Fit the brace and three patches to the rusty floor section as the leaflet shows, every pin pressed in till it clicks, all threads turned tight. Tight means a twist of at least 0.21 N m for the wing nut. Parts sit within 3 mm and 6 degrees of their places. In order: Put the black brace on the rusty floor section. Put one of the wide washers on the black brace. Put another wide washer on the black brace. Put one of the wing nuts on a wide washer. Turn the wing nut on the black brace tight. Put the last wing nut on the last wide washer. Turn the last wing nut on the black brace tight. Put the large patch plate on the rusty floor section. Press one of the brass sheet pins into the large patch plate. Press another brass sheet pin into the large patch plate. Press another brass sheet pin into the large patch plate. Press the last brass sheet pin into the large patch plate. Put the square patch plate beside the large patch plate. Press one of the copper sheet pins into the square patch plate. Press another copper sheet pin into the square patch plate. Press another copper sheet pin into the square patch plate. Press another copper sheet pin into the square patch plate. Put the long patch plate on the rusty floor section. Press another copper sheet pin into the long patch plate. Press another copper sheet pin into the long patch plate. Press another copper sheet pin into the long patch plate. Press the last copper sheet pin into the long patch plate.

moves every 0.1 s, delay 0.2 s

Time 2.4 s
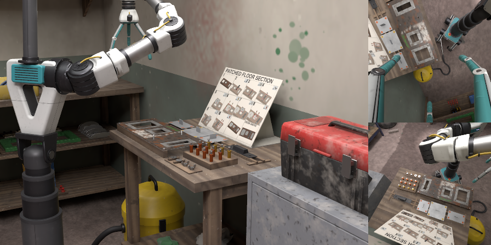C515 R442578836500600500408500538175t500404700i583548700m417548700e489545772

R498499499
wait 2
R499500500e502499497
Re503497496
Re503495495
Re503494495
Re503492494
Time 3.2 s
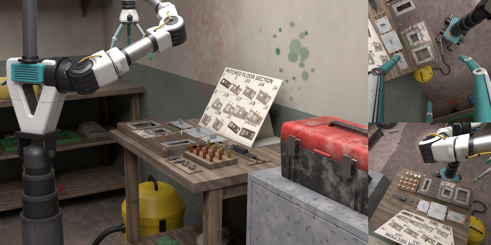C515 R443578836500600500408500538175t500404700i583548700m417548700e489544771

Re504490494
Re504489493
Re504489493
R498500499e504489493
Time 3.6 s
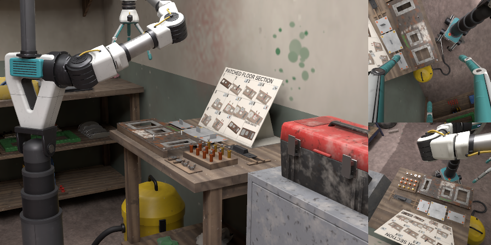C515 R443578836500600500408500538175t500404700i583548700m417548700e489541770

Re504489494
Re505488494
Re505486493
Re505485493
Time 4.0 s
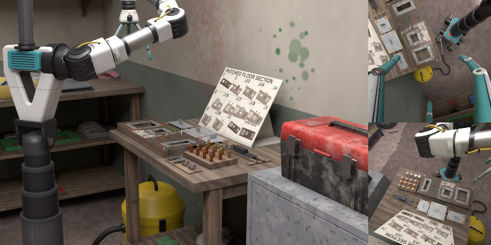C515 R442578836500600500408500538175t500404700i583548700m417548700e490537768

Re505484493
Re505484494
Re505484494
Re505484494
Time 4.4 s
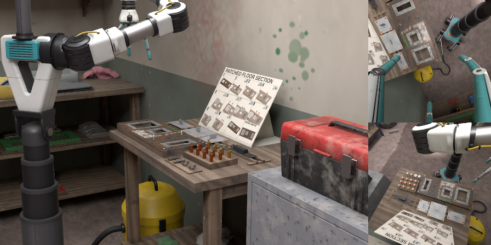C515 R442578836500600500408500538175t500404700i583548700m417548700e491531767

Re505484494
R498498499e504485495
Re504486495
Re504489496
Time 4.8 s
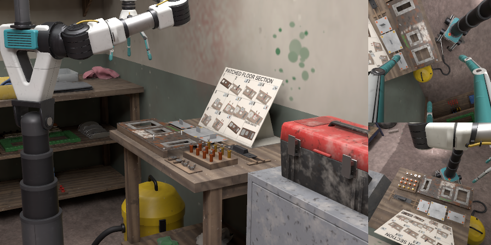C515 R442578836500600500408500538175t500404700i583548700m417548700e492526766

hold
Re503493496
Re502494497
hold
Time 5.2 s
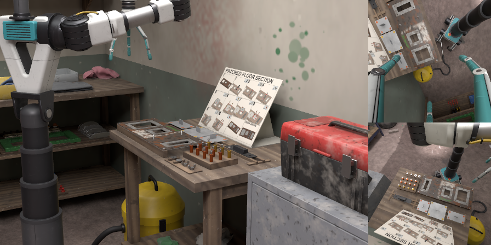C515 R442578836500600500408500538175t500404700i583548700m417548700e493521765

hold
hold
hold
hold
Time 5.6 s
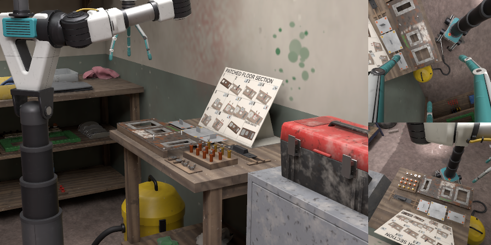C515 R442578836500600500408500538175t500404700i583548700m417548700e493519765

R501499500500499500500
R507501499500498501500
R515504499501496502500
R524507498501494503500
R532510497502492504500
R540514495502490505500
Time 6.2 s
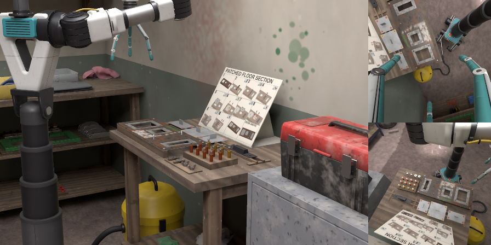C515 R445579836499600500407499536175t500404700i583548700m417548700e494520763

R549518491503488505500
R558521486503487505500
R565524480504486504500
R572527474504485503500
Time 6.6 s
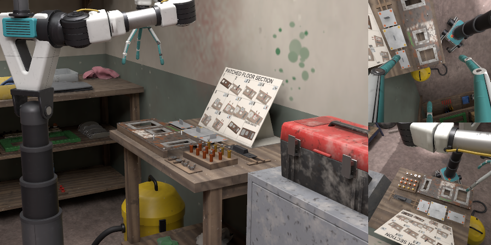C515 R457583835493600502404493526175t500404700i583548700m417548700e498526754

R577530466505484502500
R580533457505484501500
R582534447505483499500
R583533437504483498500
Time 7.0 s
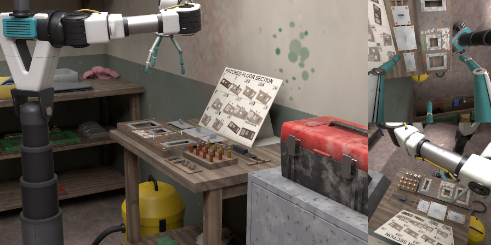C515 R480592827488599504401487509175t500404700i583548700m417548700e502533737

R581531429503483496500
R577529422502483495500
R573526416501483494500
R566523412500484494500
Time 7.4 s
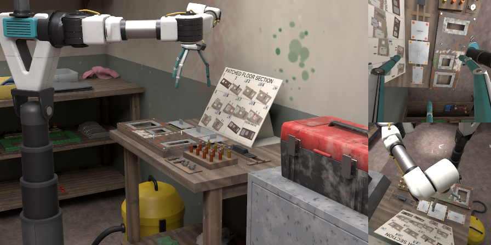C515 R507604809487599507401488490175t500404700i583548700m417548700e502538715

R559518411499485494500e483497446
R552514413498486494500e481494451
R544510417497486494500e481492458
R536507424497488494500e482493464
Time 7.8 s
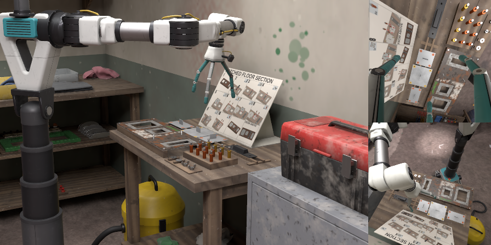C515 R531612780492599506404494472175t500404700i583548700m417548700e497540695

R528503433497490495500e484493469
R521501444497492496500
R515499457497494497500
R509498472498496498500
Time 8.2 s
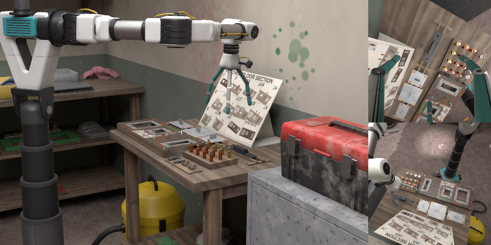C515 R544616754497600503409498458175t500404700i583548700m417548700e491537682

R504498484
R501498493499499499500
hold
hold
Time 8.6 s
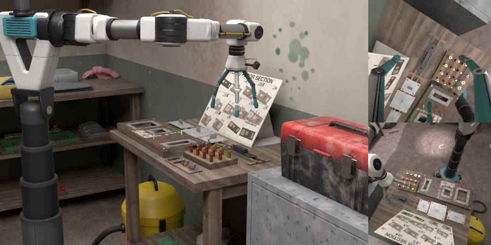C515 R549616743499600500412500453175t500404700i583548700m417548700e488536677

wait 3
R497498500
R497497501
R497497500
hold
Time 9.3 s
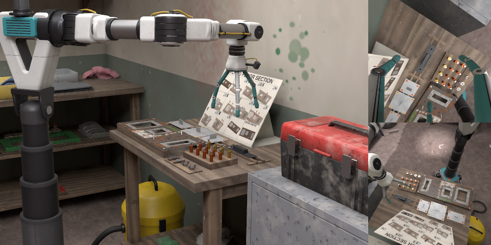C515 R549616742500600500412500453175t500404700i583548700m417548700e488535676

hold
R502499501t500501500i499500500m501500500
R506500503t500507500i494497500m506497500
R509502504501499500500t500512500i490494500m510494500
R509505504t500511500i490494500m510494500
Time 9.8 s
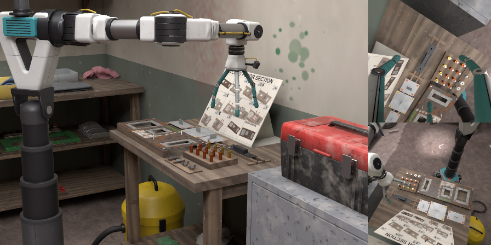C515 R549615742500600500412500453175t500404700i583548700m417548700e488535676

R507508503t500511500i491494500m509494500
R505511502t500511500i491494500m509494500
R502515502t500511500i491495500m509495500
R500519501t500511500i490495500m510495500
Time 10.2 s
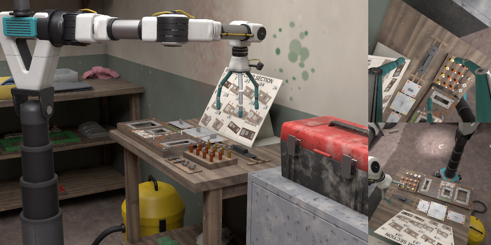C515 R552617743500600500412500452150t500418700i571541700m429541700e490536679

R499522500t500511500i490495500m510495500
R499524500t500511500i490495500m510495500
R498525500t500511500i490494500m510494500
R498525500t500511500i490494500m510494500
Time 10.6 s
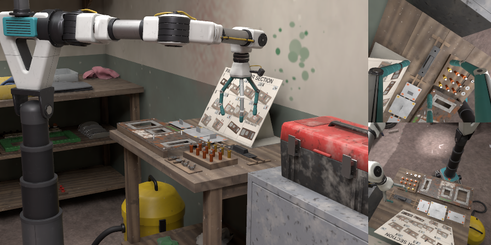C515 R553623744500600500412500452121t500434700i558534700m442534700e490536681

R498525499t500511500i490494500m510494500
R499525499t500512500i490494500m510494500
R498525500t500512500i490494500m510494500
R498525500t500512500i490494500m510494500
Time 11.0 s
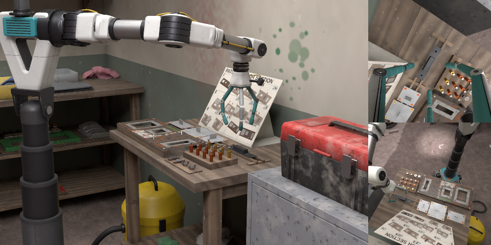C515 R553632744500600500412500452092t500448700i545526700m455526700e491537682

R498524499t500512500i490494500m510494500
R498522499t500512500i489494500m511494500
R498519499t500506500i491495500m509495500
R498515500t500504500i495497500m505497500
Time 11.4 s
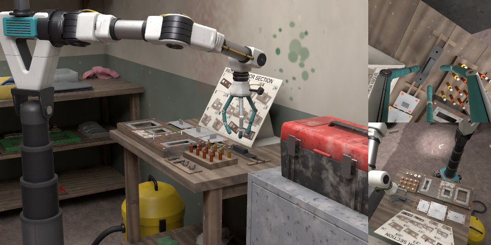C515 R553641744500600500412500452062t500464700i533519700m467519700e492538684

R498509500t500504499i497498499m503498499
R498504500t500502500i499499500m501499500
hold
hold
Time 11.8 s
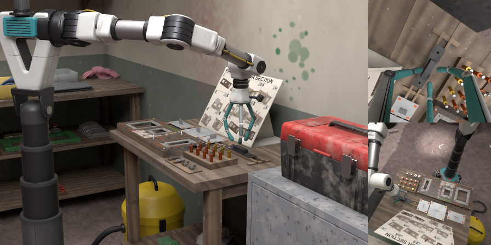C515 R553647744500600500412500452043t500472700i524514700m476514700e493538686

hold
R498514500
R498527499t500504500i497498500m503498500
R498526499t500506500i492496500m508496500
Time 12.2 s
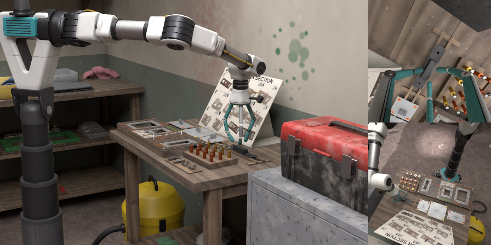C515 R553647744500600501412500452042t500473700i524514700m476514700e493538686

R499515500t500506500i495497500m505497500
Rt500506500i495497500m505497500
Rt500504499i496497499m505497499
Rt500512496i485491495m515491495
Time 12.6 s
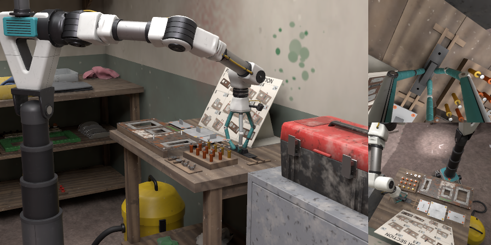C515 R553655744500600500412500452029t500478700i518511700m482511700e495540689

Rt500520492i476486489m524486489
Rt500522492i477485489m523485489
Rt500520493i485486492m515486492
Rt500519494i489487494m511487494
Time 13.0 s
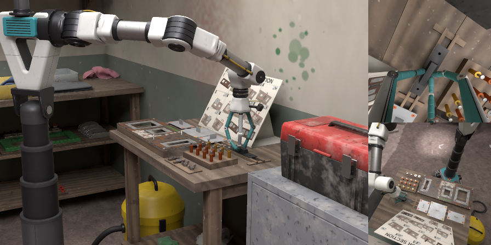C515 R553655744500600500412500452014t500480699i505509696m495509696e495540689

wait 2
Rt500518494
R498496500m510487494
R498492500i490487494
R498485500
R498479499
R498474499
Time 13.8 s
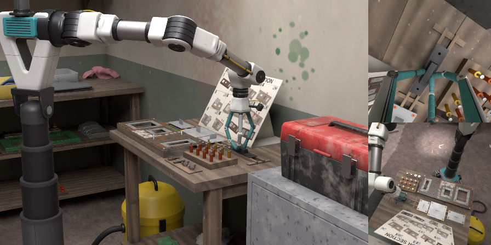C515 R553655744500600500412500452014t500480699i504509696m495509696e495540689

R498473499
R498480500
hold
R498494500
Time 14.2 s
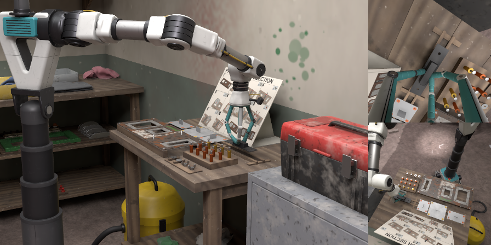C515 R553648744500600501412500452014t500480699i504509696m495509696e493538686

hold
hold
hold
hold
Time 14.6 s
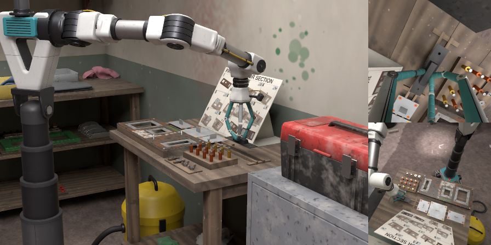C515 R553645744500600501412500452014t500480699i504509696m495509696e493538686

R485488506500492500500e499502496
R470479513499482500500e495500490
R448479523499468499500e494500487
R432486531499457499500
R421494536499450500500
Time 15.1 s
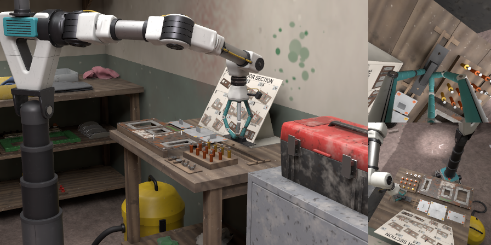C515 R550643746500600500416500446014t500480699i504509696m495509696e492538684

R417497538499447501500
R416498538499446501500
R416498538499446501500
R418498537499448501500
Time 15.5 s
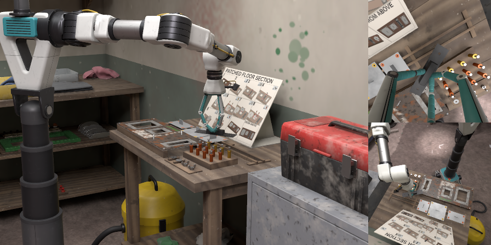C515 R527640757501600499454500411014t500480699i504509696m495509696e491537681

R423498535498451501500
R433499530498458501500
R445499525499465501500
R460504517499475501500
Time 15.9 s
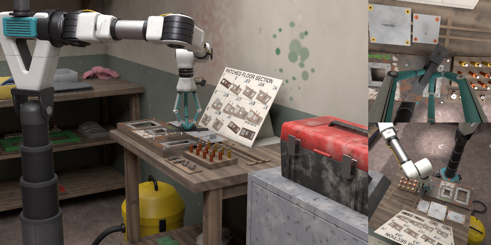C515 R501640769501600498512498401014t500481699i504509696m495509696e494538687

R473507511500483501500
R485506506
R492503502
hold
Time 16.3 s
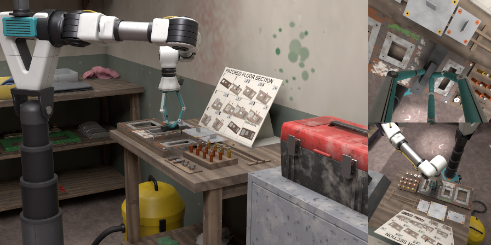C515 R486641776502600497544497410014t500481699i504509696m495509696e497541695

hold
hold
hold
hold
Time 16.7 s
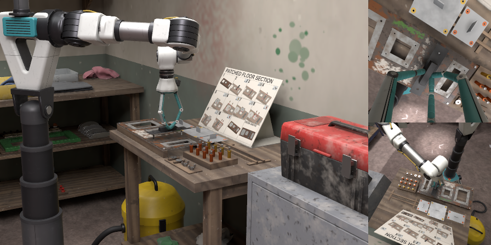C515 R484642777501600497547497412014t500481699i504509696m495509696e498541696

hold
R499499499
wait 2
R499500499
R499503499
R499506499
R499508499
R499509499
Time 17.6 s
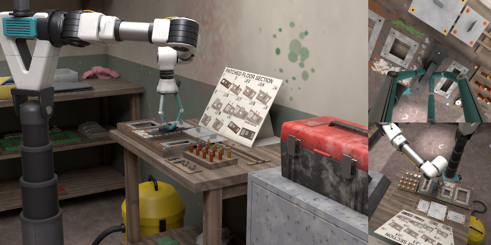C515 R485643777501600497547497412014t500481699i504509696m495509696e498541696

R499510500
R499510500
R498509500
R498506499
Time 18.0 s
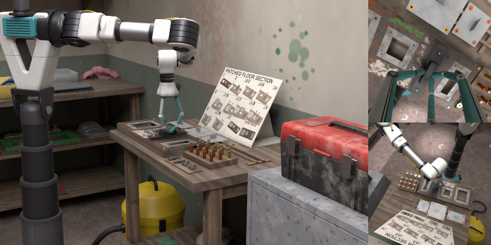C515 R485647777501600497547497412014t500480699i504509696m495509696e498542697

hold
hold
hold
R499500500500499500500t500516495i492490496m508490496
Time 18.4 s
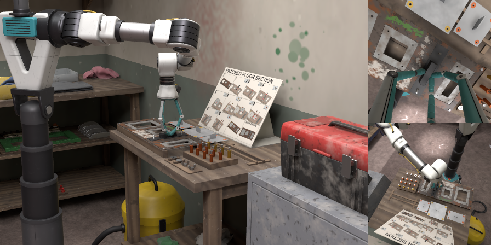C515 R485649777501600497547497412014t500480699i504509696m496509696e498542698

Rt500506498i503496500m497496500
Rt500495500i515503503m485503503
Rt500492501i520506504m480506504
Rt500491501i520506504m480506504
Ri510503501m491503501
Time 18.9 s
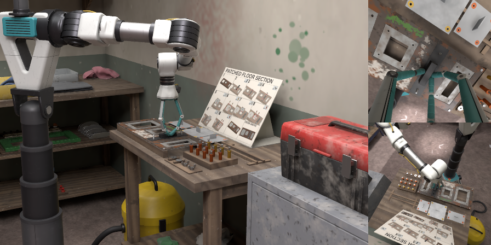C515 R485649777501600497548497412018t500479699i508509696m492509696e498542698

R498498499t500499500i502500500m498500500
hold
Ri498500500m501500500
Rm501500500
R498493500
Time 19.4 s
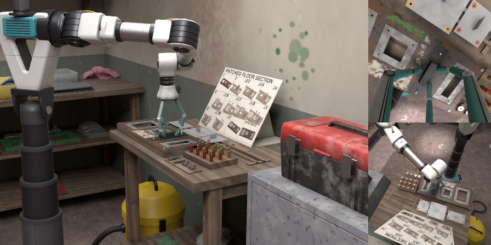C515 R485650777501600497548497412046t500471700i526514700m474514700e498542698

R498482500
R499471498
R499464494
R500464485501500500500
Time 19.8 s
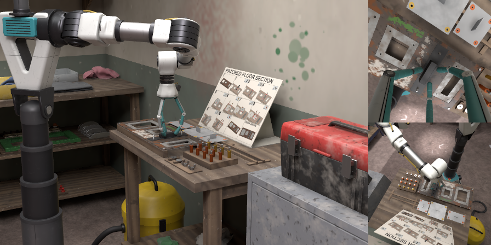C515 R485647777501600497548497412045t500471700i525515700m475514700e498542698

R502469472
R503479464502500501500e479489453
R503492463
R501506471
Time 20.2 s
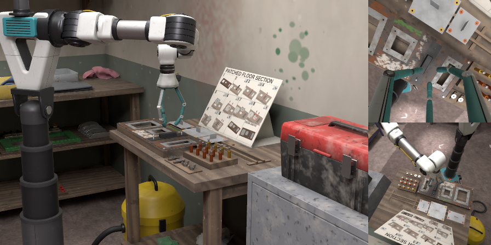C515 R485637773501600498548498412045t500471700i525515700m475514700e495538690

R500521481
R500524490500500501500
hold
R499507498
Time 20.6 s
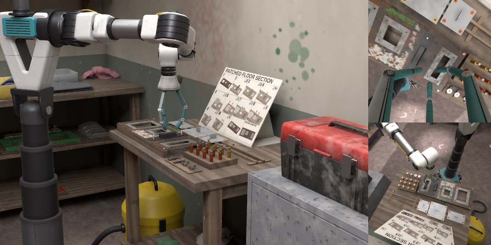C515 R486637763500600500548500412045t500471700i525515700m475514700e490536679

hold
hold
hold
hold
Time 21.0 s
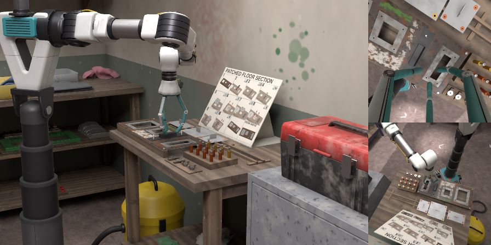C515 R486642762500600500548500412045t500471700i525515700m475514700e490536679

hold
Rt500497501i503501501m497502501
Rt500481504i517509504m483510504
Rt500460504i538522504m463522504
Rt500444499i549528499m451528499
Rt500458496i540523495m460523495
Rt500474495
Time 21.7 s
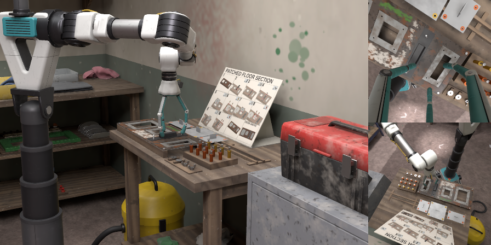C515 R486642762500600500548500412108t500440704i552530705m448530705e490536680

Rt500491498i508505498
hold
hold
R499494497500501500500t500507500i494497500m505497500
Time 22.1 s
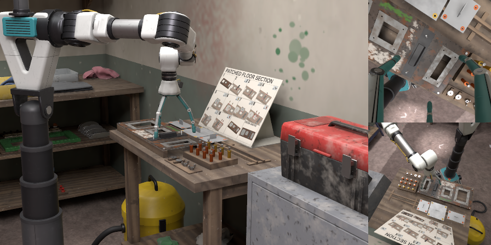C515 R486642762500600500548500412175t500404699i584548699m417548699e490536680

R500491494500503500500t500512500i489494500m510494500
R500490486500506500500t500512500i490494500m511494500
R501493479500509499500t500512500i490494500m510494500
R502496473500511499500t500512500i490494500m510494500e482492473
R502498469500513500500t500512500i490494500m510494500e479494471
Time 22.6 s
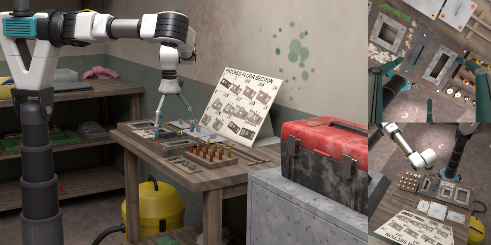C515 R486640761499600500546500411160t500414699i575543700m425543700e488535677

R502499467500514500500t500512500i490494500m510494500
R502499466500514500500t500512500i490494500m511494500
R503500467500513500500t500512500i490494500m511494500
R502500468500512500500t500512500i490494500m511494500
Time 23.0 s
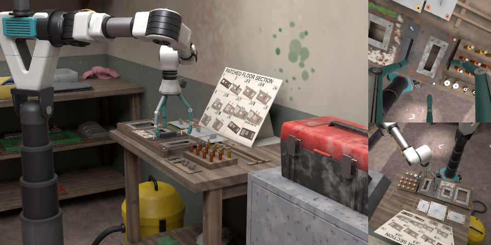C515 R487639751500600500533500406126t500431700i561535700m440535699e482533669

R502502471500512500500t500512500i490494500m511494500
R502504474500511500500t500512500i490494500m510494500
R501507476500510500500t500512495i490494500m510494498
R501509478500509500500t500512484i490494492m510494488
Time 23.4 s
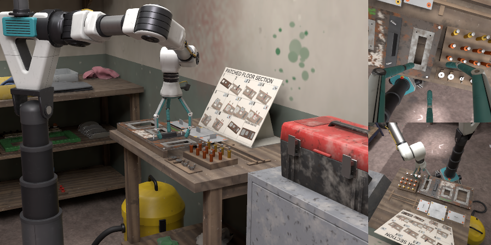C515 R489640740500600500519500402095t500447700i548528700m454527699e475529660

R501512480500508500500t500512474i490494482m510494479e490500492
R501515483500507500500t500512475i490494472m510494472e493503494
R501518486500507500500t500511485i491495477m509495481
R501521488500506500500t500504494i491495486m508495490
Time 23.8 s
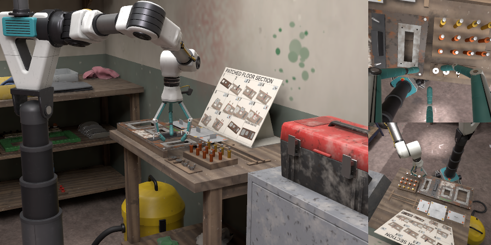C515 R489642733500600500509500400065t500463688i535520695m467519692e470527656

R500523491t500502499i497499496m502499498
R500524493500503500500t500503500i497499499m503498499
R499522495t500502499i498499499m502499499
R499519497t500505497i493496497m507496497
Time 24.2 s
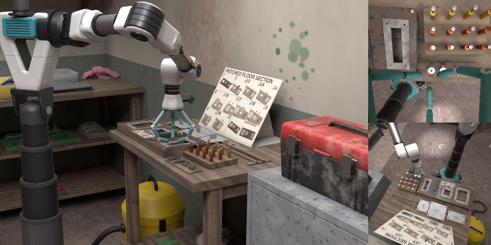C515 R490649728499600500501500400038t500474668i522513668m479512668e469528656

R499515499t500501500i499499500m501499500
R499511500t500504499i497498499m504498499e505507504
Rt500499502i502501502m497502502
hold
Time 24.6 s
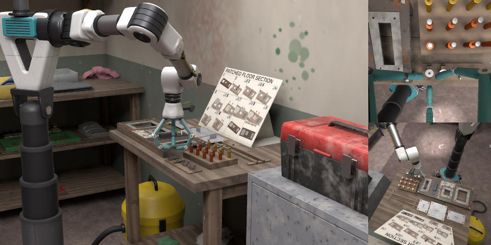C515 R490656727499600500500500400029t500478666i518511666m483510666e472529658

R499500501
Rt500499500
hold
hold
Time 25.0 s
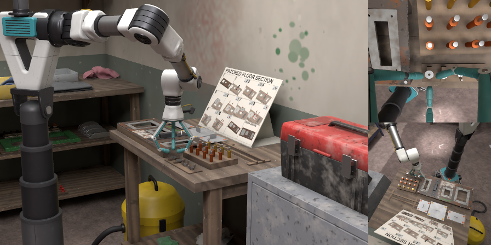C515 R490658726499600500500500400032t500478668i519511668m480512668e472531658

hold
hold
R499499501
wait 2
R499510501
R499520501t500503500i498498500m503498500
R499520501t500505500i496497500m504497500
Rt500505500i496497500m505497500
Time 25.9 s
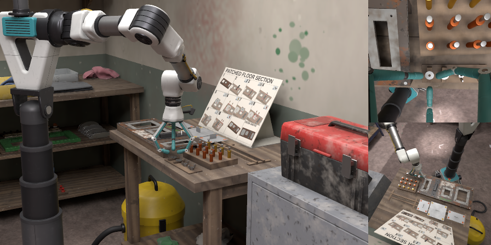C515 R490660727499600500500500400033t500477667i519511668m480512668e473531659

Rt500505500i495498500m505497500
R499500500t500505500i495498500m505498500
Rt500505500i495498500m504498500
Rt500501500i499499500m501500500
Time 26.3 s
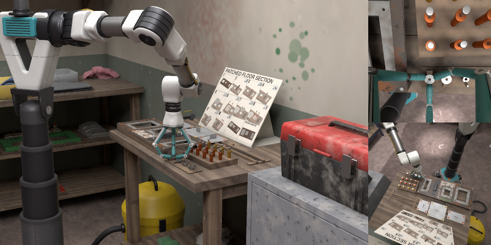C515 R490664727499600500500500400021t500483667i515508668m485508668e476532661

Rt500502499i496498498m504498498
Rt500502498i495497497m505497497
Ri495497497
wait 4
R499487501
R498475502e489496490
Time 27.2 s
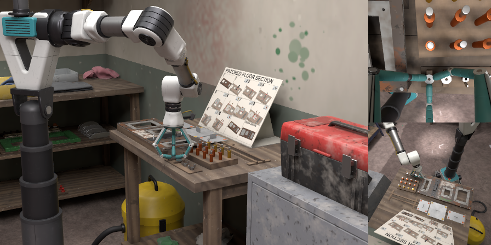C515 R490664727499600500500500400017t500486667i513507668m487507667e476532661

R494466510499501499500e490495490
R488466522
R479476543
R470487563500501500500
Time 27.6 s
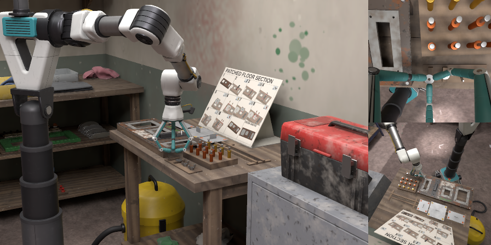C515 R490657728500600500499500400017t500486667i513507668m487507667e473531659

R465495575
R463498577
R465498571500501500500
R469498561
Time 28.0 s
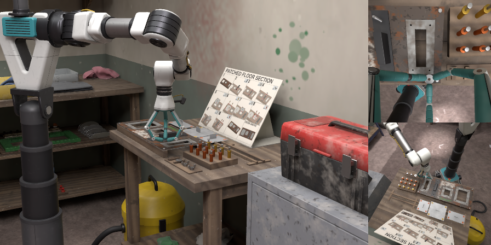C515 R481653748500600500498500400017t500486667i513507668m487507667e482534668

R476498547
R482499534
R489499519
R494499509
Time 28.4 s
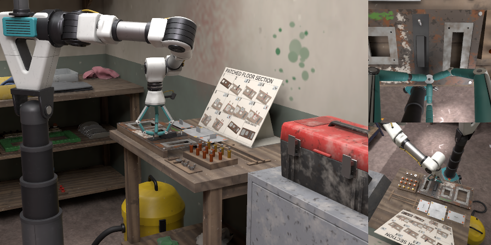C515 R472652766500600500497500400017t500486667i513507668m487507667e495541690

hold
hold
hold
hold
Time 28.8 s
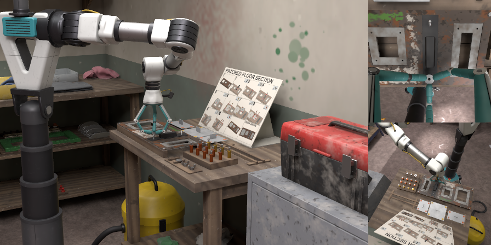C515 R470652771500600500497500400017t500486667i513507668m487507667e497542695

hold
R498499499
R498499498
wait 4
R498500499
R498502499
R498504499
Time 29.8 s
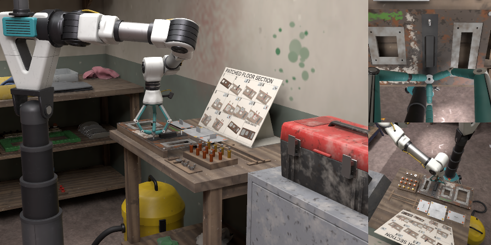C515 R470653771500600500497500400017t500486667i513507668m487507667e497542695

R499505499
R499507499
R498508499
R498509499
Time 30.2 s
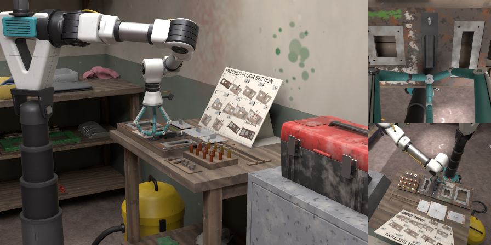C515 R470654770500600500497500400017t500486667i513507668m487507667e497542696

R498508500
R499505500500501500500
hold
R499500499
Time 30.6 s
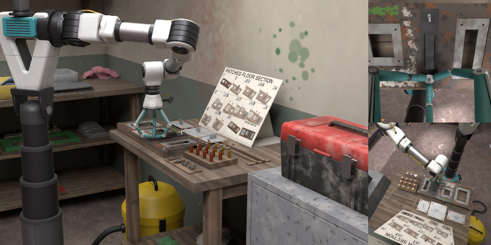C515 R470657770500600500497500400017t500486667i513507668m487507667e498543697

R498499499500500500500
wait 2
Rt500501499i498498499m503499499
Rt500501500i500499500m500500501
Rt500499500i501501500m499501500
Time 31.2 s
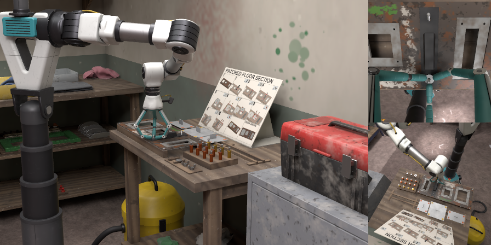C515 R470658770500600500497500400016t500486667i513507668m487507667e498543697

Rt500498500i502501500m498501500
Rt500497500i503502500m497501500
Rt500492501i506504500m493504500
hold
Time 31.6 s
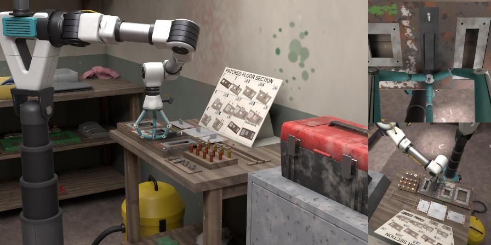C515 R470658770500600500497500400018t500485667i514508668m486508668e498543697

hold
Rm499501500
hold
hold
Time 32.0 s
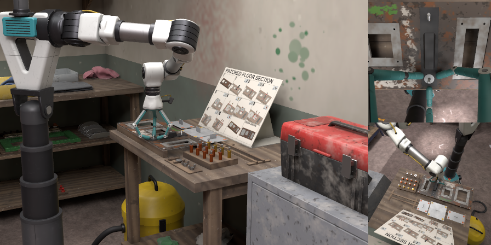C515 R470658770500600500497500400033t500477668i520512668m480511668e498543697

hold
R499492500
R499480500
R499468499
R499459496
R504457487e486491465
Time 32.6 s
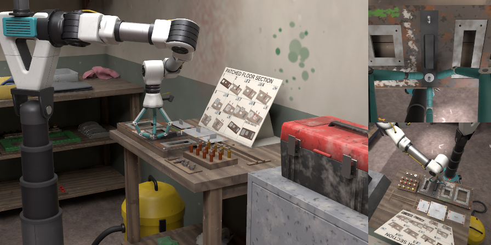C515 R470654770500600500497500400034t500477668i520512668m480511668e497543696

R512458473e477490448
R521467454e464489432
R529480436500499500500e450487421
R534491425
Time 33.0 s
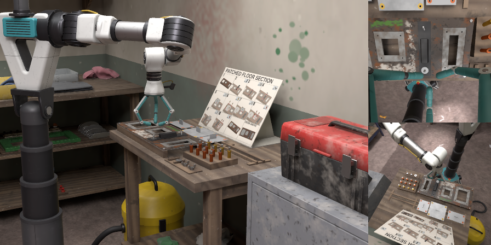C515 R473641765500600500497500400034t500477668i520512668m480511668e493540686

R537497419
R536502422499499500500e440482440
R533510428e449486455
R528523439e465494472
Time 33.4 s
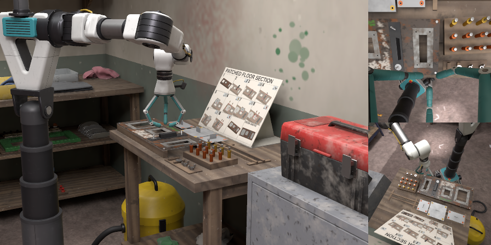C515 R484638741500600500497500400034t500477668i520512668m480511668e476535661

R523537452e482501486
R516546466e496508496
R510547480
R504537490
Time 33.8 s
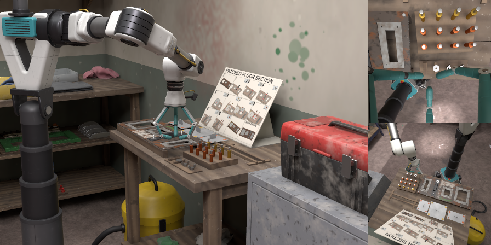C515 R492644723499600500498500400034t500477668i520512668m480511668e462531650

R501522497
hold
hold
hold
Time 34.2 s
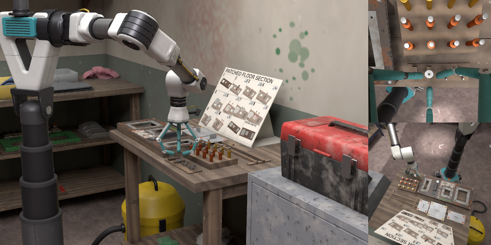C515 R495658718499600499498499400034t500477668i520512668m480511668e464534651

R499499501
hold
hold
R499499502
R500499503
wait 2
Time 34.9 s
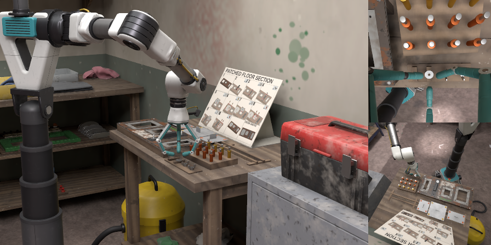C515 R495658718500600500498500400034t500477668i520512668m480511668e465534651

hold
hold
R499510501
R499520501t500503500i497498500m503499500e509508506
R500520501t500505500i496497500m505498500
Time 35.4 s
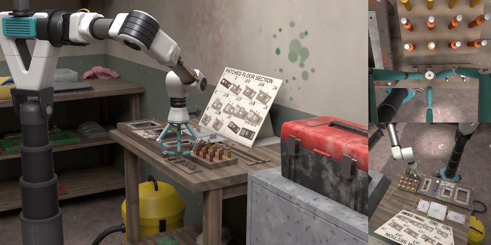C515 R495658718500600500498500400034t500477668i520512668m480511668e465534652

Rt500505500i496497500m504498500
Rt500505500i495497500m504497500
R498500500t500505500i495498500m504497500
Rt500505500i495498500m504497500
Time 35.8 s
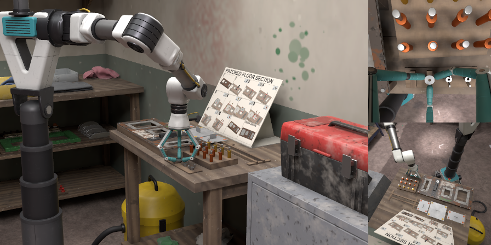C515 R496664718500600500498500400024t500482668i516509668m484510667e468536654

Rt500501500i499500500m501500500
Rt500502498i496498497m503498498
Rt500503497i495497496m505497497
Ri495497497
hold
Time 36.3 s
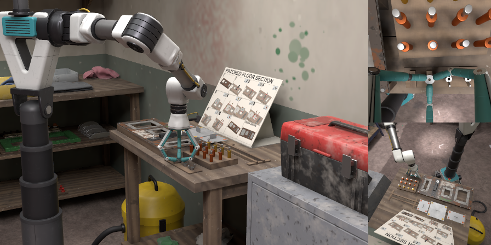C515 R495664718500600500498500400017t500487667i513508668m486508667e468536653

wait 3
R499487501
R499475502
R499463508500503500500e489492491
R499460518500507500500e495497496
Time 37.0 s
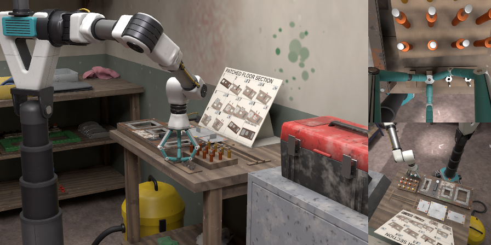C515 R495664718500600500498500400017t500486666i513507667m486507667e468536653

R500468539500517500500e514504511
R502480561500527500500e536513531
R502491578500534500500e552517549
R503496585500537500500e557517561
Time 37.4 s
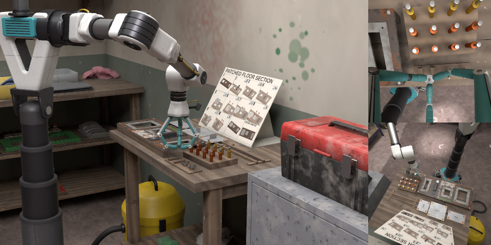C515 R495652723500600500490500400016t500486666i513507667m487507667e466534652

R502498587500539500500e554515568
R502498587500539500500
R501498583500538500500
R501498578500535499500
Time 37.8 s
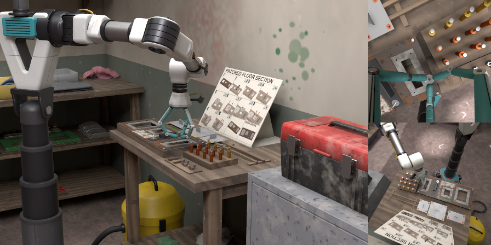C515 R497650749500600500452500412016t500486666i513507667m487507667e483540670

R500498566500530499500
R499499554501525499500
R499503538501518500500
R498507525501512500500t500502500i497499499m502499499
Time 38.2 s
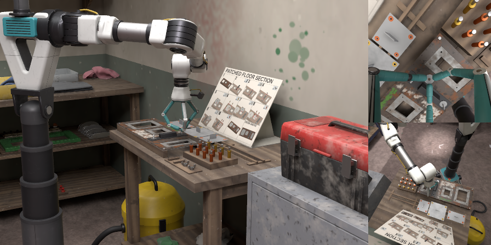C515 R498650775500600499422499438016t500486666i512507667m487507667e497542694

R499507513500507500500t500502500i498499500m502499500
Rt500501503i498499503m502499503
Rt500502503i498499503m502499503
Rt500503502i497498502m503499502
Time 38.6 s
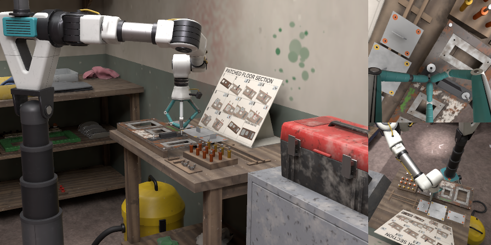C515 R498652786500600500412499452006t500490665i507504665m492505665e500543705

Rt500505500i496497500m504498500
Rt500505500m505497500
R499499499500502500500t500501499i499499499m501499499
R501499497501515500500t500496499i503502499m497502499
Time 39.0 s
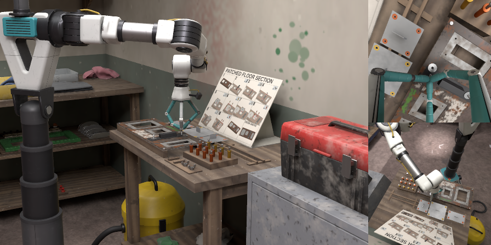C515 R498653786500600500412500453001t500493668i505503668m494504668e500543705

R503498493503531501500t500489499i509506499m491505499
R505498490504547502500t500485500i514508500m487508500
R506499488505557503500t500488500m489506500
R507499488505556503500
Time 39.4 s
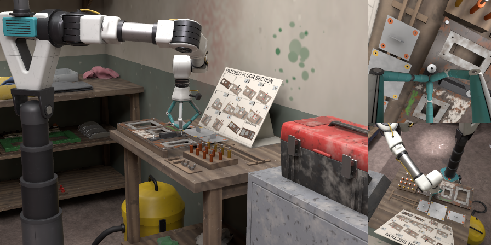C515 R499653786499600501406500466008t500489668i508505668m491505668e500543704

R506499490504549503500
R504498493502533502500
R501498496501518501500
hold
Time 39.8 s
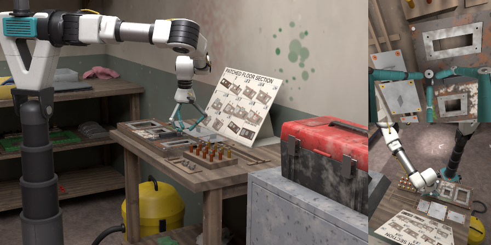C515 R501653782499600507403497526032t500477668i519511668m480511668e498542697

hold
R498499500
hold
R498505500
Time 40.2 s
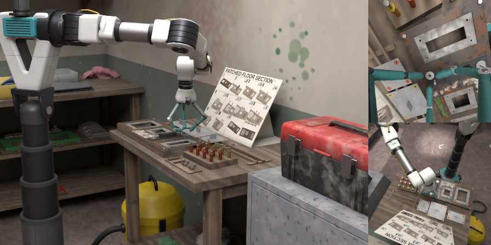C515 R502653782499600508409496541033t500477668i520511668m480511668e497542695

R498516501
R498521501t500505500i495497499m505498500
hold
Rt500505500i495497500m505498500
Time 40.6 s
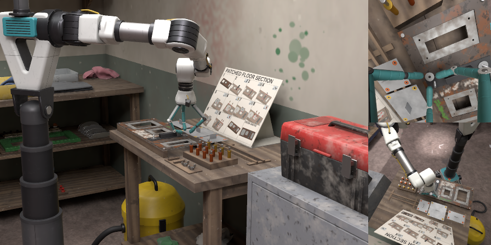C515 R502654782499600508409496541033t500477668i520511668m480511668e498542696

Rt500505500i496498500m504497500
R498500499t500505500i496498500m504497500
Rt500505500i495498500m504497500
Rt500505501i499500500m500500499
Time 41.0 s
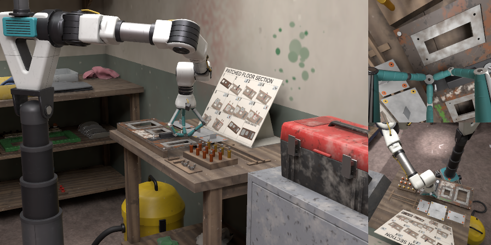C515 R502658782499600508409496541018t500485667i513507668m487508668e498543698

Rt500501500i498499499m502499499
Rt500503498i495497497m505497497
Rt500503497i494495496m506496497
Ri494496496
hold
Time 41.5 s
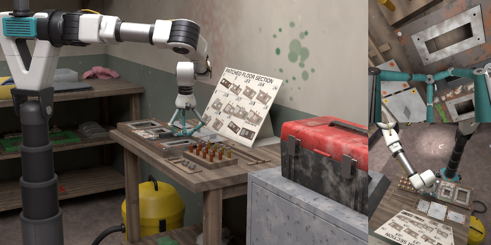C515 R502658782499600508409496541017t500487667i513508668m487508668e498543698

Ri494497497
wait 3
R497485501500494500500
R496472503499485499500
R493470507497468498500
R489479509495453497500
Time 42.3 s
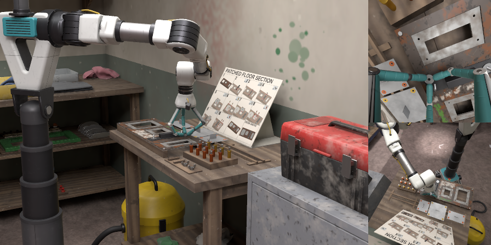C515 R502657782499600508407496537017t500486667i513508668m487507668e498543698

R489494510494450497500
R490504509495456498500
R493506505497471499500
R496503502
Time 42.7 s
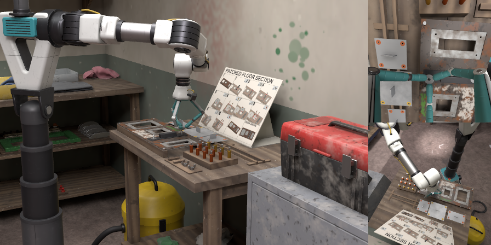C515 R499651785499600503400499497017t500486667i513508668m487507668e499543701

hold
hold
hold
hold
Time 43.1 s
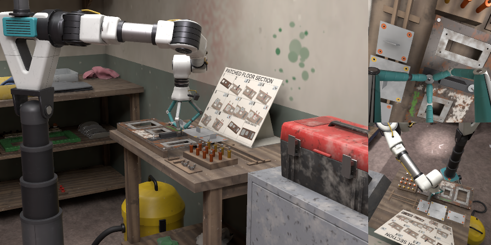C515 R498652786499600500404499472017t500486667i513508668m487507668e500544704

hold
R498499499
R498499498
Ri495496497m506498498
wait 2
R498500500500500499500
R497502500
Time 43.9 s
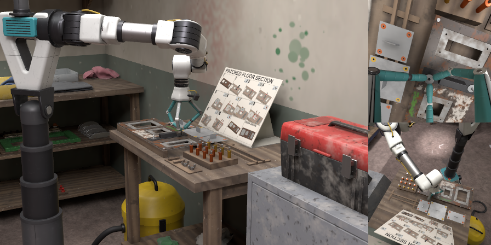C515 R498653785499600500404499472017t500486667i513507668m487508668e500544704

R497504500
R497505499
R498506499
R498508499
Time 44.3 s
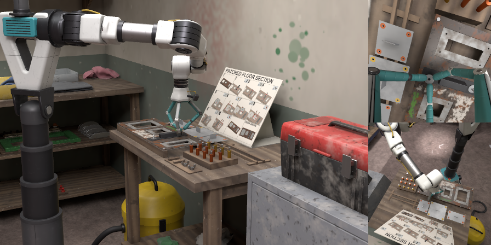C515 R498653786500600500404500472017t500486667i513507668m487508668e500544704

R498508499
R498508499
R499505499
hold
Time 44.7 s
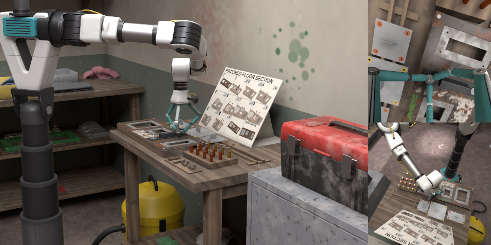C515 R498656786500600500404500472017t500486667i513507668m487508668e500544705

hold
Rt500502499i496497498m505499498
hold
hold
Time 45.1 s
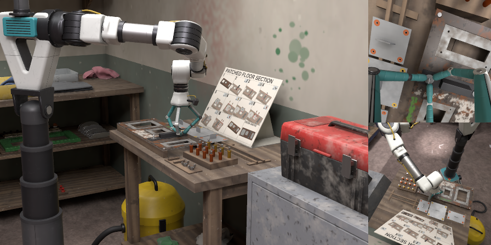C515 R498658786500600500404500472017t500486667i513507668m487508668e500545706

Rt500501499i498499499m502499499
Rt500501500i500500501m500499500
Rt500499500i501501500m499500500
Rt500498500i502501500m498501500
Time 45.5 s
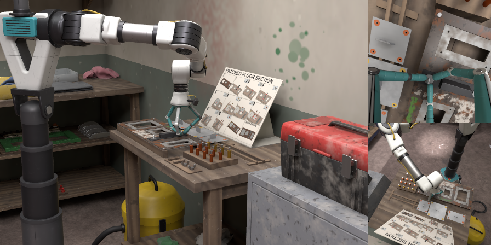C515 R498658786500600500404500472017t500486667i513507668m488508668e500545706

Rt500497500i503502500m497501500
Rt500494500i505503500m494503500
Rt500493500i506503499m494503499
hold
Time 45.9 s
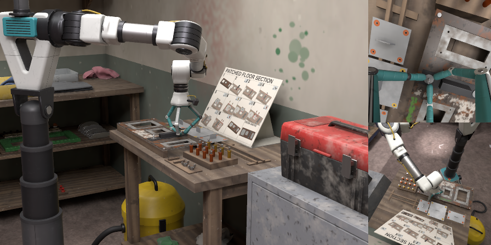C515 R498658785500600500404500472022t500483667i515509668m485509668e500545706

Ri502501500
hold
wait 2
R498492500
R498481500
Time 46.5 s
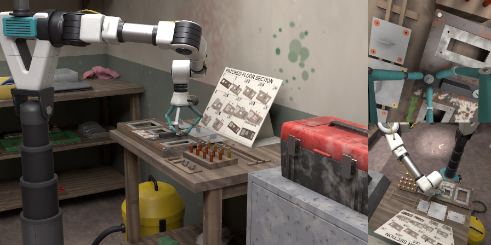C515 R498658785500600500404500472034t500477667i520511668m480512667e500545706

R498469498
R498461495
R499459484
R500463468
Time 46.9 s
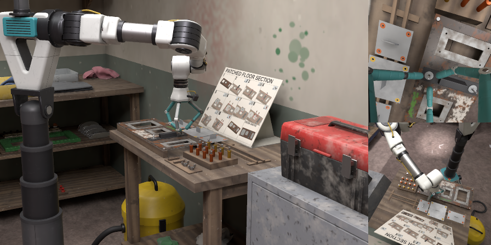C515 R498652785500600500404500472034t500477667i520511668m480512667e500544704

R501472455
R501483448
R500491452
R500497461
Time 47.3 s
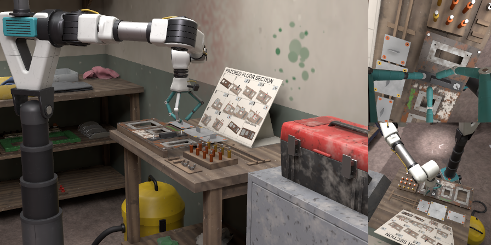C515 R498641775500600501404500472034t500477667i520511668m480512667e496541692

R499499473
R499499485
hold
hold
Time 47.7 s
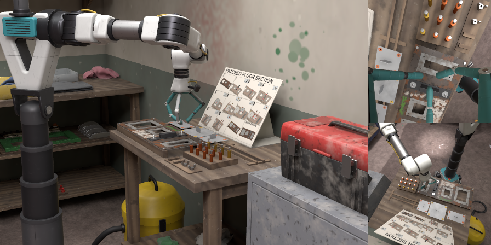C515 R498640763500600501404500472034t500477667i520511668m480512667e490538680

Re498515496
hold
Rt500499501m500500501
Rt500491511i507504510m493504510
Rt500468526i526515526m474515526
Rt500445530i548528530m452527530
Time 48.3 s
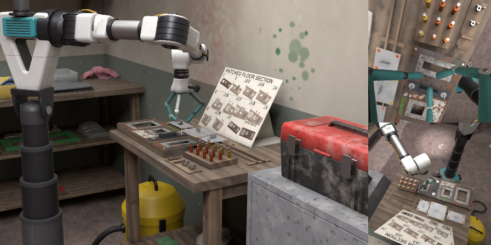C515 R498640762500600500404500472035t500476668i520512668m479512668e489537678

Rt500446519i552530519m448530519
Rt500468506
Rt500483499i514508499m486508499
hold
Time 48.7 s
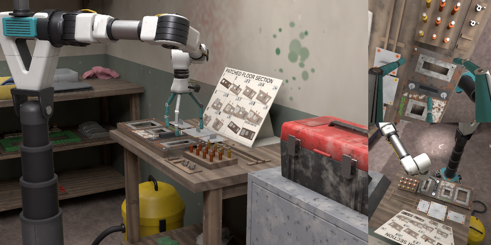C515 R498640762500600500404500472162t500414701i576544700m423544700e489537679

Rt500496499
R499499498500499500500t500503500i497499500m503499500
R499499492500492500500t500510500i492496500m508496500
R499499484500484500500t500512500i489494500m511494500
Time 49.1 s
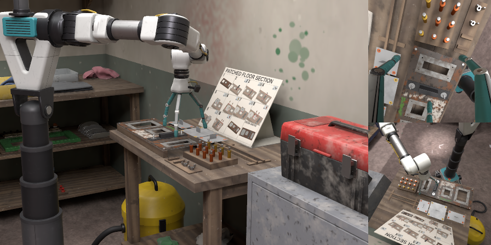C515 R498640762500600500404500472175t500404699i583548699m417548699e489537679

R500498474500475500500t500512500i490494500m510494500
R500498467500468500500t500512500i490494500m510494500
R500498462500463500500t500512500i490494500m510494500e477492468
R500499459500460500500t500512500i490494500m510494500
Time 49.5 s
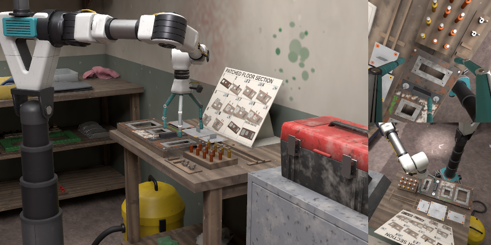C515 R499640758500600500409500458152t500417700i571541700m429542699e487536675

R500499459500458500500t500512500i490494500m510494500
R501499458500458500500t500512500i490494500m510494500
R501499459500458500500t500512500i489494500m511494500e473489472
R501499458500458500500t500512500i489494500m511494500e472489473
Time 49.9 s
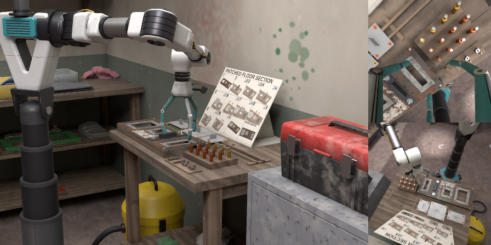C515 R499640744500600500440500420118t500435700i557533699m443533699e479533665

R500499459500458500500t500512500i489494500m511494500e472491475
R500499459500458500500t500512500i490494500m510494500e472491477
R500498460500459500500t500512500i490494500m510494500e471491477
R501498460500460500500t500512500i490494500m510494500e473492481
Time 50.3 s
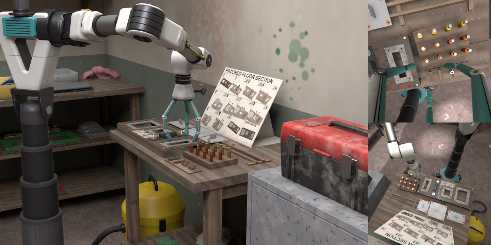C515 R500640730500600500483500401087t500451700i543525699m457525699e470529656

R501499463500462499500t500512500i490494500m510494500e474493482
R501501466500465499500t500512500i490494500m510494500e478494486
R500505472500470500500t500512500i490494500m510494500e485497491
R500510476499475500500t500506500i490494500m510494500e490500493
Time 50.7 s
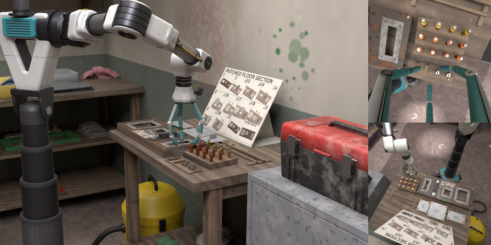C515 R500640717500600500528500404057t500467700i531518699m469518699e460526649

R500518482499481500500t500505500i496498500m504497500e497505497
R500523488500486500500t500504500i496498500m504497500
R499524493500492500500t500503499i497498499m503498499
R499519497t500506498i491495498m509495498
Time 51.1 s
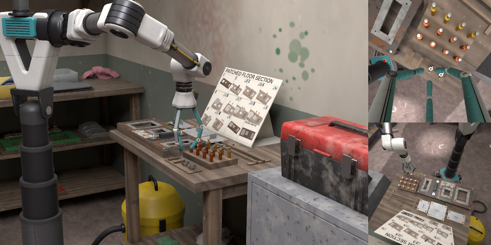C515 R500644709500600500553500415035t500477700i521512699m479512699e456525646

R499512499t500501500i499500500m501500500
Rt500504499i496498499m504498499
Rt500497501i503501501m497502501
hold
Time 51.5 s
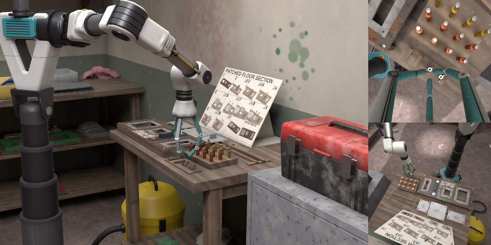C515 R500650707500600500557500418022t500482698i515509698m485509698e457527647

hold
hold
R499499502
R500499503
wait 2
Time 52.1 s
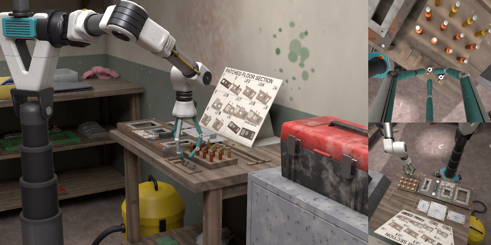C515 R500650707500600500557500418028t500480699i518510699m482510699e457527647

hold
hold
R500513501500504500500
R500526502500509500500t500502500i498499500m502499500e514513507
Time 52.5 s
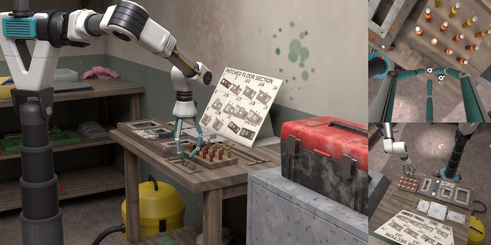C515 R501650708500600500557500418028t500479699i518510699m482510699e458527647

R501525502t500504500i496498500m504498500e513515507
R500515502t500504500
Rt500504500i496498500m504498500
Rt500504500i496498500m503498500
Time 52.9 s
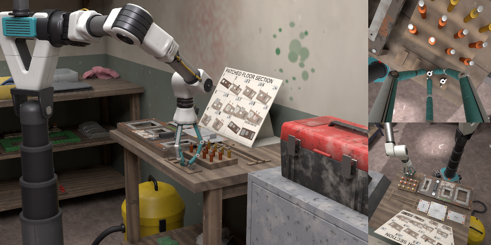C515 R501656708500600500552500414024t500482699i516509699m484509699e461530649

Rt500504500m503498500
Rt500504500i496498500m503498500
Rt500499500i501500500m504498500
Rt500499500i501500500m504498500
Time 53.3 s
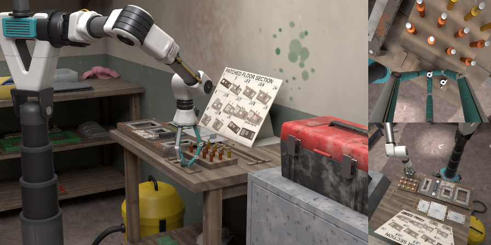C515 R501658708500600500551500414014t500487699i511507699m488507699e461530649

Rt500503499i497498499m502499499
Rt500508498i491495497m506496497
Rt500506498i493496498m503498498
Rt500504499i495496498m504498498
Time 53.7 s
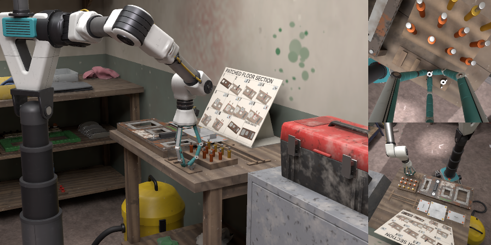C515 R501658708500600500551500414012t500487699i511507699m491506699e461530649

hold
Rt500504499i494495498m505497498
hold
Rm504498499
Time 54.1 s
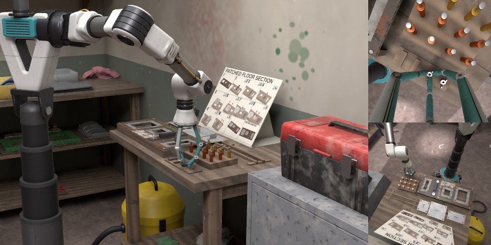C515 R501658708500600500551500414011t500487699i511507699m491505698e461530649

hold
hold
R499479502
R496462507
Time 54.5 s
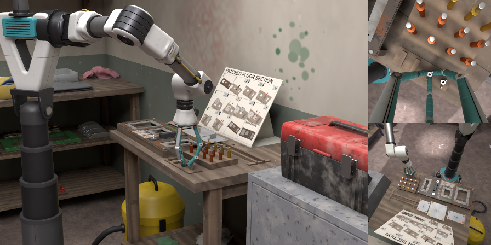C515 R501658708500600500551500414011t500487699i510507699m491505699e461530649

R487455524e495488498
R476462544500499500500e509495507
R467477564500498500500e528505520
R462489574499497500500e543513532
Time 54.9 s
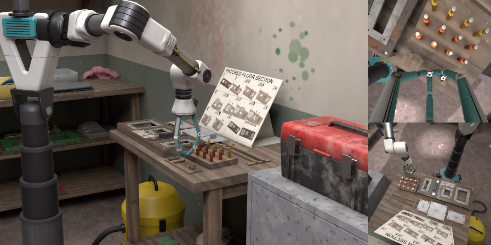C515 R499647712500600500551500414011t500487699i510507699m491505699e459527648

R459496579499497500500e552519542
R459498580500496500500
R459498579
R460498576500497501500
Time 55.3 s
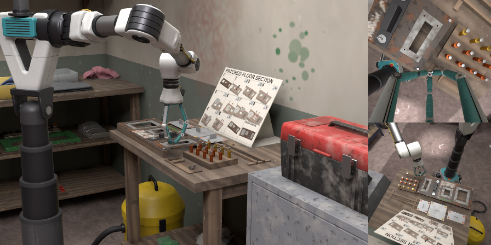C515 R489644732500600500553500415011t500487699i510507699m491505699e470530656

R463498568500497501500
R468499558
R475499545501498500500
R481499532
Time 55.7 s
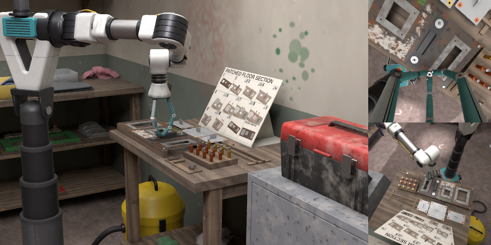C515 R475644760500600499556500417011t500487699i510507699m491505699e488537677

R488499519m505499499
hold
hold
hold
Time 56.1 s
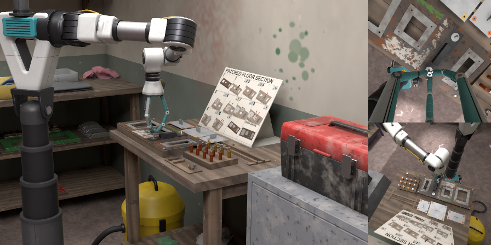C515 R470644770500600500557500418011t500487699i511507699m491506699e495540691

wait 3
R499499498
R498499497
hold
hold
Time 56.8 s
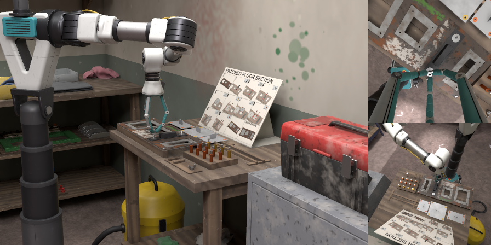C515 R470644771500600500557500418011t500488699i511507700m491506699e496540691

hold
hold
R499501500
R499503501
R499506501
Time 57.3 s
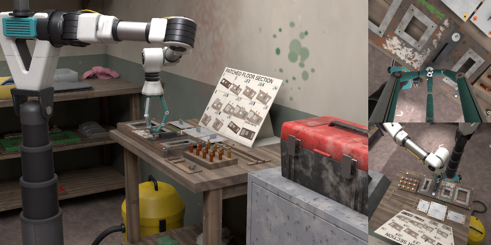C515 R470644770500600500557500418011t500488699i511507700m491506699e495540691

R498507501
R498505500
hold
hold
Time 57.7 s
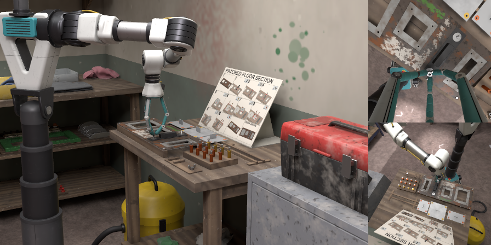C515 R470646770500600500557500418011t500488699i511507700m491506699e496541692

hold
R499502499
R499504499
R498505499
R498505500500503499500
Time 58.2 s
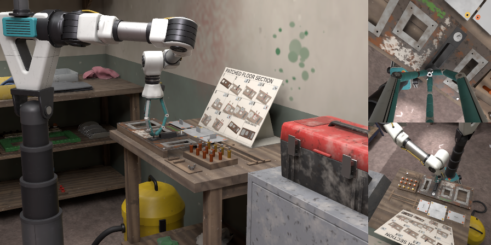C515 R470647770500600500557501418011t500488699i511507700m491506699e496541692

R498503500500519500500
R498501500500538500500i493496497m504498498
R498499500500552500500
R498499500500558500500i492497497m503496498
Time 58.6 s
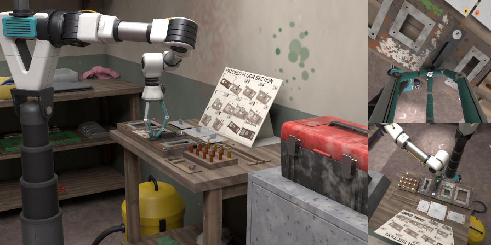C515 R470649770500600500553500415011t500488699i511506700m492506699e496541693

R498499500500560500500
R498499500500561500500t500505498i493499498m502494499
R498499500500562500500
R499499500500562500500
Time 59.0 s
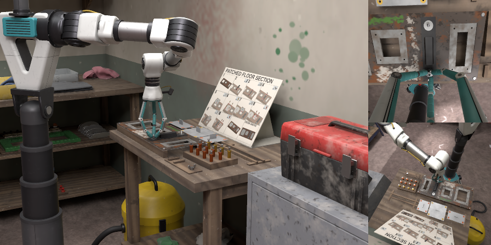C515 R470649770500600500486500401011t500487699i511505699m493508699e496541693

R499499501500562500500
R499499501500561500500t500506498i496498498m501493498
R499499500500561500500
R500499500500558500500t500504499i497498499m501495499
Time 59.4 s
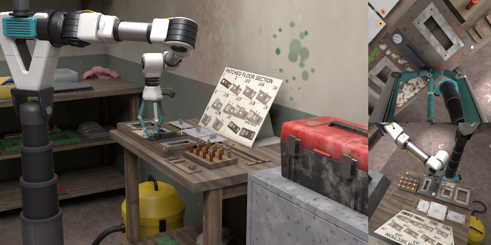C515 R470649771500600500425500434011t500487699i509507699m492508699e497541694

R499499500500543500500t500501500i499499500m501498500
R498498500t500499500i501500500m500500501
R496498499t500498500i501501500m499500500
R494498499t500498500i502501500m498500500
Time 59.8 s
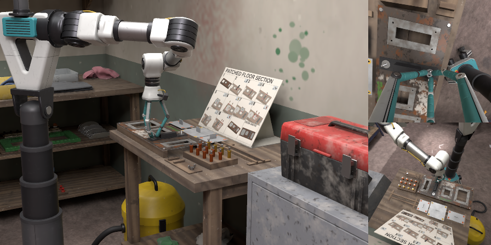C515 R470649771500600500401500486012t500487699i510507699m492509699e497541694

R492498499t500498500i502502500m497501500
R490498498t500495500i505503500m493503500
R488497498t500489499i510505500m488505500
R487497498t500483499i514507500m484506500
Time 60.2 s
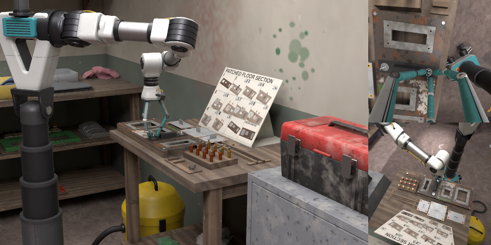C515 R468648771500600500400500491018t500482700i512509699m490510699e497541694

R487497498t500478499i516508501m483507501
R487497498t500481500i516508500m484508500
R487497498t500486500i516508500m484508500
R486497498t500489501i516509500m484509500
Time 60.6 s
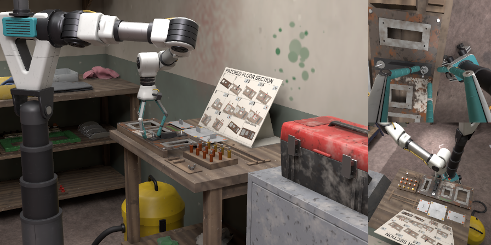C515 R465648770500600500400500491059t500459699i529517700m471517700e497541695

R486497498t500491501i513507500m487507500
R486497498
R489498499t500498500i503502500
R493498499
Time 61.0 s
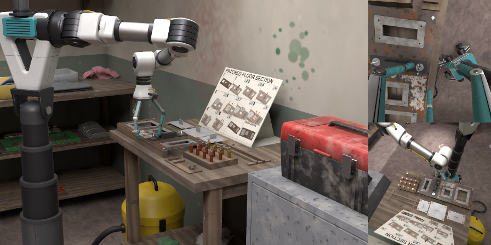C515 R461647770500600500400500491097t500445700i547527700m453527700e497542696

hold
hold
hold
R498499494
R496499489
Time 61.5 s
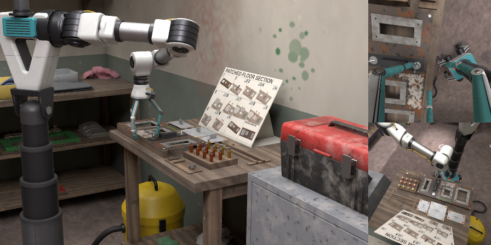C515 R459647769500600500400500491100t500444700i549528700m451528700e498542697

R491499486
R486499488
R481499493
R479499499
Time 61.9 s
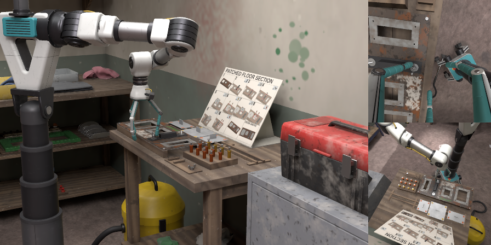C515 R458647767500600501400500491101t500442700i549528700m451528700e497541694

R480499506t500505500
R484499513t500506500
R491499517
R498499519t500505500
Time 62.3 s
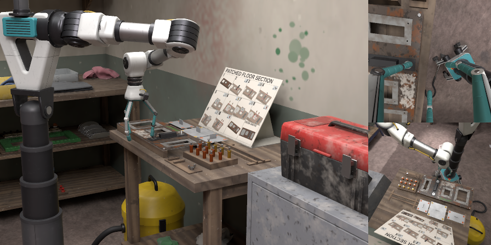C515 R452647767500600500400500491102t500441700i549528700m451528700e498543697

R506499517
R513499513
R518500506t500498500
R519500499500500500500t500495500
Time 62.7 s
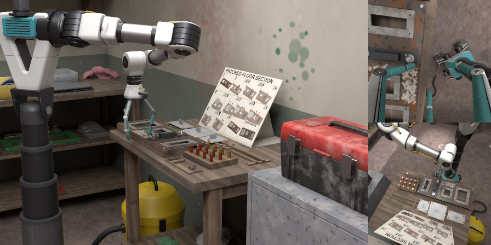C515 R452647772500600500400500491096t500449699i549528700m451528700e499545703

R517500491t500493500
R513500485t500492500
R506500482t500491500
R498500480t500491500
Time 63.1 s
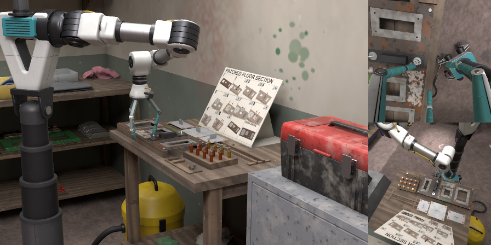C515 R458647772500600500400500491096t500449699i549528700m451528700e499544700

R490500482t500494500
R483499486
R480499494t500501500
R479499501t500504500
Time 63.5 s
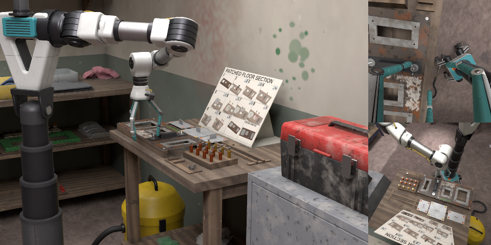C515 R458647766500600500400500490104t500438699i549528700m451528700e497541694

R481499508t500506500
R485499514t500508500
R492499517t500509500
R500498519t500509500
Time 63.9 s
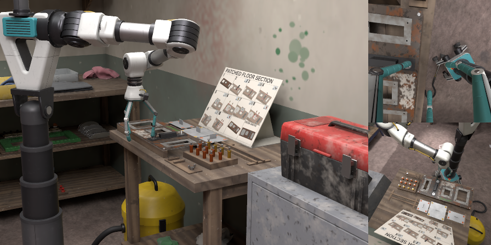C515 R452647767500600500400500491104t500437699i549528700m451528700e498543698

R508498517t500506500
R514499513
R518500505t500499501
R519500498t500496501
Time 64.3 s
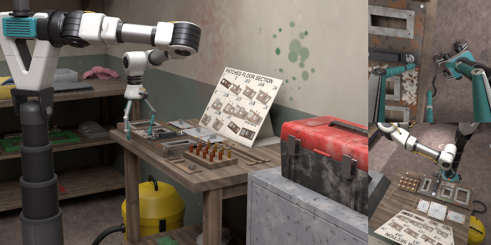C515 R453647772500600500400500492096t500450699i549528700m451528700e499545703

R516500490t500493501
R512500484t500490500
R505500481t500489500
R497500480t500489500
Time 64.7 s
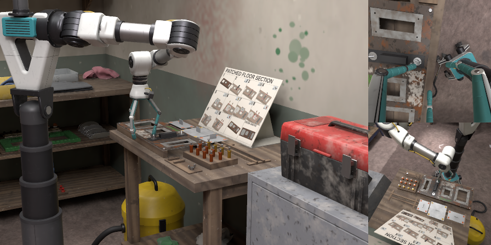C515 R458647772500600500400500491095t500450700i549528700m451528700e499544700

R490500481t500491500
R483500486
R479499495t500501500
R478499503t500504500
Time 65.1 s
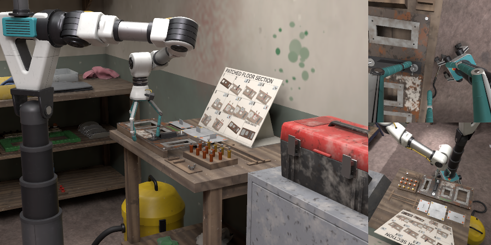C515 R458647766500600500400500490104t500437700i549528700m451528700e497541694

R482499510t500507500
R486499515t500508500
R494499518t500509500
R501499519t500508500
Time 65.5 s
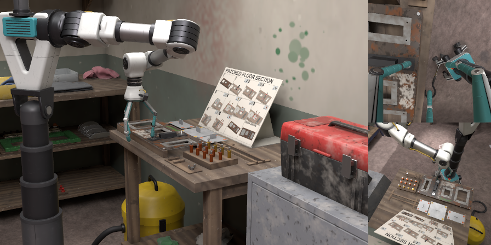C515 R452648767500600500400500491104t500437699i549528700m451528700e498543698

R509499517t500506500
R515499512
R519499504t500499500
R519499496t500495500
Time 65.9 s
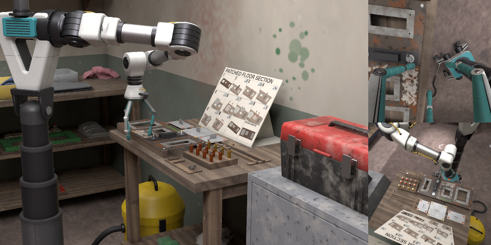C515 R453648772500600500400500492096t500449699i549528700m451528700e499546703

R515499489t500493500
R511499483t500491500
R503499481t500490500
R496500480t500490500
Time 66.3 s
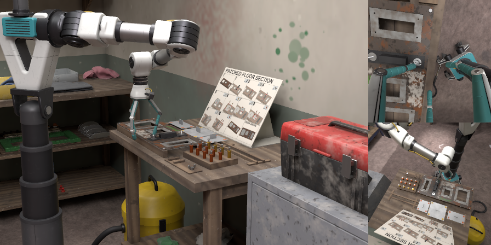C515 R458648772500600500400500491096t500450699i549528700m451528700e499544700

R488500482t500492500
R482500488
R479499496t500502501
R479499503t500504501
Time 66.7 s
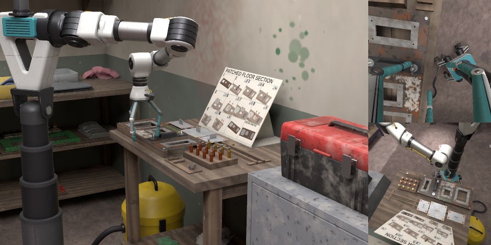C515 R457648766500600500400500491104t500437699i549528700m451528700e497541695

R482499510t500507501
R487499516t500509500
R495499519t500510500
R503499519t500508500
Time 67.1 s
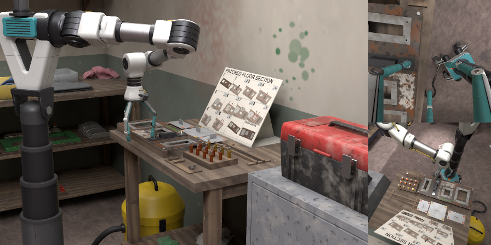C515 R452648767500600500400500491104t500437700i549528700m451528700e498543698

R511499516t500505500
R516499511
R518499503t500498500
R516499496t500495500
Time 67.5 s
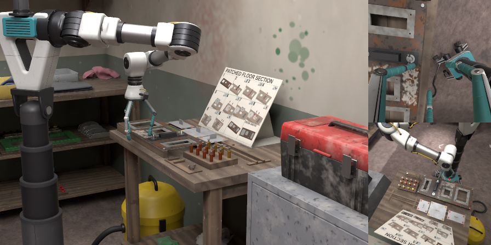C515 R453648772500600500400500492096t500450700i549528700m451528700e499546703

R513500492t500492500
R509500489t500491500
R505500488t500490500
R502500487t500490500
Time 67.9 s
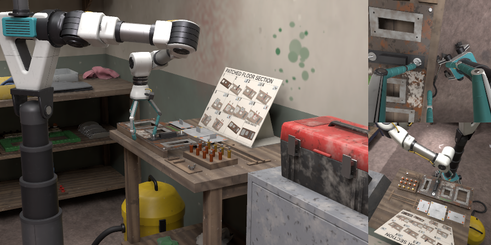C515 R458648772500600500400500491096t500450699i549528700m451528700e499544700

R499500486t500488500
R498500485t500488500
R496500483t500488499
R494500482t500489499
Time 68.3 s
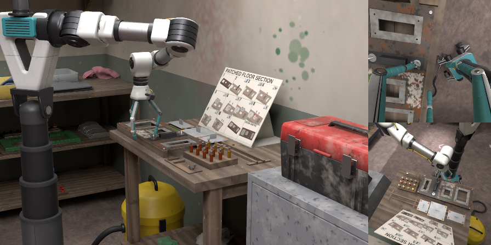C515 R458648770500600501401500489098t500447700i549528700m451528700e498542697

R491501481t500490499
R489501482
R487501483t500498500
R486501484t500502500
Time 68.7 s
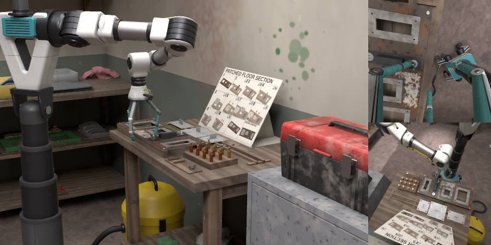C515 R456648769500600502401500487105t500436699i549528700m451528700e497541695

Rt500508501
R492501486t500512501
Rt500516502
Rt500519502
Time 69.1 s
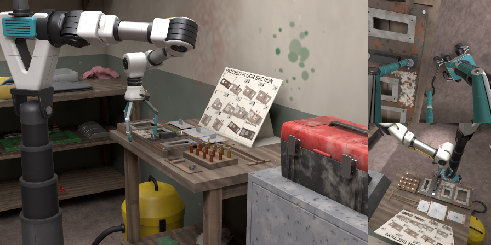C515 R453648767501600502401501486110t500429698i549528700m451528700e497542696

Rt500522502
Rt500524501
Rt500526501
Rt500528500
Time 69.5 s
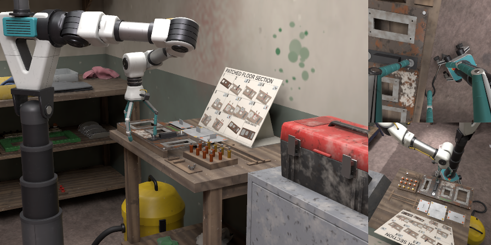C515 R454647767502600502401502486109t500430699i549528700m451528700e497542696

Rt500530500
Rt500531500
Rt500531499
Rt500531499
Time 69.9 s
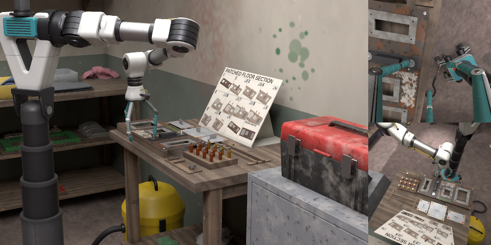C515 R454647767502600502401503486107t500433699i549528700m451528700e497542696

hold
hold
R496501490
R503501493
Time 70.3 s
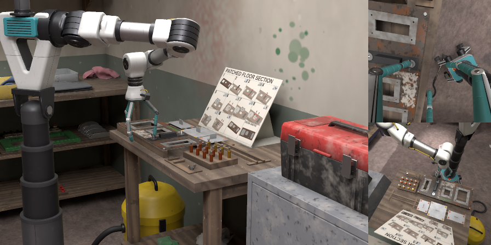C515 R455647767503600502401503487106t500435699i549528700m451528700e498542696

R509502496
R511500499
R509493500
R506486500t500516499
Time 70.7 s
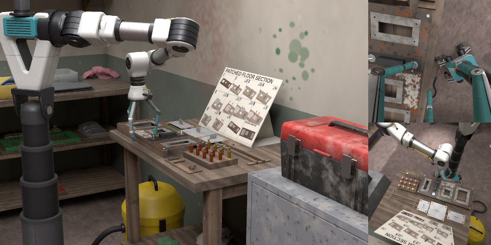C515 R457647768502600502401502487098t500446699i549528700m451528700e497542696

R505485502t500511499
R505488504t500506499
R504494505t500491501
Rt500484501
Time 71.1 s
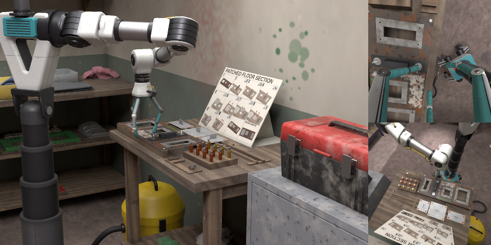C515 R460644768500600500400500490087t500462698i549528700m451528700e497540694

Rt500485501
hold
Rt500496500
R499499500
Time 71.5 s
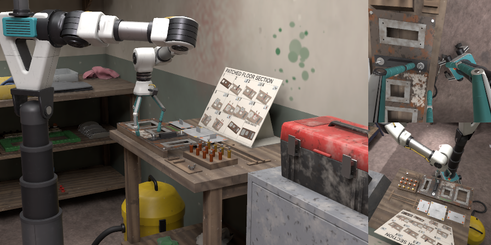C515 R461643770500600500400500491099t500446700i549528700m451528700e497540694

hold
hold
R499499500
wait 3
R492500502
R487502504
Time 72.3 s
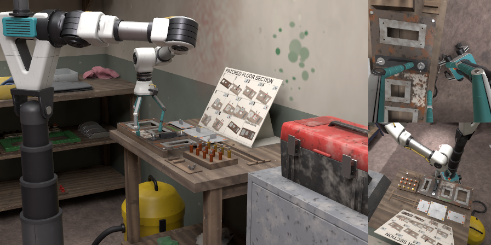C515 R462643770500600500400500491100t500443700i549528700m451528700e497540695

R487509504
R491514502
R497513498
R500508494
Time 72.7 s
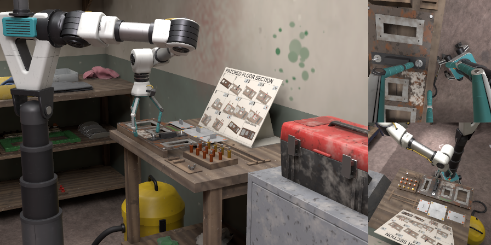C515 R459645771500600500400500491100t500443700i549528700m451528700e498542697

R500502491
R497500489
R493499488
R490499488
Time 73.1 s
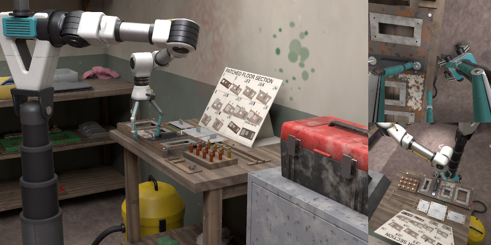C515 R459648769500600500400500491100t500443700i549528700m451528700e498543697

R487499489
R485499489t500504500
R483499490t500508500
R482499490t500513500
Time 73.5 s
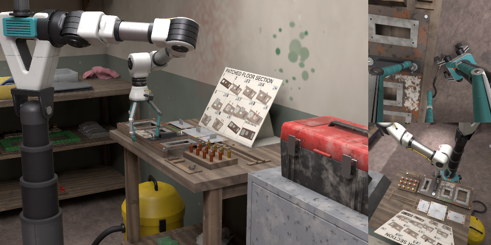C515 R457648767500600501401500490105t500436699i549528700m451528700e497541695

R484499491t500517501
Rt500522501
Rt500526501
Rt500530501
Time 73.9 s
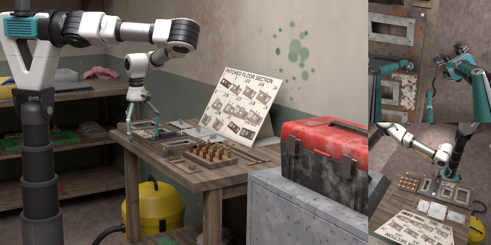C515 R455648766501600501401501489110t500428698i549528700m451528700e497542696

Rt500533500
Rt500535500
Rt500535499
hold
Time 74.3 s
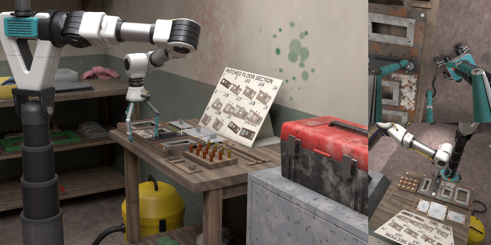C515 R455648766501600501401501489109t500430699i549528700m451528700e498542696

hold
hold
hold
hold
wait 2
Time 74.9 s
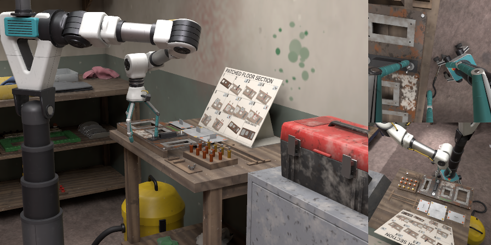C515 R455648766501600501401501489108t500431699i549528700m451528700e498542697

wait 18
R494498495
R501498498
R507498502
R509495504
R506480503
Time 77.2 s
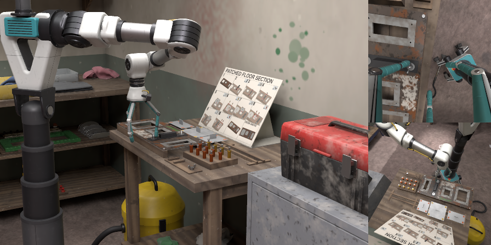C515 R456648766501600501401501489105t500435699i549528700m451528700e497542696

R504463498500498501500t500510500i498499500m502499500
R510455482500485500500t500499500i493496500m507496500
R523460464500471500500t500486501i490494500m510494500e467465436
R535474449500459500500i490494500m510494500
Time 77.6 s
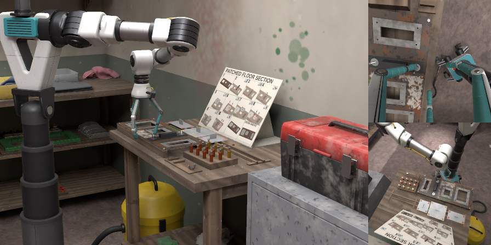C515 R459644767500600500401500490090t500458698i549528700m451528700e496540694

R541486440500452500500i490494500m510494500
R544494436500448500500i490494500m510494500
R545498435500446500500t500499500i489494500m511494500e446460448
R544499435500445500500i489494500m511494500e448466455
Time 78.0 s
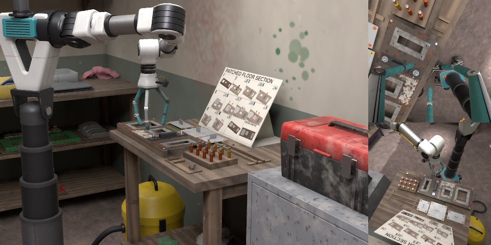C515 R467634756500600500409500459083t500445699i538522700m462522700e484527673

R545499434500445500500i489494500m511494500e451474462
R545499434500445499500t500503500i498499499m502499499e455481469
R545499433500445499500t500509500i495497498m505497498e460488474
R543500435500446499500t500504500i497498500m503498500e466496478
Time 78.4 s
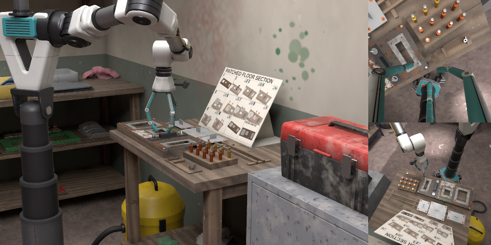C515 R484633732499600500455500411060t500444699i523513700m477513700e467515657

R540503440500450499500t500506500i497498501m503498501e475502483
R535512448500456500500t500509500i498499501m502499501e486512487
R528527459500464500500t500512500
R520539471500473500500t500512500
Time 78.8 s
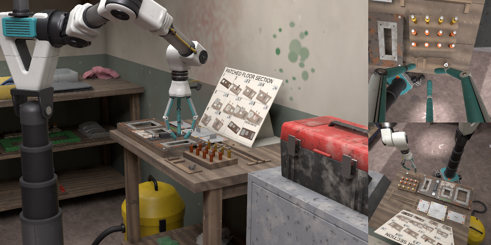C515 R497633713500600500507500400050t500450700i519511699m481511699e455512649

R512543483499483499500t500512500
R506537491t500512500
R502523497t500512500
Rt500502499i497498499m503498499
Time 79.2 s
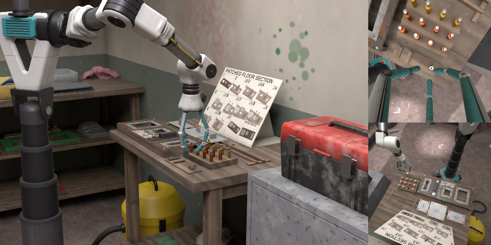C515 R506644699499600500546501411037t500466700i518510699m482510699e455518647

Rt500504498i491495497m509495497
Rt500504500i501500500m499500500
Rt500504500i499499500m501499500
Rt500506499i496498499m504498499
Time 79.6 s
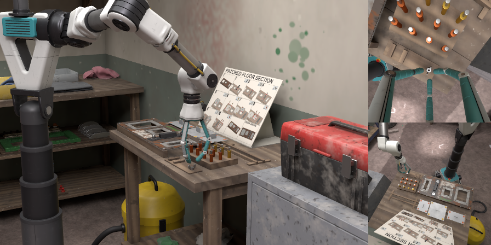C515 R507650697500600500548500412029t500475699i516509699m484509699e458520649

Rt500500501i503502501m497502501
hold
R499498502
hold
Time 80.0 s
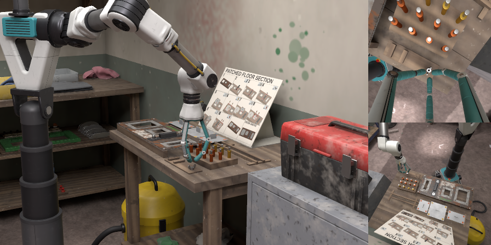C515 R507650697500600500548500412017t500482698i511507698m488507698e458520649

hold
R499499502
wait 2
R499513501500498500500e507513502
R499526501500496500500t500504500i498499500m502499500e513519505
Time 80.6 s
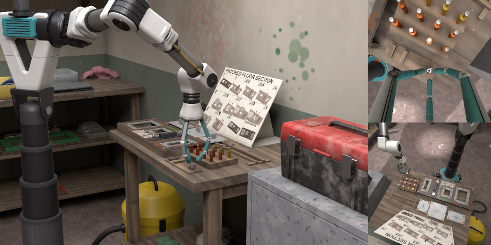C515 R507650698500600500548500412028t500479700i518510699m482510699e458520649

R499525502t500506500i496498500m504498500
Rt500506500
Rt500506500i496498500m504498500
Rt500506500i496498500m504498500
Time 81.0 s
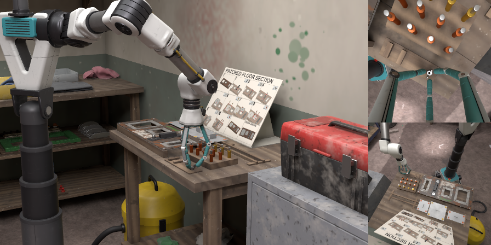C515 R507655698500600500550500414026t500481700i517510699m483510699e461523650

Rt500506500i496497500m504498500
Rt500501499i496497500m500499500
Ri495496500
Rt500507498i495496498m505496498
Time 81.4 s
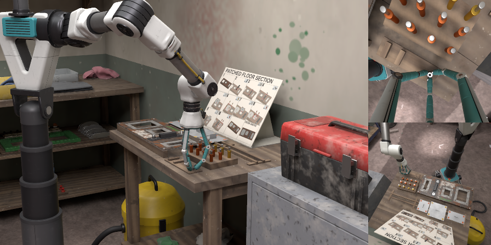C515 R507658698500600500551500414014t500488700i512508700m488508700e461524650

Rt500511497i493495496m510494496
Rt500509498i497497498m507496498
R499499501t500507498i497497498m506494498
Rt500506498
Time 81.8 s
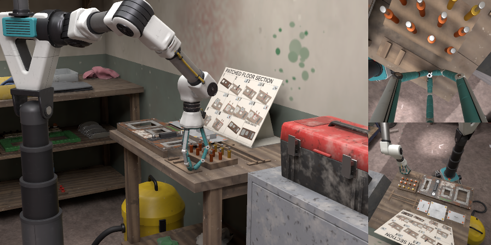C515 R507658698500600500551500414011t500489700i509506700m488508699e461524650

hold
hold
hold
R499485503m505493497
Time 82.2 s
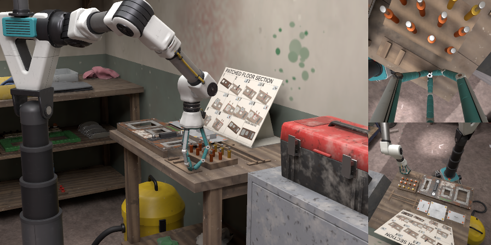C515 R507658698500600500551500414011t500490700i510507699m489508700e461524650

R499470506500501500500
R498457514500504500500
R496452524500507500500e494487499
R494458544500512500500e508492508
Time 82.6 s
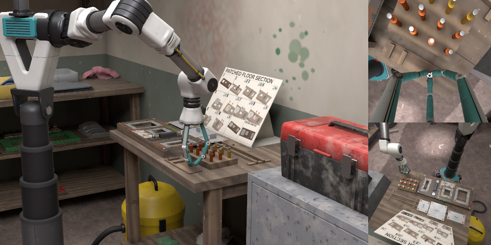C515 R507653699500600500551500414011t500490700i510507699m489508699e460522650

R493468561500518500500e523499517
R491481577500522501500e541508530
R491490587500525501500e551517539
R490496592500527501500e556524547
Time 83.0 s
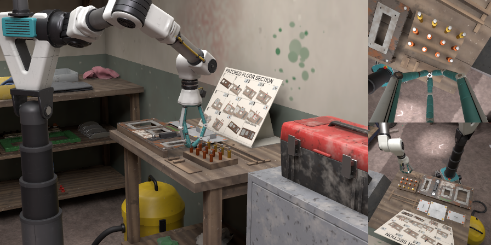C515 R506641710500600500540500408011t500490700i510507699m489508699e460518651

R489498594500528500500t500507498m505492498e556529554
R489499594500528500500i496497498m506491497e553533558
R488499593500528500500t500508497i495496498m507491497e549536562
R489499590500527499500t500509497
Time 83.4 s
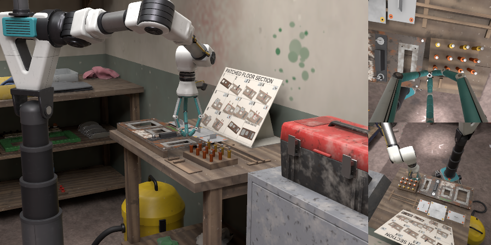C515 R503638743499600500508500400011t500489700i509507699m489507699e478524665

R489498584500525499500
R491499572500521499500
R492501559501517499500
R494509541501512499500
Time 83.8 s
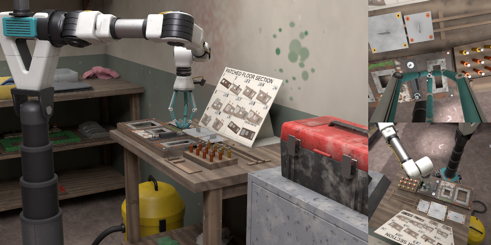C515 R500639772500600499479499402011t500490700i509507699m489507699e493536686

R495515525501508500500
R497514512
hold
hold
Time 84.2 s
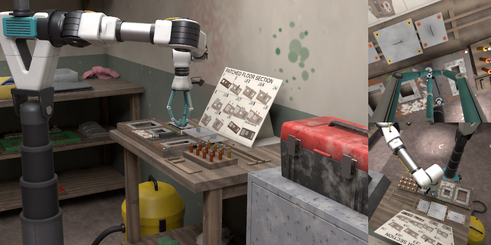C515 R499642786500600500466500406011t500490700i509507699m489507699e499542700

R498500500i497495499
hold
hold
hold
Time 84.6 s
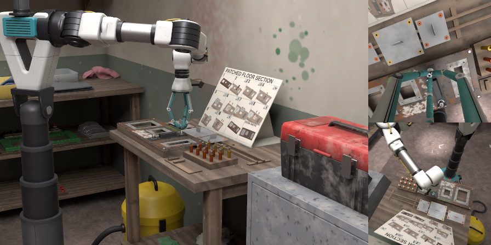C515 R499644786500600500465500406011t500489700i509507699m489507699e499543702

hold
R498498498
R498498497
hold
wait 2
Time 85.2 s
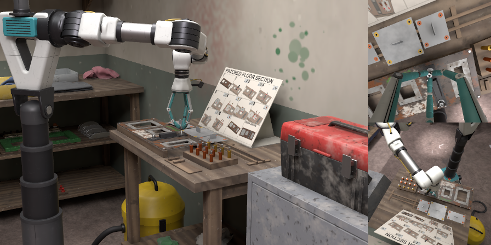C515 R499644786500600500465500406011t500489700i509506699m489507699e499543701

R498501499499501500500
R498504499
R498506499
R499507500
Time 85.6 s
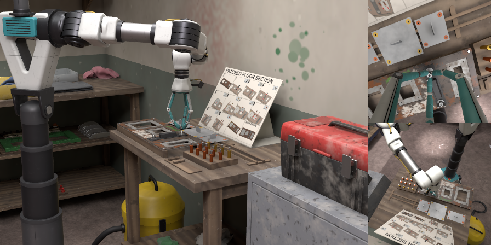C515 R498644786499600500464500407011t500489700i509506699m489507699e499543701

R499505500
hold
hold
hold
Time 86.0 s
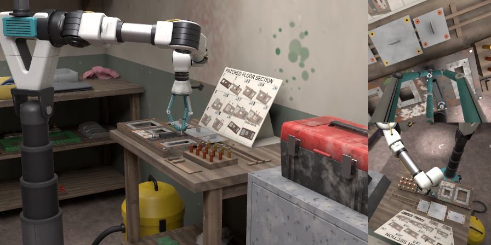C515 R498646786499600499464499407011t500489700i509506699m489507699e499544702

hold
R498501499
R498504499
R498505499
R499505499500503499500
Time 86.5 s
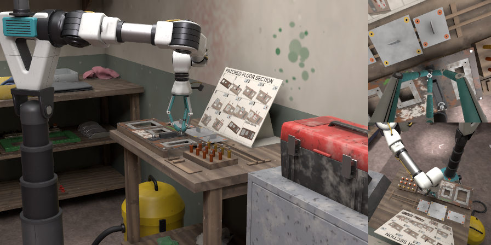C515 R498647786499600500464499407011t500489700i509506699m489507699e499544702

R499503499500519499500
R498501499500538500500
R498499498501552500500
R498499498500559500500i497497499
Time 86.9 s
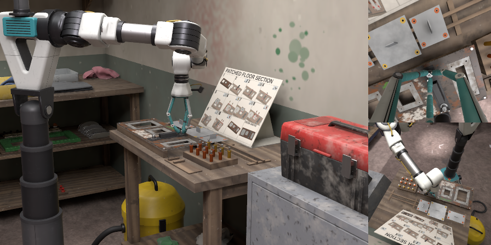C515 R498649786500600500454500411010t500489700i509505699m489508699e499544703

R498499498500561500500
R498500499500561500500
R498500499500561500500
R498499498500561500500
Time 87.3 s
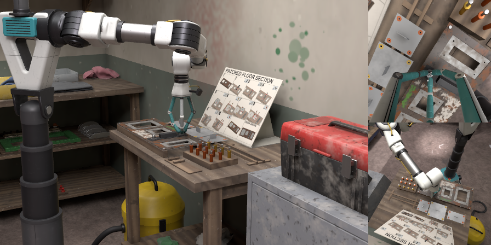C515 R498649786500600500410500457010t500489700i510505699m490508699e499544702

R498499499500562500500
R498499499500562500500i496498498m506490496
R498499499500562500500
R498500499500558500500t500507498i497499499m505492498
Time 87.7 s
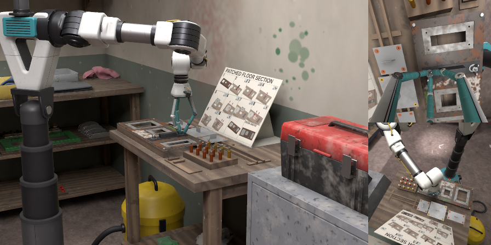C515 R498649785500600500403500525010t500490700i510505699m490508699e499544702

R498499500500542500500t500502499i499499500m502497499
R497499500t500499500i501500500m500500501
R496499502t500498500i502500500m499500500
R495498503500503500500t500498500i502501500m498500500
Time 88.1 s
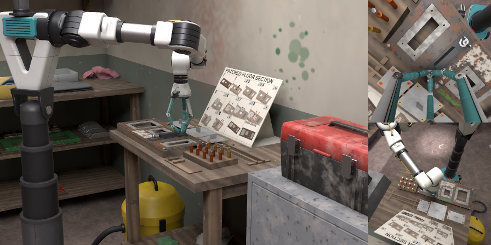C515 R498649785500600500433500575012t500489700i510506699m489509699e499544702

R494498506t500498500i503501500m497500499
R493497507t500494500i505503500m495502500
R492497509t500489499i509505500m490505500
R492496509t500484498i512508500m487507500
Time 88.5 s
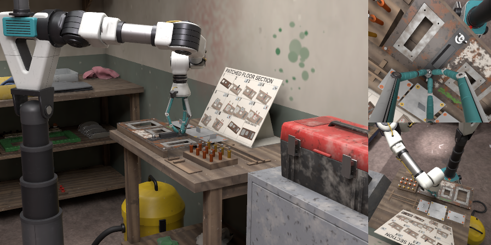C515 R497649786500600500437500578018t500484700i513507699m487509699e499545703

R492496509t500480498i515509500m485508500
R492496509t500478498i515509500m484508500
R492497509t500485500i515509500m484508500
R491497509t500489501i515509500m484508500
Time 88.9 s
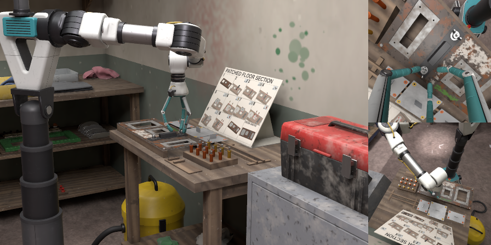C515 R495648790500600500437500578057t500462699i528516699m471518699e500546705

R490497510t500491501i514508500m486508500e503499509
R490497510m492505500e502499509
Rm497502500e501501507
R495498503
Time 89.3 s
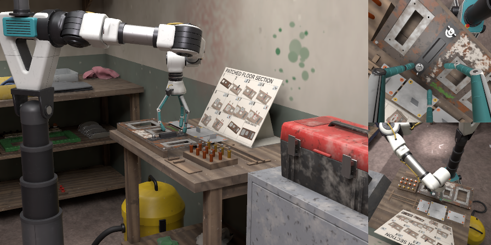C515 R492647793500600500437500578096t500445699i546527699m452528699e500547708

hold
hold
hold
R493499497
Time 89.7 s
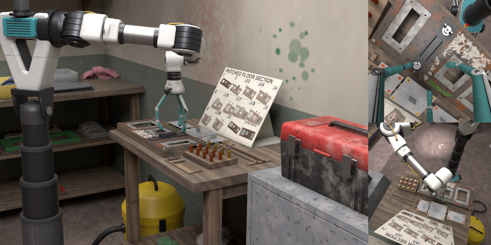C515 R491647794500600500437500578100t500444699i548528699m451528699e501547710

R488499495
R483499498
R482499503
R484499511
R488499516t500503501
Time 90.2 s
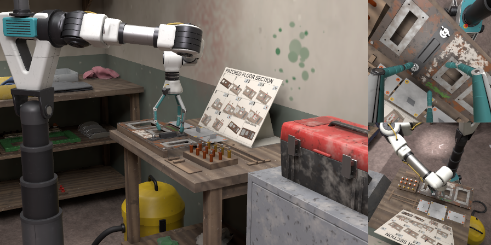C515 R488647793500600500437500578101t500443699i548528699m451528699e501547710

R494498519t500505501
R501498519
R509498516t500507500
R515499510t500506500
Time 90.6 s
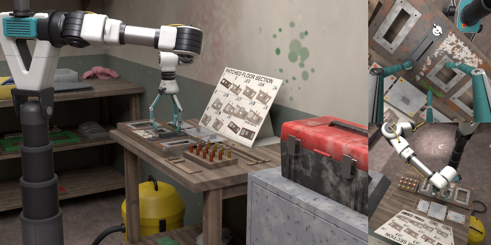C515 R485647796500600500437500578103t500439699i548528699m451528699e501549714

R518499502
R519499495
R515499487t500498500
R509499481t500495500
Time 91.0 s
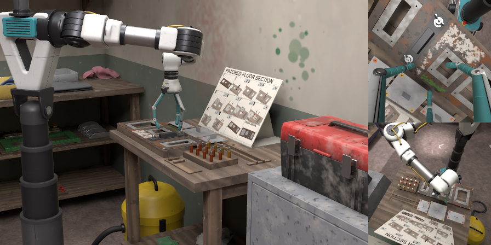C515 R489647801500600500437500578097t500449700i548528699m451528699e502550717

R501499479t500493500
R494499479t500491500
R488499484t500491500
R482499489t500493500
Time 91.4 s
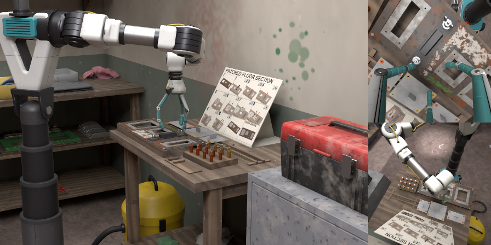C515 R492647797500600500437500578096t500450700i548528699m451528699e501548712

R479499498
R479499506
R483499513t500502500
R489499517t500504500
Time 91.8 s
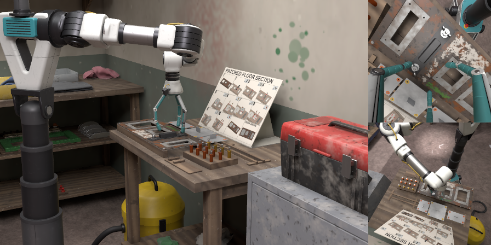C515 R489647793500600500437500577103t500439700i548528699m451528699e501547709

R496499519t500506500
R503498519t500507500
R511498515t500509500
R516498509t500508500
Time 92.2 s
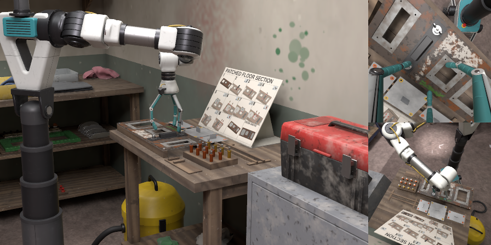C515 R485647797500600500437500578105t500437699i548528699m451528699e501550714

R519498500t500505500
R518499493
R514500485t500498500
R508500481t500495500
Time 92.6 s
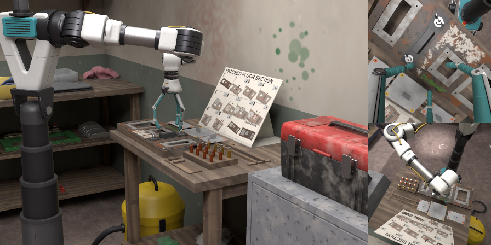C515 R489647801500600500437500578097t500449699i548528699m451528699e501550716

R500500479t500493500
R493500480t500491500
R486500485t500491500
R481500490t500490500
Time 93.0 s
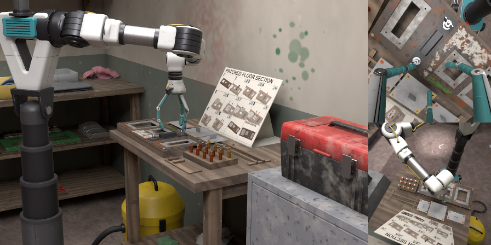C515 R492647798500600500437500578095t500451699i548528699m451528699e501549712

R479500497t500491500
R480498507
R485498515t500501500e502504516
R490498519t500504501e502504519
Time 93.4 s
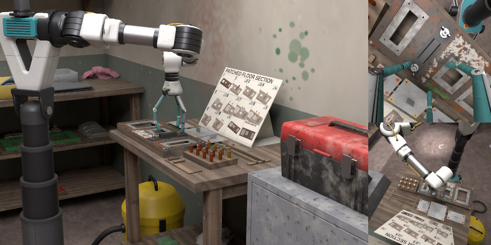C515 R488648793500600500437500577104t500438699i548528699m451528699e501548709

R498498519t500507501
R506499517t500509501
R513499512t500510500
R518499506t500508500
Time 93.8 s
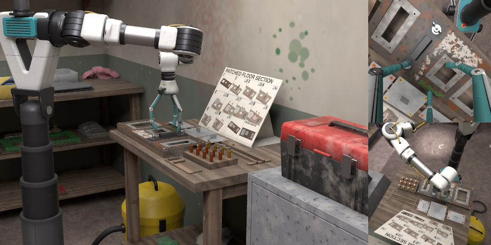C515 R485648798500600500437500578106t500436699i548528699m451528699e501549715

R519499498t500506500
R518499491
R512499483t500498500
R506499480t500495500
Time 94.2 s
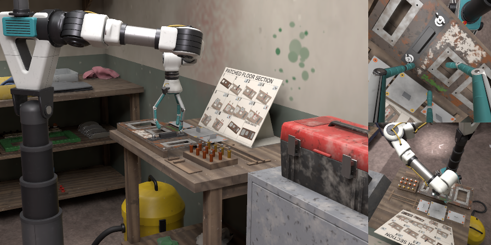C515 R489648801500600500437500578097t500449700i548528699m451528699e502550717

R498499479t500492500
R491500481t500490500
R485500487t500490500
R480500491t500489500
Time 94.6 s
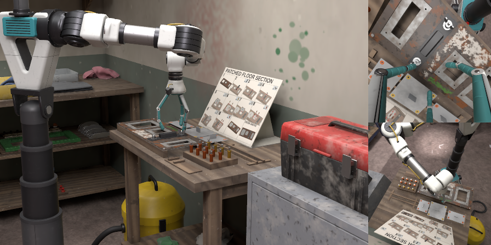C515 R492647796500600500437500578096t500450700i548528699m451528699e501548711

R478500499t500493500
R480499509
R486499516t500502500
R493499519t500505500
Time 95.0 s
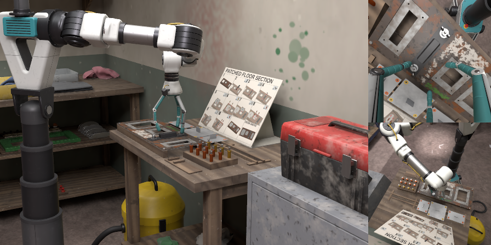C515 R489648793500600500437500577104t500438699i548528699m451528699e501547710

R501498519t500508500
R508498517t500509500
R514498512t500510500
R518499505t500506500
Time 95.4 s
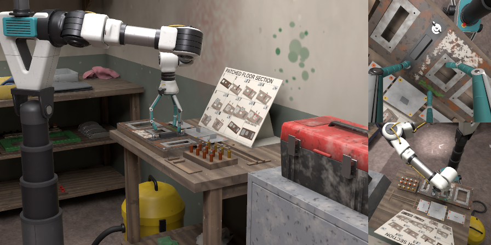C515 R485648798500600500437500578105t500436699i548528699m451528699e501550715

R519499496
R517499488
R511499483t500496500
R505500481t500494500
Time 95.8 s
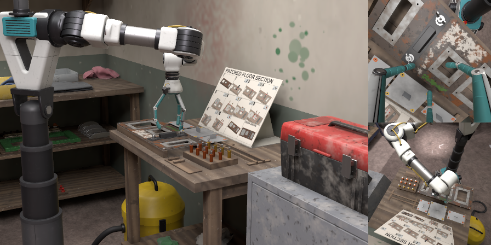C515 R490648801500600500437500578097t500449699i548528699m451528699e501550716

R498500483t500492501
R494500485t500491501
R491500488t500492500
R490500490t500493500
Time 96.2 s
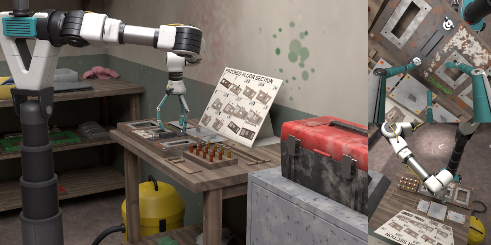C515 R493648797500600500437500578096t500449699i548528699m451528699e501548712

R488499493
R487499495t500497500
R486499498
R484499500t500502499
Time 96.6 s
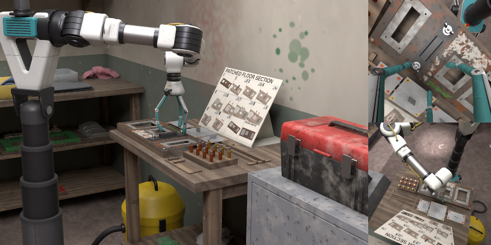C515 R491648794501600501436500577103t500440700i548528699m451528699e501548710

R483499503t500504500
R482498505t500507500
R482498507t500511500
R482498509t500515500
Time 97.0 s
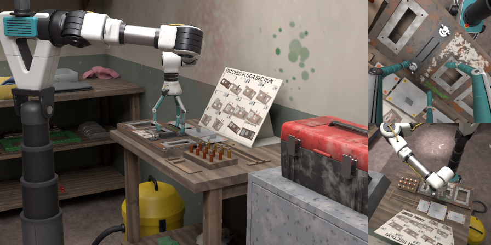C515 R488648795501600501436500577107t500434699i548528699m451528699e501548711

Rt500519501
R486497506t500524501
Rt500529501
Rt500532501
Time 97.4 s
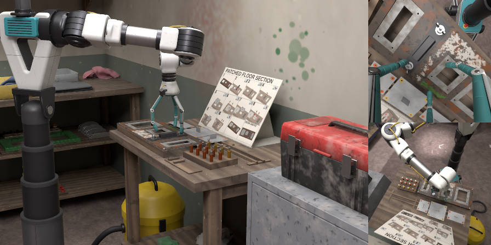C515 R486649796501600500436501576111t500427698i548528699m451528699e501550714

Rt500535501
Rt500537500
Rt500537500
hold
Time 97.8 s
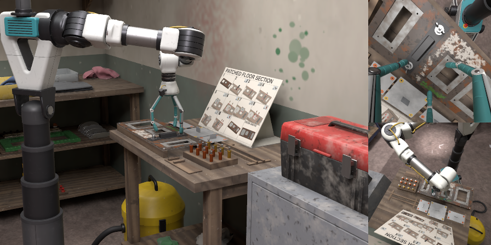C515 R486649796501600500436501577111t500428698i548528699m451528699e501550714

hold
hold
hold
hold
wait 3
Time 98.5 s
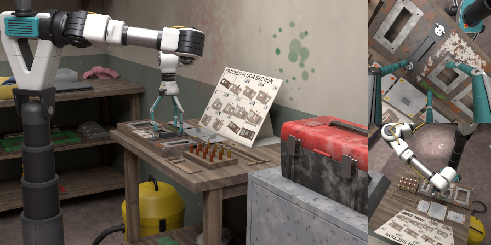C515 R486649796502600499436502577110t500430699i548528699m451528699e501550714

hold
hold
hold
hold
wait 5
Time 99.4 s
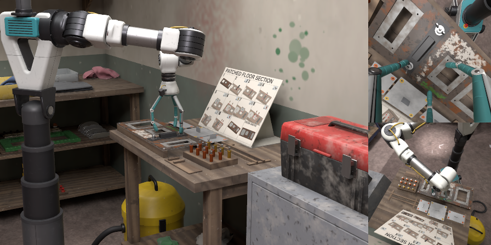C515 R486649796502600499436502577110t500430699i548528699m451528699e501550714

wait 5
R492497501
R498497496
R504497492
R507494492t500531499
R505478495
R504460501501497501500t500509500i498498500m502499500
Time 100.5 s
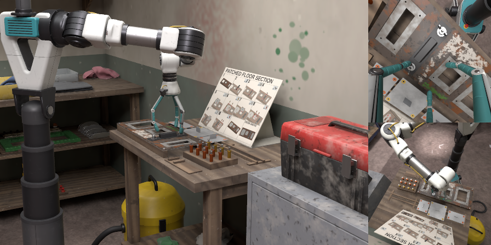C515 R487648795501600499436501577105t500436699i548528699m451528699e501549712

R511451512501482501500t500498500i493496500m507496500
R524457520500463500500t500485500i489494500m510494500
R537473529499446500500i489494500m510494500e504499519
R544486535499436500500i490494500m510494500
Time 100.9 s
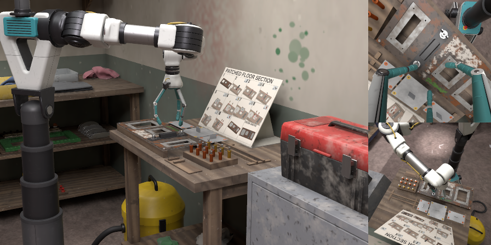C515 R490639795500600501432500573091t500453700i546526699m453527699e501546709

R546495537500432500500i490494500m510494500
R544501536500432500500i490494500m510494500
R538514531501440499500i490494500m510494500
R530528526501451499500i490494500m511494500
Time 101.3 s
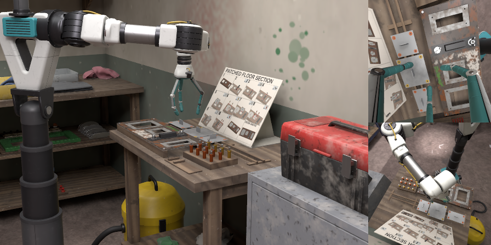C515 R501632804499600500404499526079t500442699i534520699m465520699e502547717

R519538517501467499500t500502500i496498500m505497500
R510539509501481499500t500508500i496498498m504498498
R504528503t500503500i498499500m502499500
Rt500506500i497498500m504498500
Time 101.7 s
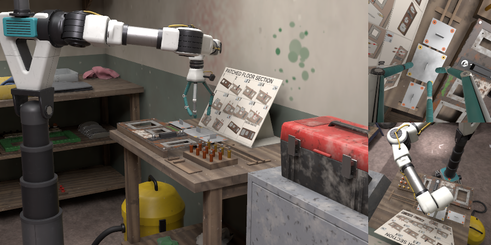C515 R515640814499600500409498459058t500443699i521512699m478512700e502551727

Rt500509500i498499501m502499501
R498499500500500499500t500512500m502499500
Rt500512500
Rt500512500
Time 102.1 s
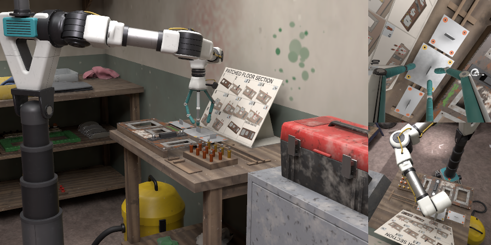C515 R516647815499600500412499452048t500452699i518511699m482511699e502553729

Rt500512500
Rt500511500
Rt500511500
Rt500501500i496497499m505497499
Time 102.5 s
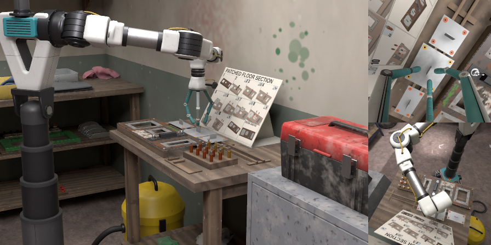C515 R516647815500600500412500452038t500466699i518510699m482510699e502553730

Rt500504498i491494497m510494497
R499505499t500503500i501500500m499500500
R498519499t500504500i499500500m501500500
R498528499t500497501i503502502m497502502
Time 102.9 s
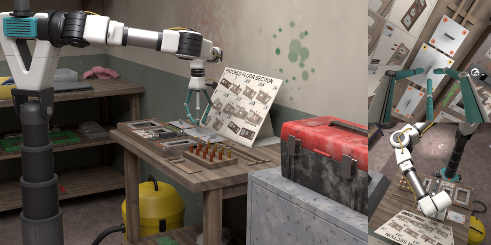C515 R516647815500600500412500452024t500475699i514508698m487508698e502553730

R498522500t500502501i498499501m502499501
Rt500503501i498499501m502499501
Ri496498500m504498500
R498500499t500505500i496498500m504498500
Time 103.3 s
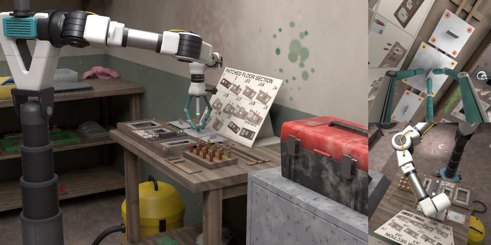C515 R516653815500600500412499452025t500477699i515508699m486508699e501556731

Rt500506500i496498500m504498500
Rt500506500i496498500m504498500
Rt500506500i496498500m504497500
Rt500506500i496498500m504497500
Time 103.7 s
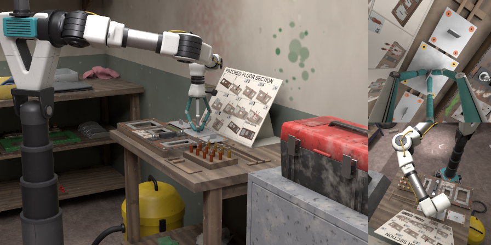C515 R516655815500600500412500453014t500484700i510506699m490506699e501556731

Rt500506500i496497500m504497500
Rt500501500i496497500m499500500
Rt500505497i495496497m506496497
Rt500511495i489493494m513492494
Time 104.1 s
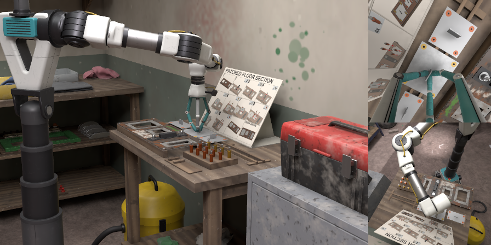C515 R516655815500600500412500452003t500490700i506504700m494504700e501556731

Rt500515493i484490491m518489491
Rt500514495
Rm516490492
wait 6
R499497500
hold
hold
R496482500500498500500
R491469501500494500500
R475461505501482500500
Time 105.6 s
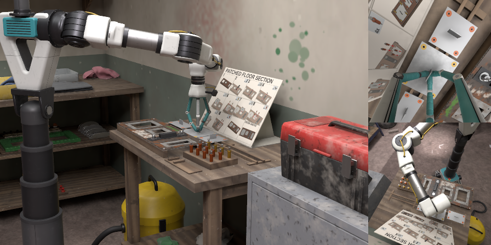C515 R516655815500600500412500453000t500492699i504503699m496503699e501556731

R456463509500469500500
R436474514500454500500e500495511
R423485518500444500500e499498520
R416493519500438500500
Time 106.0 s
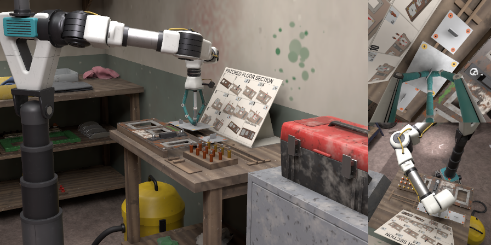C515 R510646817500600500421500439000t500492699i504503699m496503699e502553730

R414495520500436500500
R417498518500439500500
R423498517500444500500
R435499514500452500500
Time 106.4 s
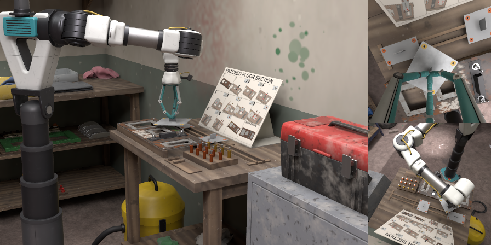C515 R488643823500600500467500406000t500492699i504503699m496503699e501554738

R448501511500461501500
R464508507500473501500
R477515504500483501500
R487513501
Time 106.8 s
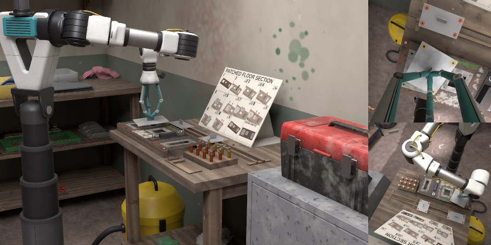C515 R462643829500600500533500406000t500492699i504503699m496503699e499557750

R494507500
hold
hold
hold
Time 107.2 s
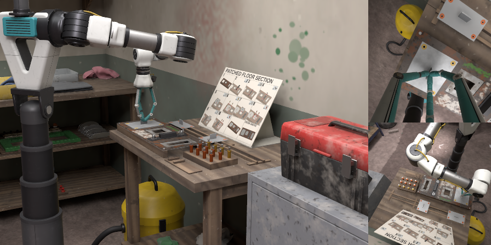C515 R456647830499600500547500412000t500492699i504503699m496503699e497559753

hold
R498498500
R497498501
R497499501
hold
R499499499
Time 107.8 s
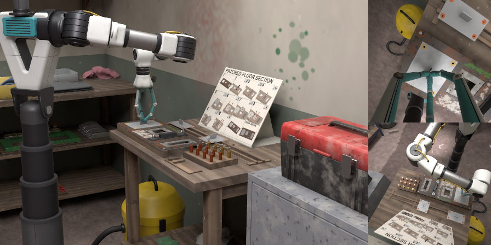C515 R456647830499600500547500412000t500492699i504503699m496503699e497559753

R499499498
hold
R499499498500500499500
hold
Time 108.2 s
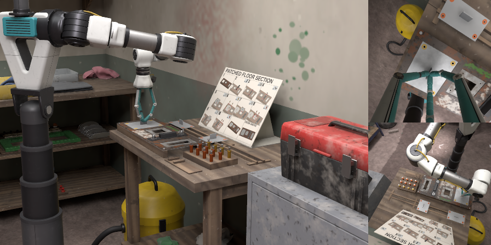C515 R456648830499600500547500412000t500492699i504503699m496503699e497559753

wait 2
Rt500510497i488493495m512492495
Rt500503499i496497499m504497499
Rt500499500i501500500m499500500
Rt500499500i501501500m499501500
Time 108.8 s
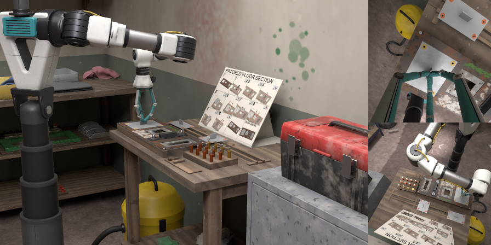C515 R456647830500600500547500412001t500491699i505504699m495504699e497559753

Rt500499499i501501499m498501499
Rt500498499i502501499
Rt500495500i506503500m494503500
Rt500491501i509504501m491504501
Rt500494501m492504501
hold
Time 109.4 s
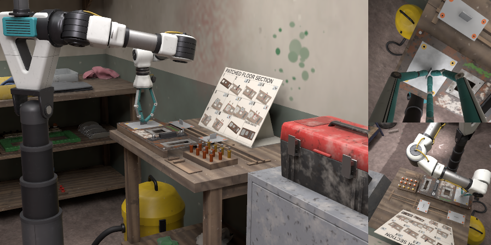C515 R456648830500600500547500412011t500486699i510506699m491506699e497559753

Ri502501500
Rm499500500
R499496499
R500480498e504489495
R503463494t500499500
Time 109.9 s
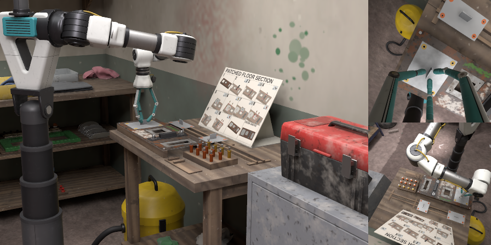C515 R456648830500600500547500412024t500482700i516509699m484509700e497559753

R516458479500498500500
R530465460500497500500
R544478444500495500500
R551488435500494500500
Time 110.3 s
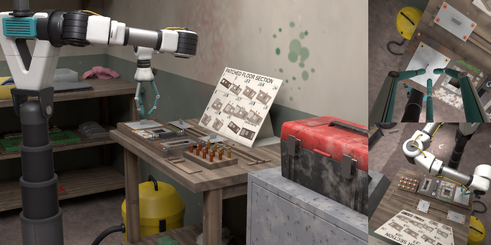C515 R459638827500600500548500412025t500481700i516509699m484509700e499555750

R554495431500494500500
R554498430499494500500
R555498430499494500500
R554498431499494500500
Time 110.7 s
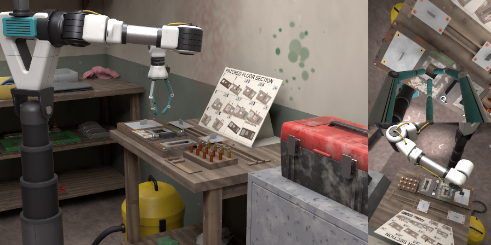C515 R476634806500600501553501415025t500481700i516509699m484509700e502549725

R555498431500494500500
R555499431500493499500
R555499430500493499500e475478437
R554498431500494499500e474480446
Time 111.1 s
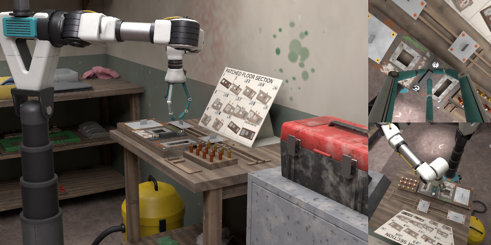C515 R494634783499600500559501419025t500481700i516509699m484509700e499541699

R551498435500494500500e475486453
R547499440500495500500
R540503450500496500500
R531509459499496500500
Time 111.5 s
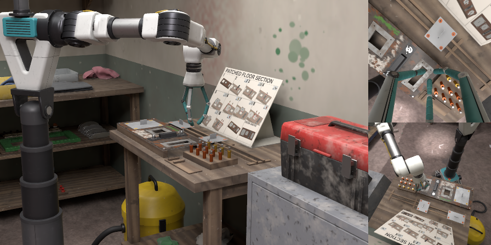C515 R512634761500600500565500424025t500481700i516509699m484509700e490534680

R521518472
R512523483
R505519491
R501510496500500499500
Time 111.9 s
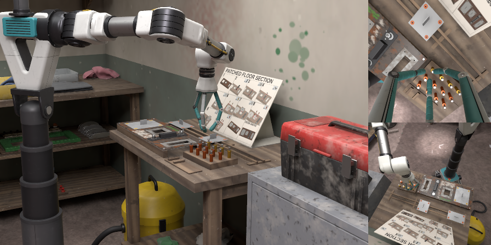C515 R522638748499600500568500426025t500481700i516509699m484509700e486532673

R500503499
hold
R499499500
hold
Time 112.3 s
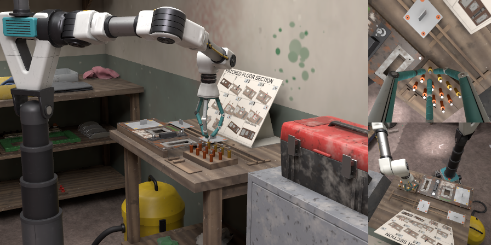C515 R523642746500600500568500427025t500481700i516509699m484509700e486532674

hold
hold
R499499501
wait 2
R498499500
hold
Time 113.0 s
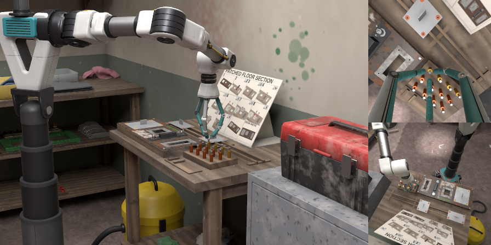C515 R524642746500600500568500427025t500481700i516509699m484509700e486532674

hold
R500508499
R501518498
R500525499
R499525499
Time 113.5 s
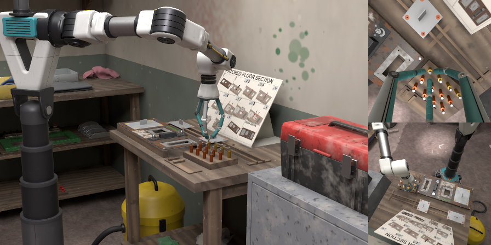C515 R524643746500600500568500426025t500481700i516509699m484509700e486532674

R499517500
hold
hold
R498500500t500503500i498499500m503499500
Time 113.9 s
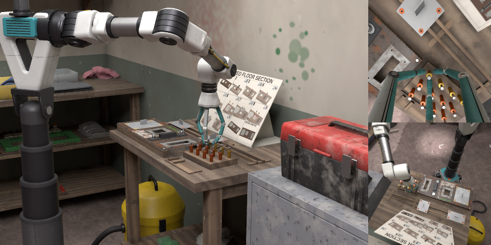C515 R524651746500600500568500426025t500481700i516509699m484509700e488533677

Rt500505500i496498500m504498500
Rt500505500m504498500
Rt500505500i496498500m504497500
Rt500505500i496497500m504497500
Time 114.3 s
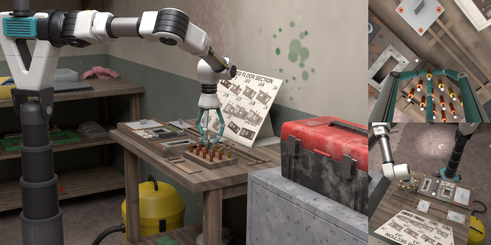C515 R524652746500600500568500426018t500485700i513508699m487508700e488533677

Rt500502499i498499499m502499499
Rt500506498i493496497m507496497
Rt500510496i488493495m512493495
hold
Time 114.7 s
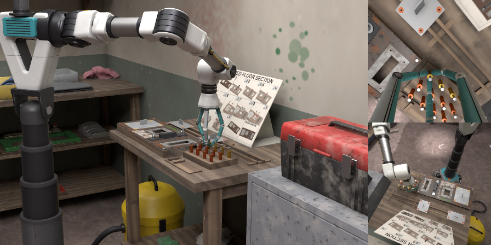C515 R524652746500600500568500426011t500488700i510506700m490506700e488533677

hold
hold
hold
R498478501
R495459503e492496488
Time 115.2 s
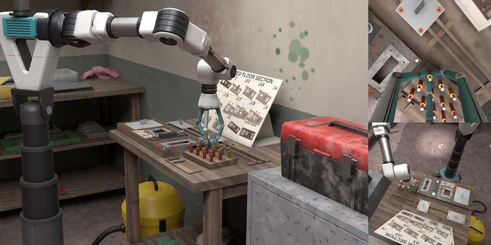C515 R524652746500600500568500426008t500490699i509506699m491505699e488533677

R484448515e493497489
R468451529e499500499
R453466546499500499500e509505514
R442482557e518511529
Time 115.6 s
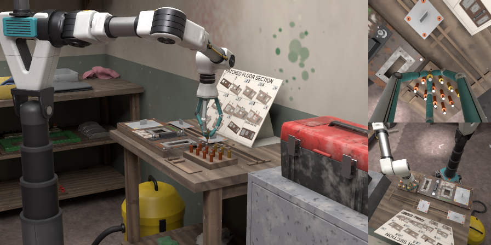C515 R522640749500600500568500427008t500490699i509506699m491505699e486532674

R436493563e523516540
R434497565499500500500
R433499565498500500500
R433498565
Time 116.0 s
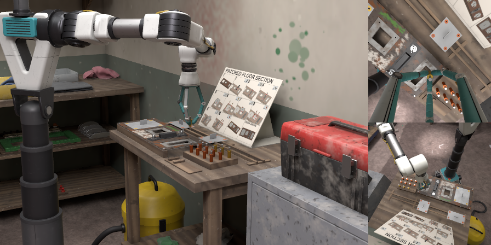C515 R506634764501600499568499426008t500490699i509506699m491505699e491535681

R433498566
R433498565499500499500e517523579
R432498565
R432498565
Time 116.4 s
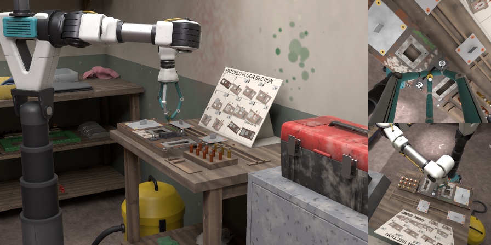C515 R485634786501600497568497427008t500490699i509506699m491505699e499543703

R432499565499500499500
R433499564
R436499561
R441499556500500499500
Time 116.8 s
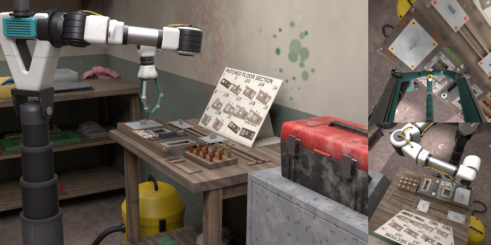C515 R461634811502600496568495427008t500490699i509506699m491505699e502550733

R450502547e477508565
R459508538e478508551
R471517526
R482524516
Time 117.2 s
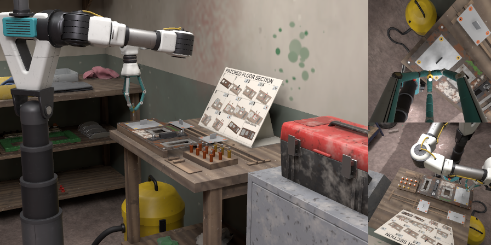C515 R443635829503600495568494427008t500490699i509506699m491505699e496556761

R491520507
hold
hold
R498500500
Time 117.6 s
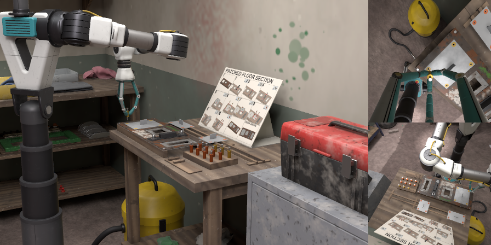C515 R437641835503600495568494427008t500490699i509506699m491505699e491559770

hold
hold
R498502499
R498506499499500500500
R498509499
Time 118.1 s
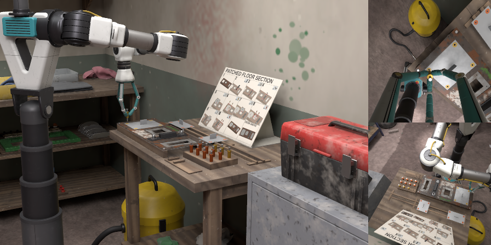C515 R437642835503600496568495427008t500490699i509506699m491505699e491560770

R498510499
R498507499
hold
hold
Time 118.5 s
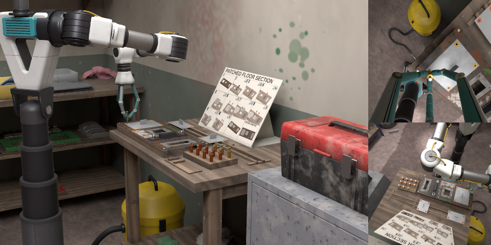C515 R437645835503600495568494427008t500490699i509506699m491505699e490561770

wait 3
R499500499
hold
hold
R499504499t500514495i481489492m518488492
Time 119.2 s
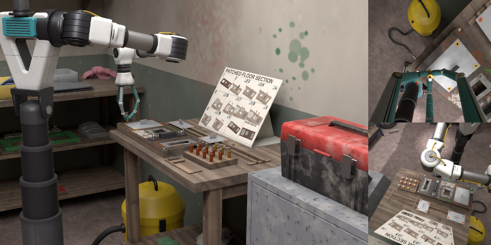C515 R437646835503600495568494427008t500490699i509506699m491505699e490562770

R499509499t500522491i472484486m528483486
R499515499i471483485m528483485
R499519499
R499516499m528483485
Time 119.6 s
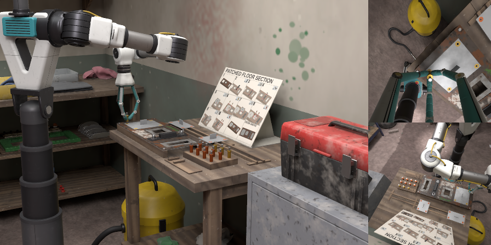C515 R437647835503600495568494427007t500491698i509506698m492504699e490562770

hold
Rt500522491m528484486
hold
hold
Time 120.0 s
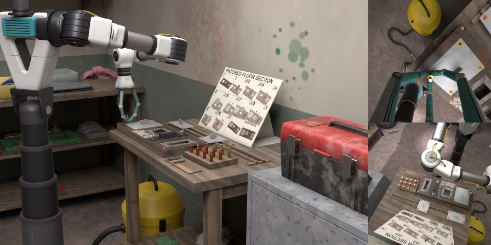C515 R437650835503600495568494426006t500492698i508506698m492504698e490563770

R499502498
R499497498
R499496498
hold
hold
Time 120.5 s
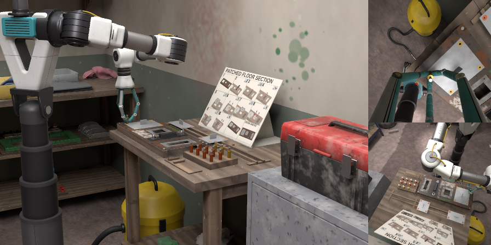C515 R437649835503600495568494427006t500492698i508506698m492504698e490563770

hold
Rt500511496i485491494m515492494
Rt500501500i499500500m501500500
Rt500499500i501500500m499500500
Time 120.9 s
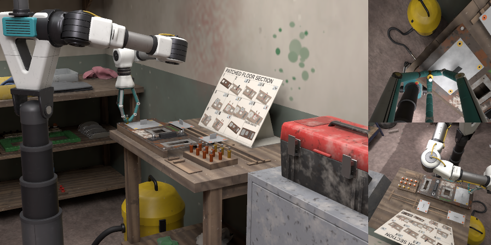C515 R437649835503600495568494427006t500491698i509506698m492504698e490563770

Rt500499500i501501500m499501500
Rt500499499i501501499m498501499
R499499500t500498499i501501499
Rt500494500i504502500m495503500
Rt500494501i504502501m495503501
hold
Ri502501501
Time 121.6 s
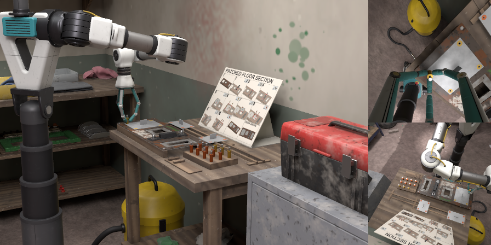C515 R437649834503600495568494427013t500487698i512507698m489506698e490563770

Rt500499501m499501501
hold
R498492499
R498480499
R499468499
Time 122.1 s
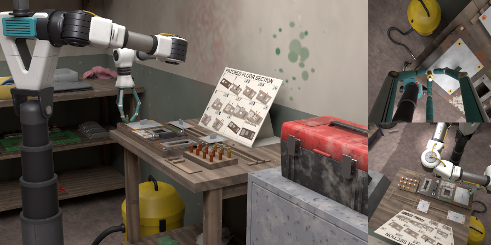C515 R437649834503600495568494427025t500481700i516510700m484509700e490563770

R501461498
R510465487
R527474470
R543485453500500500500
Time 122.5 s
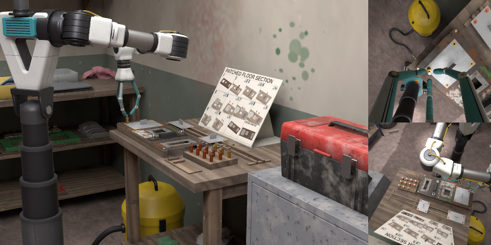C515 R437639834503600495568494427025t500481700i516509700m484509700e491560770

R554492442501500500500
R558496437501500501500
R559498435
R560498435
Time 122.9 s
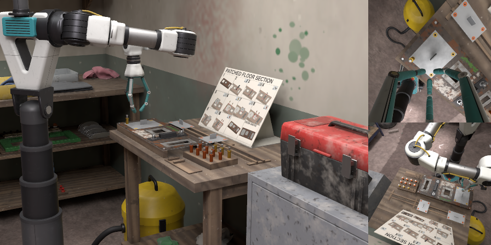C515 R451634820503600496568495426025t500481700i516509700m484509700e498555753

R560498435500500500500
R560499436501500500500
R559499436
R559499435
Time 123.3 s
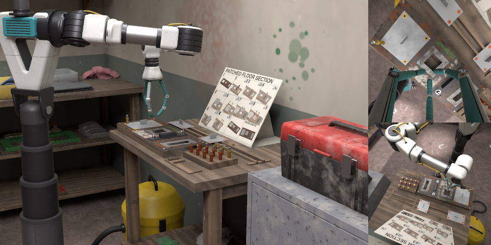C515 R471634798502600497568496427025t500481700i516509700m484509700e502549723

R560498435501500500500
R561498435e475475432
R560498435501500501500e472478438
R560498436e472482446
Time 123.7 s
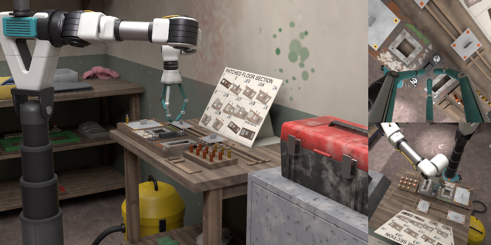C515 R491634777501600498568498427025t500481700i516509700m484509700e497540696

R560499435e473484454
R558499438501500500500
R553499443
R545500451
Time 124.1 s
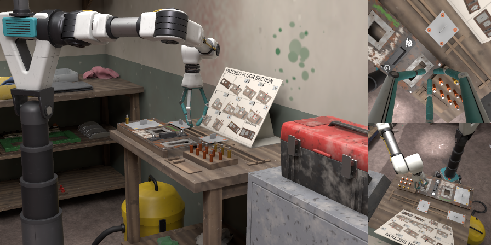C515 R511634756500600499568499426025t500481700i516509700m484509700e488533677

R536502460
R526510471500500500500
R516521481e501506500
R508524490
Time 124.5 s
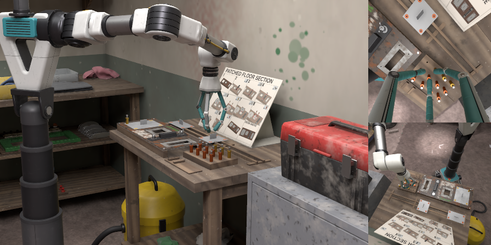C515 R526635740500600500568500427025t500481700i516509700m484509700e483530670

R503517497
R500508499
hold
hold
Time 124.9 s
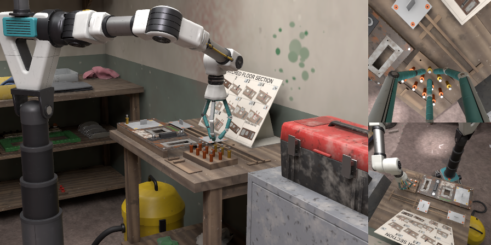C515 R530642737500600500568500427025t500481700i516509700m484509700e483531670

hold
hold
hold
R499498501
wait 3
R499508500
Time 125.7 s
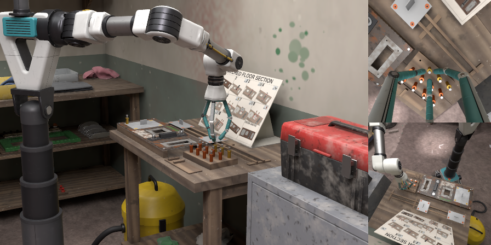C515 R530642737500600500568500427025t500481700i516509700m484509700e483531670

R499517500
R499525500
R499525501
R499517500
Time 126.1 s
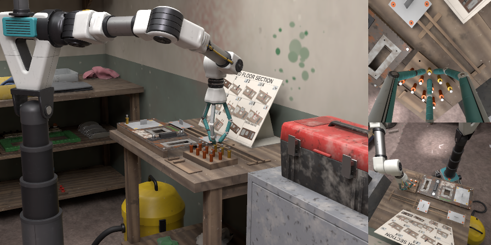C515 R530645737500600500568500426025t500481700i516509700m484509700e484531671

R498508500
hold
Rt500503500i497498500m503498500
Rt500505500i496497500m505497500
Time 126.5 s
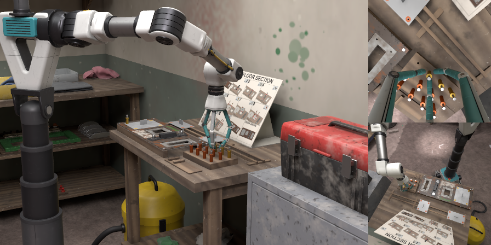C515 R530651737500600500568500426025t500481700i516509700m484509700e486533673

Rt500505500i495497500m505497500
Rt500505500i495497500m505497500
Rt500501499i499499499m502499499
Rt500506498i494496497m507496497
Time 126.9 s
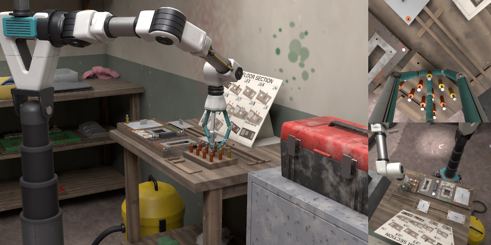C515 R530652737500600500568500426014t500486700i511507700m489506700e486533673

Rt500510497i489493495m512493495
Rt500510497i488493496m512493495
hold
hold
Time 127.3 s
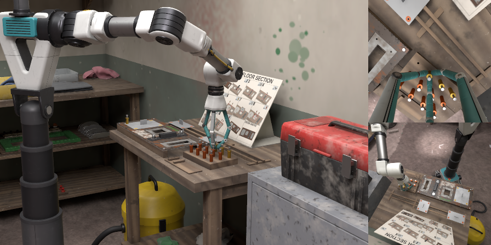C515 R530651737500600500568500426008t500489699i509505698m492505699e486533673

hold
hold
R499486500
R499473500
R497461502
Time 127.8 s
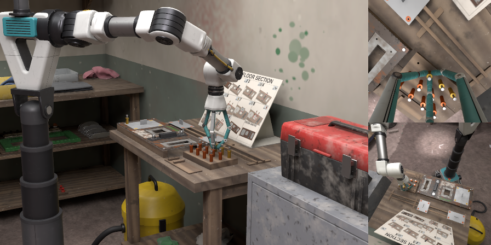C515 R530651737500600500568500426008t500489699i509505699m492505699e486533673

R493459508
R481468528e501502501
R469480550
R458490568
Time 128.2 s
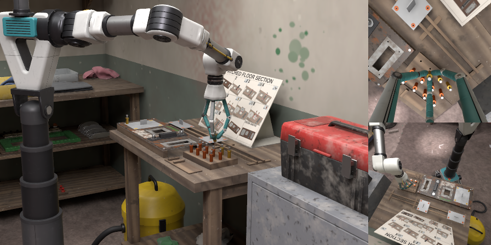C515 R529642738500600500568500426008t500489699i509505699m492505699e483530671

R453495576
R451498579
R450499579
R450499579
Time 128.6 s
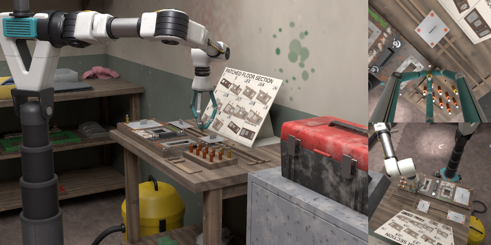C515 R518637756500600500568500427008t500489699i509505699m492505699e489533678

R450498579
R450498579e520523570
R449498579501500499500e515522576
R450498579e510520580
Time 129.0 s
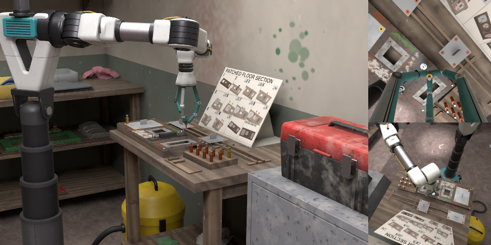C515 R501637786500600499568500426008t500489699i509505699m492505699e498541697

R450499578e505517580
R450498578
R450498578
R452498575i488494495m510493496
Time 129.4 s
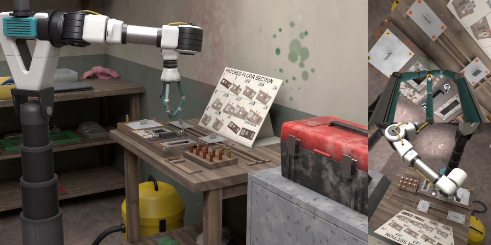C515 R485637812500600500568499426008t500489699i509505699m492505699e502548724

R455498569
R461498559
R468500547
R478508533
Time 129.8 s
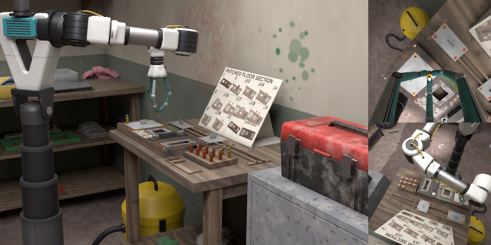C515 R470637837500600499568499426008t500489699i508505699m492505699e499553751

R486516520
R492515510
hold
hold
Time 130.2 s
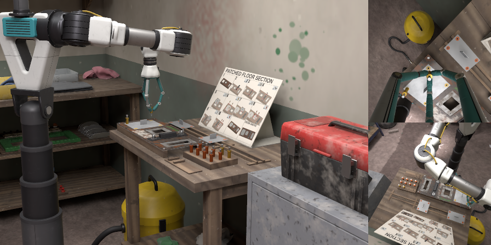C515 R464640848501600500568499426008t500489699i508505699m492505699e494556765

hold
R499499499
hold
hold
hold
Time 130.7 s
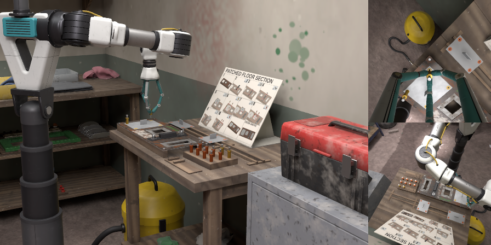C515 R463642849501600500568500427008t500489699i508505699m492505699e493557766

R499499498
hold
hold
Ri489493496m511494496
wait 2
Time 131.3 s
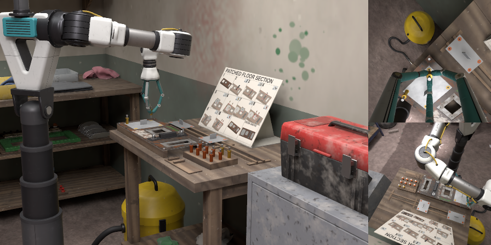C515 R463642848501600500568500426008t500489699i508505699m492505699e493557766

R498502499499500500500
R498505499498500501500
R498509499
R499510500
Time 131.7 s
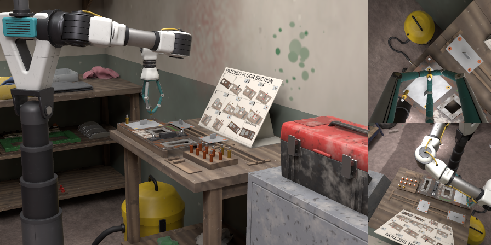C515 R463642848500600500568499427008t500489699i509505699m492505699e493557766

R499507500
hold
hold
R498500499
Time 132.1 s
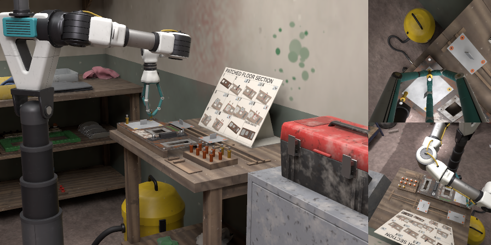C515 R463645848500600498568499427008t500489699i509505699m492505699e493558767

hold
hold
R499504499t500515495i481488491m518489492
R499509499t500523491i471483485m528483486
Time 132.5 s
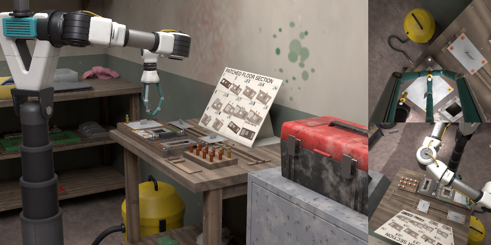C515 R463646848500600498568499427008t500489699i509505699m492505699e493558767

R499515499t500523490i471482484m529483485
R499519499
R499515499
R499513499i472482485
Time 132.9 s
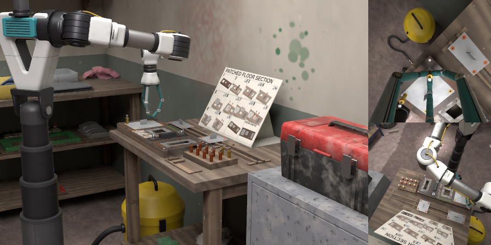C515 R463648848500600499568499426006t500491698i508505698m493505699e492559767

hold
hold
R499502499
R499497498
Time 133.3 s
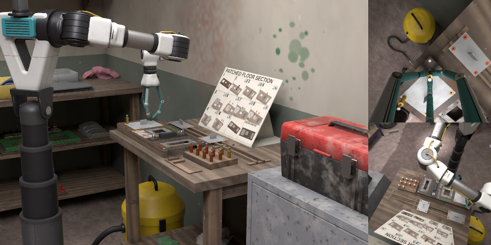C515 R463649848500600499568499426006t500491698i508505698m493505698e492560767

R499496498
hold
hold
Ri471484486
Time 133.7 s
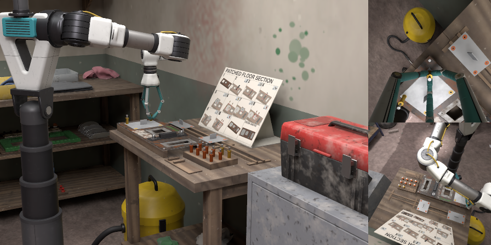C515 R463649848500600498568499426006t500490698i508505698m493505698e492560767

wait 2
Rt500512496i485491494m515491494
Rt500499500i500499500m500499500
Ri501500500m499500500
Rt500499500i501501500m499501500
Rt500499499i501501499m499501499
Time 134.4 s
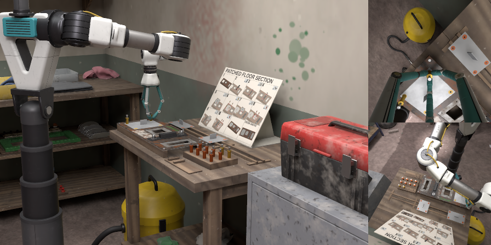C515 R463649848500600498568499427010t500488698i510505699m491505699e492560767

Rt500498499i501501499m498502499
Rt500494500i505503500m494503500
Rt500494501m494503501
Rt500497502
Ri502501501
hold
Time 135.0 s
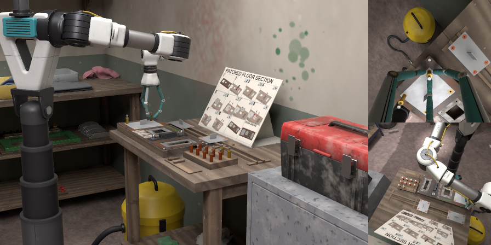C515 R463649848500600498568499427023t500481698i515509699m485509699e492560767

Rm499500500
R499488500
R499469500
R500449497
R503435492
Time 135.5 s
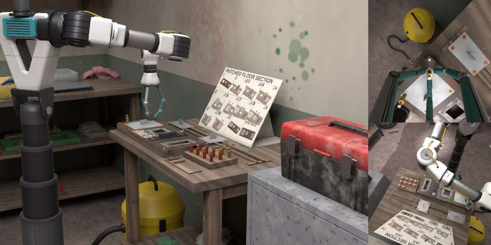C515 R463647848500600498568499427024t500482700i516509700m484509699e492560767

R511437478
R523449459
R534468441e522481436
R542482429
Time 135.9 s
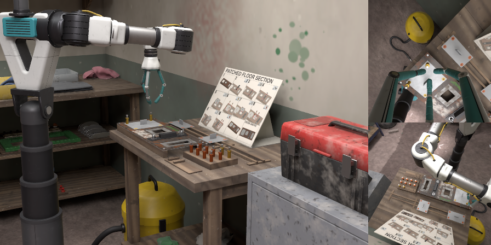C515 R465628845500600499568499426025t500482700i516509700m484509699e495552763

R545492423
R546497421
R546498420500500500500
R545499420
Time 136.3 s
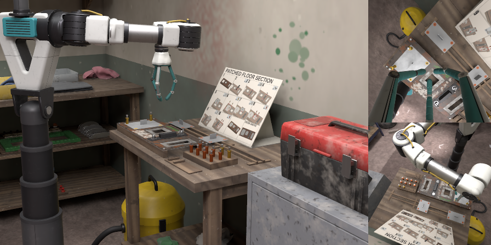C515 R479622822500600499568500426025t500482700i516509700m484509699e502547740

R545498420
R545498421
R546499421
R546499421
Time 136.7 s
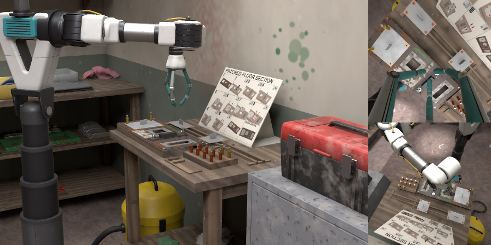C515 R495622796500600500568500427025t500482700i516509700m484509699e501543711

R546499420e471483432
R547498420e469485439
R546498421e468487445
R546499421e469487453
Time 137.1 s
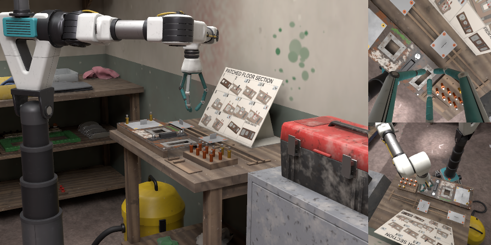C515 R508622773500600500568500427025t500482700i516509700m484509699e493537686

R544503424e472491461
R540509430
R534520441500500499500
R527535453
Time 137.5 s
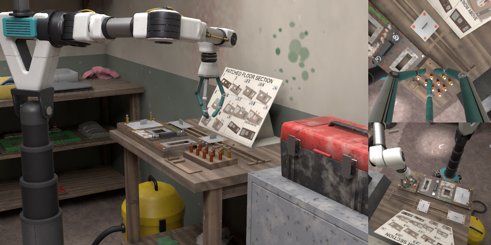C515 R526623744499600500568500427025t500482700i516509700m484509699e483533670

R519544466
R511546479e505509505
R505537490e506510506
R501522497e505508505
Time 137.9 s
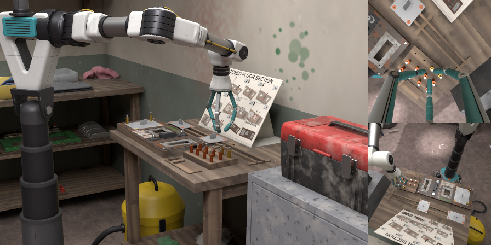C515 R534634729499600500568500427025t500482700i516509700m484509699e479532665

Re504502505
hold
hold
hold
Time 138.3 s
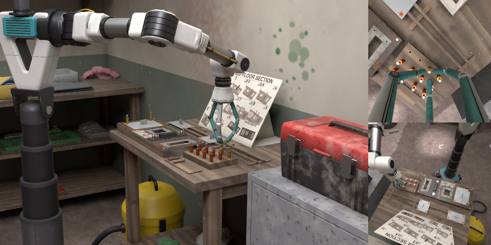C515 R536642727500600500568500427025t500482700i516509700m484509699e480534666

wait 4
R498499502
hold
hold
hold
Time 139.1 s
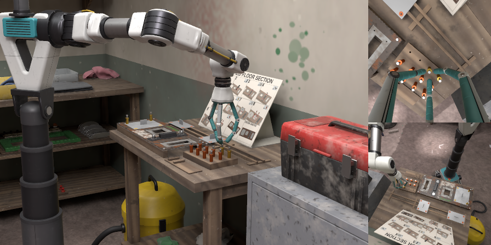C515 R536642727500600500568500426025t500482700i516509700m484509699e480533666

R499498500
hold
R499500500
R499508500
R499518500
R499524500
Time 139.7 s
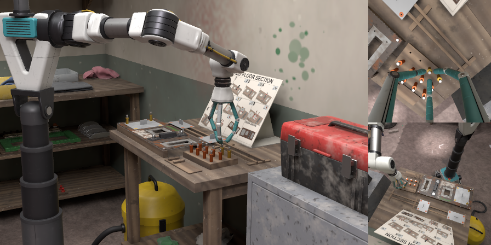C515 R536642728500600500568500427025t500482700i516509700m484509699e480533666

R499525500
R499517500
hold
hold
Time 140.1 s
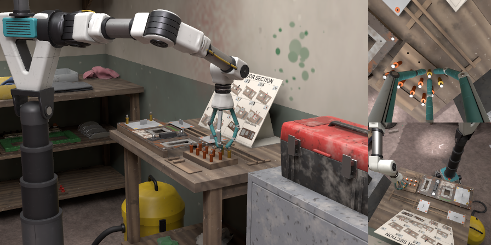C515 R536649728500600500568500426025t500482700i516509700m484509699e482534669

Rt500503500i497498500m502499500
R499499500t500506500i495497500m504498500
hold
Rt500506500i495497500m504498500
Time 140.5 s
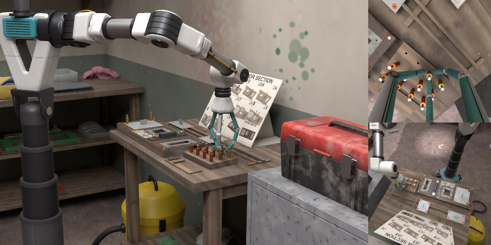C515 R536651727500600500568500426023t500482700i516509700m484509699e483534669

Ri496498500m504498500
Rm504498500
Rt500503499i496498498m503498499
Rt500508497i491495496m508496497
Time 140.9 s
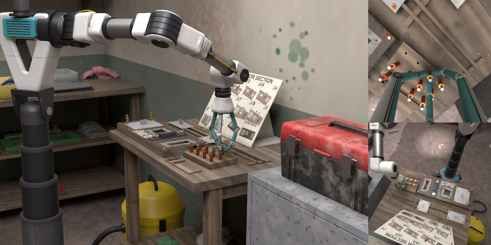C515 R536651727500600500568500427012t500489700i511506700m488507699e483534669

Rt500509496i490494495m509495496
Rt500508497
Rt500508497i489493495m510494495
hold
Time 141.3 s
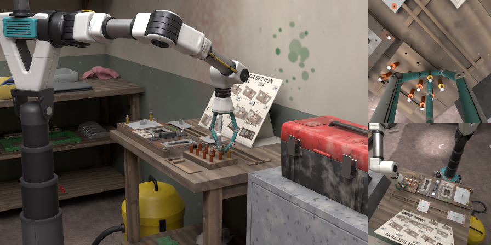C515 R536652727500600500568500427008t500491699i509505699m490506699e483534669

hold
R498479501e497501496
R495460503e492496490
R483448515e491495489
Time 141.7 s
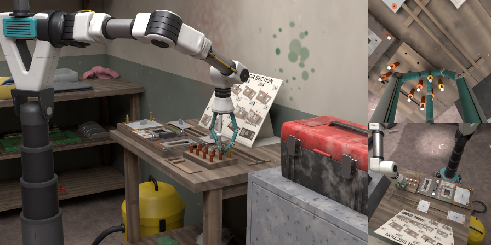C515 R536652727500600500568500427008t500491699i509505699m490506699e483534669

R468451529499500500500e495495494
R452466546e504499505
R442482557497500500500e513502516
R436493563497500499500
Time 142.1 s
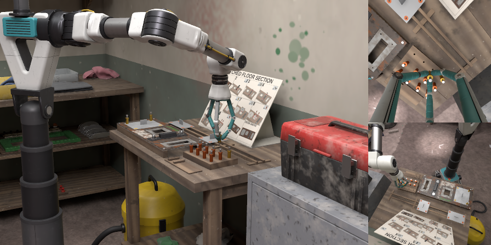C515 R532638731500600500568500427008t500491699i509505699m490506698e480533666

R433497564497500499500
R432498565498500499500
R431498565498500500500
R432499565498500500500
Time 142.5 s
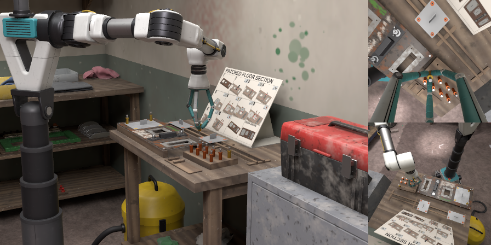C515 R513634751502600497568496427008t500491699i509505699m490506698e485534672

R432499565498500500500
R432499565498500500500e528522575
R432499565498500500500e523520583
R432498564498500499500
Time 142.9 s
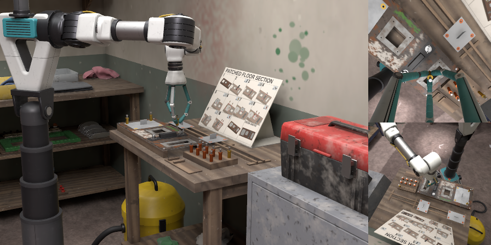C515 R491634772502600494568494427008t500491699i509505699m490506698e495539691

R433498563498500499500
R436498559498500499500
R441499554
R451501545499500499500
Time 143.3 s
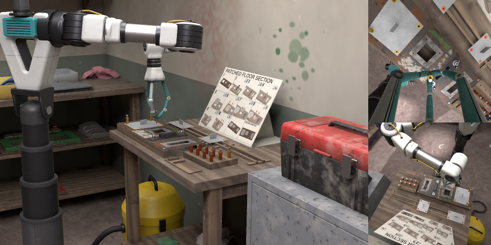C515 R472634791503600492568492427008t500491699i509505699m490506698e502546721

R461505536
R473515524
R483525514500500500500e494511520
R491522506
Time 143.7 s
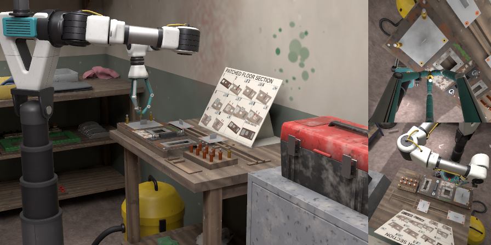C515 R453635810504599489568489427008t500491699i509505699m490506698e500552746

R496513501
hold
hold
hold
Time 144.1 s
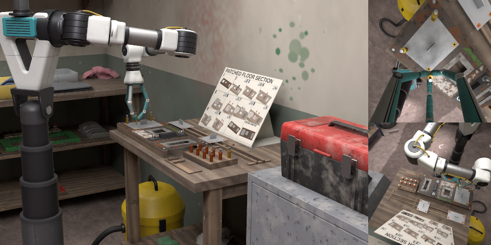C515 R449642814504599489568489427008t500491699i509505699m490506698e498554752

hold
hold
R499499499
R499499498
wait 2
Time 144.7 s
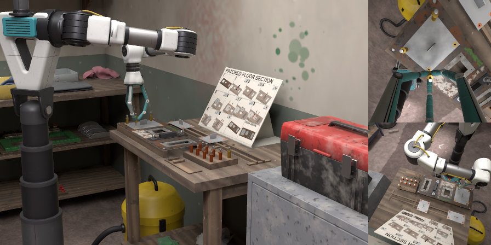C515 R449642814504599489568490427008t500491699i509505699m490506698e499555752

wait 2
R498502499501500500500
R498506499502500501500
R498509499
R498510499
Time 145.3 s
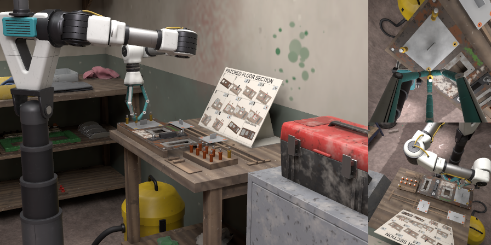C515 R449642813504599489568490427008t500491699i509505699m490506698e499555752

R498508499501500500500i489494496m510493496
hold
hold
R499500499
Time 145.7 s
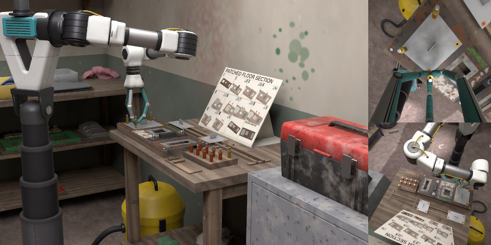C515 R449645813503600491568491427008t500491699i509505699m490506698e499556751

hold
hold
R499504500t500514495i482489492m518489492
R499509500t500522491i472483486m528484486
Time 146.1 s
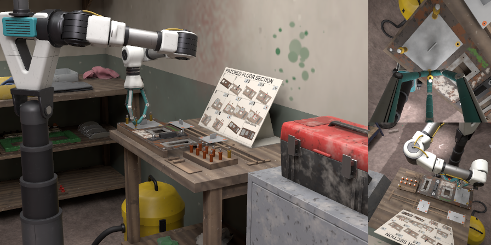C515 R448646813503600491568492427008t500491699i509505699m490506698e499556750

R498515499t500522490i472483485m529483485
R499518499
R499515499t500521491
hold
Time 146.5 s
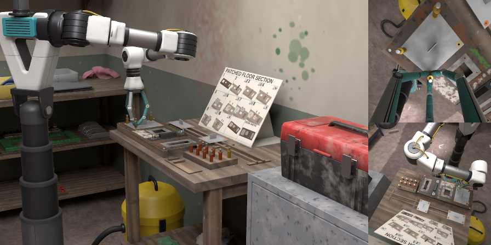C515 R449647813503600491568492427006t500492698i508505699m490506698e498557751

R499509498
hold
hold
R499502498
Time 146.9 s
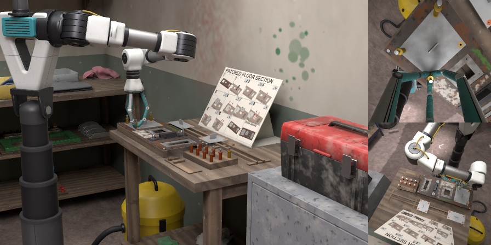C515 R448650814503600492568492427006t500493697i508506698m491506698e498558751

R499497498
R499496498
hold
Rt500522491i472483486m528484486
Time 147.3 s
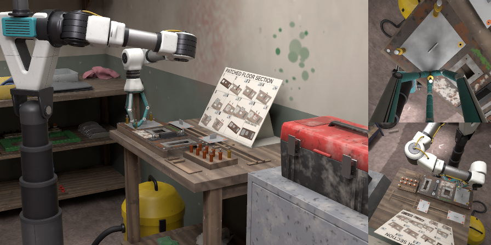C515 R448649814503600492568492427006t500493697i508505698m491506698e498558751

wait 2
Rt500511496i485492494m514492494
Rt500499500i499500500m500499500
Ri501500500m499500500
Rt500499500i501501500m499501500
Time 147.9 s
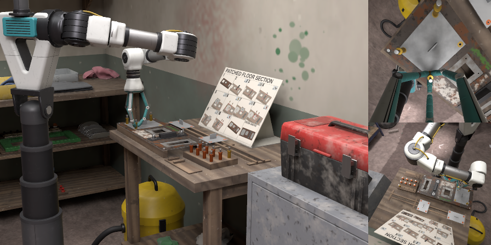C515 R449649813503600491568492427008t500491698i509505699m490506698e498557751

Rt500499500i501501500m499501500
Rt500498500i501501500m498501500
Rt500494500i505503500m496503500
Rt500493501m496502501
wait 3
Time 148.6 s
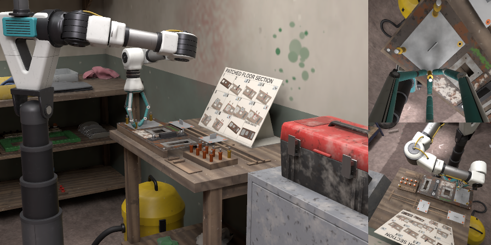C515 R448649813503600491568492427021t500484699i514508699m485509699e498557750

Ri501500500
R499492500
R499479500
R499467499
R500459498
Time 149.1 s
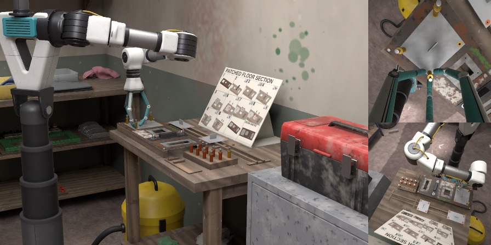C515 R448648813503600491568492427024t500482699i516509699m484509700e498557750

R505456492
R515456483500501500500
R529462469
R544474454501500500500
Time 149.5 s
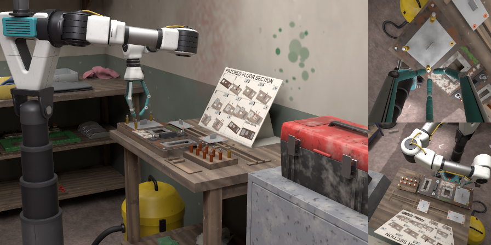C515 R450635812503600492568492427024t500482699i516509699m484509700e500553749

R554486442501500501500
R560494436501500501500
R562498434501500501500
R563498434501500500500
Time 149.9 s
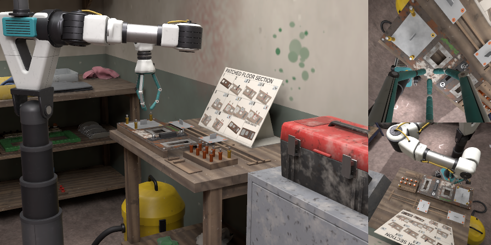C515 R464627798502600493568493427024t500482699i516509699m484509700e503547728

R563499434501500500500
R563498434502500500500e469480417
R563498433e466484426
R563498433502500500500
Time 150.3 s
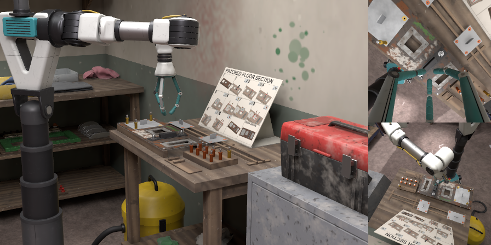C515 R485627776501600495568495426024t500482699i516509699m484509700e498540697

R563499433
R563500433501500500500
R563499434501500500500e472493463
R563498434502500500500e476496471
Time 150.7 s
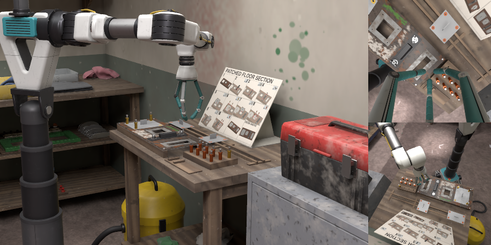C515 R506627754500600497568497426024t500482699i516509699m484509700e486535674

R561500436e481499478
R556502440e488499487
R548510449501500499500e495504494
R539522459
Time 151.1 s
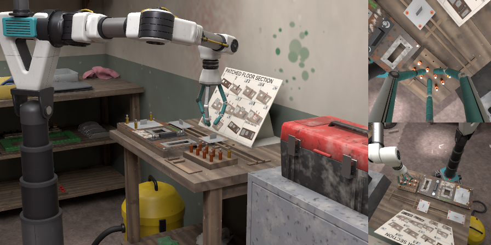C515 R527627733500600499568499426024t500482699i516509699m484509700e478532663

R528532471
R517538482
R508532491
R503520496
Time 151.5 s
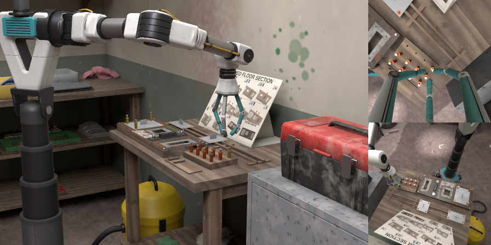C515 R540635720500600500568500426024t500482699i516509699m484509700e476533662

hold
R498502500500500500500
hold
hold
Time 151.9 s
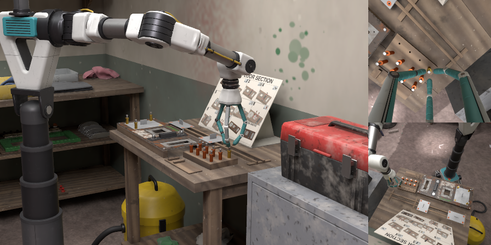C515 R542642718500600500568500426024t500482699i516509699m484509700e478534663

R499508500
R499517500
R499524500e508509509
R499525501e508511509
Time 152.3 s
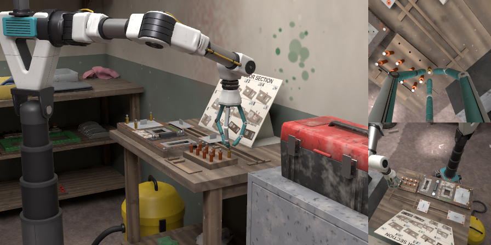C515 R541644718500600500568500426024t500482699i516509699m484509700e478535664

R499517501e506509507
Re505504506
hold
Rt500502500i498499500m503499500
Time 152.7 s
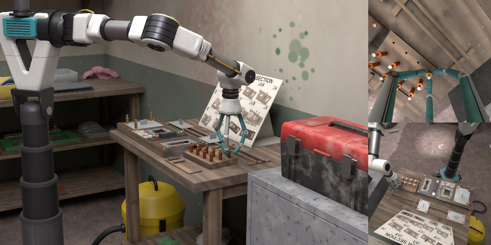C515 R542651718500600500568500426024t500482699i516509699m484509700e480537666

Rt500505500i493497500m504498500
Ri496498500m504498500
Rt500505500i496498500m504497500
Rt500505500i497498500m504497500
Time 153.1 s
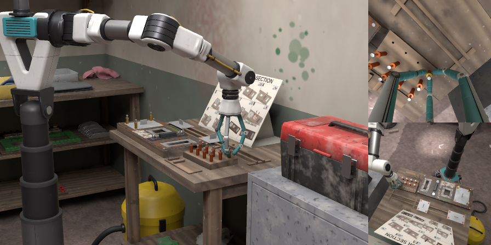C515 R541651718500600500568500426019t500484699i514508699m486508700e480537666

Rt500504499i495497499m505497498
Rt500507497i490494496m509495496
Rt500507497i490494496m509495496
Rt500508498i489494496m509495497
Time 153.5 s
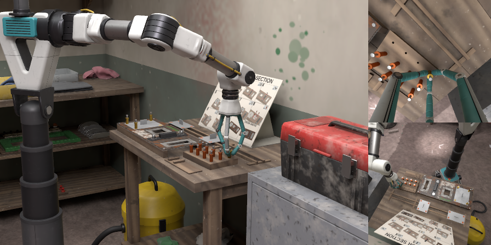C515 R541651718500600500568500426010t500489700i510506699m490505699e480537666

Rt500506499i491495497m507496498
hold
hold
R499499500t500506498
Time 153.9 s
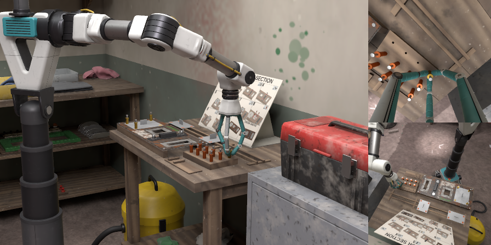C515 R541651718500600500568500426008t500490699i509506699m491505699e480537666

hold
hold
hold
hold
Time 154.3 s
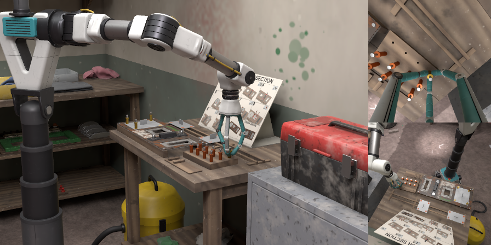C515 R542651718500600500568500426008t500490699i509506699m491505699e480537666

R498499501
hold
hold
R499499501
hold
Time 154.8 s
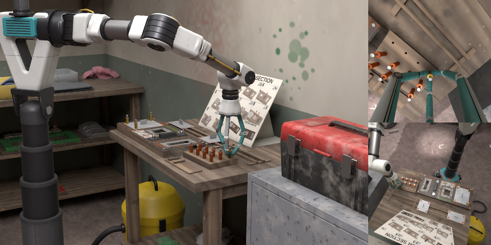C515 R541652718500600500568500426008t500490699i509506699m491505699e480537666

hold
Ri492494497
R498488501
R497469502
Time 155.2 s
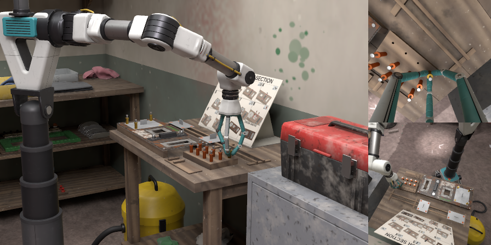C515 R542652718500600500568500426008t500490699i509506699m491505699e481537666

R490457514
R477457534e498495498
R464469554e506499507
R456482569499500499500e515504518
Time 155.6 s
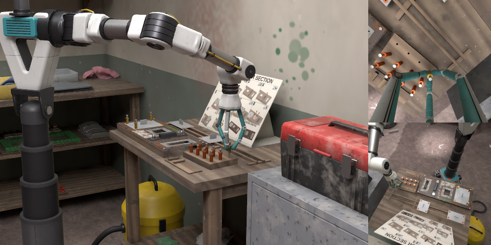C515 R541645719500600500568500426008t500490699i510506699m491505699e479535664

R452492576
R450497578499500499500
R450498579
R449499578499500499500
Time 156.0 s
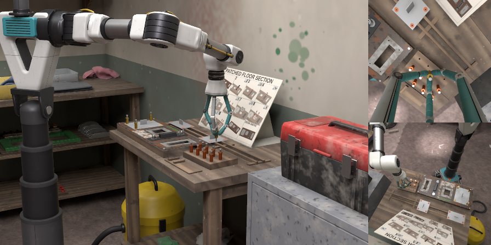C515 R529637739501600499568499426008t500490699i510506699m491505699e482535668

R449498579
R449499579
R449499579
R449499578500500499500
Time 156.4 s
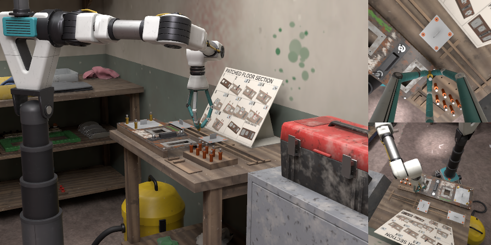C515 R515637762502600498568497426008t500490699i510506699m491505699e492538683

R448498578
R448498578500500498500e514513581
R450498576
R453498572
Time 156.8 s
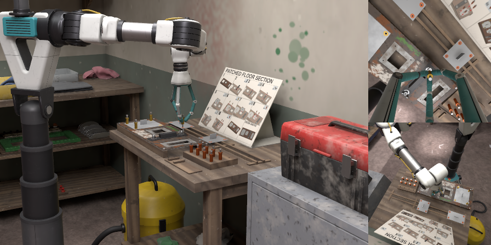C515 R499637788503600497567496426008t500490699i510506699m491505699e500543707

R458498563500500499500
R464498553500500499500
R472504540
R481513526
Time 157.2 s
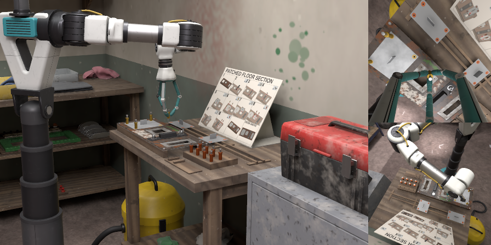C515 R482637815504600497567495426008t500490699i510506699m491505699e502546734

R489517514
hold
R497505502
hold
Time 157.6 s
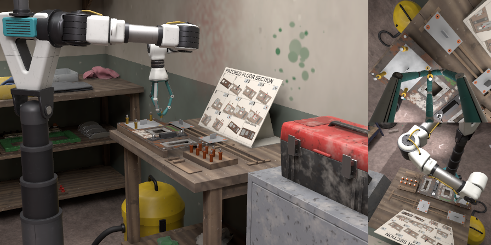C515 R475640826505600496567494426008t500490699i510506699m491505699e500549747

hold
hold
hold
hold
R499498498
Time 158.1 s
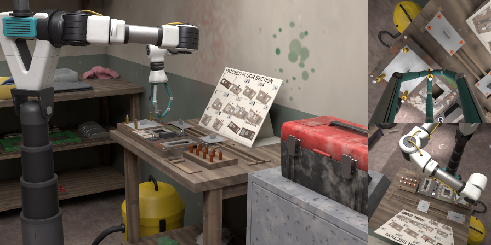C515 R475642827505600497567495426008t500490699i510506699m491505699e500550748

hold
Ri491494496m507497498
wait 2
R497502499499500500500
R497506499498500500500
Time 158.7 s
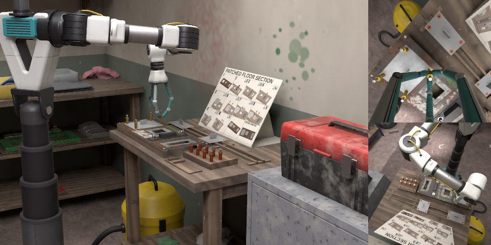C515 R475642827505600497567495426008t500490699i510506699m491505699e500550747

R497507498
R498507499
R498505499
R498505500
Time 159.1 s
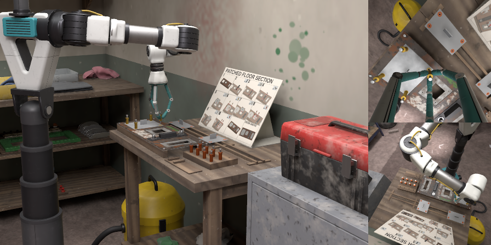C515 R475643827505600496567494426008t500490699i510506699m491505699e500551748

hold
hold
R499500499
hold
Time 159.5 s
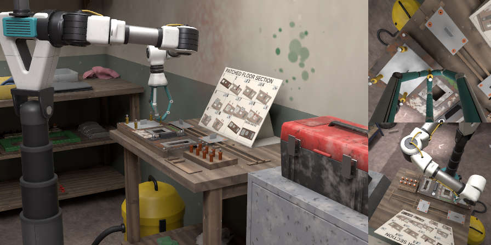C515 R474645827505600495567493426008t500490699i509506699m491505699e500551749

Rt500507497i489493496m508495497
Rt500508497i488492495m510494496
R499502499t500515494i480488491m518490492
R499506499t500522490i470482484m528484485
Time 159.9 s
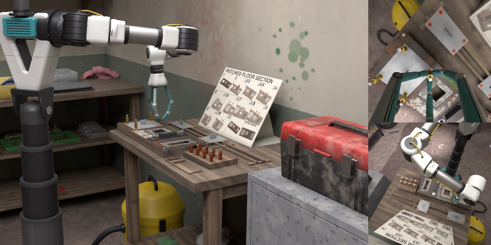C515 R474646827505600495567493426008t500490699i509506699m491505699e500551749

R499512499t500523490
R499518499i470481484
R499517500t500521492m528484486
R499514499
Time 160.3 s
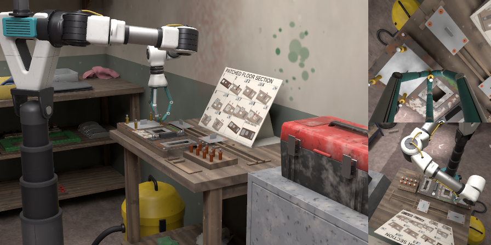C515 R474646827505600495567493426006t500492698i509506699m492505699e500552749

hold
Rt500521491i471482485m528483485
hold
hold
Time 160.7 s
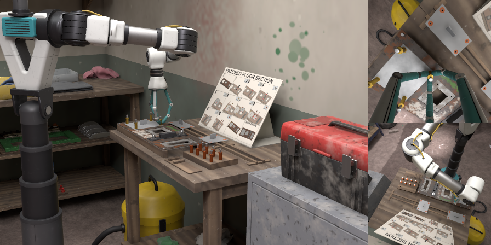C515 R474649827505600496567493426006t500492698i509506698m492505698e499553750

R499502498
R499496497
R499495498
R499496498
hold
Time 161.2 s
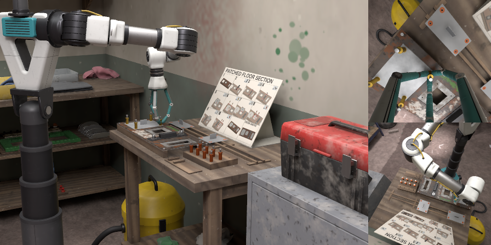C515 R474649827505600495567493427006t500491698i509506698m492504698e499553750

hold
Rt500511496i485491494m515492494
Rt500501500i499500500m500500501
Rt500499500i501501500m499500500
Rt500499500i501501500m499501500
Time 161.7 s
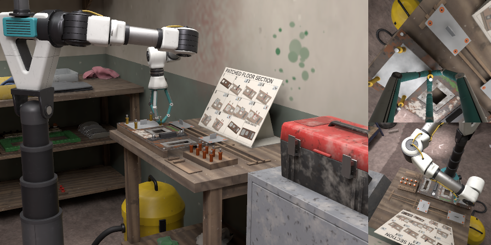C515 R474649827505600495567493426006t500491698i509506699m492504698e500553749

Rt500499499i501501499m499501499
Rt500498499i501501499m498501499
Rt500494500i504502500m495503500
Rt500494501i504502501m495503501
Rm496503501
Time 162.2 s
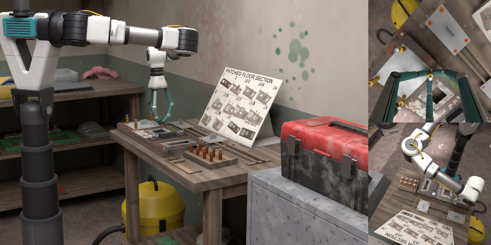C515 R474648827505600495567493426012t500487698i512507698m490505698e500553749

hold
Rt500499501i501500500m498501500
hold
R499492499
R499480499
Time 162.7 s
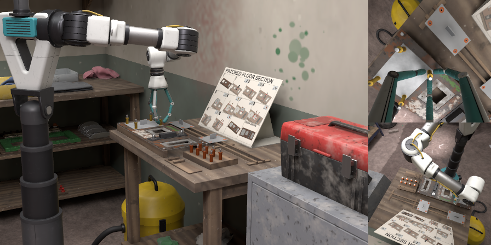C515 R474648827505600495567493426024t500481699i516509699m484509699e500553749

R499468499
R500461498e503484494
R506457494500501500500t500499500i502501500m499501500
R518456487500502500500
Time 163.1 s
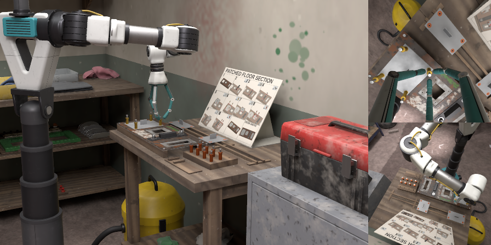C515 R475644826505600495567493426025t500481699i516509699m483509699e500551748

R534463476501504501500
R551475464501506501500
R564487455501508501500
R571494451501509501500
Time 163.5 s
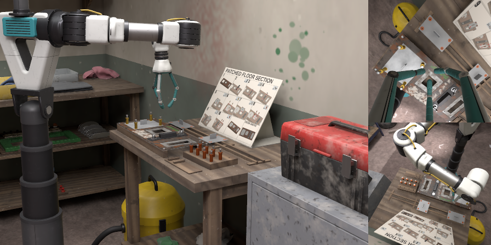C515 R482629822504600496565494425028t500480700i518510699m482510699e502545742

R572498450502509502500
R573499450502509501500
R569503452502509501500
R563509456501508501500
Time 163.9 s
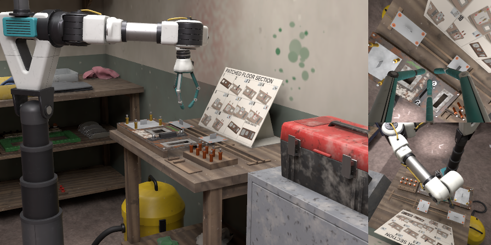C515 R505627806502600498558497418028t500480700i518510699m482510699e503543722

R553521463501507501500
R542535471501505500500
R529544479501504500500
R517545486
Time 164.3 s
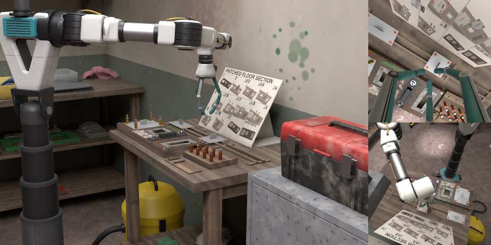C515 R525632793499600499550500413028t500480700i518510699m482510699e501543709

R507536493
R502521497
hold
hold
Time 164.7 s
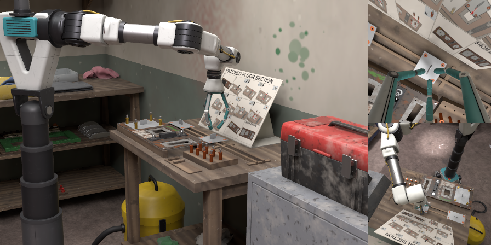C515 R531646788499600500548500412028t500480700i518510699m482510699e501545709

hold
hold
R498514499
R498527499t500503500i498499500m502499500e502505511
R498527500t500505500i496498500m504498500
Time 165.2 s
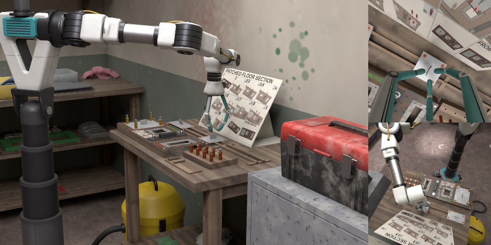C515 R531647788500600500548500412028t500480700i518510699m482510699e501545709

Rt500505500
Rt500505500i496498500m504498500
Rt500505500i496498500m503498500
Rt500505500i496498500m503498500
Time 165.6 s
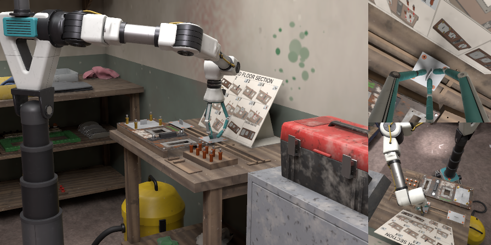C515 R531655788499600499548500412020t500485699i515508699m486508699e501547712

Rt500505500i496498500m503498500
R498498499t500505500i496498500m503498500
Rt500501500i496498500m504498500
Ri496497500
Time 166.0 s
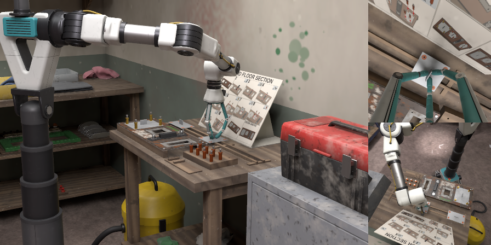C515 R531655788500600500548500412011t500490700i511506699m489506699e501547712

Rt500499499i496497500m504498500
Ri496497500m504497500
Ri496497500
Ri498498499m501499500
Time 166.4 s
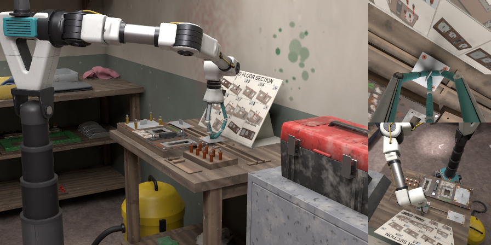C515 R531655788500600500548500412004t500490700i506504700m493505699e501546712

Rt500507497i491494495m508495496
Rt500514495i484490491m516491492
Rt500517493i479487489m520488489
Rt500516494m520489490
Ri480488490
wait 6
R498497500
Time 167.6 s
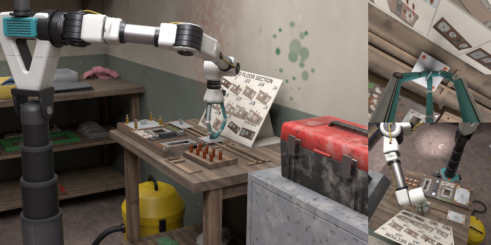C515 R531655788500600500548500412000t500492698i503503699m496503699e501546712

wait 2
R496484500
R492469501
R480458504
R465456508
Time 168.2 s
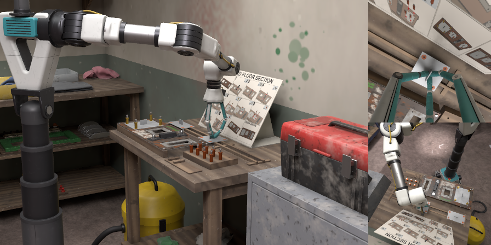C515 R531654788500600500548500412000t500492698i503503699m496503699e501546711

R446466513
R430478517
R419489519
R414495521
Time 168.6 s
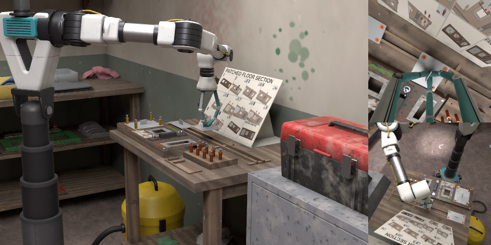C515 R524643790500600500548500412000t500492698i503503699m496503699e501543707

R416497520
R422499518500501500500e504503526
R434503515
R447508512
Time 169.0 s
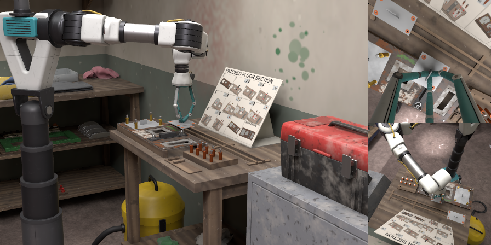C515 R499640797500600500548500412000t500492698i503503699m496503699e501545712

R463517508
R477523504
R487519501
R494510500
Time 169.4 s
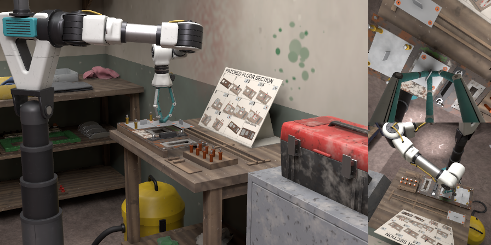C515 R477642802501600500547499412000t500492698i503503699m496503699e502546721

hold
hold
hold
hold
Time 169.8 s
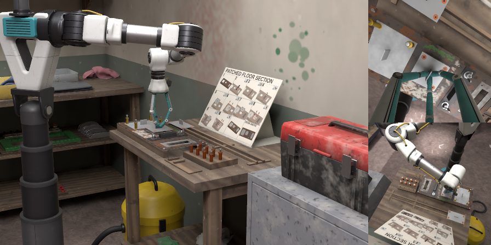C515 R474647803500600500547500412000t500492698i503503699m496503699e502548724

hold
R500499499499499496500
R500501499497499493500
R500502500
R499503500498500496500
R497502500
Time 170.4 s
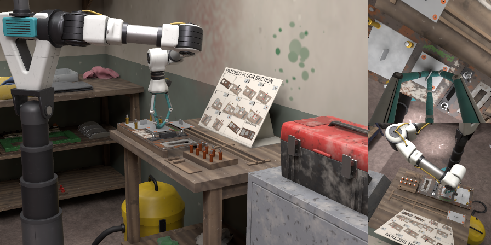C515 R475648803502600499547498412000t500492698i503503699m496503699e502548725

R495500500
R493499501
R493498501
R496499500501500501500
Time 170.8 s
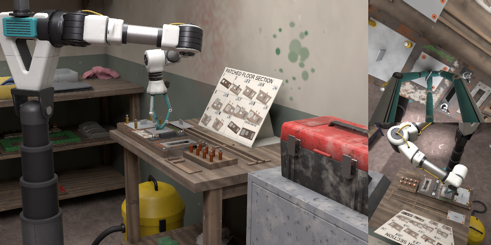C515 R475649803506600497547494412000t500492698i503503699m496503699e502549727

R498500500501500503500
R499501499502500505500t500514495
R500502499502500505500
R501501499
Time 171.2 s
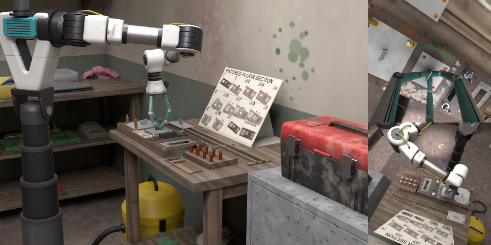C515 R474649803505600497547495412000t500492698i504503699m496503699e502549727

R502500498
hold
hold
hold
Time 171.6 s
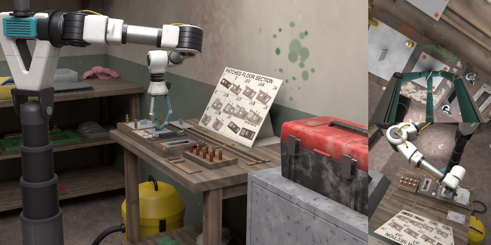C515 R474650803501600499547499412000t500492698i503503699m496503699e502549725

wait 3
R499499499
R500500499
hold
hold
R499500499t500511496i485491493m515492493
Rt500504499i495497498m505497498
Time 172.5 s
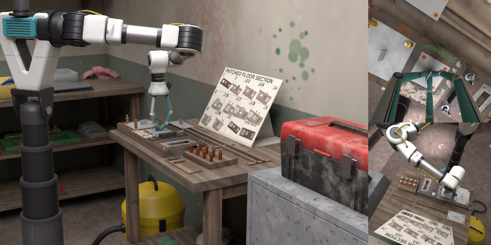C515 R475650803501600499548499412000t500492698i503503699m496503699e502549724

Rt500499500i501500500m499500500
Rt500499500i501501500m499501500
Rt500499500i502501500m499501500
Rt500498500i502501500m498501500
Rt500495500i506503500m494503500
Rt500490500i512506500m492505500
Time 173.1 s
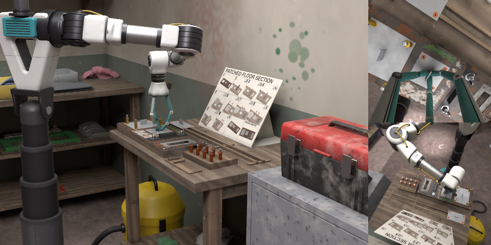C515 R475651803501600499548499412004t500489699i505504699m493504699e502549724

Rt500493500i512506500m493504500
Rt500498500i506503500
Ri501500500
Ri495497499m503498499
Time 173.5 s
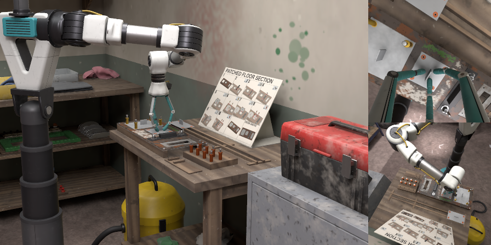C515 R475651803501600499548499412023t500480699i516509699m486508699e502549724

R499497500t500505498i490494497m509495497
R499487499t500501500i499500500m501499500
R499475499t500499501i503502501m496502501
R500464496
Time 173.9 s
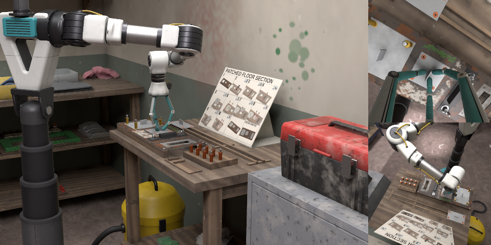C515 R475650803501600499548499412013t500484698i511506697m490506697e502549724

R503460490t500498501i503502501m496502501
R511464474500501500500m498501501
R520472455
R528482439500502501500
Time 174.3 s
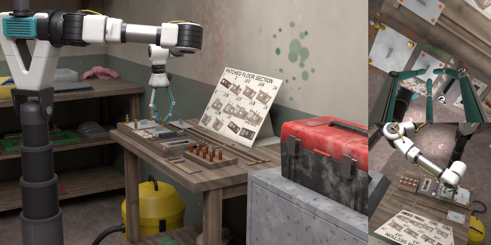C515 R475641802501600499547499412023t500481700i515509699m485509699e502546721

R533491429500503501500
R535496424
R536498423500503500500e466483419
R535498423500503500500e461485424
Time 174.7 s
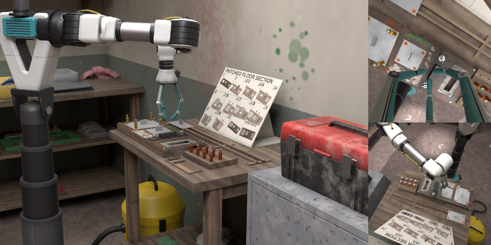C515 R485634782500600500545500411025t500481700i516509699m483509700e499541700

R535498424500503500500e459486433
R532499429500503500500e459488441
R529500436
R524505446499502500500
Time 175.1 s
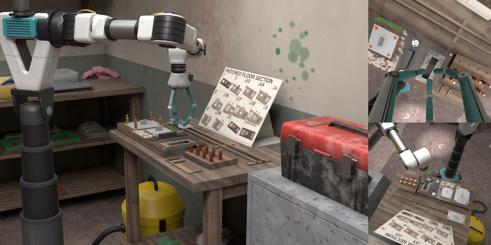C515 R497634756500600500542500409025t500481700i516509699m483509700e487536675

R520510457
R513518471
R508523482500501500500
R503518491
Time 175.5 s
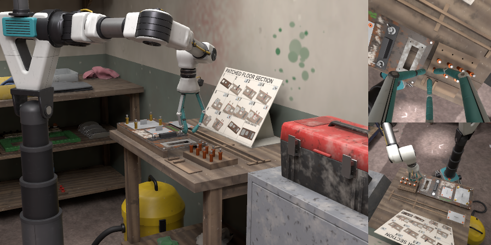C515 R505636739500600500541500409025t500481700i516509699m483509700e476533662

R501510496
hold
hold
hold
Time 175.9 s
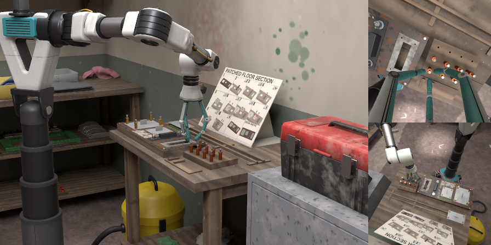C515 R507642736499600500540500408025t500481700i516509699m483509700e475532661

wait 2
R498499502
R498498503
Re501506501
hold
R499499501
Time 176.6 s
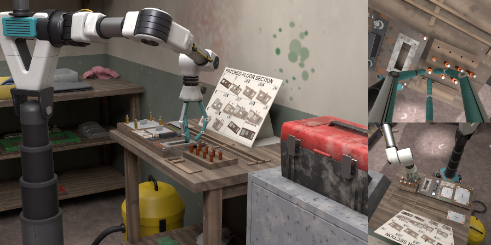C515 R507642736500600500540500408025t500481700i516509699m483509700e475532661

hold
hold
R500508500
R500518499
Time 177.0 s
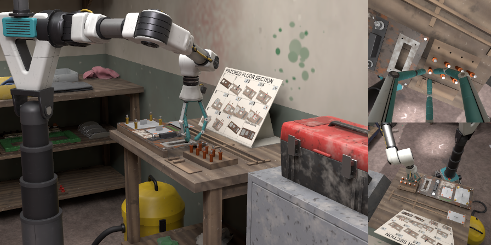C515 R507642736500600500540500408025t500481700i516509699m483509700e475533661

R500525498
R499525499
R499518499
hold
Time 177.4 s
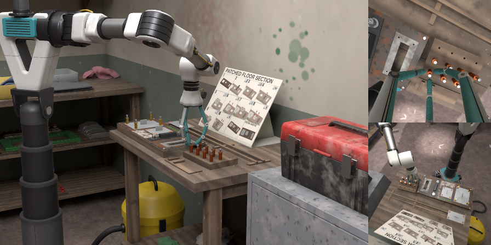C515 R507647736499600500540500408025t500481700i516509699m483509700e477534662

hold
Rt500504500i498499500m503499500
Rt500506500i496497500m505497500
Rt500506500
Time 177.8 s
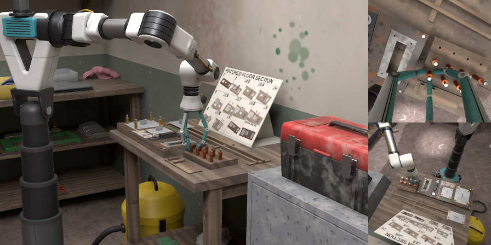C515 R507652736500600500540500408025t500481700i516509699m484509700e478534664

Rt500506500i496497500m505497500
Ri496498500m504498500
Rt500503499i497499499m503498499
Rt500506497i492496497m508495496
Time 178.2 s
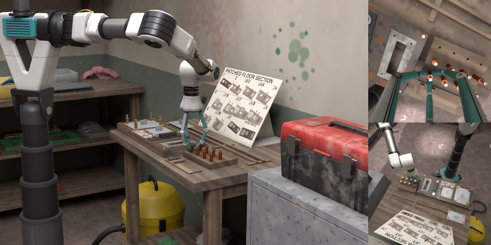C515 R507652736500600500540500408013t500488700i512507699m489506700e478534664

Rt500509496i489494495m512493495
Rt500509497
Ri489493496
hold
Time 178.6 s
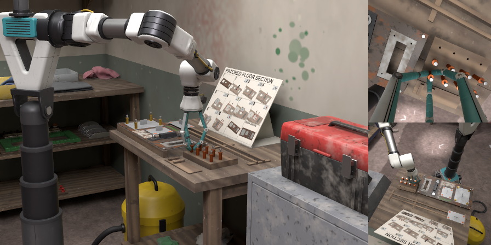C515 R507652736500600500540500408008t500491699i510506699m491505699e478534664

Rm512494495
hold
hold
R499486501
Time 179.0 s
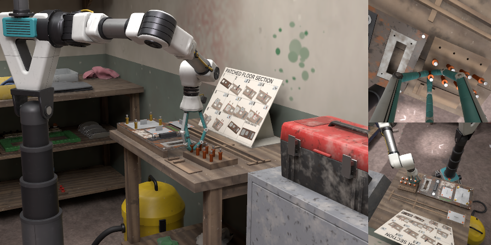C515 R507652736500600500540500408008t500491699i510505699m491505699e478534664

R498472501
R497461503i488494495e490496489
R492459509e493500493
R480468529499500499500
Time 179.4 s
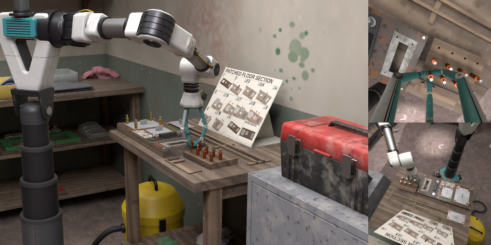C515 R507647736500600500540500408008t500491699i510505699m491505699e477533663

R466481551498500499500
R456491569497500499500
R451496577497500499500
R449498579497500499500
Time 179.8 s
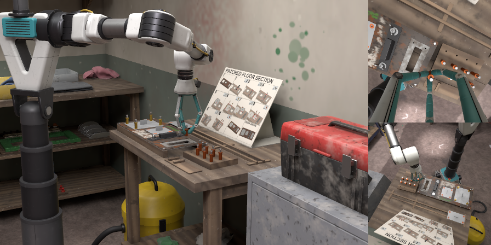C515 R502638743500600500540500408008t500491699i510505699m491505699e478534664

R448499579497500498500
R448499579497500498500
R448499578e529520596
R450499575498500499500e520516595
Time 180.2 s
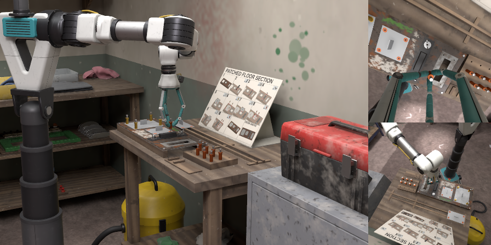C515 R485637772502600495540495408008t500491699i510505699m491505699e494539687

R453498570498500498500
R459498559
R466500547
R477508532
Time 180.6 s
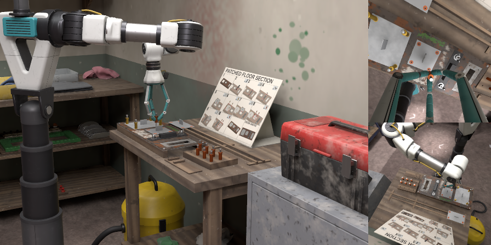C515 R470637796504600492540491409008t500491699i510505699m491505699e502545720

R485516520500500500500
R492515510
R496509504
hold
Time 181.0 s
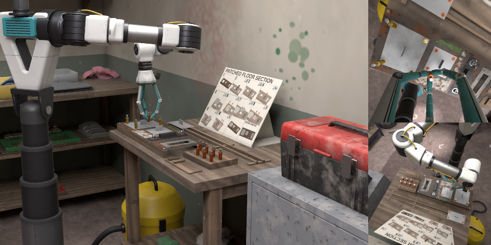C515 R462640807504600491540490409008t500491699i510505699m491505699e502548737

hold
hold
hold
hold
R498499499
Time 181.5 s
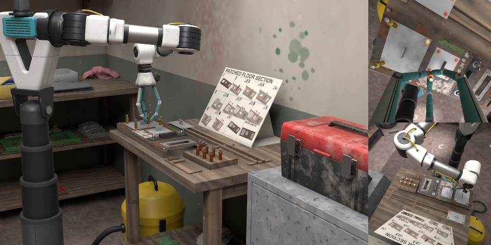C515 R462642808504600491540490409008t500491699i510505699m491505699e502549739

R498499498
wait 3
R498502499500500499500t500507498i487495495m511493496
R498506499
R498509499
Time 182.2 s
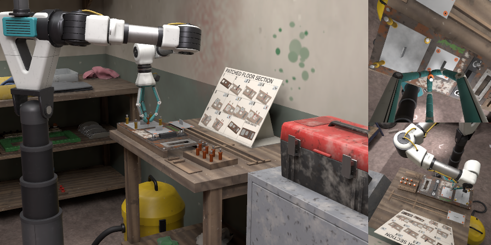C515 R462642808504600492540491409008t500491699i510505699m491505699e502549739

R498510499
R499507500
Ri489493496m513494495
R499500500
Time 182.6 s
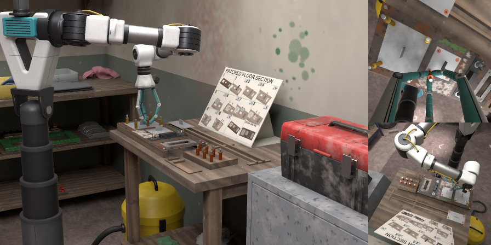C515 R462645807505600491540490409008t500491699i509506699m490505699e501550739

hold
hold
R499504499t500513495i481489491m520490491
R499509499t500521491i471483485m530485485
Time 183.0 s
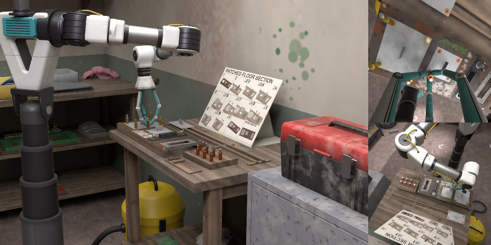C515 R462646807505600492540490409008t500491699i510506699m491505699e501551740

R499514499t500522491m530484485
R499517499m530484484
R499514499t500520492i470483485
Rm530484485
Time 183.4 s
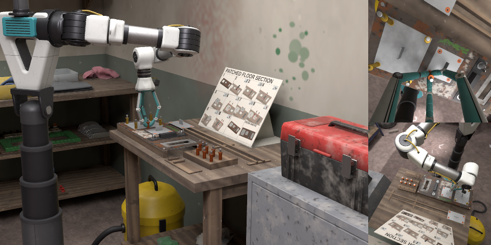C515 R462648807505600492540490409006t500493698i509505698m491505699e501552740

hold
Rt500521491i471483486m529483486
hold
hold
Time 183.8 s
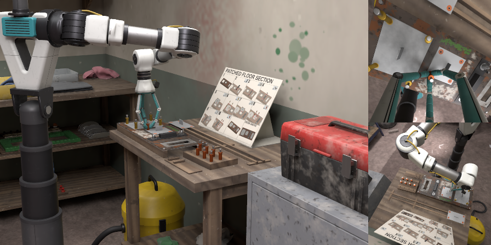C515 R462649808505600492540490409006t500493698i509506698m492505698e501552740

R499501498
R499496498
R499496498
hold
hold
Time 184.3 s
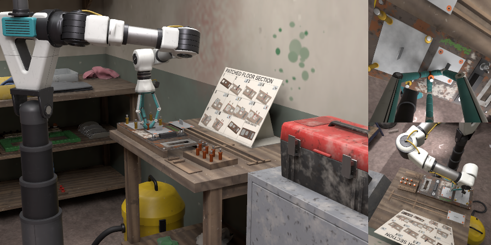C515 R462649808505600492540490409006t500493698i509505698m491505699e501552740

R499497499
hold
hold
Rt500511496i485492494m516492494
Rt500500499i500500501m501500500
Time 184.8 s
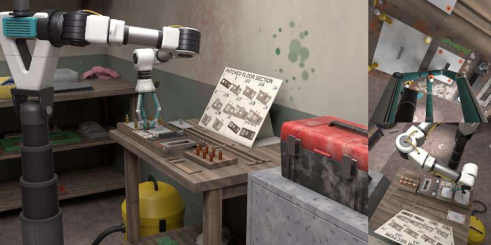C515 R462649807505600491540490409006t500492698i509505699m491505699e501552740

Rt500499500i501500500m499500500
Rt500499500i501501500m499501500
Rt500499500i501501499m499501499
Rt500498499i502501499m498501499
Rt500493500i505503500m495503500
Rt500493501
hold
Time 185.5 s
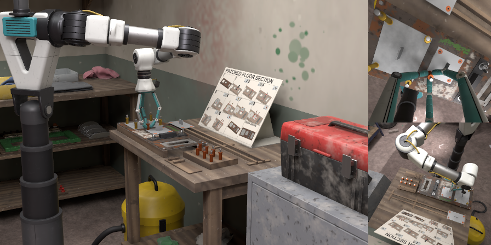C515 R462649807505600492540490409012t500489698i512507699m488506699e501552740

Rt500498501m499501500
hold
Rm500501500
R498492499t500499500e501494498
R498481499
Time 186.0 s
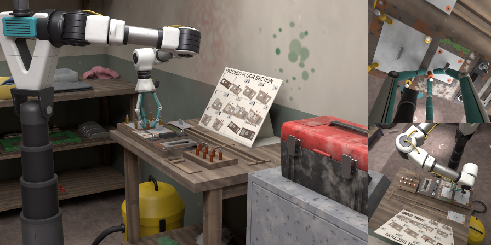C515 R462649807505600492540490409024t500482699i516509699m484509699e501552740

R499469499
R501461497
R509460488
R520464474500500500500
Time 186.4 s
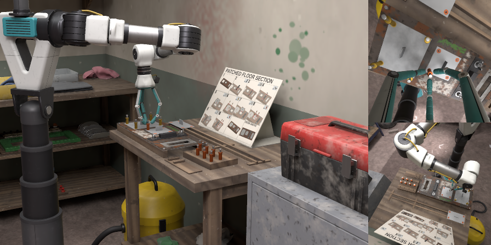C515 R462642807505600492540490409025t500481699i516509699m484509699e502550739

R533473458501500501500
R542483444502500501500
R549492437502500501500
R552497433502500501500
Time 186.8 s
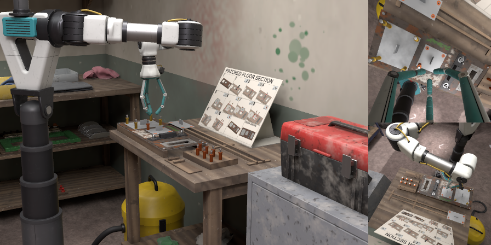C515 R469632799504600493540491409025t500481699i516509699m484509699e503545728

R553498433502500502500
R553498433502500502500
R553498433502500501500e466488422
R553499433502500501500e464491431
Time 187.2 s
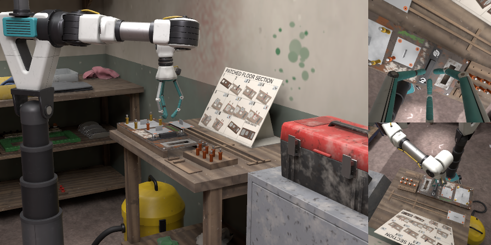C515 R486631777502600496540495408025t500481699i516509699m484509699e498541698

R550499436502500501500
R546500441502500501500
R539506449
R532514459501500500500
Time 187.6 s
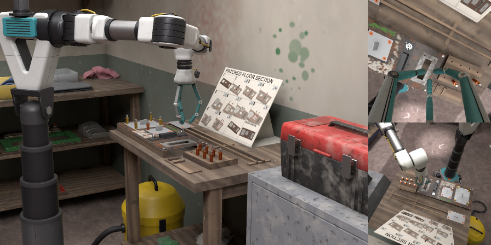C515 R504631756501600498540498408025t500481699i516509699m484509699e487537675

R523523470501500500500e491501489
R514529481e497503496
R507526490e501504501
R502517496
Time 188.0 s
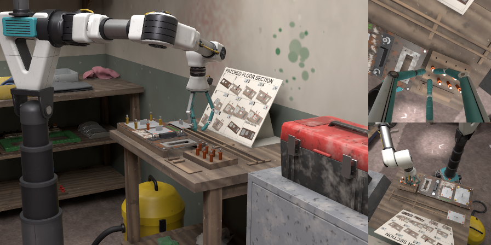C515 R513635744500600499540500408025t500481699i516509699m484509699e480535666

R500507499
hold
hold
hold
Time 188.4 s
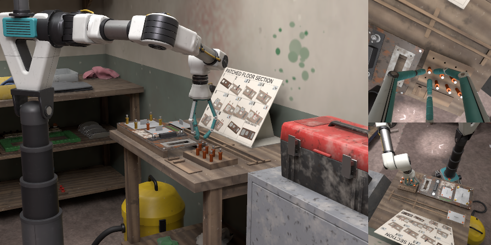C515 R516642741500600500540500408025t500481699i516509699m484509699e480536666

hold
hold
R499499501
R499499502
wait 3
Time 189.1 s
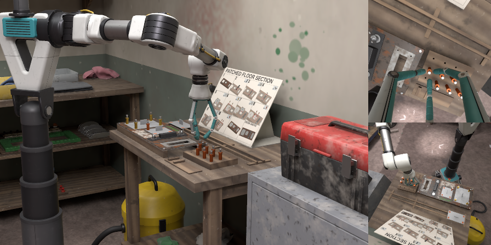C515 R516642741500600500540500408025t500481699i516509699m484509699e480536666

R498508499
R498518499
R498525499
R499525500
R499517500
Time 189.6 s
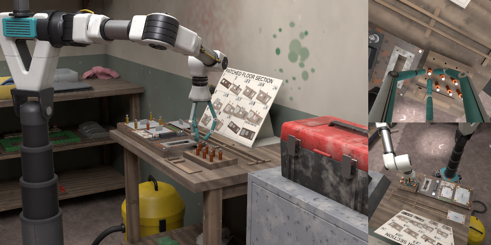C515 R515644741500600500540500408025t500481699i516509699m484509699e481536667

R499509499
hold
Rt500502500i498499500m502499500
Rt500508500i494496500m504498500
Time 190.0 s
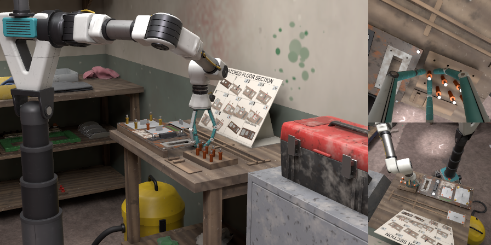C515 R516651741500600500540500408025t500481699i516509699m484509699e483536669

Rt500509500i497498500
Rt500504500i496498500m504498500
Rt500503500i496498500m503498500
Rm503498500
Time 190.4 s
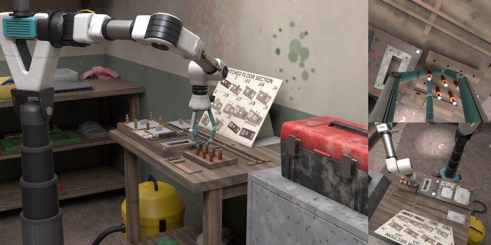C515 R516652741500600500540500408016t500486699i512507699m487508699e483536669

Rt500502499i498499499m502498499
Rt500506498i493496497m508496497
Rt500509496i489494495m511494495
Rt500507498i492495497m509495497
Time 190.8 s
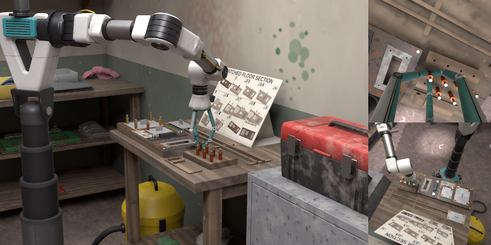C515 R516652741500600500540500408010t500489699i510506700m489506699e483536669

Rt500504498i494496497m507496497
Rt500504499
hold
hold
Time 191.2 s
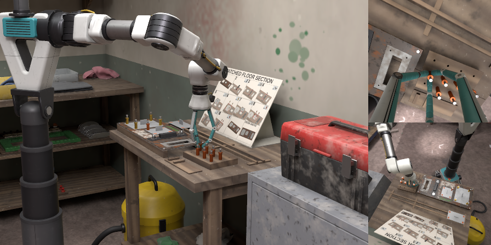C515 R516652741500600500540500408008t500491699i509505699m490506699e483536669

R499486500
R498472501e493501491
R497461503
R494459509
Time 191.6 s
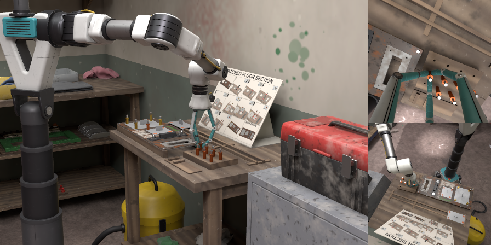C515 R516651741500600500540500408008t500490699i510505698m490506699e483536669

R483468529499500500500
R472480552498500500500
R462491571497500500500
R459496580496500499500i493497498m506497498
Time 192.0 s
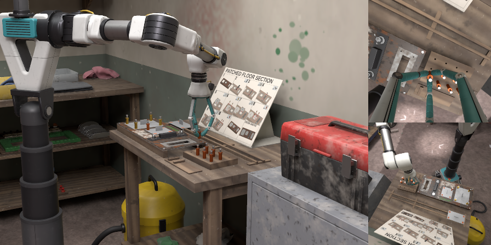C515 R515640743500600500540500408008t500490699i510505698m490506699e481536667

R456498583
R456499583497500499500
R455499583497500500500e530514586
R456499582e522512589
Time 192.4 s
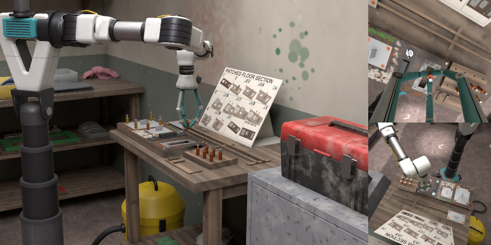C515 R502637768501600496540496408009t500490699i509505699m490506699e493539686

R458498578498500499500e515507587
R460498572498500499500e507508584
R466498561
R472500549499500499500
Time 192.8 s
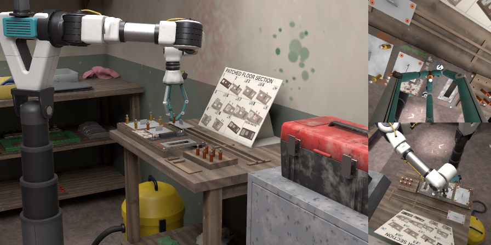C515 R488637795501600493540493409009t500491699i509505699m490506699e502544715

R480508534
R487516521
R492515510
R496509504
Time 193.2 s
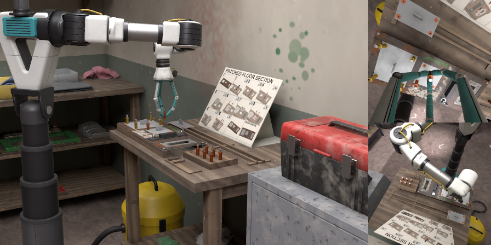C515 R479638813502600491540491409009t500491699i509505699m490506699e502546737

hold
hold
hold
hold
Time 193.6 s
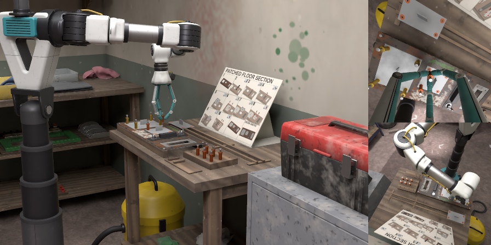C515 R478642816502600491540491409009t500491699i509505699m490506699e502548740

hold
R499498498
hold
hold
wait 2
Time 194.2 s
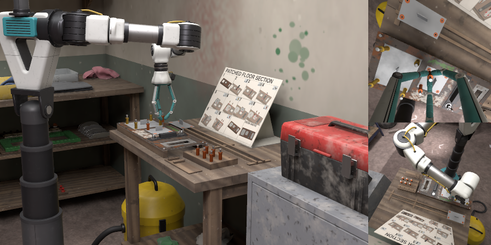C515 R478642816502600491540491409009t500491699i509505699m490506699e502548740

R498502499
R498506499500500501500
R498510499
R498510499
R498507500
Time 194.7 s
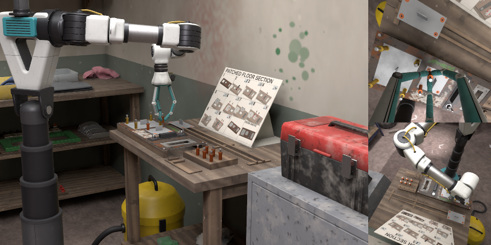C515 R478643816502600491540491409009t500491699i509505699m490506699e502548740

hold
hold
R499500499
hold
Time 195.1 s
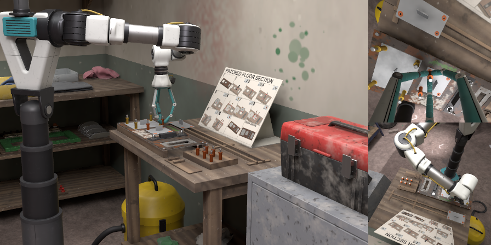C515 R477646816501600491540491409009t500491699i509506699m490506699e502549740

hold
R499504499t500509496i488494495m512494495
R498509499t500515494i481490491m519489491
R498514499t500517493i477488489m523487489
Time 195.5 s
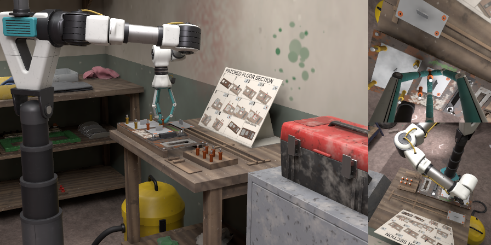C515 R477646816501600491540492409008t500491699i509506699m490506699e502549740

R498517499t500518493i475486488m526485488
R499513499t500520492i472484487m529484486
hold
Ri472484486
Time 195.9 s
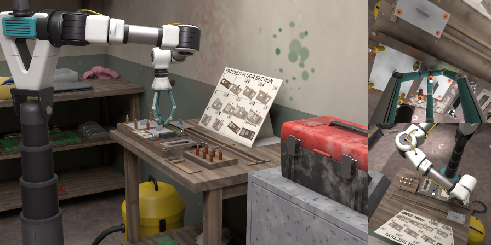C515 R477649816501600491540492409006t500493697i508506698m491506698e501550741

R499507498i473484487
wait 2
R499501498i473484486m527483486
R499496498
R499496498
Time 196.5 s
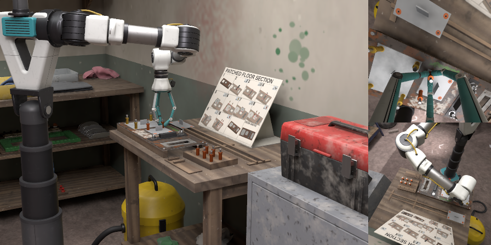C515 R477650816501600491540492409006t500493697i508506698m491507698e501551741

hold
Rt500518493i477487489m524487489
Rt500515494i480489491m521490491
Rt500518493i477487489m524488489
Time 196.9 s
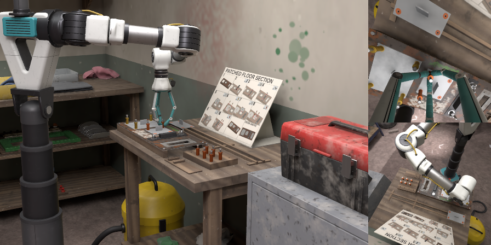C515 R477649816501600491540492409006t500492698i509505698m491505698e501550741

Rt500520491i474485487m527486487
Rt500510496i487492494m514492494
Rt500499500i500500501m500499500
Ri501501500m499500500
Rt500499500i501501500m498501500
Rt500499500i501501500
Rt500498500i502501500m498501500
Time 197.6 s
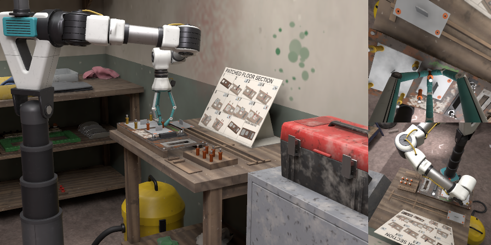C515 R477649816501600491540491409009t500490698i510505699m490506699e501550741

Rt500497500i503502500m497502500
Rm498501500
Rt500496500i502502500m498501500
Rt500496501i502501501m498501501
Rt500496501i502501501
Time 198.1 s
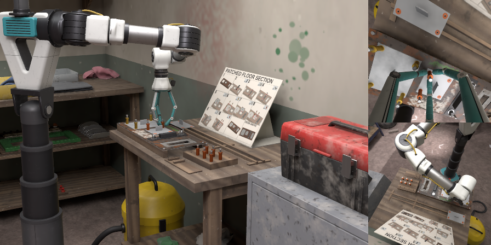C515 R477649816501600491540491409018t500486698i514508699m486508699e501550741

hold
R499491500
R499479500
R499467498
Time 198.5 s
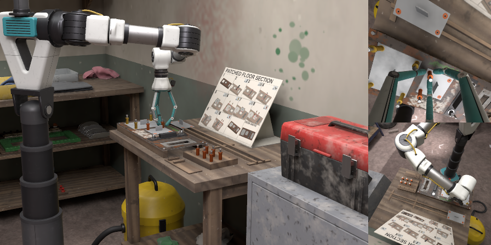C515 R477649816501600491540491409023t500482699i515509700m484509699e501550741

R500460496
R506463481
R516474458501500500500
R524486435m499501500
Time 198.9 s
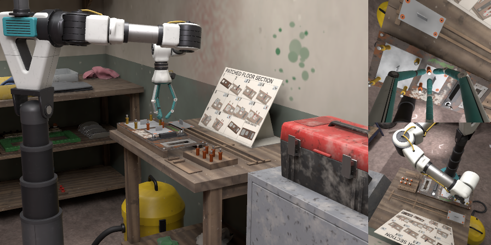C515 R478639815501600492540492409023t500482699i516509700m484509699e502548739

R530493420502500500500
R532496415502500500500
R532498414502500501500
R532498414502500501500e472486406
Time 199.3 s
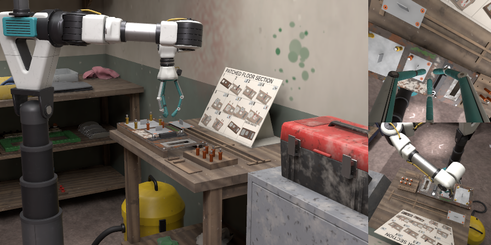C515 R484634798501600493540493409024t500482699i516509700m484509699e502544718

R532499414502500500500e464488410
R532499414502500500500e457489416
R531499414502500500500e452489422
R530499417e452489433
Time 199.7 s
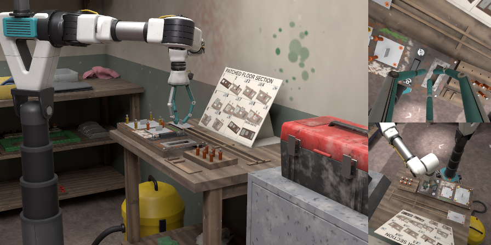C515 R497634767501600496540496408024t500482699i516509700m483510699e494539687

R529498423502500500500e453490443
R525500433e460494457
R520502445501500500500
R515510460
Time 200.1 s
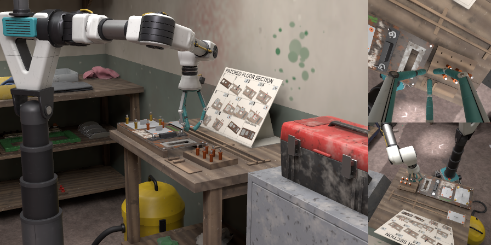C515 R506634743500600498540498408024t500482699i516509700m483510699e478536663

R509522475500500500500
R505525487
R502518494
hold
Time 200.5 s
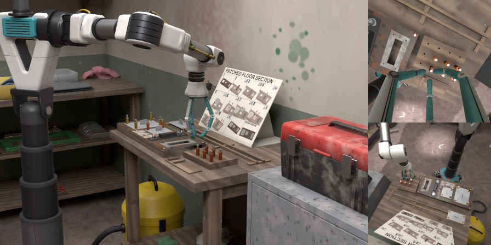C515 R512638727500600500540500408024t500482699i516509700m483510699e469534655

hold
hold
hold
hold
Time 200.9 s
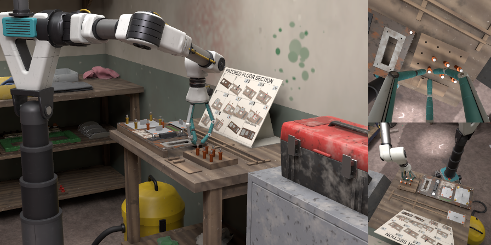C515 R513642726500600500540500408024t500482699i516509700m483510699e470534655

hold
R499499502
R499499503
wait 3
R499509500
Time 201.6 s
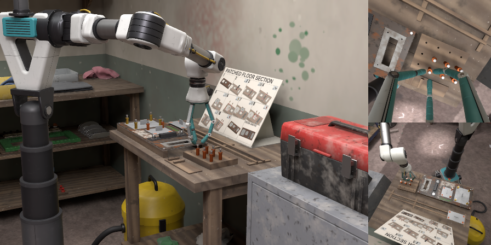C515 R513642727500600500540500408024t500482699i516509700m483510699e470534656

R499518500e506507505
R500525500e508510507
R500525500e508508507
R499518500
hold
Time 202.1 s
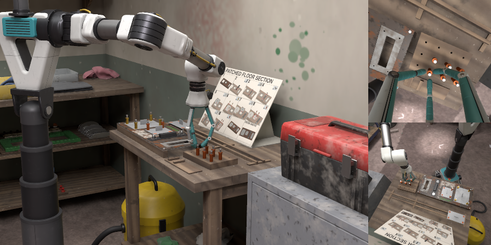C515 R513646726500600500540500408024t500482699i516509700m483510699e472536657

hold
Rt500502500i497499500m502498500
Rt500507500i496498500m504497500
Rt500504500i496497500
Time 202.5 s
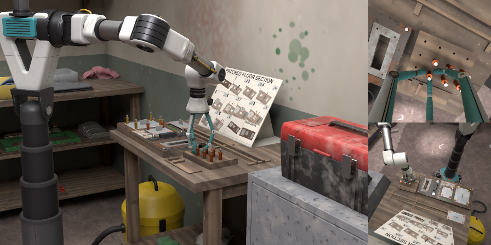C515 R513651726500600500540500408024t500482699i516509700m483510699e473537658

Rt500504500i496497500m504498500
Rt500504500i496498500m504498500
Rt500500501i499500500m501500500
Rt500504499i494497498m506497498
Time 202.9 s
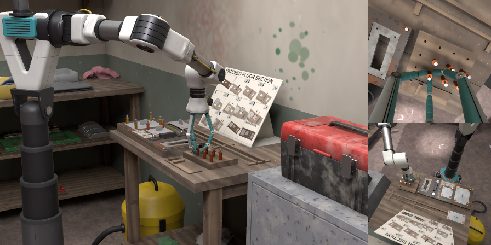C515 R513652726500600500540500408015t500487699i512507700m487507699e473537658

Rt500505497i491494496m508495496
Rt500503498i495497498m504498498
Rt500505499i493496498m506497498
Rt500506499i492496497m507496498
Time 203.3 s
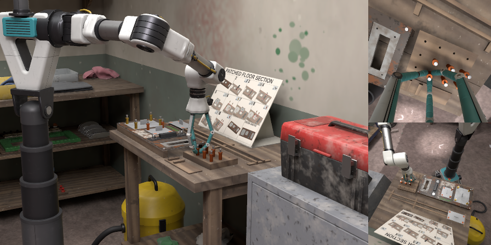C515 R513652726500600500540500408009t500489699i509505699m490505699e473537658

Ri492495497m508496498
Rt500506498i491494496m508495497
hold
Rt500507498m509495497
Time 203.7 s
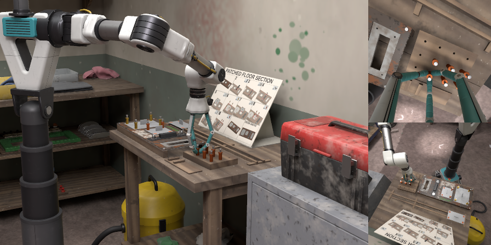C515 R513652726500600500540500408008t500489699i508505699m490505699e473537658

hold
hold
R499479501i490494496
R496460504m510495496
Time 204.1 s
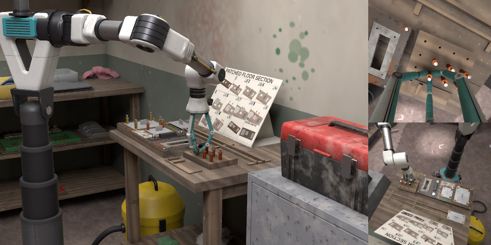C515 R513652726500600500540500408008t500489699i508505699m491505699e473537658

R487448518t500508497m510494496e495495496
R475451535i490493496e504499504
R464466555i489493496m511494496e520502519
R456482568499500501500t500508497i488492495m511493495e534507535
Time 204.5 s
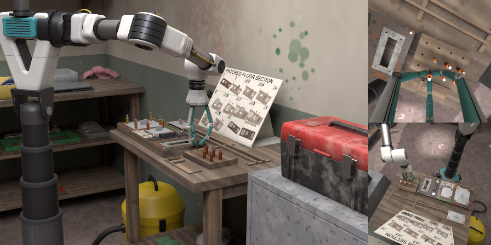C515 R512642728500600500540500408008t500489699i508505699m491505699e471535656

R451493575
R449498577
R448498577499500500500i488493495m511494496
R447498576
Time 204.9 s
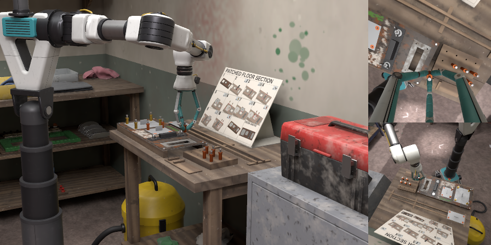C515 R501634744500600499540499408008t500489699i508505699m491505699e480536665

R449499573499500501500
R453500568
R460503557
R468508545e515506557
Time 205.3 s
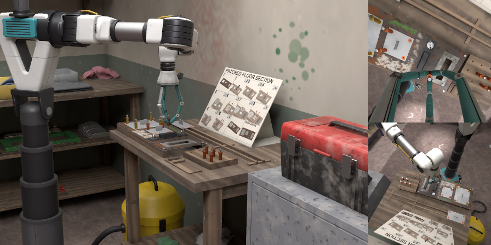C515 R485634770500600498540498408008t500489699i508505699m491505699e495540689

R477517531e508505542
R486523519
R492520508
hold
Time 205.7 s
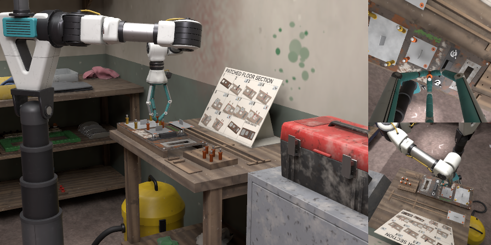C515 R472637790499600497540498408008t500489699i508505699m491505699e501543710

hold
hold
hold
hold
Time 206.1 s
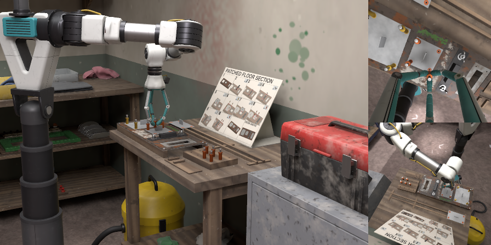C515 R471642792499600498540498408008t500489699i508505699m491505699e502544714

hold
hold
R498498498
hold
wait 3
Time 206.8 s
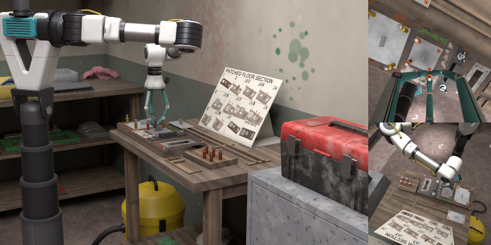C515 R470642792499600498540498408008t500489699i508505699m491505699e502544714

R499503500500500499500
R499506500
R498510500
R499510499
R499507499
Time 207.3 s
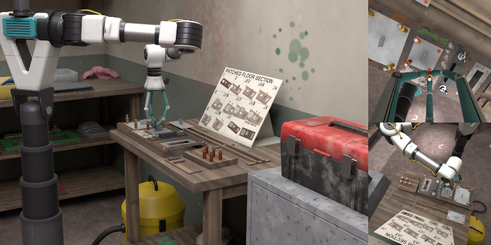C515 R470643792499600498540498408008t500489699i508505699m491505699e502544714

hold
R498501500
hold
Rt500508498i488492495m511493495
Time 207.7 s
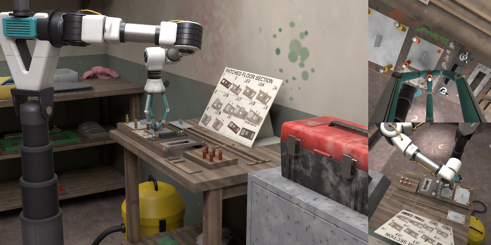C515 R471646792500600498540498408008t500490699i508505699m491505699e502545715

hold
R499502499t500514495i481487490m519488491
R499506499t500522491i471482485m528483486
R499511499t500523490i471482484m528483485
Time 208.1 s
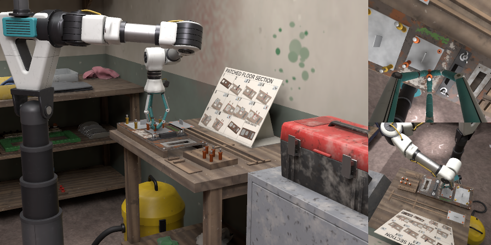C515 R470646792500600498540498408008t500489699i508505699m491505699e502545715

R498516499m528483485
R499516499
R499513499
hold
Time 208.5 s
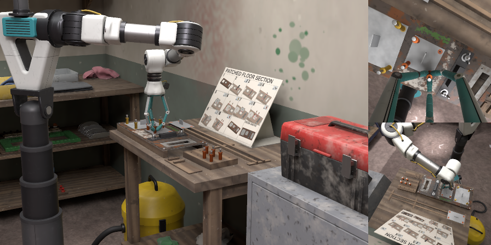C515 R470648792500600498540498408006t500490698i507505698m492505698e502546716

Rt500523491i471483485m529483486
hold
hold
R499502499
R499497499
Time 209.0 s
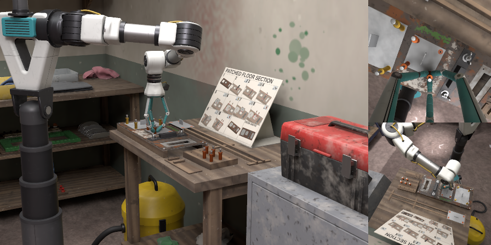C515 R470649792500600498540498408006t500491698i507505698m492505698e502546716

R499496499
hold
hold
hold
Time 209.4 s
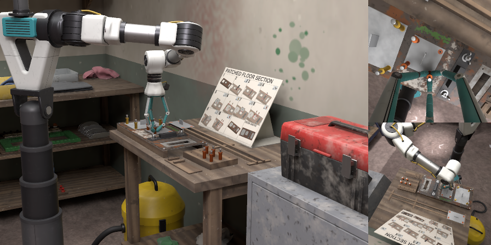C515 R470649792500600498540498408006t500490698i507505698m492505698e502546716

Rt500512496i485491494m515491494
Rt500501500i499500500m501500500
Rt500499500i501500500m499500500
Rt500499500i501501500m499501500
Rt500498499i501501499m499501499
Rt500498499i502501499m498501499
Rt500494500i505503500m495503500
Rt500495501i506503501
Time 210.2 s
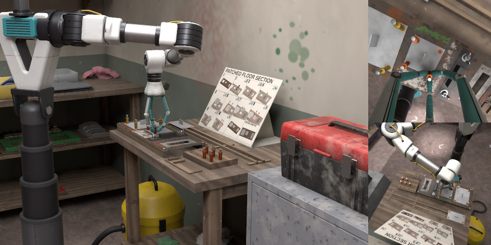C515 R470648792500600498540498408012t500487699i510506699m489506699e502546716

hold
Rt500499501
hold
Ri501500500
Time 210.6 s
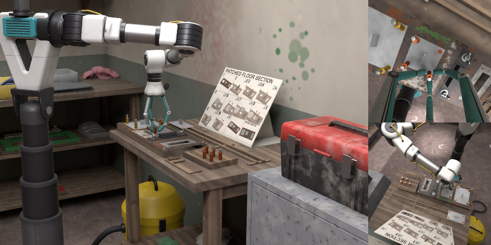C515 R470648792500600498540498408023t500482699i515509699m485509699e502546716

R499492499
R499480499
R499468499
R500461497
R510464485
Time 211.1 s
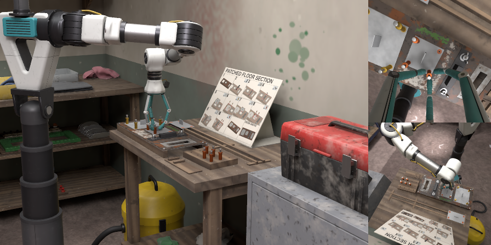C515 R471646792500600498540498408024t500481699i516510699m485509699e502545715

R527474466
R542486448
R552493436
R556497432e469489421
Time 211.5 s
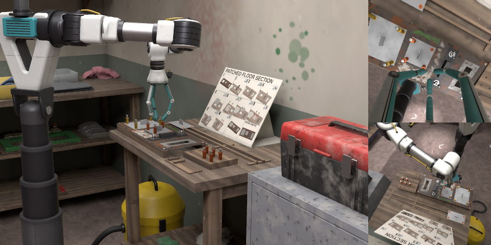C515 R476635786500600498540498408024t500481699i516509699m484509699e500543707

R557498432501500499500e464490426
R557499432e463492436
R556499431e463491443
R554499434e467494455
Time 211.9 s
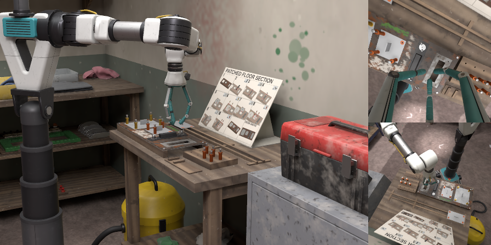C515 R495634764500600499540499408024t500481699i516510699m484509699e491539682

R550499439e471494463
R543500447500500500500e478496474
R535502457e484499482
R526510469
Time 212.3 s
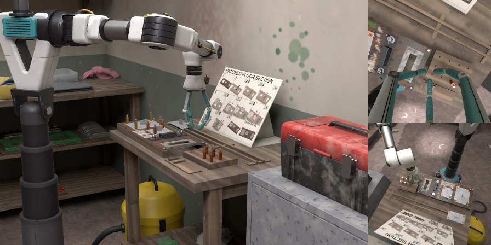C515 R510634745500600499540499408024t500481699i516510699m484509699e480536665

R516522480
R508524489500500499500
R503517496
hold
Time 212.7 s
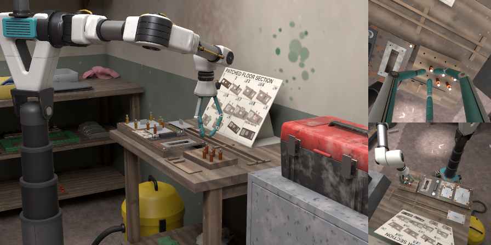C515 R520637733499600500540500408024t500482699i516510699m484509699e476536661

hold
hold
hold
hold
hold
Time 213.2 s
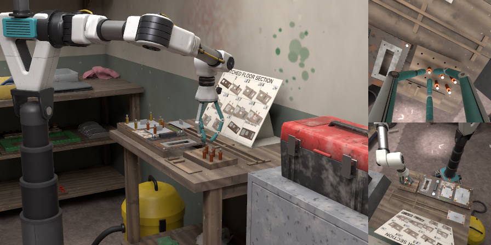C515 R521642732500600500540500408024t500482699i516510699m484509699e476536661

R499499501
R499499502
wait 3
R498509499
R498518499
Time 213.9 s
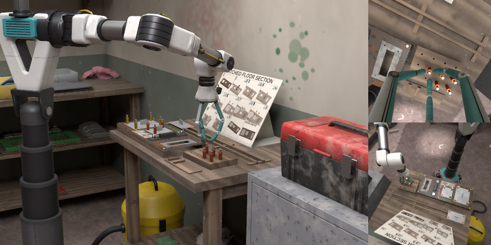C515 R521642732500600500540500408024t500482699i516510699m484509699e476536662

R499525499
R499525500e507507507
R499518500e505506505
hold
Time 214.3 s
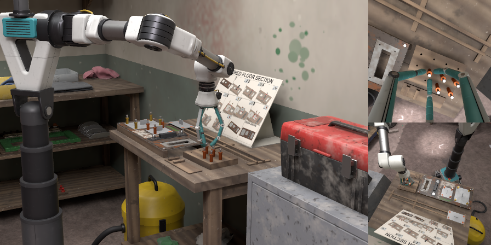C515 R521647732500600500540500408024t500482699i516510699m484509699e478537663

hold
Rt500503500i498499500m501499500
Rt500505500i496498500m503498500
Rt500505500
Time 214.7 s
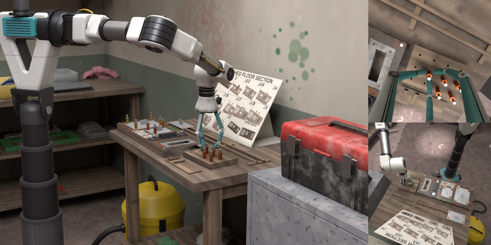C515 R521652732500600500540500408024t500482699i516510699m484509699e479538664

Rt500505500i496498500m503498500
Rt500504500i496497500m503498500
Rt500503500i496497500m503498500
Rm503498500
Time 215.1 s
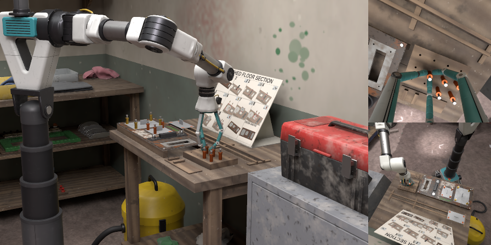C515 R521652732500600500540500408015t500487699i512507699m487507699e479538664

Rt500503499i496498499m503499499
Rt500508497i491495496m508496497
Rt500510496i488494494m511494495
hold
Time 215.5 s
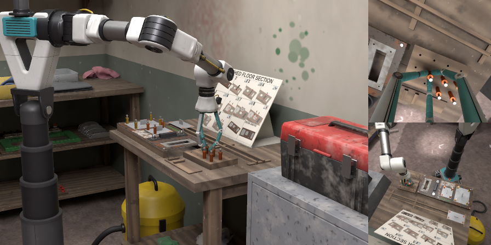C515 R521652732500600500540500408010t500489700i510506700m489506699e479538664

Ri489494495
hold
Rt500506498i491495497m509495497
Rt500504499i493496498m507496498
hold
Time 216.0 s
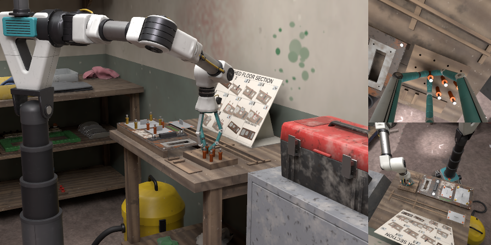C515 R521652732500600500540500408008t500491698i509506699m490505699e479538664

Rm507496497
hold
hold
R498478501
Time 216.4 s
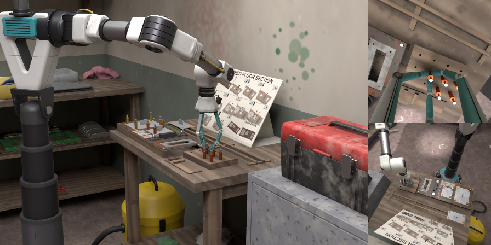C515 R521652732500600500540500408008t500491699i509506699m490506699e479538664

R496459505
R488448520
R478452538498500500500e509499510
R468467559497500500500t500505498i492495497m508496497e524504529
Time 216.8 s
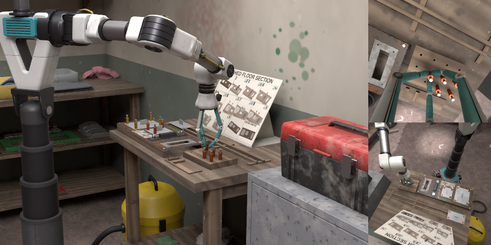C515 R521649732500600500540500408008t500491699i509506699m490505699e477537663

R462482573496500499500i492496497m507497497e536508547
R458493580496500499500e542510559
R456497582496500499500
R455498583496500499500
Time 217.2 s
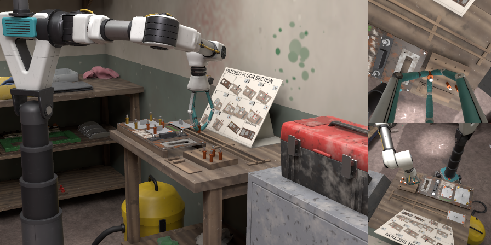C515 R513634748501600498540498408008t500491699i509505699m490506699e483537669

R455499582496500499500
R457499578497500499500
R460499571498500499500
R467501558498500499500
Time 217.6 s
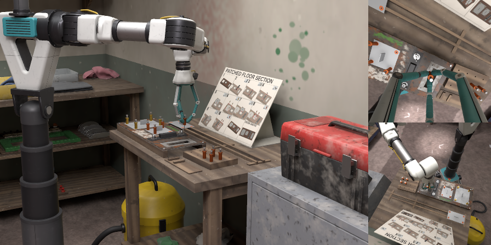C515 R499634775502600493540493409008t500491699i509506699m490506698e497540694

R473504546
R482515531
R488525518
R494523508
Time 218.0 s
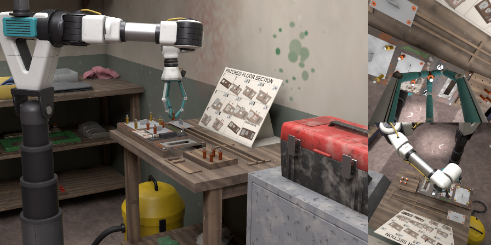C515 R488635796503599490540489409008t500491699i509506699m490506698e502544718

hold
hold
hold
hold
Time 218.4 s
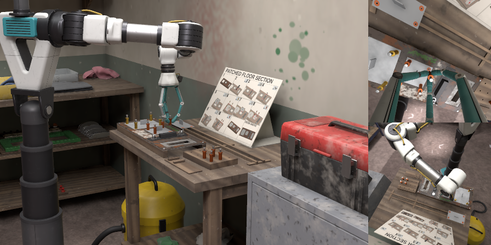C515 R486641801503599489540489409008t500491699i509506699m490506698e503546725

hold
hold
R498498499
R498498498
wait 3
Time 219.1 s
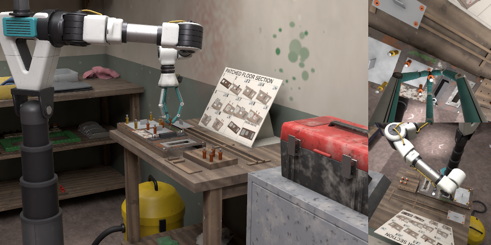C515 R486642801503599490540490409008t500491699i509506699m490506698e503546724

R498503500500500498500
R498506500
R498510500500500498500
R498510499e500500502
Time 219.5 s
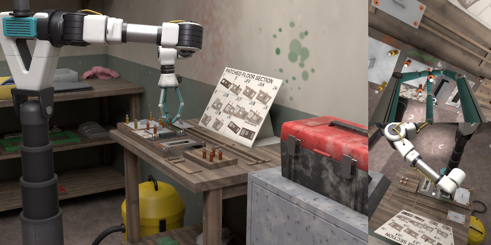C515 R486642800503599490540489409008t500491699i509506699m490506698e503546724

R498507499
Rt500504499i491496496
hold
hold
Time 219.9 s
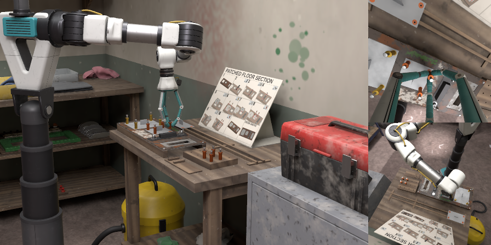C515 R486646800505599490540489409008t500491698i509506699m490506698e503547725

hold
hold
R499504499t500508497i487493495m513493495
R499509499t500514495i480489491m521489491
R499514499t500516494i478487490m522488490
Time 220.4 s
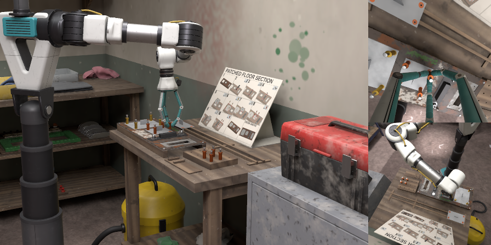C515 R486646800505599490540489409008t500491699i509506699m490506698e503546726

R499517499t500517494i475486488m525487489
R499514499t500519493i472484486m528485487
Rt500520492i471483485m529484486
Rt500519492
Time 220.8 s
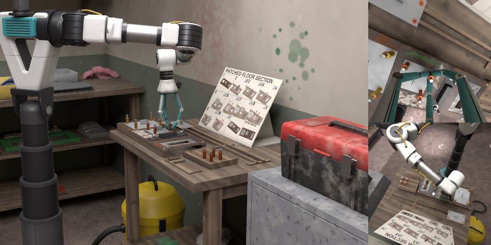C515 R485649801505599490539489409006t500493698i508506698m491506698e502547726

Rt500521491i472483486m528484487
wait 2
R499501498
R499496498
R499496498
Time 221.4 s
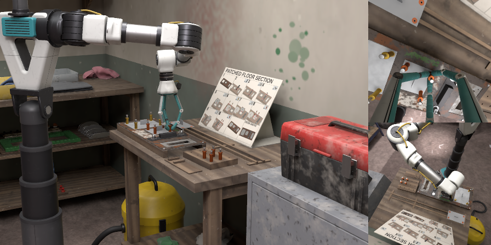C515 R485650801505599490539489409006t500494697i508506698m491506698e502548727

hold
R499497498
hold
hold
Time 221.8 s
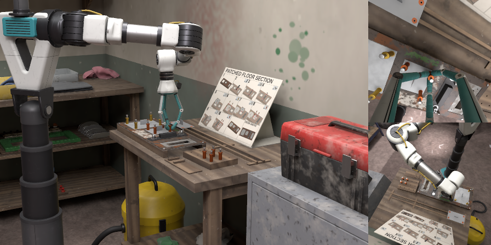C515 R486649801505599490540489409006t500493698i508506698m490505698e502548726

Rt500511496i485491494m515492494
Rt500501500i500500501m501500500
Rt500499500i501500500m499500500
Rt500499500i501501500m499501500
Rt500499499i501501499m499501499
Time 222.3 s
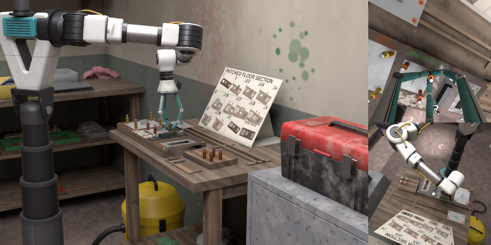C515 R486649800505599490540489409009t500491698i510506699m489506699e502547726

Rt500499499i502502499m498502499
Rt500493500i504503500m495503500
Rt500492501i504502501m496503501
Ri503501501m498501501
Rt500498501i502501501
Rm500500501
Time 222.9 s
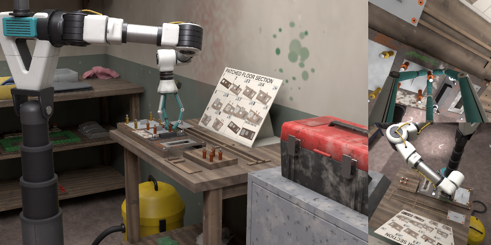C515 R486649800505599490540489409021t500484698i514509699m484509698e502547726

hold
R499488500i501500500
R499469500
R500450506501506499500t500498500i502501500m498501500
R502439516502515499500
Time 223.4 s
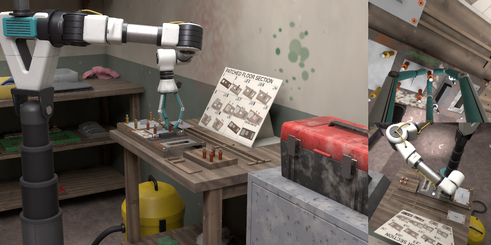C515 R486647800505599490540489409024t500482699i516510700m484509700e502547726

R506445535503530498500m499501500
R512464555505548498500e499494539
R515482571506561498500e497498553
R517493579506569498500e493501562
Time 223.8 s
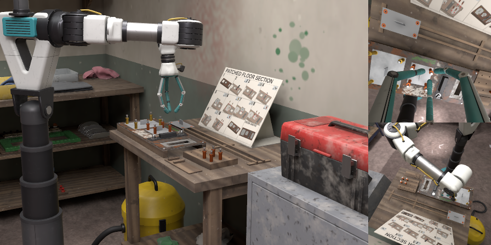C515 R487630807504600492520491402028t500480699i518510700m482510700e503544726

R516500578506568499500e490506562
R515505572506564499500e488508555
R513519560505554499500e487512547
R510535547504543500500
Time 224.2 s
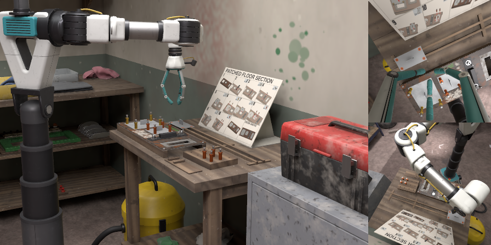C515 R493627830501600495455496411028t500480699i518510700m482510700e501543746

R506547532503530500500
R503549519502518500500
R501539508502509499500
R500523502
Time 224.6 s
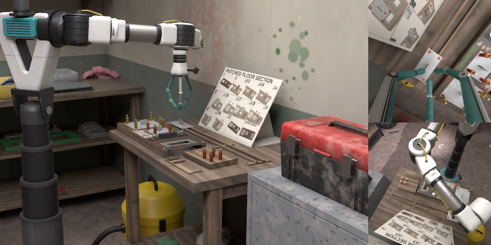C515 R496637848499600498416498446028t500480699i518510700m482510700e497548761

R499509500
hold
hold
hold
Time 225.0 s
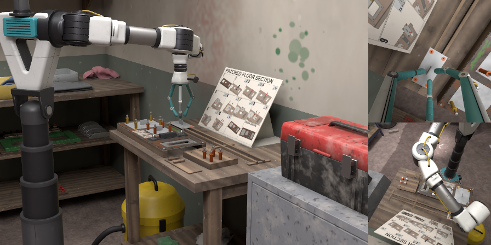C515 R497647850500600500412500453028t500480699i518510700m482510700e495553763

R498514499
R498527499t500502500i497498500m503498500
R498527500t500505500i495497500m505497500
R499515500
Rt500505500i495497500m505497500
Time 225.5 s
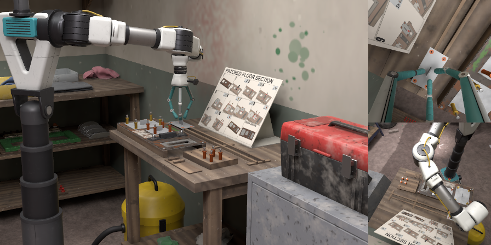C515 R497651850500600500412500453027t500480699i517510700m483510700e495555764

Rt500505500i495497500m505497500
Rt500505500i495497500m505497500
Rt500505500i495497500m505497500
Rt500505500i495497500m505497500
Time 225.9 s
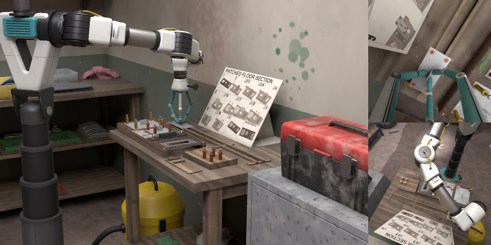C515 R497655850500600500412500453013t500487699i511506700m489506700e494557764

Rt500505500i499499499m505497499
Rt500503499i496497498m504497498
Rt500509496i489492494m511492494
Rt500515493i481488491m517488491
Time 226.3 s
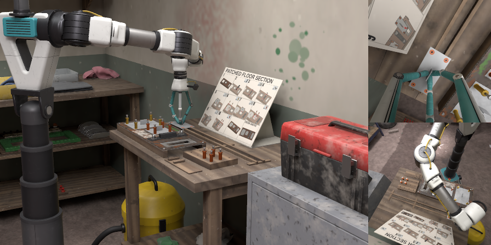C515 R497655850500600500412500453003t500491700i507505700m494504700e494557764

Rt500516493i480487490m519487490
hold
hold
Ri482488491m518487491
Ri481488491m519488491
hold
Rm519488490
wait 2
R499484498500499500500
R499470495500498500500
R498457488500495500500
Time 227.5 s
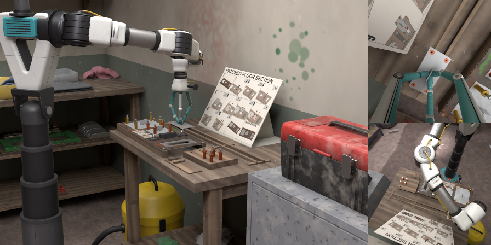C515 R497655850500600500412500453000t500493699i504503699m496503699e494557764

R498453478500490500500
R497459461500481500500
R498467444500473500500
R498479428500466500500
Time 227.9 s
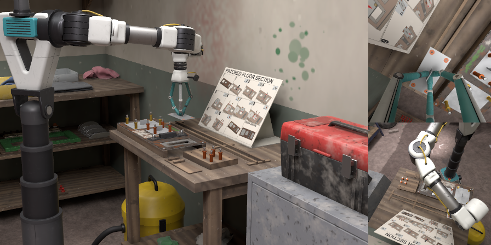C515 R497643846500600500416500446000t500493699i504503699m496503699e497552759

R497488418499461500500
R497495413499458500500
R496498412499457500500
R497498412499457501500
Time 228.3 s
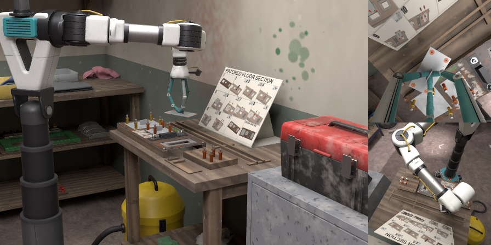C515 R497637823500600501442501419000t500493699i504503699m496503699e502547738

R496498412499458501500
R496498412499458501500
R496498414499458500500
R496499419499461500500e473484424
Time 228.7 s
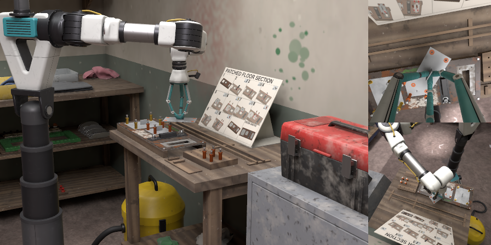C515 R496637794500600501487501401000t500493699i504503699m496504699e501544710

R496500428499464500500e471486433
R497508441499471501500e474490447
R497517454499477501500
R498527469499485501500
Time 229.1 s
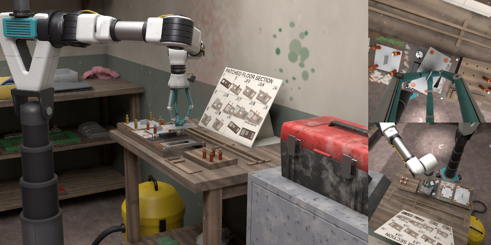C515 R495637768500600500530500405000t500493699i504503699m496504699e493538685

R498530482499491500500
R499523491
R499512497500498500500
hold
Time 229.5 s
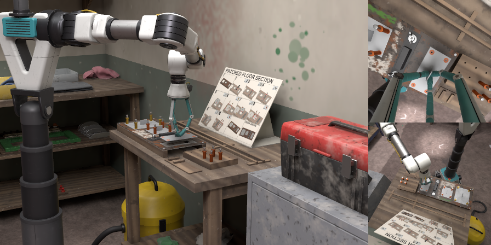C515 R495645758500600499546500411000t500493699i504503699m496504699e488537677

hold
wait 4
R498498501
hold
hold
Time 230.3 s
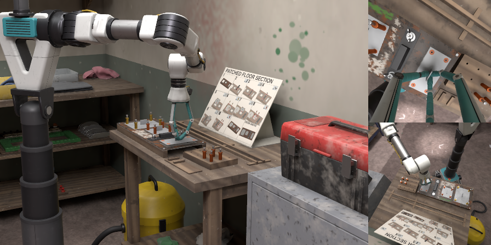C515 R495648757500600499547500412000t500493699i504503699m496504699e489537677

hold
hold
R499500500498500496500
R500501501496501493500
R500502501495501494500
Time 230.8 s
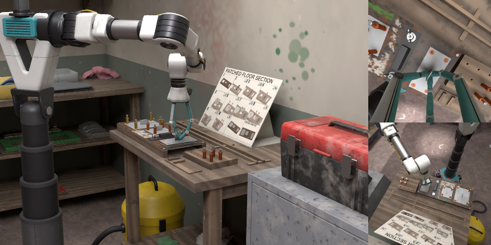C515 R495648758500600499547500412000t500493699i504503699m496504699e489537678

R499503501
R497502500
R495501500
R493499501
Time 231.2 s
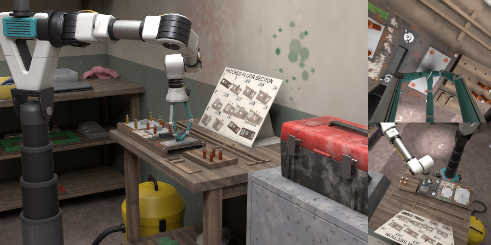C515 R496649758505600495546493412000t500493699i504503699m496504699e491537681

R493498501
R495499501501500501500
R498500500503500503500
R499501499503500504500
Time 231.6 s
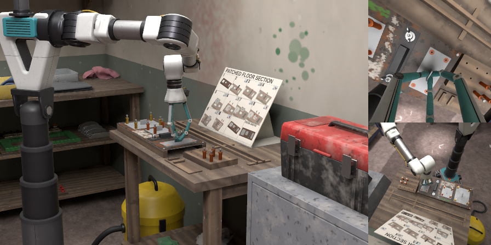C515 R495649758506600495546493412000t500493698i504504699m496504699e491538682

R500501499503500504500
R501501499503500503500
R501500498502500502500
R501499499
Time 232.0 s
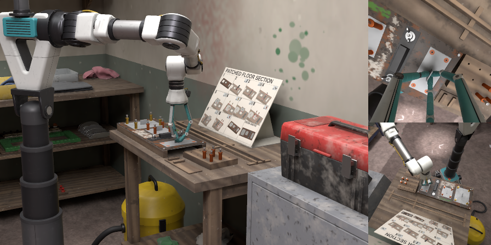C515 R495650758502600497546497411000t500493698i504504699m496504699e490537680

hold
hold
hold
R499500499t500508498i490494496m510494496
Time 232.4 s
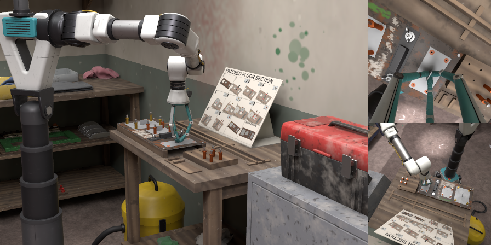C515 R495650758500600499546499411000t500493698i504504699m496504699e490537679

Rt500501500i499500500m500500501
Rt500499500i501500500m499500500
R499500500t500499500i501501500m499501500
Rt500498499i502501499m499501499
Rt500498499m498501499
Rt500491500i509504500m491505500
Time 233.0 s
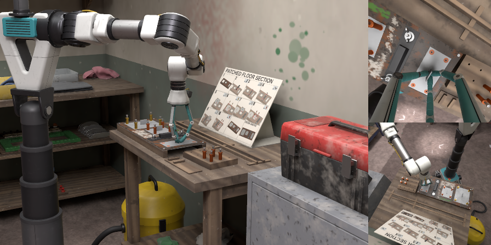C515 R495650758500600499546499411004t500490699i506505699m494505700e490537679

hold
Rt500495501m493503501
Rm497500500
Ri501500500
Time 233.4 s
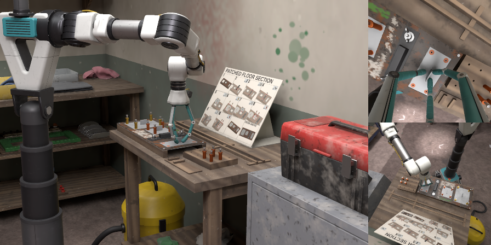C515 R495651758500600499546499411022t500482699i514509699m486510699e490537679

hold
R499492499
R499481499
R500469498
R501461495e488496480
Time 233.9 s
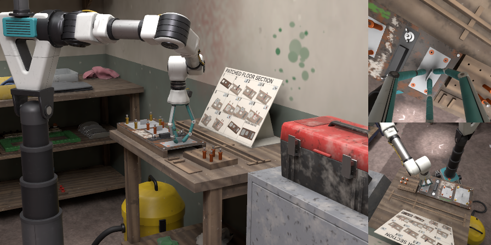C515 R495650757500600499546499411023t500482699i515509699m484509699e490537679

R508461483500501500500t500499500i501501500m499500500e482496474
R518467466500502500500e473492462
R528478448500503500500e466490457
R535487435500504500500e461489455
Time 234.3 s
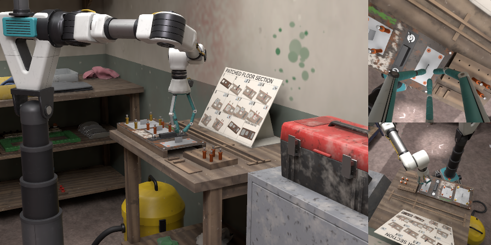C515 R497638755500600499546499411024t500481699i516509699m484509699e486535674

R538494431500504500500e462491460
R536497434500504500500e466493467
R532501443500504500500
R526507453500503500500
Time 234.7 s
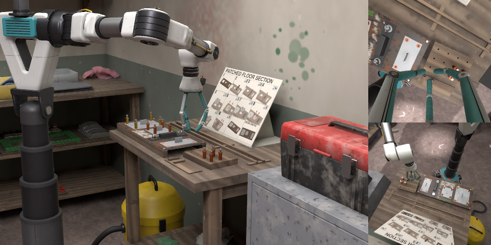C515 R507634737500600499543499410025t500481699i516510699m484509699e474532660

R519514466500502500500
R512522478
R506522488
R502515494
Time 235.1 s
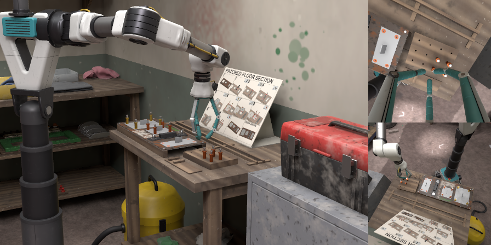C515 R517637719500600500539500408025t500481699i516510699m484509699e467531653

hold
hold
R499499501
hold
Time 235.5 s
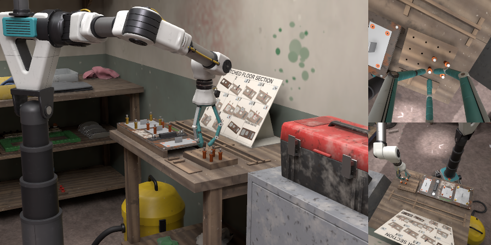C515 R518642717500600500539500408025t500481699i516510699m484509699e467531653

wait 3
R499499502
Re501506500
hold
R499498501500501500500
hold
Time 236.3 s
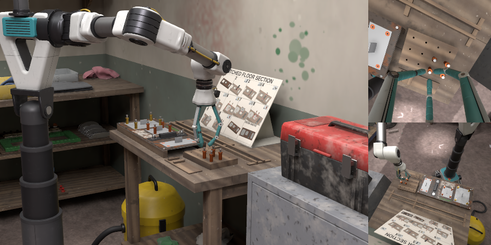C515 R518642717500600500539500408025t500481699i516510699m484509699e468531654

hold
R499509500
R500518499
R500525500
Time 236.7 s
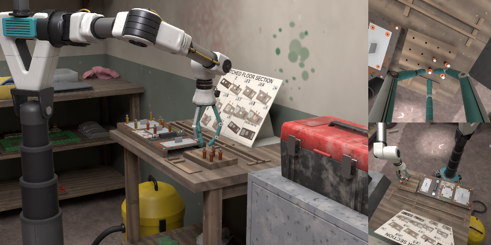C515 R518642717500600500538500408025t500481699i516510699m484509699e467532653

R499525500
R499518501
hold
hold
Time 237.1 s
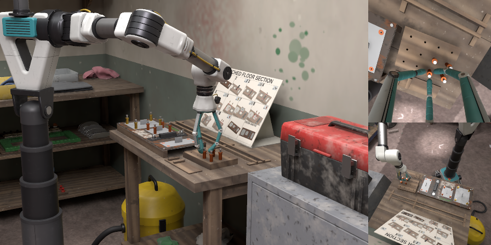C515 R519649717500600500538500408025t500481699i516510699m484509699e470533655

Rt500502500i498499500m502499500
Rt500505500i493496500m504498500
Ri492495500m504498500
Rt500505500i496498500m504498500
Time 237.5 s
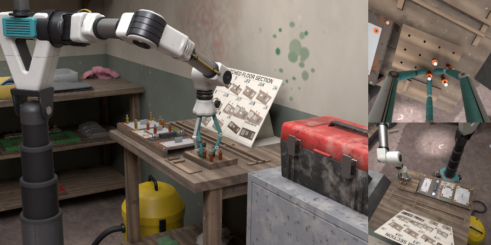C515 R519651717500600500538500408025t500481699i516510699m484509699e471534656

Rt500505500i497498500m504498500
Rm504498500
Rt500503499i494496498m504498498
Rt500506497i489493496m509495496
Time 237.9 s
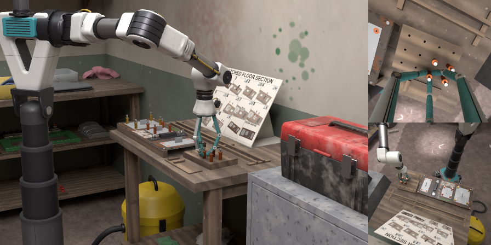C515 R519651717500600500538500408011t500488699i510506699m489506699e471534656

Rt500507497i489493495m509494496
Ri490494496
hold
Rm509495496
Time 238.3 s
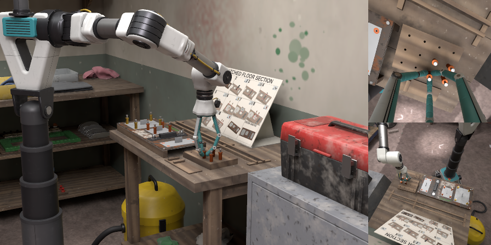C515 R519651717500600500538500408008t500489699i508505699m490505699e470534656

hold
Rt500508497m510495496
Ri490493495
hold
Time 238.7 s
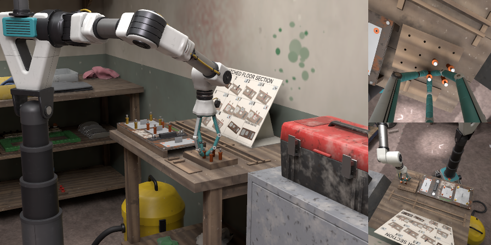C515 R519651717500600500538500408008t500489699i508505699m490505699e470534656

hold
R498479501e494501495
R495461505
R478459521
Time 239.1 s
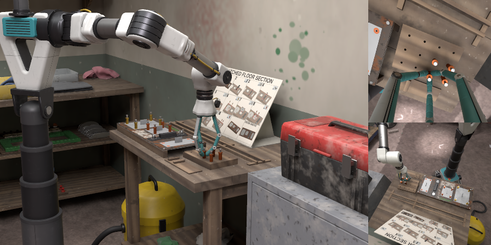C515 R519651717500600500538500408008t500489699i508505699m491505698e470534656

R459470540499500500500e506494506
R443485556e517499515
R437493564498500500500e527504524
R436497564e533508533
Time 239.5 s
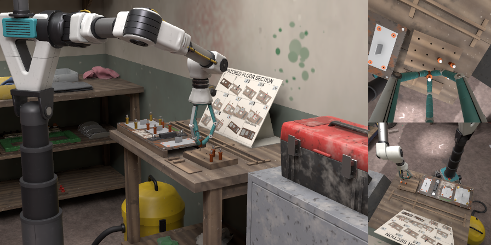C515 R515642720500600500538500408008t500489699i508505699m491505698e468531654

R438498561e535511537
R446499553499500501500e533512537
R454500544
R466504532
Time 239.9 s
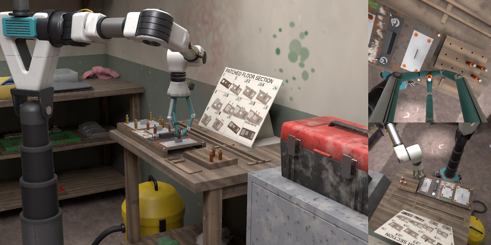C515 R493639743501600498538498408008t500489699i508505699m491505698e478533663

R477507522
R487507512
hold
hold
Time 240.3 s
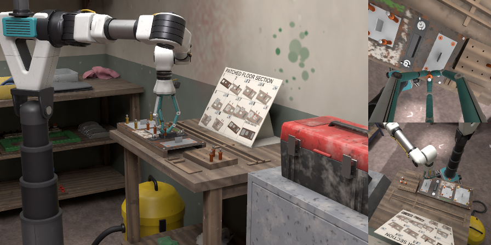C515 R481640755500600497538497408008t500489699i508505699m491505698e487536674

hold
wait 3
R498499498
hold
hold
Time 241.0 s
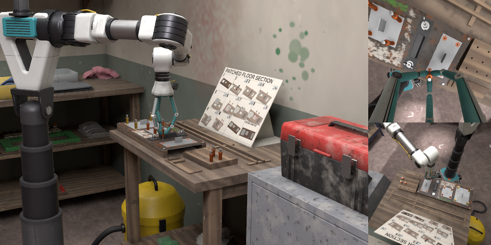C515 R480642757499600497538498408008t500489699i508505699m491505698e488537676

hold
hold
R500502500
R500506500499500499500
R500509500
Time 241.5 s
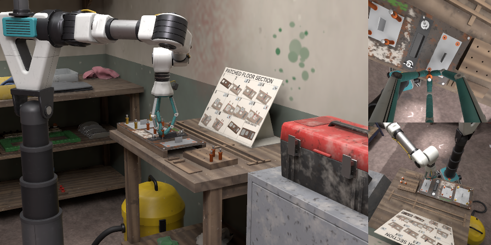C515 R480642756499600497538498408008t500489699i508505699m491505698e488537676

R499510501
R499507500
R499504500
Ri489492495m509494497
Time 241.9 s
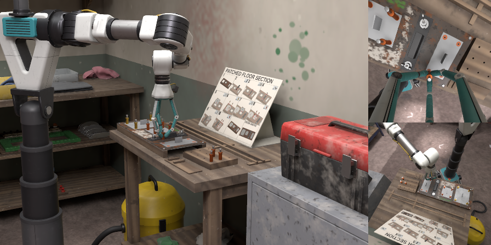C515 R480645756500600497538497408008t500489699i508505699m491505698e489537678

hold
hold
R498504500t500513495i482488491m517490492
R498509499t500521491i473482485m527484487
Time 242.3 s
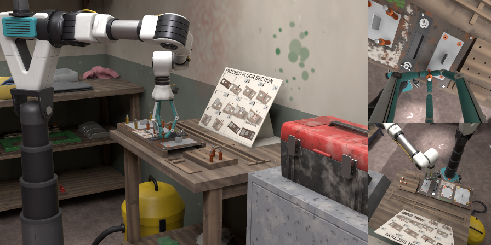C515 R480646756500600497538497408008t500489698i508505699m490505699e489537678

R499514500t500522491i472482485m527484486
R499517500i472482485
R499514500
hold
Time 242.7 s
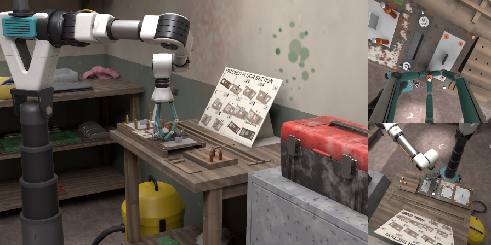C515 R480648756500600497538497408006t500490698i507505698m491505698e490537679

Ri472483485m528484486
hold
hold
R500501499
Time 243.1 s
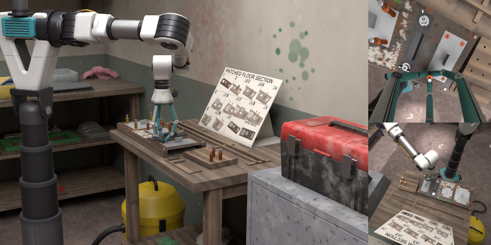C515 R480649757500600497538497408006t500491697i506505698m491505698e490538680

R500497499
R499496499
hold
hold
hold
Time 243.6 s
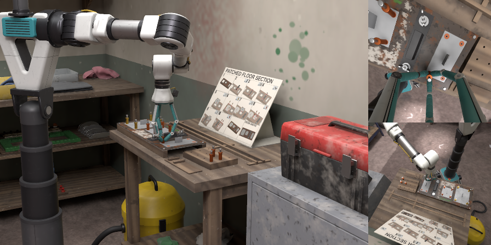C515 R480649756500600497538497408006t500490698i506505698m491505698e490537679

Rt500517493i479487490m521488490
Rt500506498i493496497m507496497
Rt500499500i501500500m499500500
Rt500499500i501501500m499501500
R499498500t500499500i501501500m499501500
Rt500498500i501501500m499501500
Rt500497500i503502500m497502500
Rm498501500
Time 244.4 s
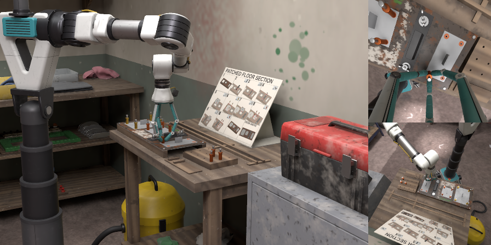C515 R480648756500600497538497408012t500487698i509506699m489506698e490537679

Rt500498500i504502500m498502500
Rt500498501i504502501m498502501
Rt500498501i504501501
Rt500498501m498501501
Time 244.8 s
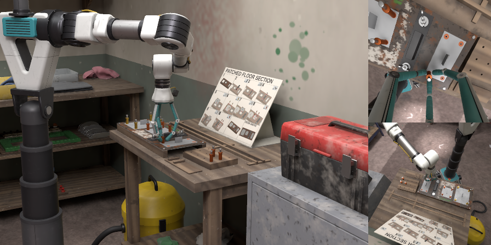C515 R480648756500600497538497408018t500484698i512508699m486507698e490537679

R498497500
R498487500t500499500
R499475500
R501464498e489498482
R506459495
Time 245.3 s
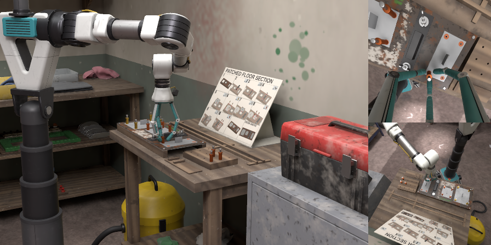C515 R480647756500600497538497408023t500482699i515509699m484509700e490537679

R519462485
R534469474501500501500i501501500
R550479462e469493462
R561489455501500500500e469493463
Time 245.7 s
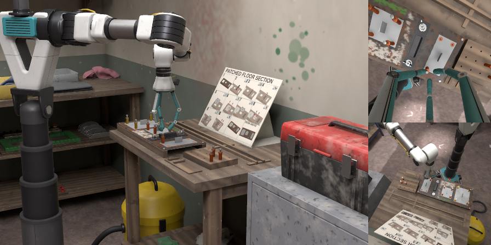C515 R481637756500600497538497408024t500481699i515509699m484509700e485536673

R566495451501500500500e473495470
R567498450e479497478
R563499453501500499500e484499484
R557502458501500499500e491503491
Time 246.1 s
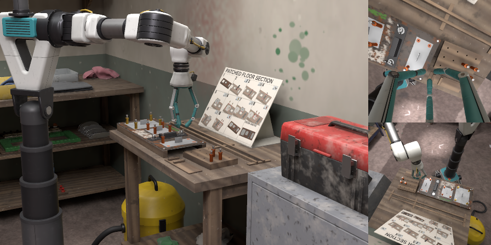C515 R498631744499600498538498408025t500481699i516510700m484509700e476534661

R547509466
R536518473
R524527482
R514530489500500499500
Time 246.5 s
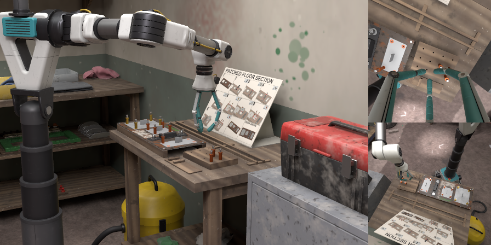C515 R520632727499600500538500408025t500481699i516510700m484509700e472534657

R506522495
hold
R499503500
hold
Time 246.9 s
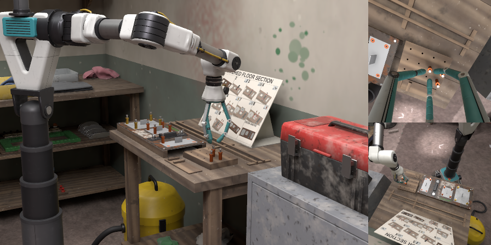C515 R527640722499600500538500408025t500481699i516510700m484509700e473535659

hold
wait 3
R499499502
hold
hold
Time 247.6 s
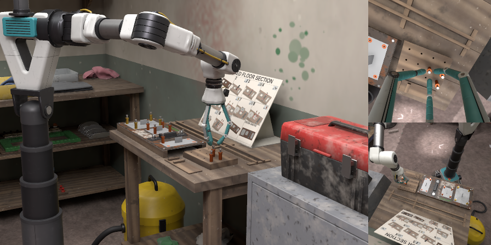C515 R527642722500600500538500408025t500481699i516510700m484509700e473535659

hold
hold
R499508500
R499517500e506507506
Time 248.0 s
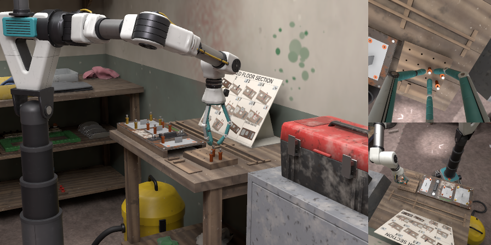C515 R527642722500600500538500408025t500481699i516510700m484509700e474535659

R499524500e508509508
R499525500
R499517500
R498509500
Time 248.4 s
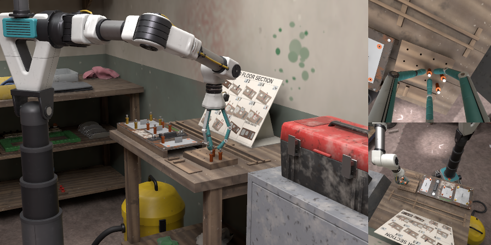C515 R527648722500600500538500408025t500481699i516510700m484509700e475536660

hold
Rt500502500i498498500m503499500
Rt500504500i496497500m504497500
Rt500504500i496497500m504497500
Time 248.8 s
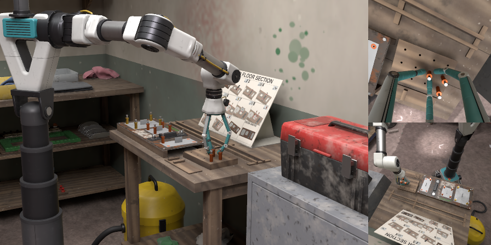C515 R527651722500600500538500408025t500481699i516510700m484509700e476537661

Rt500504500i495498500m504497500
Rt500504500i495498500m504498500
Rt500504500i496498500
Rt500503499i496498498m504498498
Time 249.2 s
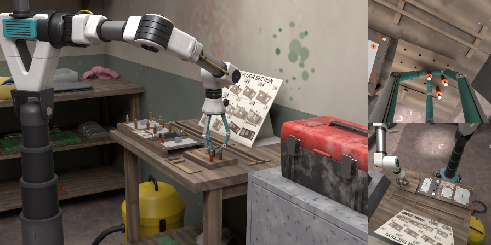C515 R527651722500600500538500408014t500486699i512507700m489506700e476537661

Rt500506497i491495496m509495496
Rt500509497i488493495m512493495
Rt500508497
Ri490493496
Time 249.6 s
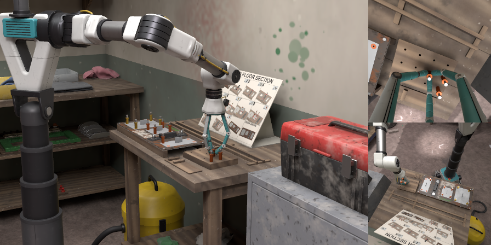C515 R527651722500600500538500408008t500489699i509506699m491505699e476537661

hold
hold
R499486501i490494496
R498472501
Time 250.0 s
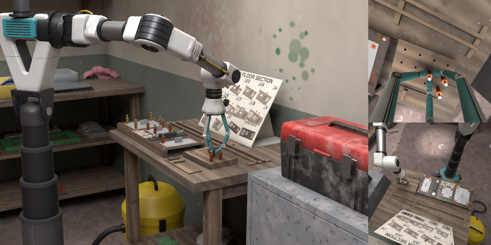C515 R527651722500600500538500408008t500489699i509505699m492505699e476537661

R497460504e494496494
R493456511e495496495
R485461530e504497504
R475471550499500500500e515500515
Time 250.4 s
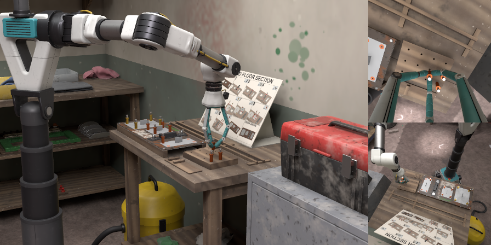C515 R527645722500600500538500408008t500489698i509505699m492505699e474535659

R467482568e528504531
R462491578498500500500e535507540
R461496579e537509547
R463499574
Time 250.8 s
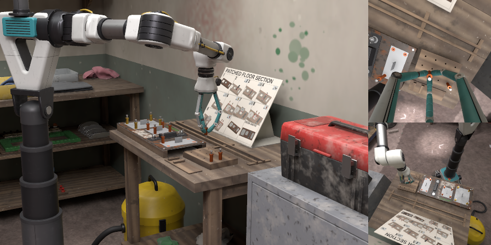C515 R521634736500600500538500408008t500489698i509505699m492505699e477535663

R468503563499500500500
R474508550
R481517535
R488523521
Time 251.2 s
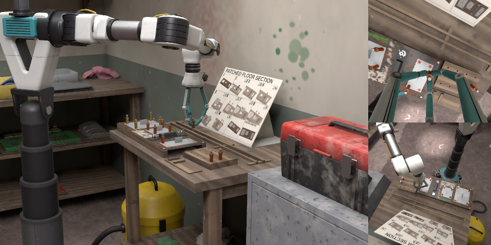C515 R509634760500600498538498408008t500489698i509505699m492505699e489538678

R493520510
Ri490493496m509493496
hold
hold
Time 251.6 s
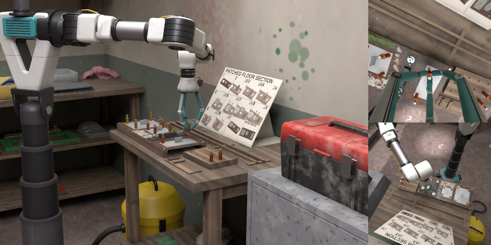C515 R505641770500600497538497408008t500489699i508506699m492505699e494539688

hold
hold
hold
hold
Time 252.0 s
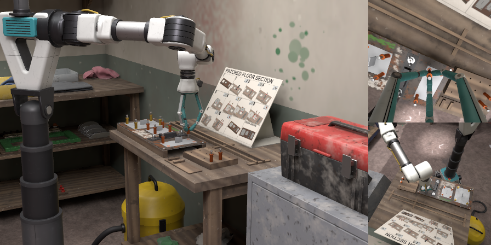C515 R505642770500600498538498408008t500489699i508506699m492504699e494540688

R498498499
Ri491492496
hold
hold
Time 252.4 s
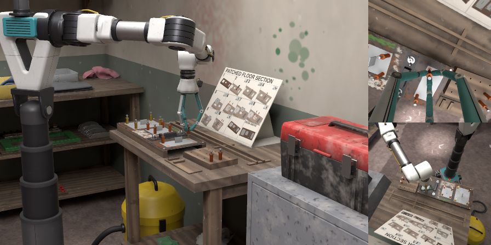C515 R505642770500600498538498408008t500489699i508506699m492504699e494539688

R498502498500500499500
R498506497
R498507497
R498506498
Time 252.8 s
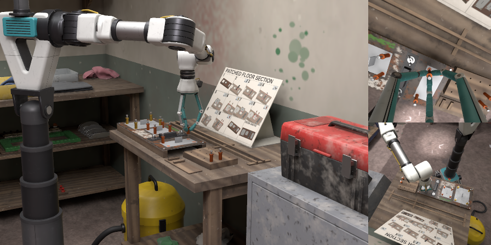C515 R505642770500600498538498408008t500489699i509505699m492504699e494539688

R499506499
R499506499
R499506499
hold
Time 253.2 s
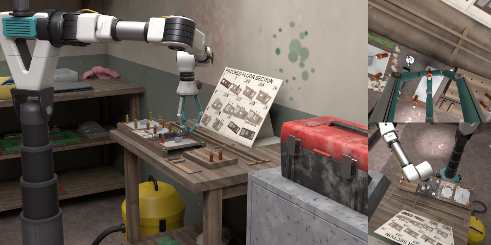C515 R504644769501600498538498408007t500489698i508505699m492504699e494539688

hold
hold
Rm508493497
hold
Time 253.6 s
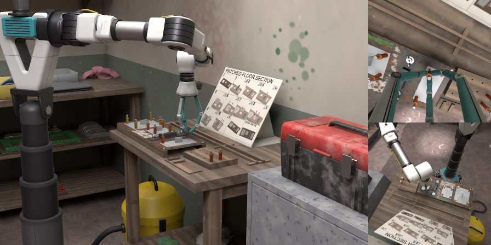C515 R504644769501600498538498408007t500488698i508505699m492504698e494540688

R499502498
R499497498
R499494499
R499491499
R498490500
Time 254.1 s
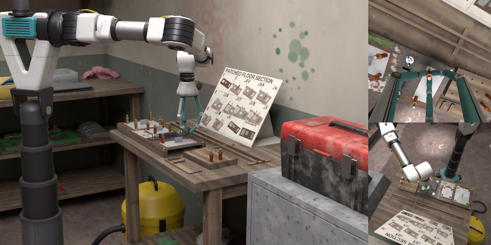C515 R504644769501600498538498408007t500488698i508505699m492504698e494540688

hold
R498495500
hold
hold
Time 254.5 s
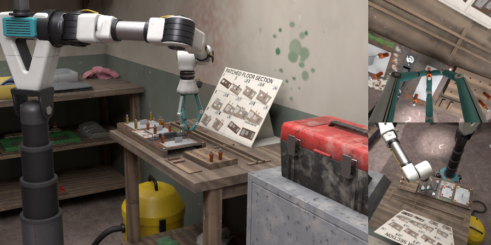C515 R505642769501600498538497408008t500488698i508505699m492504699e494539687

hold
R499502500
R499506500501500501500
R499509499
R499510499i492492496
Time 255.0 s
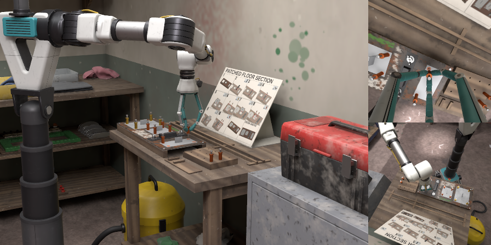C515 R505642769501600498538497408008t500488698i508505699m492504699e494539688

R498507499
hold
hold
hold
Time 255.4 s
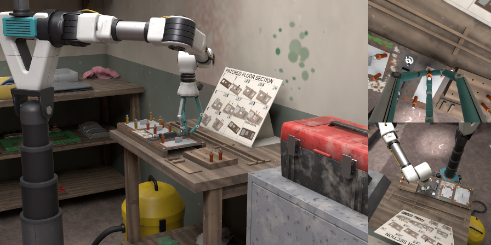C515 R505645769500600498538498408008t500488699i509504699m492504699e494539688

R499505499t500515494i484488492m516488492
R499510499t500523491i474482486m526483486
R498515499t500524491i474482486
R498517499t500523491i474482486m526483486
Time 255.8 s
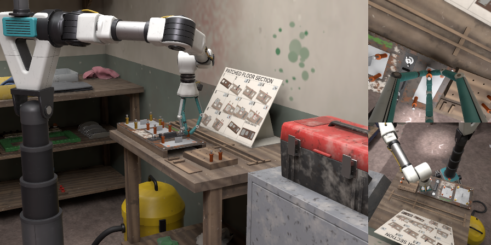C515 R505646769500600499538499408007t500488698i508504698m492504699e494539688

R499514498
R499511499
Ri472484486m528484486
hold
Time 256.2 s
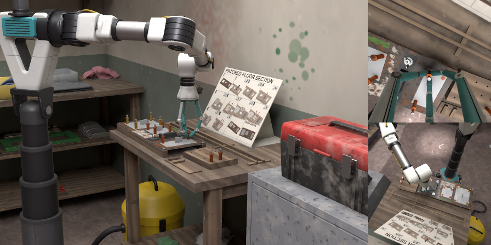C515 R505649769500600499538499408006t500489698i508504698m493504698e495540690

hold
R499502498
R499496498
R499496498
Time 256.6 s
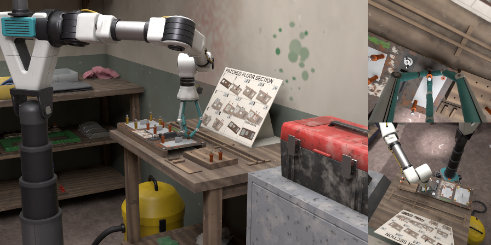C515 R505649770500600499538499408006t500490697i508505698m493504698e495540690

hold
hold
R498497499
hold
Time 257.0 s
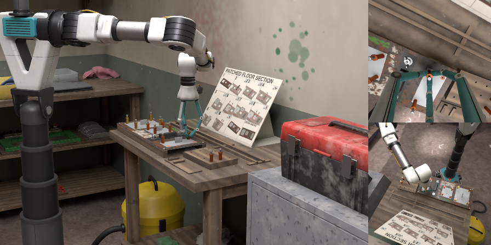C515 R505648769500600499538499408006t500489698i508505698m493504698e495540689

hold
Rt500511496i486492494m515492494
Rt500499500i499500500m500500501
Ri501500500m499500500
Rt500499500i501501500m499501500
Rt500499499i501501499m499501499
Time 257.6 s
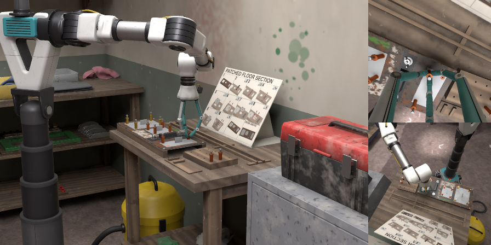C515 R505648769500600498538499408008t500488698i509505699m492504699e495540689

Rt500498499i501501499m498501499
Rt500497500i503502500m497502500
Ri502501500
Rt500498501i504502501m495503501
Rt500499501
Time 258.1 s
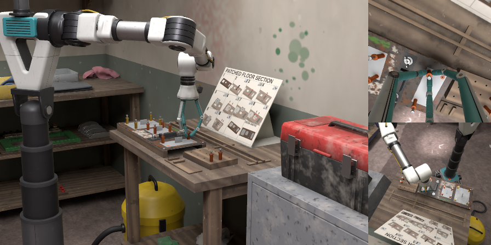C515 R505648769500600498538498408014t500485697i511507698m489506698e495540689

R499488500t500499501i503502501
R499469500t500499501
R500449497m499501500e492496482
R501436491t500499500e489497475
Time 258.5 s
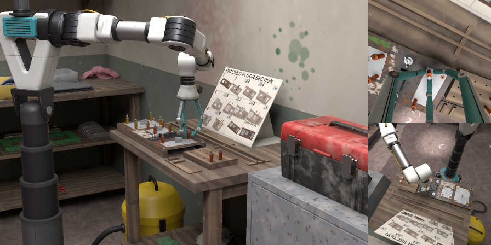C515 R505647769500600498538498408022t500482699i515509699m485509699e495540689

R506438475
R512451454
R519469434
R523483420500500500500e456493441
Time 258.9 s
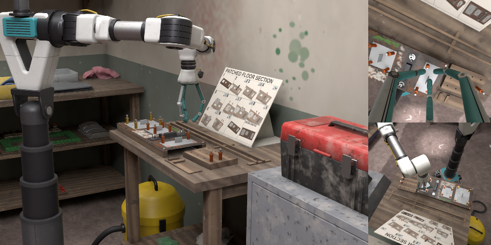C515 R506630767500600499538499408024t500481699i516509699m484509699e491538681

R526492415e453495444
R526497413e451496448
R525503417500500500500e455497457
R523510423e462499467
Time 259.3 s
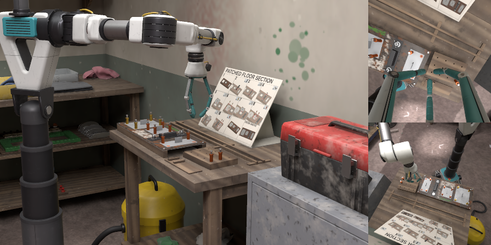C515 R513622743500600499538499408024t500481699i516509699m484510699e478536663

R520521435500500500500
R515536448
R511544464e494510495
R506546478e502513501
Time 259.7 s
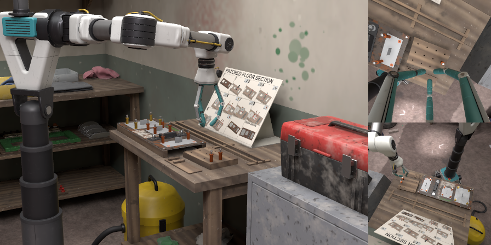C515 R521625718500600500538500408024t500481699i516509699m484510699e464535651

R503537489
R500522496
hold
R499502501
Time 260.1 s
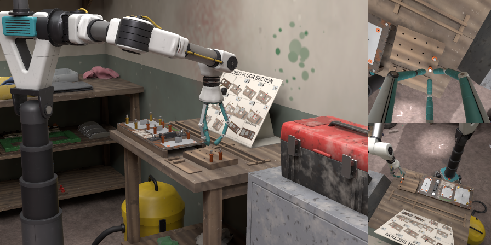C515 R524638708499600500538500408025t500481699i516509699m484510699e462538649

hold
hold
hold
hold
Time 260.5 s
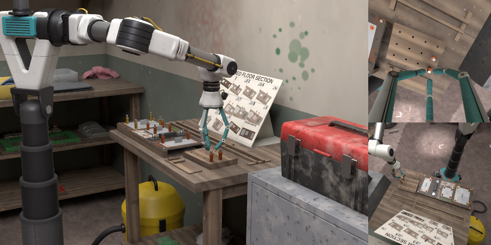C515 R524642707500600499538500408024t500481699i516509699m484510699e463538649

R499498502
R499498503
hold
R499499502
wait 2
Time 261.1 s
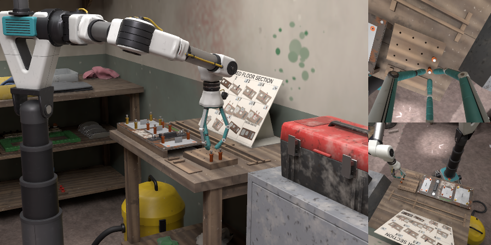C515 R524642708500600500538500408024t500481699i516509699m484510699e463538650

R499509501
R500518500
R500525500
R499525500e506510506
R499517500
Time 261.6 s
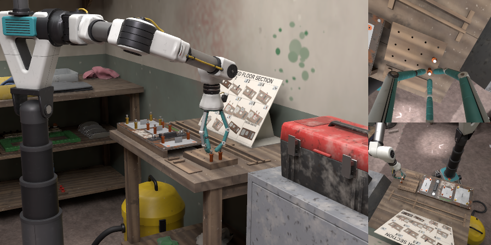C515 R524646708500600499538500408024t500481699i516509699m484510699e464539650

hold
R499502501
Rt500502500i498499500m502499500
Rt500508500i496497500m504498500
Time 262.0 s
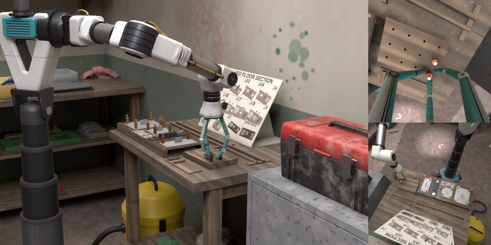C515 R524651707500600500538500408024t500481699i516509699m484510699e465541651

Rt500509500
Rt500504500i496497500m504498500
Rt500502500i496498500m503497500
Rt500501500m503497500
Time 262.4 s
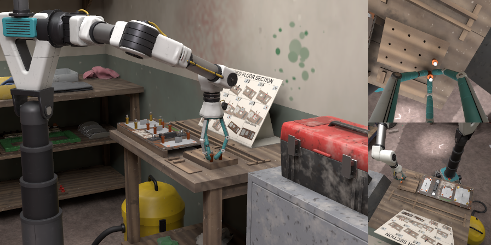C515 R524651708500600500538500408013t500489699i512507699m488508699e465541651

Rt500503499i497499499m502498499
Rt500506498i492496497m508496497
Rt500509497i488493495m511494495
hold
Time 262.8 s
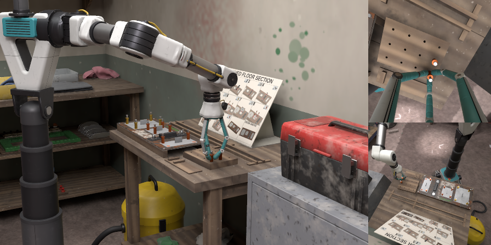C515 R524651708500600500538500408010t500490699i510506699m489506699e465541651

Ri490494495
hold
hold
R498479501i490494496
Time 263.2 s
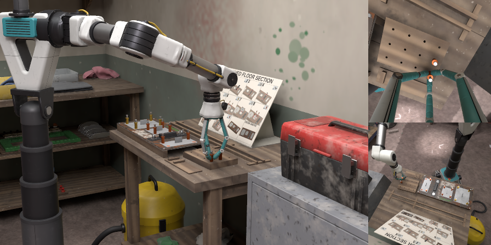C515 R524651708500600500538500408008t500491699i509505699m490505699e465541651

R494461505
R477459521499500500500e495489496
R458471540498500500500e503492502
R443485557497500499500e513496510
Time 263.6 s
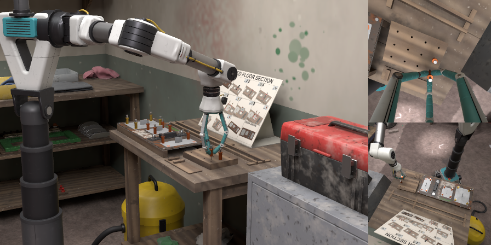C515 R524645708500600500538500408008t500491699i509505699m490505699e464539651

R437493564496500499500e525499521
R435497564496500499500e531503527
R438498561496500500500e536503532
R445499553497500500500e535505534
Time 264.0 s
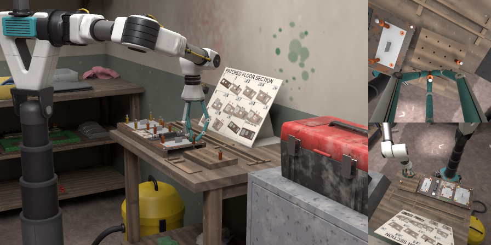C515 R506639726501600496538496408008t500491699i509505699m490505699e466537652

R454500544497500500500e533505535
R466504532
R477507521
R487507511
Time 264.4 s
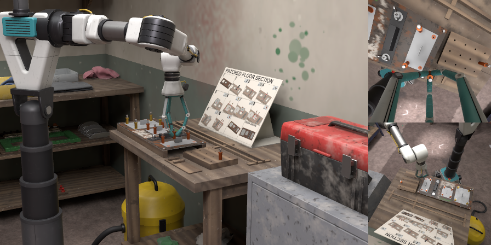C515 R489640743502600492538492408008t500491699i509505699m490505699e478538663

R493504505i489496496m512496496
hold
hold
hold
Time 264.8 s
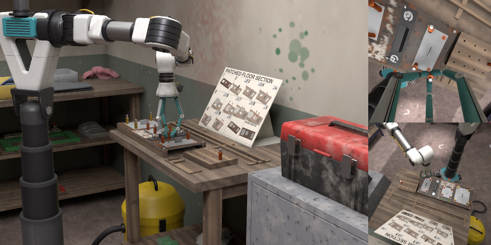C515 R485642747502600491538491408007t500492699i509504699m490505699e483539669

hold
hold
hold
R498499499i488497496m513497495
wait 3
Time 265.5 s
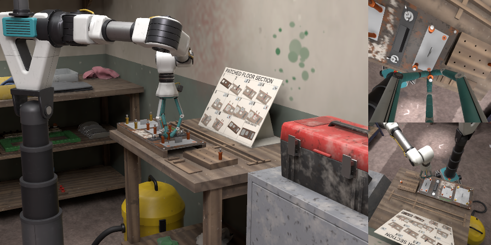C515 R485642747502600492538492408007t500492698i509505699m490506699e483539669

R499499500
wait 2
R498502501501500500500
R498506502502500500500
R498507501
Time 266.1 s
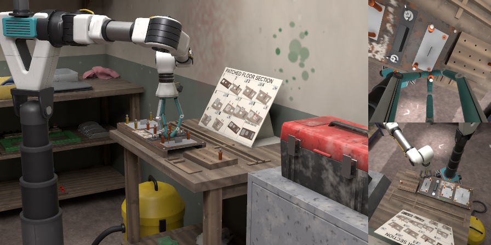C515 R485642746502600492538492408007t500493698i509505699m490506699e483539669

R499507501
R499506500501500500500
R499506500
hold
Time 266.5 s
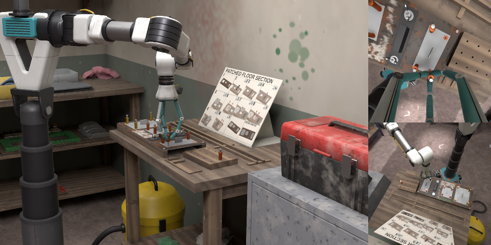C515 R485644747502600494538493408007t500493698i509505699m490506699e483539669

R498501500
hold
Rt500505498i487497496
hold
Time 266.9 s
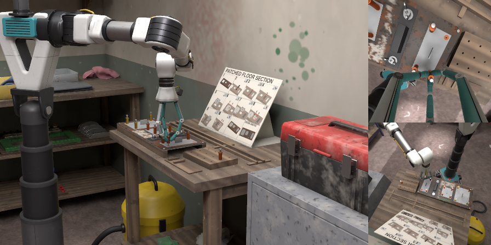C515 R485646747502600494538494408008t500493698i510506699m490507699e483539670

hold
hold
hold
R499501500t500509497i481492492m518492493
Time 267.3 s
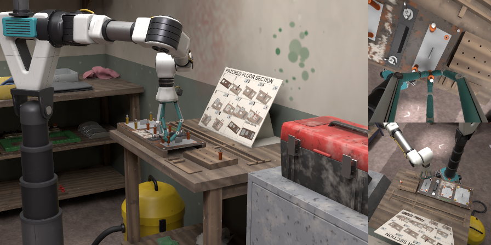C515 R485646747502600494538494408008t500493698i509507699m490507699e483539670

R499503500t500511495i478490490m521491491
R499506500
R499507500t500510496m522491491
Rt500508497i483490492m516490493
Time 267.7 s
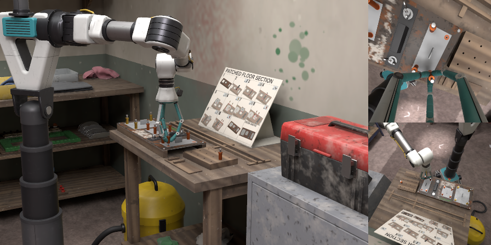C515 R485647747502600494538494408006t500495697i509507699m490507699e483539670

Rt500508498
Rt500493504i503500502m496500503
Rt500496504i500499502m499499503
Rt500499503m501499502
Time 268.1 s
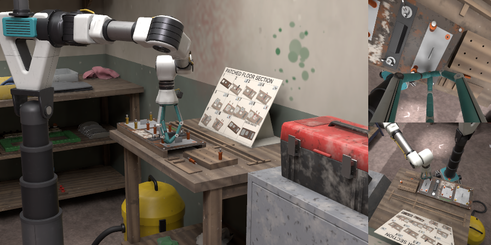C515 R485648747502600494538494408000t500497696i505503697m495504697e484539671

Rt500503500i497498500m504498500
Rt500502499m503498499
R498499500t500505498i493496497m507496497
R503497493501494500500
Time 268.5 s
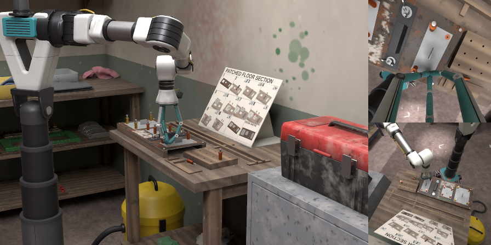C515 R485649747502600494538494408000t500494700i506503700m494504700e484539671

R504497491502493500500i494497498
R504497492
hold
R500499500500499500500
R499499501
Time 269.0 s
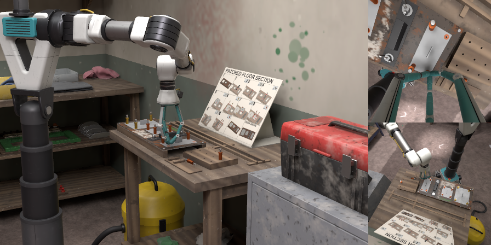C515 R486648745502600496543495410000t500495699i505503700m495503700e482538668

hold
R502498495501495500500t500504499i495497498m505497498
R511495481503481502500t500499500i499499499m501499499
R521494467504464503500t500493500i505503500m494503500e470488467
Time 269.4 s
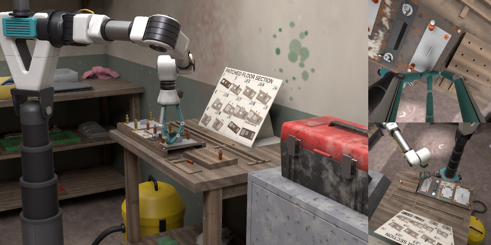C515 R486648745502600496544495410000t500495699i505503700m495503700e482538667

R527495460503449502500t500489500i509505500m491505500e469487468
R528499461502438501500e475489476
R527502464501432500500e480491482
R527503465500430500500e484492486
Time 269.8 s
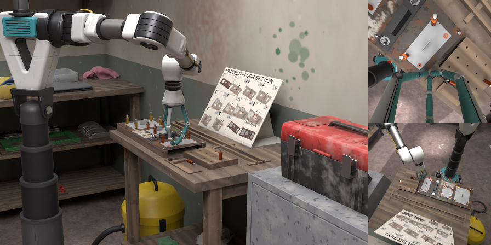C515 R491647739500600499565499424006t500490699i508504699m492505699e474535659

R527503465500430500500e487492489
R525503466500433500500e489495491
R520507473500446499500e494499496
R514510481500461499500e497501497
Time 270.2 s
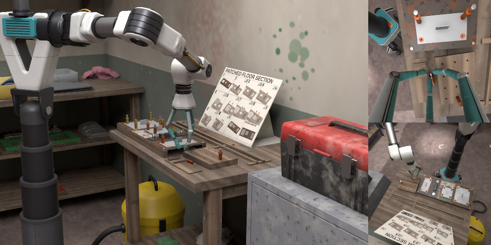C515 R500648726500600500599500488020t500483700i514508700m486508700e468531654

R507508490500477499500
hold
hold
hold
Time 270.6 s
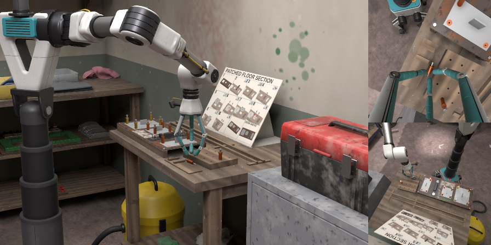C515 R507651717500600500588500547020t500483700i514508700m486508700e466531652

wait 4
R499499501
hold
hold
R499504501501499497500t500503499i496498499m504498499
R498508501503498494500t500507498i491495497m509495497
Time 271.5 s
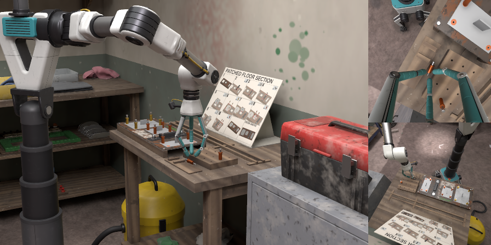C515 R507651717500600500586500550020t500483700i514508700m486508700e466531653

R498511501504498493500t500502499i497499499m503498499
R497511500505499493500t500499501i502501501m498501501
R498510500
R498508500502500497500
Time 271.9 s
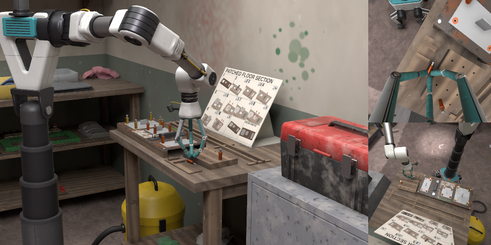C515 R507653717504600502586496551008t500488698i509505698m492505698e465531652

R498507501
R497506500
hold
hold
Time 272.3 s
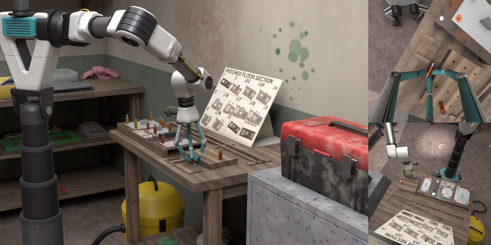C515 R507657717509599506585489551015t500486699i512507699m488507699e464531651

Rt500499500
Rt500502500i498499500m502499500
Rt500504500i496497500m504497500
hold
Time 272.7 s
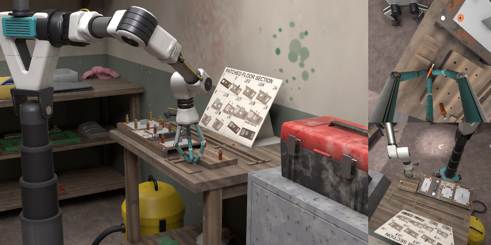C515 R507658717509599506585489551015t500486699i512507699m488507699e464532651

Rt500504500i496497500m500500499
Rt500499500i495496499m500500499
Ri495496499
Ri494496499
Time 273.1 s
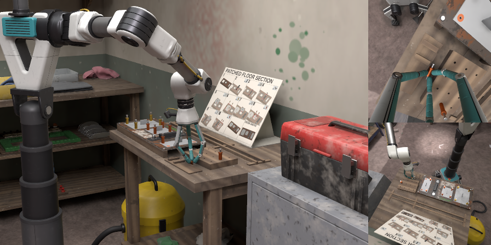C515 R507658717509599506585489551011t500489699i510507700m489506700e464532651

Ri495496499
Ri495495499
Ri498497499
Rt500504499i493494497m505497498
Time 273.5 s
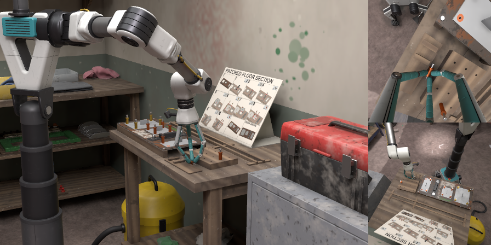C515 R507658717510599506585489551010t500488699i508506700m489506699e464532651

Rt500507498i490492495m509495497
hold
Rt500507498m505496498
Rt500508497i492491496m504496498
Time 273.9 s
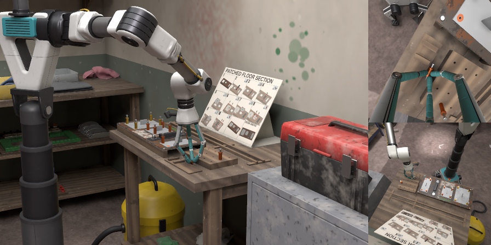C515 R507658717510599506585489551006t500489699i505506699m493505698e464532651

Ri492490496m505495498
hold
hold
Re498509498
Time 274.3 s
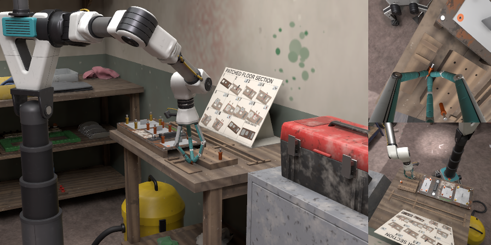C515 R507658717510599506585489551005t500490699i504506699m493505698e464532651

Re493519494
Ri493489496m504494498e489526491
Re486530489
Re484533490
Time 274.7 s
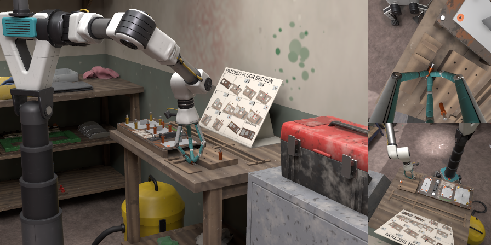C515 R507658717510599506585489552005t500490698i504506699m493505698e463533650

Re484535491
Re483537492
Re484536494
R500500498e487529496
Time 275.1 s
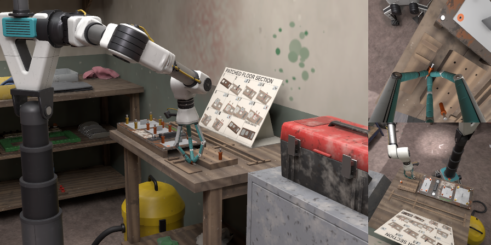C515 R507658717510599506585489552005t500489699i504506699m493505698e457543646

R504500492e494510498
R508501484i494488496m503495499e500492499
R513501477e504480500
R515501473e505474500
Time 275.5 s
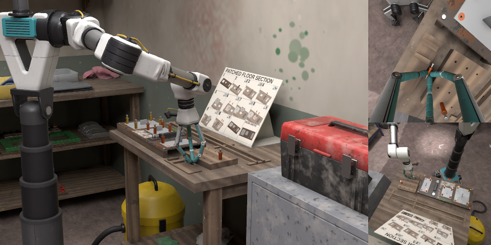C515 R507658716509599506585489552005t500489699i505505699m493504698e453552644

R517501471e503479500
R518501470m500496499e505478501
R518501471e514465508
R516502472498501499500t500506498i493491496m497498500e523455515
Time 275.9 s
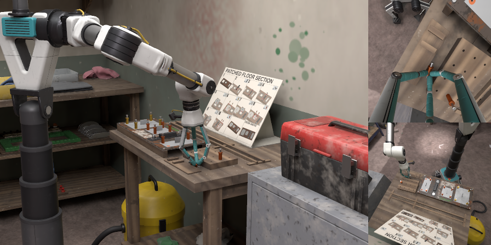C515 R512657708509599506585489552003t500489698i506504700m495504698e453545644

R515501474497502498500i491491496m504500499e513472509
R510501481t500506498i489491495m506500498e504489503
R505501489498501498500e499501499
Rt500506499i488493495
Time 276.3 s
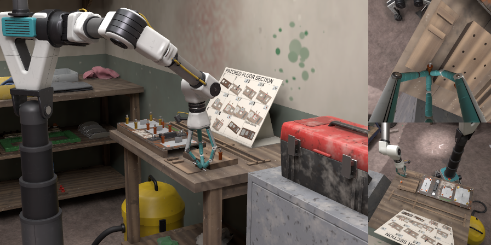C515 R517657700509599505585489551004t500490698i507504700m494501697e457533646

hold
hold
hold
R501500499500501500500i489492495m502499499
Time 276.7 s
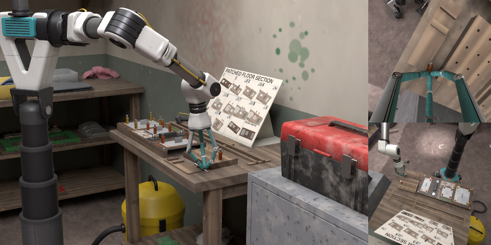C515 R518658697511599504585489551001t500491698i506505700m497502696e456533646

R501499499500502500500t500501500i495495497m498501501
R501497499t500494501i504501499m491505502
R500495501499503500500t500489501i511504500m487508503
R499492503498504503500t500490501i512505500
R497489507498504507500i507504500
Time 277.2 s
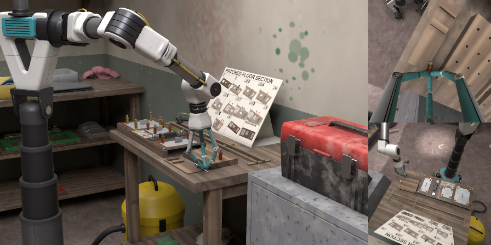C515 R518657697511599504586489549005t500489699i507505699m494503697e456532645

R496488509497504509500t500499500i502501500
R494490510497504509500
R495492508
hold
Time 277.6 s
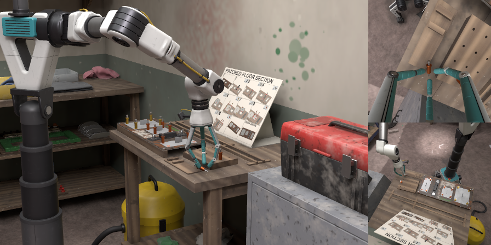C515 R517655698505600501589495546027t500480700i517510699m483510699e459531647

R498497502
hold
hold
hold
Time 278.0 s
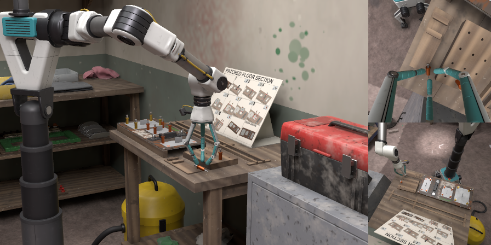C515 R516653699500600499590500544027t500480699i517510699m483510699e461530649

hold
R499499500501516501500t500502500i498499500m502499500
R499499498503533502500t500503499i496498499m504498499e498507498
R500499497504550503500t500507498i491495497m510494497
R499499496504560504500t500501500i499500500m501499500e495507496
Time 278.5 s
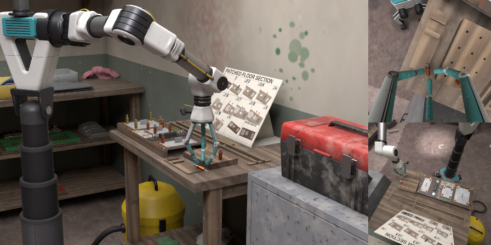C515 R516653700500600500593500536025t500481699i516509699m484509699e461530649

R499499496504566506500t500503499i496498499m504498499e495505496
R499499496504569507500t500497501i504502502m495503502e496504497
R499498496503570508500t500498501e499503499
R499498497502570509500e499501499
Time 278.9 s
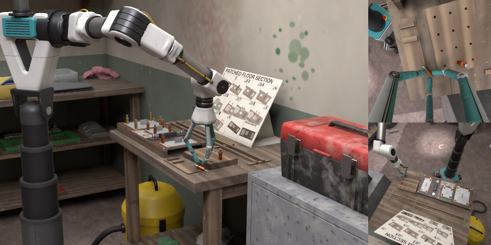C515 R516653699497600505598504480016t500485698i512507698m489506698e459531648

R499499497501570510500
R499499497501569511500
R499499496500569513500e503500502
R499499496500568513500
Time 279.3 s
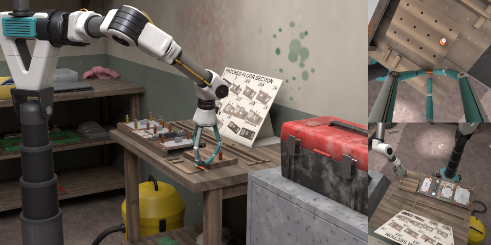C515 R516653698494599512553513416021t500483699i515508699m486508700e458531647

R499499497500561513500
R499499497499552511500
R499498499499534508500
R499499500500518504500
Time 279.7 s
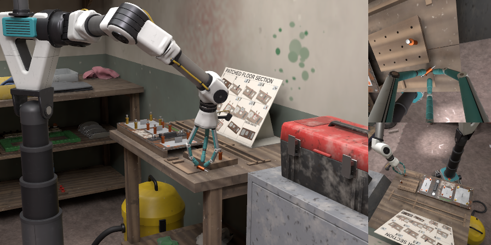C515 R515653696491598518479516404021t500483699i515508699m486508700e458529647

R499499501
hold
hold
hold
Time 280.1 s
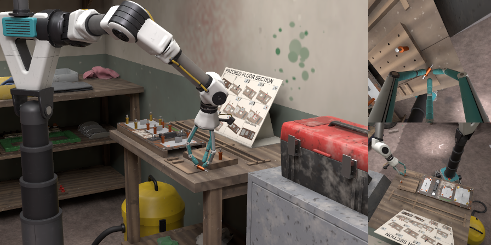C515 R515653696490597521450513414021t500483699i515508699m486508700e458528647

R499504502
R498510504499500500500
R498513504
R498512504
R498509503
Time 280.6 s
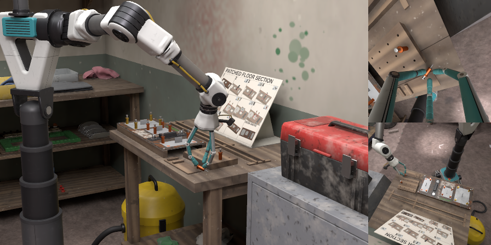C515 R515655696490597521450513414021t500483699i515508699m486508700e459528648

R498506503500500500500
hold
hold
hold
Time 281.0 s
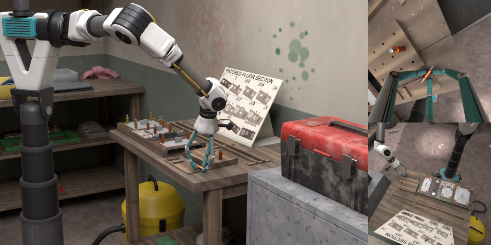C515 R515658697490597520450513414021t500482699i515508699m486508699e461530649

Rt500503500i498499500m501499500
Rt500505500i496498500m503498500
Rt500505500
Rt500499500i501500500
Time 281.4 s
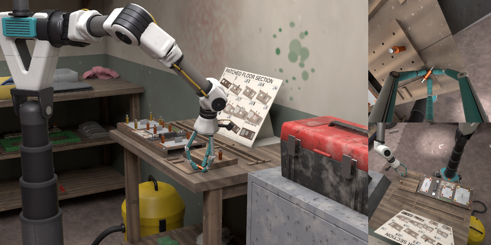C515 R515658697490597520450513414020t500484699i514508699m486509699e461530649

Ri501500500m504497501
Rm504497500
hold
Rm505497500
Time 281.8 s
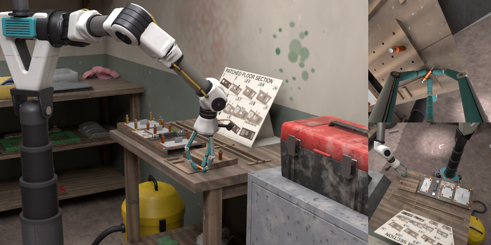C515 R515658697490597520450513414019t500484700i514508700m487508700e461530649

hold
Rm505497500
Rm505496500
Rm506496499
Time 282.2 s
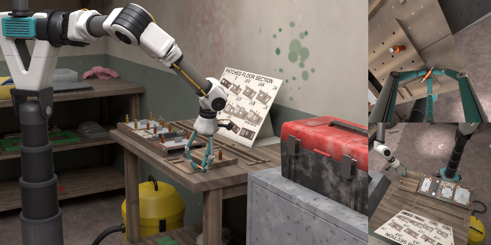C515 R514658697489597520450512414019t500483700i514508700m488508700e461530649

hold
Rm506496499
hold
hold
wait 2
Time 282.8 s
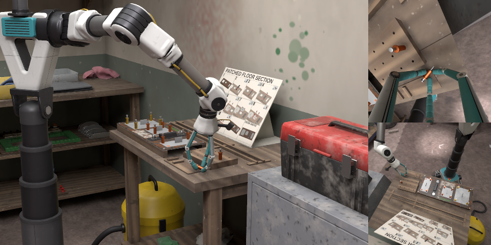C515 R514658697489597520450512414018t500483700i514508700m488507700e461530649

hold
Rt500504499i495497499m506496498
Rt500508497i490494496m512493495
Rt500510497i487493495m515491494
Rt500509497m512493496
Rt500509497i493494497m509494497
hold
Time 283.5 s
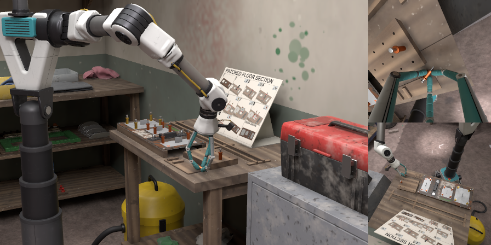C515 R515658697489597520450513414011t500485699i510507698m492505698e461530649

Ri494493497
Rm508493497
hold
hold
R499493500500499500500e499503499
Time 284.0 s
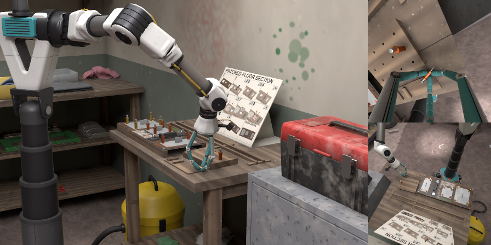C515 R515658697490597520450513414010t500486698i509506698m492505698e461530649

R499485500500500500500i494492497e497499498
R498472502498507500500t500508498i496493498m504494498e494486498
R495459504495517501500t500506499i498494499m500495500e493472500
R492449509492530502500t500507498
R489443514489541503500
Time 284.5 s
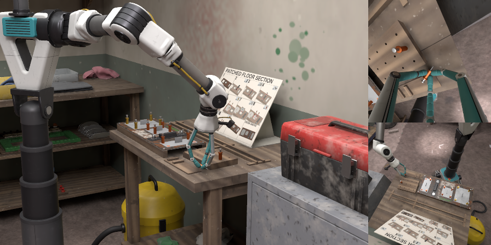C515 R515655697490597520449512415009t500486699i509505698m495505698e459528648

R488443521488551504500t500509497m501494498
R488445527489558504500t500510497i496494498m502493498e504442526
R488447530490562503500t500511496i495493497m503492497e503444530
R487448531490563501500i494492497e502445533
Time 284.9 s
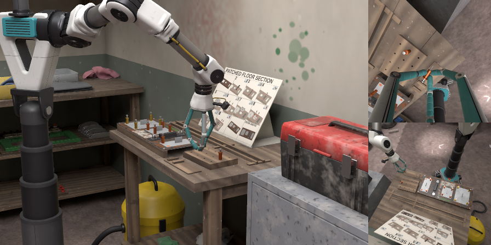C515 R513640699494599514423504436009t500486699i509505698m494505699e457510651

R488452528491559500500t500510497e501449535
R489459525493551499500t500509497m502492498
R493472517496535499500i495492497
R496485510498519500500
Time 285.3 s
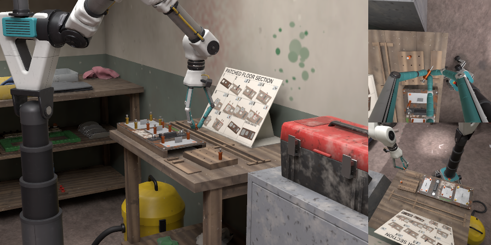C515 R510623708498600505400498499008t500486699i509505698m495504698e457490661

Rt500508497i497494498m500494499
Rt500507498i498496499m499496500
Rt500508498
Rt500509497
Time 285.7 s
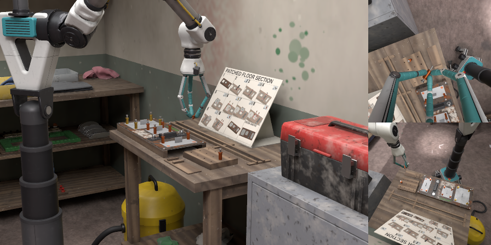C515 R508614713500600500407500537009t500485699i509504698m494504698e456482668

R499500500501501498500
R499503500502502495500
R499506501504504492500
R499508501506505490500
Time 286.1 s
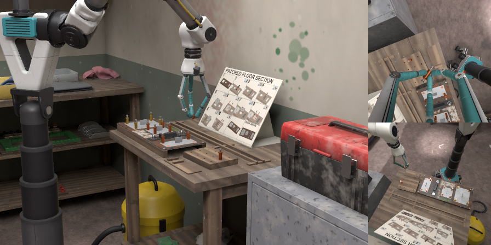C515 R508614713500600500407500538009t500486698i509505698m494505699e456482668

R500510501507506489500
R501512501508506488500
R502514502510507488500
R502515502511508487500
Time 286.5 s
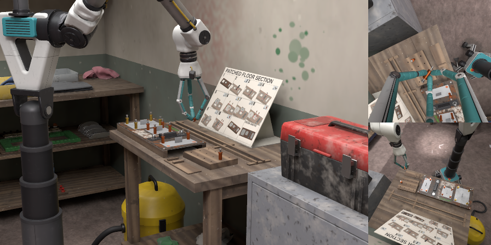C515 R509617713510599506410507542009t500486698i509505698m493505699e453482666

R502515502513509487500
R502516502514510487500
R502516503515510488500
R502517503515509488500
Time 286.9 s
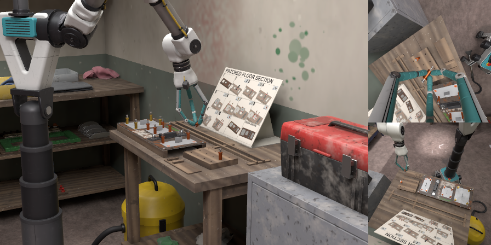C515 R511621714523596514414513550009t500486698i509505699m493505699e451482664

R502516503516509489500e520512505
R502516503517508489500
R502515503517507489500
R502514503517506489500
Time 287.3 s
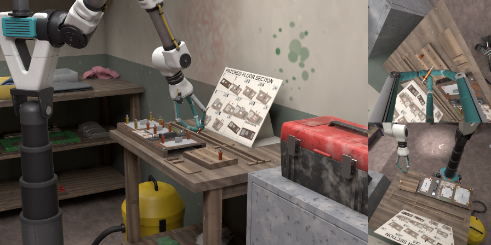C515 R513627715540588528423515563009t500486698i509505699m493505699e455483666

R503514503517505490500
R504513503517503491500
R503513503516501492500
R503511502515500492500
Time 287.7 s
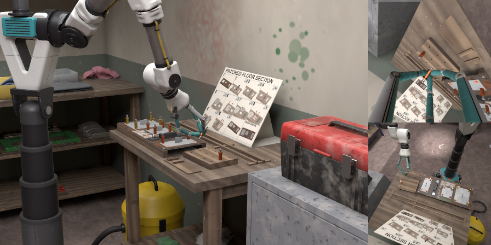C515 R515631716551577539429511570009t500486698i509505699m493505699e458493661

R502510503513499493500
R503509502512498493500
R503508502511497494500
R503507502509496495500
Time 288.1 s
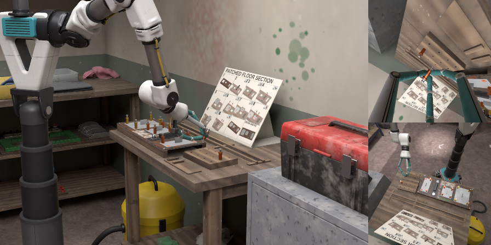C515 R517635718559562552431504572009t500486698i509505699m493505699e460505655

R502510502507496496500
R500517502
R499522502i497495498m500494499
R499525502
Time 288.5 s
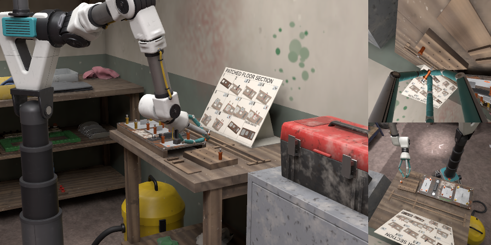C515 R519637718560553560429501570009t500486698i509505699m493505699e463512654

R500523501
R499519501
R499513501
hold
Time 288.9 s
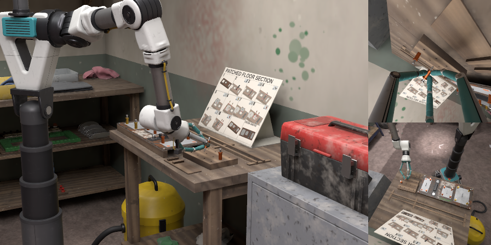C515 R519645719560550563428500569009t500486698i509505698m493504699e467521655

hold
hold
hold
R500500501502500498500e529505528
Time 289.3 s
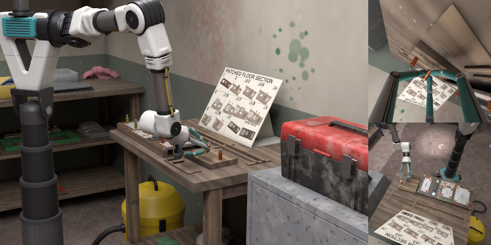C515 R519648719560550563428500569009t500486698i509505698m493504699e469524656

R499503500504500496500e550512551
R499507499505500495500e554521558
R498508499505501495500i496494498m501494498e541528547
R497507497504501496500t501509497i495493497m502493497e530528538
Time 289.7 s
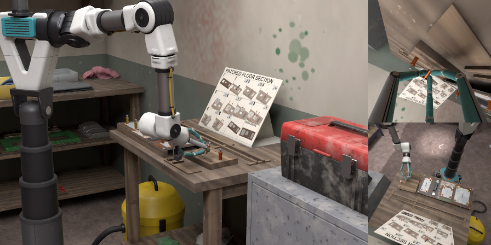C515 R519648719561547564427500569009t500486698i509505698m493504699e476524663

R496505497503501497500t501509498i497494498m501494499e522524530
R497504499502500498500t500501500i496501499m507499498e515517521
Rt500502500i495500499m509499498e508513512
Rt500498503i500502503m502502502
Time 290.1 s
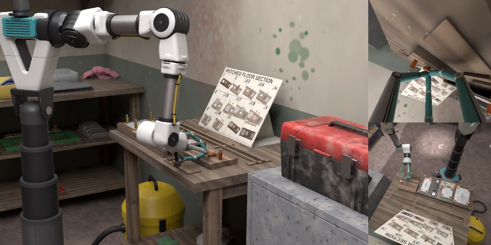C515 R518651718563542566428500569001t500492697i506501697m493500698e487531676

R498499500m502501502
Rt500500502i499500502m503500501
Rt500505500i495498500
hold
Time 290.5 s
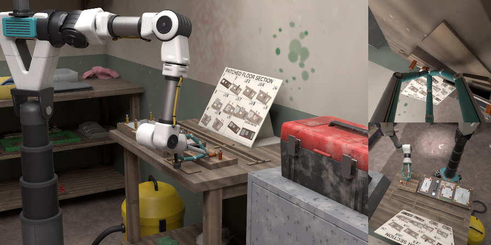C515 R518651718563541566428500569002t500490700i507503700m495502700e489534679

Rt500506500m502499499
R499498501500501501500t500505498i493496497m507496497
R500495502499503503500t500505498i492495497m508495497e498492498
R500491503499507506500t500505498i492495497e496483496
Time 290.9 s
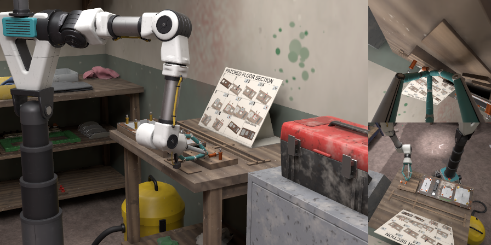C515 R518651718563541566428500569000t500494700i505503701m495503701e489534679

R501487503498509508500t500505498e494473495
R501484504497511510500i492496497e491467494
R502483504497510512500e487461491
R502482505496510514500e484457491
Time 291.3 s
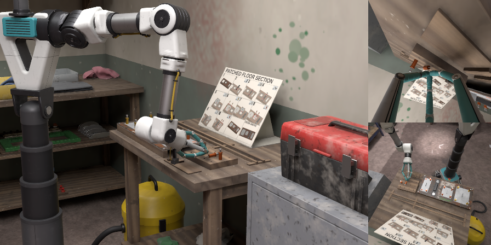C515 R519649718565546560433496575000t500494700i505502700m496502700e488529677

R503481505495508514500e481455491
R504481506493506515500
R505481506492504515500t500499499i498499498m501499498
R505482506490503515500t500491500i507504499m492504499
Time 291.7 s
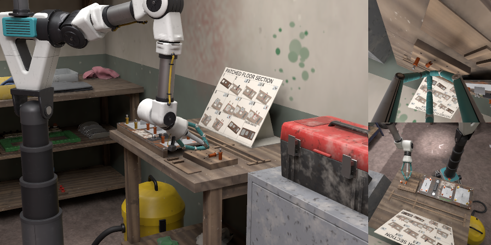C515 R520645719563559551443490582000t500494700i505502700m496502700e483515674

R505484507489501516500t500486500i513508499m487508499
R505487507488500516500m488507500
R505490507487499517500
R507492506485499516500i502501500e488486496
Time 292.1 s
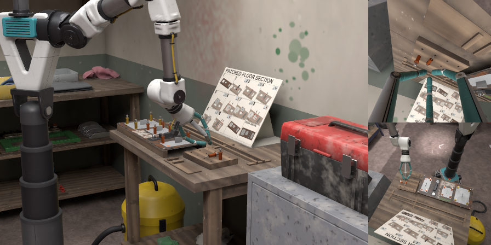C515 R521640720553574542448490585020t500482700i514508699m486508699e476500674

R508495504485499514500e482505473
R505497504487498513500e483517467
R502499506489498514500
R502501507488498515500
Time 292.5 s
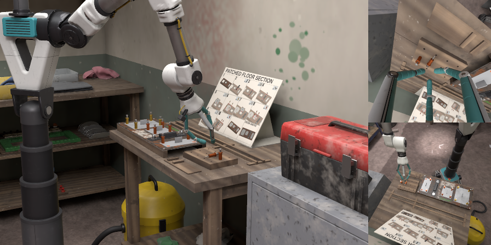C515 R524639720539588529449494586028t500479700i518510699m482510699e471492674

R504502508487499515500
R505504508487499515500
R505505507488500515500
R504505506489501515500
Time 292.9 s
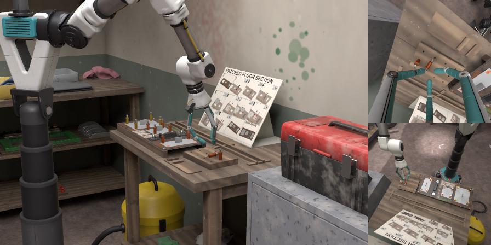C515 R524640721525595519447497585028t500479700i518510699m482510699e471496671

R503505506490502513500
R503505505491502512500
R502504504493502510500
hold
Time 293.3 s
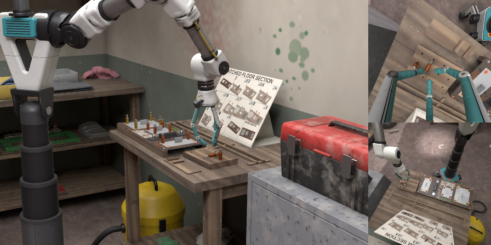C515 R525643722507600505449499586028t500479700i518510699m482510699e478501676

hold
R499499501
R498499501499500500500
hold
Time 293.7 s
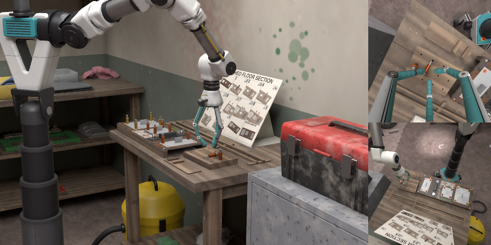C515 R525644723500600501450499587028t500479700i518510699m482510699e482504679

hold
R505490492t500502500i499500500m502500500
R511483485t500503499i496498499m504498499
R517483478t500508498i491495497m510495497
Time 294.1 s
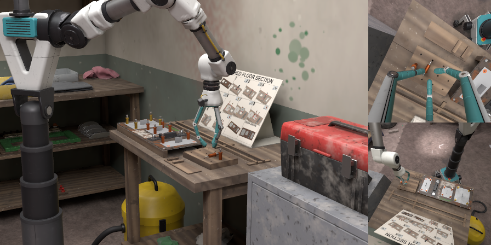C515 R525644723500600500450500586028t500479700i518510699m482510699e482504679

R518491476t500500501i499500500m500500501
R517500480t500498501m497502501
R512507485e504517494
R506507492i502501501m498501500e504514496
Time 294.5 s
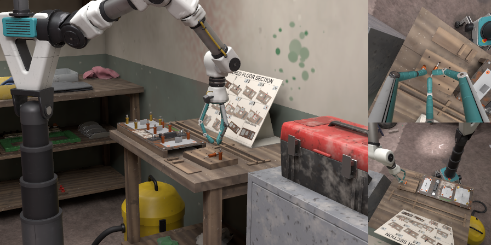C515 R530640716500600500450500587019t500483699i513508698m487508699e480503677

hold
hold
hold
hold
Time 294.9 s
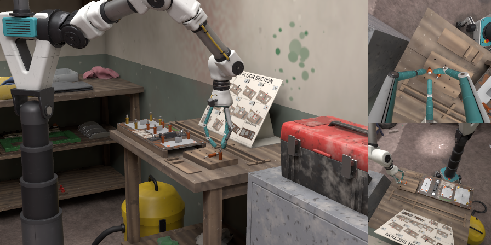C515 R533642713500600500450500587025t500481700i516510699m484510699e480506675

R499508501
R499518502
R499525502
R499525502
R498518501
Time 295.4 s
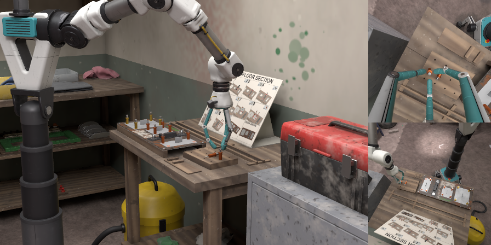C515 R533644713500600500450500586025t500481700i516510700m484510699e481507676

hold
hold
Rt500503500i498498500m502499500
Rt500505500i496497500m504498500
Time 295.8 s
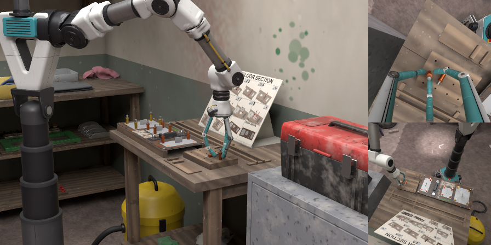C515 R533651713499600500450500587025t500481700i516510700m484510699e484511678

Rt500505500i496497500
Rt500505500i495498500m504498500
Rt500505500i495498500m504497500
Ri496498500m504497500
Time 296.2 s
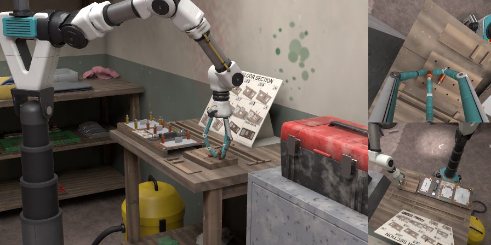C515 R533652713500600500450500587018t500485700i514508700m486508699e484511678

Rt500503499i496497499m504498499
Rt500507497i491494496m509495496
Rt500508496i489494495m510494495
hold
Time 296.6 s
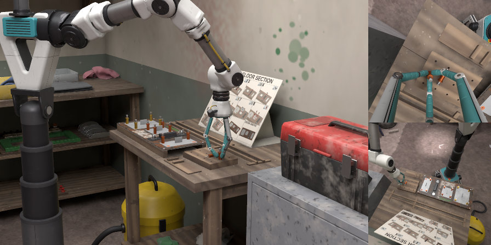C515 R533652713500600500450500587010t500489700i510506700m489506700e484511678

Rt500508497i489494495m510494496
hold
hold
R499478500
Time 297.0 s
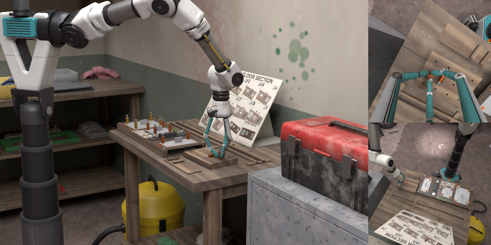C515 R533652713500600500450500587008t500490698i509505699m490506699e484511678

R497458502
R486442509501500500500e479469489
R470442518502500501500e476466489
R451457531503500501500e479470493
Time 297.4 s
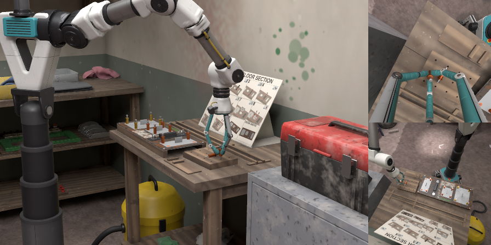C515 R533649713500600500450500587008t500491698i509505699m490506699e482508677

R436475540503500502500e486476500
R427489547504500502500e493482506
R424496550504500503500e499486511
R427498547505500503500e503490514
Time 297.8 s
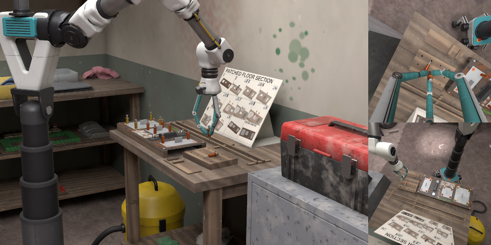C515 R520632722500600503450498587008t500491698i509505699m490506699e474496675

R434500542e506494515
R445504535504500502500e510500515
R457512527
R472525518
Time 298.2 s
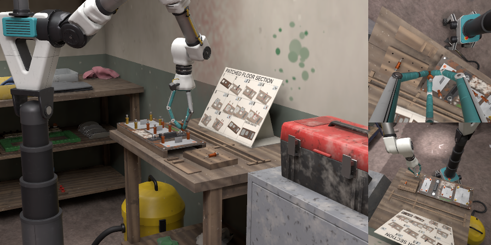C515 R497631738498600507450493586008t500491698i509505699m490506699e474490680

R483534510
R492529505501500501500
R496517502
hold
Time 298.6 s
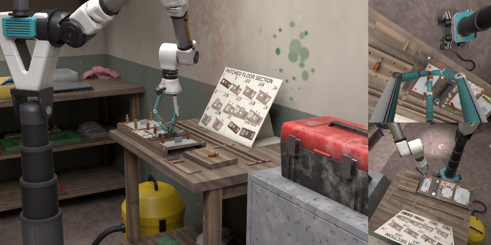C515 R486637745496600509450490586008t500491698i509505699m490506699e480493687

hold
hold
hold
hold
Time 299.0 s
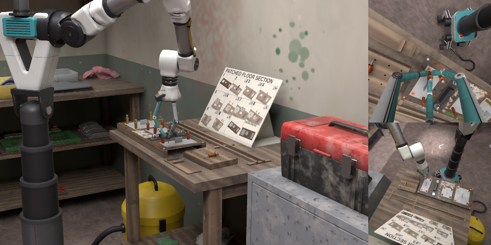C515 R485642746496599510450489586008t500491698i509505699m490506699e483496688

hold
R498499500t500507498m511494495
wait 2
R498503500
R498506500
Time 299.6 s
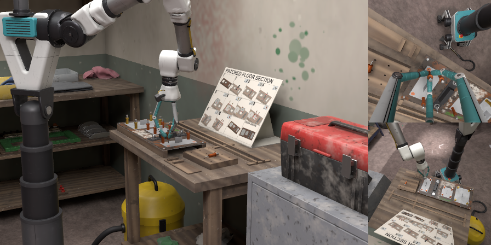C515 R485642746496599510450489586008t500490699i509505699m491505698e483496688

R498510500500500501500
R499510500
R498508500
hold
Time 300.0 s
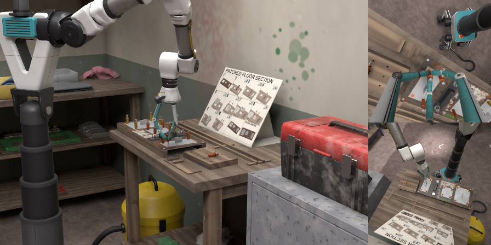C515 R485644746495599510450489586008t500490699i509505699m491505698e484497689

hold
hold
Ri489496496m510493496
hold
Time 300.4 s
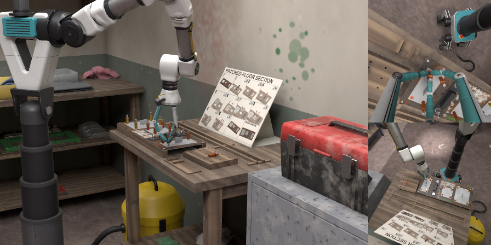C515 R485646745495599510450489586008t500490699i509504699m491506698e485499689

R499501501t500514495i481492492m518488492
R498506501t500522491i472485486m528483486
R498511500t500522491i472484485m529484485
R498515500t500518492i472484485m530488486
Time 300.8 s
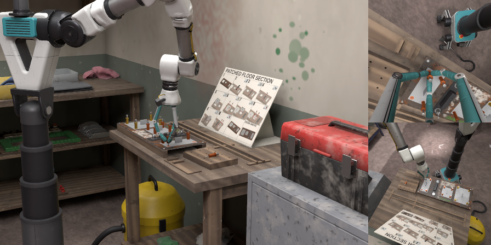C515 R485646746495599510450489586007t500491698i508505699m490504698e485499689

R499514500t500517493i477483487
R499509500t500494504i505499503m499505503
Rt500496504i503497503m501504503
Rt500498503i502497502
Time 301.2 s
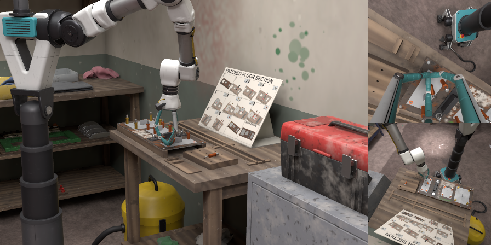C515 R485651746495599510450489586000t500498696i501505697m493499697e487503690

Rt500501502i498496501m504502501
Rt500502501m505501500
R498502500m506500500
R498493500t500505498i493493497m509498497
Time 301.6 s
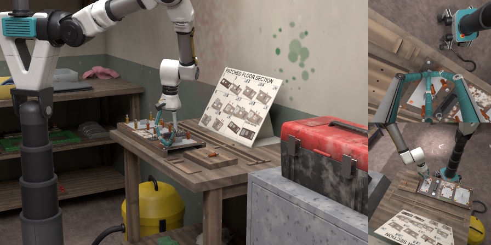C515 R485650746495599510450489586000t500496699i504505700m492501700e487503690

R498482501498500499500t500509496i489491494m514495494
R499472506494500497500t500501498i496495496m506499496
R500469509490500495500t500486500i510503499m493507499
R500477509491500495500t500477501i520509500m484512500
Rt500478501i520510501m483512501
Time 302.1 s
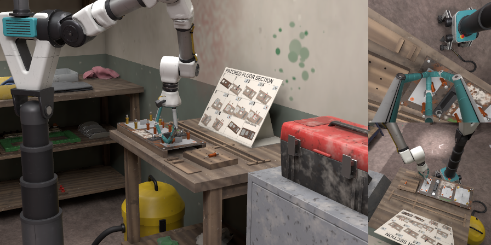C515 R486646746496600508450491586000t500496699i503505700m493501699e486499691

hold
hold
Ri501501500
hold
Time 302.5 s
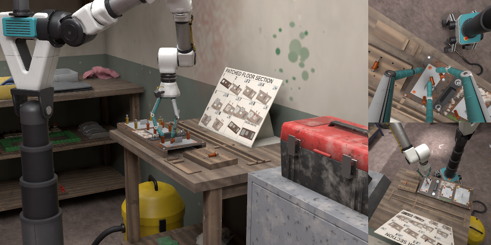C515 R486641747500600500450500587042t500472700i524513700m476514699e486497694

hold
R499497502500485500500t500505500i495497500m504498500
R500496505500468500500
R501494508500451500500t500505500i495497500m504498500
R501493509500441500500t500502499i497498499m502498499
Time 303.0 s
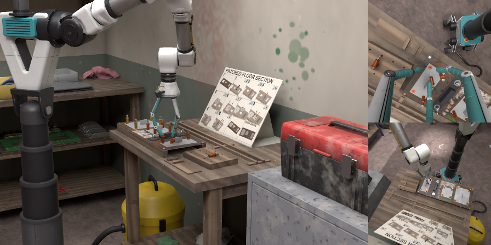C515 R486641748500600500443500582039t500474700i522513700m477513699e486497694

R502492510500435500500t500507498i492495497m508495498
R502493509500432500500t500501500i498499500m501499500
R501495508500431500500t500504499i495497499m504498499
R501497506500431500500t500497501i504503501m497502501
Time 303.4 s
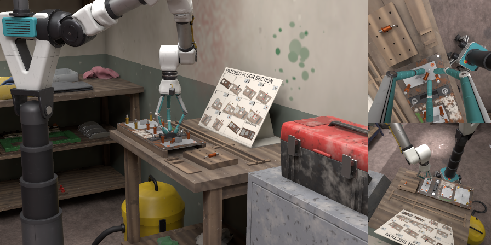C515 R487639750500600500408500539029t500479699i517510699m481511698e486498692

R500498505500431500500i504502501m498501501
R500499504500431500500
R500499504501431500500
R500500504501431500500
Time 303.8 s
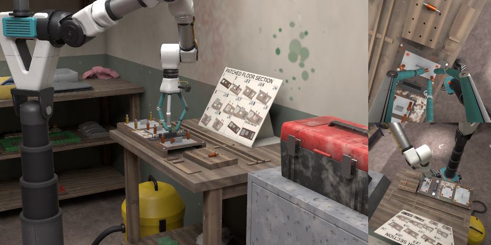C515 R488638753500600500407499463029t500479699i517510699m482510699e487501691

R500499504500431500500
R500499504500431499500
R500499504500431499500
R499500504500431500500
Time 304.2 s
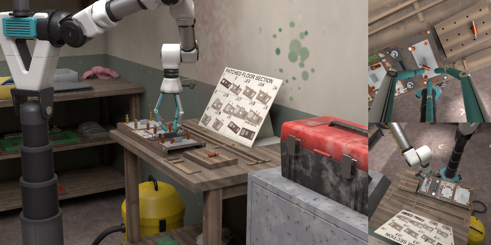C515 R489638754500600500469500405031t500478699i519511700m481511699e487503690

R499500504500431500500
R500500504500432500500
R500499503500433500500
R500501503500437500500
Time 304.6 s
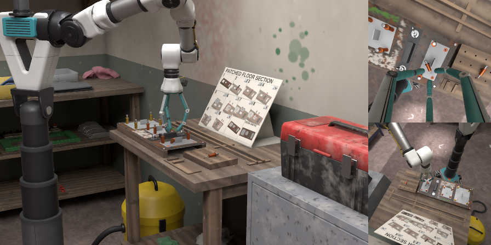C515 R489638755500600500545500411031t500478699i519511700m481511699e488505690

R499511502500453500500
R499521502500471500500
R498520501500486500500
hold
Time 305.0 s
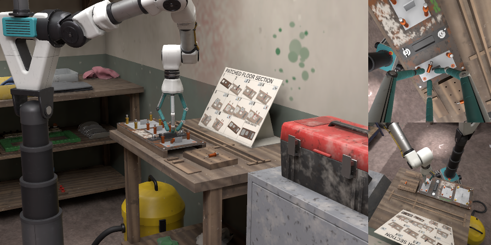C515 R489640756500600500590500456031t500478699i519511700m481511699e489508690

hold
R498500499
hold
hold
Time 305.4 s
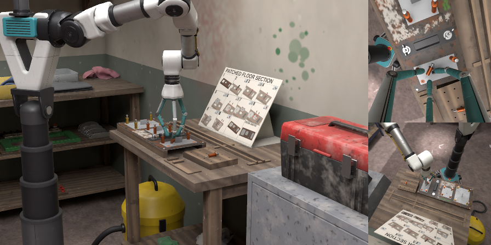C515 R489644757500600500593500464031t500478699i519511700m481511699e491512691

hold
R499502501
R500505502
R500507502500499500500
R499508501
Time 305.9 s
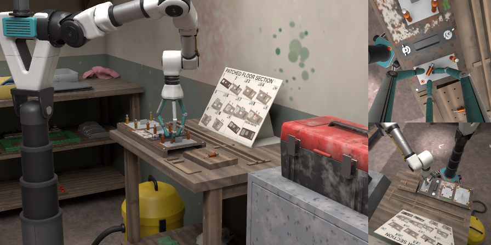C515 R489645757500600500593500464031t500478699i519511700m481511699e491512691

hold
hold
R498500500
hold
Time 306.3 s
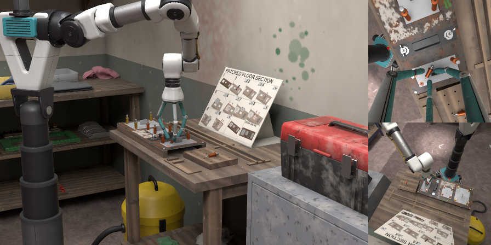C515 R490648757500600500593500464031t500478699i519511700m481511699e492515691

hold
R498503499
R498506499
R498507499
R499506500
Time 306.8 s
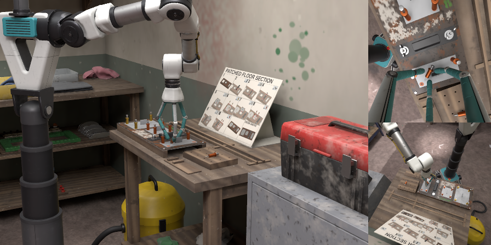C515 R490648757500600500593500464031t500478699i519511700m481511699e492515691

hold
hold
hold
Rt500502500i497499500m502499500
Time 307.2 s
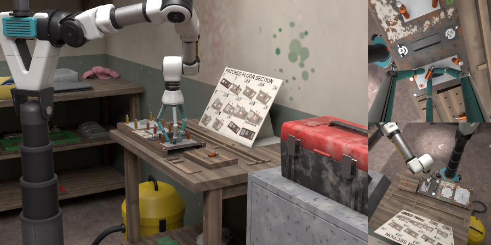C515 R490650757500600500593500464031t500478699i519510699m481511699e493517692

Rt500504500i496498500m504498500
Rt500504500i496498500m504498500
R498499499t500504500i496498500m504498500
Rt500504500i496498500m504498500
Rt500504500i496498500m504498500
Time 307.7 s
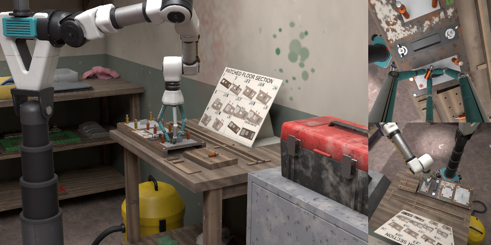C515 R490650757500600500593500464023t500482699i516509699m484509699e493517692

Rt500499500i496498500m500499500
Rt500503499i497498499m503498499
Rt500507498i492495497m507495497
Rt500510497i491494496m510494496
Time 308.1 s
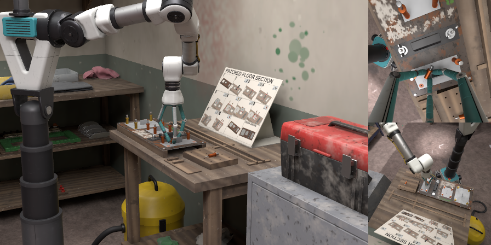C515 R490650757500600500593500464018t500483700i512507700m487508700e493517692

Ri492493496
Ri493495497m506494498
hold
hold
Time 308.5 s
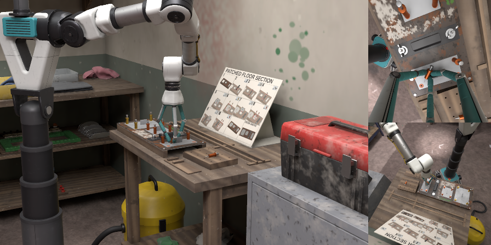C515 R490650757500600500593500464010t500485699i508505698m493507698e493517692

hold
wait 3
R498497500
R498494500
R499490500
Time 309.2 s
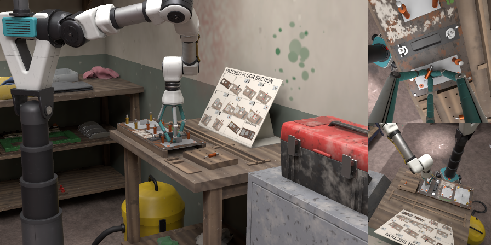C515 R490650757500600500593500464010t500485699i508505698m493507698e493517692

R499486500
R499483499
R498480499
R498478499
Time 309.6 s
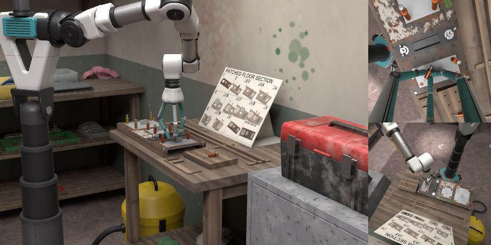C515 R490648757500600500593500464009t500485699i507505698m493506698e492515691

R498479500i497494499m502494498e493487493
R498484500e495492495
Re497497495
hold
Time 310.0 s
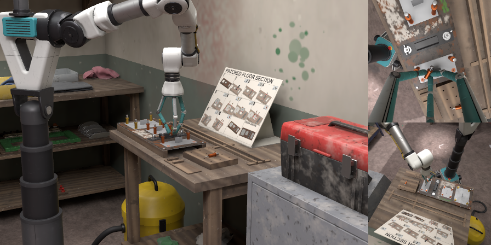C515 R490641757500600500593500464008t500485699i506506698m494506698e490510690

hold
hold
Ri498493498
Re500496503
Re500491507
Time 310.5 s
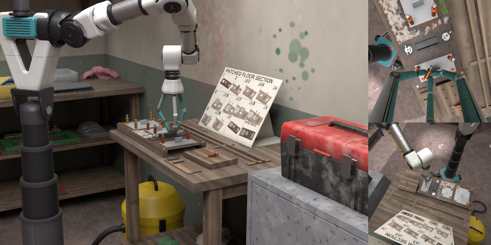C515 R490640757500600500593500464008t500485699i506506698m494506698e489509689

Re500488510
R499499500501501500500e499486511
R500497497502501499500
R502495494504502498500
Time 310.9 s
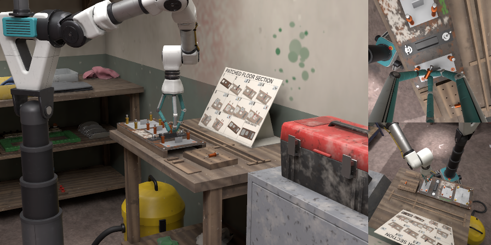C515 R490640757500600500593500464008t500485699i507505698m494506697e490507691

R504493491506503498500
R505492489508504497500
R507492488509504497500m501494499
R507492487510505496500
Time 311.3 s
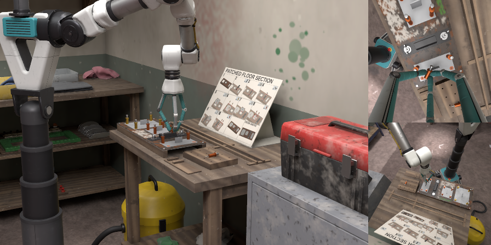C515 R491639756501600503593500462008t500485699i507505698m494506697e487501692

R507491486511506496500
R508491484511507495500
R509492483512508495500
R509493483513509495500
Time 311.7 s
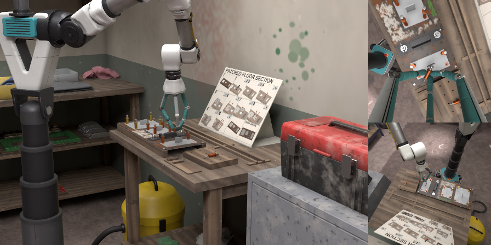C515 R494637752506599514591501458008t500485699i506505698m494506698e481494687

R509495483514510494500i499493498
R509497482514511494500e487492489
R509500482515512493500e497487510
R509502483515512493500e506488524
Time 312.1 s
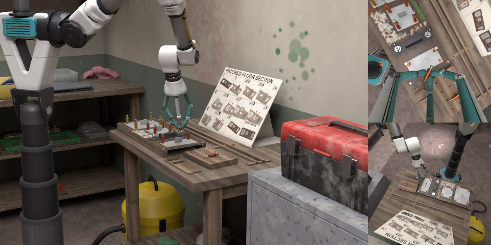C515 R498634748513595527586502449008t500485699i507505698m494506698e474490681

R508504484515512492500e511498521
R508505484514512491500e512510508
R509507483514512490500m500494499e514520498
R510509482513512490500
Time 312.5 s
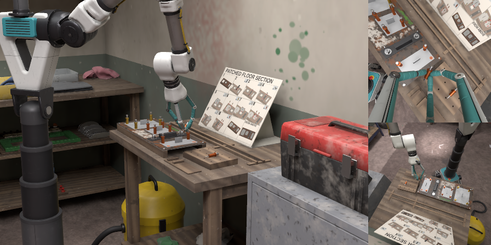C515 R502634742525589539579505439008t500484699i507505698m494506698e474485687

R510512483512511489500
R509513484510510489500
R508514485509508489500
R508514485508507489500
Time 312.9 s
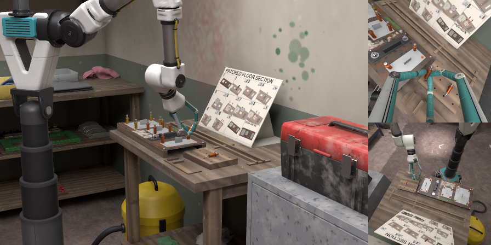C515 R506636738538580547571507430008t500484699i507504698m494505698e479491685

R508515487507506489500
R507515488505506489500
R507514489504505489500
R506513490504504489500
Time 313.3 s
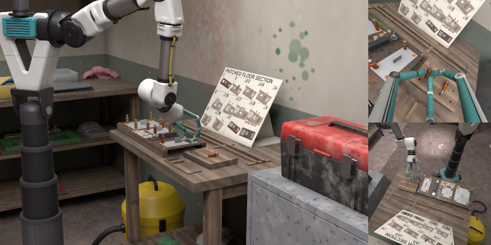C515 R511641732553568551565506424008t500484699i507504698m494505698e484503683

R506512491503503490500
R504511492503502491500
hold
R500503498
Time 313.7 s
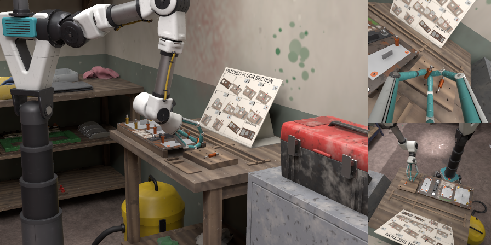C515 R514645729563559551562502422008t500484699i507504698m494505698e488515683

R500500499
R499499500500500499500
hold
hold
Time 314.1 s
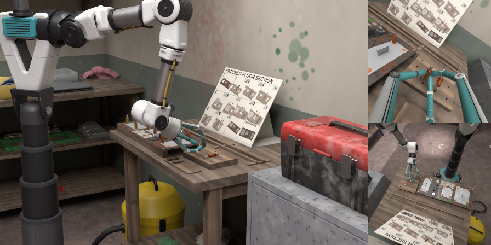C515 R515647727566555552562501421008t500484699i507504698m494505698e490520684

hold
R499502501i500495499m499494499
R500505501t500508498m498495500
R500507501i501496500
R500506501
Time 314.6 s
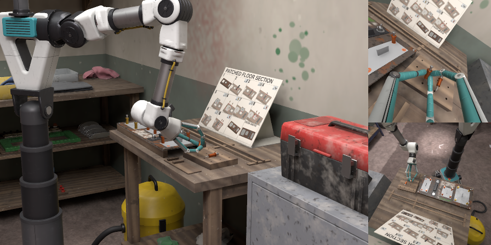C515 R515647727566554552562500421009t500484699i507505698m494505698e490521684

R499504501t500508498m498496500
Rt500507498
hold
hold
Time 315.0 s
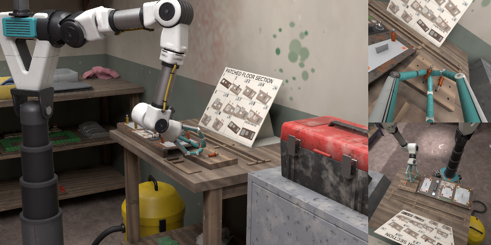C515 R515649728566554552562500421009t500484699i507505698m493505698e491523684

R499500500i501497500
R500501500
R499502500
R499503499
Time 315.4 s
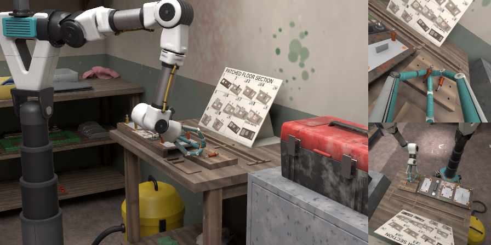C515 R515649728566554552562500421009t500484699i507505698m493505698e491524684

R498503499
R498503499
hold
hold
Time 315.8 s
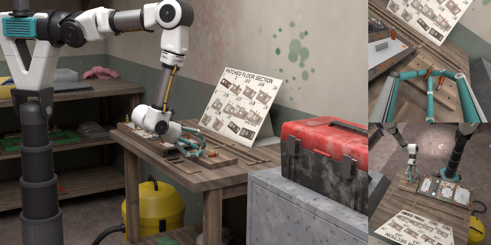C515 R515651727566554552562500421009t500484699i507505698m493505698e491525684

hold
hold
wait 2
R500499501
hold
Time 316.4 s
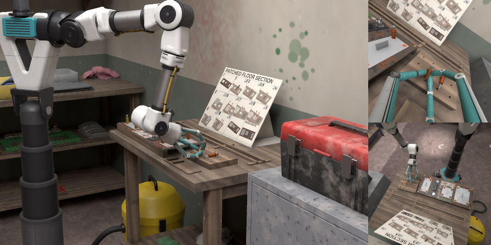C515 R515651727566554552562500421009t500484699i507505698m493505698e491526685

hold
R499500500
R498500499
R497500498
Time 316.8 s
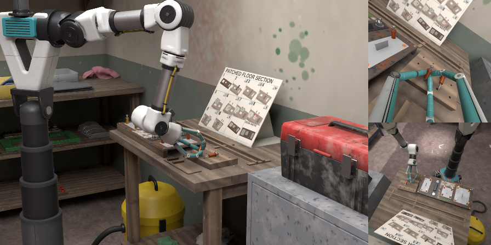C515 R515651727566554552562500421009t500484699i507505698m493505698e491526685

R497500498
R496500498
R496500497
R496500497
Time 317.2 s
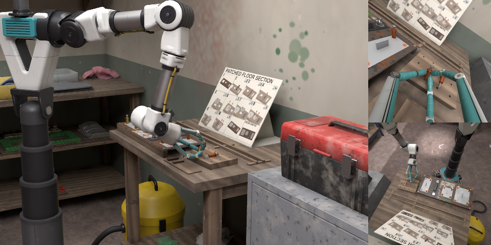C515 R515651727566554552562500421009t500484699i507505698m493505698e492526685

R496500497
hold
Rt500506498i502497499m498498500
Rm498499500
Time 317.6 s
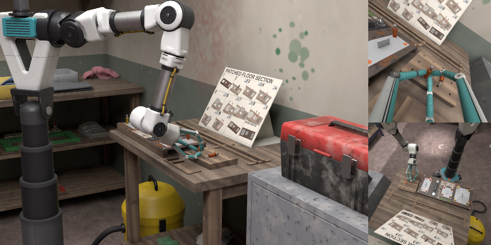C515 R514652726566554552562500421010t500484699i507505698m492505698e492527685

hold
Rm499499500
Ri501497500m500499500
hold
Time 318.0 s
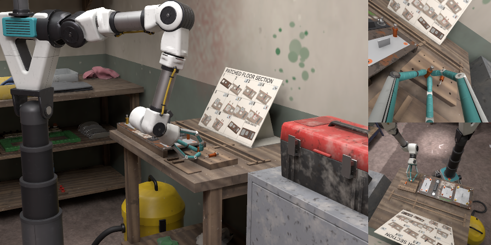C515 R514652725566554552562500421011t500484699i508506698m491505698e492527685

R498499499
hold
R497500498
Rt500503499i500498500m501500500
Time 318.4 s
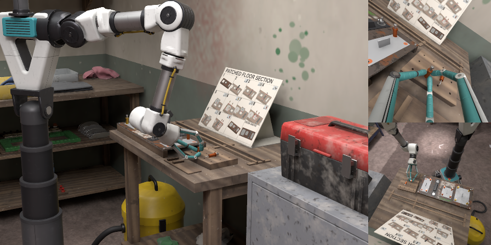C515 R514652725566554552562500421011t500485699i508506698m491505698e492527685

R498499499t500499500i499500500m501500500
R499497499i501500500m499501500
R499496500t500498500i502501500m498501500
R499495501t500498500i503501500m497502500
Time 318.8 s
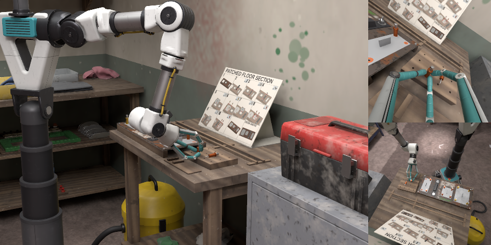C515 R513652725566554552562500421012t500483699i508507698m492505698e492527685

R499495501t500497500i503501500m497502500
R499495501t500496500i506503500m494503500
Rt500498500i506503501m494503501
Ri506502501m495502501
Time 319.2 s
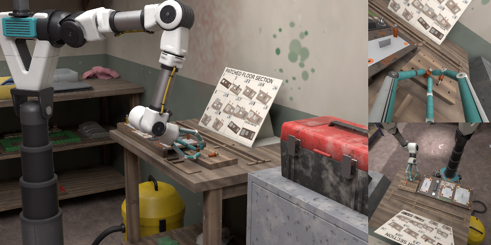C515 R513651725566554552562500421018t500480699i511508698m489507698e492526685

Rm497501501
hold
Rm498501501
Rm497501501
hold
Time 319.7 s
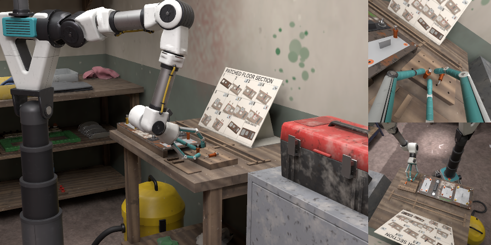C515 R513650725566554552562500421027t500479699i517510699m484510699e491525685

R499498500
R498495500m496502501
R498491501
R499486501
R499483500m501499499
R500481499
R500480499
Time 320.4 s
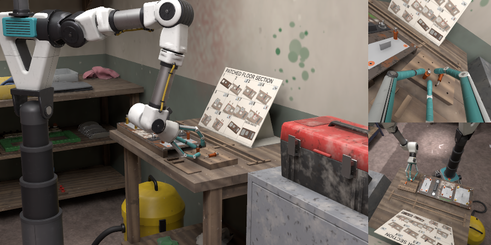C515 R513648725566554552562500421030t500479699i518510699m480512700e491523684

R502483499498501503500m501500500
R503486499496502506500e488470495
R505488500493503508500
R506489500492503510500
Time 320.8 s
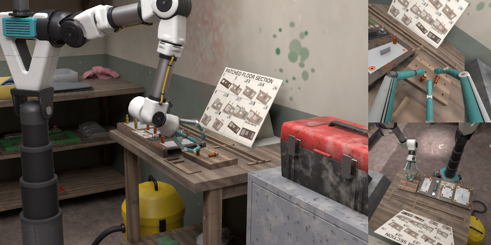C515 R513642724566555551561500421029t500479699i518510699m481510699e489516684

R507488500491503511500
R508488500490502512500
R509489500488502513500
R510490500488501514500
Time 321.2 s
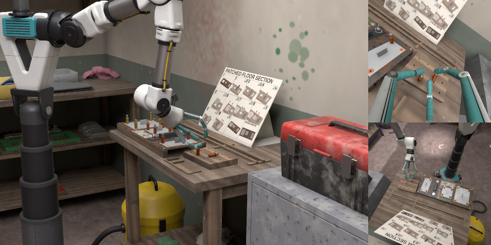C515 R515640723561566544559500419029t500479699i518510699m482511699e484504683

R511492500487501516500
R511494500487501516500
R512496500486501517500
R512499500486501517500
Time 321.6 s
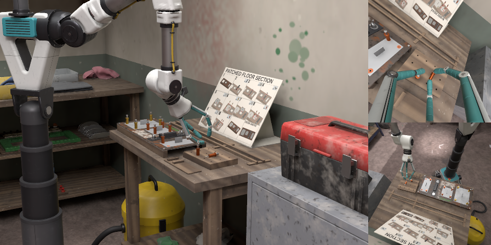C515 R518638722551579534557498418029t500479699i518510699m482511699e479491686

R513502500487501518500
R513504499487502518500
R512507499488503518500
R510508500489504518500
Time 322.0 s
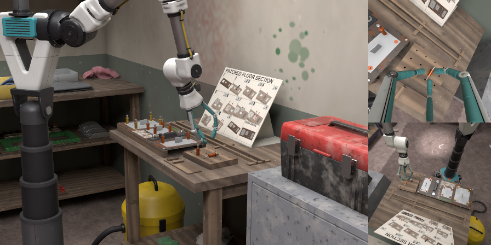C515 R522639721534592520557497418029t500479699i518510699m482511699e476486687

R509509502491504517500
R508508501492504516500
R507508501493504514500
R505507501494504512500
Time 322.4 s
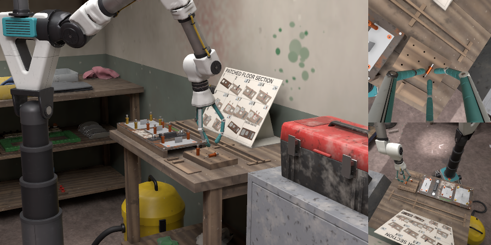C515 R524641720518598509555498416029t500479699i518510699m482511699e478494681

R503505500496503508500
hold
R499499500
hold
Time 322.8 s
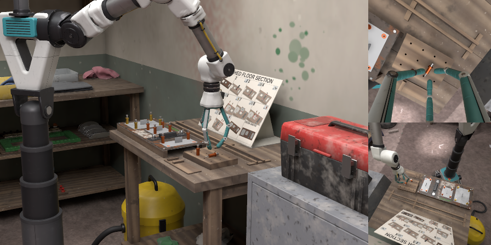C515 R526645720501600501551500414029t500479699i518510699m482511699e482501683

hold
hold
R498509499500502500500
R498518499500503500500
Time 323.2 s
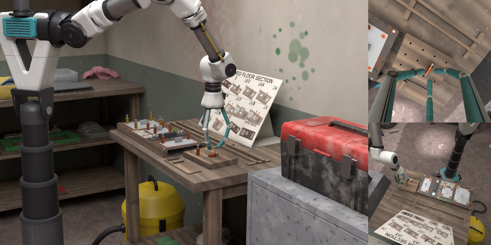C515 R526645720500600500550500414029t500479699i518510699m482511699e483501683

R498525500
R499523500
R498516500
hold
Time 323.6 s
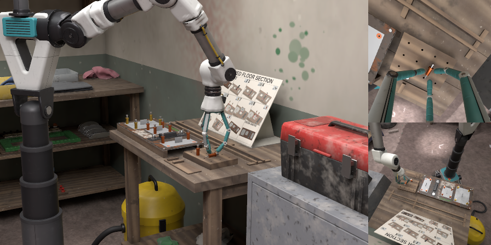C515 R526649720500600500549500413029t500479699i518510699m482511699e485505684

hold
Rt500502500i498499500m502499500
Rt500504500i496498500m504498500
Rt500504500
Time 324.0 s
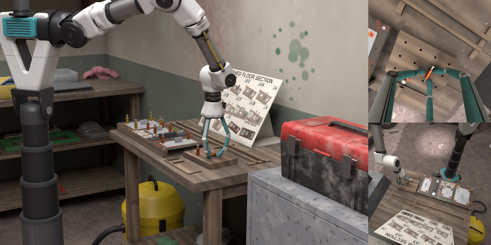C515 R526654719500600500548500412029t500479699i518510699m482511699e486507684

Rt500504500i496498500m504498500
Rt500504500i496497500m504498500
Rt500504500i496497500m504498500
Rt500499500i495497500m504497500
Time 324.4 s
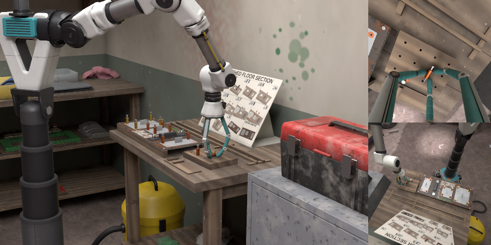C515 R526654720500600500548500412022t500484699i516510699m486509699e486507684

Rt500501500i498499500m501499500
Rt500506498i493496497m504496498
Rt500510497i488493496m509494496
Ri489493496
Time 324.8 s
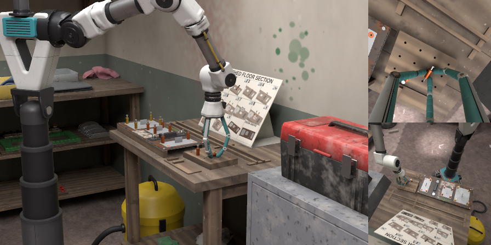C515 R526654720500600500548500412019t500484700i516509700m489507700e486507684

hold
R499499500
Rm504494498
hold
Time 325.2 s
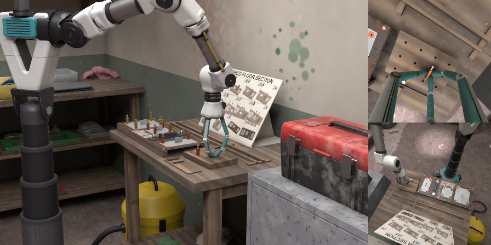C515 R526654720500600500548500412010t500486699i508507698m493507698e486507684

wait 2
R499497500
R499494500i498495499m504493498
R499490500
R498486501
R498482501
R499480500m503492498
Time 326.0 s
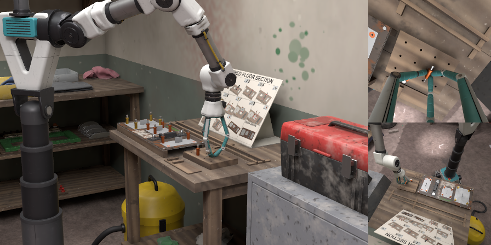C515 R526653719500600500548500412010t500486699i508507698m493507698e486507684

R499484500
hold
hold
hold
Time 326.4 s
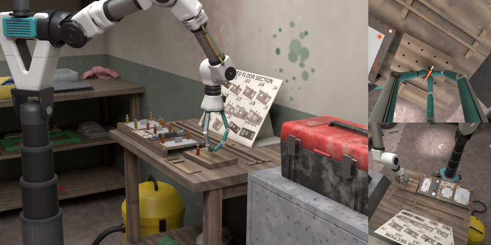C515 R526647720500600500548500412010t500486699i508507698m493507698e484503683

Rt500509497i498494498
hold
R498497499501500498500
R498495498502500495500
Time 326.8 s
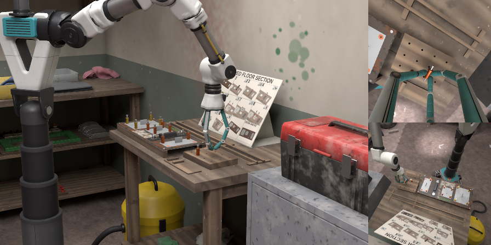C515 R526647720500600500548500412010t500486699i508506698m493507698e484502683

R497493496503499491500
R496492495505499489500
R496491494506499487500i499494499m502492498
R496491493507499486500
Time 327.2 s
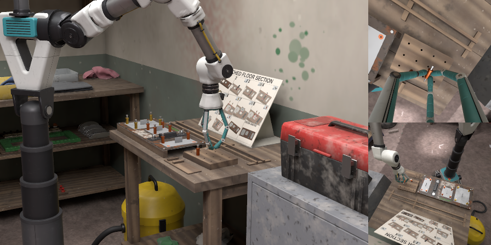C515 R526646719504600502548499412010t500486699i508506698m493507698e482500683

R496491492508499484500
R496491492509500484500
R495493492509500483500
R495494491510500483500
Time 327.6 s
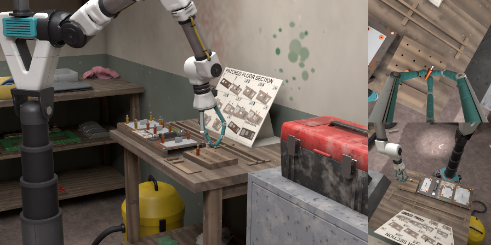C515 R527643717522597510549498413010t500485699i508506698m493506698e477494680

R495496492511500483500
R496498492511501483500
R495501492512501484500
R496504491511500484500
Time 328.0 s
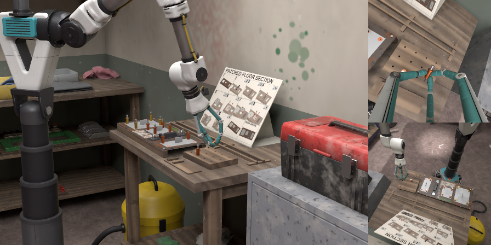C515 R527641715540589521549498413010t500485699i508506698m493506698e475490682

R497506491511499484500
R497508491510498485500
R497510491510497485500
R497511492509496486500i499495499m501492498
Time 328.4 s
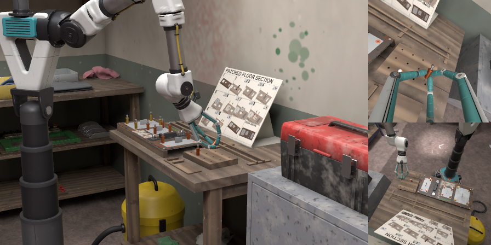C515 R527642712555578531549501413010t500485699i508506698m493506698e478495680

R497511493508495487500
R498511493507495488500
R499510494506494489500
R499509495505494490500
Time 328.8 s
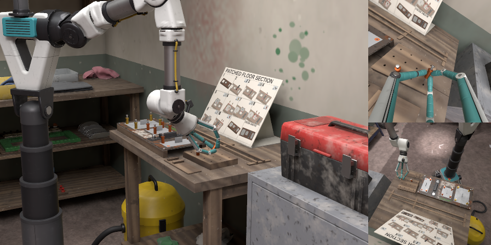C515 R527645710564565541553502415010t500485699i508506698m492506698e482506678

R499506496504495492500
R498503498
hold
hold
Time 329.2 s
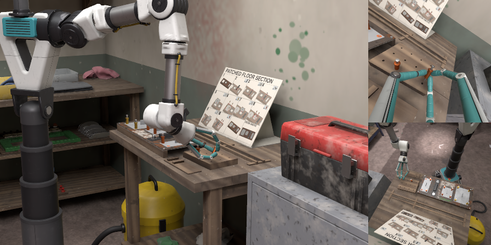C515 R527647709567555549558501419010t500485699i508506698m492506698e486517679

hold
Rt500510497i500494499m501493499
R499500501
R499502501t500509497i501495499m500494499
R499504501t500508497
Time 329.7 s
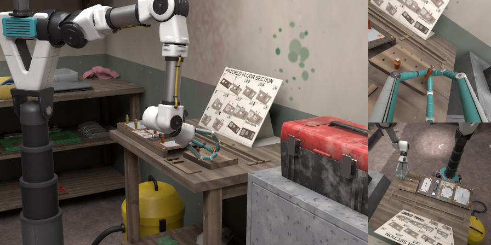C515 R527647709568554550559500419010t500485699i508506698m492506698e487518679

R499505501i502496500m500495499
R499505501t500508498
R499504501m499495499
R498503500
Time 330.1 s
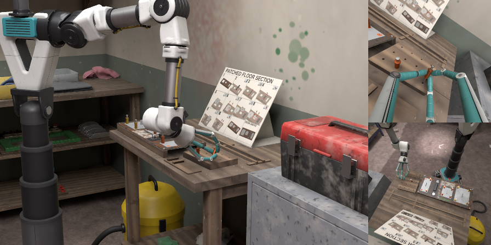C515 R527648709568554549559500419011t500485699i509506697m492506698e487520679

R498502500m499495500
R497502499t500507498i502497500
R497502500
R497502500
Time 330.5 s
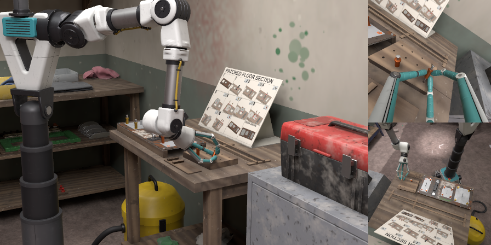C515 R527650708568554549559500419011t500485699i509506698m492506698e488522680

R498502500
hold
hold
hold
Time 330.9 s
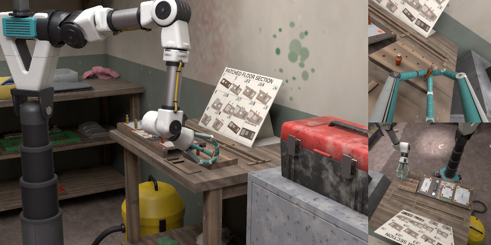C515 R527651708568554550559500419011t500485699i509506698m492506699e489523680

hold
R498499500
R498499499
R497499499
R496499498
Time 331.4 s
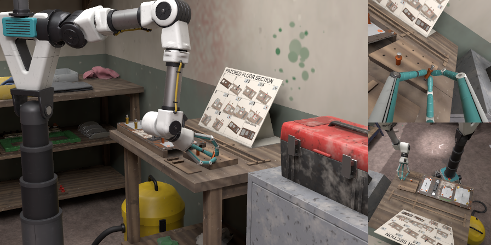C515 R527651708568554549559500419011t500485699i509506698m492506699e489523680

R495499498e504504506
R495499497e505504507
R495499497
R496500498
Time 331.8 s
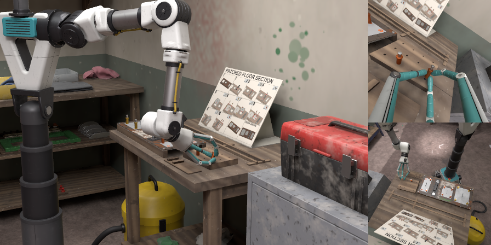C515 R526652708568554550559500419011t500485699i509506698m492506699e489524681

R495500497t500506498i502498500m499497499
hold
R497499499m499499500
hold
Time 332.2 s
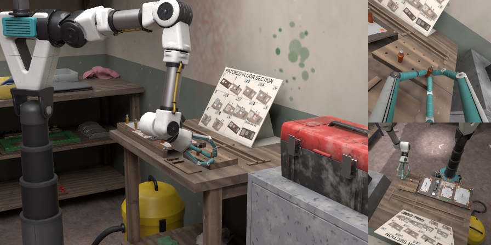C515 R525652706568554549559500419012t500485699i510506698m491505699e490524682

Ri500496499m501501500
R499499500
hold
Ri500497500m501499499
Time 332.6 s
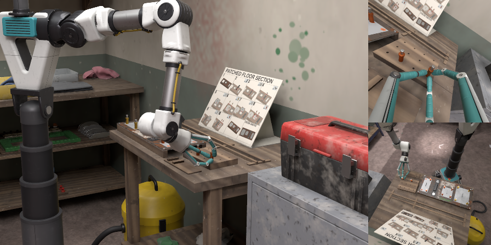C515 R524652706568554550559500419012t500486699i511507698m491505698e490525682

hold
hold
R500500501t500502499i499499499
Rt500499500i500500499m500500501
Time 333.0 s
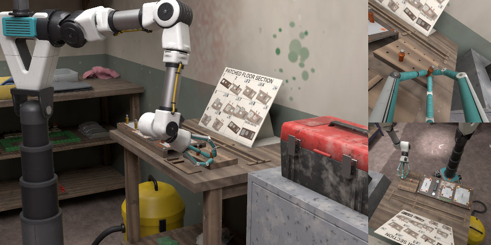C515 R524652706568554550559500419012t500486699i511507699m492505698e490525682

Ri501500499m499501500
Rt500498500i502500500m498501500
Rt500498500i503501500m497502500
Rt500497500i503502501m496502501
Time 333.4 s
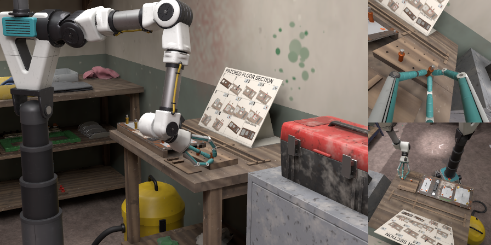C515 R524652706568554549559500419012t500485699i511507698m492505698e490525682

Rt500496501i504502501m490506502
Ri504502501m488507502
Ri504501501m486508503
Rt500499500m485508503
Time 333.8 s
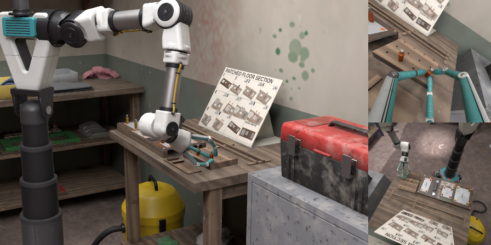C515 R524652706568554550559500419018t500481699i514509699m491506697e490525682

Rt500499500m483508504
Ri501501500m482509504
R499500498m481509504
R498499498m480510505
R498498498m479511505
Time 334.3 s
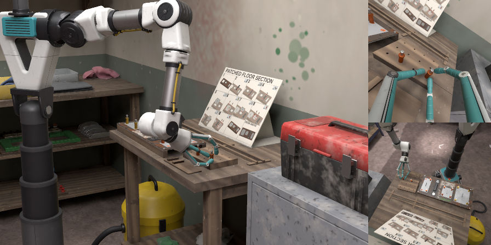C515 R524652707568554550559500419025t500479700i518510699m488508697e490525682

R498498498m478511505
R499498498m478511504
R499498498m479511504
Rm479510504
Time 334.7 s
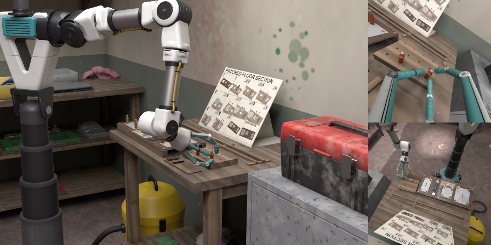C515 R524651707568554550559500419028t500479700i519511699m484509699e490524682

Rm480510504
hold
Rm481510503
hold
hold
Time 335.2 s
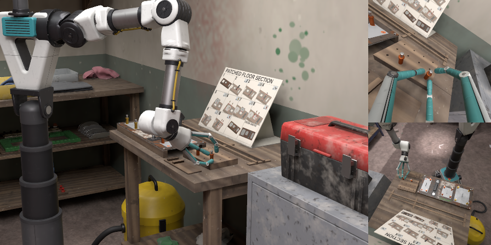C515 R524650707568554550559501419030t500479700i519511699m481511700e490523682

R499496499
R499492499m481510503
R499487499
R499484499m486507502
R499481500m492504501
R499480501500500501500t500502500i498499500m502499499
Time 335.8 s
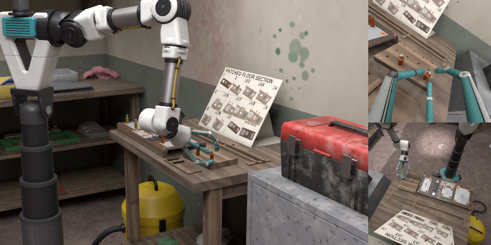C515 R524648707568554550559500419037t500479700i519511699m472516701e489520681

R499482501500503503500m514493498
R499487502501506506500m515492497
R499490503501509509500m514492498
R499492503502511512500t500504499i495497499m504498498
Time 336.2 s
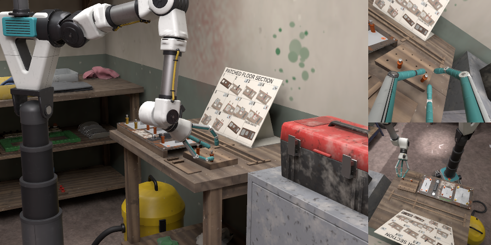C515 R524643706568555549558501419040t500480700i518510699m467519702e486513680

R500491503502512513500t500501500i499500500m502499500
R500490503502513514500t500499500m502499500
R500490503502514515500
R500490503502515515500t500499500
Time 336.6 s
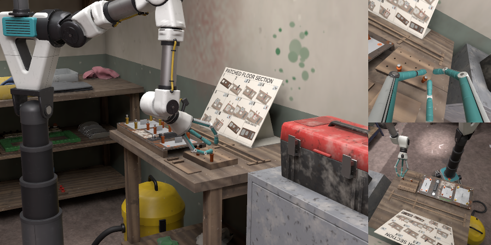C515 R524640707566562542548509413024t500483699i514508699m481511699e483505680

R500491504501515516500i501500500
R501492504501515517500
R501492504501515517500
R502493504501515518500
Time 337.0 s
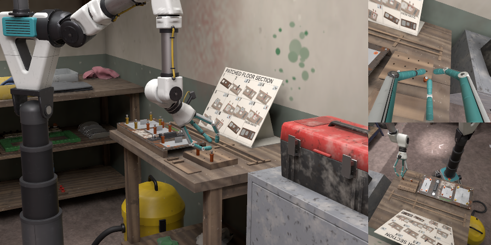C515 R525638707561572533530517406025t500481699i516510699m483510699e479495681

R502494503500516518500
R502496503499516518500e484492487
R502498503499516518500e480503471
R502499503498516518500e476517453
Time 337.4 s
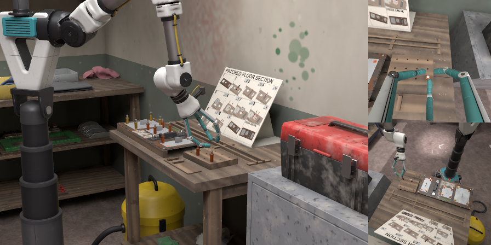C515 R525637707550583525509523403025t500481699i516509699m483510699e474488683

R503499501497516517500
R502501502497516517500
R501503505497515517500
R501504506497515517500
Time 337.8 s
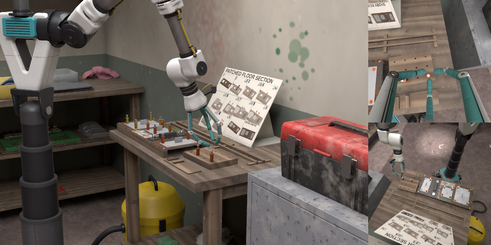C515 R525637707536592515487521403025t500481699i516509699m483510699e468488674

R501504505497515516500
R501504504497514515500
R501504503497513514500
R501504503497512513500
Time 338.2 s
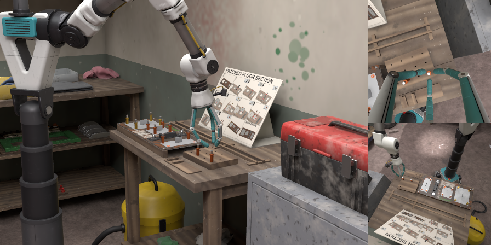C515 R525639707520598507467514407025t500481699i516509699m483510699e469494670

R501504503496512511500
R501503502497510510500
R500501502497507506500
R499500501
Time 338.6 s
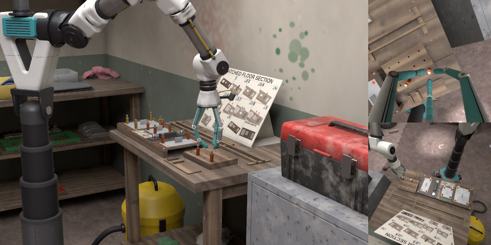C515 R525641708505600502452505412025t500481699i516509699m483510699e474498672

hold
R499499500500500500500
hold
hold
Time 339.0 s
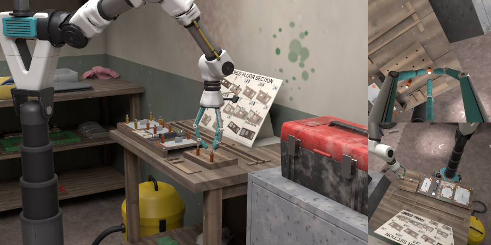C515 R525642708500600500447500415025t500481699i516509699m483510699e476500674

hold
Re500510494
Re498516487
Re496521481
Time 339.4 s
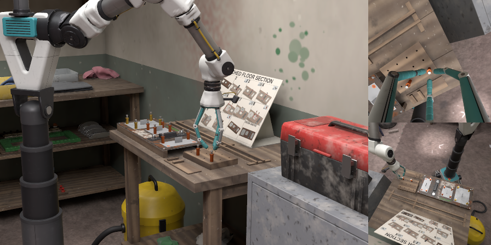C515 R525642708500600500447500415025t500481699i516509699m483510699e476500674

Re495524479
Re495525480
Re494526480
Re494528480
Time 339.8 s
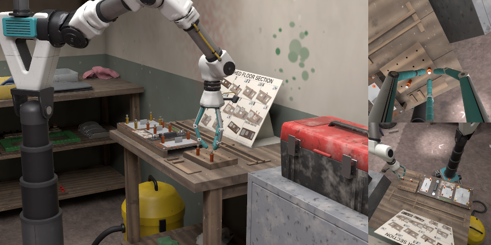C515 R525642708500600500447500415025t500481699i516509699m483510699e474504669

Re494530481
Re494531482
Re494532483
Re494531485
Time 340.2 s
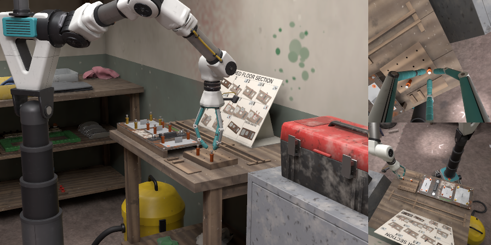C515 R525642708500600500447500415025t500481699i516509699m483510699e471512662

Re493533485
Re493535486
Re493536487
Re494534490
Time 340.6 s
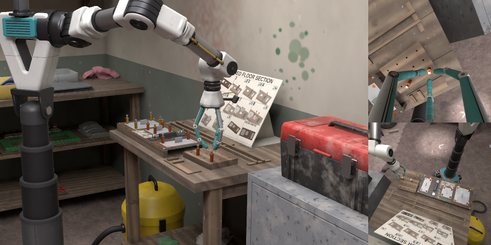C515 R525642708500600500447500415025t500481699i516509699m483510699e468521656

Re496528493
hold
hold
hold
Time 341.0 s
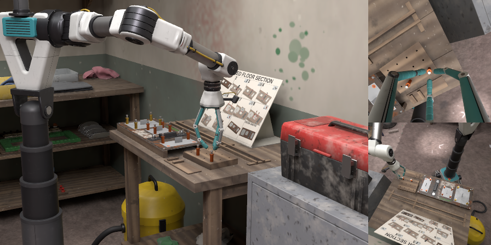C515 R525642708500600500447500415025t500481699i516509699m483510699e465531652

hold
R498508501
R498518501
R498525501
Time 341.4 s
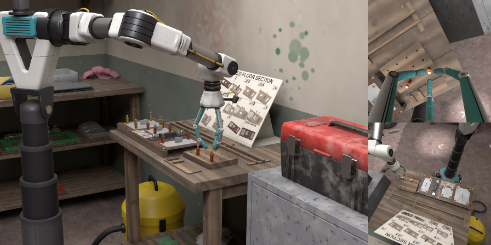C515 R525642708500600500447500415025t500481699i516509699m483510699e464533651

R499526501
R499518501
hold
R498502501500500500500
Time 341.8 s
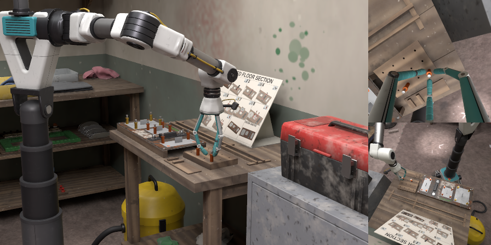C515 R525649708500600500447500415025t500481699i516509699m483510699e467534653

R498500501t500503500i498499500m502499500
Rt500505500i493496500m507496500
Rt500505500i496498500m504498500
Rt500505500i496498500m504498500
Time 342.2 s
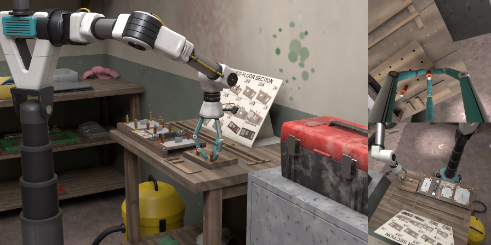C515 R524651708500600500447500415025t500481699i516509699m483509699e468535653

Rt500505500i497498500m504498500
Rt500503499i495497499m505497499
Rt500507497i490494496m510494496
Rt500509496i488493495m512493495
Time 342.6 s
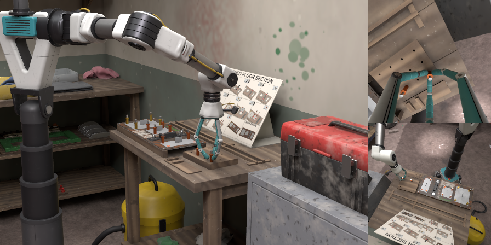C515 R524651708500600500447500415011t500488700i511506699m490506699e468535653

hold
hold
Rt500507498m510494496
hold
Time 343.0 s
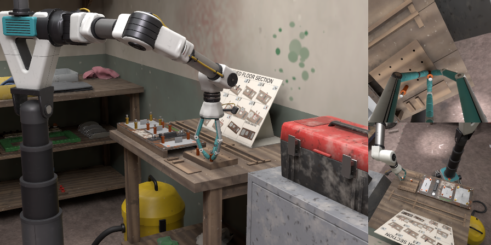C515 R524651708500600500447500415008t500490698i509506699m491505699e468535653

hold
R499478501e496499497
R495461505e492494494
R478459521499500500500e493491495
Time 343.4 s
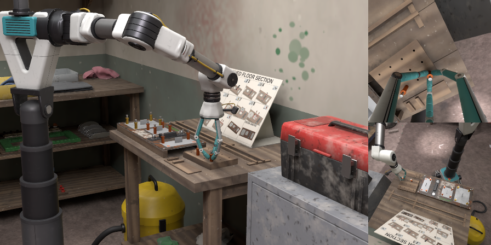C515 R524651708500600500447500415008t500490699i509505699m491505699e468535653

R458471540498500501500e502491502
R443485556e513495512
R436493562497500502500e521500518
R435497563e527503524
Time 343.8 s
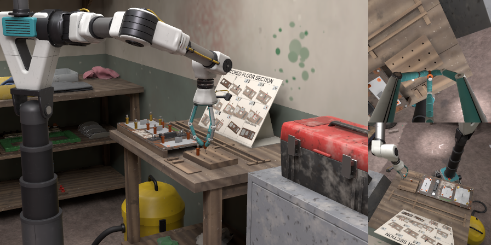C515 R517640715500600499447499415008t500490699i509505699m491505699e465532652

R437498560498500502500e531507529
R445499553498500502500e531506529
R454500544e528508529
R467504532
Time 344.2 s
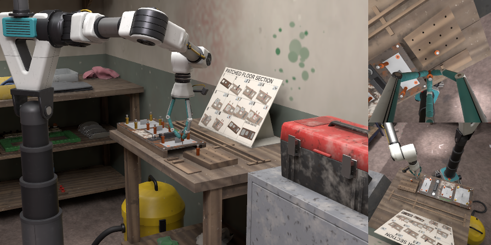C515 R496639735498600496447496415008t500490699i509505699m491505699e472532658

R477507521
R487507511
R493504505500500501500
Ri489492495m511495496
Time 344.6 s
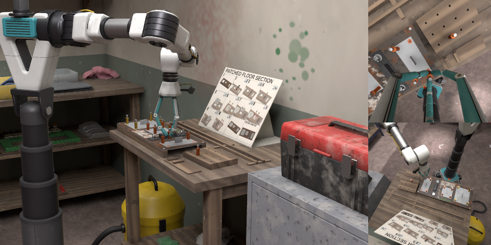C515 R486641746497600495447495415008t500490699i509505699m491505699e481534667

hold
hold
R499501500
R499504499
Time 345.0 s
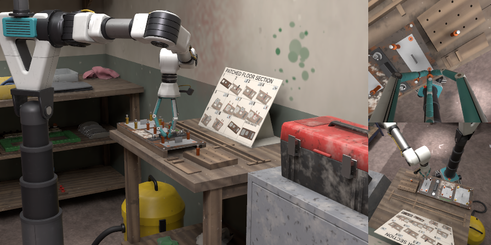C515 R485642747496600495448494415008t500490699i509505699m492505699e482534668

R499505499
R499504499
R498502500
R498501500
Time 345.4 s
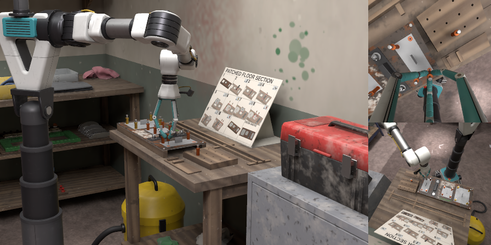C515 R485643746496600495447494415008t500490699i509505699m492505699e482534669

hold
hold
hold
hold
hold
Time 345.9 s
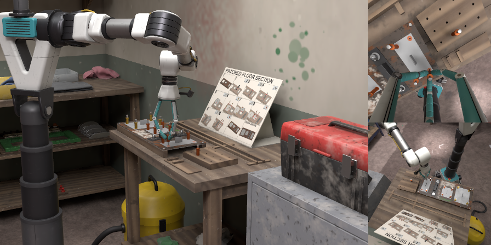C515 R485644746496600495447494415008t500490699i509505699m492505699e483535669

R499501500
R499503500
R499503500
hold
Rt500507498i488494495m510494496
hold
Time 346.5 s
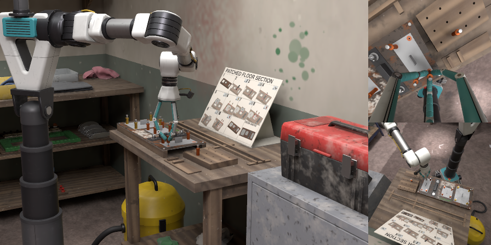C515 R485645746496600495448494415008t500490699i509505699m492505699e483535669

hold
R498500500
R498501500
hold
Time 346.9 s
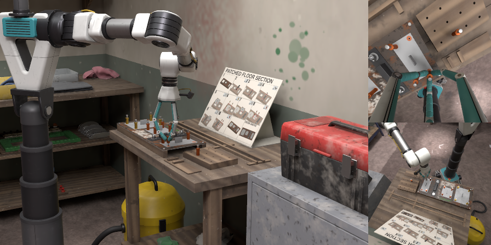C515 R485645746496600495447494415008t500489699i509505699m491505699e483535669

hold
R499500500
hold
hold
R499501500t500511496i484490493m516491493
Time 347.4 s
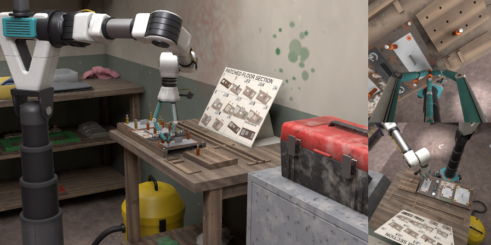C515 R485646746496600495447494415008t500489699i509505699m491504699e483535670

R499503500t500512495i483489492m517491492
R499504500t500513495
R499505500t500512496i482489492
hold
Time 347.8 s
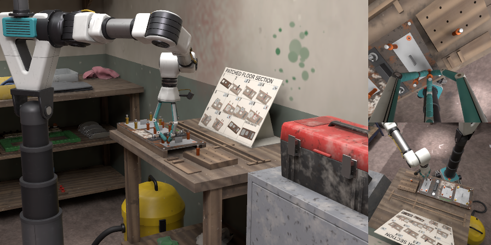C515 R485646746496600495448494415007t500490699i509505699m492504699e483535670

hold
hold
hold
Rt500519493i474484487m524486488
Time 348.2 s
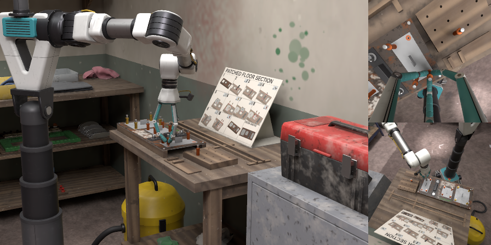C515 R485647746496600495448494415007t500490698i509505699m492504698e484535670

Rt500521491i471483485m527484486
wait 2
R499503500i471482484m528484486
R499507500t500520492
R499511500
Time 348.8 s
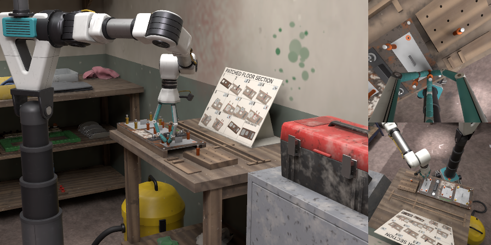C515 R485647746496600495448494415006t500491698i509505698m492504698e484535670

R499512500
R499512500
hold
Rt500521492i471483486
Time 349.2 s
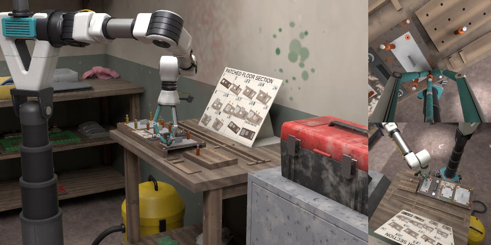C515 R485649746496600495447494415006t500491697i509505698m492504698e484535671

R499507500500500500500
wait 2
R499502499
R499497499
R499496499
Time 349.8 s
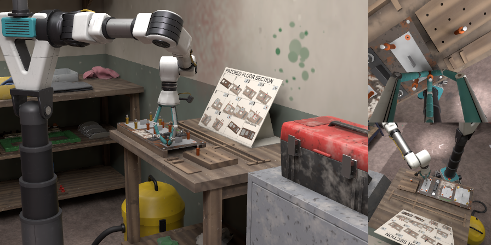C515 R485649747497600496447495415006t500491697i509505698m492505698e484535671

hold
hold
hold
Rt500516494i478487490m522488490
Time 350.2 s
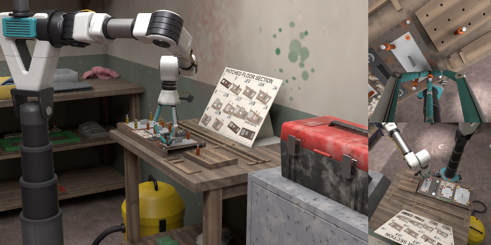C515 R485649746496600496447494415006t500491698i509505698m492504698e484535671

Rt500506498i492496497m508496497
Rt500499500i501500500m499500500
Rt500499500i501501500m499501500
Rt500499500i501501500m499501500
Rt500498500i501501500m499501500
Rt500495500i504502500m495503500
Rt500494500i505502500
Rt500496501i504502500
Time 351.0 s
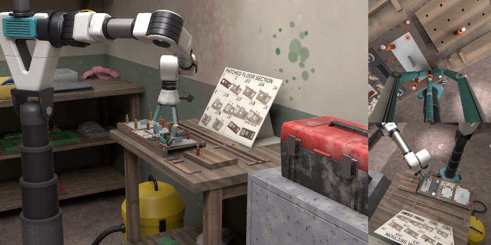C515 R485648746496600495447494415013t500487698i511507699m489506699e484535671

Rt500498501m498501500
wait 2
R499496501e498502496
R499479501e493502491
R500460500
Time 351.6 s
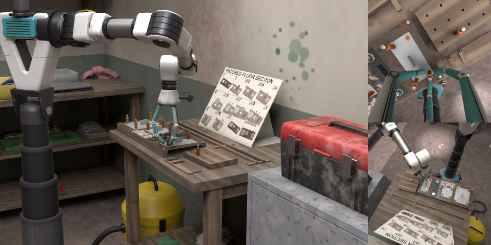C515 R485648746496600495447494415024t500482699i516509699m484509699e484535671

R505443495
R514436488501500499500
R530443477e471493469
R545457467502500499500e469496469
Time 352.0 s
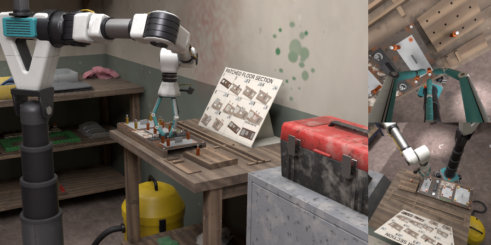C515 R486638746497600496447495415024t500482699i516509699m484509699e481534666

R553478461502500499500e473499474
R553498461502500498500e479500480
R545519467502500498500
R535535474
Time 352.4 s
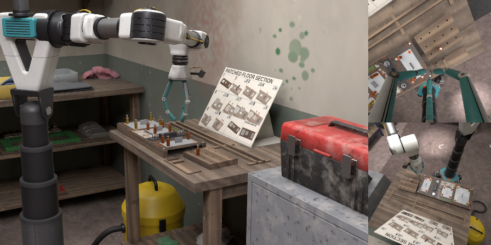C515 R498623737498600498447497415024t500482699i516509699m484509699e471532656

R523546484
R512549491e510509508
R504536497
R501519499
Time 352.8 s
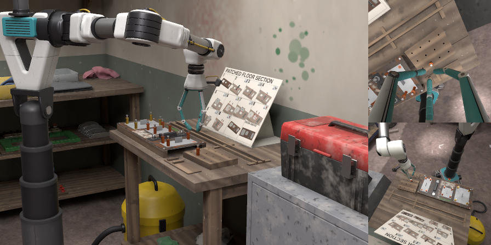C515 R511632728499600500447499415024t500482699i516509699m484509699e469533655

R499506500
hold
hold
hold
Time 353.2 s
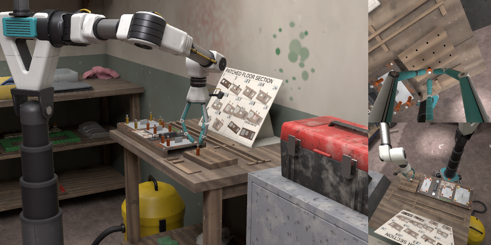C515 R513642727499600500447499415024t500482699i516509699m484509699e471534656

R498508500
R498518499
R498525499
R499525500
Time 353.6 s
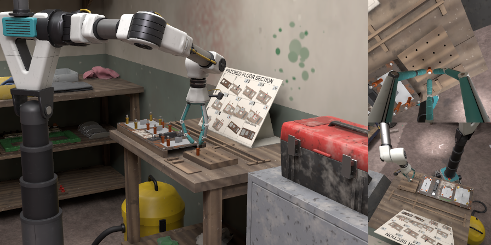C515 R513642727499600500447499415024t500482699i516509699m484509699e471534656

R499518500
R499509501501500499500e503506503
hold
Rt500502500i499499500m502500500
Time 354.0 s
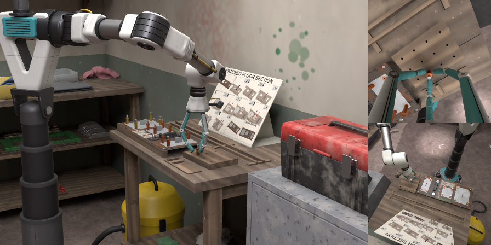C515 R513650726499600499447499415024t500482699i516509699m484509699e473535658

Rt500505500i497498500m506497500
Rm503498500
Rt500505500i497498500m503498500
Rt500505500i497498500m503498500
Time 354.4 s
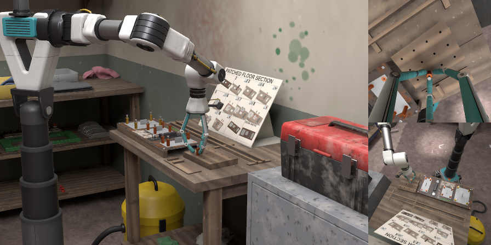C515 R513651726500600500447500415018t500485699i514508699m487507699e473536658

Ri497498500
Rt500502500i497498500m503498500
Rt500503499i497499499m503498499
Rt500507497i492496496m508495496
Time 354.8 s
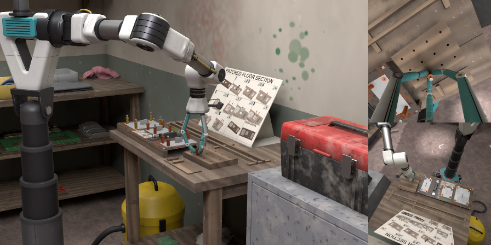C515 R513651726500600500447500415011t500490700i511506699m490506699e473536658

Rt500510496i489494495m511494495
hold
Rt500508497
hold
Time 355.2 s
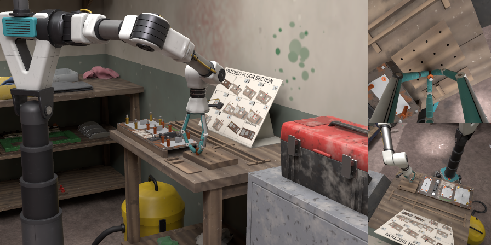C515 R513651726500600500447500415008t500491699i510506698m491505699e473536658

Rt500507498
Rm511494496
hold
hold
R499478501
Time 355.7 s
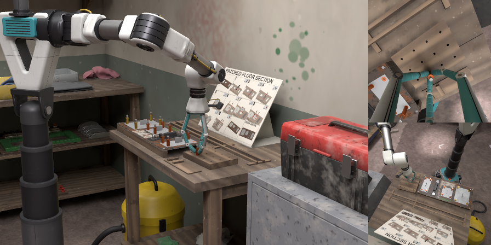C515 R513651726500600500447500415008t500491699i510505698m491505699e473536658

R498459505
R497448523498500501500e504497504
R495452543497500502500
R495467564495500502500
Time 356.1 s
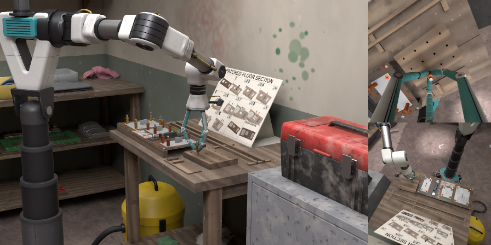C515 R513649727500600500447500415008t500491699i510505698m491505699e472535657

R494483573495500503500
R494498569495500503500
R494507558496500502500
R495517540497500501500
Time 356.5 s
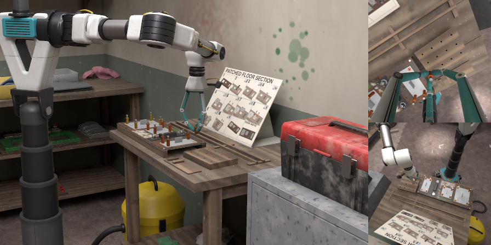C515 R512634743498600496447496415008t500491699i510505698m491505699e481535667

R496523525
R497520512
hold
hold
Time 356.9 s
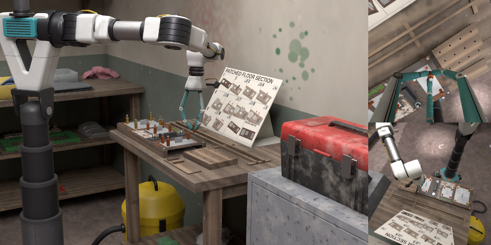C515 R511639759496600492447491415008t500491699i510505698m491505699e491538682

hold
hold
hold
hold
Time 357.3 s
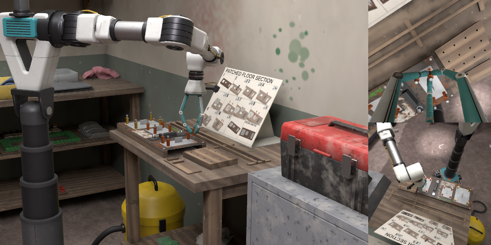C515 R510642760496600492447491415008t500491699i510505698m491505699e493539684

R498498499
hold
R498498499
R498498499
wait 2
R499502499501500500500
R499505500
R499507499
R498506500501500500500
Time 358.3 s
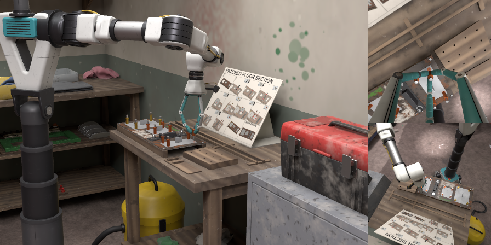C515 R510642760496600493447492415008t500491699i510505698m491505699e492539684

R498506500
R498505500i489495496
hold
R499501499
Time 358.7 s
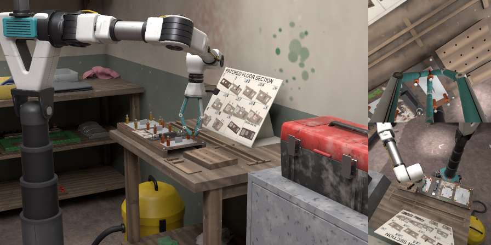C515 R510645760496600494447492415008t500491699i510505698m491505699e492539684

hold
hold
hold
R498501500t500508497i488494496m513493495
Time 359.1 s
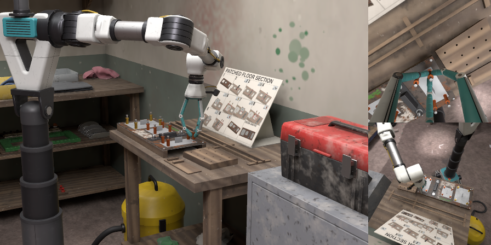C515 R510646760496600494447492415008t500491699i510506698m491505699e493539685

R498502500t500509497i486493495m514492494
R498504500
R499505499m515492494
R499505499
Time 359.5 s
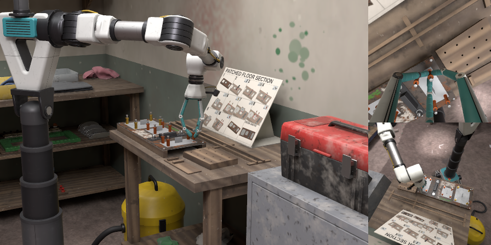C515 R510646760496600494447493415007t500492699i510506698m491505699e493539685

hold
hold
hold
Rt500516493i478488490m522488489
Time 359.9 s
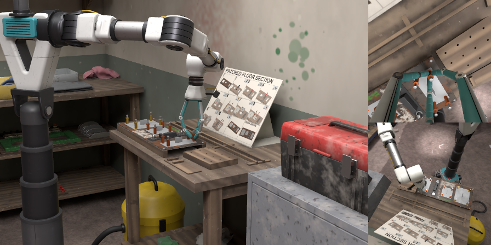C515 R510647760496600494447492415007t500492699i510506698m491505698e493539685

Rt500521491i472485486m528484485
Rm529484485
Ri471484486
R498502500
R498506500
R498510499
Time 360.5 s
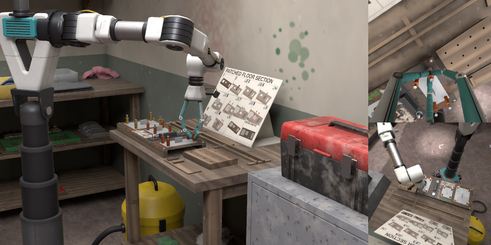C515 R510647760496600494447492415006t500493698i509505698m491505698e493539685

R499512499
R499512499
hold
hold
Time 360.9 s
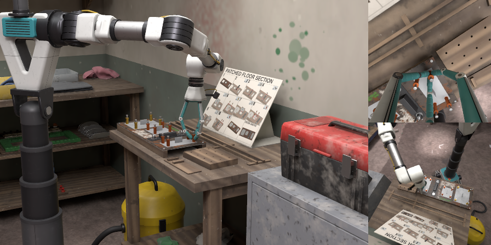C515 R510648760496600494447493415006t500493698i510505698m492505698e493539686

hold
R498501498
R498496498
R498495498t500521491i472484486m527484486
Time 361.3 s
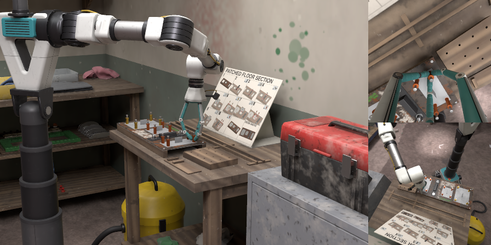C515 R510649760496600494447493415006t500493697i510506698m492505698e493539686

hold
R498496499
hold
hold
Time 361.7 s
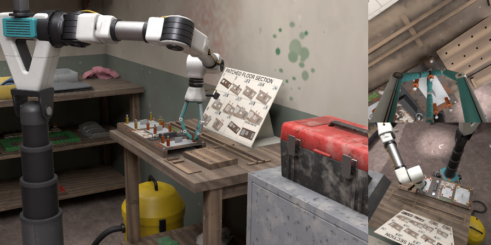C515 R510649760496600494447492415006t500493698i510505698m491505698e493539686

Rt500511496i485492494m515492494
Rt500499500i499500500m500500501
Ri501500500m499500500
Rt500499500i501501500m499501500
Rt500499499i501501499m499501499
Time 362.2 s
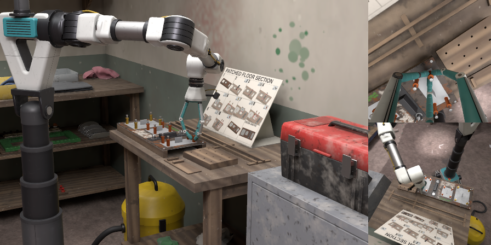C515 R510649760496600494447492415008t500492698i510505699m491505699e493539686

Rt500498499i502501499m498501499
Rt500493500i504503500m496503500
Rt500493502i504503501
Rm497502501
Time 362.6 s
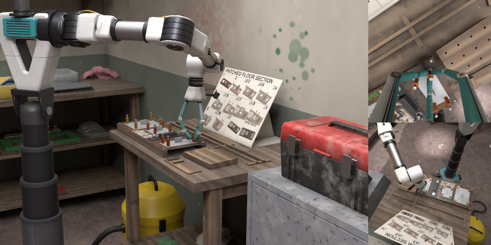C515 R510648760496600494447492415013t500489697i513507698m488507698e493539685

Rt500498501m498501501
Rt500499500
hold
R499489500
R499472500e496500490
R498453500e493499485
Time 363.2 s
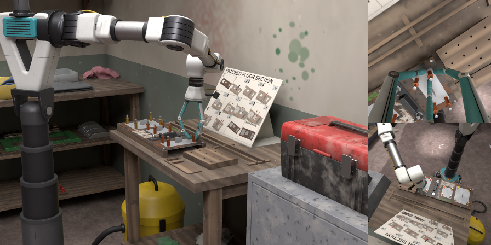C515 R510648760496600494447492415024t500481699i516509699m484509699e493539686

R496440501e492499485
R490435508501500499500t500494500i506503500m494503500
R483436519502500499500t500488500i510506500m489506500
R475445528503500498500t500484500i514508500m486508500
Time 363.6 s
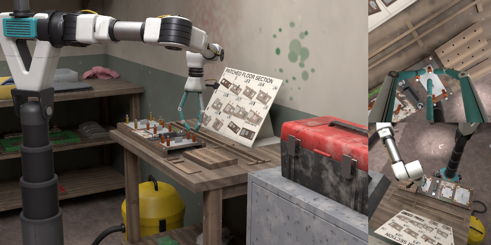C515 R510639760496600494447493415024t500481699i516509699m484509699e491539682

R470460534503500498500t500483500i515509500m485509500
R471475533503500498500t500483500i515509500m485509500
R475487528503500498500t500485500i514508500m486508500
R483494519
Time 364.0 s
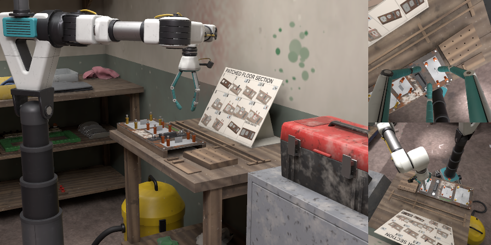C515 R505619767498600497447496415053t500467699i528516699m472516700e492538683

R489497510
hold
hold
hold
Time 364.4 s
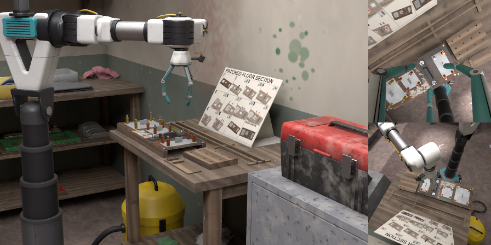C515 R498615776500600500447500415088t500449699i543525699m456525700e494538688

hold
hold
hold
hold
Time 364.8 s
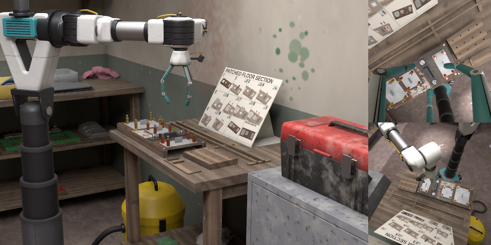C515 R497615776500600500447500415089t500449699i544525699m456525700e494538688

hold
hold
hold
hold
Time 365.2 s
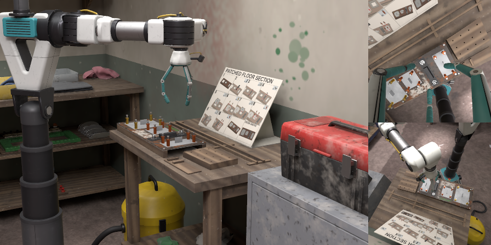C515 R498615776500600500447500415089t500449699i544525699m456525700e494538688

done
